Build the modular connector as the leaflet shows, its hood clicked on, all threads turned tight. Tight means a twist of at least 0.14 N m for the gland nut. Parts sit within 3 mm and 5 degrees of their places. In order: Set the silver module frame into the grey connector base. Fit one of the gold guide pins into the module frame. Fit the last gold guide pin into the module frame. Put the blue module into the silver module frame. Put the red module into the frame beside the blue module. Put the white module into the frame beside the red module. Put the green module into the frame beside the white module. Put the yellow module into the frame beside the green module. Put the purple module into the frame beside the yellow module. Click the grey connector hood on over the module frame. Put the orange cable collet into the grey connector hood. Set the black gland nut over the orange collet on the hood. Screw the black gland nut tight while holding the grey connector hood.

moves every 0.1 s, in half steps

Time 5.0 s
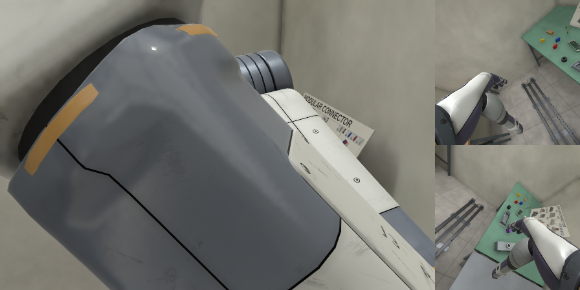C521 R498573363500600500479500598096t515488623i521606624m504606625r487607622l472604602e535555270 L411537402500600500521500402096t515512623i521394624m504394625r487393622l472396602e338495350

hold
B501500499
B505500496
B510500492
B516500488
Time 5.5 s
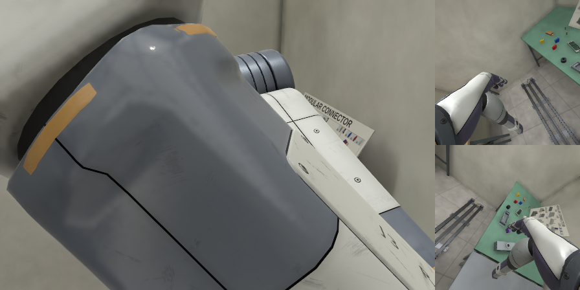C521 R498573363500600500479500598096t515488623i521606624m504606625r487607622l472604602e534555270 L412537403500600500521500402096t515512623i521394624m504394625r487393622l472396602e338495352

B521500484
B526501481
B531501477
B536501473
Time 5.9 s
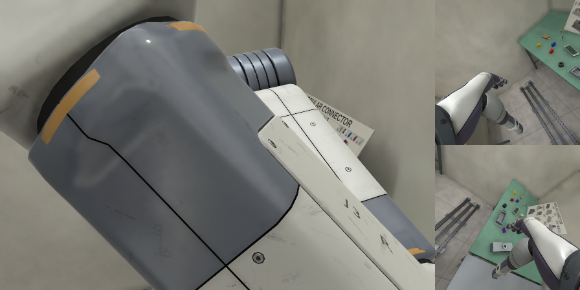C521 R501573370500600500485500599096t515488623i521606624m504606625r487607622l472604602e532555275 L417537415500600500515500401096t515512623i521394624m504394625r487393622l472396602e341495367

B541503470
B546504467
B550505464
B554507461
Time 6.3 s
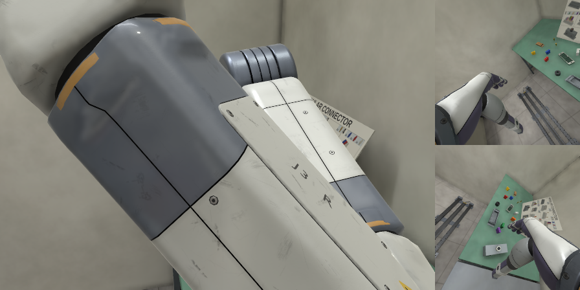C521 R506573380500600500495500600096t515488623i521606624m504606625r487607622l472604602e528555282 L427537433500600500506500400096t515512623i521394624m504394625r487393622l472396602e346495393

B558510458
B561512456
B565514454
B567517452
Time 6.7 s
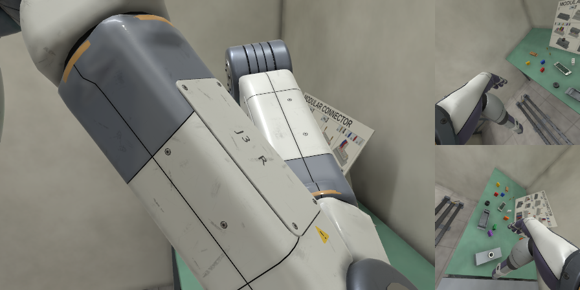C521 R510573392500600500506500600096t515488623i521606624m504606625r487607622l472604602e520555294 L437537453500600500495500400096t515512623i521394624m504394625r487393622l472396602e354495427

B568520451
B569523450
B571527449
B570529449
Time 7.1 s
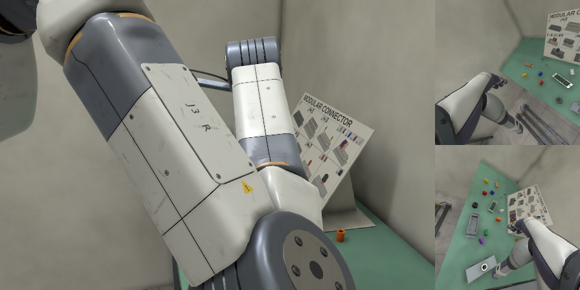C521 R514573409500600500522500598096t515488623i521606624m504606625r487607622l472604602e508555308 L452537481500600500478500402096t515512623i521394624m504394625r487393622l472396602e363495464

B570532448
B568535448
B567538448
B564539449
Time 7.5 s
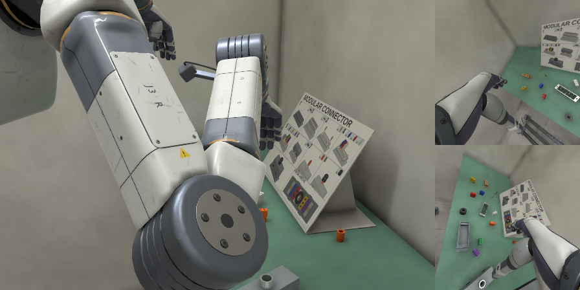C521 R515573423500600500536500593096t515488623i521606624m504606625r487607622l472604602e494555325 L465537504500600500464500407096t515512623i521394624m504394625r487393622l472396602e374495501

B561540451
B557541452
B553541453
B550541455
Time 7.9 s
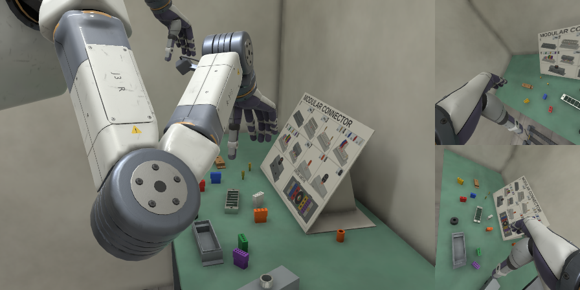C521 R514573436500600500549500587096t515488623i521606624m504606625r487607622l472604602e479555341 L475537523500600500451500413096t515512623i521394624m504394625r487393622l472396602e385495532

B545541458
B541540460
B537537462
B533535465
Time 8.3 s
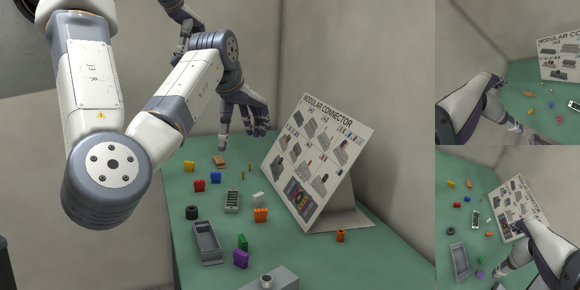C521 R511573444500600500558500581096t515488623i521606624m504606625r487607622l472604602e465555356 L482537535500600500442500419096t515512623i521394624m504394625r487393622l472396602e395495556

B529532469
B525530472
B521527474
B518523478
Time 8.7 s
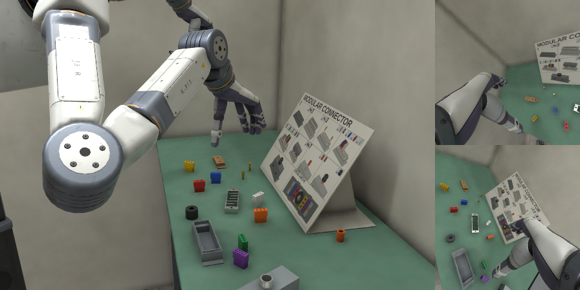C521 R508573451500600500566500575096t515488623i521606624m504606625r487607622l472604602e454555366 L488538544500600500434500425096t515512623i521394624m504394625r487393622l472396602e401495572

B514519482
B510515487
B508510490
B505506494
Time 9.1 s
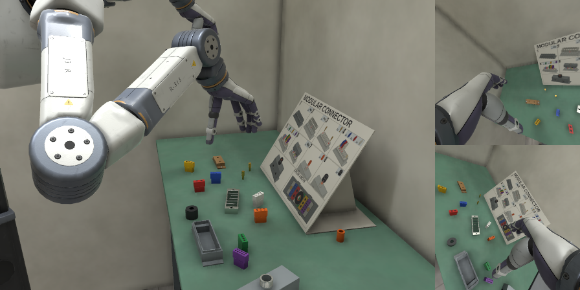C521 R506573454500600500569500572096t515488623i521606624m504606625r487607622l472604602e449555371 L490537548500600500431500428096t515512623i521394624m504394625r487393622l472396602e405495579

hold
hold
hold
Rm500497500
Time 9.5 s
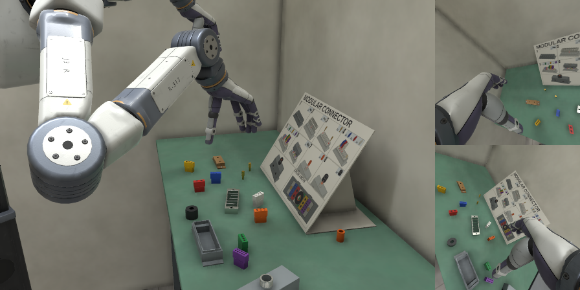C521 R505573454500600500569500572096t515488623i521606624m504606625r487607622l472604602e448555371 L490537548500600500431500428096t515512623i521394624m504394625r487393622l472396602e405495579

Ri498500500m500480498r500487501l500497502
Ri496500500m501453483r500460494l502476507
Ri495500500m502445459r502439468l506444494
Rm502461454r503450451l507440465
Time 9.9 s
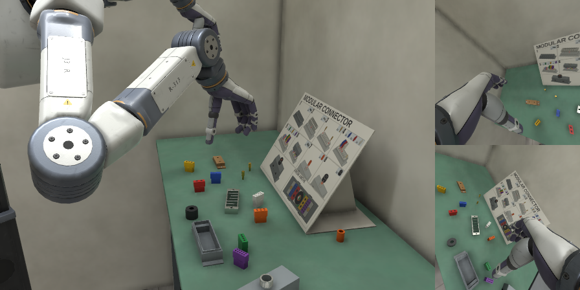C521 R506573454500600500569500572079t515488623i517606624m505559607r487564613l474575609e448555371 L490537548500600500431500428096t515512623i521394624m504394625r487393622l472396602e405495579

Ri498500500m501485468r502476457l504463454
Rr501495478l501491465
Rm500500496
Rt500502501i500498501r500501495l501501495
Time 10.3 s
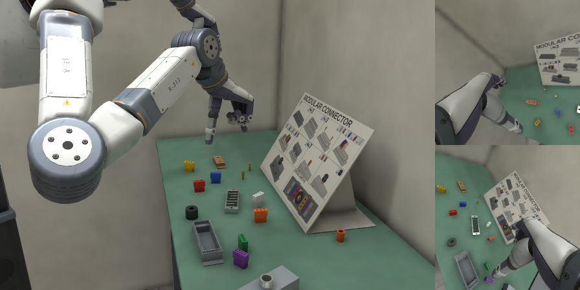C521 R506573454500600500569500572072t515488623i515605624m506544575r490539570l478539562e448555371 L490537548500600500431500428096t515512623i521394624m504394625r487393622l472396602e405495580

R501520519500512500500t500512501i500489501r500501496
R505548543500528500500
R506574567500542500500t500513501i500487501
R510586580500550500500i500487500
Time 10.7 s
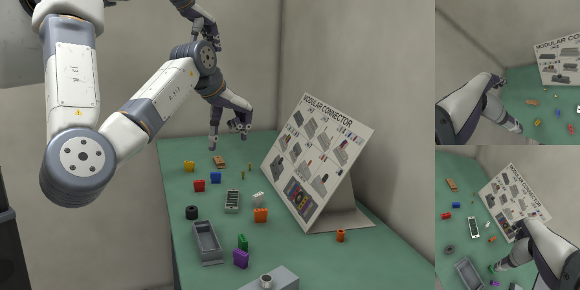C521 R506581461500600500580500560053t515501626i516593625m506544574r490540567l479539560e449562379 L490537548500600500431500428096t515512623i521394624m504394625r487393622l472396602e405495579

R509592588500554500500t500506499
R509594589499556498500t500508500i500496500
R507592588499556498500t500504500i500496500r500500499
R507594588499556498500t500499500i500499500e467552633
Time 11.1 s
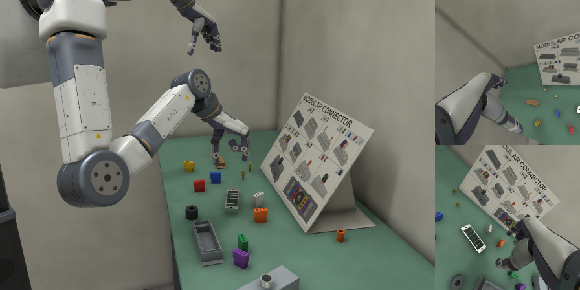C521 R508600478499600500597501525040t515509625i516583626m506544574r490540567l479539560e445577404 L490537548500600500431500428096t515512623i521394624m504394625r487393622l472396602e405495579

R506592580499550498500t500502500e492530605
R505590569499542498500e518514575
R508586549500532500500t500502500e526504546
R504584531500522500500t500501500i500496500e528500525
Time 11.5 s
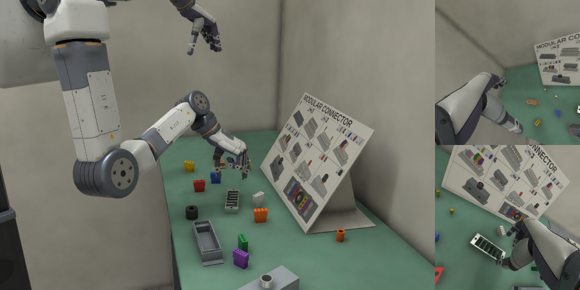C521 R509618493500600500600500495038t515510625i516582625m506544574r490540566l479539560e446582421 L490537548500600500431500428096t515512623i521394624m504394625r487393622l472396602e405495580

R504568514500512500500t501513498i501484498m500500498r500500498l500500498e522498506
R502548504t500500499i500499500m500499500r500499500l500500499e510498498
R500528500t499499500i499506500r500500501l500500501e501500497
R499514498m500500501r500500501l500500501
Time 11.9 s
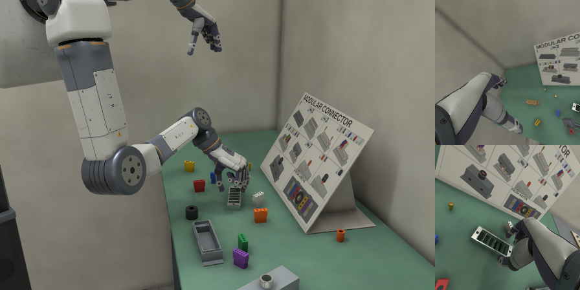C521 R510629495500600500599500490032t515513624i516578625m506543574r490540566l479539559e449581422 L490537548500600500431500428096t515512623i521394624m504394625r487393622l472396602e405495579

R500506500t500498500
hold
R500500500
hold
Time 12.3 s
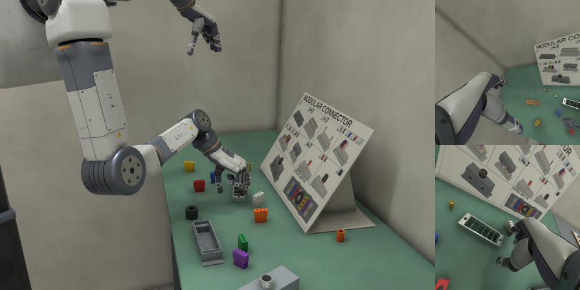C521 R510630495500600500599500490037t515511624i515582625m506544574r490540566l479539560e449581422 L490537548500600500431500428096t515512623i521394624m504394625r487393622l472396602e405495580

hold
R500488500
R502478504
R506474515
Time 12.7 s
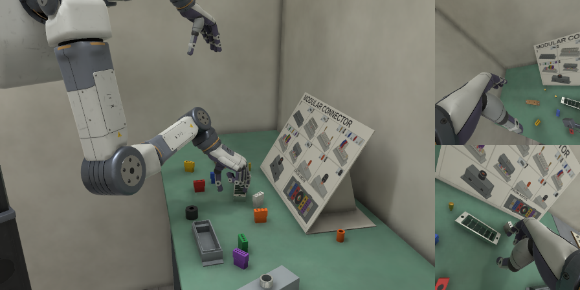C521 R510628495500600500599500490037t515511624i515582625m506544574r490540566l479539560e449581422 L490537548500600500431500428096t515512623i521394624m504394625r487393622l472396602e405495580

R511478530
R513486547500498500500e526498537
R517496556e546492537
R517508551500498500500e543492534
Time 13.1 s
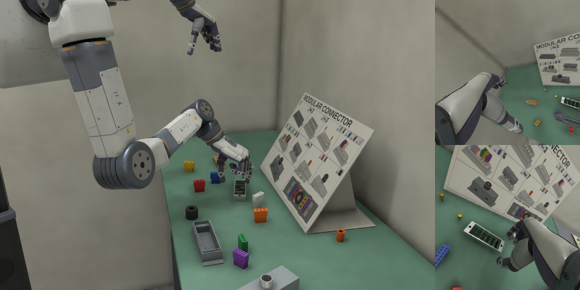C521 R512625503500600500600500491037t515511624i515582625m506544574r490540566l479539560e454581428 L490537548500600500431500428096t515512623i521394624m504394625r487393622l472396602e405495580

R515516541502498499500
R508522525
R503520512
R499514503
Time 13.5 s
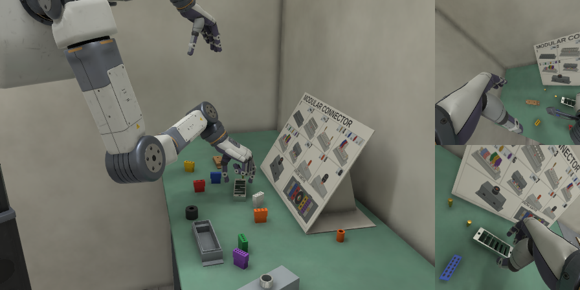C521 R515628509500600500600500492037t515511624i515582625m506544574r490540566l479539560e457580433 L490537548500600500431500428096t515512623i521394624m504394625r487393622l472396602e405495579

R500508500
hold
hold
R500500500
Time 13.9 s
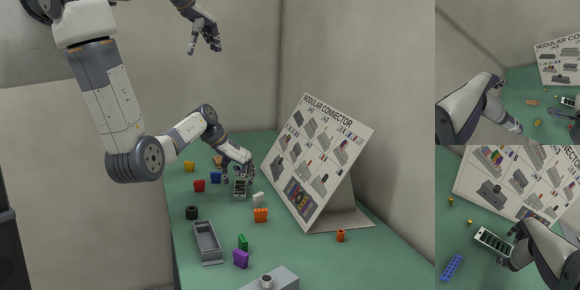C521 R515629509500600501600500492037t515511624i515582625m506544574r490540566l479539560e457580433 L490537548500600500431500428096t515512623i521394624m504394625r487393622l472396602e405495580

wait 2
R500496500
R500490500
R501488502
R502490504
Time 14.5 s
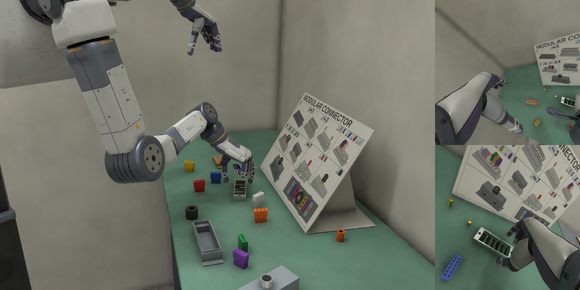C521 R515628509500600501600500492037t515511624i515582625m506544574r490540566l479539560e457580433 L490537548500600500431500428096t515512623i521394624m504394625r487393622l472396602e405495580

R503494507498500501500e511496506
R504498509e520494507
R506502508e521494504
R505506507e519494503
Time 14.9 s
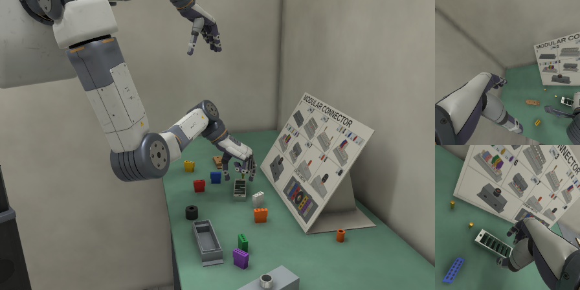C521 R515627510500600500600500492037t515511624i515582625m506544574r490540566l479539560e460579434 L490537548500600500431500428096t515512623i521394624m504394625r487393622l472396602e405495580

R502510504e512496502
R501510502
R500508500
R500504500
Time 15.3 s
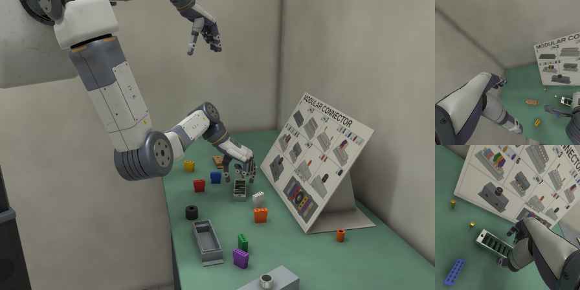C521 R516629511500600500600500492037t515511624i515582625m506544574r490540566l479539560e461579435 L490537548500600500431500428096t515512623i521394624m504394625r487393622l472396602e405495580

hold
R500502500
hold
hold
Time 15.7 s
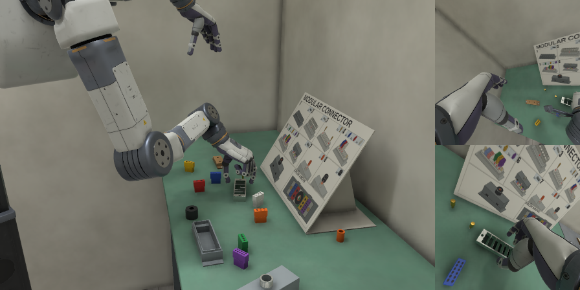C521 R516630511500600500600500492037t515511624i515582625m506544574r490540566l479539560e461579435 L490537548500600500431500428096t515512623i521394624m504394625r487393622l472396602e405495580

hold
R500510504t500506500i500495500
R499522507
R499528509i500495500
R500526506t500504500i500495500
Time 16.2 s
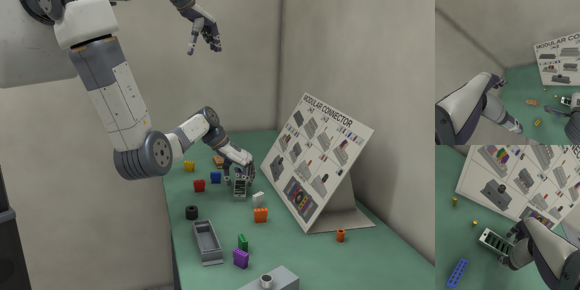C521 R515633512500600500600500492029t515516624i515577625m506544574r490540566l479539560e461579436 L490537548500600500431500428096t515512623i521394624m504394625r487393622l472396602e405495580

R502520504t500503500i500495500
R500514500t500503500i500495500
Rt500504500i500496500
Ri500496500
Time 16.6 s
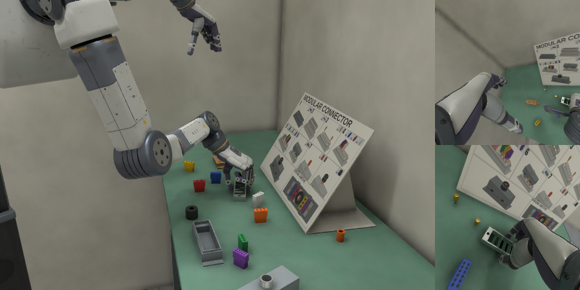C521 R516636512500600500600500492023t515520624i515573625m506544574r490540566l479539560e460579437 L490537548500600500431500428096t515512623i521394624m504394625r487393622l472396602e405495580

Rt500504500i500501500
Rt500504500i500501500
Rt500504500
R500496500t500504499i500493499m500500499r500500499
R499476498t500510498i501487498m500500497r500500497l500500497
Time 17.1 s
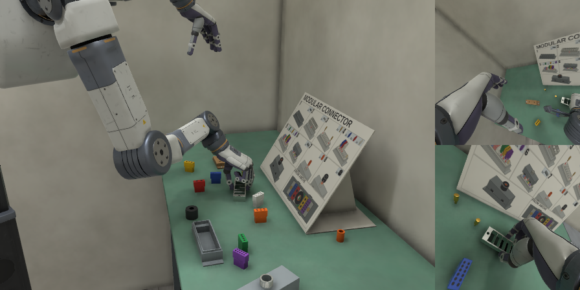C521 R515636512500600500600500492019t515524624i515572625m506544574r490540566l479539559e460579437 L490537548500600500431500428096t515512623i521394624m504394625r487393622l472396602e405495580

R500454494t501515496i502482496l501500497
R493442479499498498500t501516496m500500497r500500497
R485448459500494500500t501511497i501489497m500500497r500500497l501501498
R476464432500492500500m500500497r500500497l501501498e496498419
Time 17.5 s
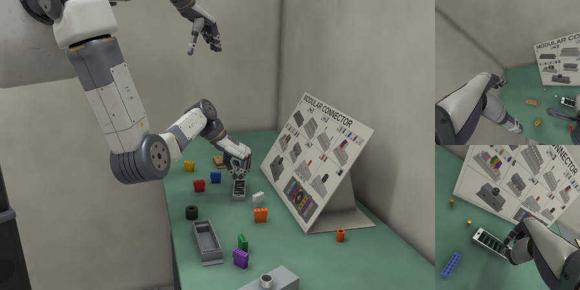C521 R513625507500600500600500494000t516540620i517554621m506544569r490540562l479540556e460579431 L490537548500600500431500428096t515512623i521394624m504394625r487393622l472396602e405495580

R477482429500492500500t499493504i499507504m500500504r500500504l500500503
R486496456500494500500t499493504i499507504
R496500486t499496503i499505503
Rt500503501i500498501
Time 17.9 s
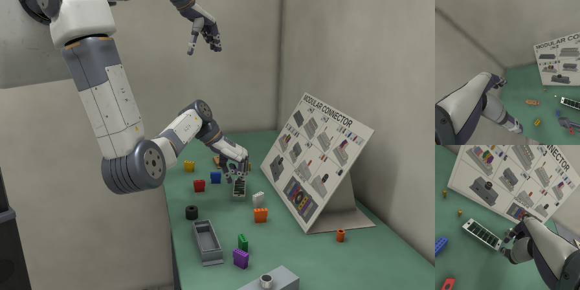C521 R511624499500600500600500497002t515534624i516560625m506543574r490540566l479539559e459579420 L490537548500600500431500428096t515512623i521394624m504394625r487393622l472396602e405495580

Rt500505500i500496500
Rt500505500i500495500
Rt500505500i501495500
Rt499500500i500498500
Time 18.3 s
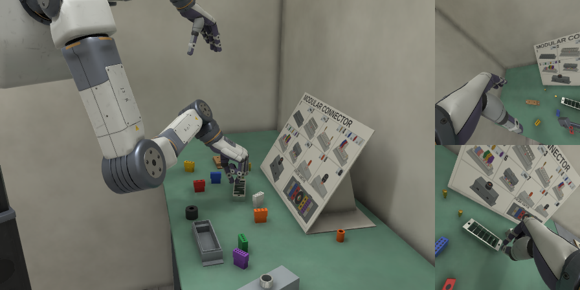C521 R511624499500600500600500497000t515540624i516555626m506544574r490540566l479539559e459579420 L490537548500600500431500428096t515512623i521394624m504394625r487393622l472396602e405495580

R505502511500502500500t500483500i499515500
R510504528500504500500t500471500i499528500
R514506544500506500500
R515506552500508500500
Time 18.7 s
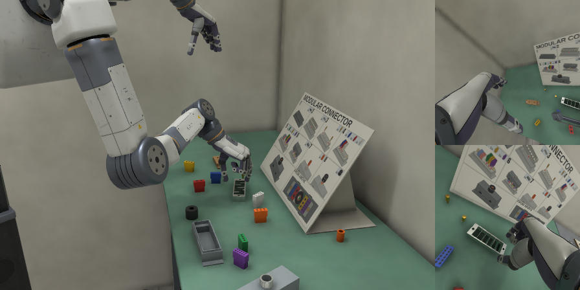C521 R513625505500600500600500494033t515514625i515580626m506544574r490540566l479539559e460579426 L490537548500600500431500428096t515512623i521394624m504394625r487393622l472396602e405495579

R514512548500508500500
R512518538500506500500
R509520522500504500500
R505518511
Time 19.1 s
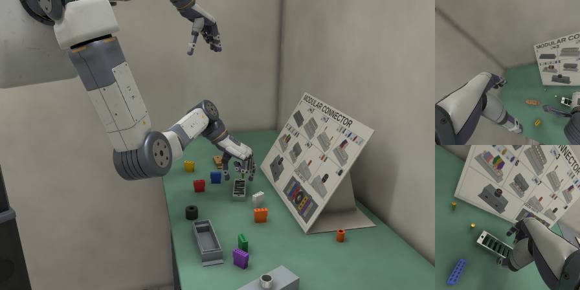C521 R515628512500600500600500490037t515511624i515582626m506544574r490540566l479539559e461579435 L490537548500600500431500428096t515512623i521394624m504394625r487393622l472396602e405495580

R502512504
R499508503
hold
R500502500
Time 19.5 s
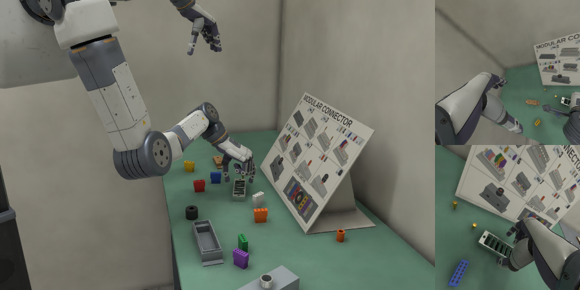C521 R515629512500600500600500490037t515511624i515582626m506544574r490540566l479539559e460579436 L490537548500600500431500428096t515512623i521394624m504394625r487393622l472396602e405495579

hold
hold
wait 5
R500512500t500506500i500496500
R498522501
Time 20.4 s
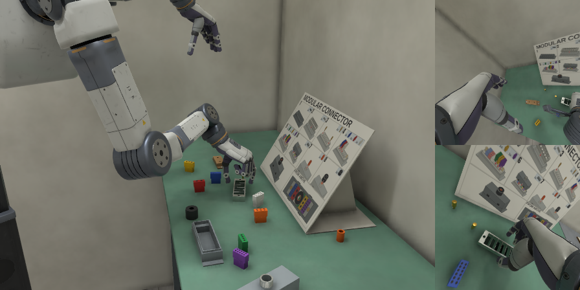C521 R515631512500600500600500490033t515514624i516580626m506544574r490540566l479539559e460579436 L490537548500600500431500428096t515512623i521394624m504394625r487393622l472396602e405495580

R498528501t500506500i500496500
R498524501t500504500i500495500
R500520500t500503500i500494500
R500514500t500503500i500494500
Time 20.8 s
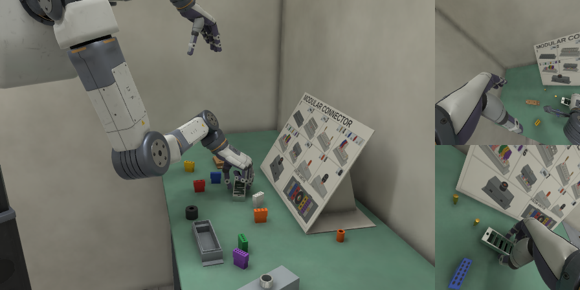C521 R515635512500600500600500490026t515519624i516575626m506544574r490540566l479539559e459580437 L490537548500600500431500428096t515512623i521394624m504394625r487393622l472396602e405495580

Rt500504500i500494500
Rt500504500i500493500
Rt500504500i500499499
Rt499500500i500497499
Rt500507499i500491498r500500499
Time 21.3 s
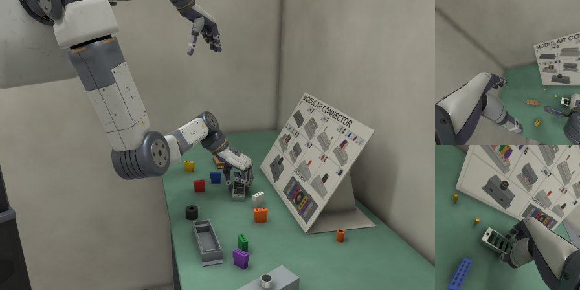C521 R515636512500600500600500490021t515522625i515571625m506544574r490540566l479539559e459580437 L490537548500600500431500428096t515512623i521394624m504394625r487393622l472396602e405495580

Rt501513497i501484497m500500497r500500497l500500497
Rt501518495i502481495
R500496500m500500497r500500497
R499476498t502518496i503482495m500500497r500500497l501501498
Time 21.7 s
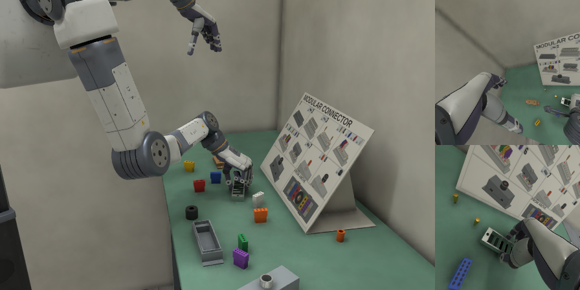C521 R515636512500600500600500490018t515523624i515569625m506544571r490540563l479540556e459580437 L490537548500600500431500428096t515512623i521394624m504394625r487393622l472396602e405495580

R498452494m500500497r500500497l501501498e510498487
R493442479500498500500m500500497r500500497l501501498
R487444460500494500500m500500497r500500497l500500498
R478462431500490500500
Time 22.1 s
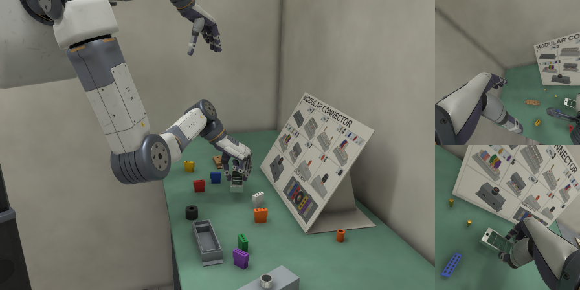C521 R513625507500600500600500493018t515523624i516569626m506544567r490540559l479540554e460579431 L490537548500600500431500428096t515512623i521394624m504394625r487393622l472396602e405495580

R469478411500488500500m500500497r500501498l500500498
R464494394500486500500
R462498390501484502500e484472370
R462500388500484500500m500501498r499501499l500501499e486458369
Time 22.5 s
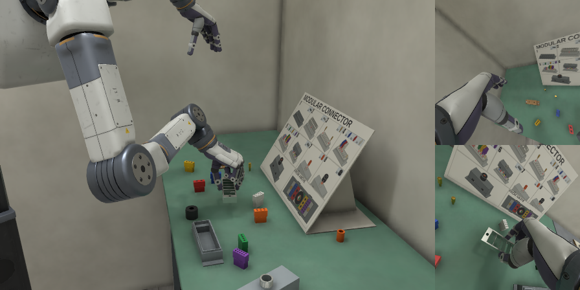C521 R507624489500600500600500502018t515523624i516569626m506544564r491541558l479541552e456577408 L490537548500600500431500428096t515512623i521394624m504394625r487393622l472396602e405495580

R462500390500486500500e486448374
R460500389498486501500e482436375
R462500388498484501500r500501499e485424378
R462500388500484500500e486412384
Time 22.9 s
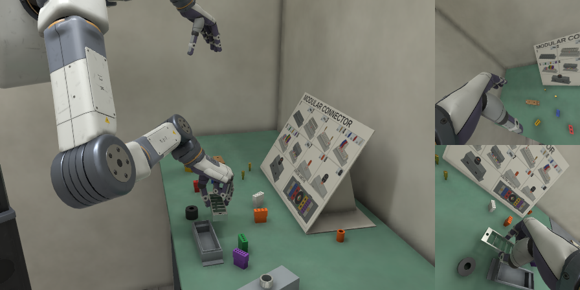C521 R498624464500600500599500514019t515523624i516569626m506545563r490542557l478542551e453564383 L490537548500600500431500428096t515512623i521394624m504394625r487393622l472396602e405495580

R463500392500486500500e487406397
R467504406500488500500e489412418
R473510427500490500500
R483514455500494500500
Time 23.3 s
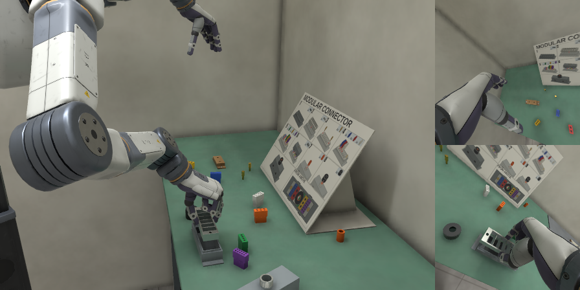C521 R492625447500600501598500521019t515523624i516569626m506545563r490542556l478542551e451547365 L490537548500600500431500428096t515512623i521394624m504394625r487393622l472396602e405495580

R493514477498496501500
R499510492
R499508498
hold
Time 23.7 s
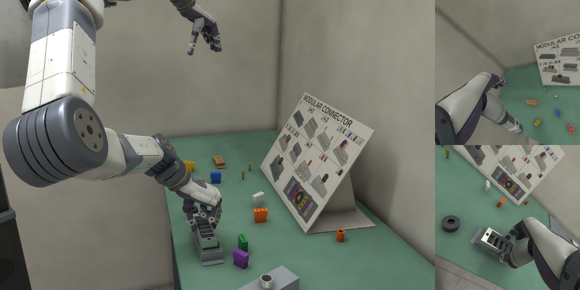C521 R491627444500600500597500523019t515523624i516569626m506545563r490542556l478542551e450545364 L490537548500600500431500428096t515512623i521394624m504394625r487393622l472396602e405495580

R500500500
hold
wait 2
R502498499
R506498498500502500500
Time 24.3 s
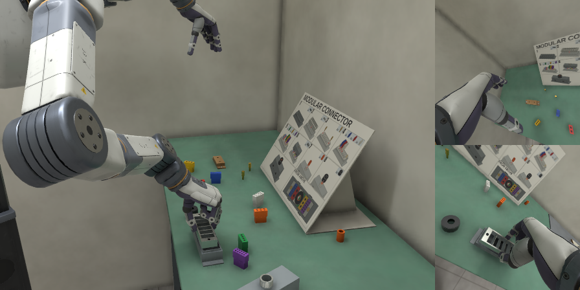C521 R491627444500600500597500523019t515523624i516569626m506545563r490542556l478542551e450545364 L490537548500600500431500428096t515512623i521394624m504394625r487393622l472396602e405495580

R507502497
R506506498
R502510499
R500510500
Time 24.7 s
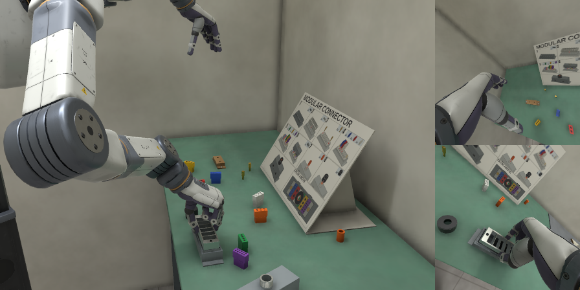C521 R492628444500600500598500522019t515523624i516569626m506545563r490542556l478542551e450546364 L490537548500600500431500428096t515512623i521394624m504394625r487393622l472396602e405495580

R500510500
R500510500
R500508500
hold
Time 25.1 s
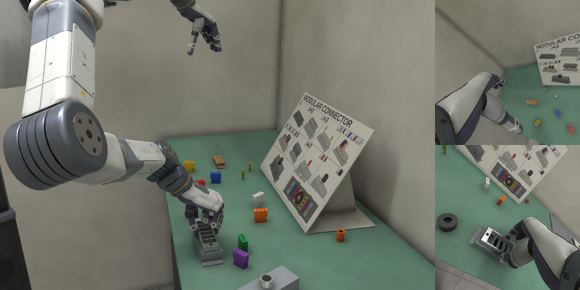C521 R492630444500600500598500522019t516523624i516569626m506545563r490542556l478542551e449547365 L490537548500600500431500428096t515512623i521394624m504394625r487393622l472396602e405495580

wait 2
Rt501509498i501491498
Rt500499500i500499500
Rt500498500i500502500
R500498500t500496500i500504500
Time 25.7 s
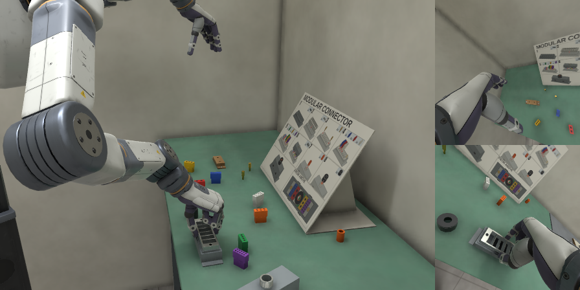C521 R492630444500600500598500522022t515520625i516570626m506545563r490542556l478542551e449547365 L490537548500600500431500428096t515512623i521394624m504394625r487393622l472396602e405495580

R501484502t500493500i500509500m500499503r500499502l500499501
R502468510i500508500m500499506l500499504
R509462531499496498500t500497500r500499506l500499503
R517468556497494497500m500500506r500499504l501499505e531528528
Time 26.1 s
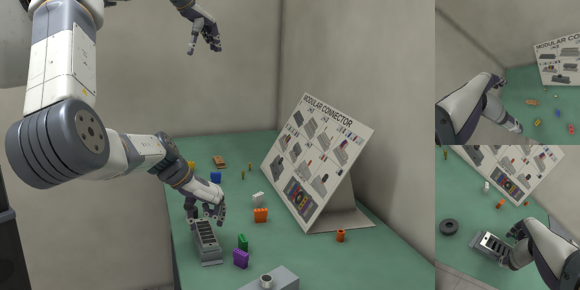C521 R493625446500600500597500523032t515514625i516578626m506544568r490541559l478540554e451547365 L490537548500600500431500428096t515512623i521394624m504394625r487393622l472396602e405495580

R527482584494490496500t500501500m500500506l501499504e539556555
R534494605494488496500r500500502l501499504e540574579
R536500617494488496500r500500502l500500502e538578595
R534500616494488496500m500500501r500500502l500500502e536572602
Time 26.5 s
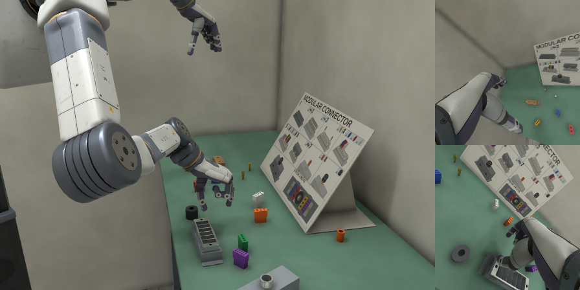C521 R499623465503600496595498530031t515515625i516579626m506543574r490540563l479539559e458560379 L490537548500600500431500428096t515512623i521394624m504394625r487393622l472396602e405495579

R534500616494488496500r500500502l500500501e534564605
R533500614494488496500r500500502e531554609
R534500616494488496500e530544613
R535500618494488496500e531534615
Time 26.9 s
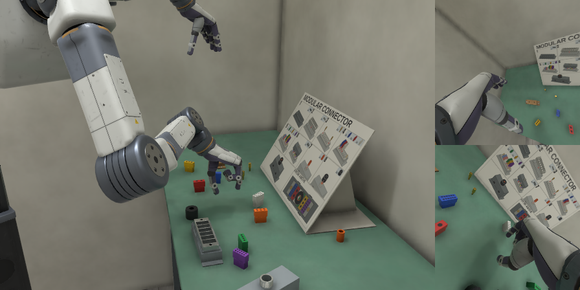C521 R506623488507599491592497538031t515515625i516579626m506543574r490540566l479539560e465571401 L490537548500600500431500428096t515512623i521394624m504394625r487393622l472396602e405495579

R536502615492488497500
R536500615492488497500
R533500614494488496500
R533500614494488496500
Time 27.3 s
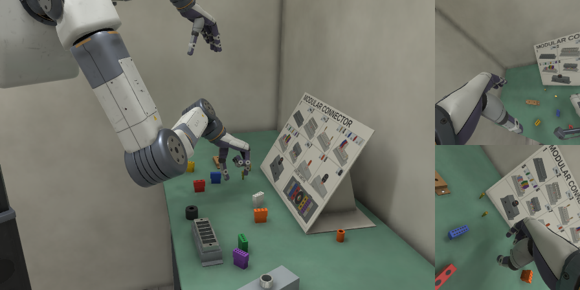C521 R514624511510599486589498546031t515515625i516579626m506543574r490540566l479539560e471575425 L490537548500600500431500428096t515512623i521394624m504394625r487393622l472396602e405495579

R536500615494486496500
R536500615492488497500
R535500613493488499500
R532502612495488498500
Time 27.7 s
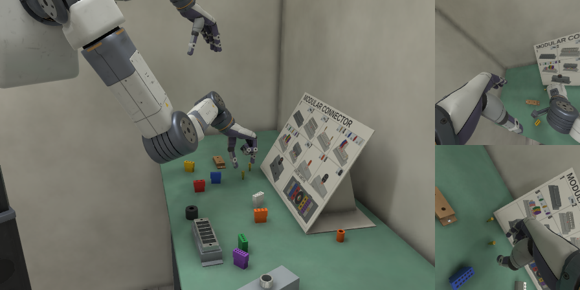C521 R520624531512598482585499552031t515515625i516579626m506543574r490540566l479539560e475572449 L490537548500600500431500428096t515512623i521394624m504394625r487393622l472396602e405495579

R530504598495490498500e515460602
R524508577497492497500
R516510548
R505512522499498498500
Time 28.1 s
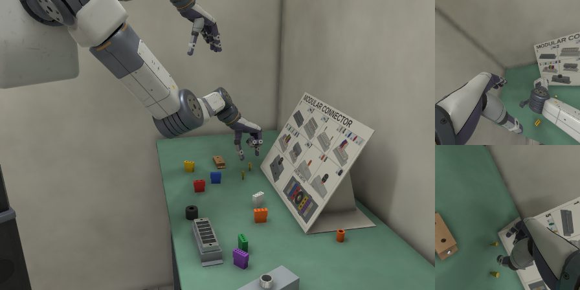C521 R526625551515597479581500558031t515515625i516579626m506543574r490540566l479539560e476565467 L490537548500600500431500428096t515512623i521394624m504394625r487393622l472396602e405495579

R502510506
R500508500
R500504500
hold
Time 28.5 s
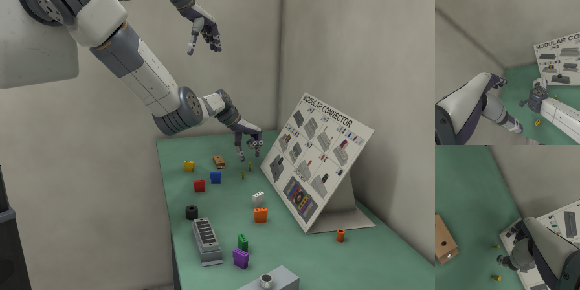C521 R526626551516597479581499558031t515515625i516579626m506543574r490540566l479539560e476564468 L490537548500600500431500428096t515512623i521394624m504394625r487393622l472396602e405495579

hold
hold
hold
R499512498t500505500i500495500
R498522501
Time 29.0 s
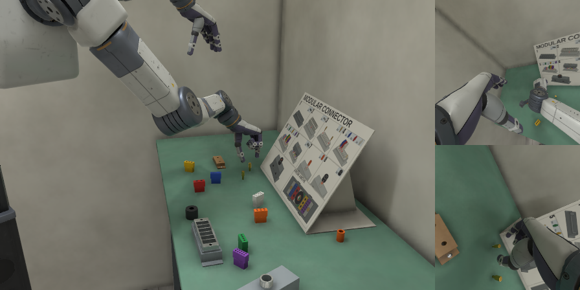C521 R526628551515597479581500558028t515517625i516576626m506543574r490540566l479539560e476564468 L490537548500600500431500428096t515512623i521394624m504394625r487393622l472396602e405495580

R496528502499498503500t499505500i499495500
R498524501t499505500i499495500
R500518500t500504500i500494500
R500514500t500504500i500494500
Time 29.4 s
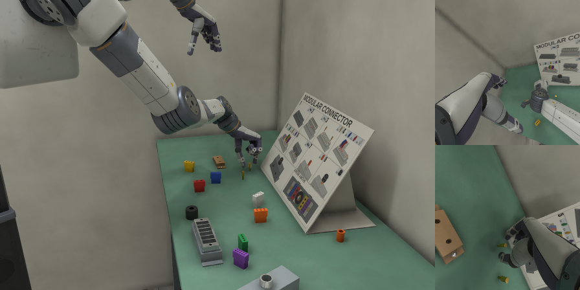C521 R526632551515597479581501559020t515522625i515571626m506543574r490540566l479539560e475564470 L490537548500600500431500428096t515512623i521394624m504394625r487393622l472396602e405495580

Rt500505500i500494500
Rt500505500i500494500
Rt500505500i500493500
Rt500505500i500493500
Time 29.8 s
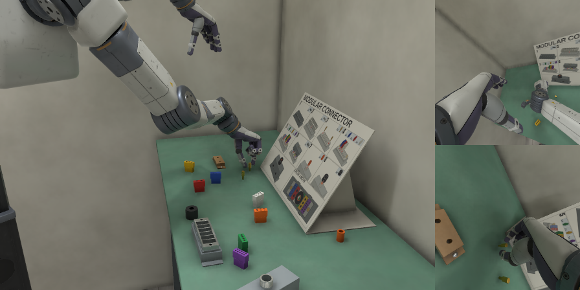C521 R526633551515597479581501559009t515528625i515562626m506543574r490540566l479539560e475564470 L490537548500600500431500428096t515512623i521394624m504394625r487393622l472396602e405495580

Rt500505500i501493500
Rt500505500i501493500
Rt500505500i501493500
Rt500506500i501494499
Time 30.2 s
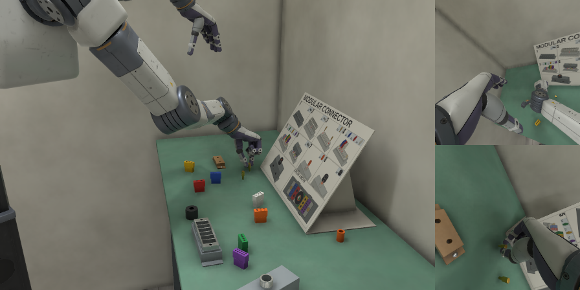C521 R526633551515597479581501559001t515533625i516556627m506543574r490540566l479539560e475564470 L490537548500600500431500428096t515512623i521394624m504394625r487393622l472396602e405495580

Rt500503499
Rt501508497i501492497m500500498r500500499l500500499
Rt502511496i502488496m500500497r500500497l501500497
Ri502489496m500500497
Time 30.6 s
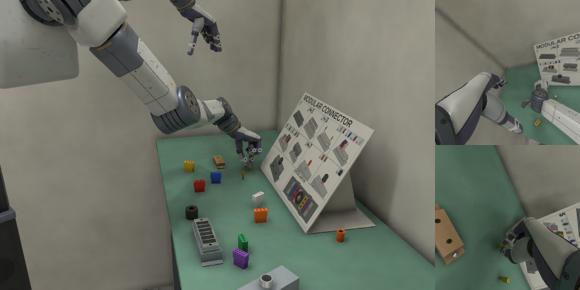C521 R526633551515597479581501559000t515534624i517554626m506543572r490540564l479539558e475564470 L490537548500600500431500428096t515512623i521394624m504394625r487393622l472396602e405495580

Rt501507498i501492497m500500497r500500497
R500496500t501504499i500495498m500500497r500500497l500500498
R499474498m500500497l500500498
R498448494r500501498l500501498
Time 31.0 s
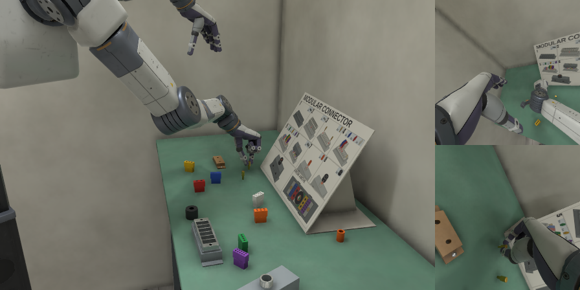C521 R526630551515597479581500559000t515534624i516555626m506544568r490540561l479539555e475564470 L490537548500600500431500428096t515512623i521394624m504394625r487393622l472396602e405495580

R493438479500502500500
R485444459500506500500t501505498i501494498
R475460430500508500500t501506498i501493498r499501499
R466478410500510500500t501508498i501492497m500501498l500500499e499532409
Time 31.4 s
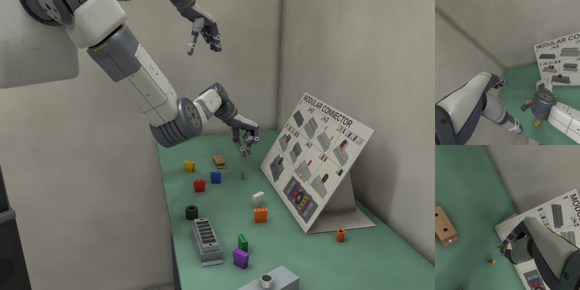C521 R522620542514597479583500556000t515534624i516554626m506544568r490541560l479540554e476568459 L490537548500600500431500428096t515512623i521394624m504394625r487393622l472396602e405495580

R459494393498512501500i501491497r500501498l500501498e492532399
R457500388498514501500t502510498i502490497m500500497r500501498e485528398
R455502382498516501500t502511497i502490496m500500497r500501498l500501498e477524395
R455502384500516500500r500501498e475516395
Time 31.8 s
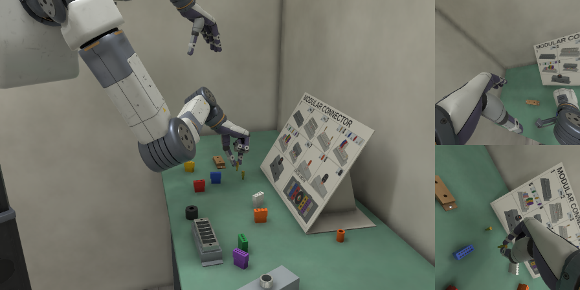C521 R513619519512597478588500547000t515534624i517554626m506544564r490542557l478542552e473574438 L490537548500600500431500428096t515512623i521394624m504394625r487393622l472396602e405495580

R455502384500514500500e474510396
R455502382498514501500m500501499l500500499e474504396
R455502382498514501500e472496397
R455502384498514501500e471488400
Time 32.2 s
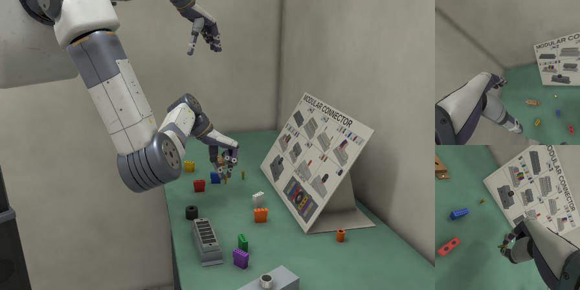C521 R504619496510597477592500539000t515535624i517554626m506545563r490543556l478542551e468575417 L490537548500600500431500428096t515512623i521394624m504394625r487393622l472396602e405495580

R455502384498514501500e470482398
R455500384498514501500e470474398
R455500384500514500500e468466398
R456502386500514500500e470458402
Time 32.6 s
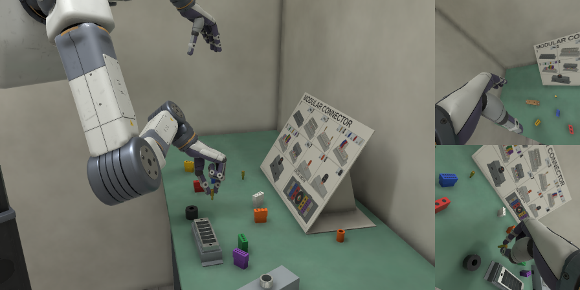C521 R495619472508597476595500530000t515535624i517554626m506545563r490543556l478542551e461570396 L490537548500600500431500428096t515512623i521394624m504394625r487393622l472396602e405495580

R462504399498514501500e473458416
R469506417498510501500e479460435
R481510449498506501500t502509497i501490497e486474461
R490512476t502506498i501494498
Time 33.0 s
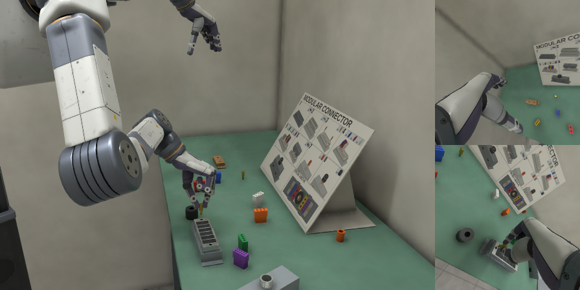C521 R489620458506597475597500524000t515535624i516555626m506545563r490543556l478542551e457562381 L490537548500600500431500428096t515512623i521394624m504394625r487393622l472396602e405495580

R497510493t502504499i501495498m500499502r500500501l501499502
R499508498m500499503r500499502
Rm500499504r500499503l501499503
Ri500495499
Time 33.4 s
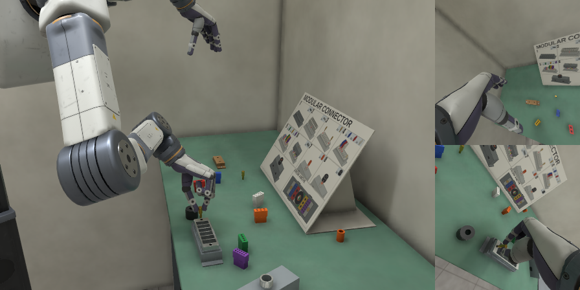C521 R489622457506597475597501524001t516534624i517555626m506544566r490542559l479540554e456562381 L490537548500600500431500428096t515512623i521394624m504394625r487393622l472396602e405495580

hold
hold
hold
R500502500
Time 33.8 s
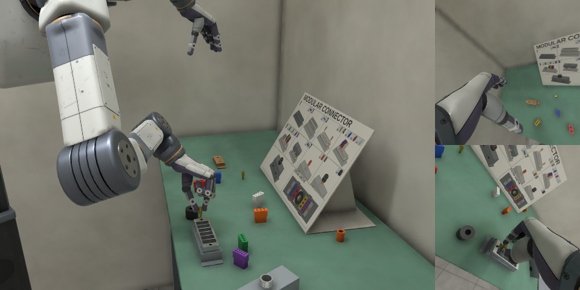C521 R489622457506597475597501524001t516534624i516555626m506544567r490542559l479540554e456562381 L490537548500600500431500428096t515512623i521394624m504394625r487393622l472396602e405495580

R500504500
R500508500
R501510502
R501508502
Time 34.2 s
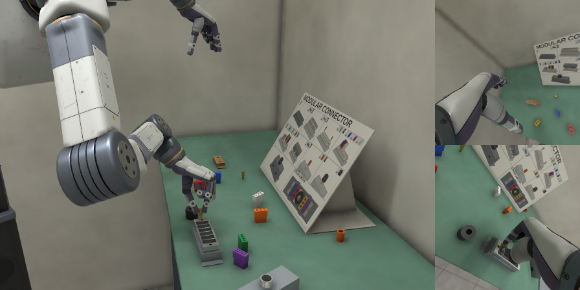C521 R489623457506597475597501524001t516534624i516555626m506544567r490542559l479540554e456562381 L490537548500600500431500428096t515512623i521394624m504394625r487393622l472396602e405495580

R500504500
Rt500505499i501494498m500500501r500500501
Rt500506498i501493497
Rt500507498i501492497m500500499r500500499l500500499
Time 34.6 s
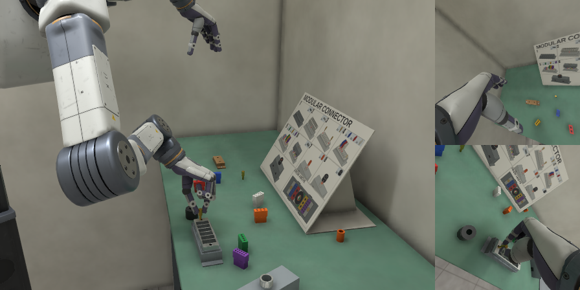C521 R489623458506597475597501524000t516534624i516554626m506544568r490542560l479540554e456562381 L490537548500600500431500428096t515512623i521394624m504394625r487393622l472396602e405495580

Rt500508498i501491497m500500497r500501498l500501498
Rt500505499i501494499m500500498
R500500500t500506498i501493498
R500496500t500507498i501491497
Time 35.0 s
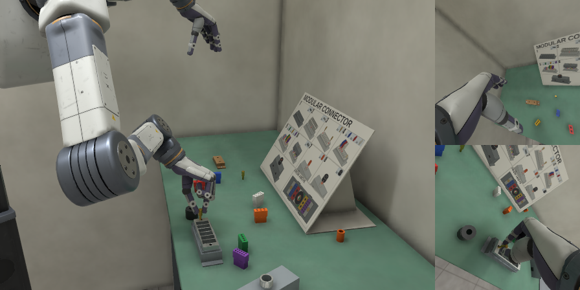C521 R489623457506597475597501524000t516534624i516555626m507544565r490543558l478541552e456562381 L490537548500600500431500428096t515512623i521394624m504394625r487393622l472396602e405495580

R502494499t501508497i502490496m500500499r499500499
R502490499t500506498i501494498
R500492500t500505499i500496499m500500501r500499500l500500501
Rr500499502l501499501
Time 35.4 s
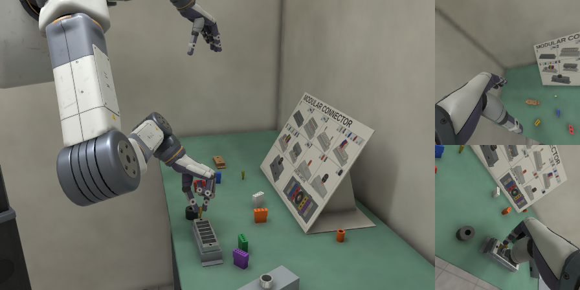C521 R489622457506597475597501524001t515534624i516554626m507544565r490542558l478541552e456562381 L490537548500600500431500428096t515512623i521394624m504394625r487393622l472396602e405495580

Ri501495498m500500502l501499502
Rt501505499
hold
hold
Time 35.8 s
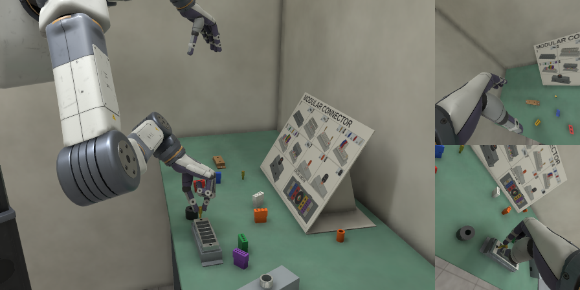C521 R489622457506597475597501524001t515534625i516554626m507544567r490541560l479540554e456562381 L490537548500600500431500428096t515512623i521394624m504394625r487393622l472396602e405495580

R500500500503502497500
R500502500504502494500
R500502500504500494500
R501502502505498496500
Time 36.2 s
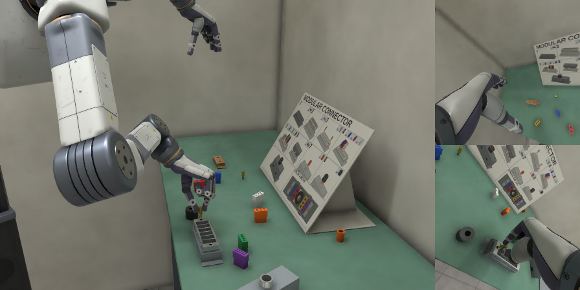C521 R489622458509597477597497523001t515534625i516554626m507544567r490541560l479540554e455562380 L490537548500600500431500428096t515512623i521394624m504394625r487393622l472396602e405495580

R501504502503500497500
R500508500
R500508500
R500506500
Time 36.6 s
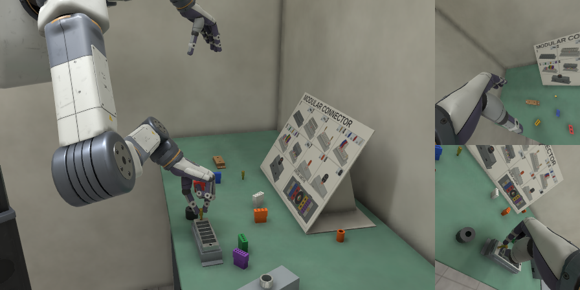C521 R489623458510597478597496523001t515534625i516554626m507544567r490541560l479540554e454562380 L490537548500600500431500428096t515512623i521394624m504394625r487393622l472396602e405495580

R500504500
hold
hold
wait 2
R500502500
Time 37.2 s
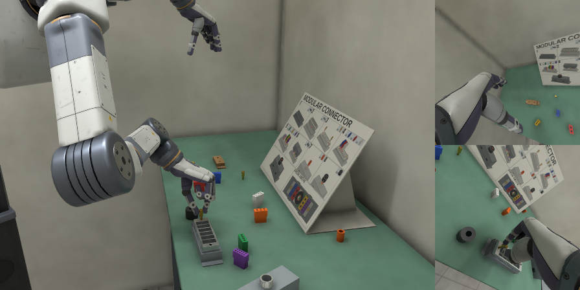C521 R489624458510597478597496523001t515534625i516554626m507544567r490541560l479540554e454562380 L490537548500600500431500428096t515512623i521394624m504394625r487393622l472396602e405495580

R500506500
R500510500
R500512500
R500512500
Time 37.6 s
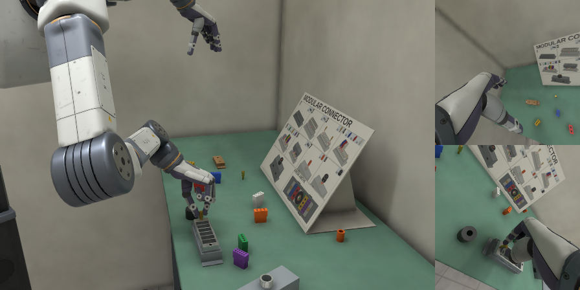C521 R489625458510597478597496523001t515534625i516554626m507544567r490541560l479540554e454562381 L490537548500600500431500428096t515512623i521394624m504394625r487393622l472396602e405495580

R500508500
hold
hold
hold
Rt500503499i500498499
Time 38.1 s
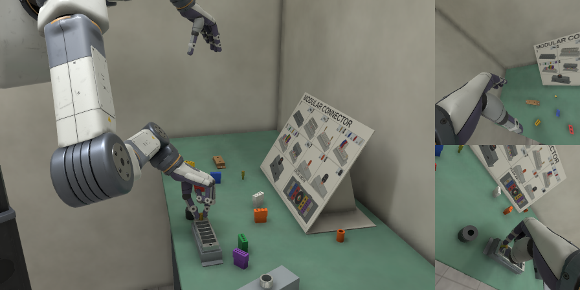C521 R489627458510597478597496523001t515534625i516554626m507544567r490541560l479540554e454563381 L490537548500600500431500428096t515512623i521394624m504394625r487393622l472396602e405495580

Rt499500500i500499500
Rt500498500i500502500
R501498502t501496500i500504500
R502482504t501490499i499513499m500500502r500500502l500500501
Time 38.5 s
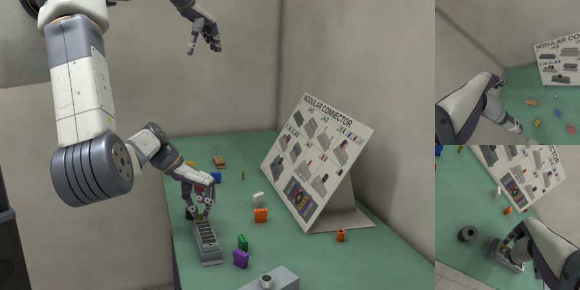C521 R489626458510597478597496523005t515531625i516557626m507544567r490541560l479540554e454563381 L490537548500600500431500428096t515512623i521394624m504394625r487393622l472396602e405495580

R505464511t500491500i499513500m500499503l500499502e514498503
R515462535t500496500i499509500m500499504l500498503e520514526
R525470565m500499504r500500502l501499503
R535484594499500503500r500500502
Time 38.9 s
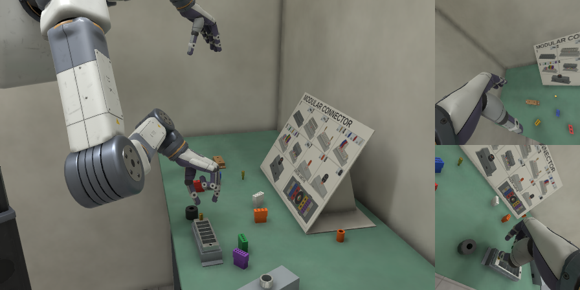C521 R493620466510597478597496523016t515525624i515569626m507543572r490541563l479539558e457565386 L490537548500600500431500428096t515512623i521394624m504394625r487393622l472396602e405495580

R543494612t500501500m500500502r500500502
R546500619m500501502r500500502l500500501e528550623
R546500619498500501500l500500501e531536624
R547500617l500500501e531526624
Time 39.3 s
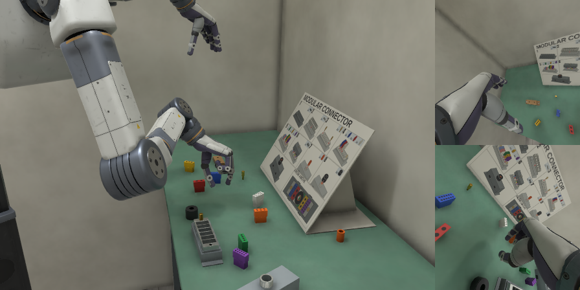C521 R502619490508597476597497523016t515525624i515569626m507544574r490541565l479539559e462575409 L490537548500600500431500428096t515512623i521394624m504394625r487393622l472396602e405495579

R547500617499500503500r500499501e526516624
R545500618e526506624
R546500619r500499501
R546500619498500501500
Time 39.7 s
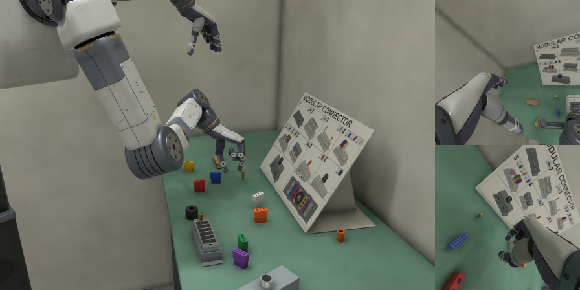C521 R511620514507597476597499523016t515525624i515569626m507544574r490540566l479539559e467577434 L490537548500600500431500428096t515512623i521394624m504394625r487393622l472396602e405495579

R545502618
R540510605
R532520582501500502500
R522530552
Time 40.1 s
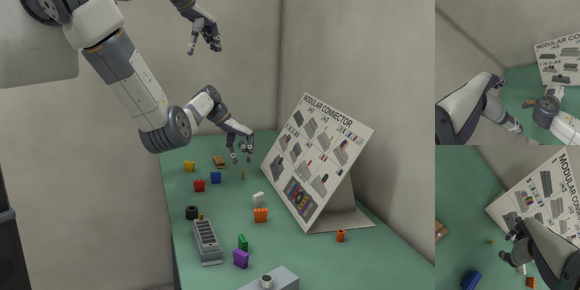C521 R519622533505596474597501523016t515525624i515569626m507544574r490540566l479539559e470572457 L490537548500600500431500428096t515512623i521394624m504394625r487393622l472396602e405495579

R511534526
R502526506
R500514500
hold
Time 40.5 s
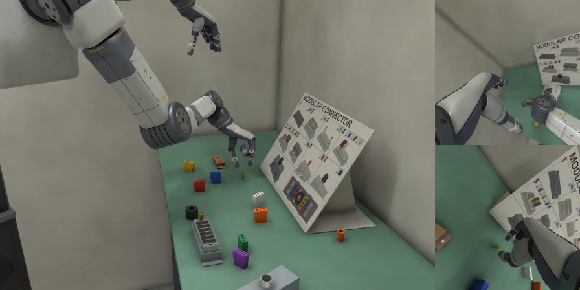C521 R520626535505597475597500523016t515525624i515569626m507544574r490540566l479539559e470571462 L490537548500600500431500428096t515512623i521394624m504394625r487393622l472396602e405495579

hold
hold
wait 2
R499510498t500505500i500495500
R499522498
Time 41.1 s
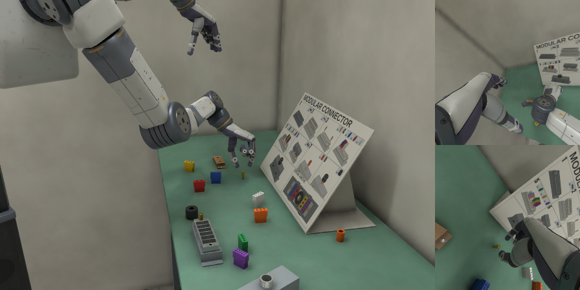C521 R520627535506597475597500523015t515526624i515568626m507544574r490540566l479539559e469571461 L490537548500600500431500428096t515512623i521394624m504394625r487393622l472396602e405495580

R498528501t500505500i500494500
R499524503t500504500i501494500
R498518501499500498500t500504500i501494500
R500514500t500504500i501494500
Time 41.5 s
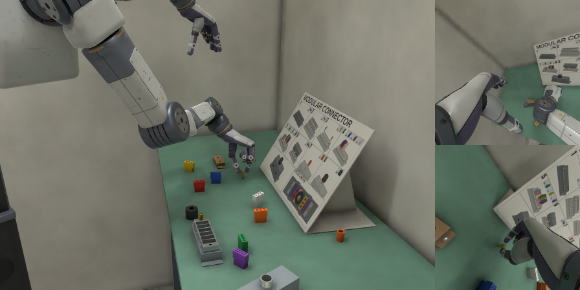C521 R519632535506597475597500523005t515532624i516560626m507544574r490540566l479539559e469571462 L490537548500600500431500428096t515512623i521394624m504394625r487393622l472396602e405495580

Rt499504500i500494500
R502502499t499504500i500494500
Rt500501499i500497499
Rt501505498i501494497m500500499r500500499l500500499
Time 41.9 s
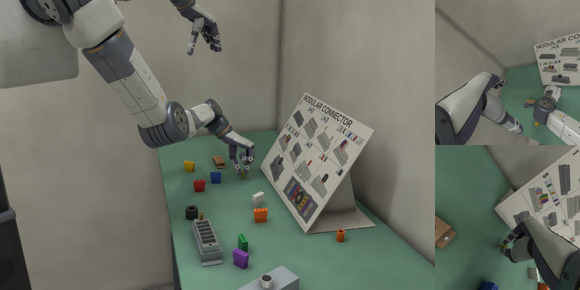C521 R520633535506597475597500523001t515534625i516556626m507544574r490540566l479539559e468571463 L490537548500600500431500428096t515512623i521394624m504394625r487393622l472396602e405495580

Rt502510497i502490496m500500497r500500497l501500497
R500496500t502511497
R500474500m500500497r500500497l501501497
R499448498t501510497m500500497r500500497l501501497e515498483
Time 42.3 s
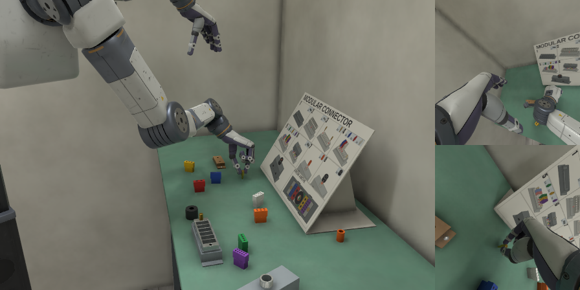C521 R519632535506596474597500523000t515536624i516555626m507544571r490540563l479539557e468571462 L490537548500600500431500428096t515512623i521394624m504394625r487393622l472396602e405495580

R496432486m500500497e516502471
R495432472m500500497r500500497l500500498
R490444450
R484458431m500500497r500501497l500500498
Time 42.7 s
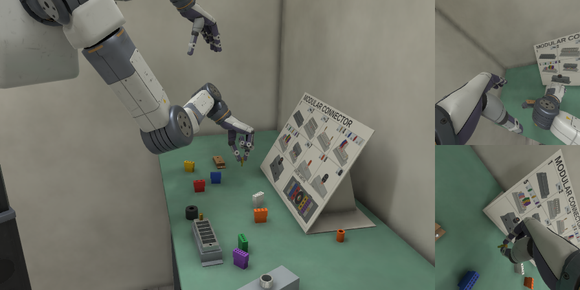C521 R518618530506597475597499523000t515536624i517555626m507544567r490540559l479540554e471572455 L490537548500600500431500428096t515512623i521394624m504394625r487393622l472396602e405495580

R479478409
R475490393m500500497r500501498l500501498
R473500384
R473500379e487504377
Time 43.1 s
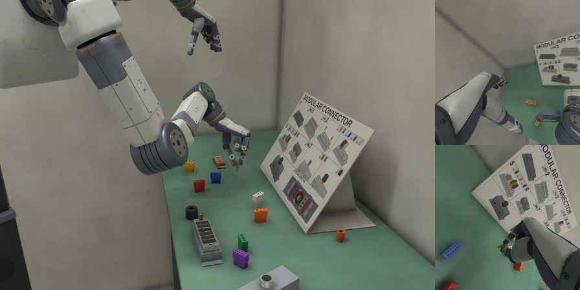C521 R513615510506597475597499523000t515536624i517555626m507544564r490541557l479540551e469576435 L490537548500600500431500428096t515512623i521394624m504394625r487393622l472396602e405495580

R473500379m500501498r499501499l500501499e488494375
R473500379
R471502380
R474502381
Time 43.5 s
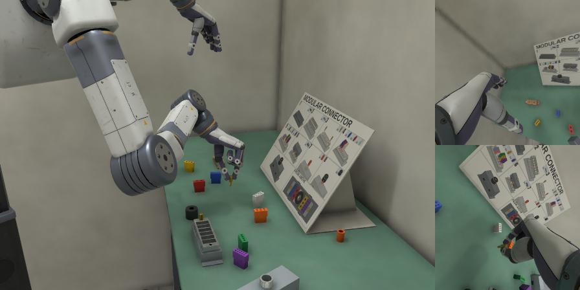C521 R508615485506597475597499523000t515536624i517555626m507545562r490542556l478541551e465574409 L490537548500600500431500428096t515512623i521394624m504394625r487393622l472396602e405495580

R474500381
R472500382e484444379
R471500380e486428380
R474502381
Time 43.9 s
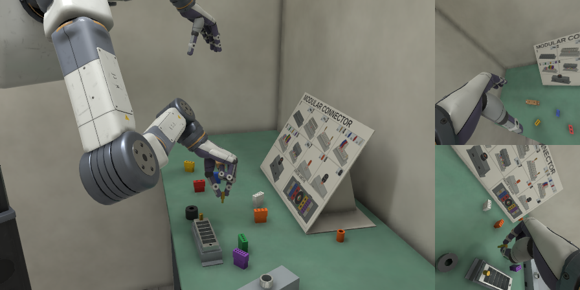C521 R503615464506597475597500523000t515536624i517555626m507545562r490542556l478541551e461563385 L490537548500600500431500428096t515512623i521394624m504394625r487393622l472396602e405495580

R473502379
R472502382
R476510397
R480520417500500500500e490426446
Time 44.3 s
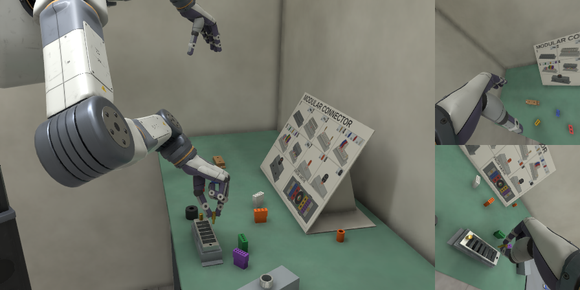C521 R497616438506597475597500523000t515536624i517555626m507545562r490542556l478541551e457544365 L490537548500600500431500428096t515512623i521394624m504394625r487393622l472396602e405495580

R488528446e492460471
R495530474
R499524492t502509497r500501500
R499512498
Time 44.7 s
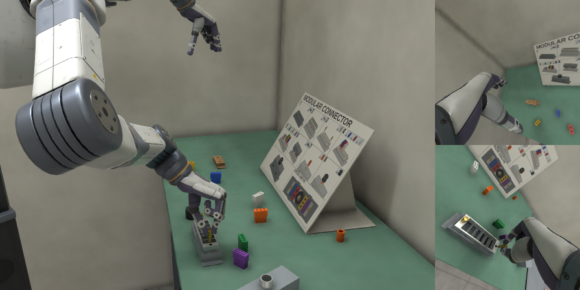C521 R495621431506597475597500523000t515536624i517555626m507545562r490542556l478541551e456540362 L490537548500600500431500428096t515512623i521394624m504394625r487393622l472396602e405495580

R498504501
hold
hold
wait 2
R503500501
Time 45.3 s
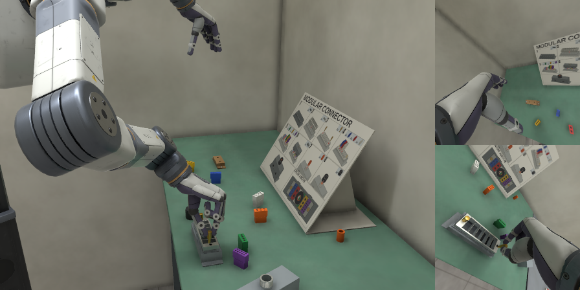C521 R495622431506597475597500523000t515536624i517555626m507545562r490543556l478541551e455540362 L490537548500600500431500428096t515512623i521394624m504394625r487393622l472396602e405495580

R505502502
R505504502
R503506501
R500508500
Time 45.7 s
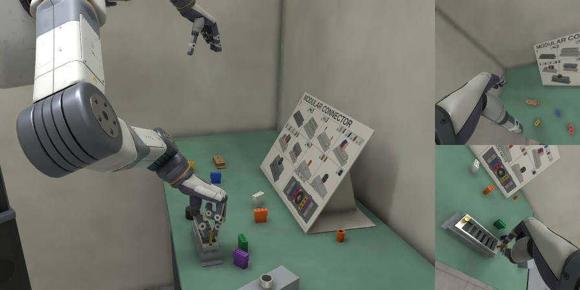C521 R496623431506597475597500523000t515536624i517555626m507545562r490543556l478541551e455541362 L490537548500600500431500428096t515512623i521394624m504394625r487393622l472396602e405495580

R500508500
hold
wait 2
R500502500
R500504500
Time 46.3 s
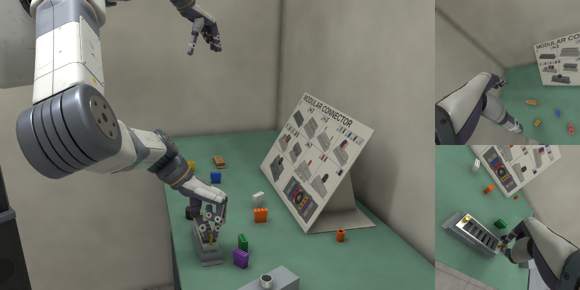C521 R496624431506597475597500523000t515536624i517555626m507545562r490543556l478541551e455541363 L490537548500600500431500428096t515512623i521394624m504394625r487393622l472396602e405495580

R500506500
R500508500
R500510500
R500512500
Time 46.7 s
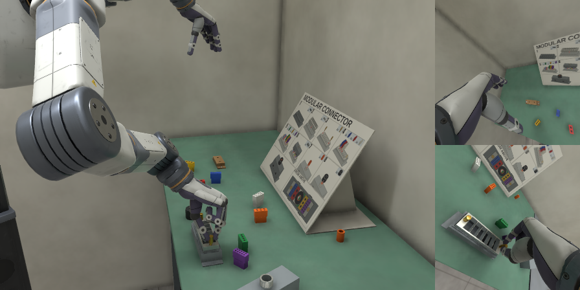C521 R496625431506597475597500523000t515536624i517555626m507545562r490543556l478541551e455542363 L490537548500600500431500428096t515512623i521394624m504394625r487393622l472396602e405495580

R500510500
hold
hold
hold
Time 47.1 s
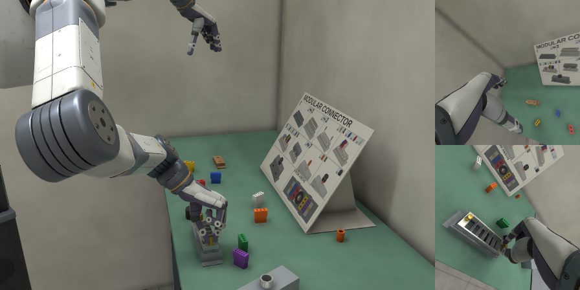C521 R496626431506597475597500523000t515536624i517555626m507545562r490543556l478541551e454543363 L490537548500600500431500428096t515512623i521394624m504394625r487393622l472396602e405495580

Rt501505499i500495498
Rt499500500i500499500
Rt500498500i500502500
R500498500t500496500i500504500
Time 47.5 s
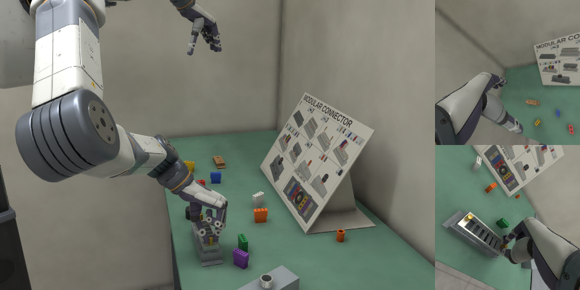C521 R496626431506597475597500523002t515534624i516557626m507545562r490543556l478541551e454543363 L490537548500600500431500428096t515512623i521394624m504394625r487393622l472396602e405495580

R501484502t500490500i499513500m500500502r500499502l500499501
R499466509t500478500i499524499m500497504r500499504l501498505
R500462530503502501500t500482500i499521500m500500505l500499504e514504507
R500468556504504500500m500498508r500499506l500499503
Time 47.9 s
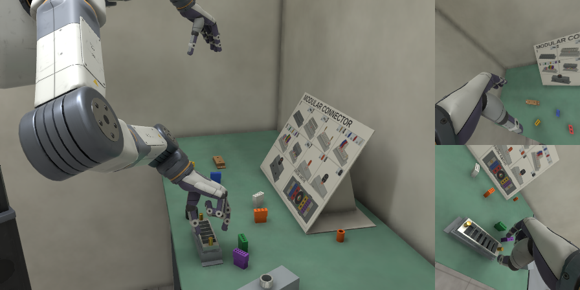C521 R496621433506597476597500522029t515516625i515577625m507543566r490542560l478540554e455542363 L490537548500600500431500428096t515512623i521394624m504394625r487393622l472396602e405495580

R502482586506506500500i500504500m499500506r500499505l501499504
R501494606507506501500m499500506r500499505l501499504
R503500616509508501500r500500502l501500504
R501500617509508501500r500500501l500500502
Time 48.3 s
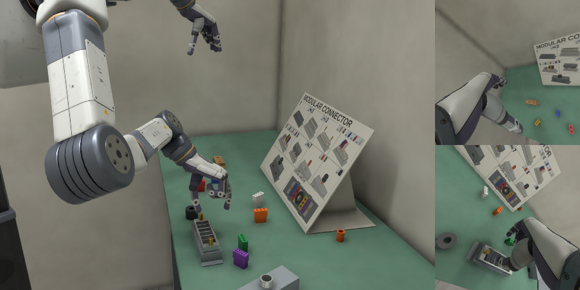C521 R496619453505598480598499518035t515512624i515581625m506543574r490540565l479539559e455558376 L490537548500600500431500428096t515512623i521394624m504394625r487393622l472396602e405495579

R501500617509508501500e500580604
R502500618509508501500e504568607
R503500616509508501500
R501500617510508502500
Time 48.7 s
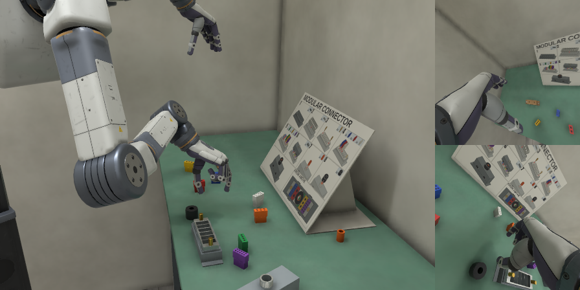C521 R497619477503599486599498512035t515512624i515581625m506544574r490540566l478539559e455573398 L490537548500600500431500428096t515512623i521394624m504394625r487393622l472396602e405495579

R501500617510508502500
R501500617512508502500
R501500617511508500500
R503500614509508501500e505514609
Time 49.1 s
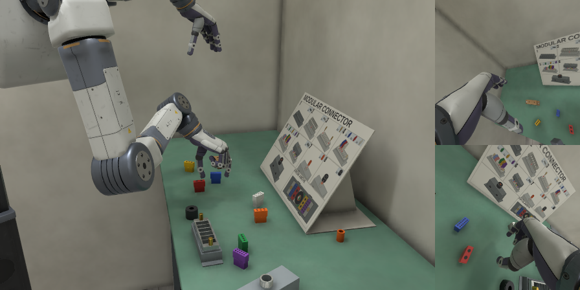C521 R497619503502600493600499506035t515512624i515581625m506544574r490540566l478539559e454580421 L490537548500600500431500428096t515512623i521394624m504394625r487393622l472396602e405495579

R501500617509506501500e523502605
R502502612510506502500e530494598
R502510597510506502500e518492584
R501518575507506501500e503492568
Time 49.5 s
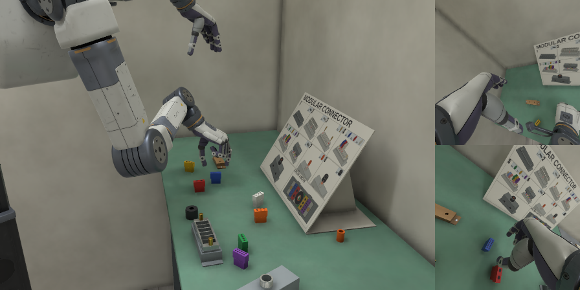C521 R497621525500600498600500501035t515512624i515581625m506544574r490540566l478539559e458580441 L490537548500600500431500428096t515512623i521394624m504394625r487393622l472396602e405495579

R500524546
R499524522
R500520506e504500505
Re512498497
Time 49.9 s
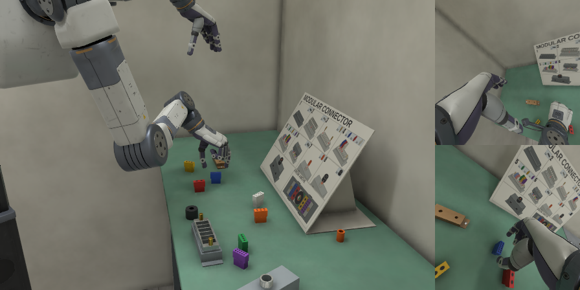C521 R497625529500600499600500500035t515512624i515581625m506544574r490540566l478539559e458579447 L490537548500600500431500428096t515512623i521394624m504394625r487393622l472396602e405495579

R502504499
hold
hold
hold
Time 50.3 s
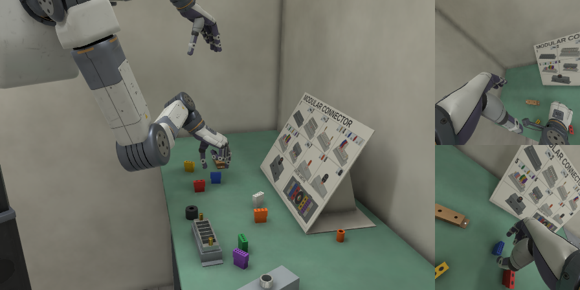C521 R497625529500600499600500500035t515512624i515581625m506544574r490540566l478539559e459579447 L490537548500600500431500428096t515512623i521394624m504394625r487393622l472396602e405495580

hold
hold
R499514498t500505500i500495500
R499526498503500501500
R497532499t500505500i500495500
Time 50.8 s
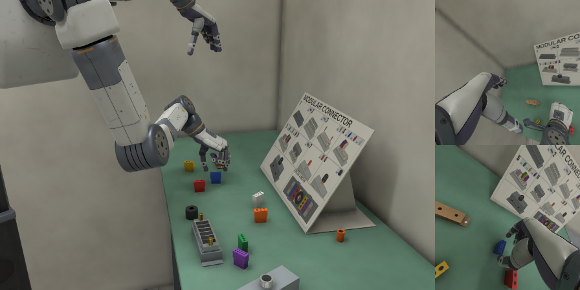C521 R497628529500600500600500500029t515516624i515577625m506544574r490540566l478539559e458579446 L490537548500600500431500428096t515512623i521394624m504394625r487393622l472396602e405495580

R500528500t500504500i500495500
R498522501t500504500i500495500
R500514500t500504500i500495500
R500508500t500504500i500495500
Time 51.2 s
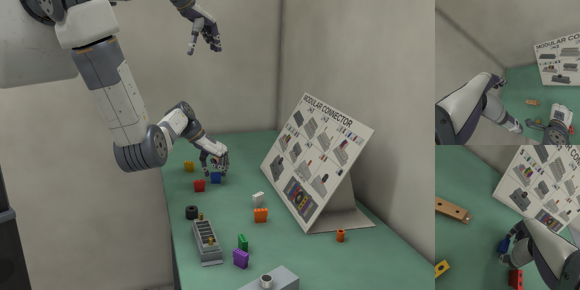C521 R497632529500600501600500500022t515521624i515572626m506544574r490540566l478539559e457579446 L490537548500600500431500428096t515512623i521394624m504394625r487393622l472396602e405495580

R500502500500498500500t500504500i500495500
Rt500504500i500495500
Rt500501500i500498500
Rt501514497i502486496m500500498r500500499l500501499
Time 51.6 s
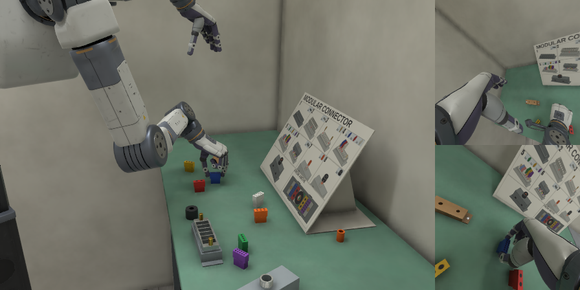C521 R497632529500600501600500501019t515522625i515570626m506544574r490540566l478539559e458579446 L490537548500600500431500428096t515512623i521394624m504394625r487393622l472396602e405495580

R502496499t502527491i504473490m500500497r500500497l501500497
R502474499t503536486i505465485m500500497l501501497
R501450497m500500497r500500497
R498434490i504465485m500500497r500500497l501501498e512498488
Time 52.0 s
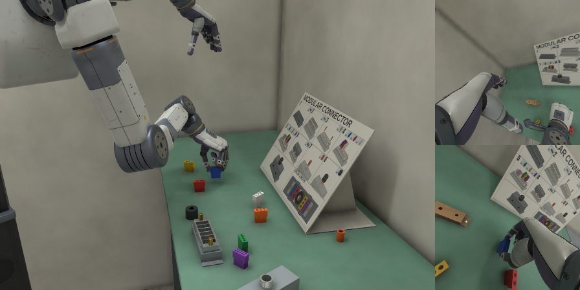C521 R497626529500600501600500501016t514525624i516568625m506544570r490540562l479540556e458579446 L490537548500600500431500428096t515512623i521394624m504394625r487393622l472396602e405495580

R497432477500498500500t505535487m500500497l500500498
R496442458500496500500m500500497r500500497l500500498
R494456440500496500500
R493474416498494501500t505535486m500500497r500501497l500501498
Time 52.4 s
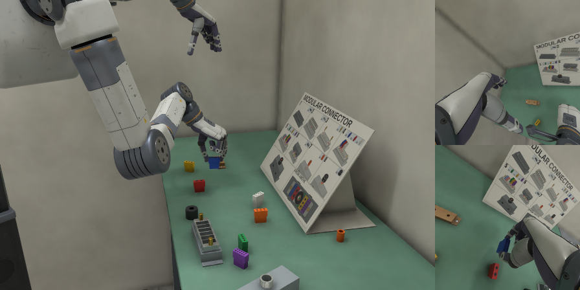C521 R496616522500600501600500503016t515525624i516568625m506544567r490540559l479540554e460579438 L490537548500600500431500428096t515512623i521394624m504394625r487393622l472396602e405495580

R490488400498492501500
R489496387500490500500m501500497r500501498l500501498e505488378
R490498385500490500500
R490500385500490500500
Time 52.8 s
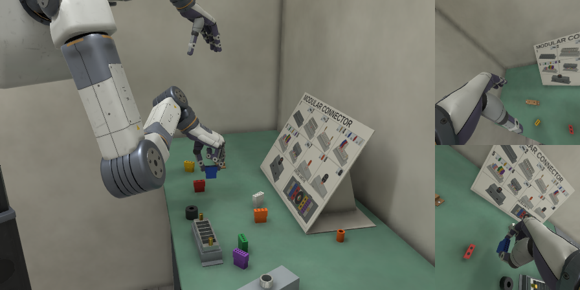C521 R494614497500600501599500510016t515525624i516568625m507544564r490541557l478541552e460577415 L490537548500600500431500428096t515512623i521394624m504394625r487393622l472396602e405495580

R490502383500490500500m500501499r500501499l500501499
R489502381500490500500e500440367
R490500383498492501500e507426371
R490500383498492501500e507412378
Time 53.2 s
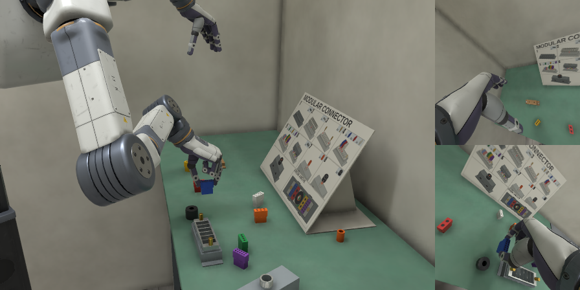C521 R492614477500600501599500516016t515525624i516568625m507545563r490542556l478542551e460566389 L490537548500600500431500428096t515512623i521394624m504394625r487393622l472396602e405495580

R489502387500492500500e508402386
R489504403500492500500
R492506425500492500500
R497508451
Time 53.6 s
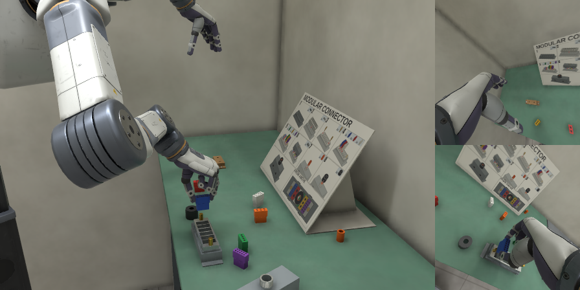C521 R490615457500600501598500522016t515525624i516568625m507545563r490542556l478542551e462548369 L490537548500600500431500428096t515512623i521394624m504394625r487393622l472396602e405495580

R498512475
R501510491
R502506499
R500504500
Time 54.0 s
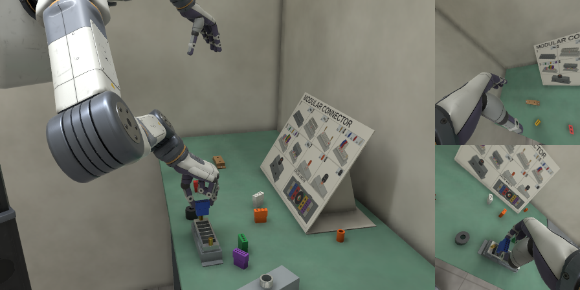C521 R490617454500600501597500522016t515525624i516568625m507545563r490542556l478542551e461545367 L490537548500600500431500428096t515512623i521394624m504394625r487393622l472396602e405495580

hold
R500500500
hold
Rt506535486r499501499
hold
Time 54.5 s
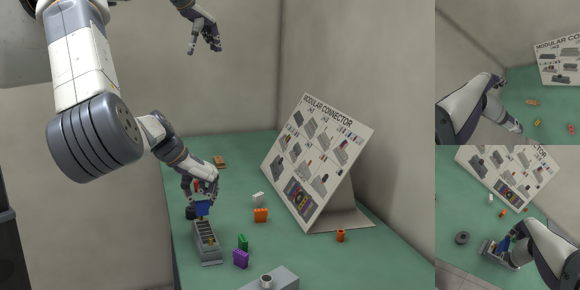C521 R490617453500600501597500522016t516525624i516568625m507545563r490543556l478542551e461545367 L490537548500600500431500428096t515512623i521394624m504394625r487393622l472396602e405495580

hold
hold
R500502500499502498500
R500506500
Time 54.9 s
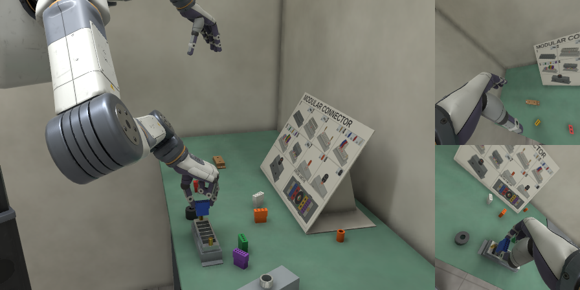C521 R490617453500600500598500522016t517525624i516568625m507545563r490543556l478542551e461545367 L490537548500600500431500428096t515512623i521394624m504394625r487393622l472396602e405495580

R500510500
R500512500
R500512500
R498512501
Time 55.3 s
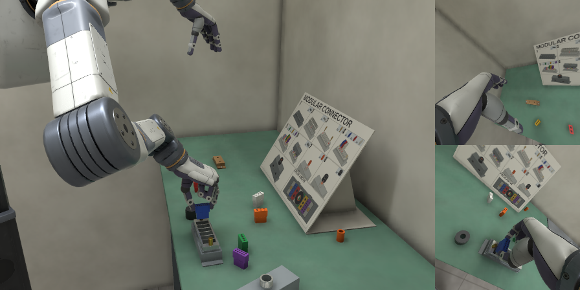C521 R490619453500600500598500521016t518525624i516568625m507545563r490543556l478542551e460547368 L490537548500600500431500428096t515512623i521394624m504394625r487393622l472396602e405495580

R498512501
R500512500t502534486
R500512500
R500512500
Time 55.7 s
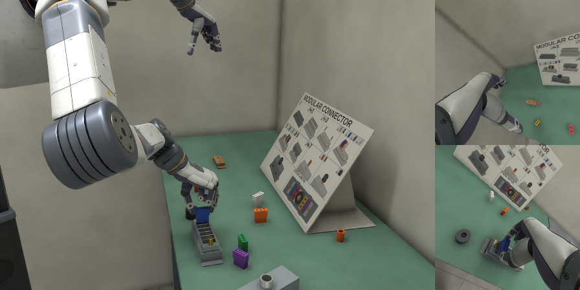C521 R490622454500600500598499521016t517525624i516568625m507545563r490543556l478542551e459548368 L490537548500600500431500428096t515512623i521394624m504394625r487393622l472396602e405495580

R500512500
R500512500
R500512500
R500512500
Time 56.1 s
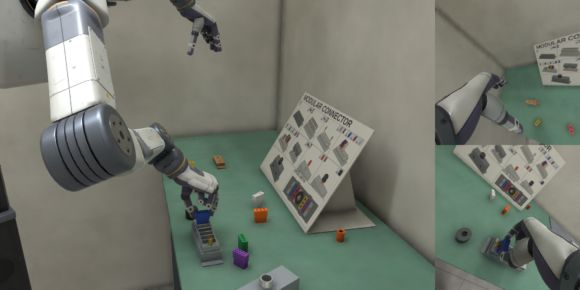C521 R490624454500600500598500521016t516525624i516568625m507545563r490543556l478542551e458549369 L490537548500600500431500428096t515512623i521394624m504394625r487393622l472396602e405495580

R500512500
R500512500
R500512500
R500510500
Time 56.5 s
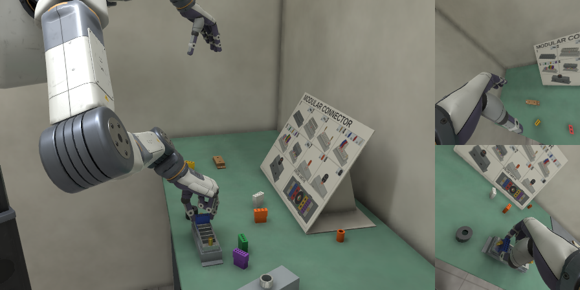C521 R490626454500600500598500521016t516525624i516568625m507545563r490543556l478542551e457550369 L490537548500600500431500428096t515512623i521394624m504394625r487393622l472396602e405495580

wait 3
Rt501518495i502481494
Rt501500500i500499500
Rt500498500i500502500
R500496500t500496500i500504500
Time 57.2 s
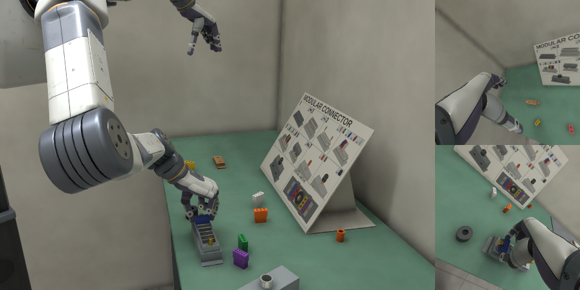C521 R490627454500600500598499521020t517523624i516570626m507545563r490543556l478542551e457550370 L490537548500600500431500428096t515512623i521394624m504394625r487393622l472396602e405495580

R499482503t499490500i500510500m500499503r500499502l500499501e511494500
R499466509t499488500i500513500m500499506r501497503l501498505e515492500
R498460531t499492500i499508500r500498506l500499503
R497466554m500500506r500499504l501498506
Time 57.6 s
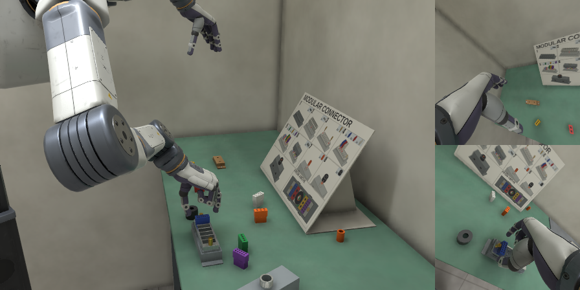C521 R490622456501600500598499521036t515512624i516582626m507544568r490540559l478540554e459550370 L490537548500600500431500428096t515512623i521394624m504394625r487393622l472396602e405495580

R492480584498502501500t500501500m499500506
R490492604t500501500r500500502
R490500615r500500502l500500502
R491500617m500500501r500500502e495574611
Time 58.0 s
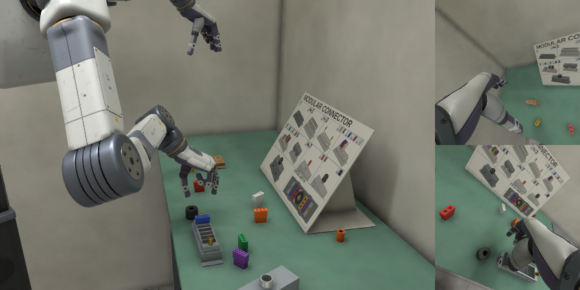C521 R488619475500600499598500520035t515512624i515582626m506543574r490540563l478539558e456566387 L490537548500600500431500428096t515512623i521394624m504394625r487393622l472396602e405495579

R490500615r500500502e498562614
R490500615r500500502e497554616
R490500615r500500502e493546618
R491502612500502500500e494534615
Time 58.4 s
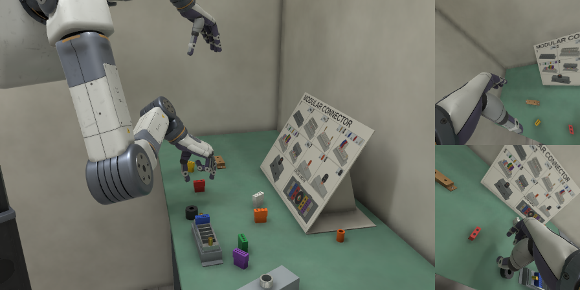C521 R486619498500600499598500521035t515512624i515582626m506543574r490540565l478539559e456577410 L490537548500600500431500428096t515512623i521394624m504394625r487393622l472396602e405495579

R491510597
R492520575
R495526545
R498526520
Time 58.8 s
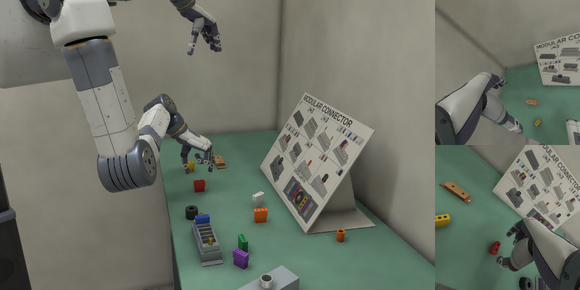C521 R485622514500600499598500520035t515512624i515582626m506543574r490540566l478539559e454581426 L490537548500600500431500428096t515512623i521394624m504394625r487393622l472396602e405495580

R500518504
R501510502
R500504500
hold
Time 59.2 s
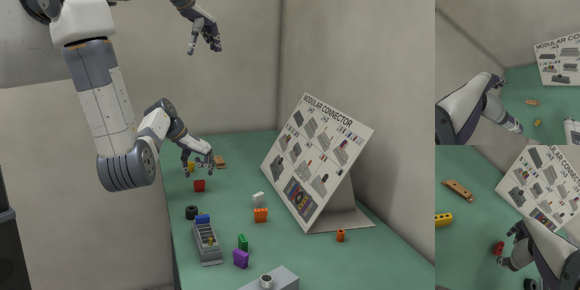C521 R485625515500600499598500520035t515512624i515582626m506543574r490540566l478539559e454581427 L490537548500600500431500428096t515512623i521394624m504394625r487393622l472396602e405495579

hold
hold
hold
R499514498501500502500t500505500i500495500
R499526498
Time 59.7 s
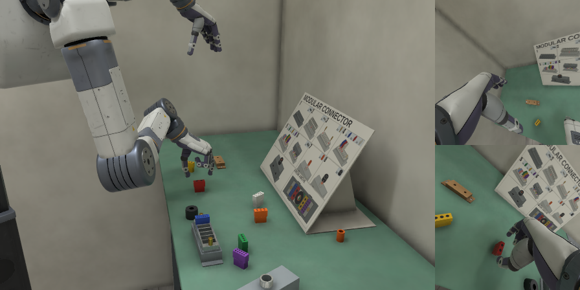C521 R485626515500600499598500520034t515513624i515581626m506543574r490540566l478539559e454581427 L490537548500600500431500428096t515512623i521394624m504394625r487393622l472396602e405495580

R499532498503500501500t500505500i500495500
R499528498t500504500i500494500
R499522498t500503500
R500514500t500503500i500494500
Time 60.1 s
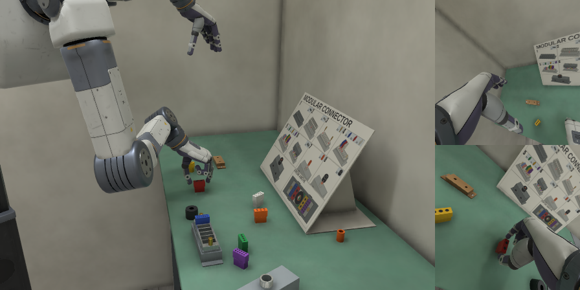C521 R484632515500600501598500520025t515519624i515574626m506543574r490540566l478539559e453581426 L490537548500600500431500428096t515512623i521394624m504394625r487393622l472396602e405495580

R500508500500498500500t500504500i500494500
Ri500494500
Rt500504500i500494500
Rt500506499i501492498
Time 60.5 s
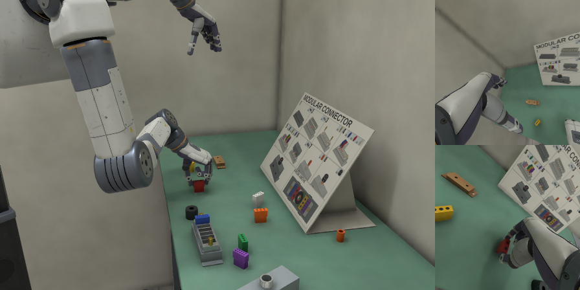C521 R485632515500600501598500521019t516521624i515568626m506543574r490540566l478539559e453581426 L490537548500600500431500428096t515512623i521394624m504394625r487393622l472396602e405495580

R500500500t501520495i503480493m500500498r500500498l501500498
R500496500t503533489i505469487m500500497r500500497
R500474500t503536487i505466485m500500497l501501497
R501448497t504537486i506466485m500500497r500500497e511498500
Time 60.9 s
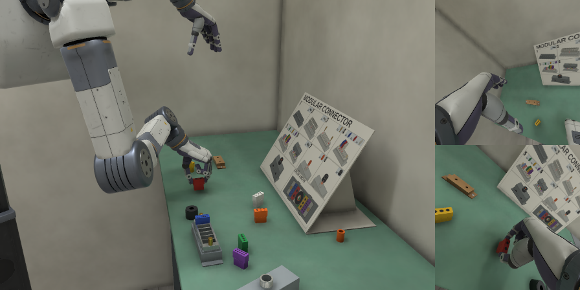C521 R484629515499600501598500521017t515523624i517566625m506543571r490540563l479540557e453581426 L490537548500600500431500428096t515512623i521394624m504394625r487393622l472396602e405495580

R502432488m500500497r500500497l501501498e514496492
R503432477m500500497l500500498e515494483
R504442457m500500497r500500497l500500498e510492463
R507456439e511488443
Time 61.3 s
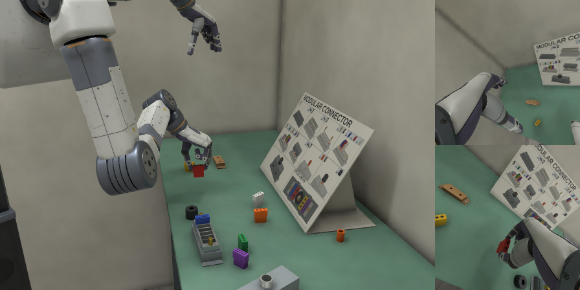C521 R485617509500600501598500521017t516524624i515567625m506544567r490540560l479540554e455580422 L490537548500600500431500428096t515512623i521394624m504394625r487393622l472396602e405495580

R509474414m500500497r500501497l500501498e509480418
R509488398e508470397
R511496387500498500500i507465484m500500497r500501498l500501498
R512500384
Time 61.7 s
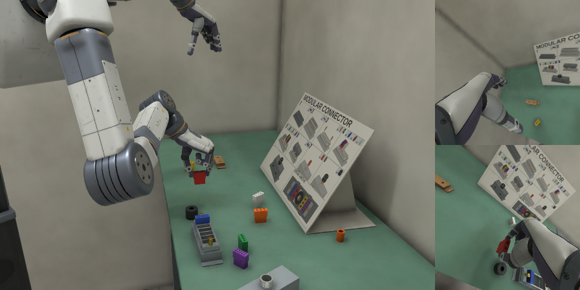C521 R487614488500600501598500521017t516524624i515567625m506544564r490541557l478541552e457574402 L490537548500600500431500428096t515512623i521394624m504394625r487393622l472396602e405495580

R512500380
R510502381t503536486m500502499r500501499
R511500382498498501500e515404387
R512502384e519394396
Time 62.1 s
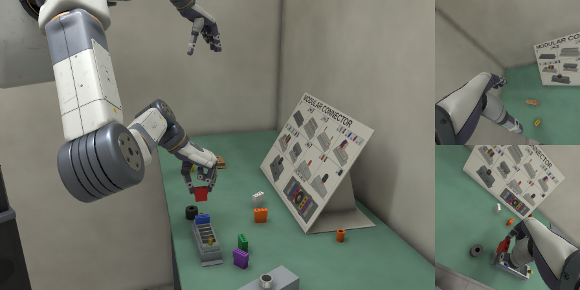C521 R489614464499600500597501522017t516524624i515567625m506545563r490542556l478541551e458558378 L490537548500600500431500428096t515512623i521394624m504394625r487393622l472396602e405495580

R511504402e517402417
R508508421e510420441
R505508450499500498500
R503510475
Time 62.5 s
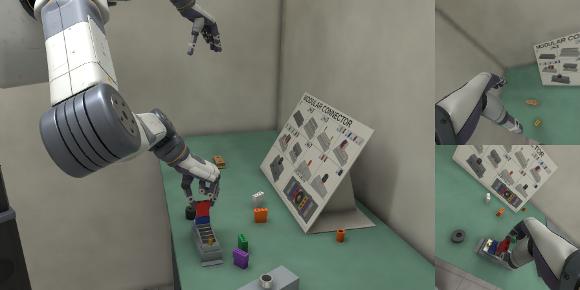C521 R490615450500600501597500523018t516524624i515567625m506545562r490542556l478541551e461542365 L490537548500600500431500428096t515512623i521394624m504394625r487393622l472396602e405495580

R501510493
hold
R500504500
hold
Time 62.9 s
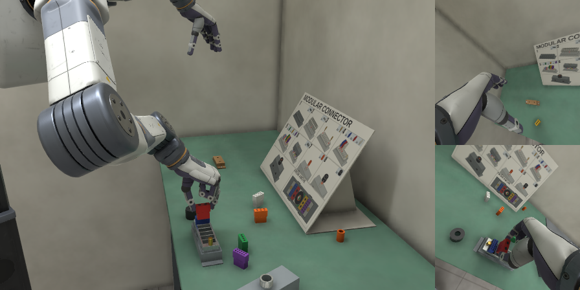C521 R491617450500600500597500523018t516524624i515567625m506545562r490542556l478541551e460542365 L490537548500600500431500428096t515512623i521394624m504394625r487393622l472396602e405495580

R500500500
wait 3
R502502499502502499500
R502506499
R500510500
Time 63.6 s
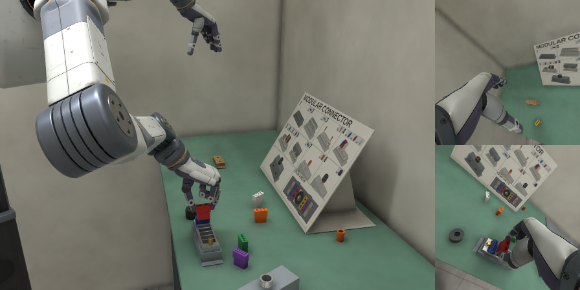C521 R491617450500600501598500522018t516524624i515567625m506545562r490542556l478541551e460542364 L490537548500600500431500428096t515512623i521394624m504394625r487393622l472396602e405495580

R498510501
R498512501
R501512502
R501512502
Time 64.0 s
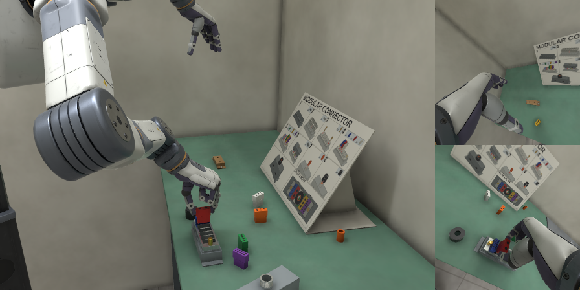C521 R491619450500600501598500522018t516524624i515567625m506545562r490542556l478541551e459543365 L490537548500600500431500428096t515512623i521394624m504394625r487393622l472396602e405495580

R500512500
R500512500
R500512500
R501512502
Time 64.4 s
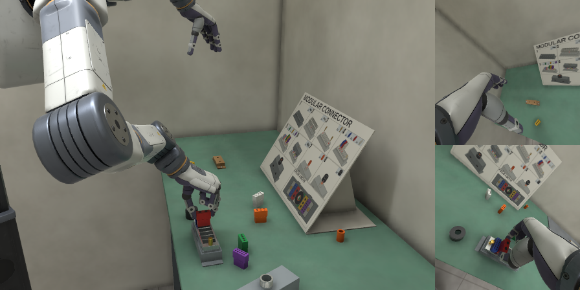C521 R491622450500600501598500522018t516524624i515567625m506545562r490542556l478541551e458545366 L490537548500600500431500428096t515512623i521394624m504394625r487393622l472396602e405495580

R500512500
R500512500
R499512498
R500512500
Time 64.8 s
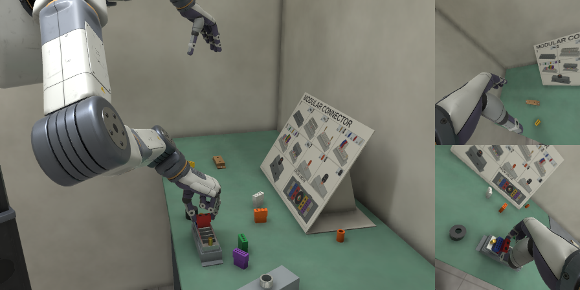C521 R491624450500600501598500522018t516524624i515567625m506545562r490542556l478541551e457546366 L490537548500600500431500428096t515512623i521394624m504394625r487393622l472396602e405495580

R500512500
R500512500
R500510500
hold
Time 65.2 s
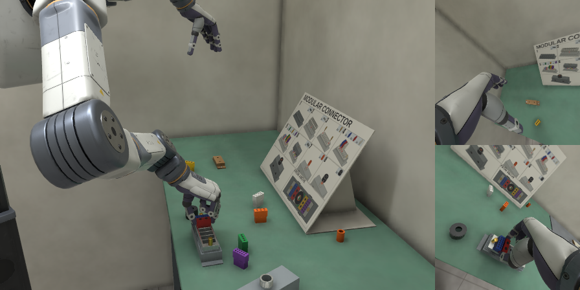C521 R491627450500600501598500522018t516524624i515567625m506545562r490542556l478541551e456547367 L490537548500600500431500428096t515512623i521394624m504394625r487393622l472396602e405495580

hold
hold
Rt500519495i503481494
Rt500501500i500499500
Rt500498500i500502500
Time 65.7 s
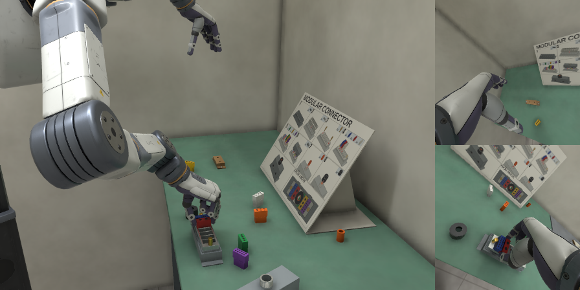C521 R491627450500600501598500522020t515522624i515568625m506545563r490542556l478541551e456547367 L490537548500600500431500428096t515512623i521394624m504394625r487393622l472396602e405495580

R500496500t500496500i500504500
R501480502t500491500i500510500m500499503r500499502l500499501e516490496
R508464508500496500500t500489500i500514500m500499506r500497503l500499504
R525462529500490500500t500493500i500509500r500499506l500499503
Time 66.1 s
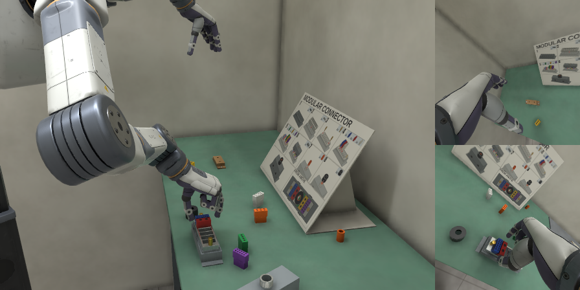C521 R492622451500600501597500523035t515512624i514580626m506544567r490540559l478540554e459545366 L490537548500600500431500428096t515512623i521394624m504394625r487393622l472396602e405495580

R543470549500482500500m500500506l501498503
R563482573500474500500m500500505r500499503l501499504
R575494586498468501500t500501500m500499505r500500502l501499504
R581498594498466501500r500500502l500501503e575520564
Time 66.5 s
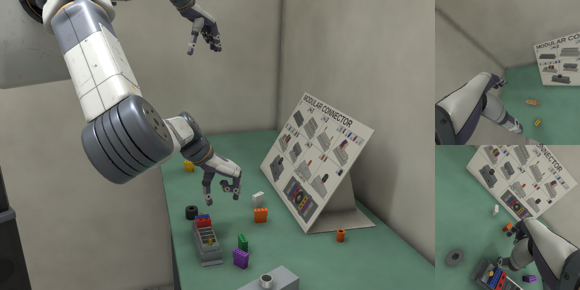C521 R504619466500600500591500541036t515512624i514582625m506544573r490540563l479539558e470548373 L490537548500600500431500428096t515512623i521394624m504394625r487393622l472396602e405495579

R582500596500464500500r500500502l500500502e573516569
R583498593500466500500r500500502e566514570
R580500592502466499500e559516573
R569508582502470499500e547514569
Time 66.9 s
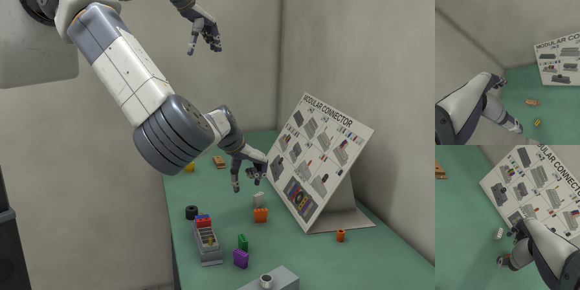C521 R519619482500600500581500559035t515512624i514582625m506543574r490540565l479539560e484551388 L490537548500600500431500428096t515512623i521394624m504394625r487393622l472396602e405495579

R558518567502476499500
R538526543500484500500
R517528521500492500500
R503520507
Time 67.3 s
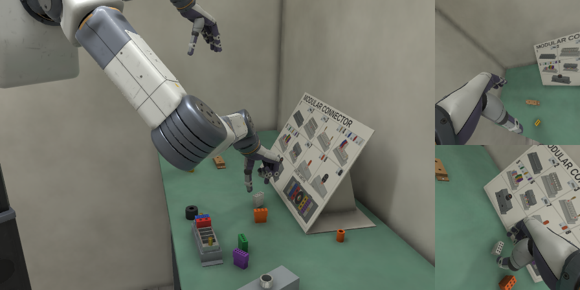C521 R528624492500600500573501569035t515512624i514582625m506543574r490540565l479539560e488554397 L490537548500600500431500428096t515512623i521394624m504394625r487393622l472396602e405495579

R500510500
R499504498
hold
hold
hold
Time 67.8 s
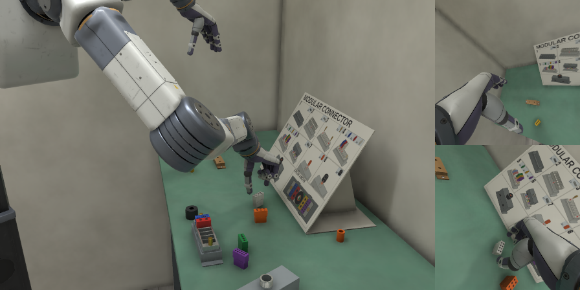C521 R528625492500600500573500569035t515512624i514582625m506543574r490540565l479539560e488555398 L490537548500600500431500428096t515512623i521394624m504394625r487393622l472396602e405495580

hold
R500512500t500505500i501495500
R500526500500502500500
R500532500i500495500
R500530500500502500500t500504500i500495500
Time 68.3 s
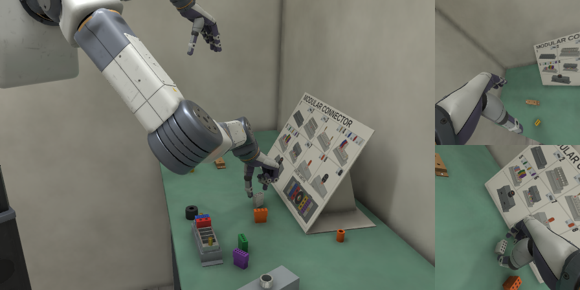C521 R528629492500600500573500568029t515517624i515577625m506543574r490540565l479539560e487557399 L490537548500600500431500428096t515512623i521394624m504394625r487393622l472396602e405495580

R502520499t500504500i500495500
R500514500t500504500i500495500
R500506500t500504500i500495500
Rt500504500i500495500
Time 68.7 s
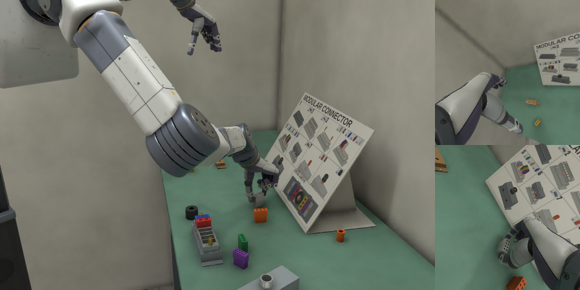C521 R528632492500600500573500568021t515521624i515571626m506543574r490540565l479539560e486558400 L490537548500600500431500428096t515512623i521394624m504394625r487393622l472396602e405495580

Rt500504500i500495500
Rt500505499i500494499
Rt501519495i502481494m500500498r500501498l500500498
R500496500t503532489i505469487m500500497r500500497l501500497
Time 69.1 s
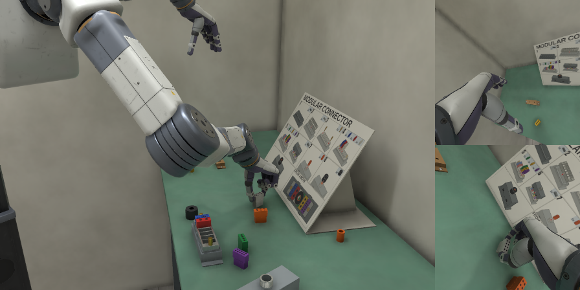C521 R528632492500600500574500568017t515523624i515568625m506543573r490540564l479539559e486558400 L490537548500600500431500428096t515512623i521394624m504394625r487393622l472396602e405495580

R500472500t503535486i506466485m500500497
R499446498t503536486i506465485m500500497r500500497l501501497
R493430490500504500500m500500497r500500497
R482430477500508500500m500500497l500500498
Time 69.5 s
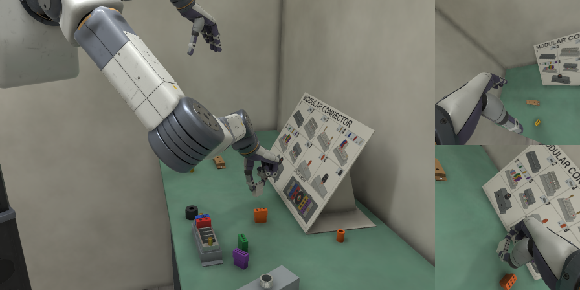C521 R527622491500600500575500566016t515525624i516568625m506543569r491540561l479540555e487555397 L490537548500600500431500428096t515512623i521394624m504394625r487393622l472396602e405495580

R468442459500512500500i505465484m500500497r499500497l500500498
R454458443500518500500
R440478425500524500500t504535486m500500497r500501497l500501498e474468433
R430490412500528500500
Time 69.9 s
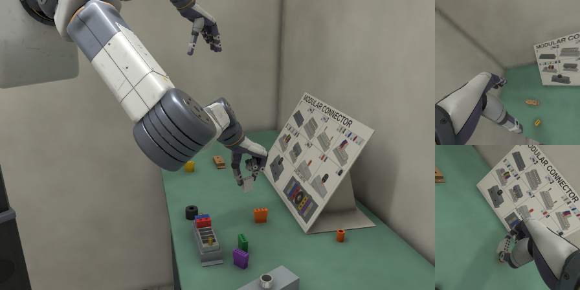C521 R519614481500600500582499558016t515525624i515568625m506543566r490540558l479540553e484549386 L490537548500600500431500428096t515512623i521394624m504394625r487393622l472396602e405495580

R425498404500530500500
R423500400498532501500t505535486m500501498r499501499l500501499
R423502400498532501500
R425502404498532501500e447462440
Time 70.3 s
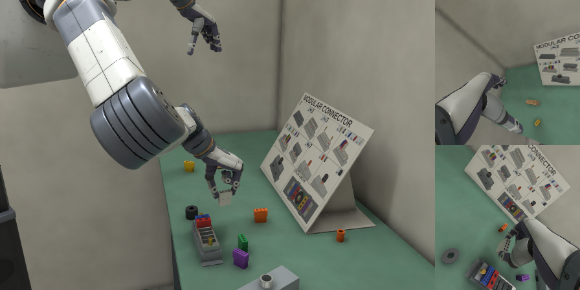C521 R504614461500600500592500539016t516525624i515568625m506544563r490541557l478541552e474541371 L490537548500600500431500428096t515512623i521394624m504394625r487393622l472396602e405495580

R431504414500528500500m500501499r500502499l500501499e449466450
R444508430500524500500
R463512455498516501500
R484512477
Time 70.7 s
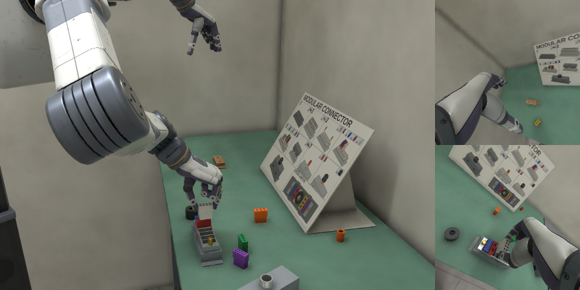C521 R492615446501600500597499522017t516525624i515568625m506545562r490543556l478542551e465536363 L490537548500600500431500428096t515512623i521394624m504394625r487393622l472396602e405495580

R494510492
R499508498
hold
hold
hold
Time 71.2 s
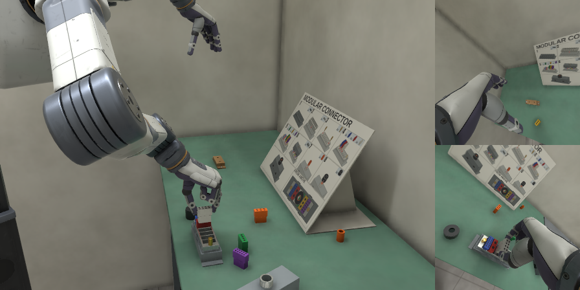C521 R491617446500600500597500522017t516525624i515568625m506545562r490543556l478542551e463537363 L490537548500600500431500428096t515512623i521394624m504394625r487393622l472396602e405495580

hold
hold
R500502500500502500500
R502504499
R501508497
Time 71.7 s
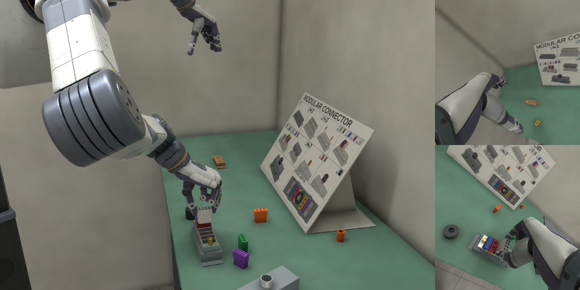C521 R492617446500600500598500522017t516525624i515568625m506545562r490543556l478542551e463537363 L490537548500600500431500428096t515512623i521394624m504394625r487393622l472396602e405495580

R502510499
R500512500
R500512500
R500512500
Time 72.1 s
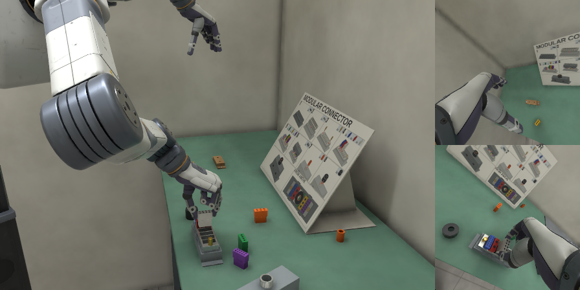C521 R492620445500600499598500522017t516525624i515568625m506545562r490543556l478542551e462538363 L490537548500600500431500428096t515512623i521394624m504394625r487393622l472396602e405495580

R499512503
R499512503
R500512500
R500512500
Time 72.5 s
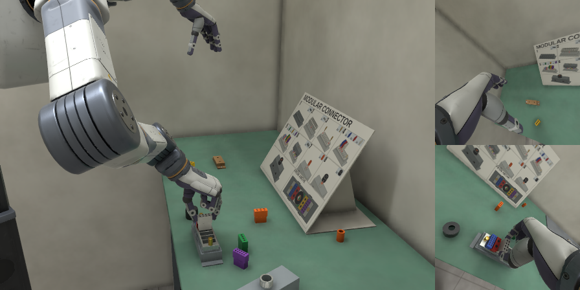C521 R492622446500600500598500522017t516525624i515568625m506545562r490543556l478542551e461540364 L490537548500600500431500428096t515512623i521394624m504394625r487393622l472396602e405495580

R500512500
R500512500
R500512500
R500512500
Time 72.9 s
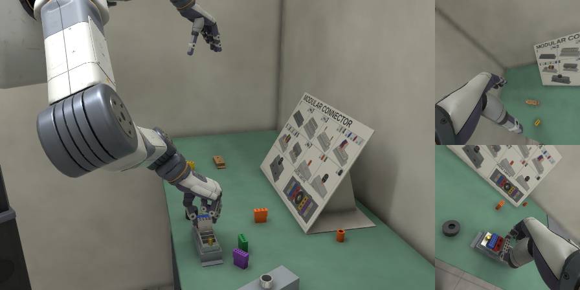C521 R492624446500600500598500522017t516525624i515568625m506545562r490543556l478542551e460542364 L490537548500600500431500428096t515512623i521394624m504394625r487393622l472396602e405495580

R500512500
R500512500
R499512498e500504504
R499510498e501502502
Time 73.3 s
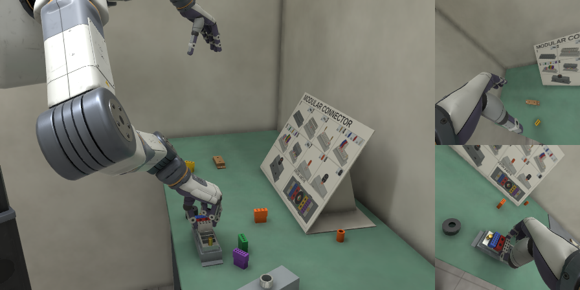C521 R491627446500600500598500522017t516525624i515568625m506545562r490543556l478542551e459543365 L490537548500600500431500428096t515512623i521394624m504394625r487393622l472396602e405495580

Rt503535486e501502502
hold
hold
hold
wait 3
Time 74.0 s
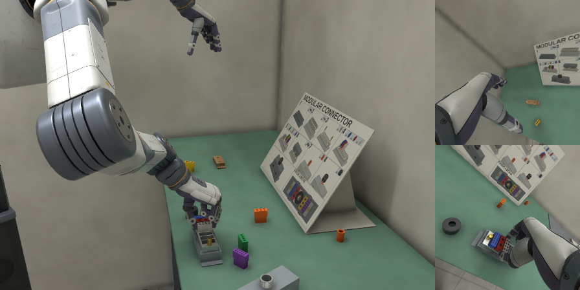C521 R491627446500600500598500522017t516525624i515568625m506545562r490543556l478542551e459543365 L490537548500600500431500428096t515512623i521394624m504394625r487393622l472396602e405495580

hold
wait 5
Rt501522494i503477493
Rt500504499i500496499
Rt500498500i500502500
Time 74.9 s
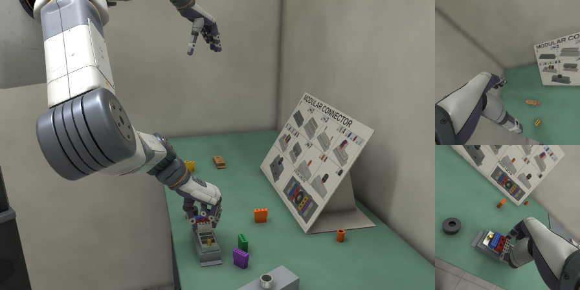C521 R491627446500600500598500522018t516524624i515568625m506545562r490543556l478542551e459543365 L490537548500600500431500428096t515512623i521394624m504394625r487393622l472396602e405495580

R503498501t500497500i501504500
R503482501500502500500t500492500i501507500m500499502r500499501l500499501
R503464501500506500500t500487500i500513500m500499505r500499502l500500503
R507460497500518500500t500490500i500509500m500499506r500498506l500499504
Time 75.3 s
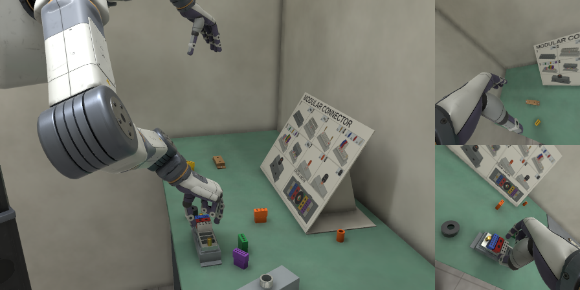C521 R492624446500600500598500520030t515516624i515577625m506544565r490542557l478542552e460542365 L490537548500600500431500428096t515512623i521394624m504394625r487393622l472396602e405495580

R515468494500534500500t500496500m500500506r500499504l501498506
R525482492500552500500m500500506r500499507l501498503e469544520
R531494491500562500500m500500505r500499505l500500502e463562535
R535500490500568500500t500501500r500499503l500500502e463572546
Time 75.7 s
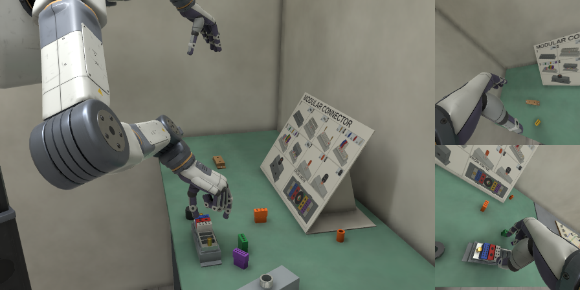C521 R496619444500600500599500488036t515511624i515581625m506544572r490540564l478540557e455549368 L490537548500600500431500428096t515512623i521394624m504394625r487393622l472396602e405495580

R535500490500568500500r500500502e467572555
R535500490499570498500r500500501e474570561
R535500490499570498500
R535502490500570500500l501499501
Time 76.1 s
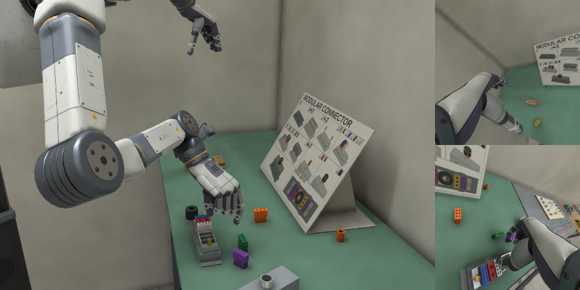C521 R503619442501600500582499443036t515512624i515581625m506544574r490540566l478540559e449563380 L490537548500600500431500428096t515512623i521394624m504394625r487393622l472396602e405495580

R532500489500568500500
R535500490500568500500m500500501e504548576
R535502490498566501500e512540575
R531510491498558501500e513532566
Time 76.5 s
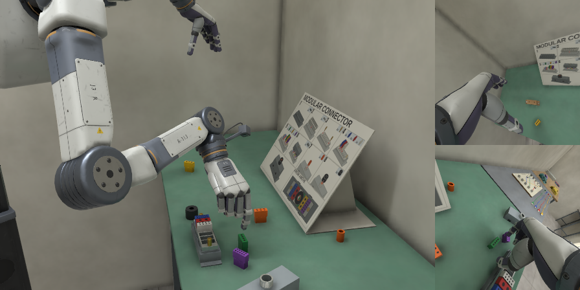C521 R510619440500600500547500412036t515512624i515581625m506544574r490540566l479539560e449573395 L490537548500600500431500428096t515512623i521394624m504394625r487393622l472396602e405495580

R523518493500546500500
R513526495500530500500
R506526498500514500500
R504520498
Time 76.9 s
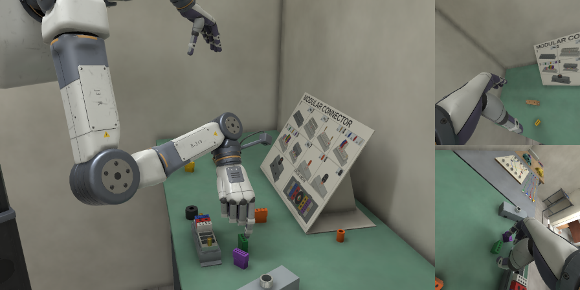C521 R513623439500600500526500403036t515512624i515581625m506544574r490540566l479539560e450576403 L490537548500600500431500428096t515512623i521394624m504394625r487393622l472396602e405495580

R502510499
R500504500500500500500
hold
hold
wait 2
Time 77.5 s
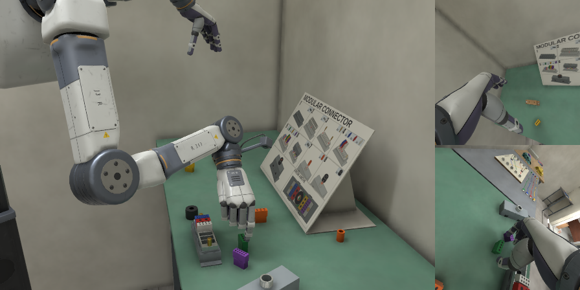C521 R513625439500600500525500403036t515512624i515581625m506544574r490540566l479539560e449577404 L490537548500600500431500428096t515512623i521394624m504394625r487393622l472396602e405495580

R502514499t500505500i500495500
R502526499499502498500
R502532499i500495500
R502526499500502500500t500504500i500495500
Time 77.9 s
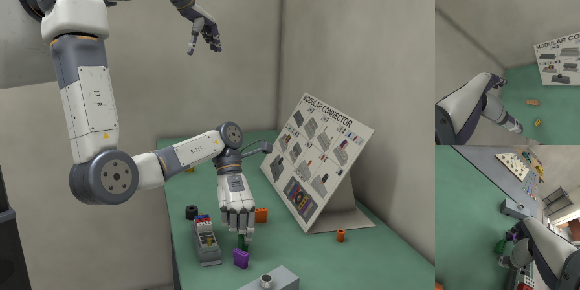C521 R514629439501600500524500403029t516516624i515577625m506544574r490540566l479539560e449577405 L490537548500600500431500428096t515512623i521394624m504394625r487393622l472396602e405495580

R502520499i500495500
R500514500t500504500i500495500
Rt499504500i499495500
Rt499504500i499495500
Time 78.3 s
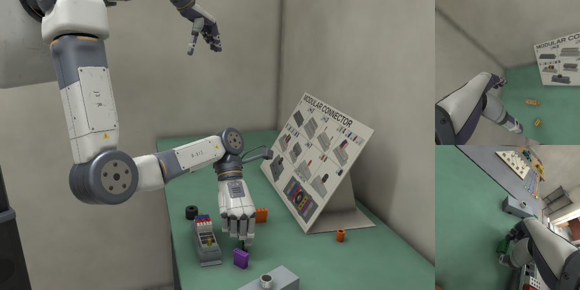C521 R514632438500600500523500403022t515520624i515571626m506544574r490540566l479539560e449577405 L490537548500600500431500428096t515512623i521394624m504394625r487393622l472396602e405495580

Rt500504500i500495500
Rt500501500i500498500
Rt501514497i502486496m500500498r500500498l500500499
R500496500t502527492i504473490m500500497r500500497l500500497
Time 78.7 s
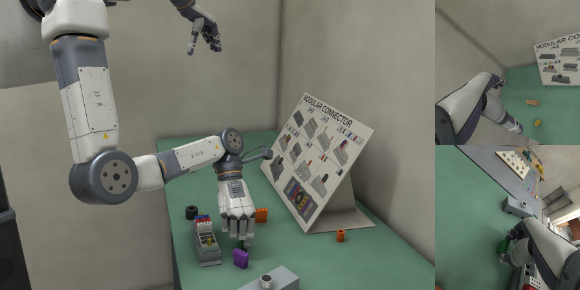C521 R514632438500600500523500403020t515522625i515569626m506544574r490540566l479539560e449577405 L490537548500600500431500428096t515512623i521394624m504394625r487393622l472396602e405495580

R500474500t504536486i506465484m500500497l501500497
R500450500500498500500i506467485m500500497r500500497e510494487
R498434501500494500500t504536486i507465484m500500497r500500497l501501497
R494432502500486500500m500500497e485502500
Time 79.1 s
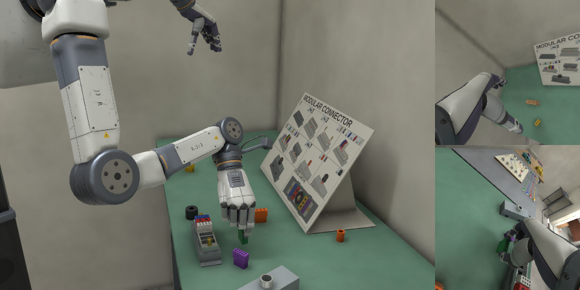C521 R514624439500600500525500403017t515524624i516567625m507544570r490540562l479539556e450576403 L490537548500600500431500428096t515512623i521394624m504394625r487393622l472396602e405495580

R487442501500476500500m500500497r500500497l500500498e468504496
R479458502500464500500m500500497r500500497l500500498
R475474502500452500500
R473488503500442500500m500500497r500501498l500501498
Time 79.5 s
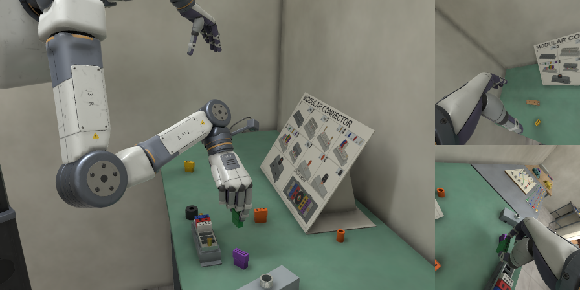C521 R510615439500600500547500412017t515524624i515567625m507544566r490540559l479540553e445575398 L490537548500600500431500428096t515512623i521394624m504394625r487393622l472396602e405495580

R469496504500434500500
R467500505500432500500e493446412
R466500506500430500500t503535486m500501498r499501499l500501499e501436410
R467500505500432500500e505430413
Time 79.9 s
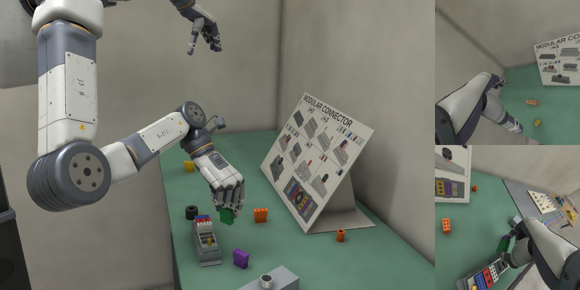C521 R504614440500600500582499442017t515524624i515567625m507544564r490541557l479541552e443565381 L490537548500600500431500428096t515512623i521394624m504394625r487393622l472396602e405495580

R467500505500432500500e510426420
R467500503500432500500r500501499e518420425
R467500503502432499500e525414431
R467500505502434499500e533414440
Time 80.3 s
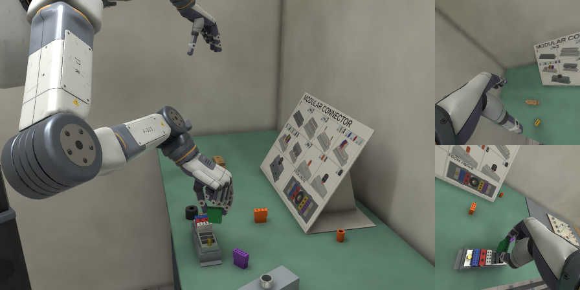C521 R497614441501600500599499486017t515524624i515567625m507545563r490542556l478541551e446550366 L490537548500600500431500428096t515512623i521394624m504394625r487393622l472396602e405495580

R472504505500442500500
R478508505501454502500
R487510501501470502500
R494510500500486500500
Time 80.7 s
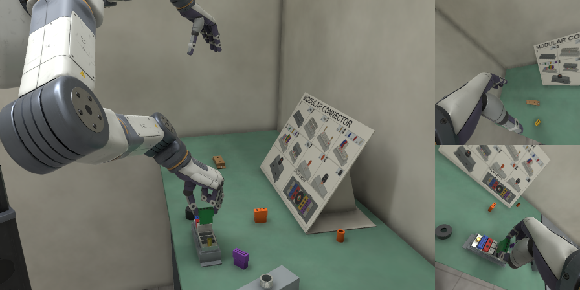C521 R492616442500600500598500520017t515524624i515567625m507545563r490542556l478541551e452538360 L490537548500600500431500428096t515512623i521394624m504394625r487393622l472396602e405495580

R498508501502496499500
R500506500
hold
hold
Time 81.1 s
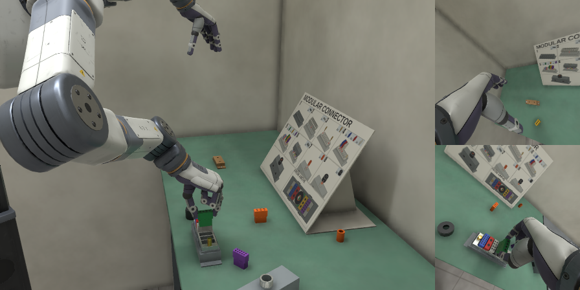C521 R492617442500600501598500522017t515524624i515567625m507545563r490542556l478541551e452538360 L490537548500600500431500428096t515512623i521394624m504394625r487393622l472396602e405495580

hold
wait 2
R500500500498502501500
R500502500498504501500
R500504500
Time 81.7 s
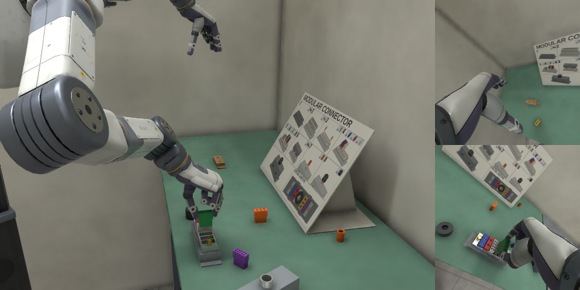C521 R492617442500600500598500520017t515524624i515567625m507545563r490542556l478541551e452538360 L490537548500600500431500428096t515512623i521394624m504394625r487393622l472396602e405495580

R500510500
R500512500
R500512500
R500512500
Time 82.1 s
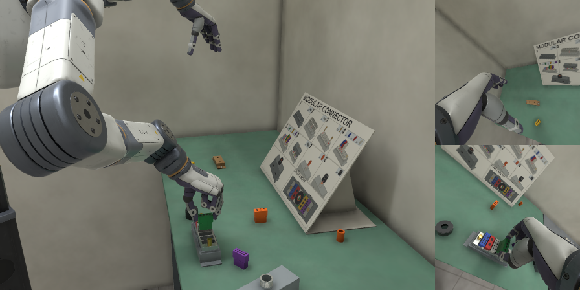C521 R492619442500600500598500520017t515524624i515567625m507545563r490542556l478541551e451540361 L490537548500600500431500428096t515512623i521394624m504394625r487393622l472396602e405495580

R500512500
R500512500
R500512500
R500512500
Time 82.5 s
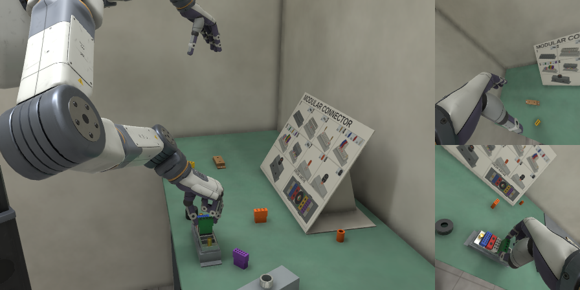C521 R492622442500600500598500520017t515524624i515567625m507545563r490542556l478541551e450541361 L490537548500600500431500428096t515512623i521394624m504394625r487393622l472396602e405495580

R500512500
R500512500
R500512500
R500512500
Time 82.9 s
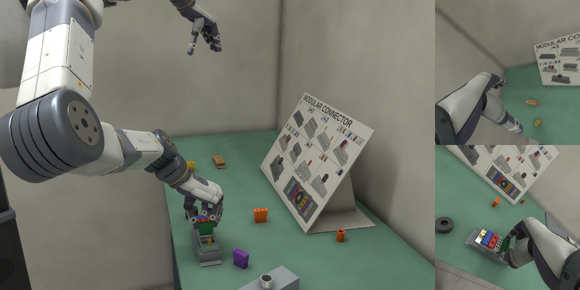C521 R492624442500600500598500520017t515524624i515567625m507545563r490542556l478541551e449543362 L490537548500600500431500428096t515512623i521394624m504394625r487393622l472396602e405495580

R500512500e504504505
R500512500
R500512500
R500510500
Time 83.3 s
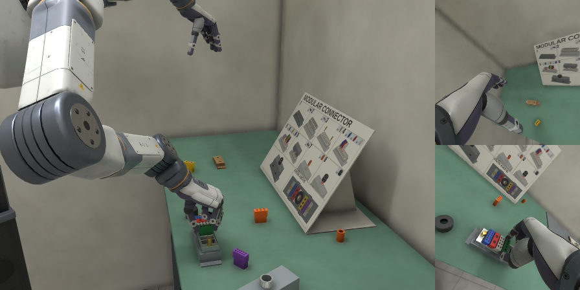C521 R492627442500600500598500520017t515524624i515567625m507545563r490542556l478541551e449543363 L490537548500600500431500428096t515512623i521394624m504394625r487393622l472396602e405495580

hold
hold
hold
Re518494501
R499500503e550482501
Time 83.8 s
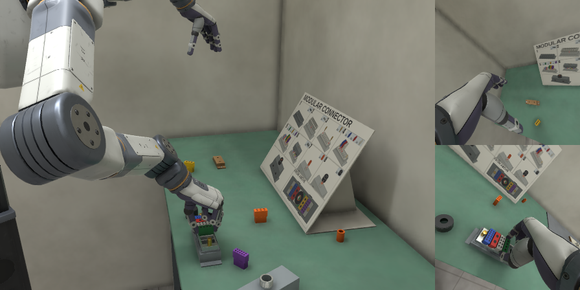C521 R492627442500600500598500520017t515524624i515567625m507545563r490542556l478541551e450543363 L490537548500600500431500428096t515512623i521394624m504394625r487393622l472396602e405495580

Re576472505
Re584466508
Re582466513
Re577470518
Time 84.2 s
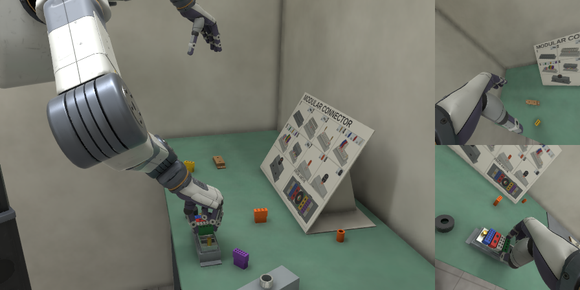C521 R492627442500600500598500520017t515524624i515567625m507545563r490542556l478541551e466537364 L490537548500600500431500428096t515512623i521394624m504394625r487393622l472396602e405495580

Re571472520
Re564474523
Re557474522
Re552478526
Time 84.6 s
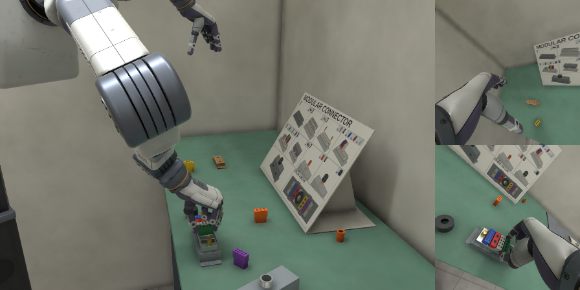C521 R492627442500600500598500520017t515524624i515567625m507545563r490542556l478541551e479532368 L490537548500600500431500428096t515512623i521394624m504394625r487393622l472396602e405495579

Re548480525
Re542482523
Re535486522
Re533486521
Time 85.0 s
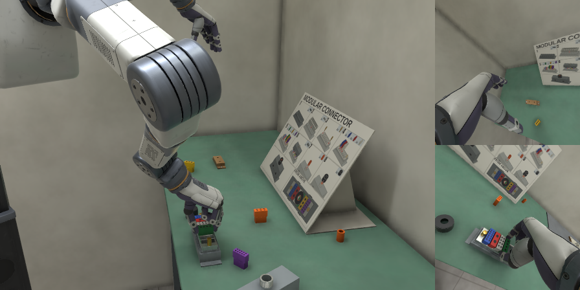C521 R492627442500600500598500520017t515524624i515567625m507545563r490542556l478541551e487529373 L490537548500600500431500428096t515512623i521394624m504394625r487393622l472396602e405495580

Re531488522
Re528488521
R500500500e525488518
Re523490519
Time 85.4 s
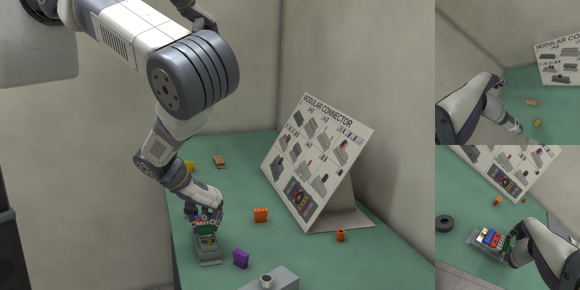C521 R492627442500600500598500520017t515524624i515567625m507545563r490542556l478541551e493526377 L490537548500600500431500428096t515512623i521394624m504394625r487393622l472396602e405495579

Re521492519
Re522492521
Re521490519
Rt501521494i504479493
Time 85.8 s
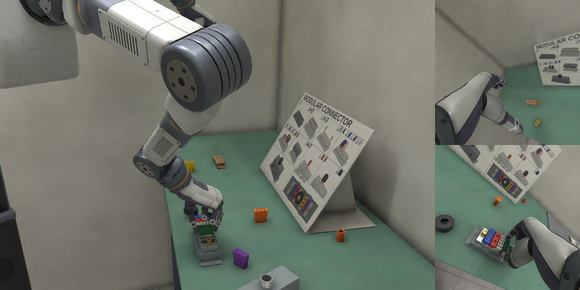C521 R492627442500600500598500520017t515524624i515567625m507545563r490542556l478541551e497525381 L490537548500600500431500428096t515512623i521394624m504394625r487393622l472396602e405495579

Rt500502500i500498500
Rt500498500i500502500
Rt500497500i499504500
R500492500t500492500i500509500m500499502r500499502l500499501
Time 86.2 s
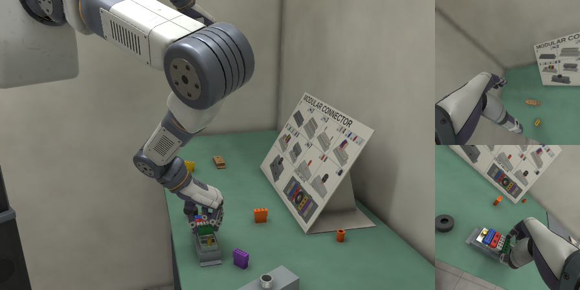C521 R492627442500600500598500520021t515521624i515570625m507545563r490542556l478541551e498525382 L490537548500600500431500428096t515512623i521394624m504394625r487393622l472396602e405495580

R499474503t500487500i500514500m500499506r500499504l500499503
R498462516500504500500t500491500i500509500m500498507
R494462542500506500500t500497500m500499507r500499506l501499505e510508518
R489472572500510500500m499500506
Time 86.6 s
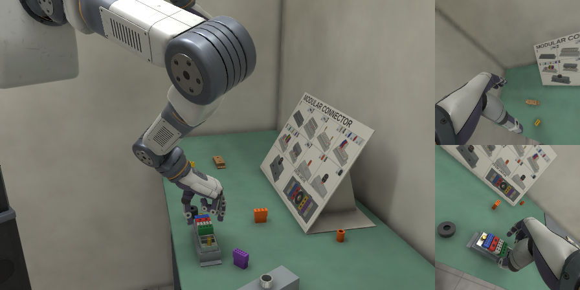C521 R492621445500600500598500518037t515511624i514582625m507543570r490541561l478540555e499523382 L490537548500600500431500428096t515512623i521394624m504394625r487393622l472396602e405495580

R483486598500514500500r500500504l500500503
R482498612498518501500r500500502l500500502
R481500619498518501500m500500501r500500502l500500502
R481500619500518500500e494592604
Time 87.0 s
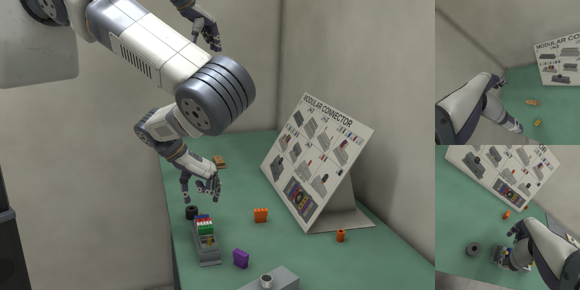C521 R489619463500600500600500508036t515512624i514582625m506544574r490540565l478540558e499540396 L490537548500600500431500428096t515512623i521394624m504394625r487393622l472396602e405495579

R478500618500518500500e490582611
R481500619500518500500e484574615
R481500619500518500500e481562621
R481500619500518500500e479550624
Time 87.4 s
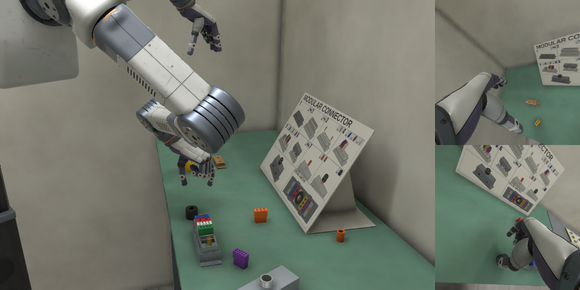C521 R485619487499600500600501496036t515512624i514582625m506543574r490540566l478540559e497555419 L490537548500600500431500428096t515512623i521394624m504394625r487393622l472396602e405495579

R481500619500518500500e471540623
R480500617500518500500e463534618
R480500617502518499500e457526618
R480498617502518499500e452518618
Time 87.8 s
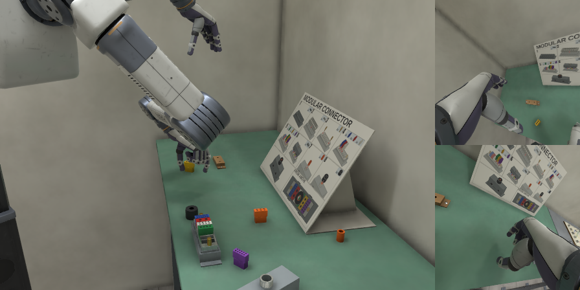C521 R481619514499600500598501481036t515512624i514582625m506543574r490540566l478540559e490562444 L490537548500600500431500428096t515512623i521394624m504394625r487393622l472396602e405495579

R480498617500518500500e448508618
R480500617500518500500e443498617
R480500617500518500500e439488617
R482504607502518499500e439482608
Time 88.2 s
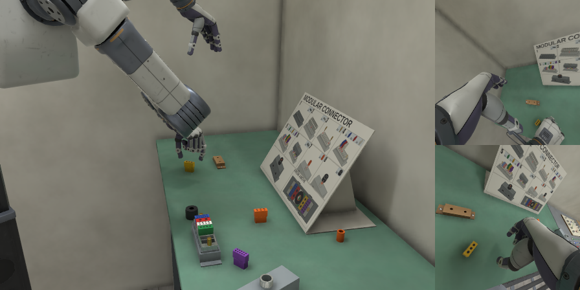C521 R477619538499600499595501469036t515512624i514582625m506543574r490540566l478540559e479562468 L490537548500600500431500428096t515512623i521394624m504394625r487393622l472396602e405495579

R484512591502514499500e444478593
R489522567502510499500e459474572
R497528538502506499500e477476549
R500526515e494482526
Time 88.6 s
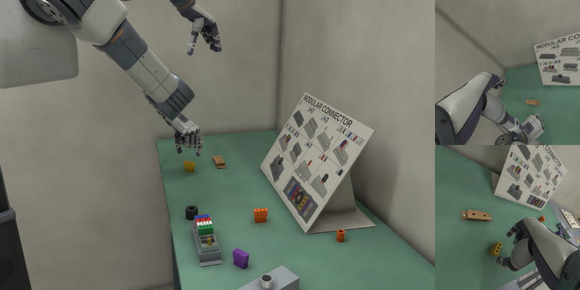C521 R474623552500600500592500462036t515512624i514582625m506543574r490540566l478540559e470557483 L490537548500600500431500428096t515512623i521394624m504394625r487393622l472396602e405495579

R502516504e503488512
R500506500500500500500e504494505
hold
hold
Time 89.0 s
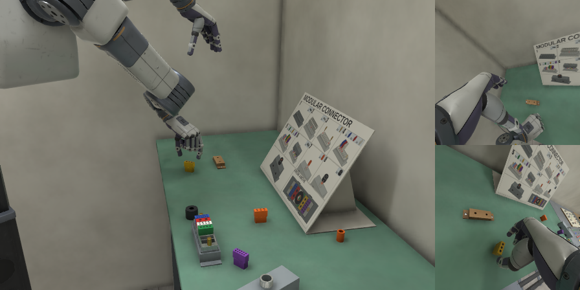C521 R474625553500600500592500461036t515512624i514582625m506543574r490540566l478540559e470556485 L490537548500600500431500428096t515512623i521394624m504394625r487393622l472396602e405495579

R500500500
hold
hold
R499514498t500505500i500495500e500496504
R498526496e499494507
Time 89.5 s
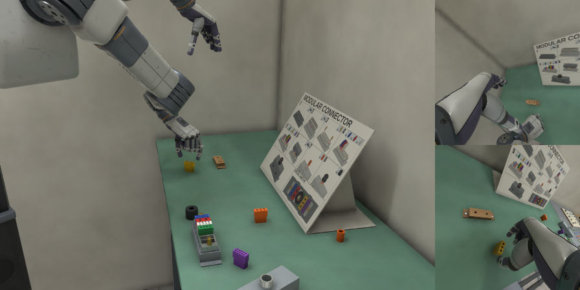C521 R474626553500600500592500461034t515513624i514581625m506543574r490540566l478540559e470556485 L490537548500600500431500428096t515512623i521394624m504394625r487393622l472396602e405495580

R499532498i500495500e494496507
R499528498t500504500i500495500
R499522498t500504500i500495500
R499514498t500504500i500494500
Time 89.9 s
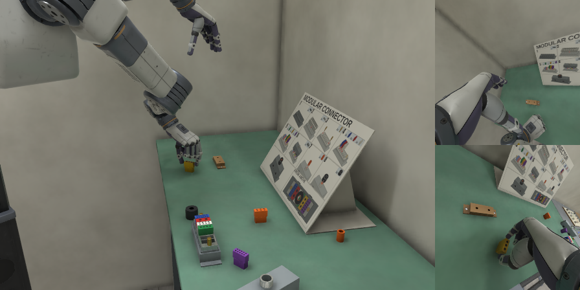C521 R474632552500600500592500461025t515518624i515574625m506543574r490540566l478540559e469556486 L490537548500600500431500428096t515512623i521394624m504394625r487393622l472396602e405495580

R500508500t500504500i500494500
Rt500504500i500494500
Rt500504500i500494500
Rt500501500i500498500
Rt501514497i502486496m500500499r500500499l501500499
R500496500t502527492i504473490m500500497r500500497l501500498
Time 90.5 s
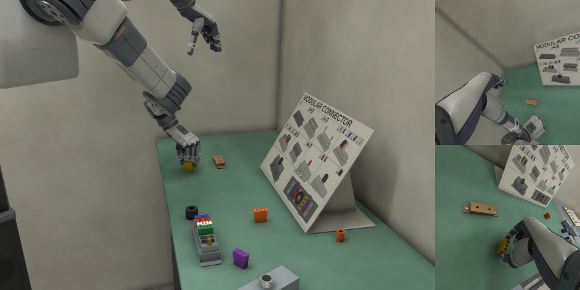C521 R474633552500600500592500461019t515522625i515568626m506543574r490540566l479540559e468556486 L490537548500600500431500428096t515512623i521394624m504394625r487393622l472396602e405495580

R500472500t504537486i506465484l501500497e522484501
R500448500m500500497r500500497e539474501
R502432490500498500500t504537486i507465485m500500497r500500497l500500498
R504432474500496500500i506465484m500500497r500500497l500500498
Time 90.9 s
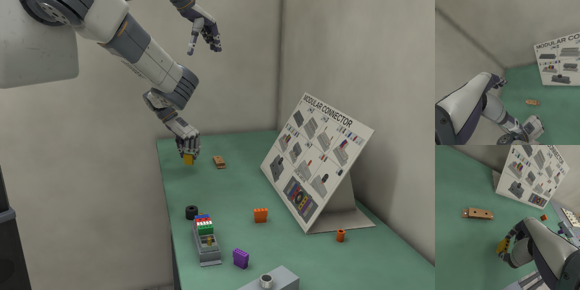C521 R474624552500600500592500462016t515524624i515567625m506543570r490540562l479540556e474552486 L490537548500600500431500428096t515512623i521394624m504394625r487393622l472396602e405495580

R508440453500492500500m500500497r500500497l500500498
R511456434500490500500
R515476413498488501500m500500497r500501497l500501498e566500424
R519490396498486501500e567500411
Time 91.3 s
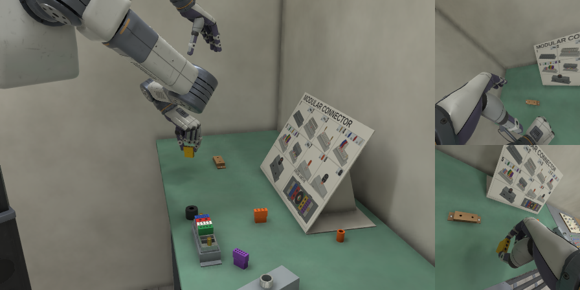C521 R476615539500600501595500468016t515524624i515567625m506543567r490540559l479540554e487552474 L490537548500600500431500428096t515512623i521394624m504394625r487393622l472396602e405495580

R519498386498482501500m500500497l500501498e564498399
R519500381500482500500m500501498r500501498e559494393
R519500379500482500500e554488391
R519502381500482500500e547482391
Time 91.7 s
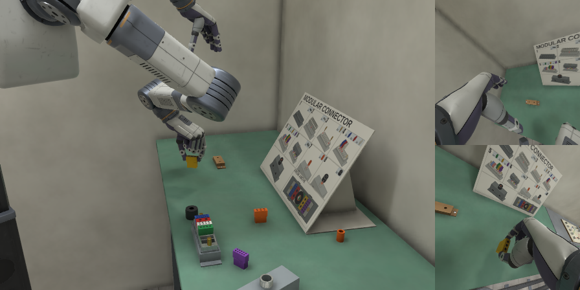C521 R480614519500600501598500478017t515524624i515567625m506544564r490541557l478541552e499551453 L490537548500600500431500428096t515512623i521394624m504394625r487393622l472396602e405495580

R519502381498482501500m500501499r499502499l500501499e542474389
R521500380498482501500e537466387
R519500381498482501500e530460385
R521500380500482500500e520458377
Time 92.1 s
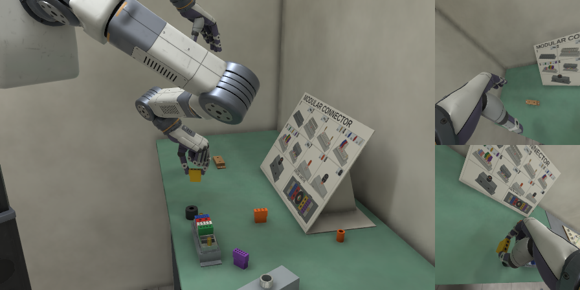C521 R484614492500600500600500492017t515524624i515567625m506545563r490543556l478542551e506545430 L490537548500600500431500428096t515512623i521394624m504394625r487393622l472396602e405495580

R521500380500482500500
R519500379500482500500
R519500381500482500500
R519500381500482500500
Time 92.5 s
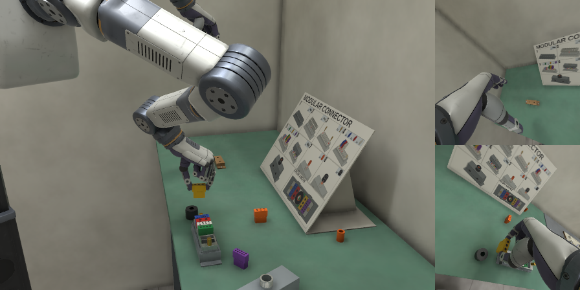C521 R487614471500600500600500503017t515524624i515567625m506545563r490543556l478542551e507533405 L490537548500600500431500428096t515512623i521394624m504394625r487393622l472396602e405495580

R521500380500482500500
R520500383500482500500
R517504397500484500500
R511508419500488500500
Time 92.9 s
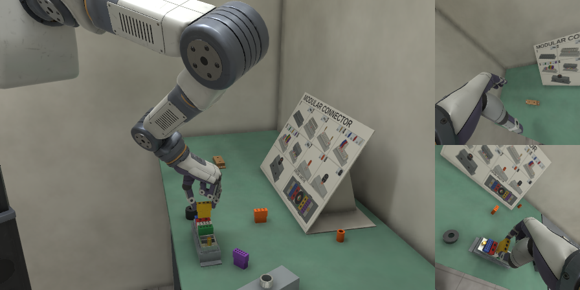C521 R491614447500600500599500516017t515524624i515567625m506545563r490543556l478542551e502516384 L490537548500600500431500428096t515512623i521394624m504394625r487393622l472396602e405495580

R509510450500492500500
R505510476
R503508492
R501506497
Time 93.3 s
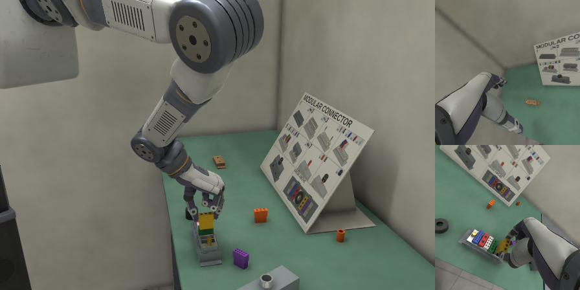C521 R493616438500600500598500521017t515524624i515567625m506545563r490543556l478542551e500512380 L490537548500600500431500428096t515512623i521394624m504394625r487393622l472396602e405495580

R500504500
hold
hold
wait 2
R501500502t503536485
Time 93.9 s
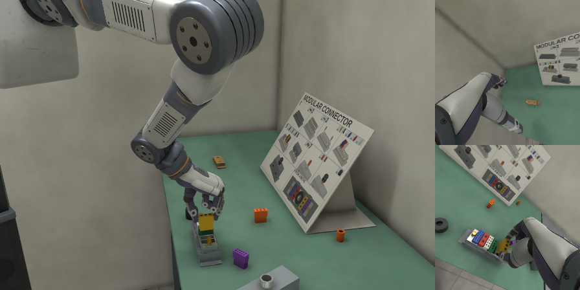C521 R493617438500600500598500521017t515524624i515567625m506545563r490543556l478542551e500513381 L490537548500600500431500428096t515512623i521394624m504394625r487393622l472396602e405495580

R501502502497500499500
R501504502
R500508500497502499500
R500512500
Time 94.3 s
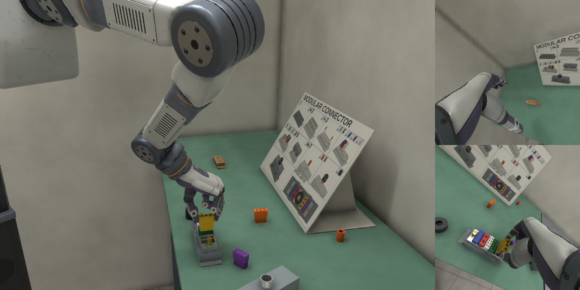C521 R493617438500600499598500521017t515524624i515567625m506545563r490543556l478542551e501514381 L490537548500600500431500428096t515512623i521394624m504394625r487393622l472396602e405495580

R500514500
R501512502
R500512500
R500512500
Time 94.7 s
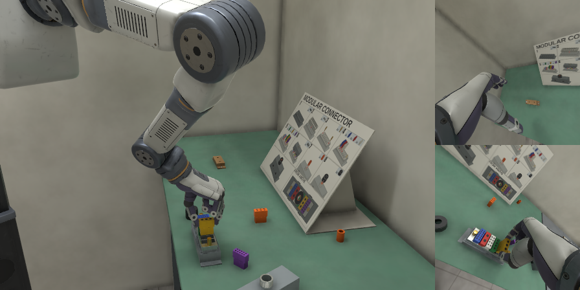C521 R493620438500600499598500520017t515524624i515567625m506545563r490543556l478542551e501516383 L490537548500600500431500428096t515512623i521394624m504394625r487393622l472396602e405495580

R500512500
R498512501e507506510
R498512501
R500512500
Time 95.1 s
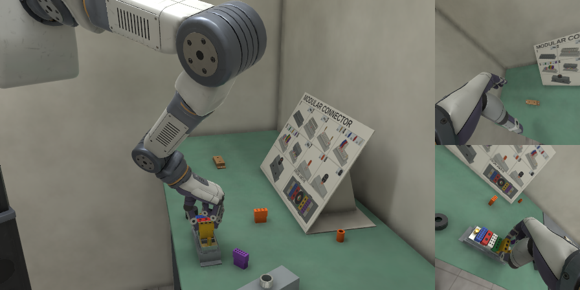C521 R493622438500600499598500520017t515524624i515567625m506545563r490543556l478542551e502518384 L490537548500600500431500428096t515512623i521394624m504394625r487393622l472396602e405495580

R500512500
R500512500
R500512500
R500512500
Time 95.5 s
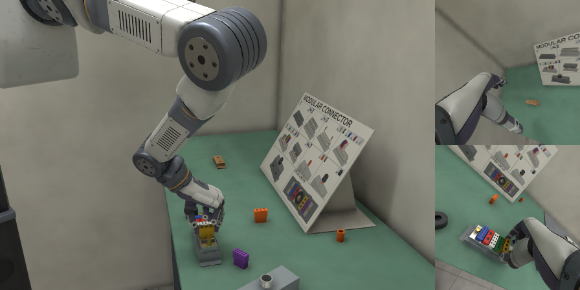C521 R493625438500600499598500520017t515524624i515567625m506545563r490543556l478542551e502519385 L490537548500600500431500428096t515512623i521394624m504394625r487393622l472396602e405495580

R500512500
R500510500
hold
hold
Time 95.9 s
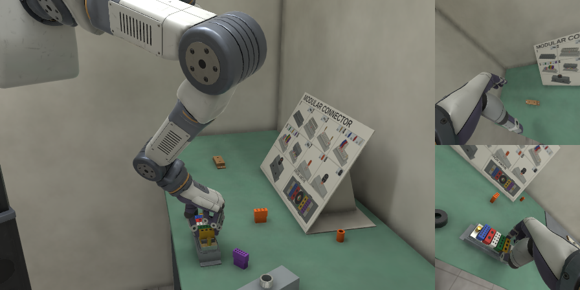C521 R493627438500600499598500520017t515524624i515567625m506545563r490543556l478542551e502521386 L490537548500600500431500428096t515512623i521394624m504394625r487393622l472396602e405495580

hold
Rt501519495i503481494
Rt500499500i500499500
Rt500498500i500502500
R500496500t500496500i500504500
R502478499t500491500i500510500m500499503r500499502l500499501
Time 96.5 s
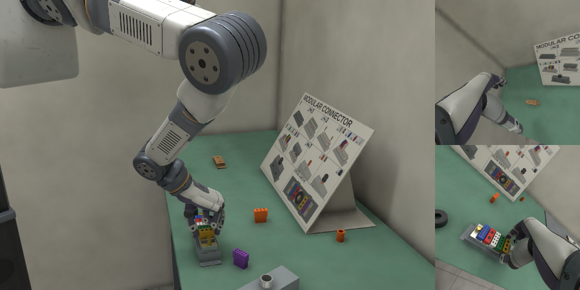C521 R493627438500600499598500520023t515520624i515571625m506545563r490543556l478542551e502521386 L490537548500600500431500428096t515512623i521394624m504394625r487393622l472396602e405495580

R505462496500506500500t500488500i500514500m500499506r501497503l501497503
R515460489500522500500t500492500i500509500r500499505l500499504
R526470480502542499500t500497500m500500506r500499504l500499503
R542482471502558499500t500501500m500500505r500501505l501499506
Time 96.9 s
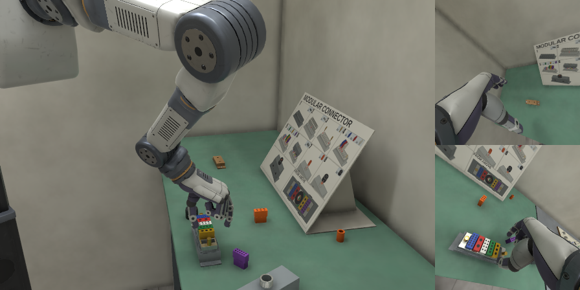C521 R497619435501600499600499500037t515511624i514582625m506544570r490541561l478540555e502516383 L490537548500600500431500428096t515512623i521394624m504394625r487393622l472396602e405495580

R549494466500568500500m500499505r500499505
R552500465500574500500i500499500r500499504
R551502466502574499500r500500502
R543508469502566499500r500500501
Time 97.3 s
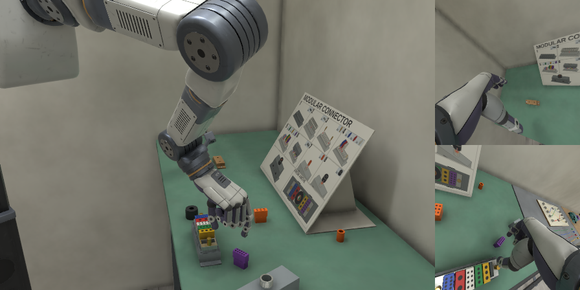C521 R507619428500600500588500452035t515512624i514581625m506543574r490540565l479539559e502515384 L490537548500600500431500428096t515512623i521394624m504394625r487393622l472396602e405495580

R536516472500554500500
R523526482498534501500e510512518
R514530492500518500500
R506522498500506500500
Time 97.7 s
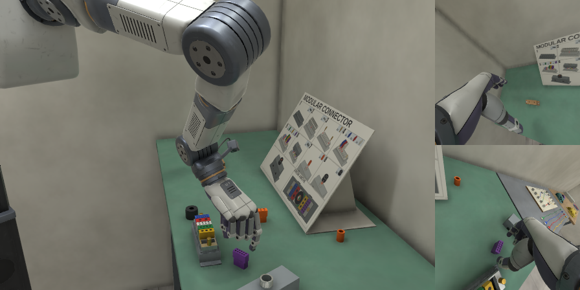C521 R511624425501600500575500434035t515512624i514581625m506543574r490540566l479539559e504517386 L490537548500600500431500428096t515512623i521394624m504394625r487393622l472396602e405495580

R502512499
hold
hold
hold
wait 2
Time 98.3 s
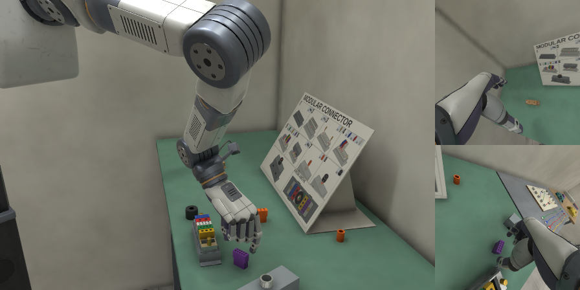C521 R511625425500600500575500434035t515512624i514581625m506543574r490540566l479539559e504518387 L490537548500600500431500428096t515512623i521394624m504394625r487393622l472396602e405495580

R500512500t500505500i500495500
R502526499500502500500
R502532499i500495500
R502528499t500504500i500494500
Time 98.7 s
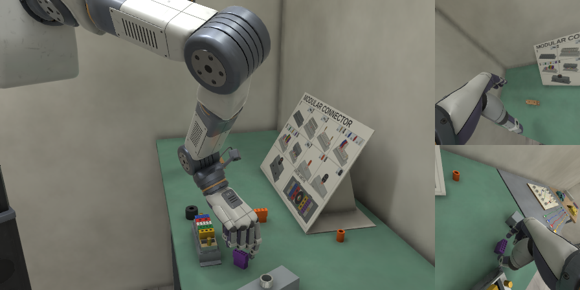C521 R512629425500600500575500433028t515516624i515577626m506543574r490540566l479539559e504520389 L490537548500600500431500428096t515512623i521394624m504394625r487393622l472396602e405495580

R502520499t500504500i500494500
R500514500i500494500
Rt500504500i500494500
R500502500t500504500i500494500
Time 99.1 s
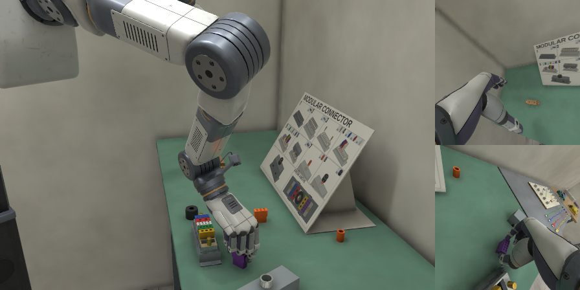C521 R512632425500600500575500433020t515521624i515569626m506543574r490540566l479539559e504522390 L490537548500600500431500428096t515512623i521394624m504394625r487393622l472396602e405495580

Rt500504500i500494500
Rt500506499i501492498
Rt502520495i504479493m500500498r500500498l500501498
R500496500t503533488i506468486m500500497r500500497l501500497
R500472500t504537486i506467484m500500497l501500497
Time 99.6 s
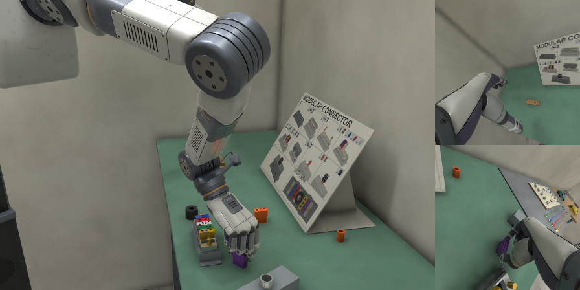C521 R512632425500600500575500433017t515522624i516566625m506543572r490540564l479539558e504522390 L490537548500600500431500428096t515512623i521394624m504394625r487393622l472396602e405495580

R498446501500498500500t504537486i506465484m500500497r500500497l501500497
R495430504500492500500m500500497r500500497
R489430505500484500500m500500497l500500498
R480442509500472500500m500500497r500500497l500500498
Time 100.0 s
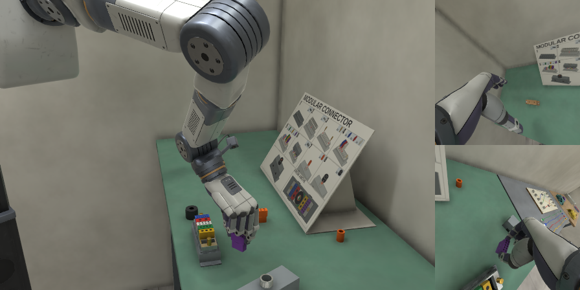C521 R511622425500600500577500436017t515523624i515566625m507543569r490540561l479539555e503514384 L490537548500600500431500428096t515512623i521394624m504394625r487393622l472396602e405495580

R471460514500458500500
R463478520500444500500m500500497r500501497l500501498
R455492521500434500500
R451498523500430500500
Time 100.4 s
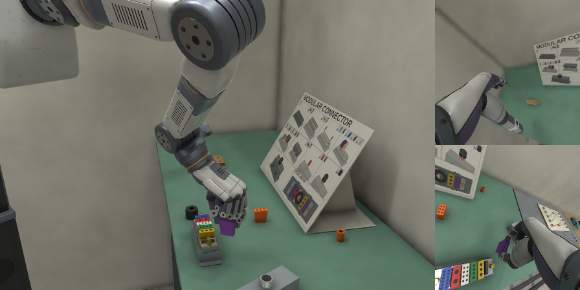C521 R505614428500600500593500463017t515523624i515566625m507543566r490541558l479540553e501510380 L490537548500600500431500428096t515512623i521394624m504394625r487393622l472396602e405495580

R451500523500430500500m500501498r499501499l500501499
R457502522500436500500
R464508517501448502500
R477510512501466502500m500501499r500501499l500501499
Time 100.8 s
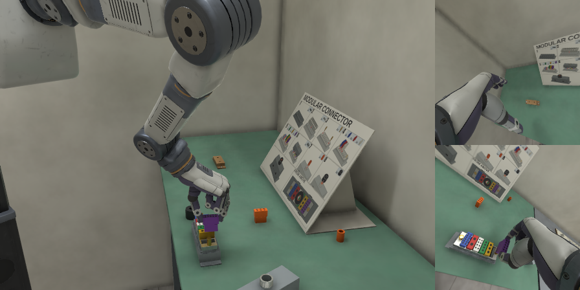C521 R495615433500600500599500513017t515523624i515566625m507544563r490542557l478541551e499509378 L490537548500600500431500428096t515512623i521394624m504394625r487393622l472396602e405495580

R489510505500482500500
R496510502
hold
R500504500
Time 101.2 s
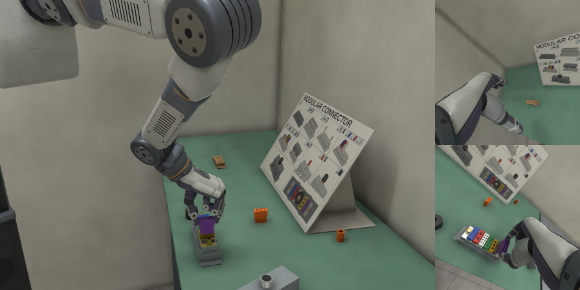C521 R494616434500600499598500521018t515523624i515566625m507545563r490542556l478542551e499510379 L490537548500600500431500428096t515512623i521394624m504394625r487393622l472396602e405495580

hold
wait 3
R500500500502500499500
R502500499502502499500
R502504499502502499500
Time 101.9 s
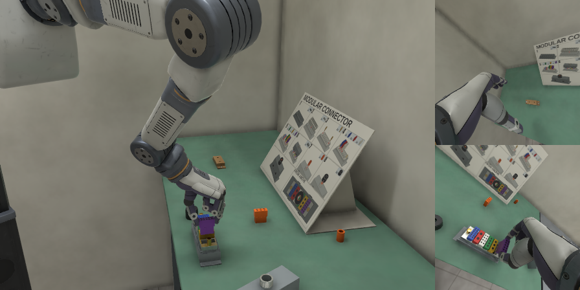C521 R494617434500600500598500520018t515523624i515566625m507545563r490542556l478542551e499510379 L490537548500600500431500428096t515512623i521394624m504394625r487393622l472396602e405495580

R503508501
R501512502
R500512500
R500512500
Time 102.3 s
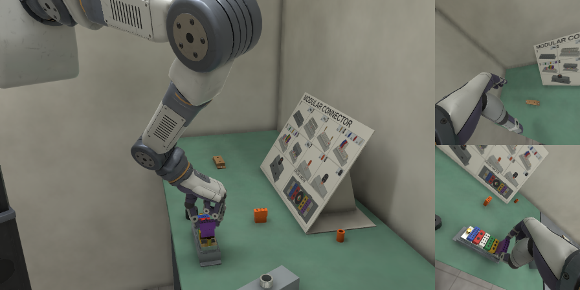C521 R494618434501600501598499520018t515523624i515566625m507545563r490542556l478542551e500512379 L490537548500600500431500428096t515512623i521394624m504394625r487393622l472396602e405495580

R500512500
R500512500
R500512500e507508510
R500512500
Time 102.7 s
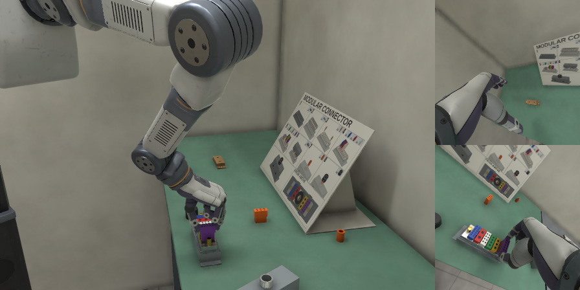C521 R494621434501600501598499520018t515523624i515566625m507545563r490542556l478542551e500514381 L490537548500600500431500428096t515512623i521394624m504394625r487393622l472396602e405495580

R500512500
R497512499
R500512500
R500512500
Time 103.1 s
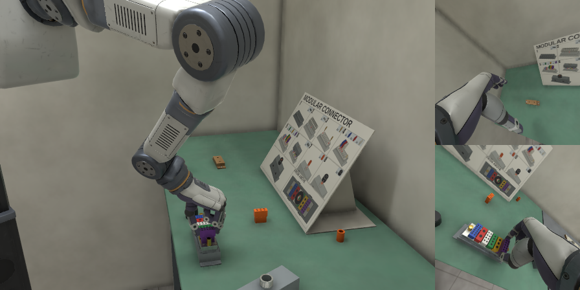C521 R494624434501600501598499520018t515523624i515566625m507545563r490542556l478542551e501516382 L490537548500600500431500428096t515512623i521394624m504394625r487393622l472396602e405495580

R500512500
R500512500
R500512500
R500510500
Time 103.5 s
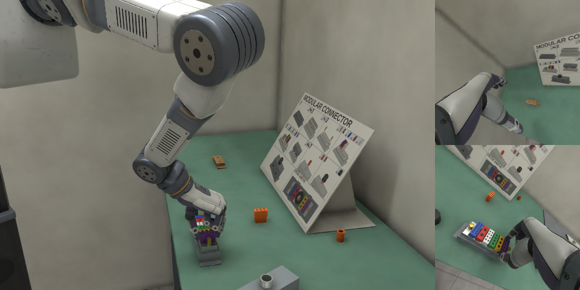C521 R494626434501600501598499520018t515523624i515566625m507545563r490542556l478542551e501517383 L490537548500600500431500428096t515512623i521394624m504394625r487393622l472396602e405495580

hold
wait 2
Rt501519495i503481494
Rt501500500i500499500
Rt500498500i500502500
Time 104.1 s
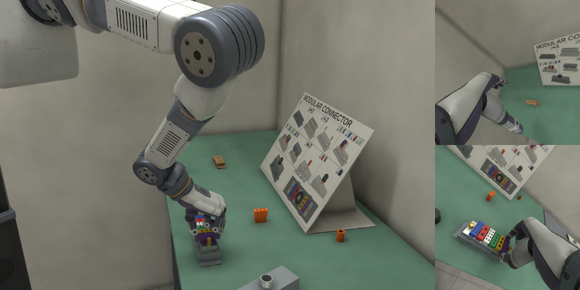C521 R494627434501600501598499520019t515522624i515567625m507545563r490542556l478542551e501518383 L490537548500600500431500428096t515512623i521394624m504394625r487393622l472396602e405495580

R500496500t500496500i500504500
R500476500t500492500i500510500m500499503r500499502l500499501
R500454500t500492500i501511500m500499507r500497503l501497503
R500450500t500496500i500507500m500498507r500499506l500499504
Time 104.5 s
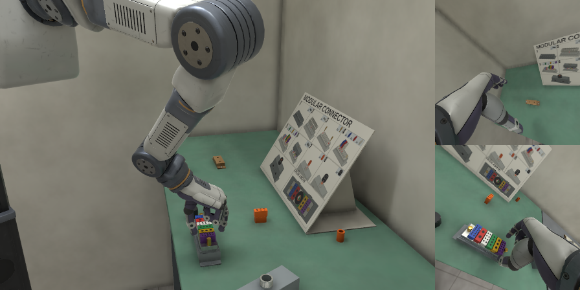C521 R494621434501600501598499520032t515514624i515578626m507544567r490540558l478540553e501515381 L490537548500600500431500428096t515512623i521394624m504394625r487393622l472396602e405495580

R500458500m500499507r500499504l500499503
R500476500t500501500m500500505r500500503l501499505
Rt500501500r500500502
Rr500500502l501500504
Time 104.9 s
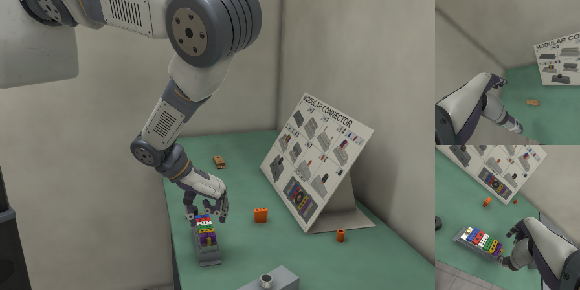C521 R494617434501600501598499520032t515514624i515579626m507543573r490540563l479539558e500510379 L490537548500600500431500428096t515512623i521394624m504394625r487393622l472396602e405495580

Rr500500502l500500502
Rr500500502
Ri501501500m500500501
Rt500494501i502508501m499501512
Rt500484501i505518501m498510532
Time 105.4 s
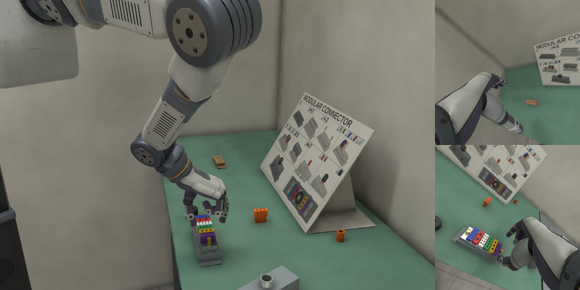C521 R494617434501600501598499520034t515513625i516581626m506543577r490540565l479539559e500510379 L490537548500600500431500428096t515512623i521394624m504394625r487393622l472396602e405495580

Rt500477500i506520500m499539547r500500501
Rt500480498i506517498m501559537
Ri504509498m502545518
Rm501526502
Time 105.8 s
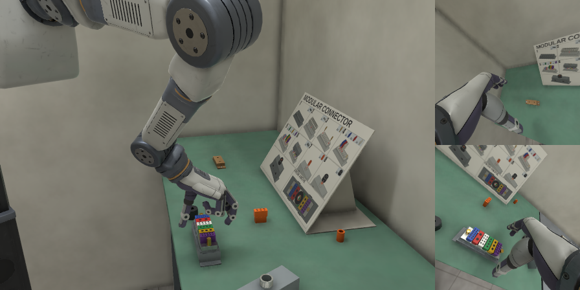C521 R494617434501600501598499520091t515490624i522603625m506589626r490540566l479539559e500510379 L490537548500600500431500428096t515512623i521394624m504394625r487393622l472396602e405495580

Ri501502499m500511499
hold
Rm500503500
hold
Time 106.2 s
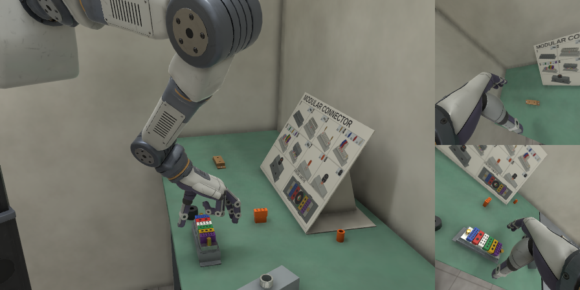C521 R494617434501600501598499520096t515488623i523605624m506606625r490540566l479539559e500510379 L490537548500600500431500428096t515512623i521394624m504394625r487393622l472396602e405495580

hold
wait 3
R519500477500520500500t500516501i500484501m500488500
R536500452500542500500
R551502431500560500500t500514501i500487501m500489500
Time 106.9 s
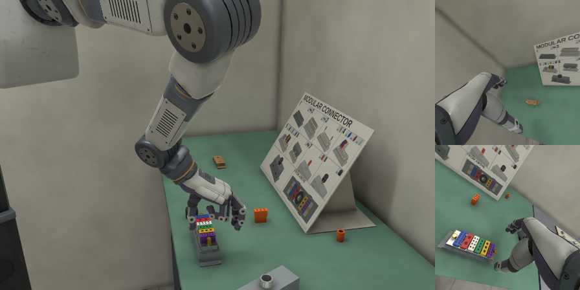C521 R498617428501600501600499501076t515502624i523591625m506596625r490540566l479539559e499509378 L490537548500600500431500428096t515512623i521394624m504394625r487393622l472396602e405495580

R556502422500568500500i500496500
R561500418500572500500m500495500
R563500417500572500500m500495500
R563500419498572501500t500503500m500499500
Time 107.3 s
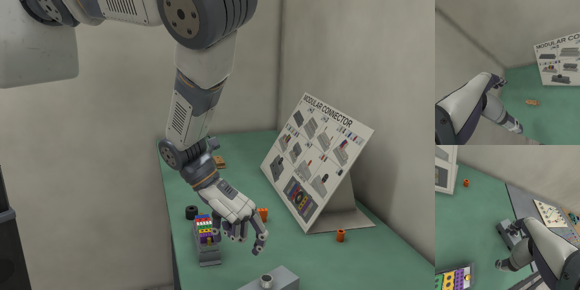C521 R509617413501600501591500459069t515505625i523588625m506590625r490540566l479539559e498504376 L490537548500600500431500428096t515512623i521394624m504394625r487393622l472396602e405495580

R562502420498570501500t500509500i500497500m500498500r500500498l500501498
R553506430500562500500t500501500i500498500m500498500r500501500l500501500
R542508441500552500500t500497500i500501500m500498500r500500501l500500501
R526512465500532500500r500500501
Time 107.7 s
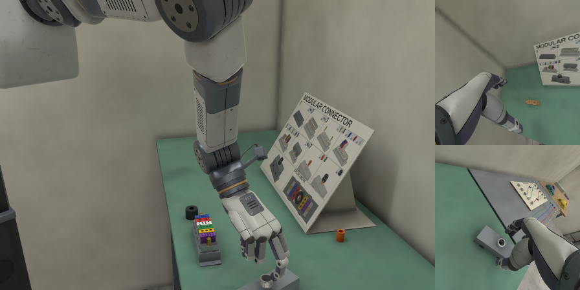C521 R520618399501600501565500424064t515508625i523587625m506588625r490541566l478539559e497501375 L490537548500600500431500428096t515512623i521394624m504394625r487393622l472396602e405495580

R514512481498516501500
R504512494
hold
R500504500500500500500
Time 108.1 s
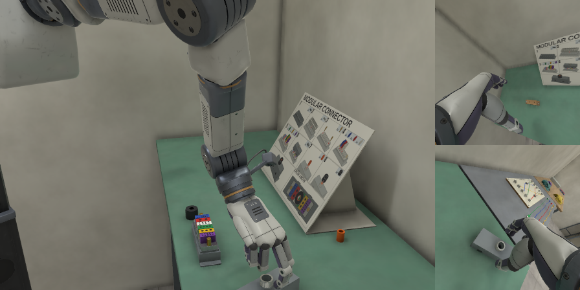C521 R522620397500600500560500420068t515506625i523588625m506588625r490540566l478539560e497502375 L490537548500600500431500428096t515512623i521394624m504394625r487393622l472396602e405495580

hold
hold
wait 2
R500520500t500503500i500495500m500495500
R503538501500502500500
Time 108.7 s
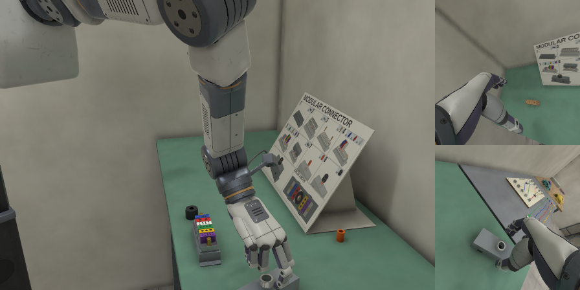C521 R522621396501600500559500420066t515506625i523588625m506587626r490540566l478539560e498503376 L490537548500600500431500428096t515512623i521394624m504394625r487393622l472396602e405495580

R504546500i500495500m500495500
R504542498t500503500i500495500m500495500
R501532497i500495500m500495500
R500520500t500503500i500495500m500495500
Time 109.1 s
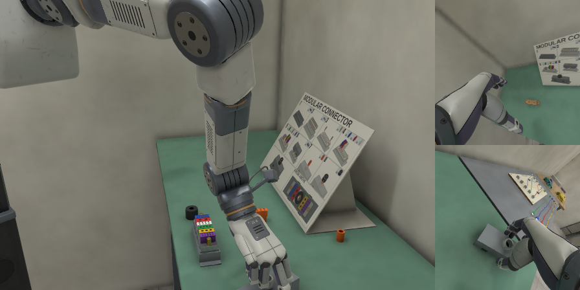C521 R522630396500600500559500419055t515510625i523580625m506580626r490540566l478539560e500510379 L490537548500600500431500428096t515512623i521394624m504394625r487393622l472396602e405495580

Rt500503500i500495500m500495500
R500502500t500503500i500495500m500495500
Rt500504500i500495500m501500500
Rt500504500i500495500m500501500
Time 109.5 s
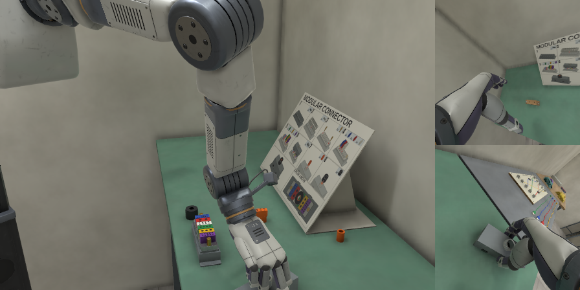C521 R522631396501600500559500419047t515513625i523575625m506576626r490540566l478539560e500511380 L490537548500600500431500428096t515512623i521394624m504394625r487393622l472396602e405495580

Rt500504500i501500500
R500496500t501513498i500494499m500492498r500500499l501500499
R500472500t502526494i499487497m500485496r500500497l501500497
R501446502t503536489i498480495m499481494
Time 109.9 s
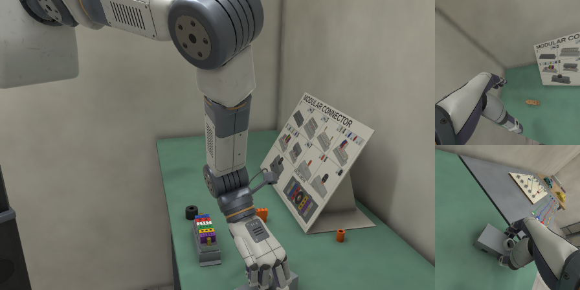C521 R522629397500600500559500419043t516516624i524574625m507575625r490540565l479539559e500509379 L490537548500600500431500428096t515512623i521394624m504394625r487393622l472396602e405495580

R495428509500494500500r500500497l501500497
R485428521501484502500t503537488i498478494m499480493r500500497l501500497
R473440540500472500500r500500497
R461456558500460500500r500500497l500500498
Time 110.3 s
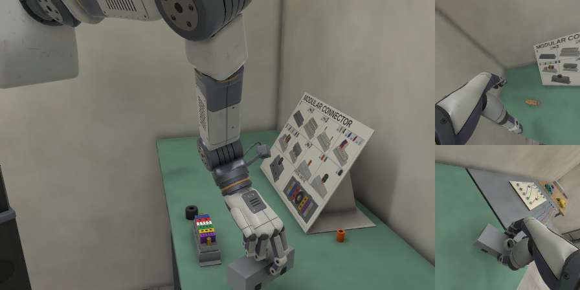C521 R520616400500600500566500425042t516517624i524573625m506574625r490540561l480539555e496500374 L490537548500600500431500428096t515512623i521394624m504394625r487393622l472396602e405495580

R448476578500446500500r500500497l500500498
R441488592500436500500
R435498599500432500500r500501498l500501498
R432500602500430500500
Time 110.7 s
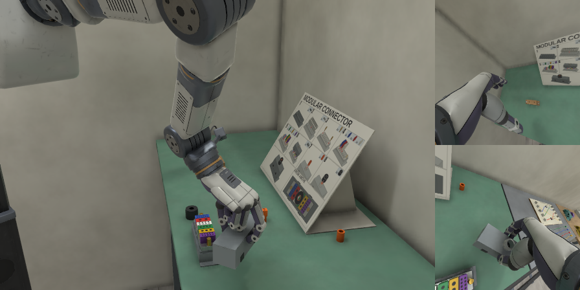C521 R509612418500600500591500458042t516517624i525573625m506574625r491540558l479539553e498503376 L490537548500600500431500428096t515512623i521394624m504394625r487393622l472396602e405495580

R432500602500430500500
R434500600501430502500i497479494r499501499l500501499e517542530
R443504587501438502500
R455506573502450499500
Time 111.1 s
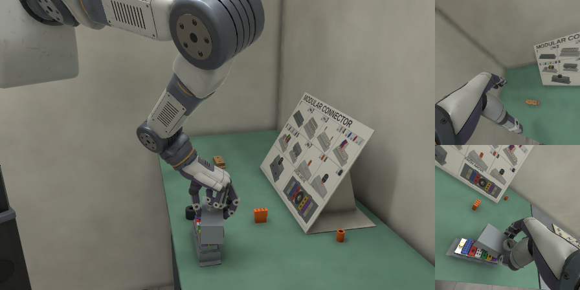C521 R496613437500600500600500505042t516517624i524573625m506573625r490541557l479541551e501511381 L490537548500600500431500428096t515512623i521394624m504394625r487393622l472396602e405495580

R467510546500468500500r500501499l500501499
R483510522500484500500
R496508506
R498506501
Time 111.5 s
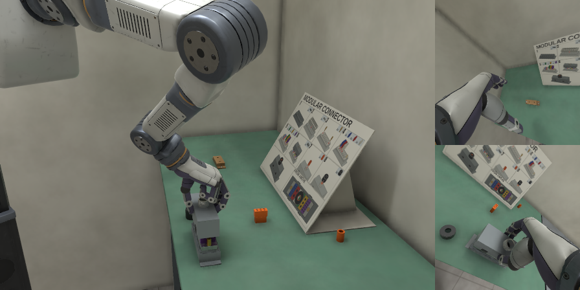C521 R492615444500600499598500520042t516517624i524573625m506573625r490542556l478542551e502516384 L490537548500600500431500428096t515512623i521394624m504394625r487393622l472396602e405495580

hold
hold
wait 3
R502500499
R502502499
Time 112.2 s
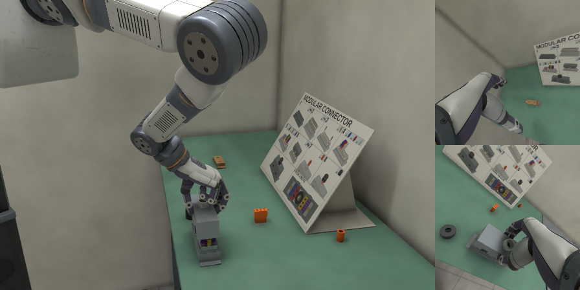C521 R492615444500600500598500520042t516517624i524573625m506573625r490542556l478542551e502516384 L490537548500600500431500428096t515512623i521394624m504394625r487393622l472396602e405495580

R504504498503500501500
R502508499
R502510499500500500500
R498512501
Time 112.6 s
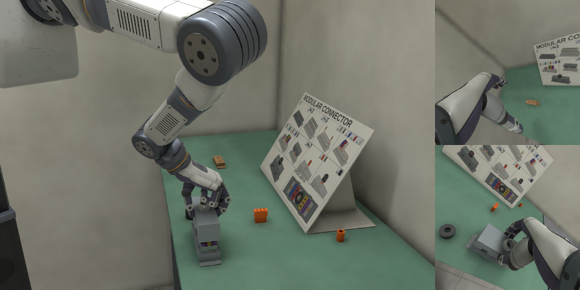C521 R492617444500600500598500520042t516517624i524573625m506573625r490542556l478542551e502517384 L490537548500600500431500428096t515512623i521394624m504394625r487393622l472396602e405495580

R498512501
R500512500
R500512500
R500510500
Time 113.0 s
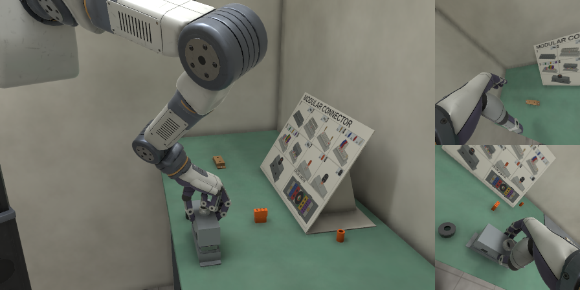C521 R492620444500600500598500520042t516517624i524573625m506573625r490542556l478542551e502519385 L490537548500600500431500428096t515512623i521394624m504394625r487393622l472396602e405495580

R498510501
R500512500
R500512500
R500512500
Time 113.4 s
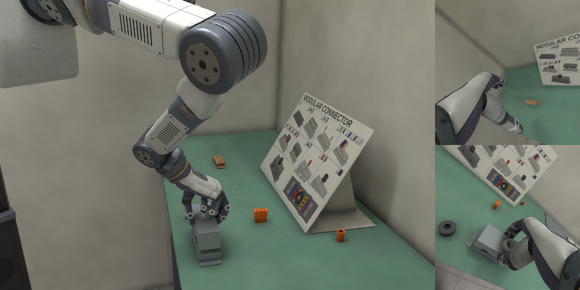C521 R492622444500600500598500520042t516517624i524573625m506573625r490542556l478542551e503520386 L490537548500600500431500428096t515512623i521394624m504394625r487393622l472396602e405495580

R500510500
R500510500
R500508500
hold
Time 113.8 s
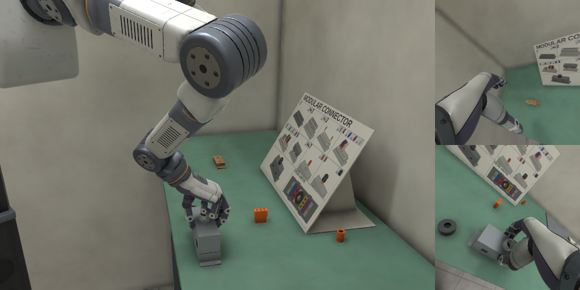C521 R492624444500600500598500520042t516517624i524573625m506573625r490542556l478542551e503522387 L490537548500600500431500428096t515512623i521394624m504394625r487393622l472396602e405495580

hold
R500500500t502537488m500482494r500501500
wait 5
R500508500
R500518500
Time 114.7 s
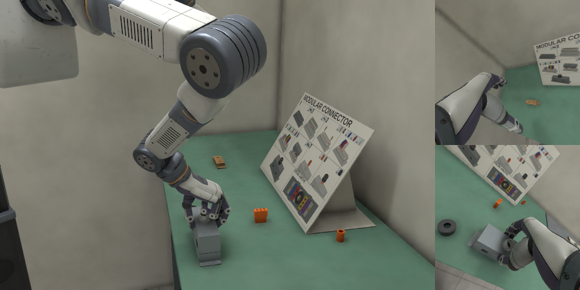C521 R492624444500600500598500519042t515516624i524573625m506573625r490543556l478542551e503522387 L490537548500600500431500428096t515512623i521394624m504394625r487393622l472396602e405495580

R499526498
R499534498
R499532498t503538489i498481495m499482494
hold
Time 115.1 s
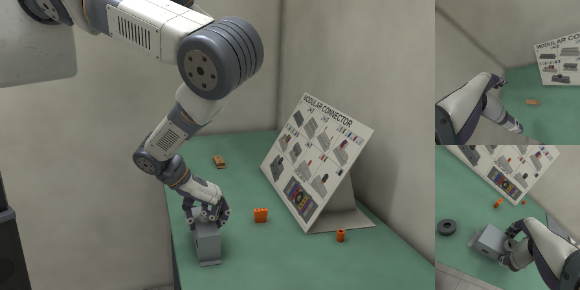C521 R492626444501600501598499519041t514516624i523572625m506572624r490543556l478542551e503523388 L489537548500600500431500428096t515512623i521394624m504394625r487393622l472396602e405495580

R498516496
R498504496
R498494496
R497486497
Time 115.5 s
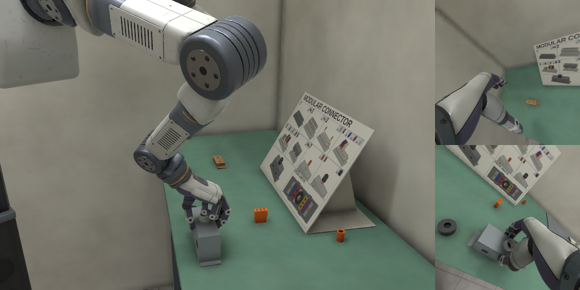C521 R492625444500600500598500520042t515516624i523572625m506573624r490543556l478542551e502523387 L490538548500600500431500428096t515512623i521394624m504394625r487393622l472396602e405495580

R497484499
hold
hold
hold
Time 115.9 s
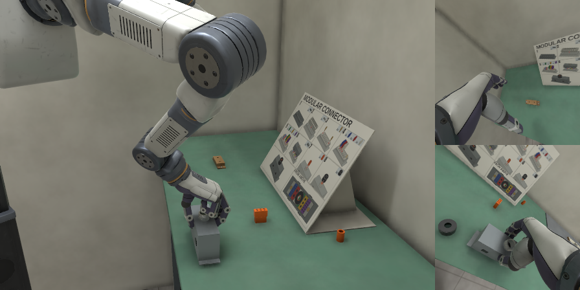C521 R492624444500600500598500520042t515516624i523573625m506573625r490543556l478542551e502522387 L490537548500600500431500428096t515512623i521394624m504394625r487393622l472396602e405495580

hold
hold
hold
hold
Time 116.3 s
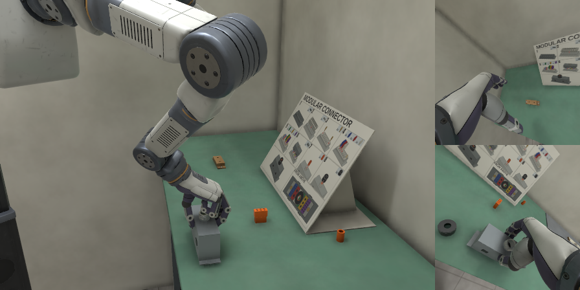C521 R492624444500600500598500520042t515516624i523573625m506573625r490543556l478542551e502522387 L490537548500600500431500428096t515512623i521394624m504394625r487393622l472396602e405495580

R500502500t501520496i499490498m500490497
R500508500t500501500i500499500m500499500
Rt500498500i500502500m500502500
R500496500t500497500i500504500m500504500
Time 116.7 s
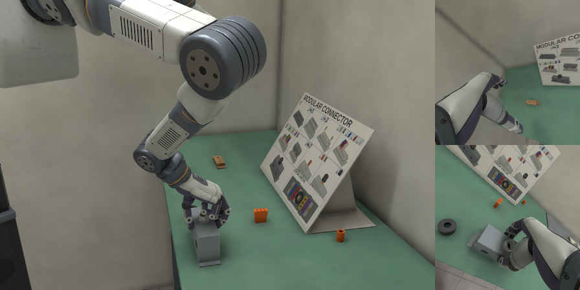C521 R492625444500600500598500520047t514513624i524574625m506574625r490543556l478542551e502522387 L490537548500600500431500428096t515512623i521394624m504394625r487393622l472396602e405495580

R502472499t500492499i500511500m500511500r500499502l500499501
R506452500t501493500r500498504l501498505
R522442500t501497500i500506500m500506500r500499503l500499504
R542448502t500501500r500499506l501498504
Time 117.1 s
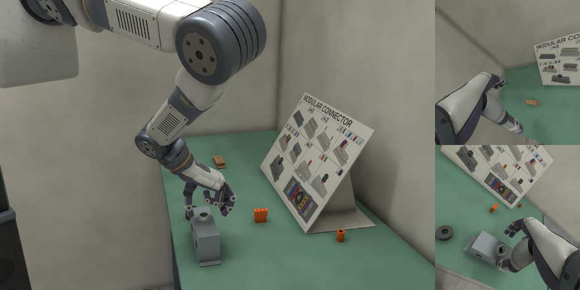C521 R494617444500600500598500520063t515506624i524584625m506584625r490541559l478540554e502516384 L490537548500600500431500428096t515512623i521394624m504394625r487393622l472396602e405495580

R573464504t500503500l500499504
R594482506r500499505l501499504
R613492506r500500502
R618498507r500500502
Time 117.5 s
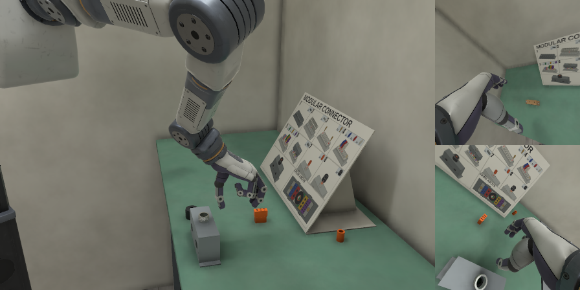C521 R511612445500600500598500520060t515509624i524584625m506584625r490540565l479539559e501508380 L490537548500600500431500428096t515512623i521394624m504394625r487393622l472396602e405495580

R620500506l500500501
R622498505
R620498506
R620498508
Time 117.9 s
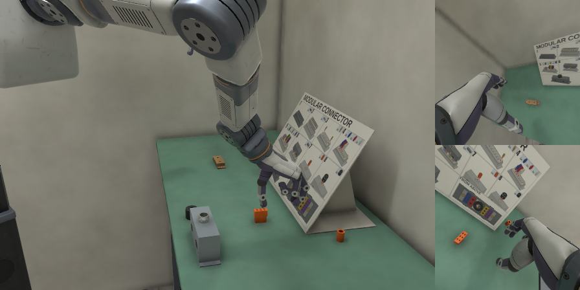C521 R538612446500600500598500520060t515509624i524584625m506584625r490540566l479539560e501507381 L490537548500600500431500428096t515512623i521394624m504394625r487393622l472396602e405495580

R620500508
R620502506
R615504506e521516535
R602510505e524518542
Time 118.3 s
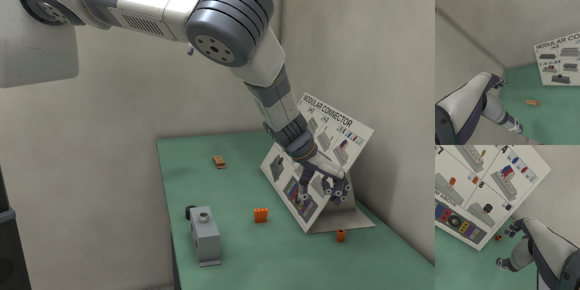C521 R562613447499600500598501520060t515509624i524584625m506584625r490541566l479539560e505510386 L490537548500600500431500428096t515512623i521394624m504394625r487393622l472396602e405495580

R585520505
R562536502
R535552500
R515560500
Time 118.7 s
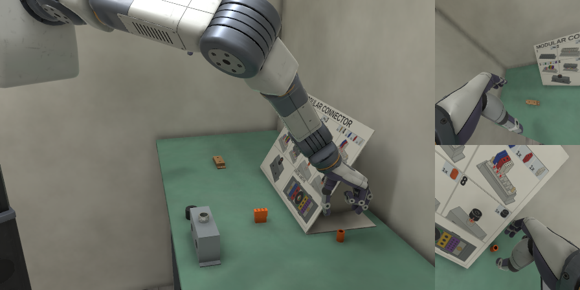C521 R573620447499600500598501520060t515509624i524584625m506584625r490541566l479539560e509516394 L490537548500600500431500428096t515512623i521394624m504394625r487393622l472396602e405495580

R504552500
R500536500
R500520500
hold
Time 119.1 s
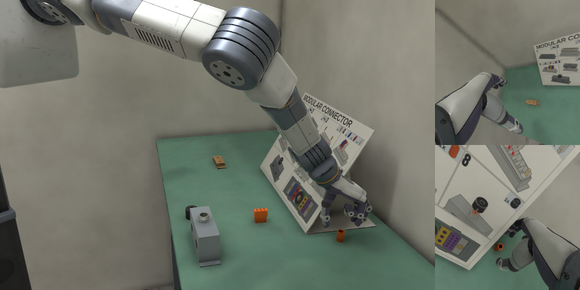C521 R573627447500600500598500520060t515509624i524584625m506584625r490541566l479539560e509521398 L490537548500600500431500428096t515512623i521394624m504394625r487393622l472396602e405495580

R500502500
hold
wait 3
R500512500t500506500i500495500m500495500
R501524502
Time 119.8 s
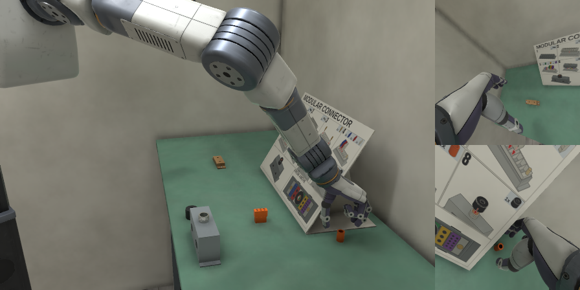C521 R573627448500600500598500520060t515509624i524584625m506584625r490541566l479539560e509522399 L490537548500600500431500428096t515512623i521394624m504394625r487393622l472396602e405495580

R499530503i500495500m500495500
R501526502t500504500i500495500m500495500
R500520500t500504500i500495500m500495500
R500514500t500504500i500495500m500495500
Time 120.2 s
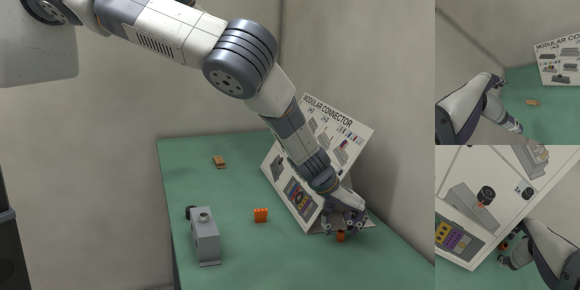C521 R573633448500600500598500520044t515516624i524576625m506576625r490541566l479539560e509526402 L490537548500600500431500428096t515512623i521394624m504394625r487393622l472396602e405495580

Rt500504500i500495500m500495500
Rt500504500i500495500m500495500
Rt500504500i500495500m500495500
Rt500504500i500495500m500495500
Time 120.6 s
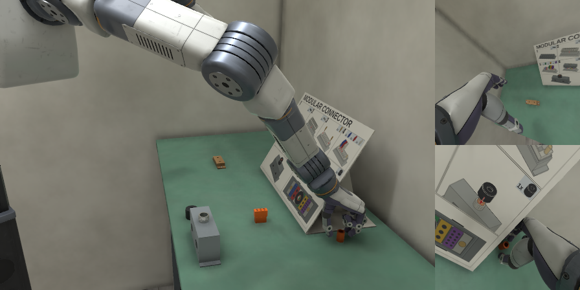C521 R573634448500600500598500520034t515521624i524570625m506570625r490541566l479539560e509526402 L490537548500600500431500428096t515512623i521394624m504394625r487393622l472396602e405495580

Rt500504500i500495500m500495500
Rt500504500i500495500m500495500
Rt500504500i500495500m500495500
Rt499504500i500495500m500495500
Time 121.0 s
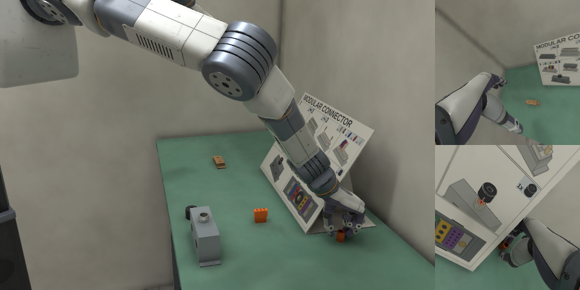C521 R573634448500600500598500520024t516525624i524564625m506564625r490541566l479539560e509526402 L490537548500600500431500428096t515512623i521394624m504394625r487393622l472396602e405495580

Rt499504500i500495500m500495500
Rt500505500i500495500m500495500
Rt500505500i500495500m500495500
Rt500505500i500495500m500495500
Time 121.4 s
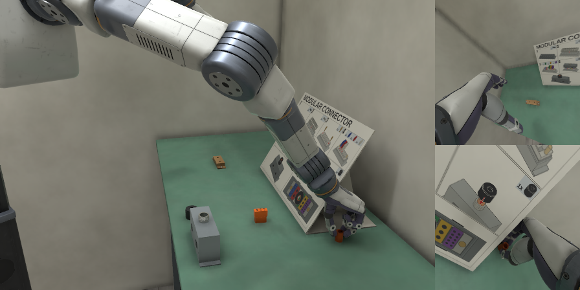C521 R573634448500600500598500520013t515530624i524558626m506558625r490541566l479539560e509526402 L490537548500600500431500428096t515512623i521394624m504394625r487393622l472396602e405495580

Rt500499500i500498500m500497500
R500496500t501505499i499498499m500499499
R500474500t501510497i499496498m500497498r500500497l500501498
R500448500t501514496i499495498m500496497l501500497
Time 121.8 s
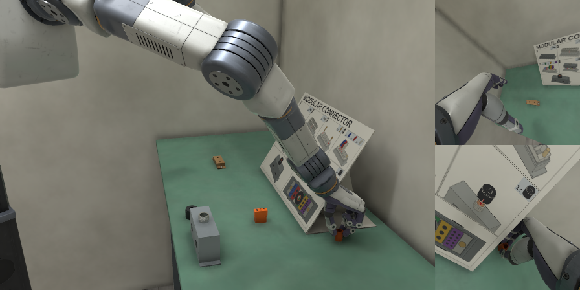C521 R573632448500600500598500520010t515531625i524556626m506556625r490541565l479539559e509525401 L490537548500600500431500428096t515512623i521394624m504394625r487393622l472396602e405495580

R499424498r500500497l501501497
R496416500i499493498m500494498r500500497l501501497e500442463
R482418499498500501500m500494498
R467432499496500500500r500500497l500500498
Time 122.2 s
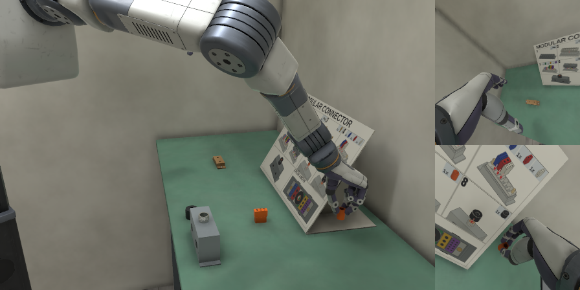C521 R572617448500600500598500519009t515532624i524556626m506556626r490541561l479540555e509514394 L490537548500600500431500428096t515512623i521394624m504394625r487393622l472396602e405495580

R445450497r500500497l500500498
R425466497493500499500
R403482497491500499500r500501497l500501498
R389492499491500499500
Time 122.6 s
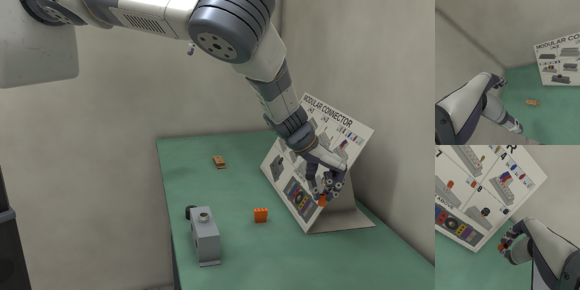C521 R558609447501600495598500519009t515532624i524556626m507556625r491541558l479540553e505509386 L490537548500600500431500428096t515512623i521394624m504394625r487393622l472396602e405495580

R382500498491500499500
R379502497490500498500t502512497r499501499l500501499
R379502497488498498500
R377500496489500500500
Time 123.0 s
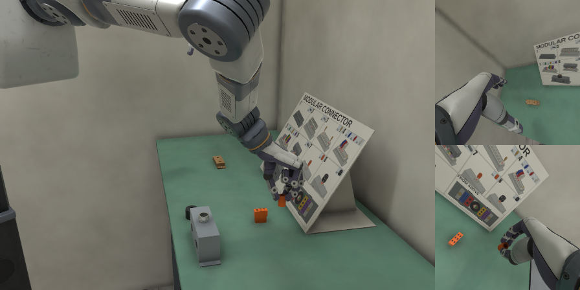C521 R534608447503599488598499520009t515532624i524556626m507556625r490542557l478542551e503508383 L490537548500600500431500428096t515512623i521394624m504394625r487393622l472396602e405495580

R377502496489500500500
R377502496489500500500
R380502499490500498500
R384502497490500498500e515540535
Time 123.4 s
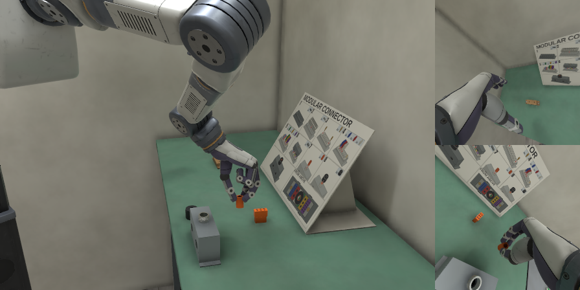C521 R512608446504598482598500520009t515532624i524556626m507556625r490542556l478542551e504513385 L490537548500600500431500428096t515512623i521394624m504394625r487393622l472396602e405495580

R397506498491500499500e514546538
R417508498491500499500
R447510498
R473510498
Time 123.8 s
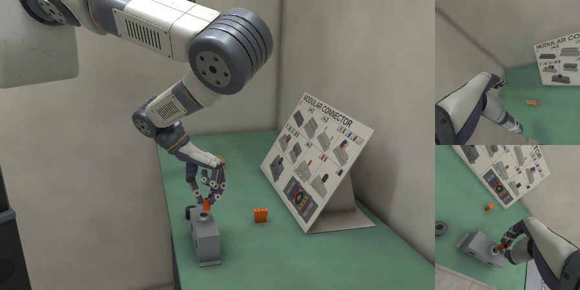C521 R492610445505597477598499520009t515532624i524556626m507556625r490542556l478542551e505522391 L490537548500600500431500428096t515512623i521394624m504394625r487393622l472396602e405495580

R493510499
R497508499
hold
hold
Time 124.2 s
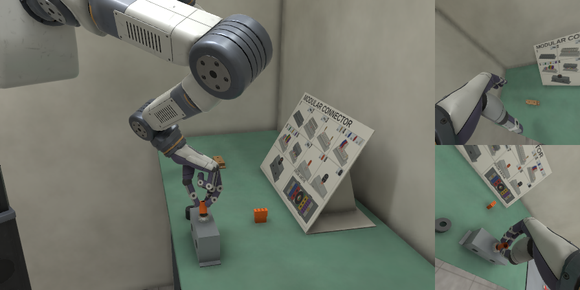C521 R491611445505597476598500520009t515532624i524556626m507556625r490542556l478542551e505523392 L490537548500600500431500428096t515512623i521394624m504394625r487393622l472396602e405495580

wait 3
R502502499
R502506499501500497500
R500508500
R500508500
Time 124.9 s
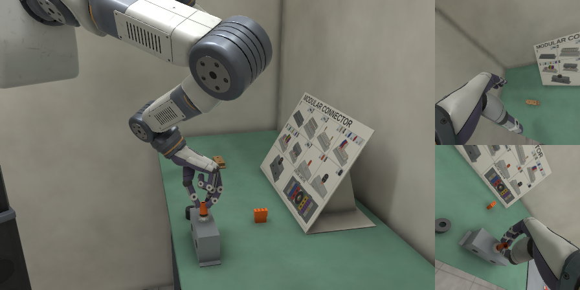C521 R491612445506597477598499520009t515532624i524556626m507556625r490542556l478542551e505524392 L490537548500600500431500428096t515512623i521394624m504394625r487393622l472396602e405495580

R500506500503500501500
R499504503507500501500
R500504500514500503500
R500504496521500504500
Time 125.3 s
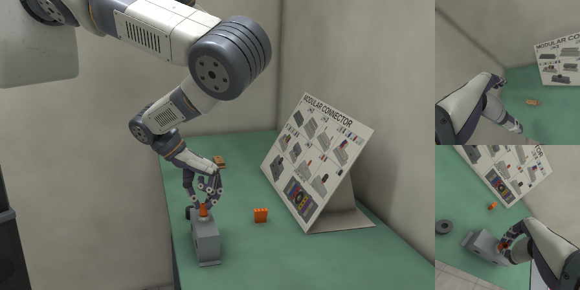C521 R491613445505598481598499519009t515532624i524556626m507556625r490542556l478542551e505523391 L490537548500600500431500428096t515512623i521394624m504394625r487393622l472396602e405495580

R502504490526500506500
R503506486528500505500
R502508488524500505500
R500508494
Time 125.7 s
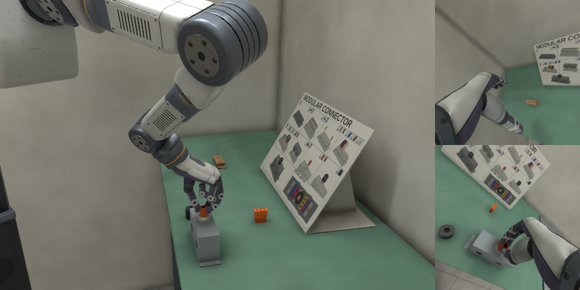C521 R491614444502600499598499519009t515532624i524556626m507556625r490542556l478542551e502516384 L490537548500600500431500428096t515512623i521394624m504394625r487393622l472396602e405495580

R500508500504500500500
R501508502
R500506500
hold
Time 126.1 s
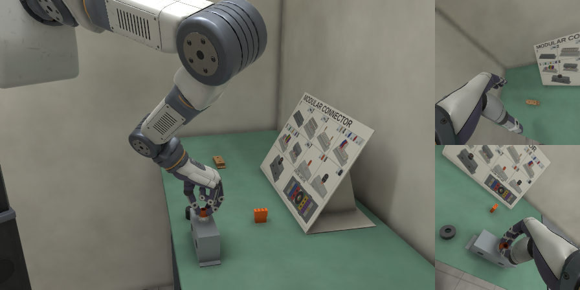C521 R491616444501600501598498519009t515532624i524556626m507556625r490542556l478542551e502517384 L490537548500600500431500428096t515512623i521394624m504394625r487393622l472396602e405495580

hold
hold
Rt501506499i499497499m500497499
Rt500499500i500499500m500499500
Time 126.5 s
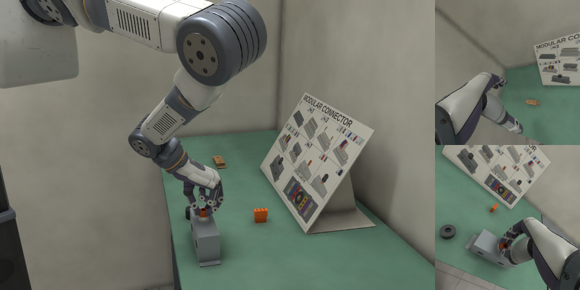C521 R491616443502600501598498519010t515532625i524556626m507556626r490542556l478542551e502517384 L490537548500600500431500428096t515512623i521394624m504394625r487393622l472396602e405495580

Rt500498500i500502500m500502500
R500498500500498500500t500496500i500504500m500504500
R501482502t500491499i501514499m500513499r500499502l500499501
R499466503500494500500t500481499i499520499m500521499r500499504l500500503
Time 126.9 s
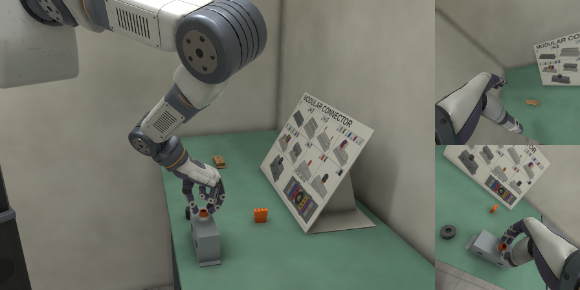C521 R491614444502600501598498520025t515525624i525565625m507565625r490541557l478541552e502516384 L490537548500600500431500428096t515512623i521394624m504394625r487393622l472396602e405495580

R498462510500482500500t500486500i499519500m500519500l500499504
R494470518500464500500r500499506
R491484525500448500500l501497504
R491494530500436500500r500500505l501498503
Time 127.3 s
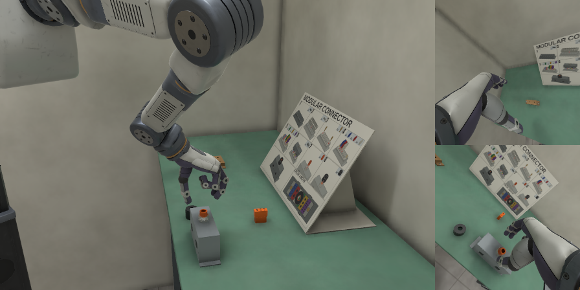C521 R490609448501600501589498546052t515513625i524580626m507580625r490540564l478539557e500510380 L490537548500600500431500428096t515512623i521394624m504394625r487393622l472396602e405495580

R490500533500432500500r500500502l501499503
R491502534500430500500r500500502
R491502534500430500500
R491500534500430500500l500500501
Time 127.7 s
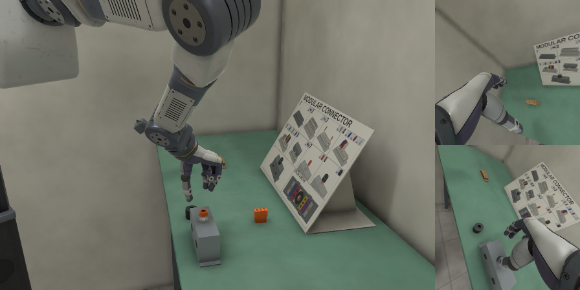C521 R488609454501600501557499582052t515513625i524580626m507580625r490540566l479539559e499506377 L490537548500600500431500428096t515512623i521394624m504394625r487393622l472396602e405495580

R490500533500432500500
R490500533500432500500
R489502531500436500500
R491502530500442500500
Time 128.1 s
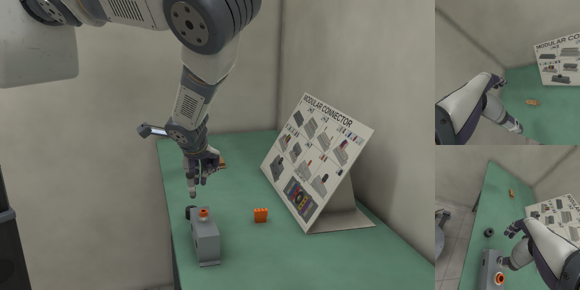C521 R486609461501600501515499599052t515513625i524580626m507580625r490540566l478539560e499505378 L490537548500600500431500428096t515512623i521394624m504394625r487393622l472396602e405495580

R492502527500448500500
R494500522500454500500e517504519
R493500520500458500500e522500526
R493500520500460500500e525498533
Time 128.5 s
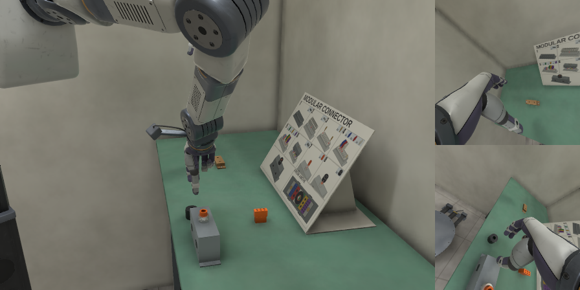C521 R485609465501600501483499599052t515513625i524580626m507580625r490540566l478539560e502506381 L490537548500600500431500428096t515512623i521394624m504394625r487393622l472396602e405495580

R493502520500460500500e530494541
R493500520500460500500
R497500519500460500500e533486553
R495500519498456501500e527496549
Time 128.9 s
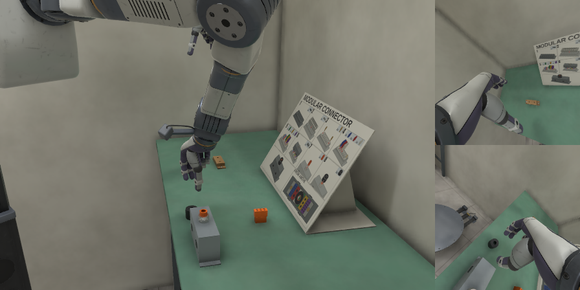C521 R484609469500600501457500590052t515513625i524580626m507580625r490540566l478539560e509504390 L490537548500600500431500428096t515512623i521394624m504394625r487393622l472396602e405495579

R493502525498446501500e522512541
R488504529500440500500e516530539
R486510530500440500500e518534547
R489520526500448500500
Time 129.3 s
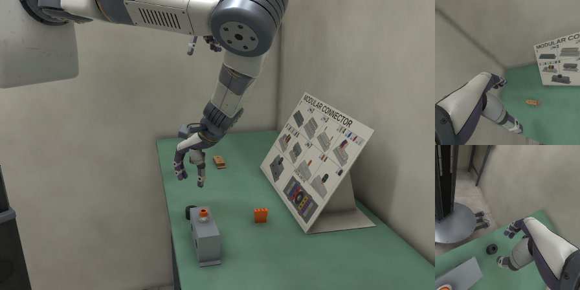C521 R482611474500600500429500570052t515513625i524580626m507580625r490540566l478539560e513508399 L490537548500600500431500428096t515512623i521394624m504394625r487393622l472396602e405495579

R493534520500462500500
R497548512500476500500
R498560505500488500500
R500562500
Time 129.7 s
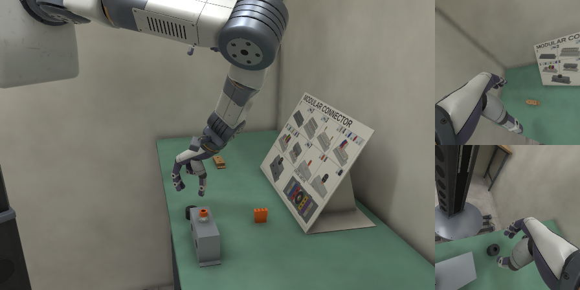C521 R481621477500600500416500554052t515513625i524580626m507580625r490540566l478539560e515515409 L490537548500600500431500428096t515512623i521394624m504394625r487393622l472396602e405495580

R499550498
R500534500
R501518502
R500508500
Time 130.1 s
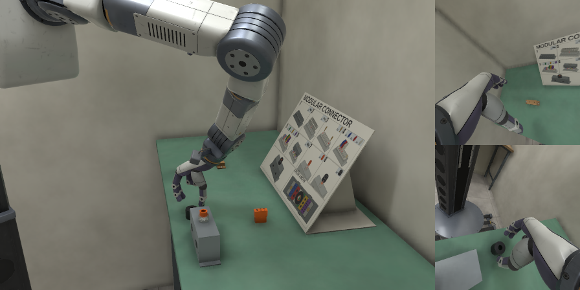C521 R481627477500600500416500555052t515513625i524580626m507580625r490540566l478539560e514520412 L490537548500600500431500428096t515512623i521394624m504394625r487393622l472396602e405495579

R502502499
hold
hold
R500500500
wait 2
R500514500t500505500i500495500m500495500 Lt500492501i500507501m500508500r500508500l500506503
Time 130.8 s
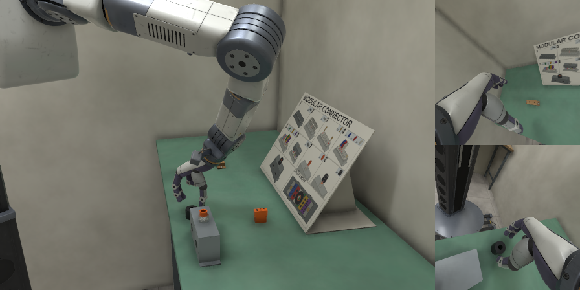C521 R481628477500600500416500555052t515513625i524580626m507580625r490540566l478539560e514520412 L490537548500600500431500428096t515512623i521395624m504394625r487393622l472396602e405495580

R499528498 Lt500489501i500512501m500512500r500512500l500509505
R499534498498500501500t500505500i500495500m500495500e498518516 Lt500487501i500514501m500512500r500512500
R501528497t500505500i500494500m500495500e500512515 Lt500489500i500511500m500512500r500512500l501506503
R500522500i500494500m500495500e498512512 Lt500495500i500501500m500501500r500506500l501505502
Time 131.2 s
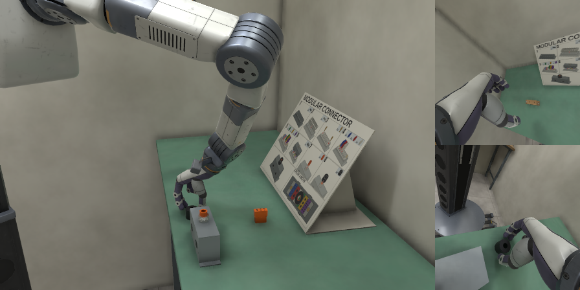C521 R481634476500600499416500555039t515519625i524573626m507573625r490540566l478539560e514524414 L490537548500600500431500428071t515496624i521411626m504410625r488410622l472406607e405495580

R502514499t500504500i500494500m500495500 Lt500496500i500502500m500504500r500504500l500502501
R500506500t500505500i500493500m500495500 Lt500494500i500503500l500504501
Rt500505500i500493500m500495500 Lt500486500i500508500m500505500
Rt500502500i500493500m500495500 Lt500497500i500501500m500501500r500501500
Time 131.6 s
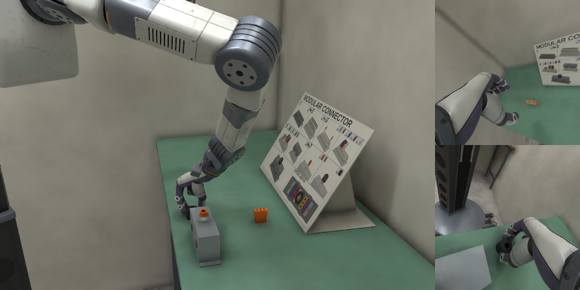C521 R481635476500600500416500555030t515522625i524566626m507568626r490540566l478539560e514525415 L490537548500600500431500428058t515487625i521415626m504412625r488411622l472411609e405495580

Rt500504499i500497499m500498499 Lt500504500m500501500
Rt501513497i499494498m499496498r500500498l500501498
R500496500t502522494i498492497m499494497r500500497l501500497 L500504496
R500472500t502523494i498490497m499492497r500500497l501501497 L498526475491506495500
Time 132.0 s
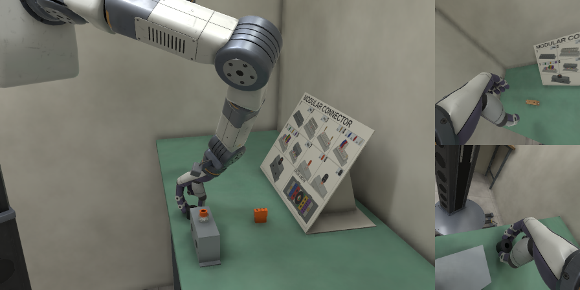C521 R481634476500600499416500555027t515524624i524566626m506567625r490540564l479539557e514525415 L490538547500600500431500428065t515493625i521413626m504413625r488412622l472411609e405495579

R500442500i498488496m500491497r500500497l501501497 L496552450483510490500
R500418500r500500497 L494574429474514485500
R500408500500498500500r500500497l500500498e506442467 L494586418471516484500
R500414496500490500500r500500497l500500498e503448471 L492592414469518483500
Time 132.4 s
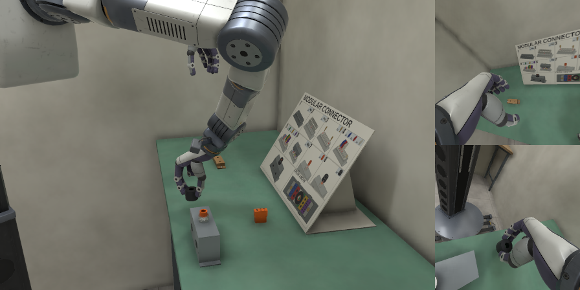C521 R481618476500600500416500554027t515524624i524565626m506567625r490540561l479540555e515516409 L489553532509598482423495436065t515493625i521413626m504413625r488412622l472411609e403506580

R502426490500480500500e500458474 L494592414469518483500
R506444482498468501500r500501497l500501498 L494592414469518483500
R509462475498456501500 L494590414469518483500
R510480467498442501500 L494592414469518483500
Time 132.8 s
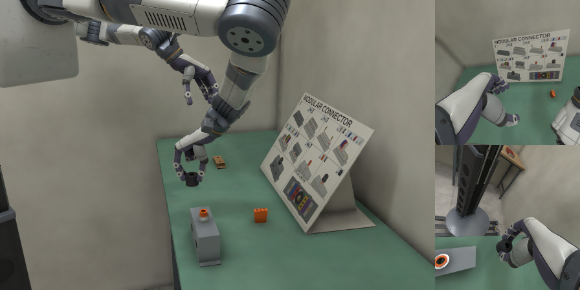C521 R482608472500600500405501532027t515524624i524565626m506567625r490541558l478541552e515509405 L488571514516590460415492448065t515493625i521413626m504413625r488412622l472411609e399524579

R512492462500432500500r500501498l500501498 L496594413469518483500
R513498460500428500500e509496527 L497594415469518483500
R513500460498426501500e511496530 L497592415469518483500
R513500460498424501500r499502499e510498535 L496594413469518483500
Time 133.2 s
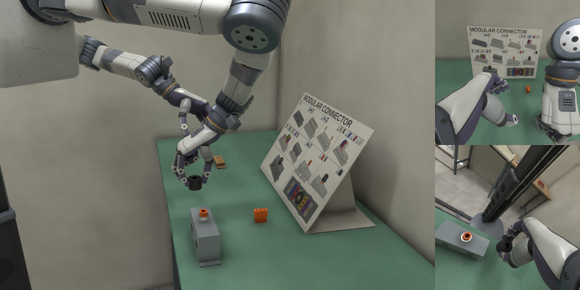C521 R485607464500600500402500482027t515524624i524565626m506567625r490542556l478542551e516509409 L487589495519577439408492461065t515493625i521413626m504413625r488412622l472411609e394542572

R511502459498426501500e508500529 L497594415469518483500
R513502458500426500500e506496526 L497594415469516483500e467592427
R513502458500426500500e503504516 L497592415471516482500e465594413
R513500458499426498500e500508506 L498588418473514483500e478580412
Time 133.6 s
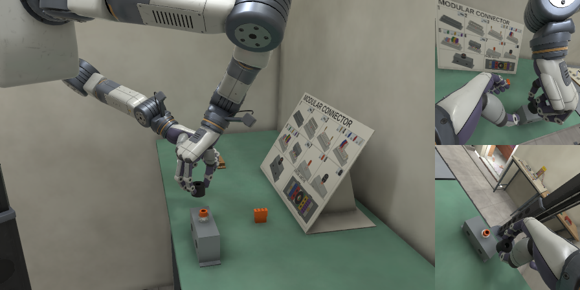C521 R487607457500600501420500440027t515524624i524565626m506567625r489543556l478542550e517508413 L487605479519562424404495472065t515493625i521413626m504413625r488412622l472411609e389560559

R510500457499426498500 L501584421477512486500e503552420
R511500459497428499500 L506570432485508489500e519530431
R514500461498428501500e498510494 L509560440491504493500e526518439
R511504465498436501500 L511548448e526514443
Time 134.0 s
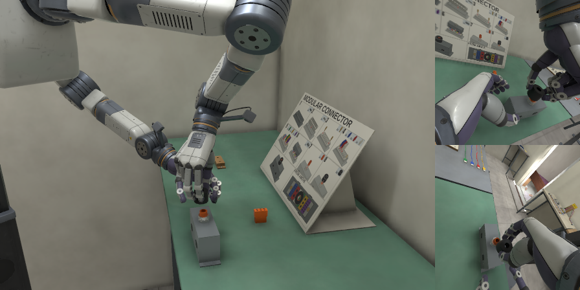C521 R490607448500600500465500406027t515524624i524565626m506567625r489543556l478542550e517509414 L487620463518550415402500479065t515493625i521413626m504413625r488412622l472411609e392567544

R508506468500446500500 L509540450e522512445
R504508479499466498500 L508528462500500500500
R502510490499482498500 L505520476
R501510497 L504512490
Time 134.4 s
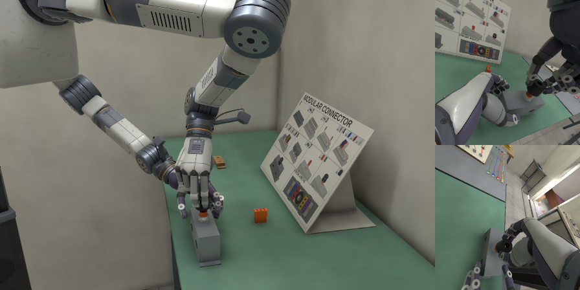C521 R491609444500600500486500401027t515524624i524565626m506567625r489543556l478542550e517511413 L489626456518550415402500479065t515493625i521413626m504413625r488412622l472411609e395569535

R501506502500498500500 L503508497
R501504502
hold
hold
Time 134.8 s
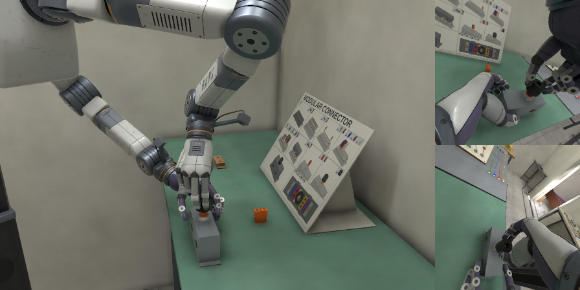C521 R491610444500600500487500401027t515524624i524565626m506567625r489543556l478542550e517511413 L489626456518550415402500479065t515493625i521413626m504413625r488412622l472411609e395569534

hold
hold
R501504497
R502510495
R500514496
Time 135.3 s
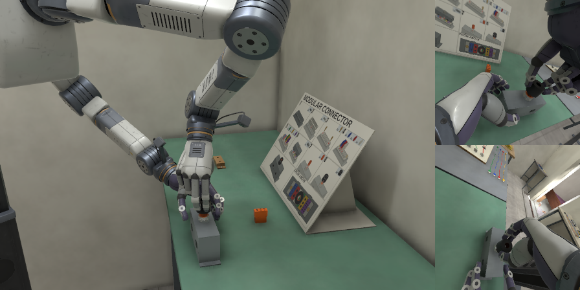C521 R491611443500600500487500401027t515524624i524565626m506567625r489543556l478542550e517511413 L489626456518550415402500479065t515493625i521413626m504413625r488412622l472411609e395569534

R499516498
R500514500
R502514499
hold
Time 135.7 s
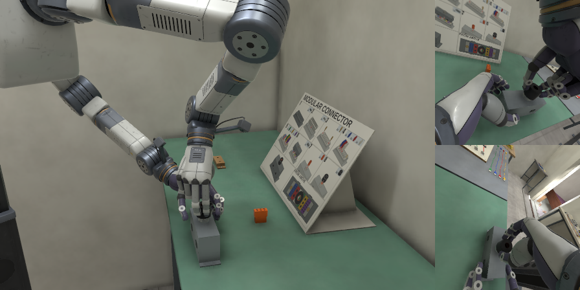C521 R491614443500600500487500401027t515524624i524565626m506567625r489543556l478542550e517513414 L489626456518550415402500479065t515493625i521413626m504413625r488412622l472411609e395569534

hold
hold
R498500501 Lt500495500i500504500m500505500r500505500l500507501
R498502501
R500504500 L499500498i500504500m500505500r500505500
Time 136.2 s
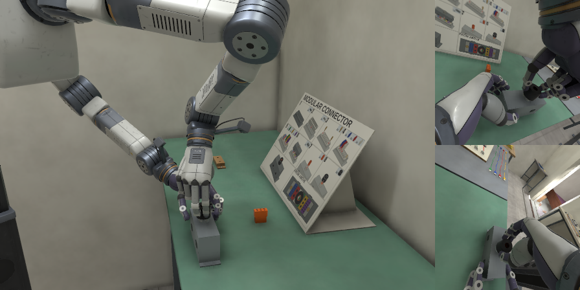C521 R491614443500600500487500401027t515524624i524565626m506567625r489543556l478542550e517513415 L489626456518550415402500479058t515489625i521416626m504417625r488416622l472417610e395569534

R500506500 Lt500496500i500504500m500505500r500505500l500504500
R500506500 Lt500496500i500505500m500505500r500505500
Lt500496500m500505500r500505500l500503500
Lt500496500i500505500m500505500r500505500l500503500
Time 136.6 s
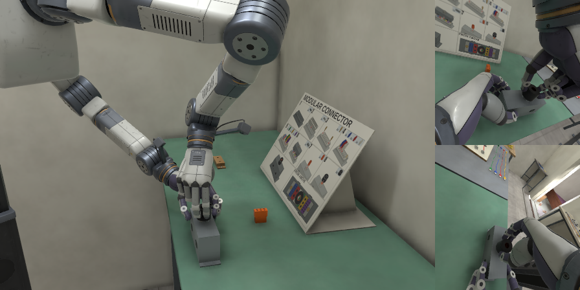C521 R491615443500600500487500401027t515524624i524565626m506567625r489543556l478542550e517514415 L489626456518550415402500479049t515486625i521421626m504422625r488422622l472420610e395569534

Lt500501500i500505500m500505500r500505500l500503500
Li500506500m500505500r500505500l500503500
Li500506500m500500499r500505500l500503500
R500500500500524500500 Lt500498500i500501500m500501500r500501500l500506500
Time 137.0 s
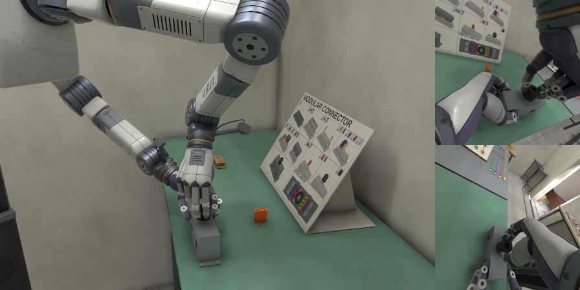C521 R491615443500600500486500401027t515524624i524565626m506567625r489543556l478542550e517514415 L489626456518550415402500479046t515488625i521427626m504426625r488427622l472425610e395569534

R497500499500568500500 Lt500489499i500504499m500502499r500501500
R497500499500604500500 Lt501481497i500507498m500505499r500502499
R498500501500618500500e484490442 Lt501478496i500510497m500506498r500503499
R498500501501618502500
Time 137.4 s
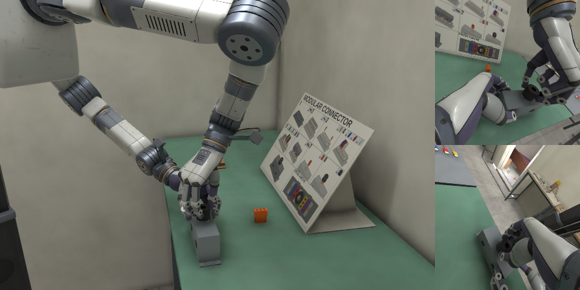C521 R491615443500600499425500434027t515524624i524565626m506567625r489543556l478542550e515513406 L489626456518550415402500479043t515484624i521427625m504426625r487426622l472429610e395569534

R496500502502616499500 Lt501479496i499512498m500507499l500502500
R496500502502616499500
R496500502502618499500
R499500503503616501500 Li500511498
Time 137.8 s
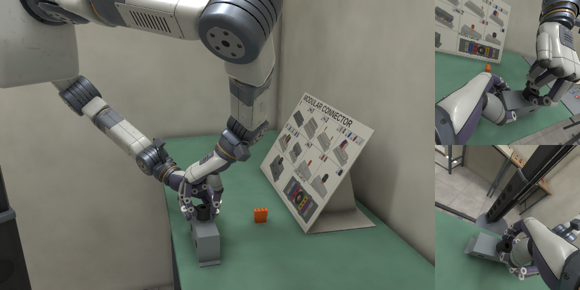C521 R490615443501600499400501510027t515524624i524565625m506566625r489543556l478542550e508510392 L489626456518550415402500479043t515485624i521427625m504427625r487427621l472431610e395569534

R499500503501616502500
R499500503500616500500
R499500503500618500500
R499500503502618499500
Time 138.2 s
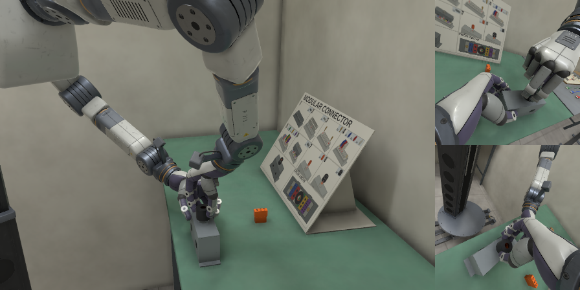C521 R490615444499600499439500579027t515524624i524565625m506566625r489543556l478542550e500504379 L489626456518550415402500479043t515485624i521427625m504427625r487427621l472431610e395569534

R500500504502616499500
R499500503501610497500
R501500502499600498500
R501500502500592500500
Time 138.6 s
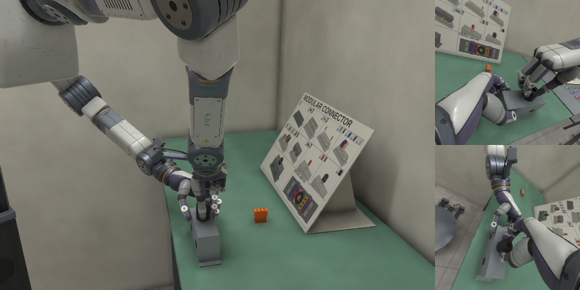C521 R491615444499600499501501600027t514524624i524565625m506567625r489543556l478542550e496500373 L489626456518550415402500479043t515485624i521427625m504427626r487427621l472431610e395569534

R502500504502596499500
R502500504502608499500
R502500504499616498500t504522494
R501500502499614498500
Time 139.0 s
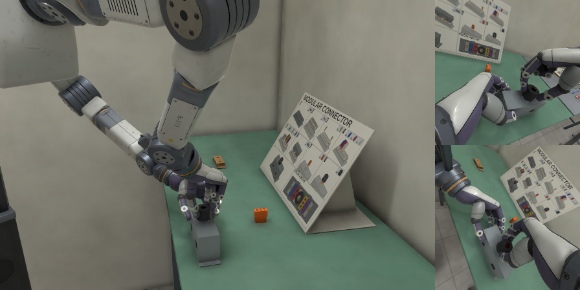C521 R491615444499600501567500574027t514524624i524565625m506567625r489543556l478542550e498504377 L489626456518550415402500479043t515485624i521427625m504427626r487427621l472431610e395569534

R500500500499580498500
R500500500499538498500
hold
hold
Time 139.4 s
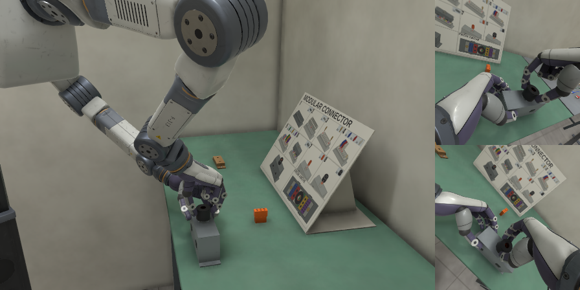C521 R491615444500600500589500545027t515524624i524565625m506567625r489543556l478542550e502510382 L489626456518550415402500479043t515485624i521427625m504427626r487427621l472431610e395569534

Rt503518495i498489497m500492497
R501500502500490500500t501508499i499496499m500497499
R501500502500454500500t500499500i500501500m500501500
R499500503500414500500t500497500i500503500m500503500
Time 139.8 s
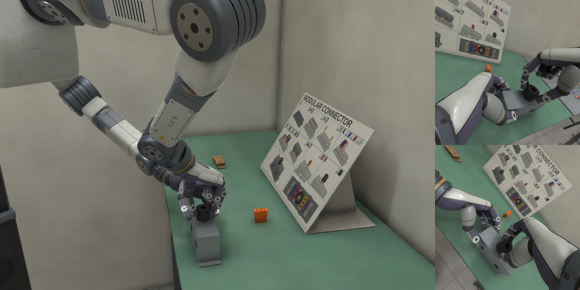C521 R491615444500600500584500555029t515523625i524566626m506567625r489543556l478542550e501508380 L489626456518550415402500479043t515485624i521427625m504427626r487427621l472431610e395569534

R500500500500388500500t500496500i500505500m500505500
R500500500500386500500t500495500i500509500m500507500r500498504l500499503
R501500497500412500500i500506500m500505500r500499504
R502500499501442502500t500499500r500498507l501498506
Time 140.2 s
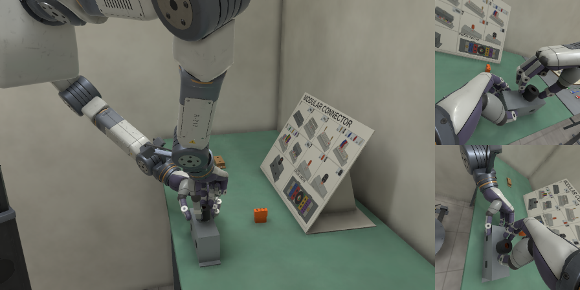C521 R491616444500600499523500597042t515517625i524574626m506574625r490542559l478541553e496501374 L489626456518550415402500479043t515485624i521427625m504427626r487427621l472431610e395569534

R501500502501458502500t500501500r500500504l501499503
R501498502500462500500t500502500r500500503l501498503
R500498500500462500500r500500502l501499503
R500500500500462500500r500500502e496506495 Le500500500
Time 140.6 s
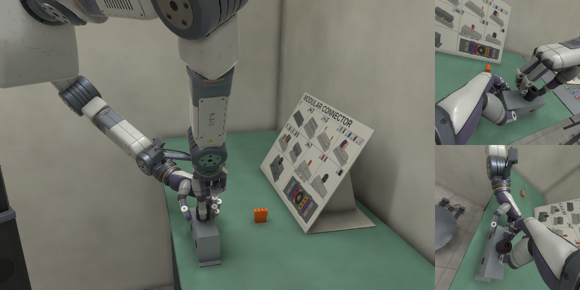C521 R491615444500600499499501600040t515519625i524574626m506575625r490541563l479539557e496500373 L489626456518550415402500479043t515485624i521427625m504427626r487427621l472431610e395569534

R500502500500450500500r500500502
R501500502500434500500l500500501
R503498501501422502500r500499501
R500500500501410502500
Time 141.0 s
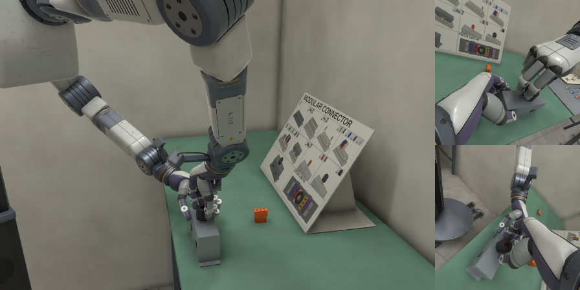C521 R491616444500600499458501591040t515519625i524574626m506575625r490541565l479539559e497502375 L489626456518550415402500479043t515485624i521427625m504427626r487427621l472431610e395569534

R500500500501396502500r500499501
R498500501500386500500
R500500500498386501500
R500500500498384501500
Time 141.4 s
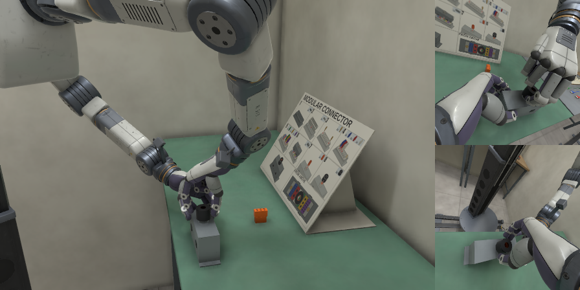C521 R491616444500600500408500538040t515519625i524574626m506575625r490540566l479539559e506506386 L489626456518550415402500479043t515485624i521427625m504427626r487427621l472431610e395569534

R500500500498382501500
R500500500500382500500 Lm500507498
R500500500499384498500
R498500501499384498500e523522564
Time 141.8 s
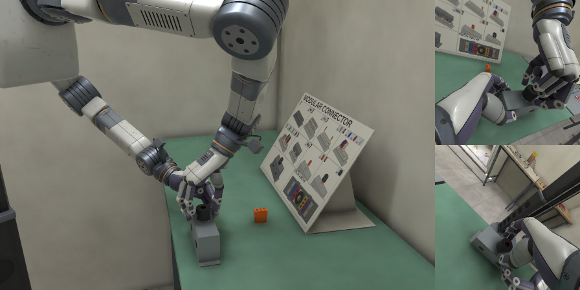C521 R491615443501600500414501450040t515519625i524574626m506575625r490540566l479539559e513510401 L489626456518550415402500479043t515485624i521427625m504427625r487427621l472431610e395569534

R498500501500384500500
R498502501498384501500
R498500501499382498500
R498500501499384498500e506520541
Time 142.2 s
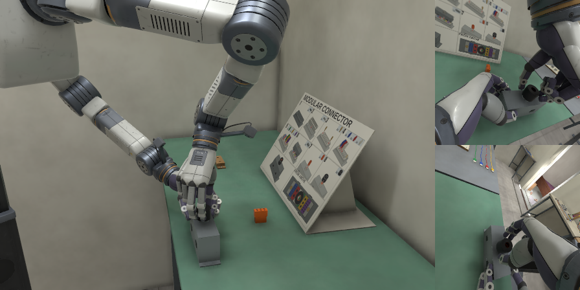C521 R491615443500600501478501403040t515519625i524574626m506575625r490540566l479539559e516514413 L489626456518550415402500479043t515485624i521427625m504427625r487427621l472431610e395569534

R497500499500384500500
R497500499500384500500
R498500501500386500500
R498500501499420498500
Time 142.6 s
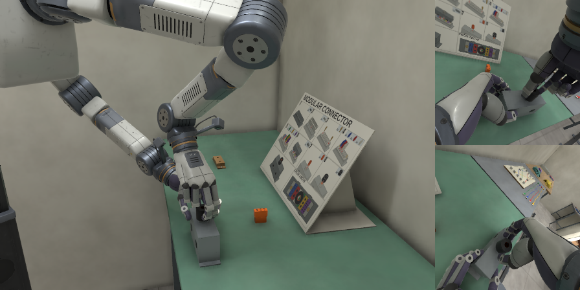C521 R491615443500600500546501411040t515519625i524574626m506575625r490540566l479539559e517516418 L489626456518550415402500479043t515485624i521427625m504427625r487427621l472431610e395569534

hold
R500500500500494500500
hold
hold
Rt500506500i500494500m500495500
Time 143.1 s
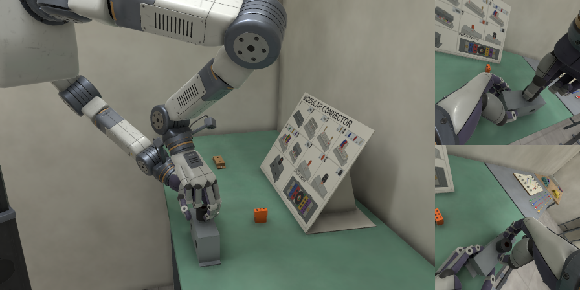C521 R491615444500600500559500419040t515519625i524574626m506575625r490540566l479539559e517516419 L489626456518550415402500479043t515485624i521427625m504427625r487427621l472431610e395569534

hold
Rt500506500i500494500m500495500
R502500499500508500500t500505500i500499500m500495500
R502502499500544500500t500500499m500495500
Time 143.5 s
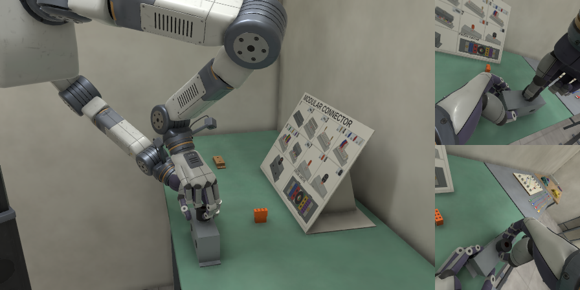C521 R491615443500600500558500418030t515524625i524569626m506569625r490540566l479539559e517516419 L489626456518550415402500479043t515485624i521427625m504427625r487427621l472431610e395569534

R500502500500582500500t500502499i499497499m500500499
R500500500500606500500t501510498i499494499m500498499r500500499
R500500500500612500500t502519496i499491498m500495498r500500497l501500498e496492471
R500500500500612500500t504523494i499489497m500491497
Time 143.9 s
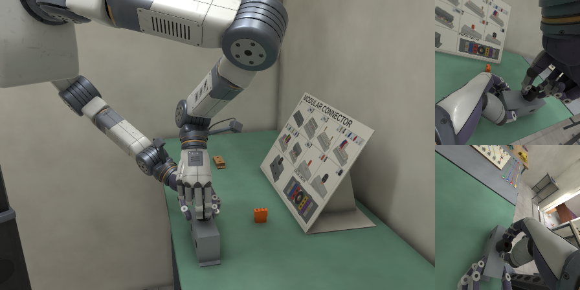C521 R491616443500600500507500400029t514525624i524568626m506568625r490540566l479539559e516516415 L489626456518550415402500479043t515485624i521427625m504427625r487427621l472431610e395569534

R502500499500612500500r500500497l501501497
R501500497500612500500i498489497r500500497
R501500497500612500500l501500497
R501500497500612500500t505521494r500500497l500500498e480482437
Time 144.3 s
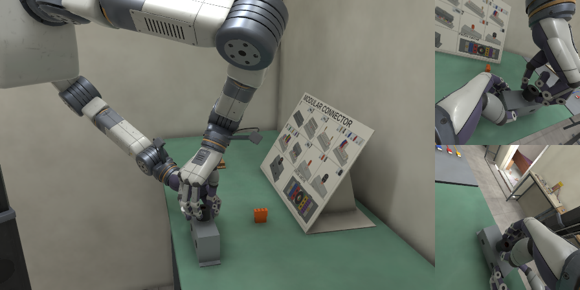C521 R491616444501600500428500431027t513526624i524568625m506567625r490540561l479539555e514514404 L489626456518550415402500479043t515485624i521427625m504427625r487427621l472431610e395569534

R499500498500612500500l500500498
R499500498502612499500r500501497l500500498
R499500498503614501500
R498500496503614501500r500501498l500501498
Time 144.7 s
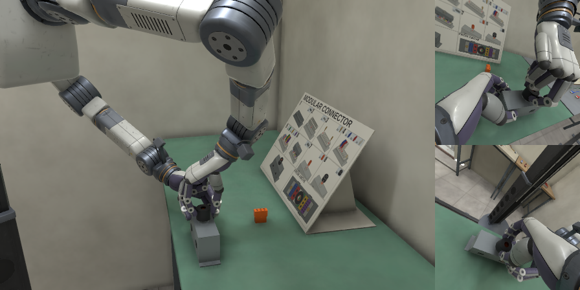C521 R491616444501600500400501501027t514526624i524568625m506567625r490541558l479539553e508510391 L489626456518550415402500479043t515485624i521427625m504427625r487427621l472431610e395569534

R498500496500614500500
R498500496500612500500
R497500499500610500500t505521494r500501499l500501499 Lt500479496m501508497
R497500499502612499500
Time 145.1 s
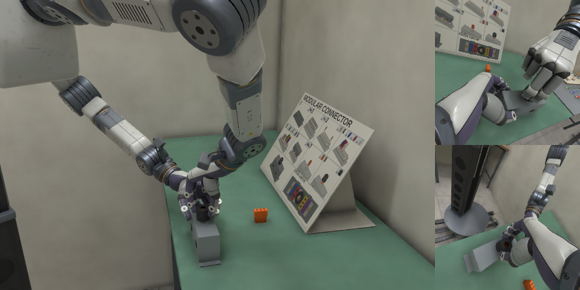C521 R491616444500600499430501572027t515526624i524568625m506567625r490541557l478541552e500505379 L489626456518550415402500479043t515485624i521427625m504427625r487427621l472431610e395569534

R497500499502606499500
R497500497500580500500r500501499l500501500
R496500500500548500500
R496500500500528500500
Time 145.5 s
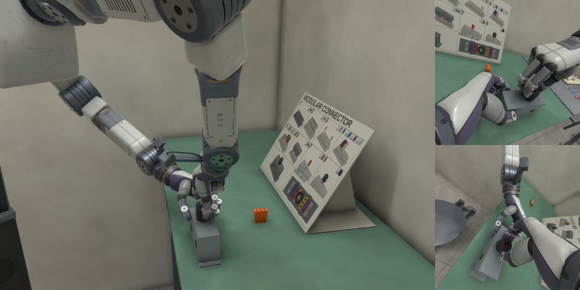C521 R491616443500600499480501598027t515526624i524568626m506567625r490542556l478542551e496501374 L489626456518550415402500479043t515485624i521427625m504427625r487427621l472431610e395569534

R496500502502524499500
R497500499502524499500e489502489 Le500500500
R497500499502524499500
R496500500500526500500
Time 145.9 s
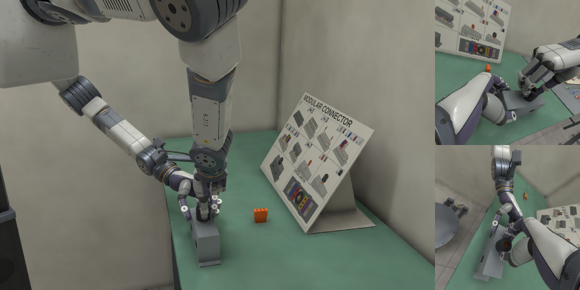C521 R491616443500600500494500600027t515526624i524568626m506567625r490543556l478542551e495501373 L489626456518550415402500479043t515485624i521427625m504427625r487427621l472431610e395569534

R496500500500528500500t503515496i499491498m499495498
R496500500500528500500
R497500499500552500500t503517495i499490497m500494498
R498500501501584502500t504519495i498488497m500492498
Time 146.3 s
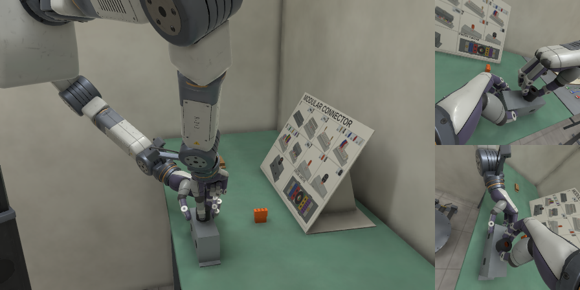C521 R491616443500600499519501598027t515526624i524569626m506567625r490543556l478542551e493502371 L489626456518550415402500479043t515485624i521427625m504427625r487427621l472431610e395569534

R498500501502606499500t504521494i498487497m500492497
R499500503502612499500e548530558
R499500503500596500500e537544547 Le499502503
R497500503500574500500
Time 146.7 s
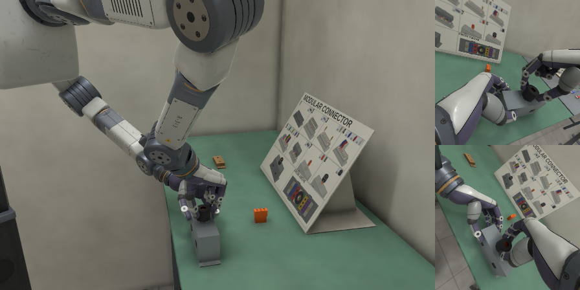C521 R491616443499600500578500563027t515526624i524568626m506567625r490543556l478542551e500506379 L489626456518550415402500479043t515485624i521427625m504427625r487427621l472431610e395570534

R496500502500562500500e514542529
R498500501500558500500
R498500501500540500500e503530512
Rt503519495i498489497m500493498
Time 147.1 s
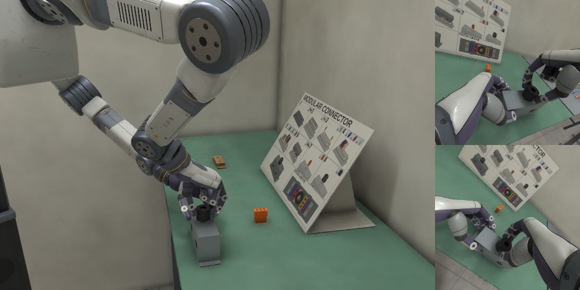C521 R491616443499600501596500529027t515526624i524568626m506567625r490543556l478542551e503513384 L489626456518550415402500479043t515485624i521427625m504427625r487427621l472431610e395569534

Rt503520495i498488497
Rt503515496i499491497m500495498
hold
Rm500495498
Rt502513497i499492498m500496499 Lt501478496m500507498
Rt501505499i499497500m500498500
R499500503500498500500t500499500i500501500m500501500
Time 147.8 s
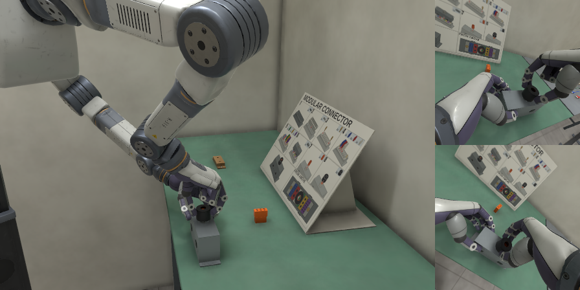C521 R491616443500600501596500528028t515525624i524569626m506568625r490543556l478542551e502514384 L489626456518550415402500479043t515485624i521427625m504427625r487427621l472431610e395569534

R499500503500466500500t500497500i500503500m500503500
R501500502500424500500t500496500i500504500m500505500
R502500499499396498500t500494500i500505500m500506500r500500503l501498502
R501500497500388500500t500496500i500503500m500504500r500499504l500499503
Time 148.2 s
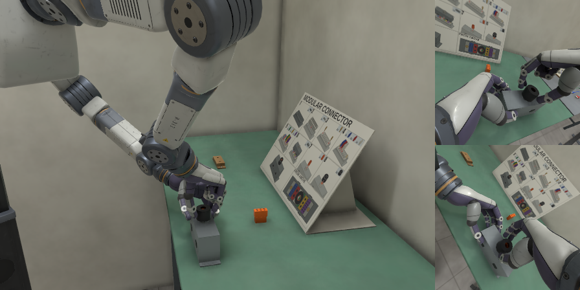C521 R491616444500600500569500572039t515520625i524574626m506574625r490542558l478541552e499507378 L489626456518550415402500479043t515485624i521427625m504427625r487427621l472431610e395569534

R499500498500386500500t500498500r500497504l501498506
R500498500502390499500r500498505l500500504
R499500498500418500500r500500504l500500502
R500500496498456501500r500500504l500500502
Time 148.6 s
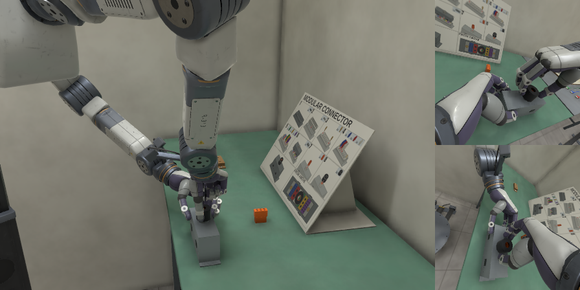C521 R491616443500600500511500599041t515519625i524575626m506575625r490540563l478540557e496500374 L489626456518550415402500479043t515485624i521427625m504427625r487427621l472431610e395569534

R500500500501482502500
R500498500501490502500r500500502
R500500500500490500500l500500501
R500500500500490500500
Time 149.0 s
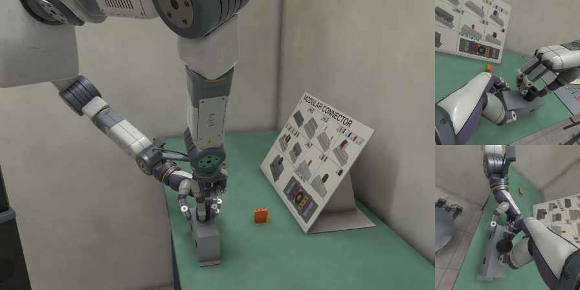C521 R491616443500600500503500600041t515519625i524575626m506575625r490540566l478540559e496500374 L489626456518550415402500479043t515485624i521427625m504427625r487427621l472431610e395569534

R500500500500490500500
R502500499500492500500l501499501
R503500497500492500500e492504492 Le501500502
R501500497500490500500e489504489
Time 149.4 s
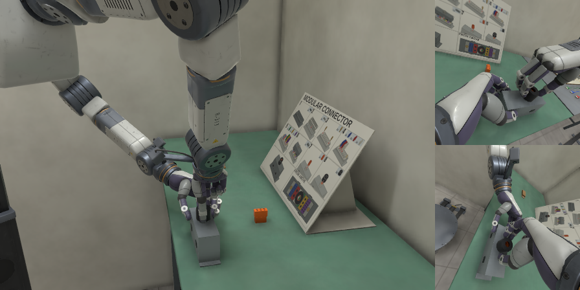C521 R491616443500600499497501600041t515519625i524575626m506575625r490540566l479539560e496500373 L489626456518550415402500479043t515485624i521427625m504427625r487427621l472431610e395569534

R501498502500488500500e486510487 Le499504503
R498500501500490500500
R499500503500490500500
R498502501500490500500
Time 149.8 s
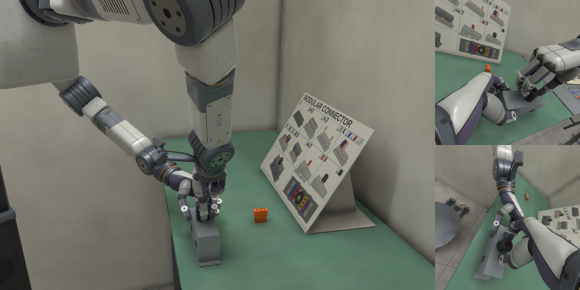C521 R491616443500600499489501599041t515519625i524575626m506575625r490540566l479539560e494502372 L489626456518550415402500479043t515485624i521427625m504427625r487427621l472431610e395569534

R501500502503490501500
R503500501503490501500e503500501
R500498500500490500500
R499500498500490500500
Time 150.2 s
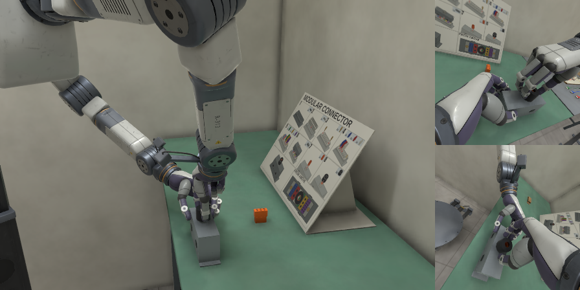C521 R491616443500600499483501598041t515519625i524575626m506575625r490540566l479539560e494502372 L489626456518550415402500479043t515485624i521427625m504427625r487427621l472431610e395569534

R500500500500490500500
R501500502500490500500
R500500500500488500500 Lt502478496r501503500
R500500500500488500500
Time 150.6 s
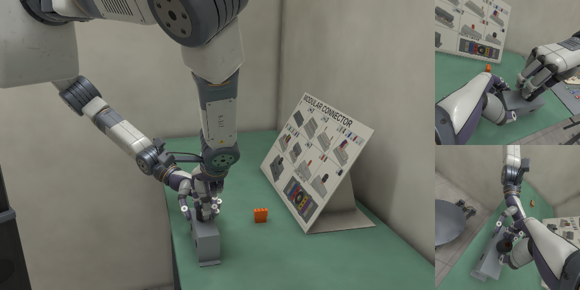C521 R491616443500600500475500597041t515519625i524575626m506575625r490540566l479539560e495502373 L489626456518550415402500479043t515485624i521427625m504427625r488427622l472431610e395569534

R500500500500462500500
R500500500500424500500
R503500501500396500500e542512548 Le502500499
R501500502500390500500 L500500500
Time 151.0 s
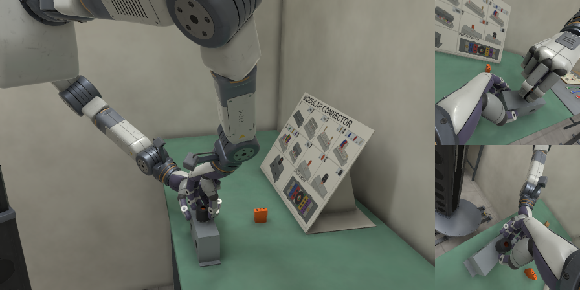C521 R491616444500600500433500574041t515519625i524575626m506575625r490540566l479539560e500503378 L489626456518550415402500479043t515485624i521427625m504427625r488427622l472431610e395569534

R495502498498382501500
R500500500500380500500
R503500501500388500500
R501500502500388500500
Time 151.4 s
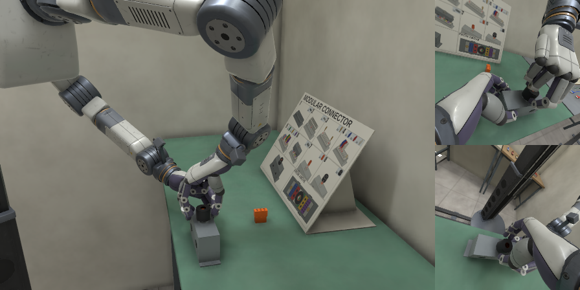C521 R491616443500600501400500501041t515519625i524575626m506575625r490540566l479539560e508508391 L489626456518550415402500479043t515485624i521427625m504427625r488427622l472431610e395569534

R500500500497388499500
R500500500497388499500
R503500501499388498500
R501500502500388500500
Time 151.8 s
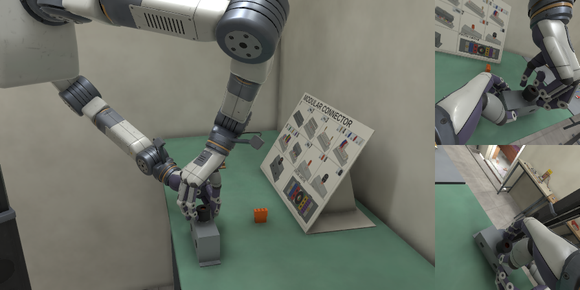C521 R491616443500600501428501431041t515519625i524575626m506575625r490540566l479539560e514512405 L489626456518550415402500479043t515485624i521427625m504427625r488427622l472431610e395569534

R500500500500388500500
R499500498499388498500
R500498500499388498500e505520537
R500498500499388498500
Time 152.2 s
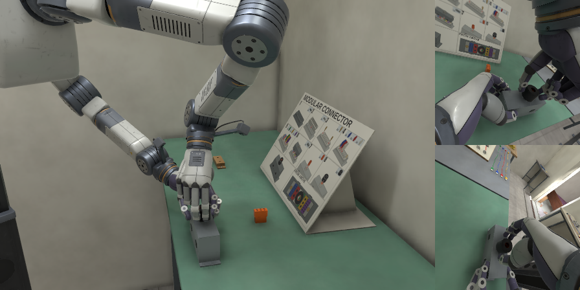C521 R491616443500600500498500400041t515519625i524575626m506575625r490540566l479539560e516515415 L489626456518550415402500479043t515485624i521427625m504427625r488427622l472431610e395569534

R500500500500390500500
R500500500500390500500
R498500501499420498500
R498500501499462498500
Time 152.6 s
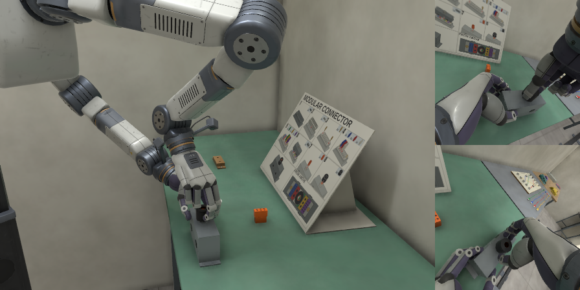C521 R491616443500600500559500419041t515519625i524575626m506575625r490540566l479539560e517516419 L489626456518550415402500479043t515485624i521427625m504427625r488427622l472431610e395569534

hold
hold
Rt500503500i500497500m500498500
Rt500505500i500494500m500495500
Rt500505500i500494500
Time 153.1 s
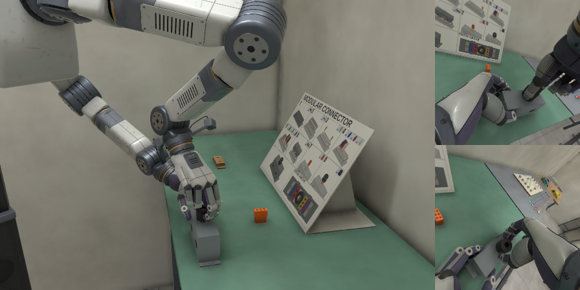C521 R491616443500600500559500420036t515521625i524572626m506573625r490540566l479539560e517516419 L489626456518550415402500479043t515485624i521427625m504427625r488427622l472431610e395569534

R500500500500508500500t500505500i500494500m500495500
R500500500500546500500t500499500i500494500m500495500
R501500497500588500500t500499500i500499500m500495500
R500502500500612500500t501505499i499497499m500499499
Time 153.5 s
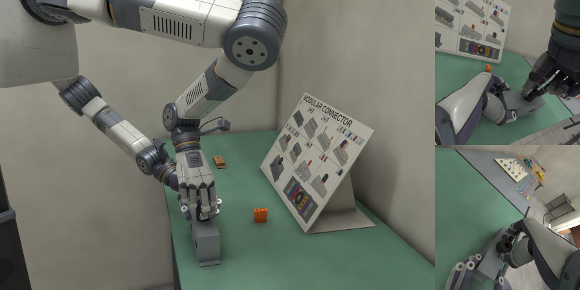C521 R491616443500600500524500403030t515522625i524567626m506567626r490540566l479539560e517517418 L489626456518550415402500479043t515485624i521427625m504427625r488427622l472431610e395569534

R500500500502618499500t501514497i498494498m500496498r500500498l500500498
R500500500502618499500t502521495i498490497m500493497r500500497e491492458
R500500500501614502500t502521495i498488497m500492497l501500497
R500500500501614502500m500492497r500500497
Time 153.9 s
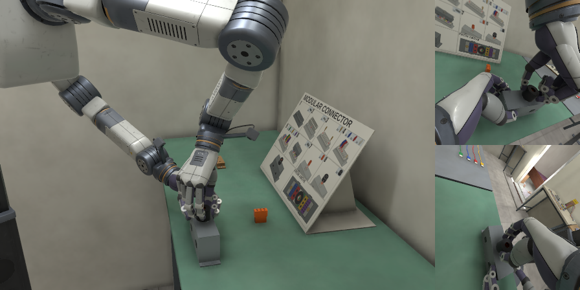C521 R491616443501600500446500416027t514525624i524567626m506567625r491540563l479539557e515515410 L489626456518550415402500479043t515485624i521427625m504427625r488427622l472431610e395569534

R500500500501616502500t503517496i499489498m500493498r500500497l501501497
R499500498500618500500t503515496i499490497m500494498e479480435
R500500500502616499500t503517496i498489497m500493498r499500497l500500498
R500500500502616499500t503519495m500492497l500500498
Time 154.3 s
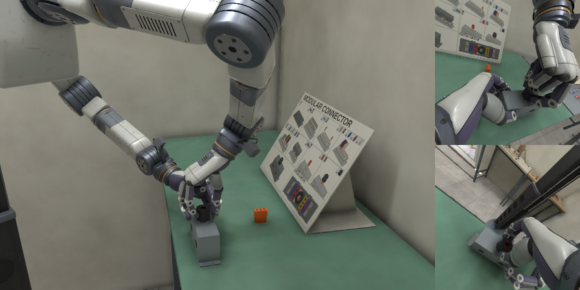C521 R491616444501600499402500482027t514525624i524567626m506567625r490540560l479540554e511512397 L489626456518550415402500479043t515485624i521427625m504427625r488427622l472431610e395569534

R500500500503614501500t503520495i498488497m499491497r500501497l500500498
R500500500502616499500t503520494l500501498
R500500500502616499500r500501498
R500500500502616499500
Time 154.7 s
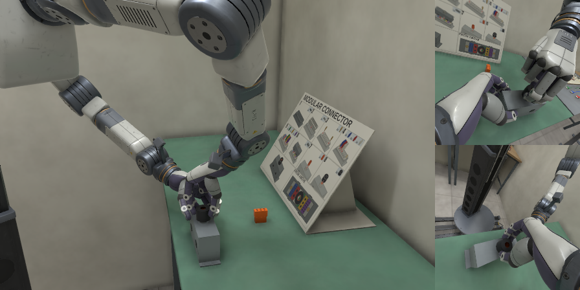C521 R491616444500600499413501550027t514525624i525567626m505567625r490541557l479540552e503507383 L489626456518550415402500479043t515485624i521427625m504427625r488427622l472431610e395569534

R500500500502612499500
R499500498500596500500i498487496r500501499l500501499
R499500498500578500500t502516496i498489497m500493498 Lt502478496r500504499
R498498501502566499500t502518495i498488496m500492497r500501499
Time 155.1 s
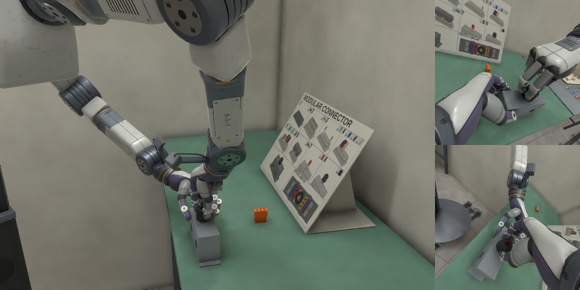C521 R491616443499600499470500595027t515525624i525567626m505567625r490542556l478541551e497502375 L489626456518550415402500479043t515485624i521427625m504427625r488427622l472431610e395569534

R500498500501556497500t502519495m500491497r499501499
R500500500499542498500t502514497i498491497m501494498e486500487 Le500500500
R499500498500530500500
R500500500500526500500i498490498m500494498
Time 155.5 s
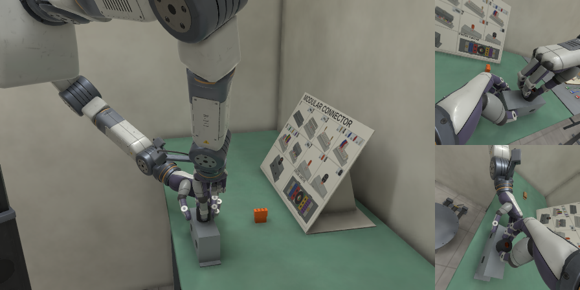C521 R491616443500600499497501600027t515525624i525567626m506567625r490543556l478542551e495501373 L489626456518550415402500479043t516485624i521427625m504427625r488427622l472431610e395569534

R497502499500526500500t502517495i498489497m500493497
R497500499502524499500t502515496
R498500501502522499500t502514497i498490497m500494498
R500500500500522500500
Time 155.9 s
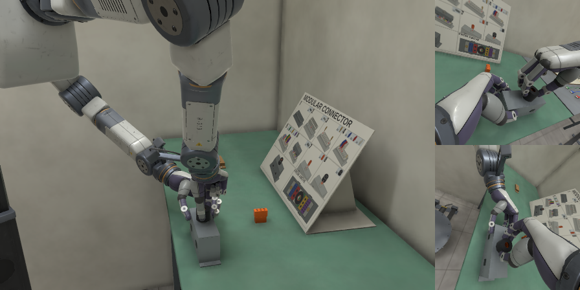C521 R491616443500600500513500599027t515525624i525567626m506567625r490543556l478542551e493502371 L489626456518550415402500479043t516485624i521427625m504427625r488427622l472431610e395569534

R500500500500522500500
R500500500500524500500
R500500500500540500500
R500500500500574500500
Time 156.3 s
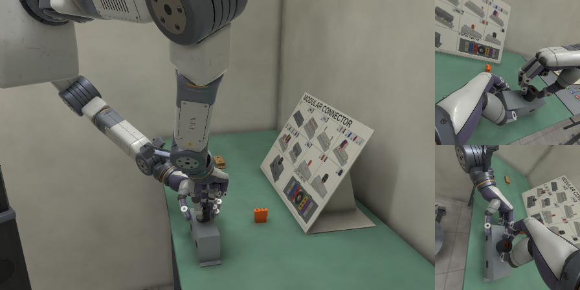C521 R491616443500600500537500593027t515524624i524567625m506567625r490543556l478542551e495502372 L489626456518550415402500479043t516485624i521427625m504427625r488427622l472431610e395569534

R500500500500602500500e539522546
R500500500500616500500t502516496e545544561
R498500501500596500500t502518495i498490497e529550542
R497500499497556499500t503520494i498489497m499493497
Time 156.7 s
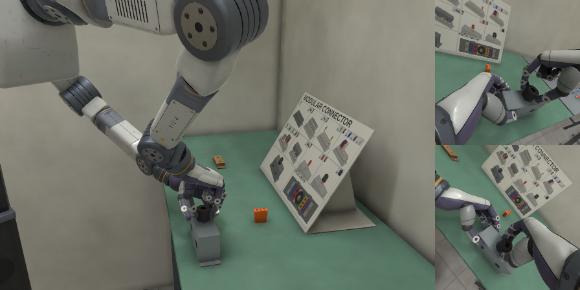C521 R491616444499600501587500549027t514525624i524567625m506567625r490543556l478542551e502508381 L489626456518550415402500479043t516485624i521427625m504427625r488427622l472431610e395569534

R497500499497520499500t503521494i498488497m499492497
Rt503519495m500491497
Rt502516496i498488497m500492498
Rt502510498i498492498m500495499
Rt501504499i499497499m500498499
R500500500500494500500t500499500i500501500m500501500
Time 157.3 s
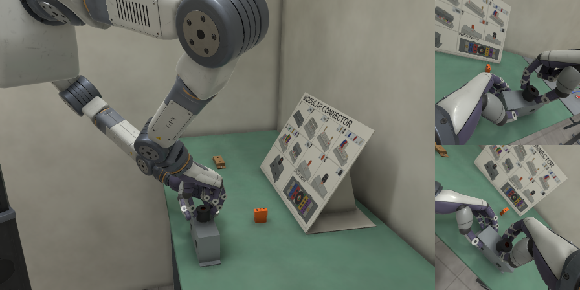C521 R491616443500600500589500545028t515525624i524568626m506568625r490543556l478542551e502511383 L489626456518550415402500479043t516485624i521427625m504427625r488427622l472431610e395569534

R500500500500458500500t500498500i500503500m500503500
R500500500500416500500t500496500i500505500m500505500 Lt500478496m500506499
R500498500500390500500t500495500i500507500m500506500r500498503l500499501
R500498500502388499500t500496500i500504500r500498506l501498505
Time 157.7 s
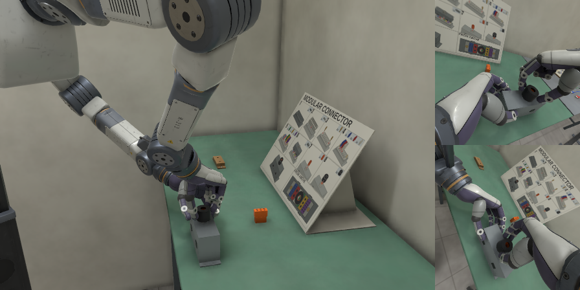C521 R491616444500600499559501581037t515521624i524573626m506573625r490542556l478541551e498504376 L489626456518550415402500479043t515485624i521427625m504427625r488427622l472431610e395569534

R502498499501418502500t500498500m501502500r500499504l500499504
R501500497501456502500r500501505l500499503
R501498502500480500500r500500505l500500502
R500500500500486500500
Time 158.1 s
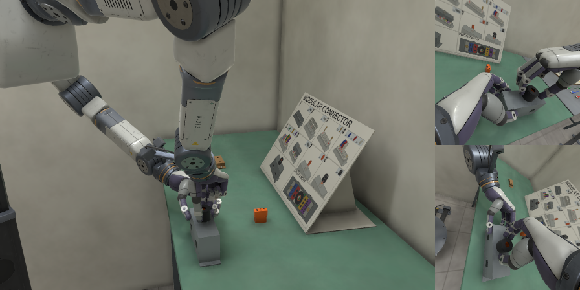C521 R491616443500600500523500597041t515519624i524575626m507575625r490541563l478540556e496501374 L489626456518550415402500479043t515485624i521427625m504427625r488427622l472431610e395569534

R501500502500488500500r500499503l501500502
R502500499500488500500
R501500502500488500500l500500502
R500500500500488500500l500500502
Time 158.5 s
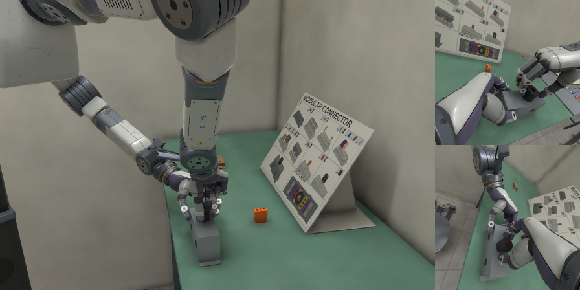C521 R491616443500600499515501599041t515519624i524575626m507575625r490540566l478540558e496500373 L489626456518550415402500479043t515485624i521427625m504427625r488427622l472431610e395569534

R498500501500488500500
R500498500500488500500
R500498500502488499500
R500500500500488500500
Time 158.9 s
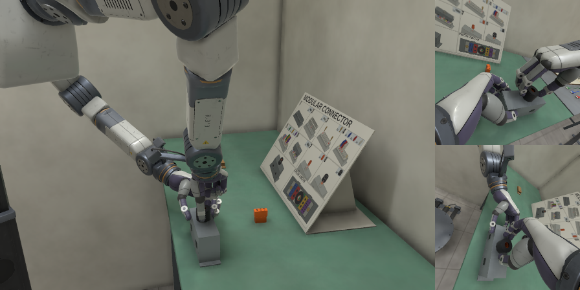C521 R491616444500600500507500600041t515519624i524575626m507575625r490540566l478540559e496500373 L489626456518550415402500479043t515485624i521427625m504427625r488427622l472431610e395569534

R500500500500488500500
R501498502500488500500
R502500499500488500500e492506490 Le498500501
R499502498500488500500
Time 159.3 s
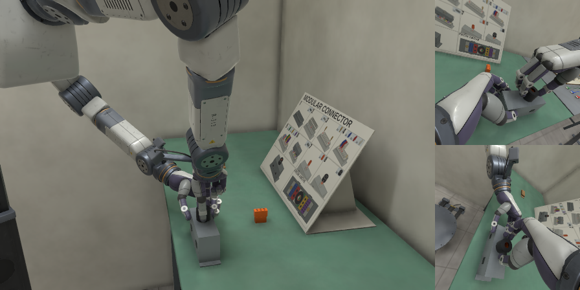C521 R491616444500600500499500600041t515519624i524575626m507575625r490540566l478540559e495500373 L489626456518550415402500479043t515485624i521427625m504427625r488427622l472431610e395569534

R500502500500486500500
R500502500500486500500
R500500500500482500500
R500500500501456502500
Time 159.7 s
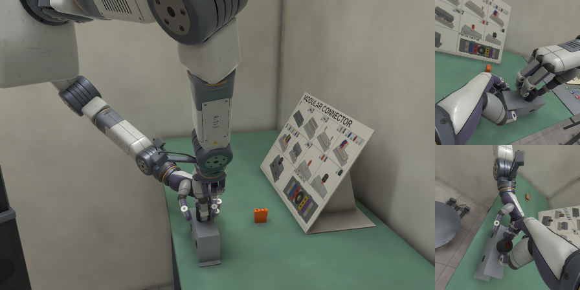C521 R491616443500600499488501599041t515519624i524575626m507575625r490540566l478540559e495501373 L489626456518550415402500479043t515485624i521427625m504427625r488427622l472431610e395569534

R500500500501424502500
R503498501501402502500
R501498502500392500500e540518548 Le500500500
R501500502500386500500
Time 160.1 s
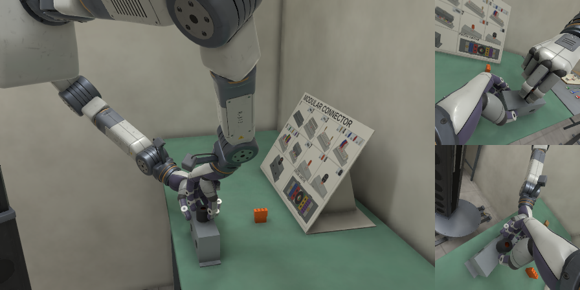C521 R491616444500600500434500575041t515519624i524575626m507575625r490540566l478540559e501503379 L489626456518550415402500479043t515485624i521427625m504427625r488427622l472431610e395569534

R496502500500380500500
R501500502500380500500
R503500501497384499500
R503500501497384499500
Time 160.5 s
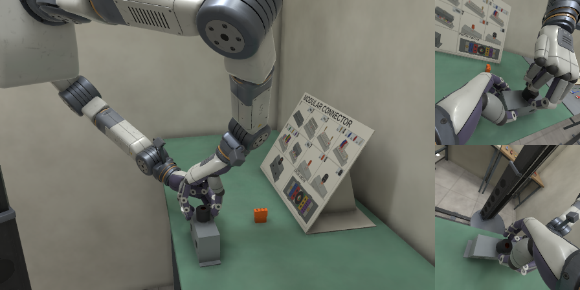C521 R491616443500600500400500502041t515519624i524575626m507575625r490540566l478540559e509509393 L489626456518550415402500479043t515485624i521427625m504427625r488427622l472431610e395569534

R500500500500384500500
R500500500500382500500e529516579
R500500500499384498500e522516569
R501500502499384498500
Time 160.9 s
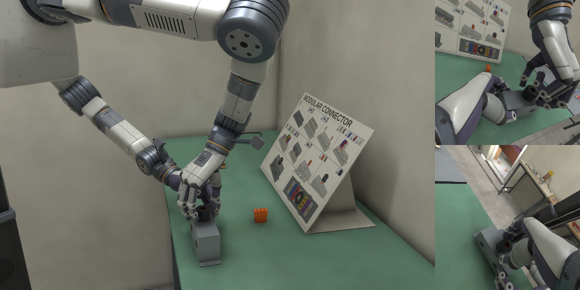C521 R491616443500600501430501429041t515519624i524575626m507575625r490540566l478540559e515512407 L489626456518550415402500479043t515485624i521427625m504427625r488427622l472431610e395569534

R498500501497384499500
R500500500499382498500e508518544
R499500498499384498500
R499500498500386500500
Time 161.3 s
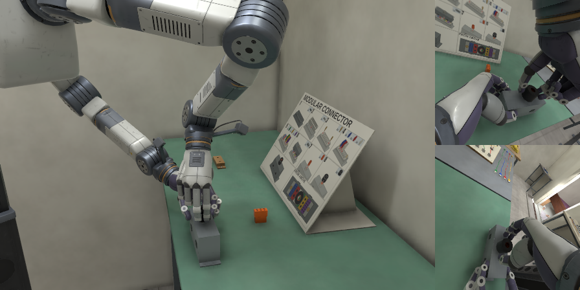C521 R491616443500600501503501400041t515519624i524575626m507575625r490540566l478540559e517516416 L489626456518550415402500479043t515485624i521427625m504427625r488427622l472431610e395569534

R498500501500384500500
R499500503500412500500
R498500501499456498500
hold
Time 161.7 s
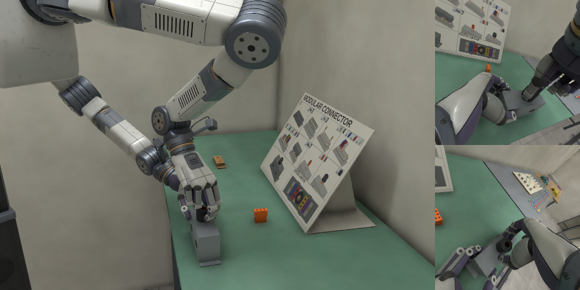C521 R491616444500600500558501418041t515519624i524575626m507575625r490540566l478540559e517516420 L489626456518550415402500479043t515485624i521427625m504427625r488427622l472431610e395569534

hold
Rt500501500i499497500m500499500
Rt500505500i499493500m500495500
hold
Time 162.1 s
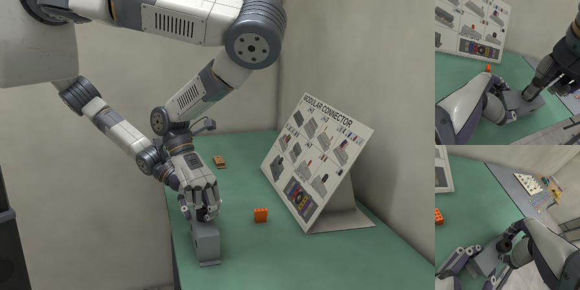C521 R491616443500600500559500419035t515521624i523570626m507572625r490540566l478540559e517516420 L489626456518550415402500479043t515485624i521427625m504427625r488427622l472431610e395569534

Rt500505500i500493500m500495500
R500500500500508500500t500504500m500495500
R500500500500544500500t500499500i500499499m500495500
R500500500500584500500t500501500i500496499m500499500
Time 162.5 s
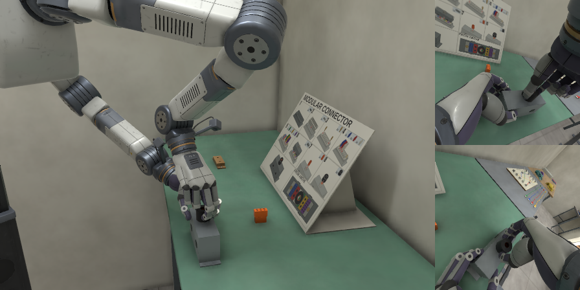C521 R491616443500600500550500414030t514523625i524568626m507568626r490540566l478540559e517517419 L489626456518550415402500479043t515485624i521427625m504427625r488427622l472431610e395569534

R500500500500606500500t502509498i499493498m500497498r500500499l501500499
R500500500501612502500t502517496i499490498m499494497r500500497l501500497
R500500500501612502500t503521495i498489497m499492497
R500500500500612500500t503520495i498488497m499492497r500500497
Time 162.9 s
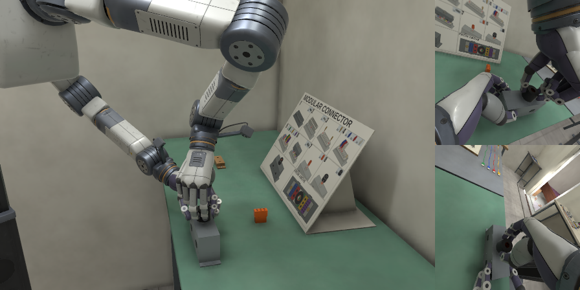C521 R491616443500600500468500405027t514525624i524566626m506567625r490540563l479540557e516516412 L489626456518550415402500479043t515485624i521427625m504427625r488427622l472431610e395569534

R498500501500610500500t503520495i498488497m500491497r500500497l501500498
R498500501500612500500l501501498e484484442
R500500500503612501500r500500497l500500498
R500500500503612501500m500492497r500501497l500500498
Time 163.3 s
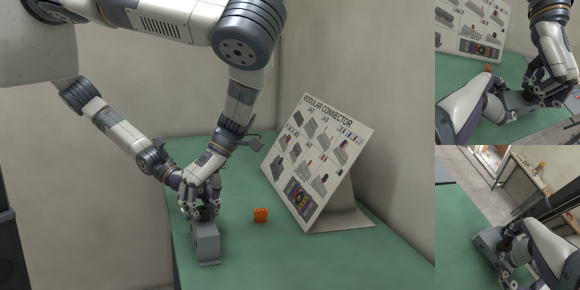C521 R491616443500600499415500447027t514525624i524566626m506567625r490540561l479540555e512514401 L489626456518550415402500479043t515485624i521427625m504427625r488427622l472431610e395569534

R500500500502610499500
R500500500500610500500t503520494r500501497l500501498
R500500500500610500500
R500500500502612499500
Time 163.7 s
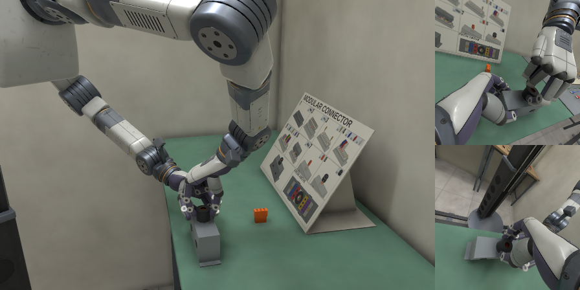C521 R491616444500600499405500531027t514525624i524566626m506567625r490541557l478541552e506510388 L489626456518550415402500479043t515485624i521427625m504427625r488427622l472431610e395569534

R500500500502612499500i498487496r500501499l500501499
R500500500502610499500
R500500500502610499500
R500498500502606499500r499502499
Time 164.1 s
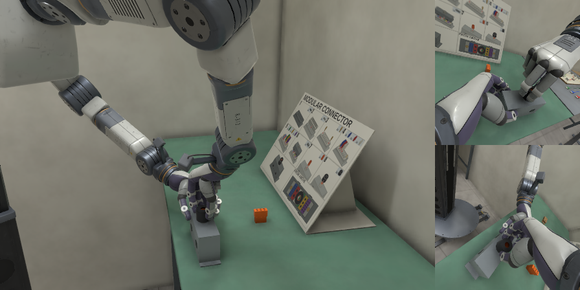C521 R491616444500600499446500584027t514525624i525566626m506567625r490542556l478542551e499503377 L489626456518550415402500479043t515485624i521427625m504427625r488427622l472431610e395569534

R499500498500578500500
R500500500500546500500
R500498500499528498500
R500498500501522497500e491498493
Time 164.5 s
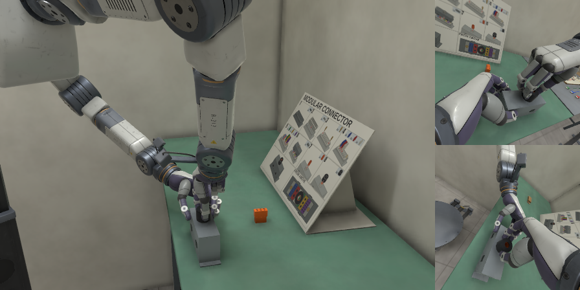C521 R491616443500600499486501599027t514525624i525566626m506567625r489543556l478542551e497501375 L489626456518550415402500479043t515485624i521427625m504427625r488427622l472431610e395569534

R499500498500522500500
R499500498500522500500e484506483 Le500502504
R499500498500524500500
R498500501502528499500t504519495e489506489
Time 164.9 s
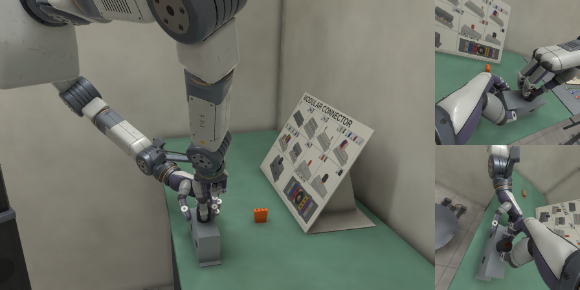C521 R491616443500600499499501600027t514525624i525567626m506567625r489543556l478542551e495501372 L489626456518550415402500479043t516485624i521427625m504427625r488427622l472431610e395570534

R496500502502532499500
R496500502502554499500
R499500503500582500500
R499500503500604500500 Lt501478496i500510498m500507498r500503499
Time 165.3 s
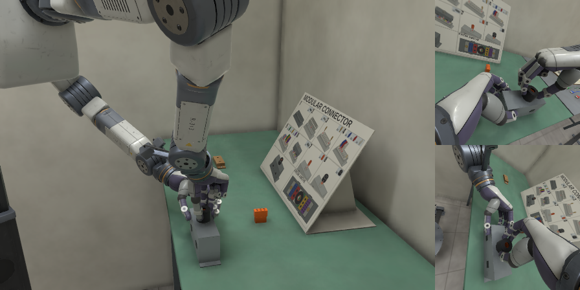C521 R491616443500600500542500591027t515525624i525566626m506567625r489543556l478542551e495502373 L489626456518550415402500479043t515485624i521427625m504427625r488427622l472431610e395569534

R499500503500612500500e545530555
R499500503500614500500e541550556
R498500501500612500500e526568546
R497500499500586500500
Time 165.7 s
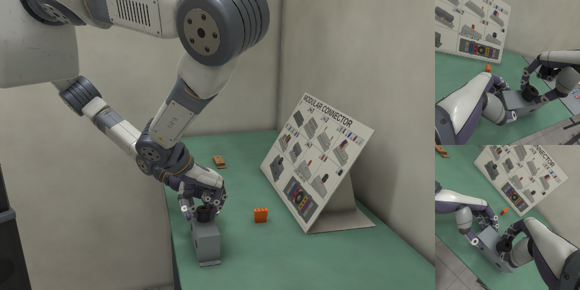C521 R491617443499600501589500546027t515525624i525566626m506567625r489543556l478542551e502510383 L489626456518550415402500479043t515485624i521427625m504427625r488427621l472431610e395569534

R497500499499544498500
hold
hold
Rt503518495i497488497m500493498
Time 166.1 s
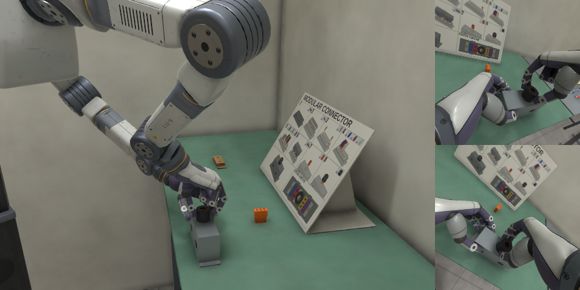C521 R491617443500600500596500528027t515525624i525566626m506567625r489543556l478542551e503515385 L489626456518550415402500479043t515485624i521427625m504427625r488427621l472431610e395569534

R498500501500492500500t501508498i499495499m500497499
R500500500500460500500t500499500i500501500m500501500
R500500500500424500500t500497500i501502500m500502500
R500500500500402500500t500496500i500504500m500504500
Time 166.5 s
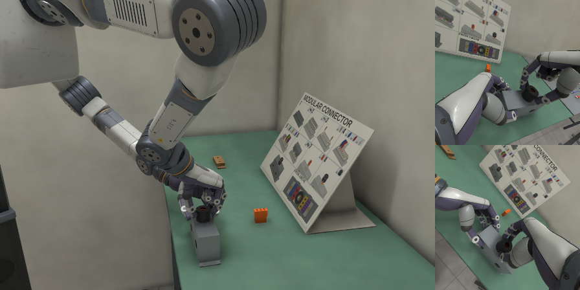C521 R491617443500600500586500551030t516523624i525568626m506568625r489543556l478542551e501510381 L489626456518550415402500479043t515485624i521427625m504427625r488427621l472431610e395569534

R500500500500396500500t499494500i500508499m500507500r500499502l500499501
R501498502500394500500t499497500i499506499m500506500r500498506l501498505
R500498500500400500500m500503500r500499504l500499503
R502498499501430502500t500501500i499500500r501497504l501498504
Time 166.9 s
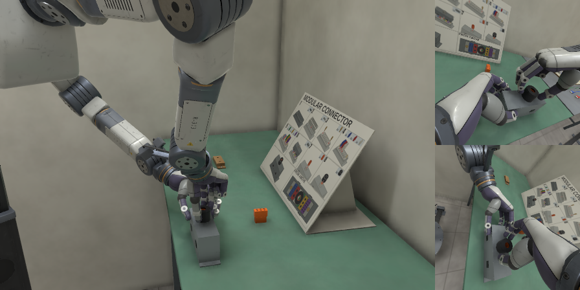C521 R491617443500600500525500597041t515518624i524575625m506575625r490541560l478540555e496501374 L489626456518550415402500479043t515485624i521427625m504427625r488427621l472431610e395569534

R502500499501464502500r501498504l501498503
R501500502500484500500l501499503
R499500503500488500500r500500502
R500500500500488500500r499500502l500500501
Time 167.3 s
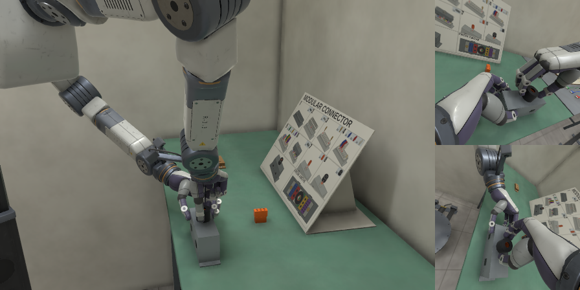C521 R491617443500600500512500599040t515519624i524574625m506575625r491539564l479539558e496501374 L489626456518550415402500479043t515485624i521427625m504427625r488427621l472431610e395569534

R500500500500488500500l500500501
R500498500500488500500r500501501l500500501
R501498502500488500500r500501501
R501500502500488500500
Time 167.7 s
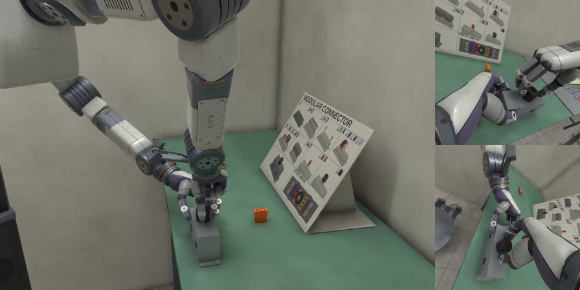C521 R491616443500600500503500600040t515519624i524574625m506575625r490540566l478539559e496500374 L489626456518550415402500479043t515485624i521427625m504427625r488427621l472431610e395569534

R500500500500486500500
R501500497500486500500
R502502495498488501500e493504494 Le500498500
R501502497500488500500
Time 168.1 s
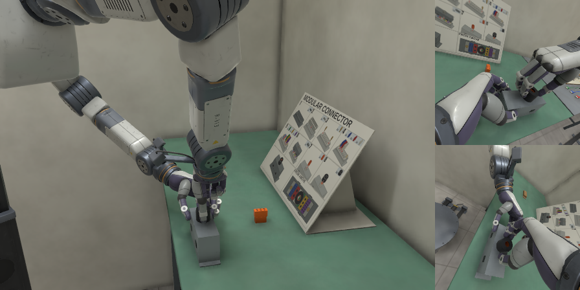C521 R491617443500600499496501600040t515519624i524574625m506575625r490540566l478539559e496501373 L489626456518550415402500479043t515485624i521427625m504427625r488427621l472431610e395569534

R499500503503486501500
R499500503503486501500e496508495 Le501502502
R498500501501484502500
R503498501500456500500
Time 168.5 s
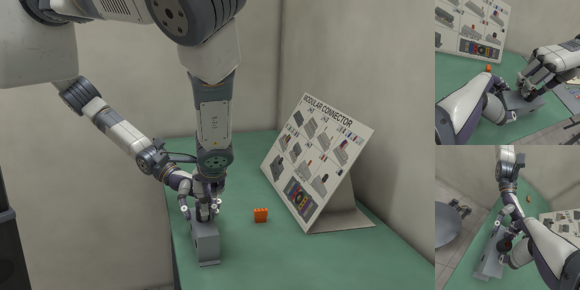C521 R491616443500600500483500599040t515519624i524574625m506575625r490540566l478539559e495502372 L489626456518550415402500479043t515485624i521427625m504427625r488427621l472431610e395569534

R501502502500426500500
R503500501500438500500
R502500499500470500500
hold
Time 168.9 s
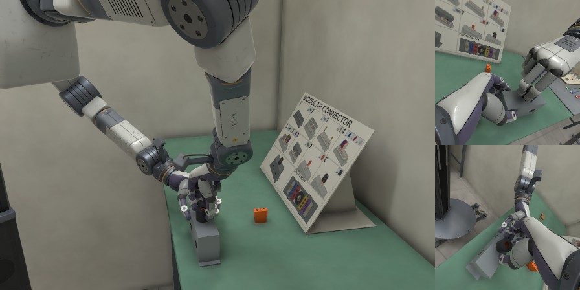C521 R491616443500600500451500587040t515519624i524574625m506575625r490540566l478539559e498503377 L489626456518550415402500479043t515485624i521427625m504427625r488427621l472431610e395569534

R499500498
hold
Rt500505500i500496500m500495500
hold
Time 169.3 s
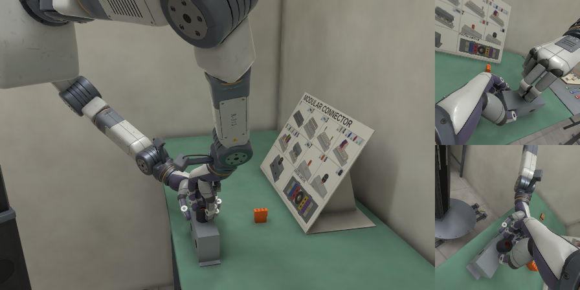C521 R491616443500600500451500587038t515520624i524573625m506574625r490540566l478539559e498503377 L489626456518550415402500479043t515485624i521427625m504427625r488427621l472431610e395569534

Rt500505500i500496500m500495500
Rt500504500i500496500m500495500
R500500500500518500500t500504500i500496500m500501500
R500500500500556500500t500500499i500501500m500499500
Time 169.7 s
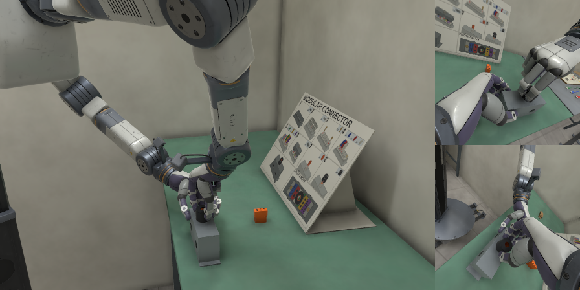C521 R491616444500600500454500589030t515524625i524569625m506570626r490540566l478539559e498503376 L489626456518550415402500479043t515485624i521427625m504427625r488427621l472431610e395569534

R500500500500578500500t501507498i500498499m500496498r500500499
R499500498500568500500t502514497i499495499m500493498r500500497l501501498
R499500498500550500500t502514497i499493499
R500500500500542500500r500500497l501501497
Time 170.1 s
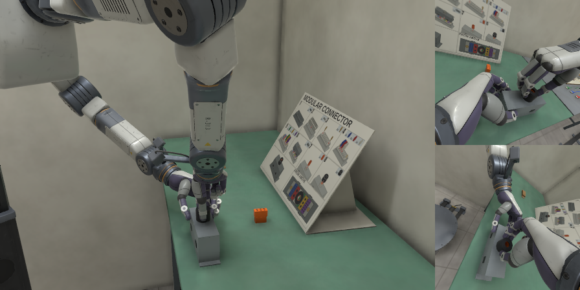C521 R491616443499600500502500600028t515526624i524569625m507569625r490540563l479540557e494502372 L489626456518550415402500479043t515485624i521427625m504427625r488427621l472431610e395569534

R500500500500542500500t502513497i499492498m499493498r500500497
R500500500500552500500l500500498e508502508
R500500500500574500500i499493498r500500497l500500498
R501500502499594498500
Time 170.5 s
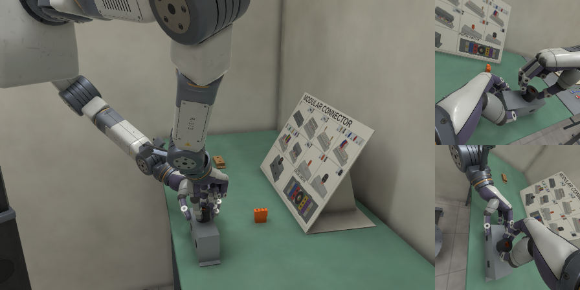C521 R491616443499600500544500590028t515526624i524569625m506568625r490540560l479540555e495502373 L489626456518550415402500479043t515485624i521427625m504427625r488427621l472431610e395569534

R503500501499602498500t502514496r500501497l500501498e538530549
R503500501499604498500t502516496i499492498m500493498r500501497l500501498e536546550
R500502500500602500500t503519495i499491498m500492497l500501498e523564545
R499502498500588500500r500501498l500501498
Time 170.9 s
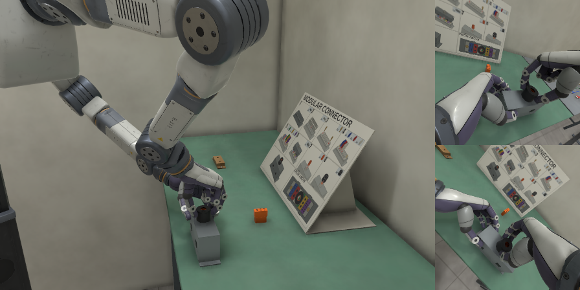C521 R491617444499600501588500548027t515526624i524568625m506568625r490541557l478541552e502510382 L489626456518550415402500479043t515485624i521427625m504427625r488427621l472431610e395569534

R499500498499550498500
Rr500501499
Rt501513497i498493498m500494498r499501499 Li499510498m501508498r500502500
Rr499502499
Rt500510498i499494499m500496499r500501500
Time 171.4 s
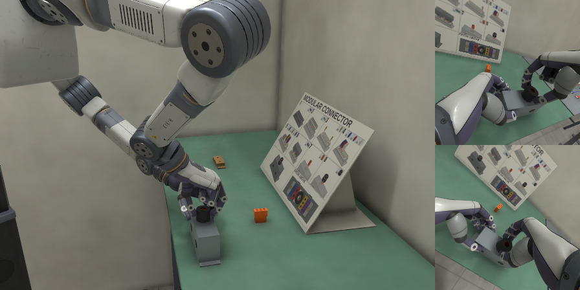C521 R491617443500600500596500528028t516526624i524569625m506568625r490543556l478542551e504514385 L489626456518550415402500479043t515485624i521427625m505427625r488427622l472431610e395569534

Rt500504499i500498499m500498499
R502500499500496500500t500499500i501501500m500501500r501499500
R502500499500464500500t500498500i500503500m500503500r500499500
R501500502500426500500t500496500i500505500m500505500
R500500500500402500500i500504500
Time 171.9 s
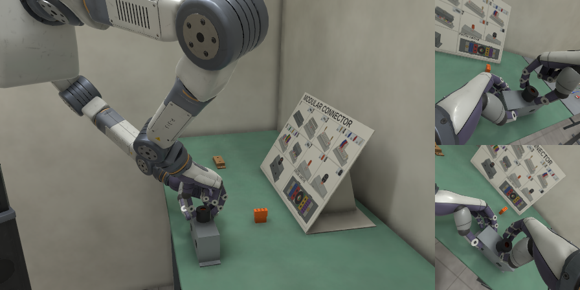C521 R491617443500600500591500542032t516523624i524571625m506570625r490542556l478542551e502510381 L489626456518550415402500479043t515485624i521427625m505427625r488427622l472431610e395569534

R500500500500396500500
R499500498500394500500t500498500r500500501l500500501
R500500500500398500500m500501500r500500503l500499504
R501500497501426502500r500499504l500499503
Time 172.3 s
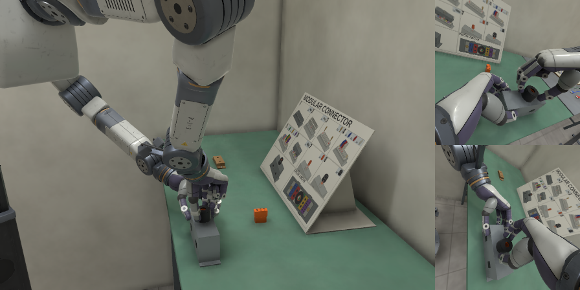C521 R491617444500600500534500594039t516520624i524574625m506574625r490542557l478541552e497502374 L489626456518550415402500479043t515485624i521427625m505427625r488427622l472431610e395569534

R501498497501460502500t499499500r500498507l501498505
R500498500500480500500i499500500r500499505l500500503
R499500503500484500500r500500504l500500503
R498500501500486500500r500500502l500500502
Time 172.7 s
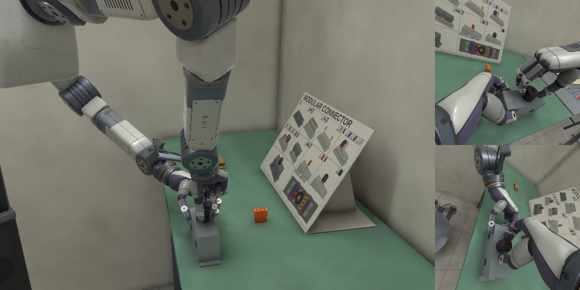C521 R491617443500600500512500599040t515519624i524574625m506574625r490540564l478540557e496501374 L489626456518550415402500479043t515485624i521427625m505427625r488427622l472431610e395569534

R500500500500486500500r500500502
R500500500500486500500
R501500502501486502500l501500501
R501500502501486502500
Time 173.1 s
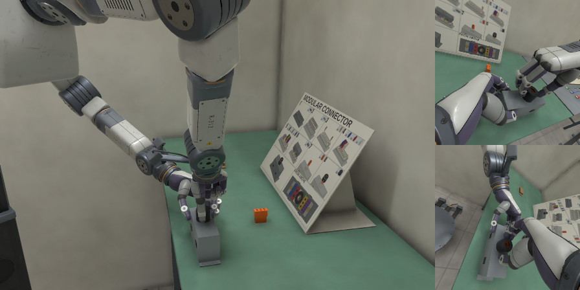C521 R491617443500600500502500600040t515519624i523574625m506574625r490540566l478540559e496501374 L489626456518550415402500479043t515485624i521427625m505427625r488427622l472431610e395569534

R502500499500486500500l501499501
R502502495497486499500e495502498
R500500496500486500500e489508489 Le499502503
R500500500503486501500
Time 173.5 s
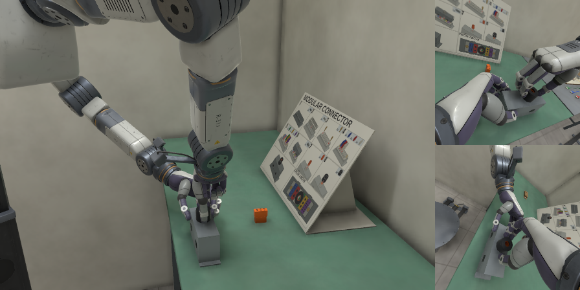C521 R491617443500600498493502600040t515519624i523574625m506574625r490540566l479539560e496501373 L489626456518550415402500479043t515485624i521427625m505427625r488427622l472431610e395570534

R500498504503486501500
R498500505503472501500
R498500501500440500500
R500500500500426500500
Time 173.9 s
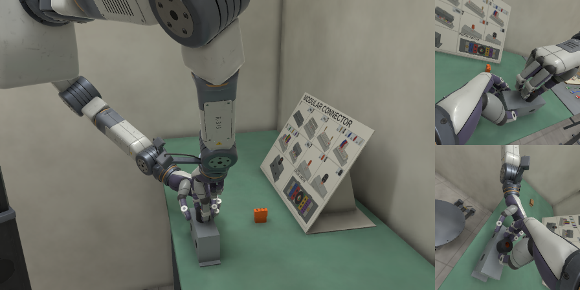C521 R491617443500600500479500598040t515519624i523574625m506574625r490540566l479539560e496502374 L489626456518550415402500479043t515485624i521427625m505427625r488427622l472431610e395569534

R503500501500450500500
hold
hold
R499500498
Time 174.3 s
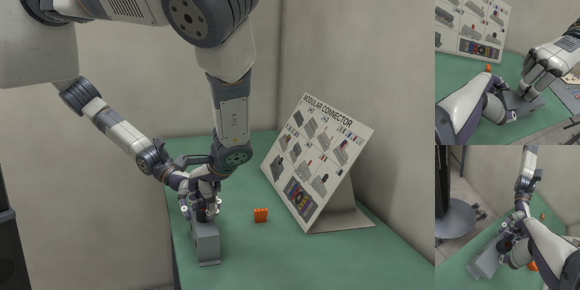C521 R491617443500600500451500587040t515519624i523574625m506574625r490540566l479539560e499503377 L489626456518550415402500479043t515485624i521427625m505427625r488427622l472431610e395569534

Rt500504500i500497500m500497500
Rt500505500i500496500m500496500
Rt500505500i500496500m500496500
Rt500504500i500496500m500496500
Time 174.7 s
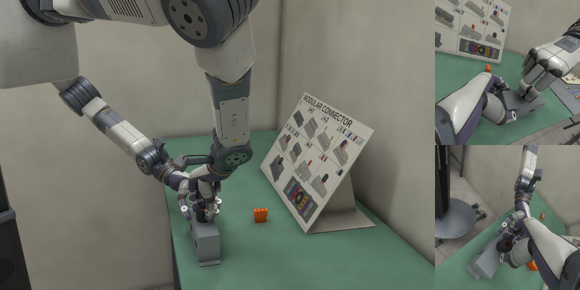C521 R491617443500600500451500587032t515523624i523570625m506571625r490540566l479539560e499503377 L489626456518550415402500479043t515485624i521427625m505427625r488427622l472431610e395569534

R500500500500502500500t500504500i500496500m500496500
R498500501500532500500t500499500i500499500m501500500
R500500500500570500500t501506499i500498500m500498499
R499500498500596500500t502515497i499495499m500495498r500500497l500500498
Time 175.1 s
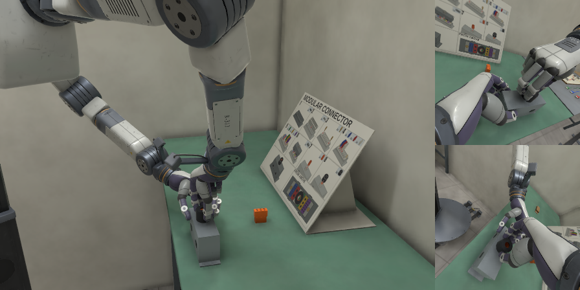C521 R491617444500600499472500596031t514523625i524569625m506569625r490540566l479539560e496502374 L489626456518550415402500479043t515485624i521427625m505427625r488427622l472431610e395569534

R499500498500600500500t503521494i499492498m500491497
R500500500500600500500i499491497r500500497l501500497
R501500502500600500500t503519494i499489497m500490497r500500497
R501498502500602500500l501501497e531518537
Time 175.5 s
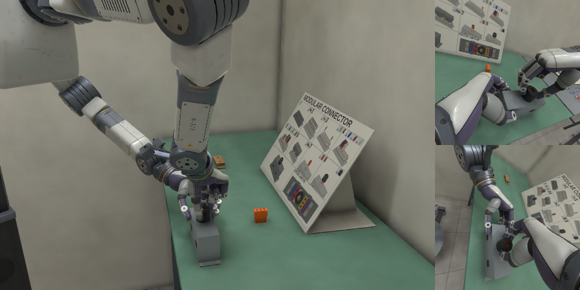C521 R491617443499600500540501592027t515526624i524569625m507568625r490540562l479539557e496502374 L489626456518550415402500479043t515485624i521427625m505427625r488427622l472431610e395569534

R501498502499602498500r500500497e535538542 Le500500500
R501500502499604498500r500500497l500500498
R498500501499612498500t502520494l500500498
R496500500499584498500r499501497l500500498
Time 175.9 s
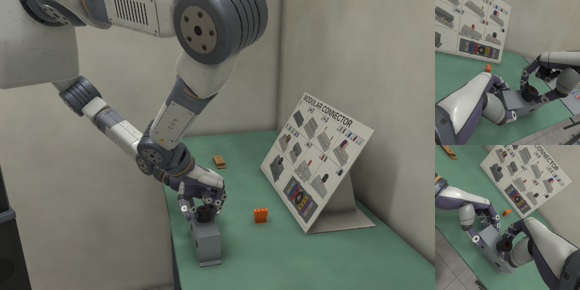C521 R491617443499600500590500543027t515526624i524568625m507568625r491540559l479540554e503511383 L489626456518550415402500479043t515484624i521427625m505427625r488427622l472431610e395569534

R498500501499536498500
R500500500500508500500
Rr500501499l500501499
hold
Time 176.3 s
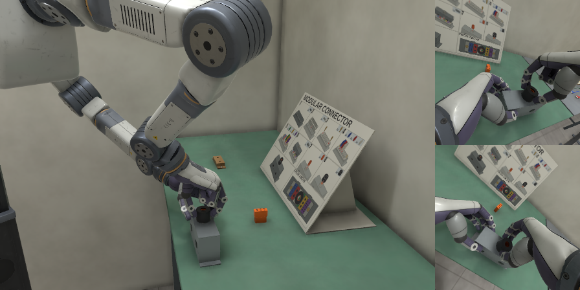C521 R491617443500600501596500528027t515526624i524568625m507568625r490541557l479540552e504514386 L489626456518550415402500479043t515485624i521427625m505427625r488427622l472431610e395570534

Rt502513497i499493499m500494498
Rt500503500i500498500m500499500l500499500e495502493
R501498502500488500500t500499500i500502500m500502500r500499500l500499501
R501500502500450500500t500497500i500504500m500504500
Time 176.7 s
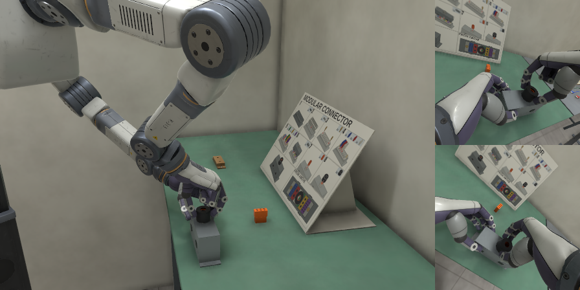C521 R491617443500600500595500530029t515524625i525569626m507569625r490541557l478540552e503514385 L489626456518550415402500479043t515485624i521427625m505427625r488427622l472431610e395570534

R501500502500412500500t500496500i500505500m500505500
R500500500500394500500i500503500
R500498500500390500500t500498500
R500500500500390500500r500499502l501500502
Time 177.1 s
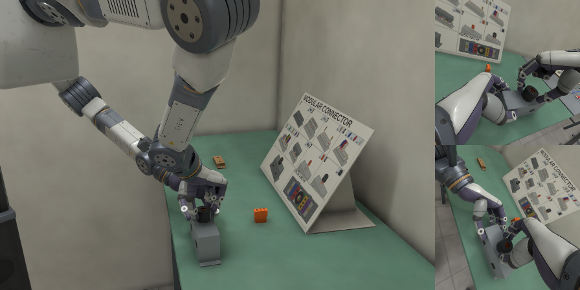C521 R491617444500600500557500582038t515521624i525573625m507574625r490541557l478540552e498504376 L489626456518550415402500479043t515484624i521427625m505427625r488427622l472431610e395570534

R500500500500398500500t500499500i499501500r500501504l501499504
R501500497501432502500t500499500m500501500r500500505l500500503
R501498497501464502500r500499504l500500502
R500498500501480502500r500498503l501499502
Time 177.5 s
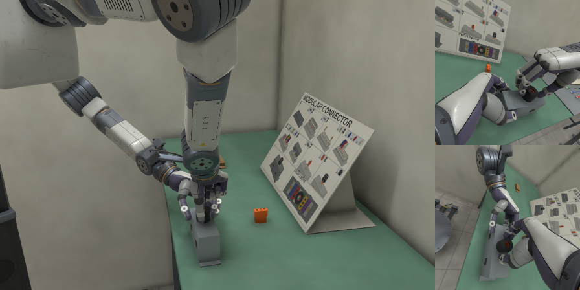C521 R491617443500600500510501599039t515520624i524574625m507574625r490540562l478539556e496501374 L489626456518550415402500479043t515485624i521427625m505427625r488427622l472431610e395570534

R501500502500482500500r500500502l501499503
R499500503500484500500r500500502l500500502
R499500503500484500500
R501502497498484501500r500500502l500501501e493504494 Le500498500
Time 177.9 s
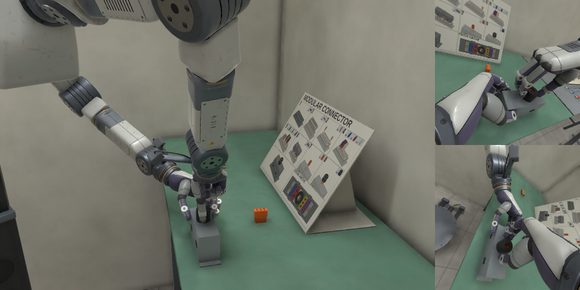C521 R491617444500600499498501600039t515520624i524574625m507575625r490539565l479539558e496501374 L489626456518550415402500479043t515485624i521427625m505427625r488427622l472431610e395570534

R503502497500484500500r500501501
R502500499502482499500
R499500503503480501500
R499498503503482501500
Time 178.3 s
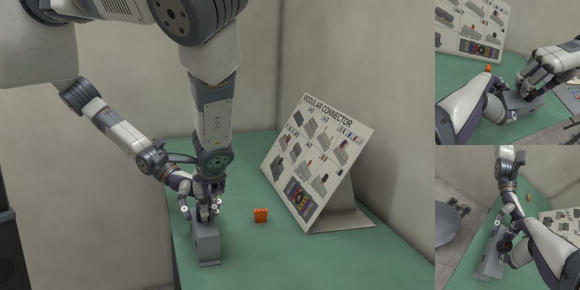C521 R491617443500600499486501599040t515520624i524574625m507575625r490540566l479539559e495502373 L489626456518550415402500479043t515484624i521427625m505427625r488427622l472431610e395569534

R501500502503484501500
R501500497500474500500
R500500500500442500500
R501500502500410500500e538506543
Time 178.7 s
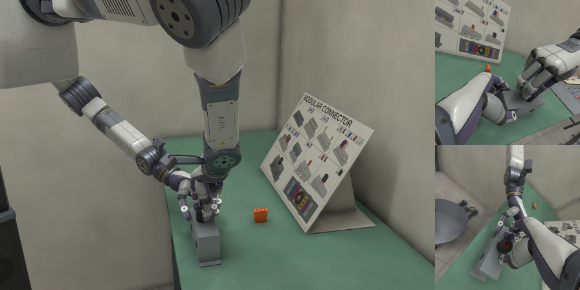C521 R491617443500600500471500596040t515520624i524574625m507575625r490540566l479539559e497502375 L489626456518550415402500479043t515484624i521427625m505427625r488427622l472431610e395569534

R502500504500394500500e541518550 Le499502503
R501500502498392501500
R497502497498386501500
R501502502500384500500 Li501510498m499508497r500503499
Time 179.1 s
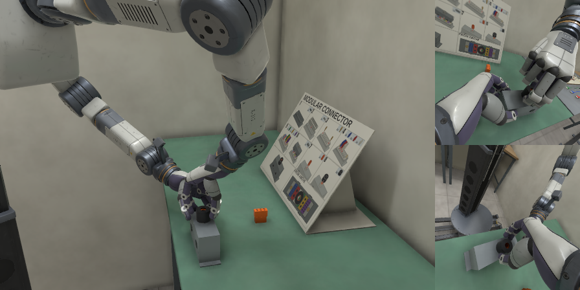C521 R490617443500600500411500545040t515520624i524574625m507575625r490540566l479539559e505506385 L489626456518550415402500479043t515484624i521427625m505427625r488427622l472431610e395570534

R503500501500390500500
R501500502497392499500
R500500500497392499500
R500500500499390498500
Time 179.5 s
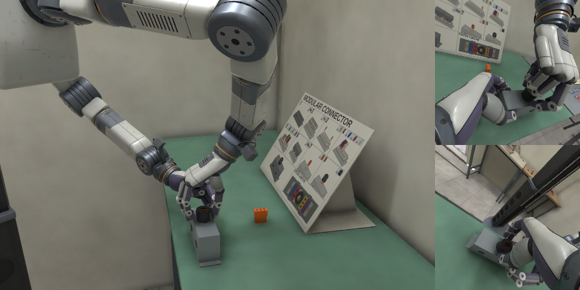C521 R491617443500600500404500471040t515520624i524574625m507575625r490540566l479539559e512510399 L489626456518550415402500479043t515485624i522427625m504427625r487427621l472431610e395570534

R500500500500392500500
R501500502500404500500
R501498502498442501500
hold
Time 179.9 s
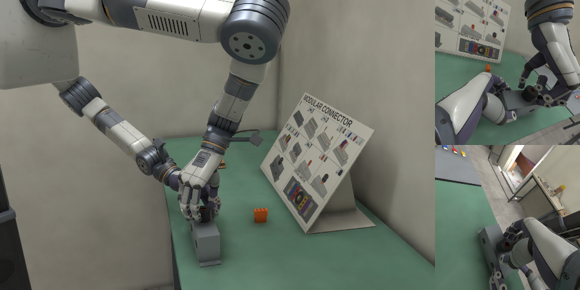C521 R491617444500600500440500420040t515520624i524574625m507575625r490540566l479539559e516513410 L489626456518550415402500479043t515485624i522427625m504427625r487427621l472431610e395570534

R499500498499498498500
hold
R498500501500500500500
hold
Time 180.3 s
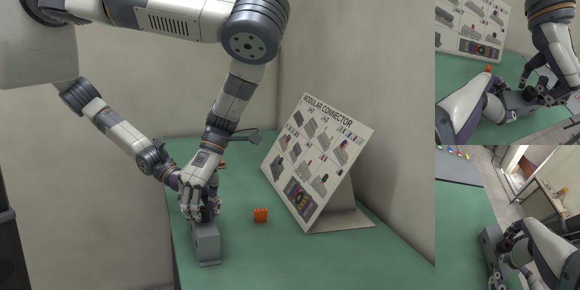C521 R491617443501600500441500419040t515520624i524574625m507575625r490540566l479539559e516513410 L489626456518550415402500479043t515485624i522427625m504427625r487427621l472431610e395570534

hold
Re495508489
Re488522477
Re482532468
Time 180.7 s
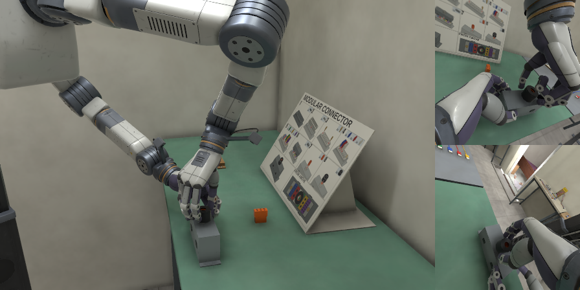C521 R491617444500600500441500419040t515520624i524574625m507575625r490540566l479539559e515515408 L489626456518550415402500479043t515485624i522427625m504427625r487427621l472431610e395569534

Re482530468
Re482530473
Re483528475
Re482530477
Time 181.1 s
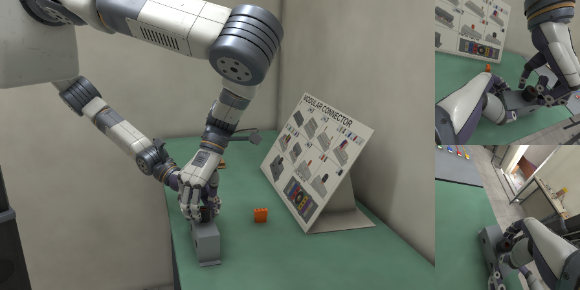C521 R491617443500600500441500419040t515520624i524574625m507575625r490540566l479539559e511521402 L489626456518550415402500479043t515485624i522427625m504427625r487427621l472431610e395569534

Re482528477
Re480530478
Re480528478
Re479530481
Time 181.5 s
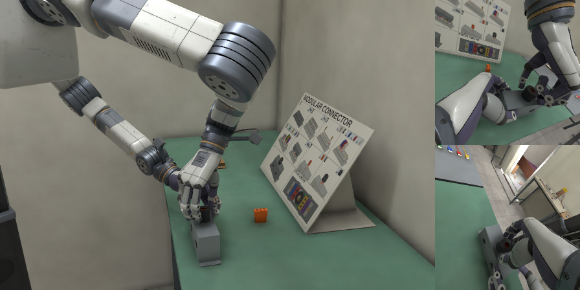C521 R491617443500600500441500419040t515520624i524574625m507575625r490540566l479539559e507527398 L489626456518550415402500479043t515485624i522427625m504427625r487427621l472431610e395569534

Re477530481
Re475532482
Re475532482
Re473534483
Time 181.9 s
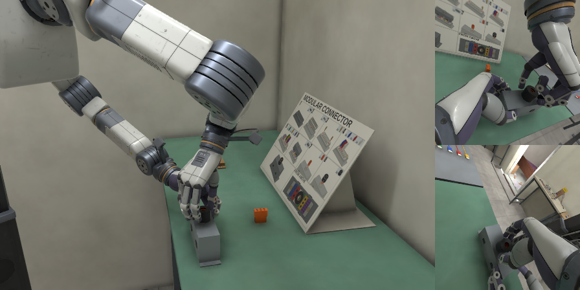C521 R491617443500600500441500419040t515520624i524574625m507575625r490540566l479539559e502533395 L489626456518550415402500479043t515485624i522427625m504427625r487427621l472431610e395569534

Re471536484
Re468538485
Re466540486
Rt500505500i500495500m500495500e465538489 Lt500478496i499510499m501508498
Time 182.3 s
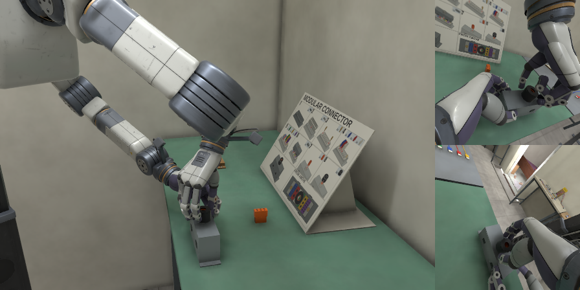C521 R491617443500600500441500419040t515520624i524574625m507575625r490540566l479539559e496541392 L489626456518550415402500479043t515485624i522427625m504427625r487427621l472431610e395569534

hold
Rt500505500i500495500m500495500
Rt500499500i500495500m500495500
R500502500500510500500t500499500i500495500m500495500
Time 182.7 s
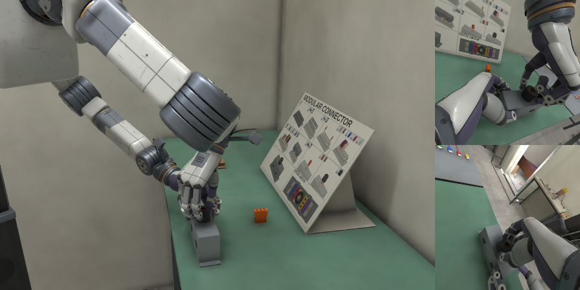C521 R491617443500600500441500419031t515523625i524569626m507569625r490540566l479539559e494543391 L489626456518550415402500479043t515485624i521427626m504427625r487427621l472431610e395569534

R500502500500550500500t500503500i500499500m500499500
R500500500500592500500t501513497i499495498m499496498r500500499l500500499
R500500500500616500500t502523494i499491497m499492496r500500497l500500497e479476450
R500500500500618500500t503526492i498487496m499488495l501500497
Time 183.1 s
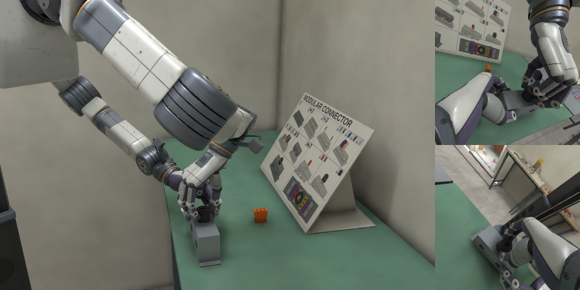C521 R491617443500600500413500450028t514524624i524567625m506568625r490540565l479539559e491541386 L489626456518550415402500479043t515485624i521427626m504427625r487427621l472431610e395569534

R500500500500618500500r500500497
R500500500502618499500t503525492i498487496m500488496r500500497l501501498
R500500500502612499500l500500498
R500500500502610499500r500500497l500500498
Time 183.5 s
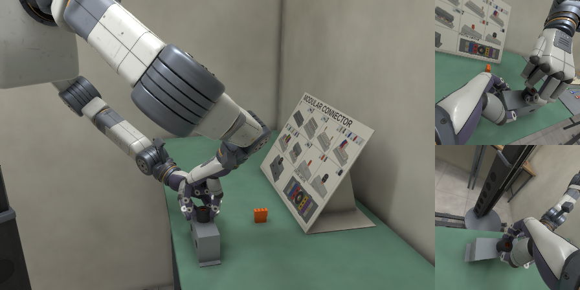C521 R491617443500600499407500538026t514525624i524567625m506567625r491540561l479540555e487530373 L489626456518550415402500479043t515485624i521427626m504427625r487427621l472431610e395569534

R500500500500608500500t504525492l500500498
R500500500500606500500r499500497l500501498e457452449
R500500500502594499500
R497498499502574499500
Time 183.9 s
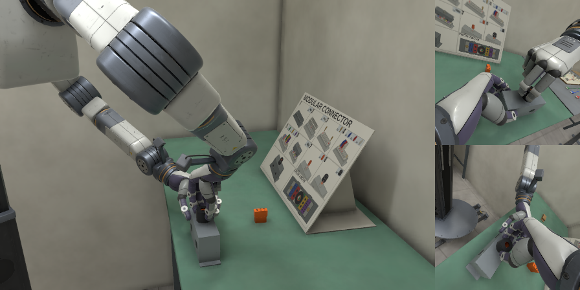C521 R491617443499600499455500590026t514526624i524567625m506567625r490540558l479541553e479520364 L489626456518550415402500479043t515485624i521427626m504427625r487427621l472431610e395569534

R498498501502562499500r500501499l500501498e438508467
R500500500500558500500e428524469
R500500500499558498500
R498500501499556498500r500502499e422532479
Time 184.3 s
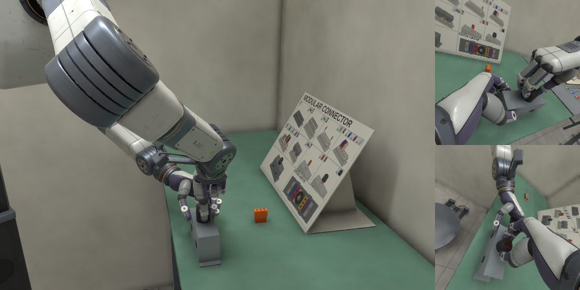C521 R491617443499600500491500600026t514526624i524567625m506567625r490541557l478542551e467523358 L489626456518550415402500479043t515485624i521427626m504427625r487427621l472431610e395570534

R498500501500556500500
R500500500500558500500
R500500500500558500500
R500498500500558500500
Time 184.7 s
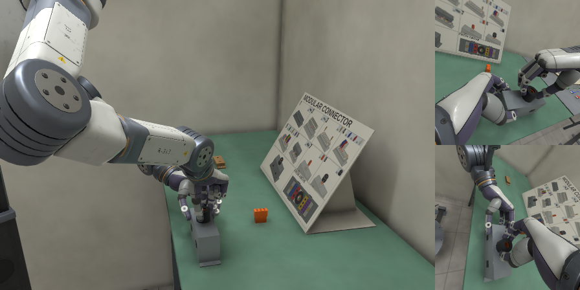C521 R491617443500600500535500594026t514526624i524567625m506567625r490543556l478542551e444536357 L489626456518550415402500479043t515484624i521427626m504427625r487427621l472431610e395569534

R500498500500558500500
R500500500500558500500
R500500500500556500500
R498498501498556501500
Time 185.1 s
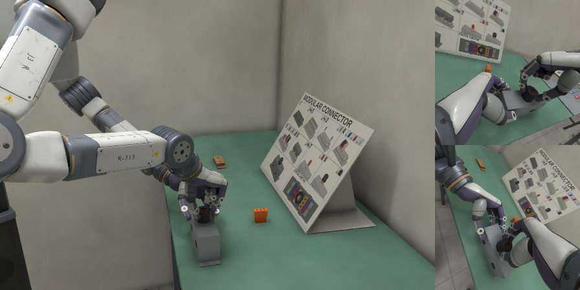C521 R491617443499600501565500576026t514526624i524567625m506567625r490543556l478542551e419551368 L489626456518550415402500479043t515484624i521427626m504427625r487427621l472431610e395569534

R498500501498558501500e405556588
R500500500498558501500e426542577
R500498500499556498500e446530566
R500498500499556498500e458526561
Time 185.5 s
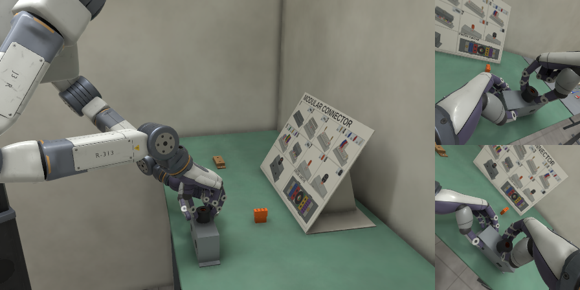C521 R491617444499600501592500540026t511526624i525566625m506567625r490543556l478542551e403560384 L489626456518550415402500479043t515484624i521427626m504427625r487426621l472431610e395569534

R499500498500546500500t508525492e471520549
R501498497500534500500e484516535
R500500500500496500500t511525492e502498495 L500500500
Li499511497r501502500
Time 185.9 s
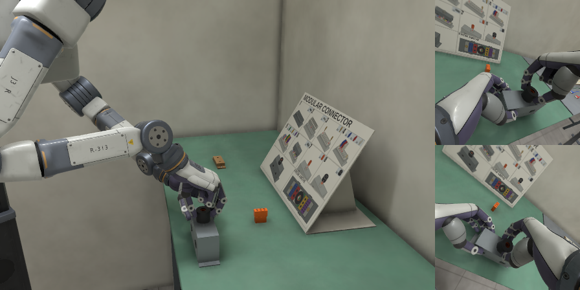C521 R491617444500600501598500522026t510526624i525566625m506568625r490543556l478542551e400562390 L489626456518550415402500480043t515484624i521427626m504427625r487426621l472431610e395569534

hold
hold
hold
Rt508521494i497490497m500490496e504498494 Lt501483497i500509498m500507498
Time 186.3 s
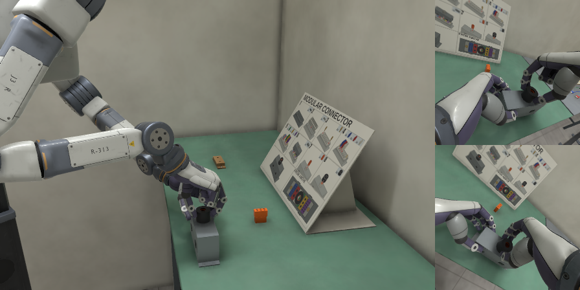C521 R491617444500600501596500526026t512526624i525566625m506567625r490543556l478542551e400562388 L489626456518550415402500480043t515484624i521427626m504427625r488426622l472431610e395569534

Rt503508499i499496499m500496499 Lt500493499i500503499m500503499r500501500
Rt500499500i500501500m500501500e507498491 Lt500501500i500499500m500499500r500499500l500499500
R500496500t500497500i501503500m500503500 L499498503t500503500i500497500m500497500r500497500l500497500
R500480500t501496500i500505500m500505500e515492479 L495488515t500505500i500495500m500495500r500495500l500494500
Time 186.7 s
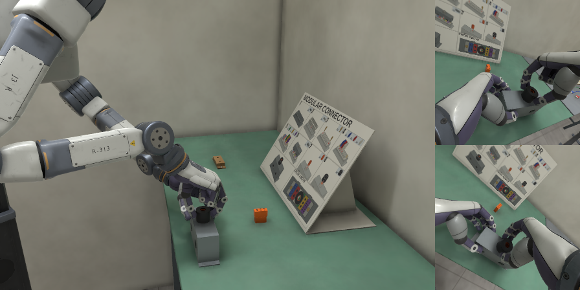C521 R491617444500600501597500526030t512523624i525568625m507569625r490543556l478542551e402561386 L489626456518550415402500480047t515486624i521425626m504425625r488425622l472430610e395569535

R500458500t502485500i500516500m500515500r500498503l500499501e526484463 L494474531t500514500i500483500m500484500r500486500l499480499
R500442500t502486500i499515500m500515500r500498506l500498505e542474445 L493462544t500514500i500482500m500482500r500484500l499479498
R498438501t502490500m500510500r500498506l500499504e541476452 L491454550r500486500l501485498e478488555
R500448500r500500503l501499506 L490446548t501503500
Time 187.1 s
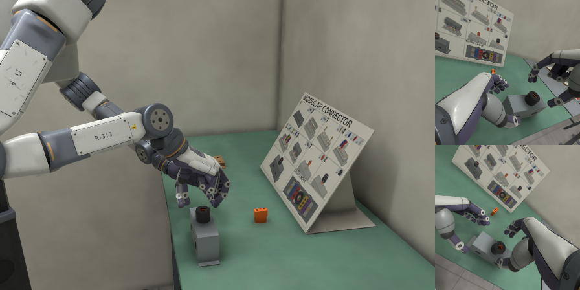C521 R491607444500600501597500526059t514510624i524583625m507584626r490540561l478540554e408557378 L487620464518550415402500479078t514500625i521407626m504407626r488408622l471408608e392567543

R500464500r500500502 L489440546l501497499
R500482500r500500502l501499504 L491432541l500497499
Rl500500502 L493430535l500498499
R500500500t500501500r500500502 L495442524
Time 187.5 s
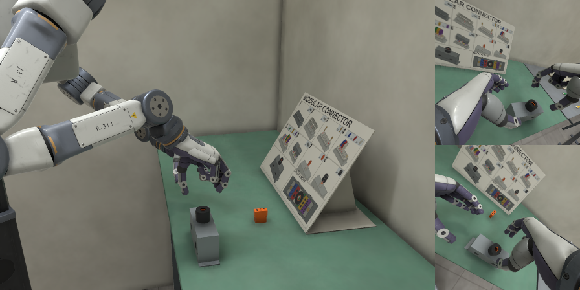C521 R491602444500600501597500526061t515509624i524584625m507585626r490540564l479539559e410556376 L485606472518550415402500479080t515501625i521406626m504405625r488405622l472405607e387564554

Rr500500502 L498462516
L499480507
hold
hold
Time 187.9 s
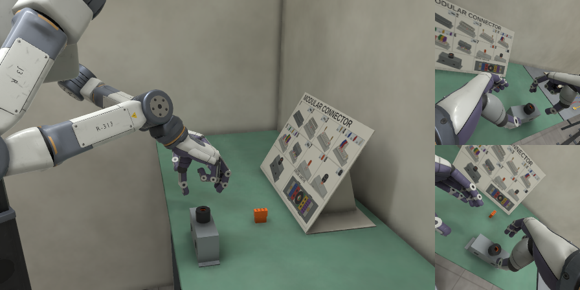C521 R491602444500600501597500526060t515509624i524584625m507585626r490540566l479539559e410556376 L485601474518550415402500479080t515501625i521406626m504405625r488405622l472404607e386563557

hold
hold
hold
hold
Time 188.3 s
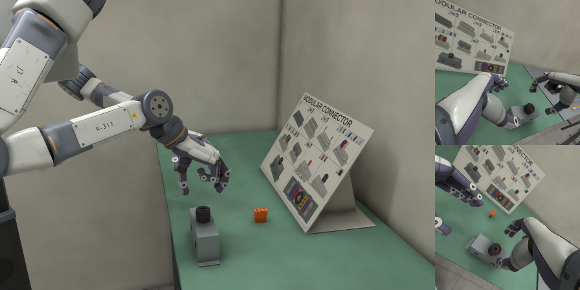C521 R491602444500600501597500526060t515509624i524584625m507585626r490540566l479539559e410556376 L485601474518550415402500479080t515501625i521406626m504405625r488405622l472404607e386563557

hold
hold
hold
hold
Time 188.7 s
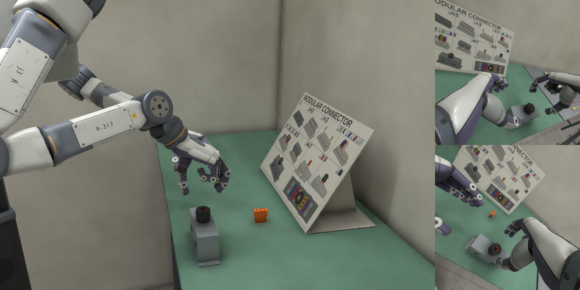C521 R491602444500600501597500526060t515509624i524584625m507585626r490540566l479539559e410556376 L485601474518550415402500479080t515501625i521406626m504405625r488405622l472404607e386563557

done
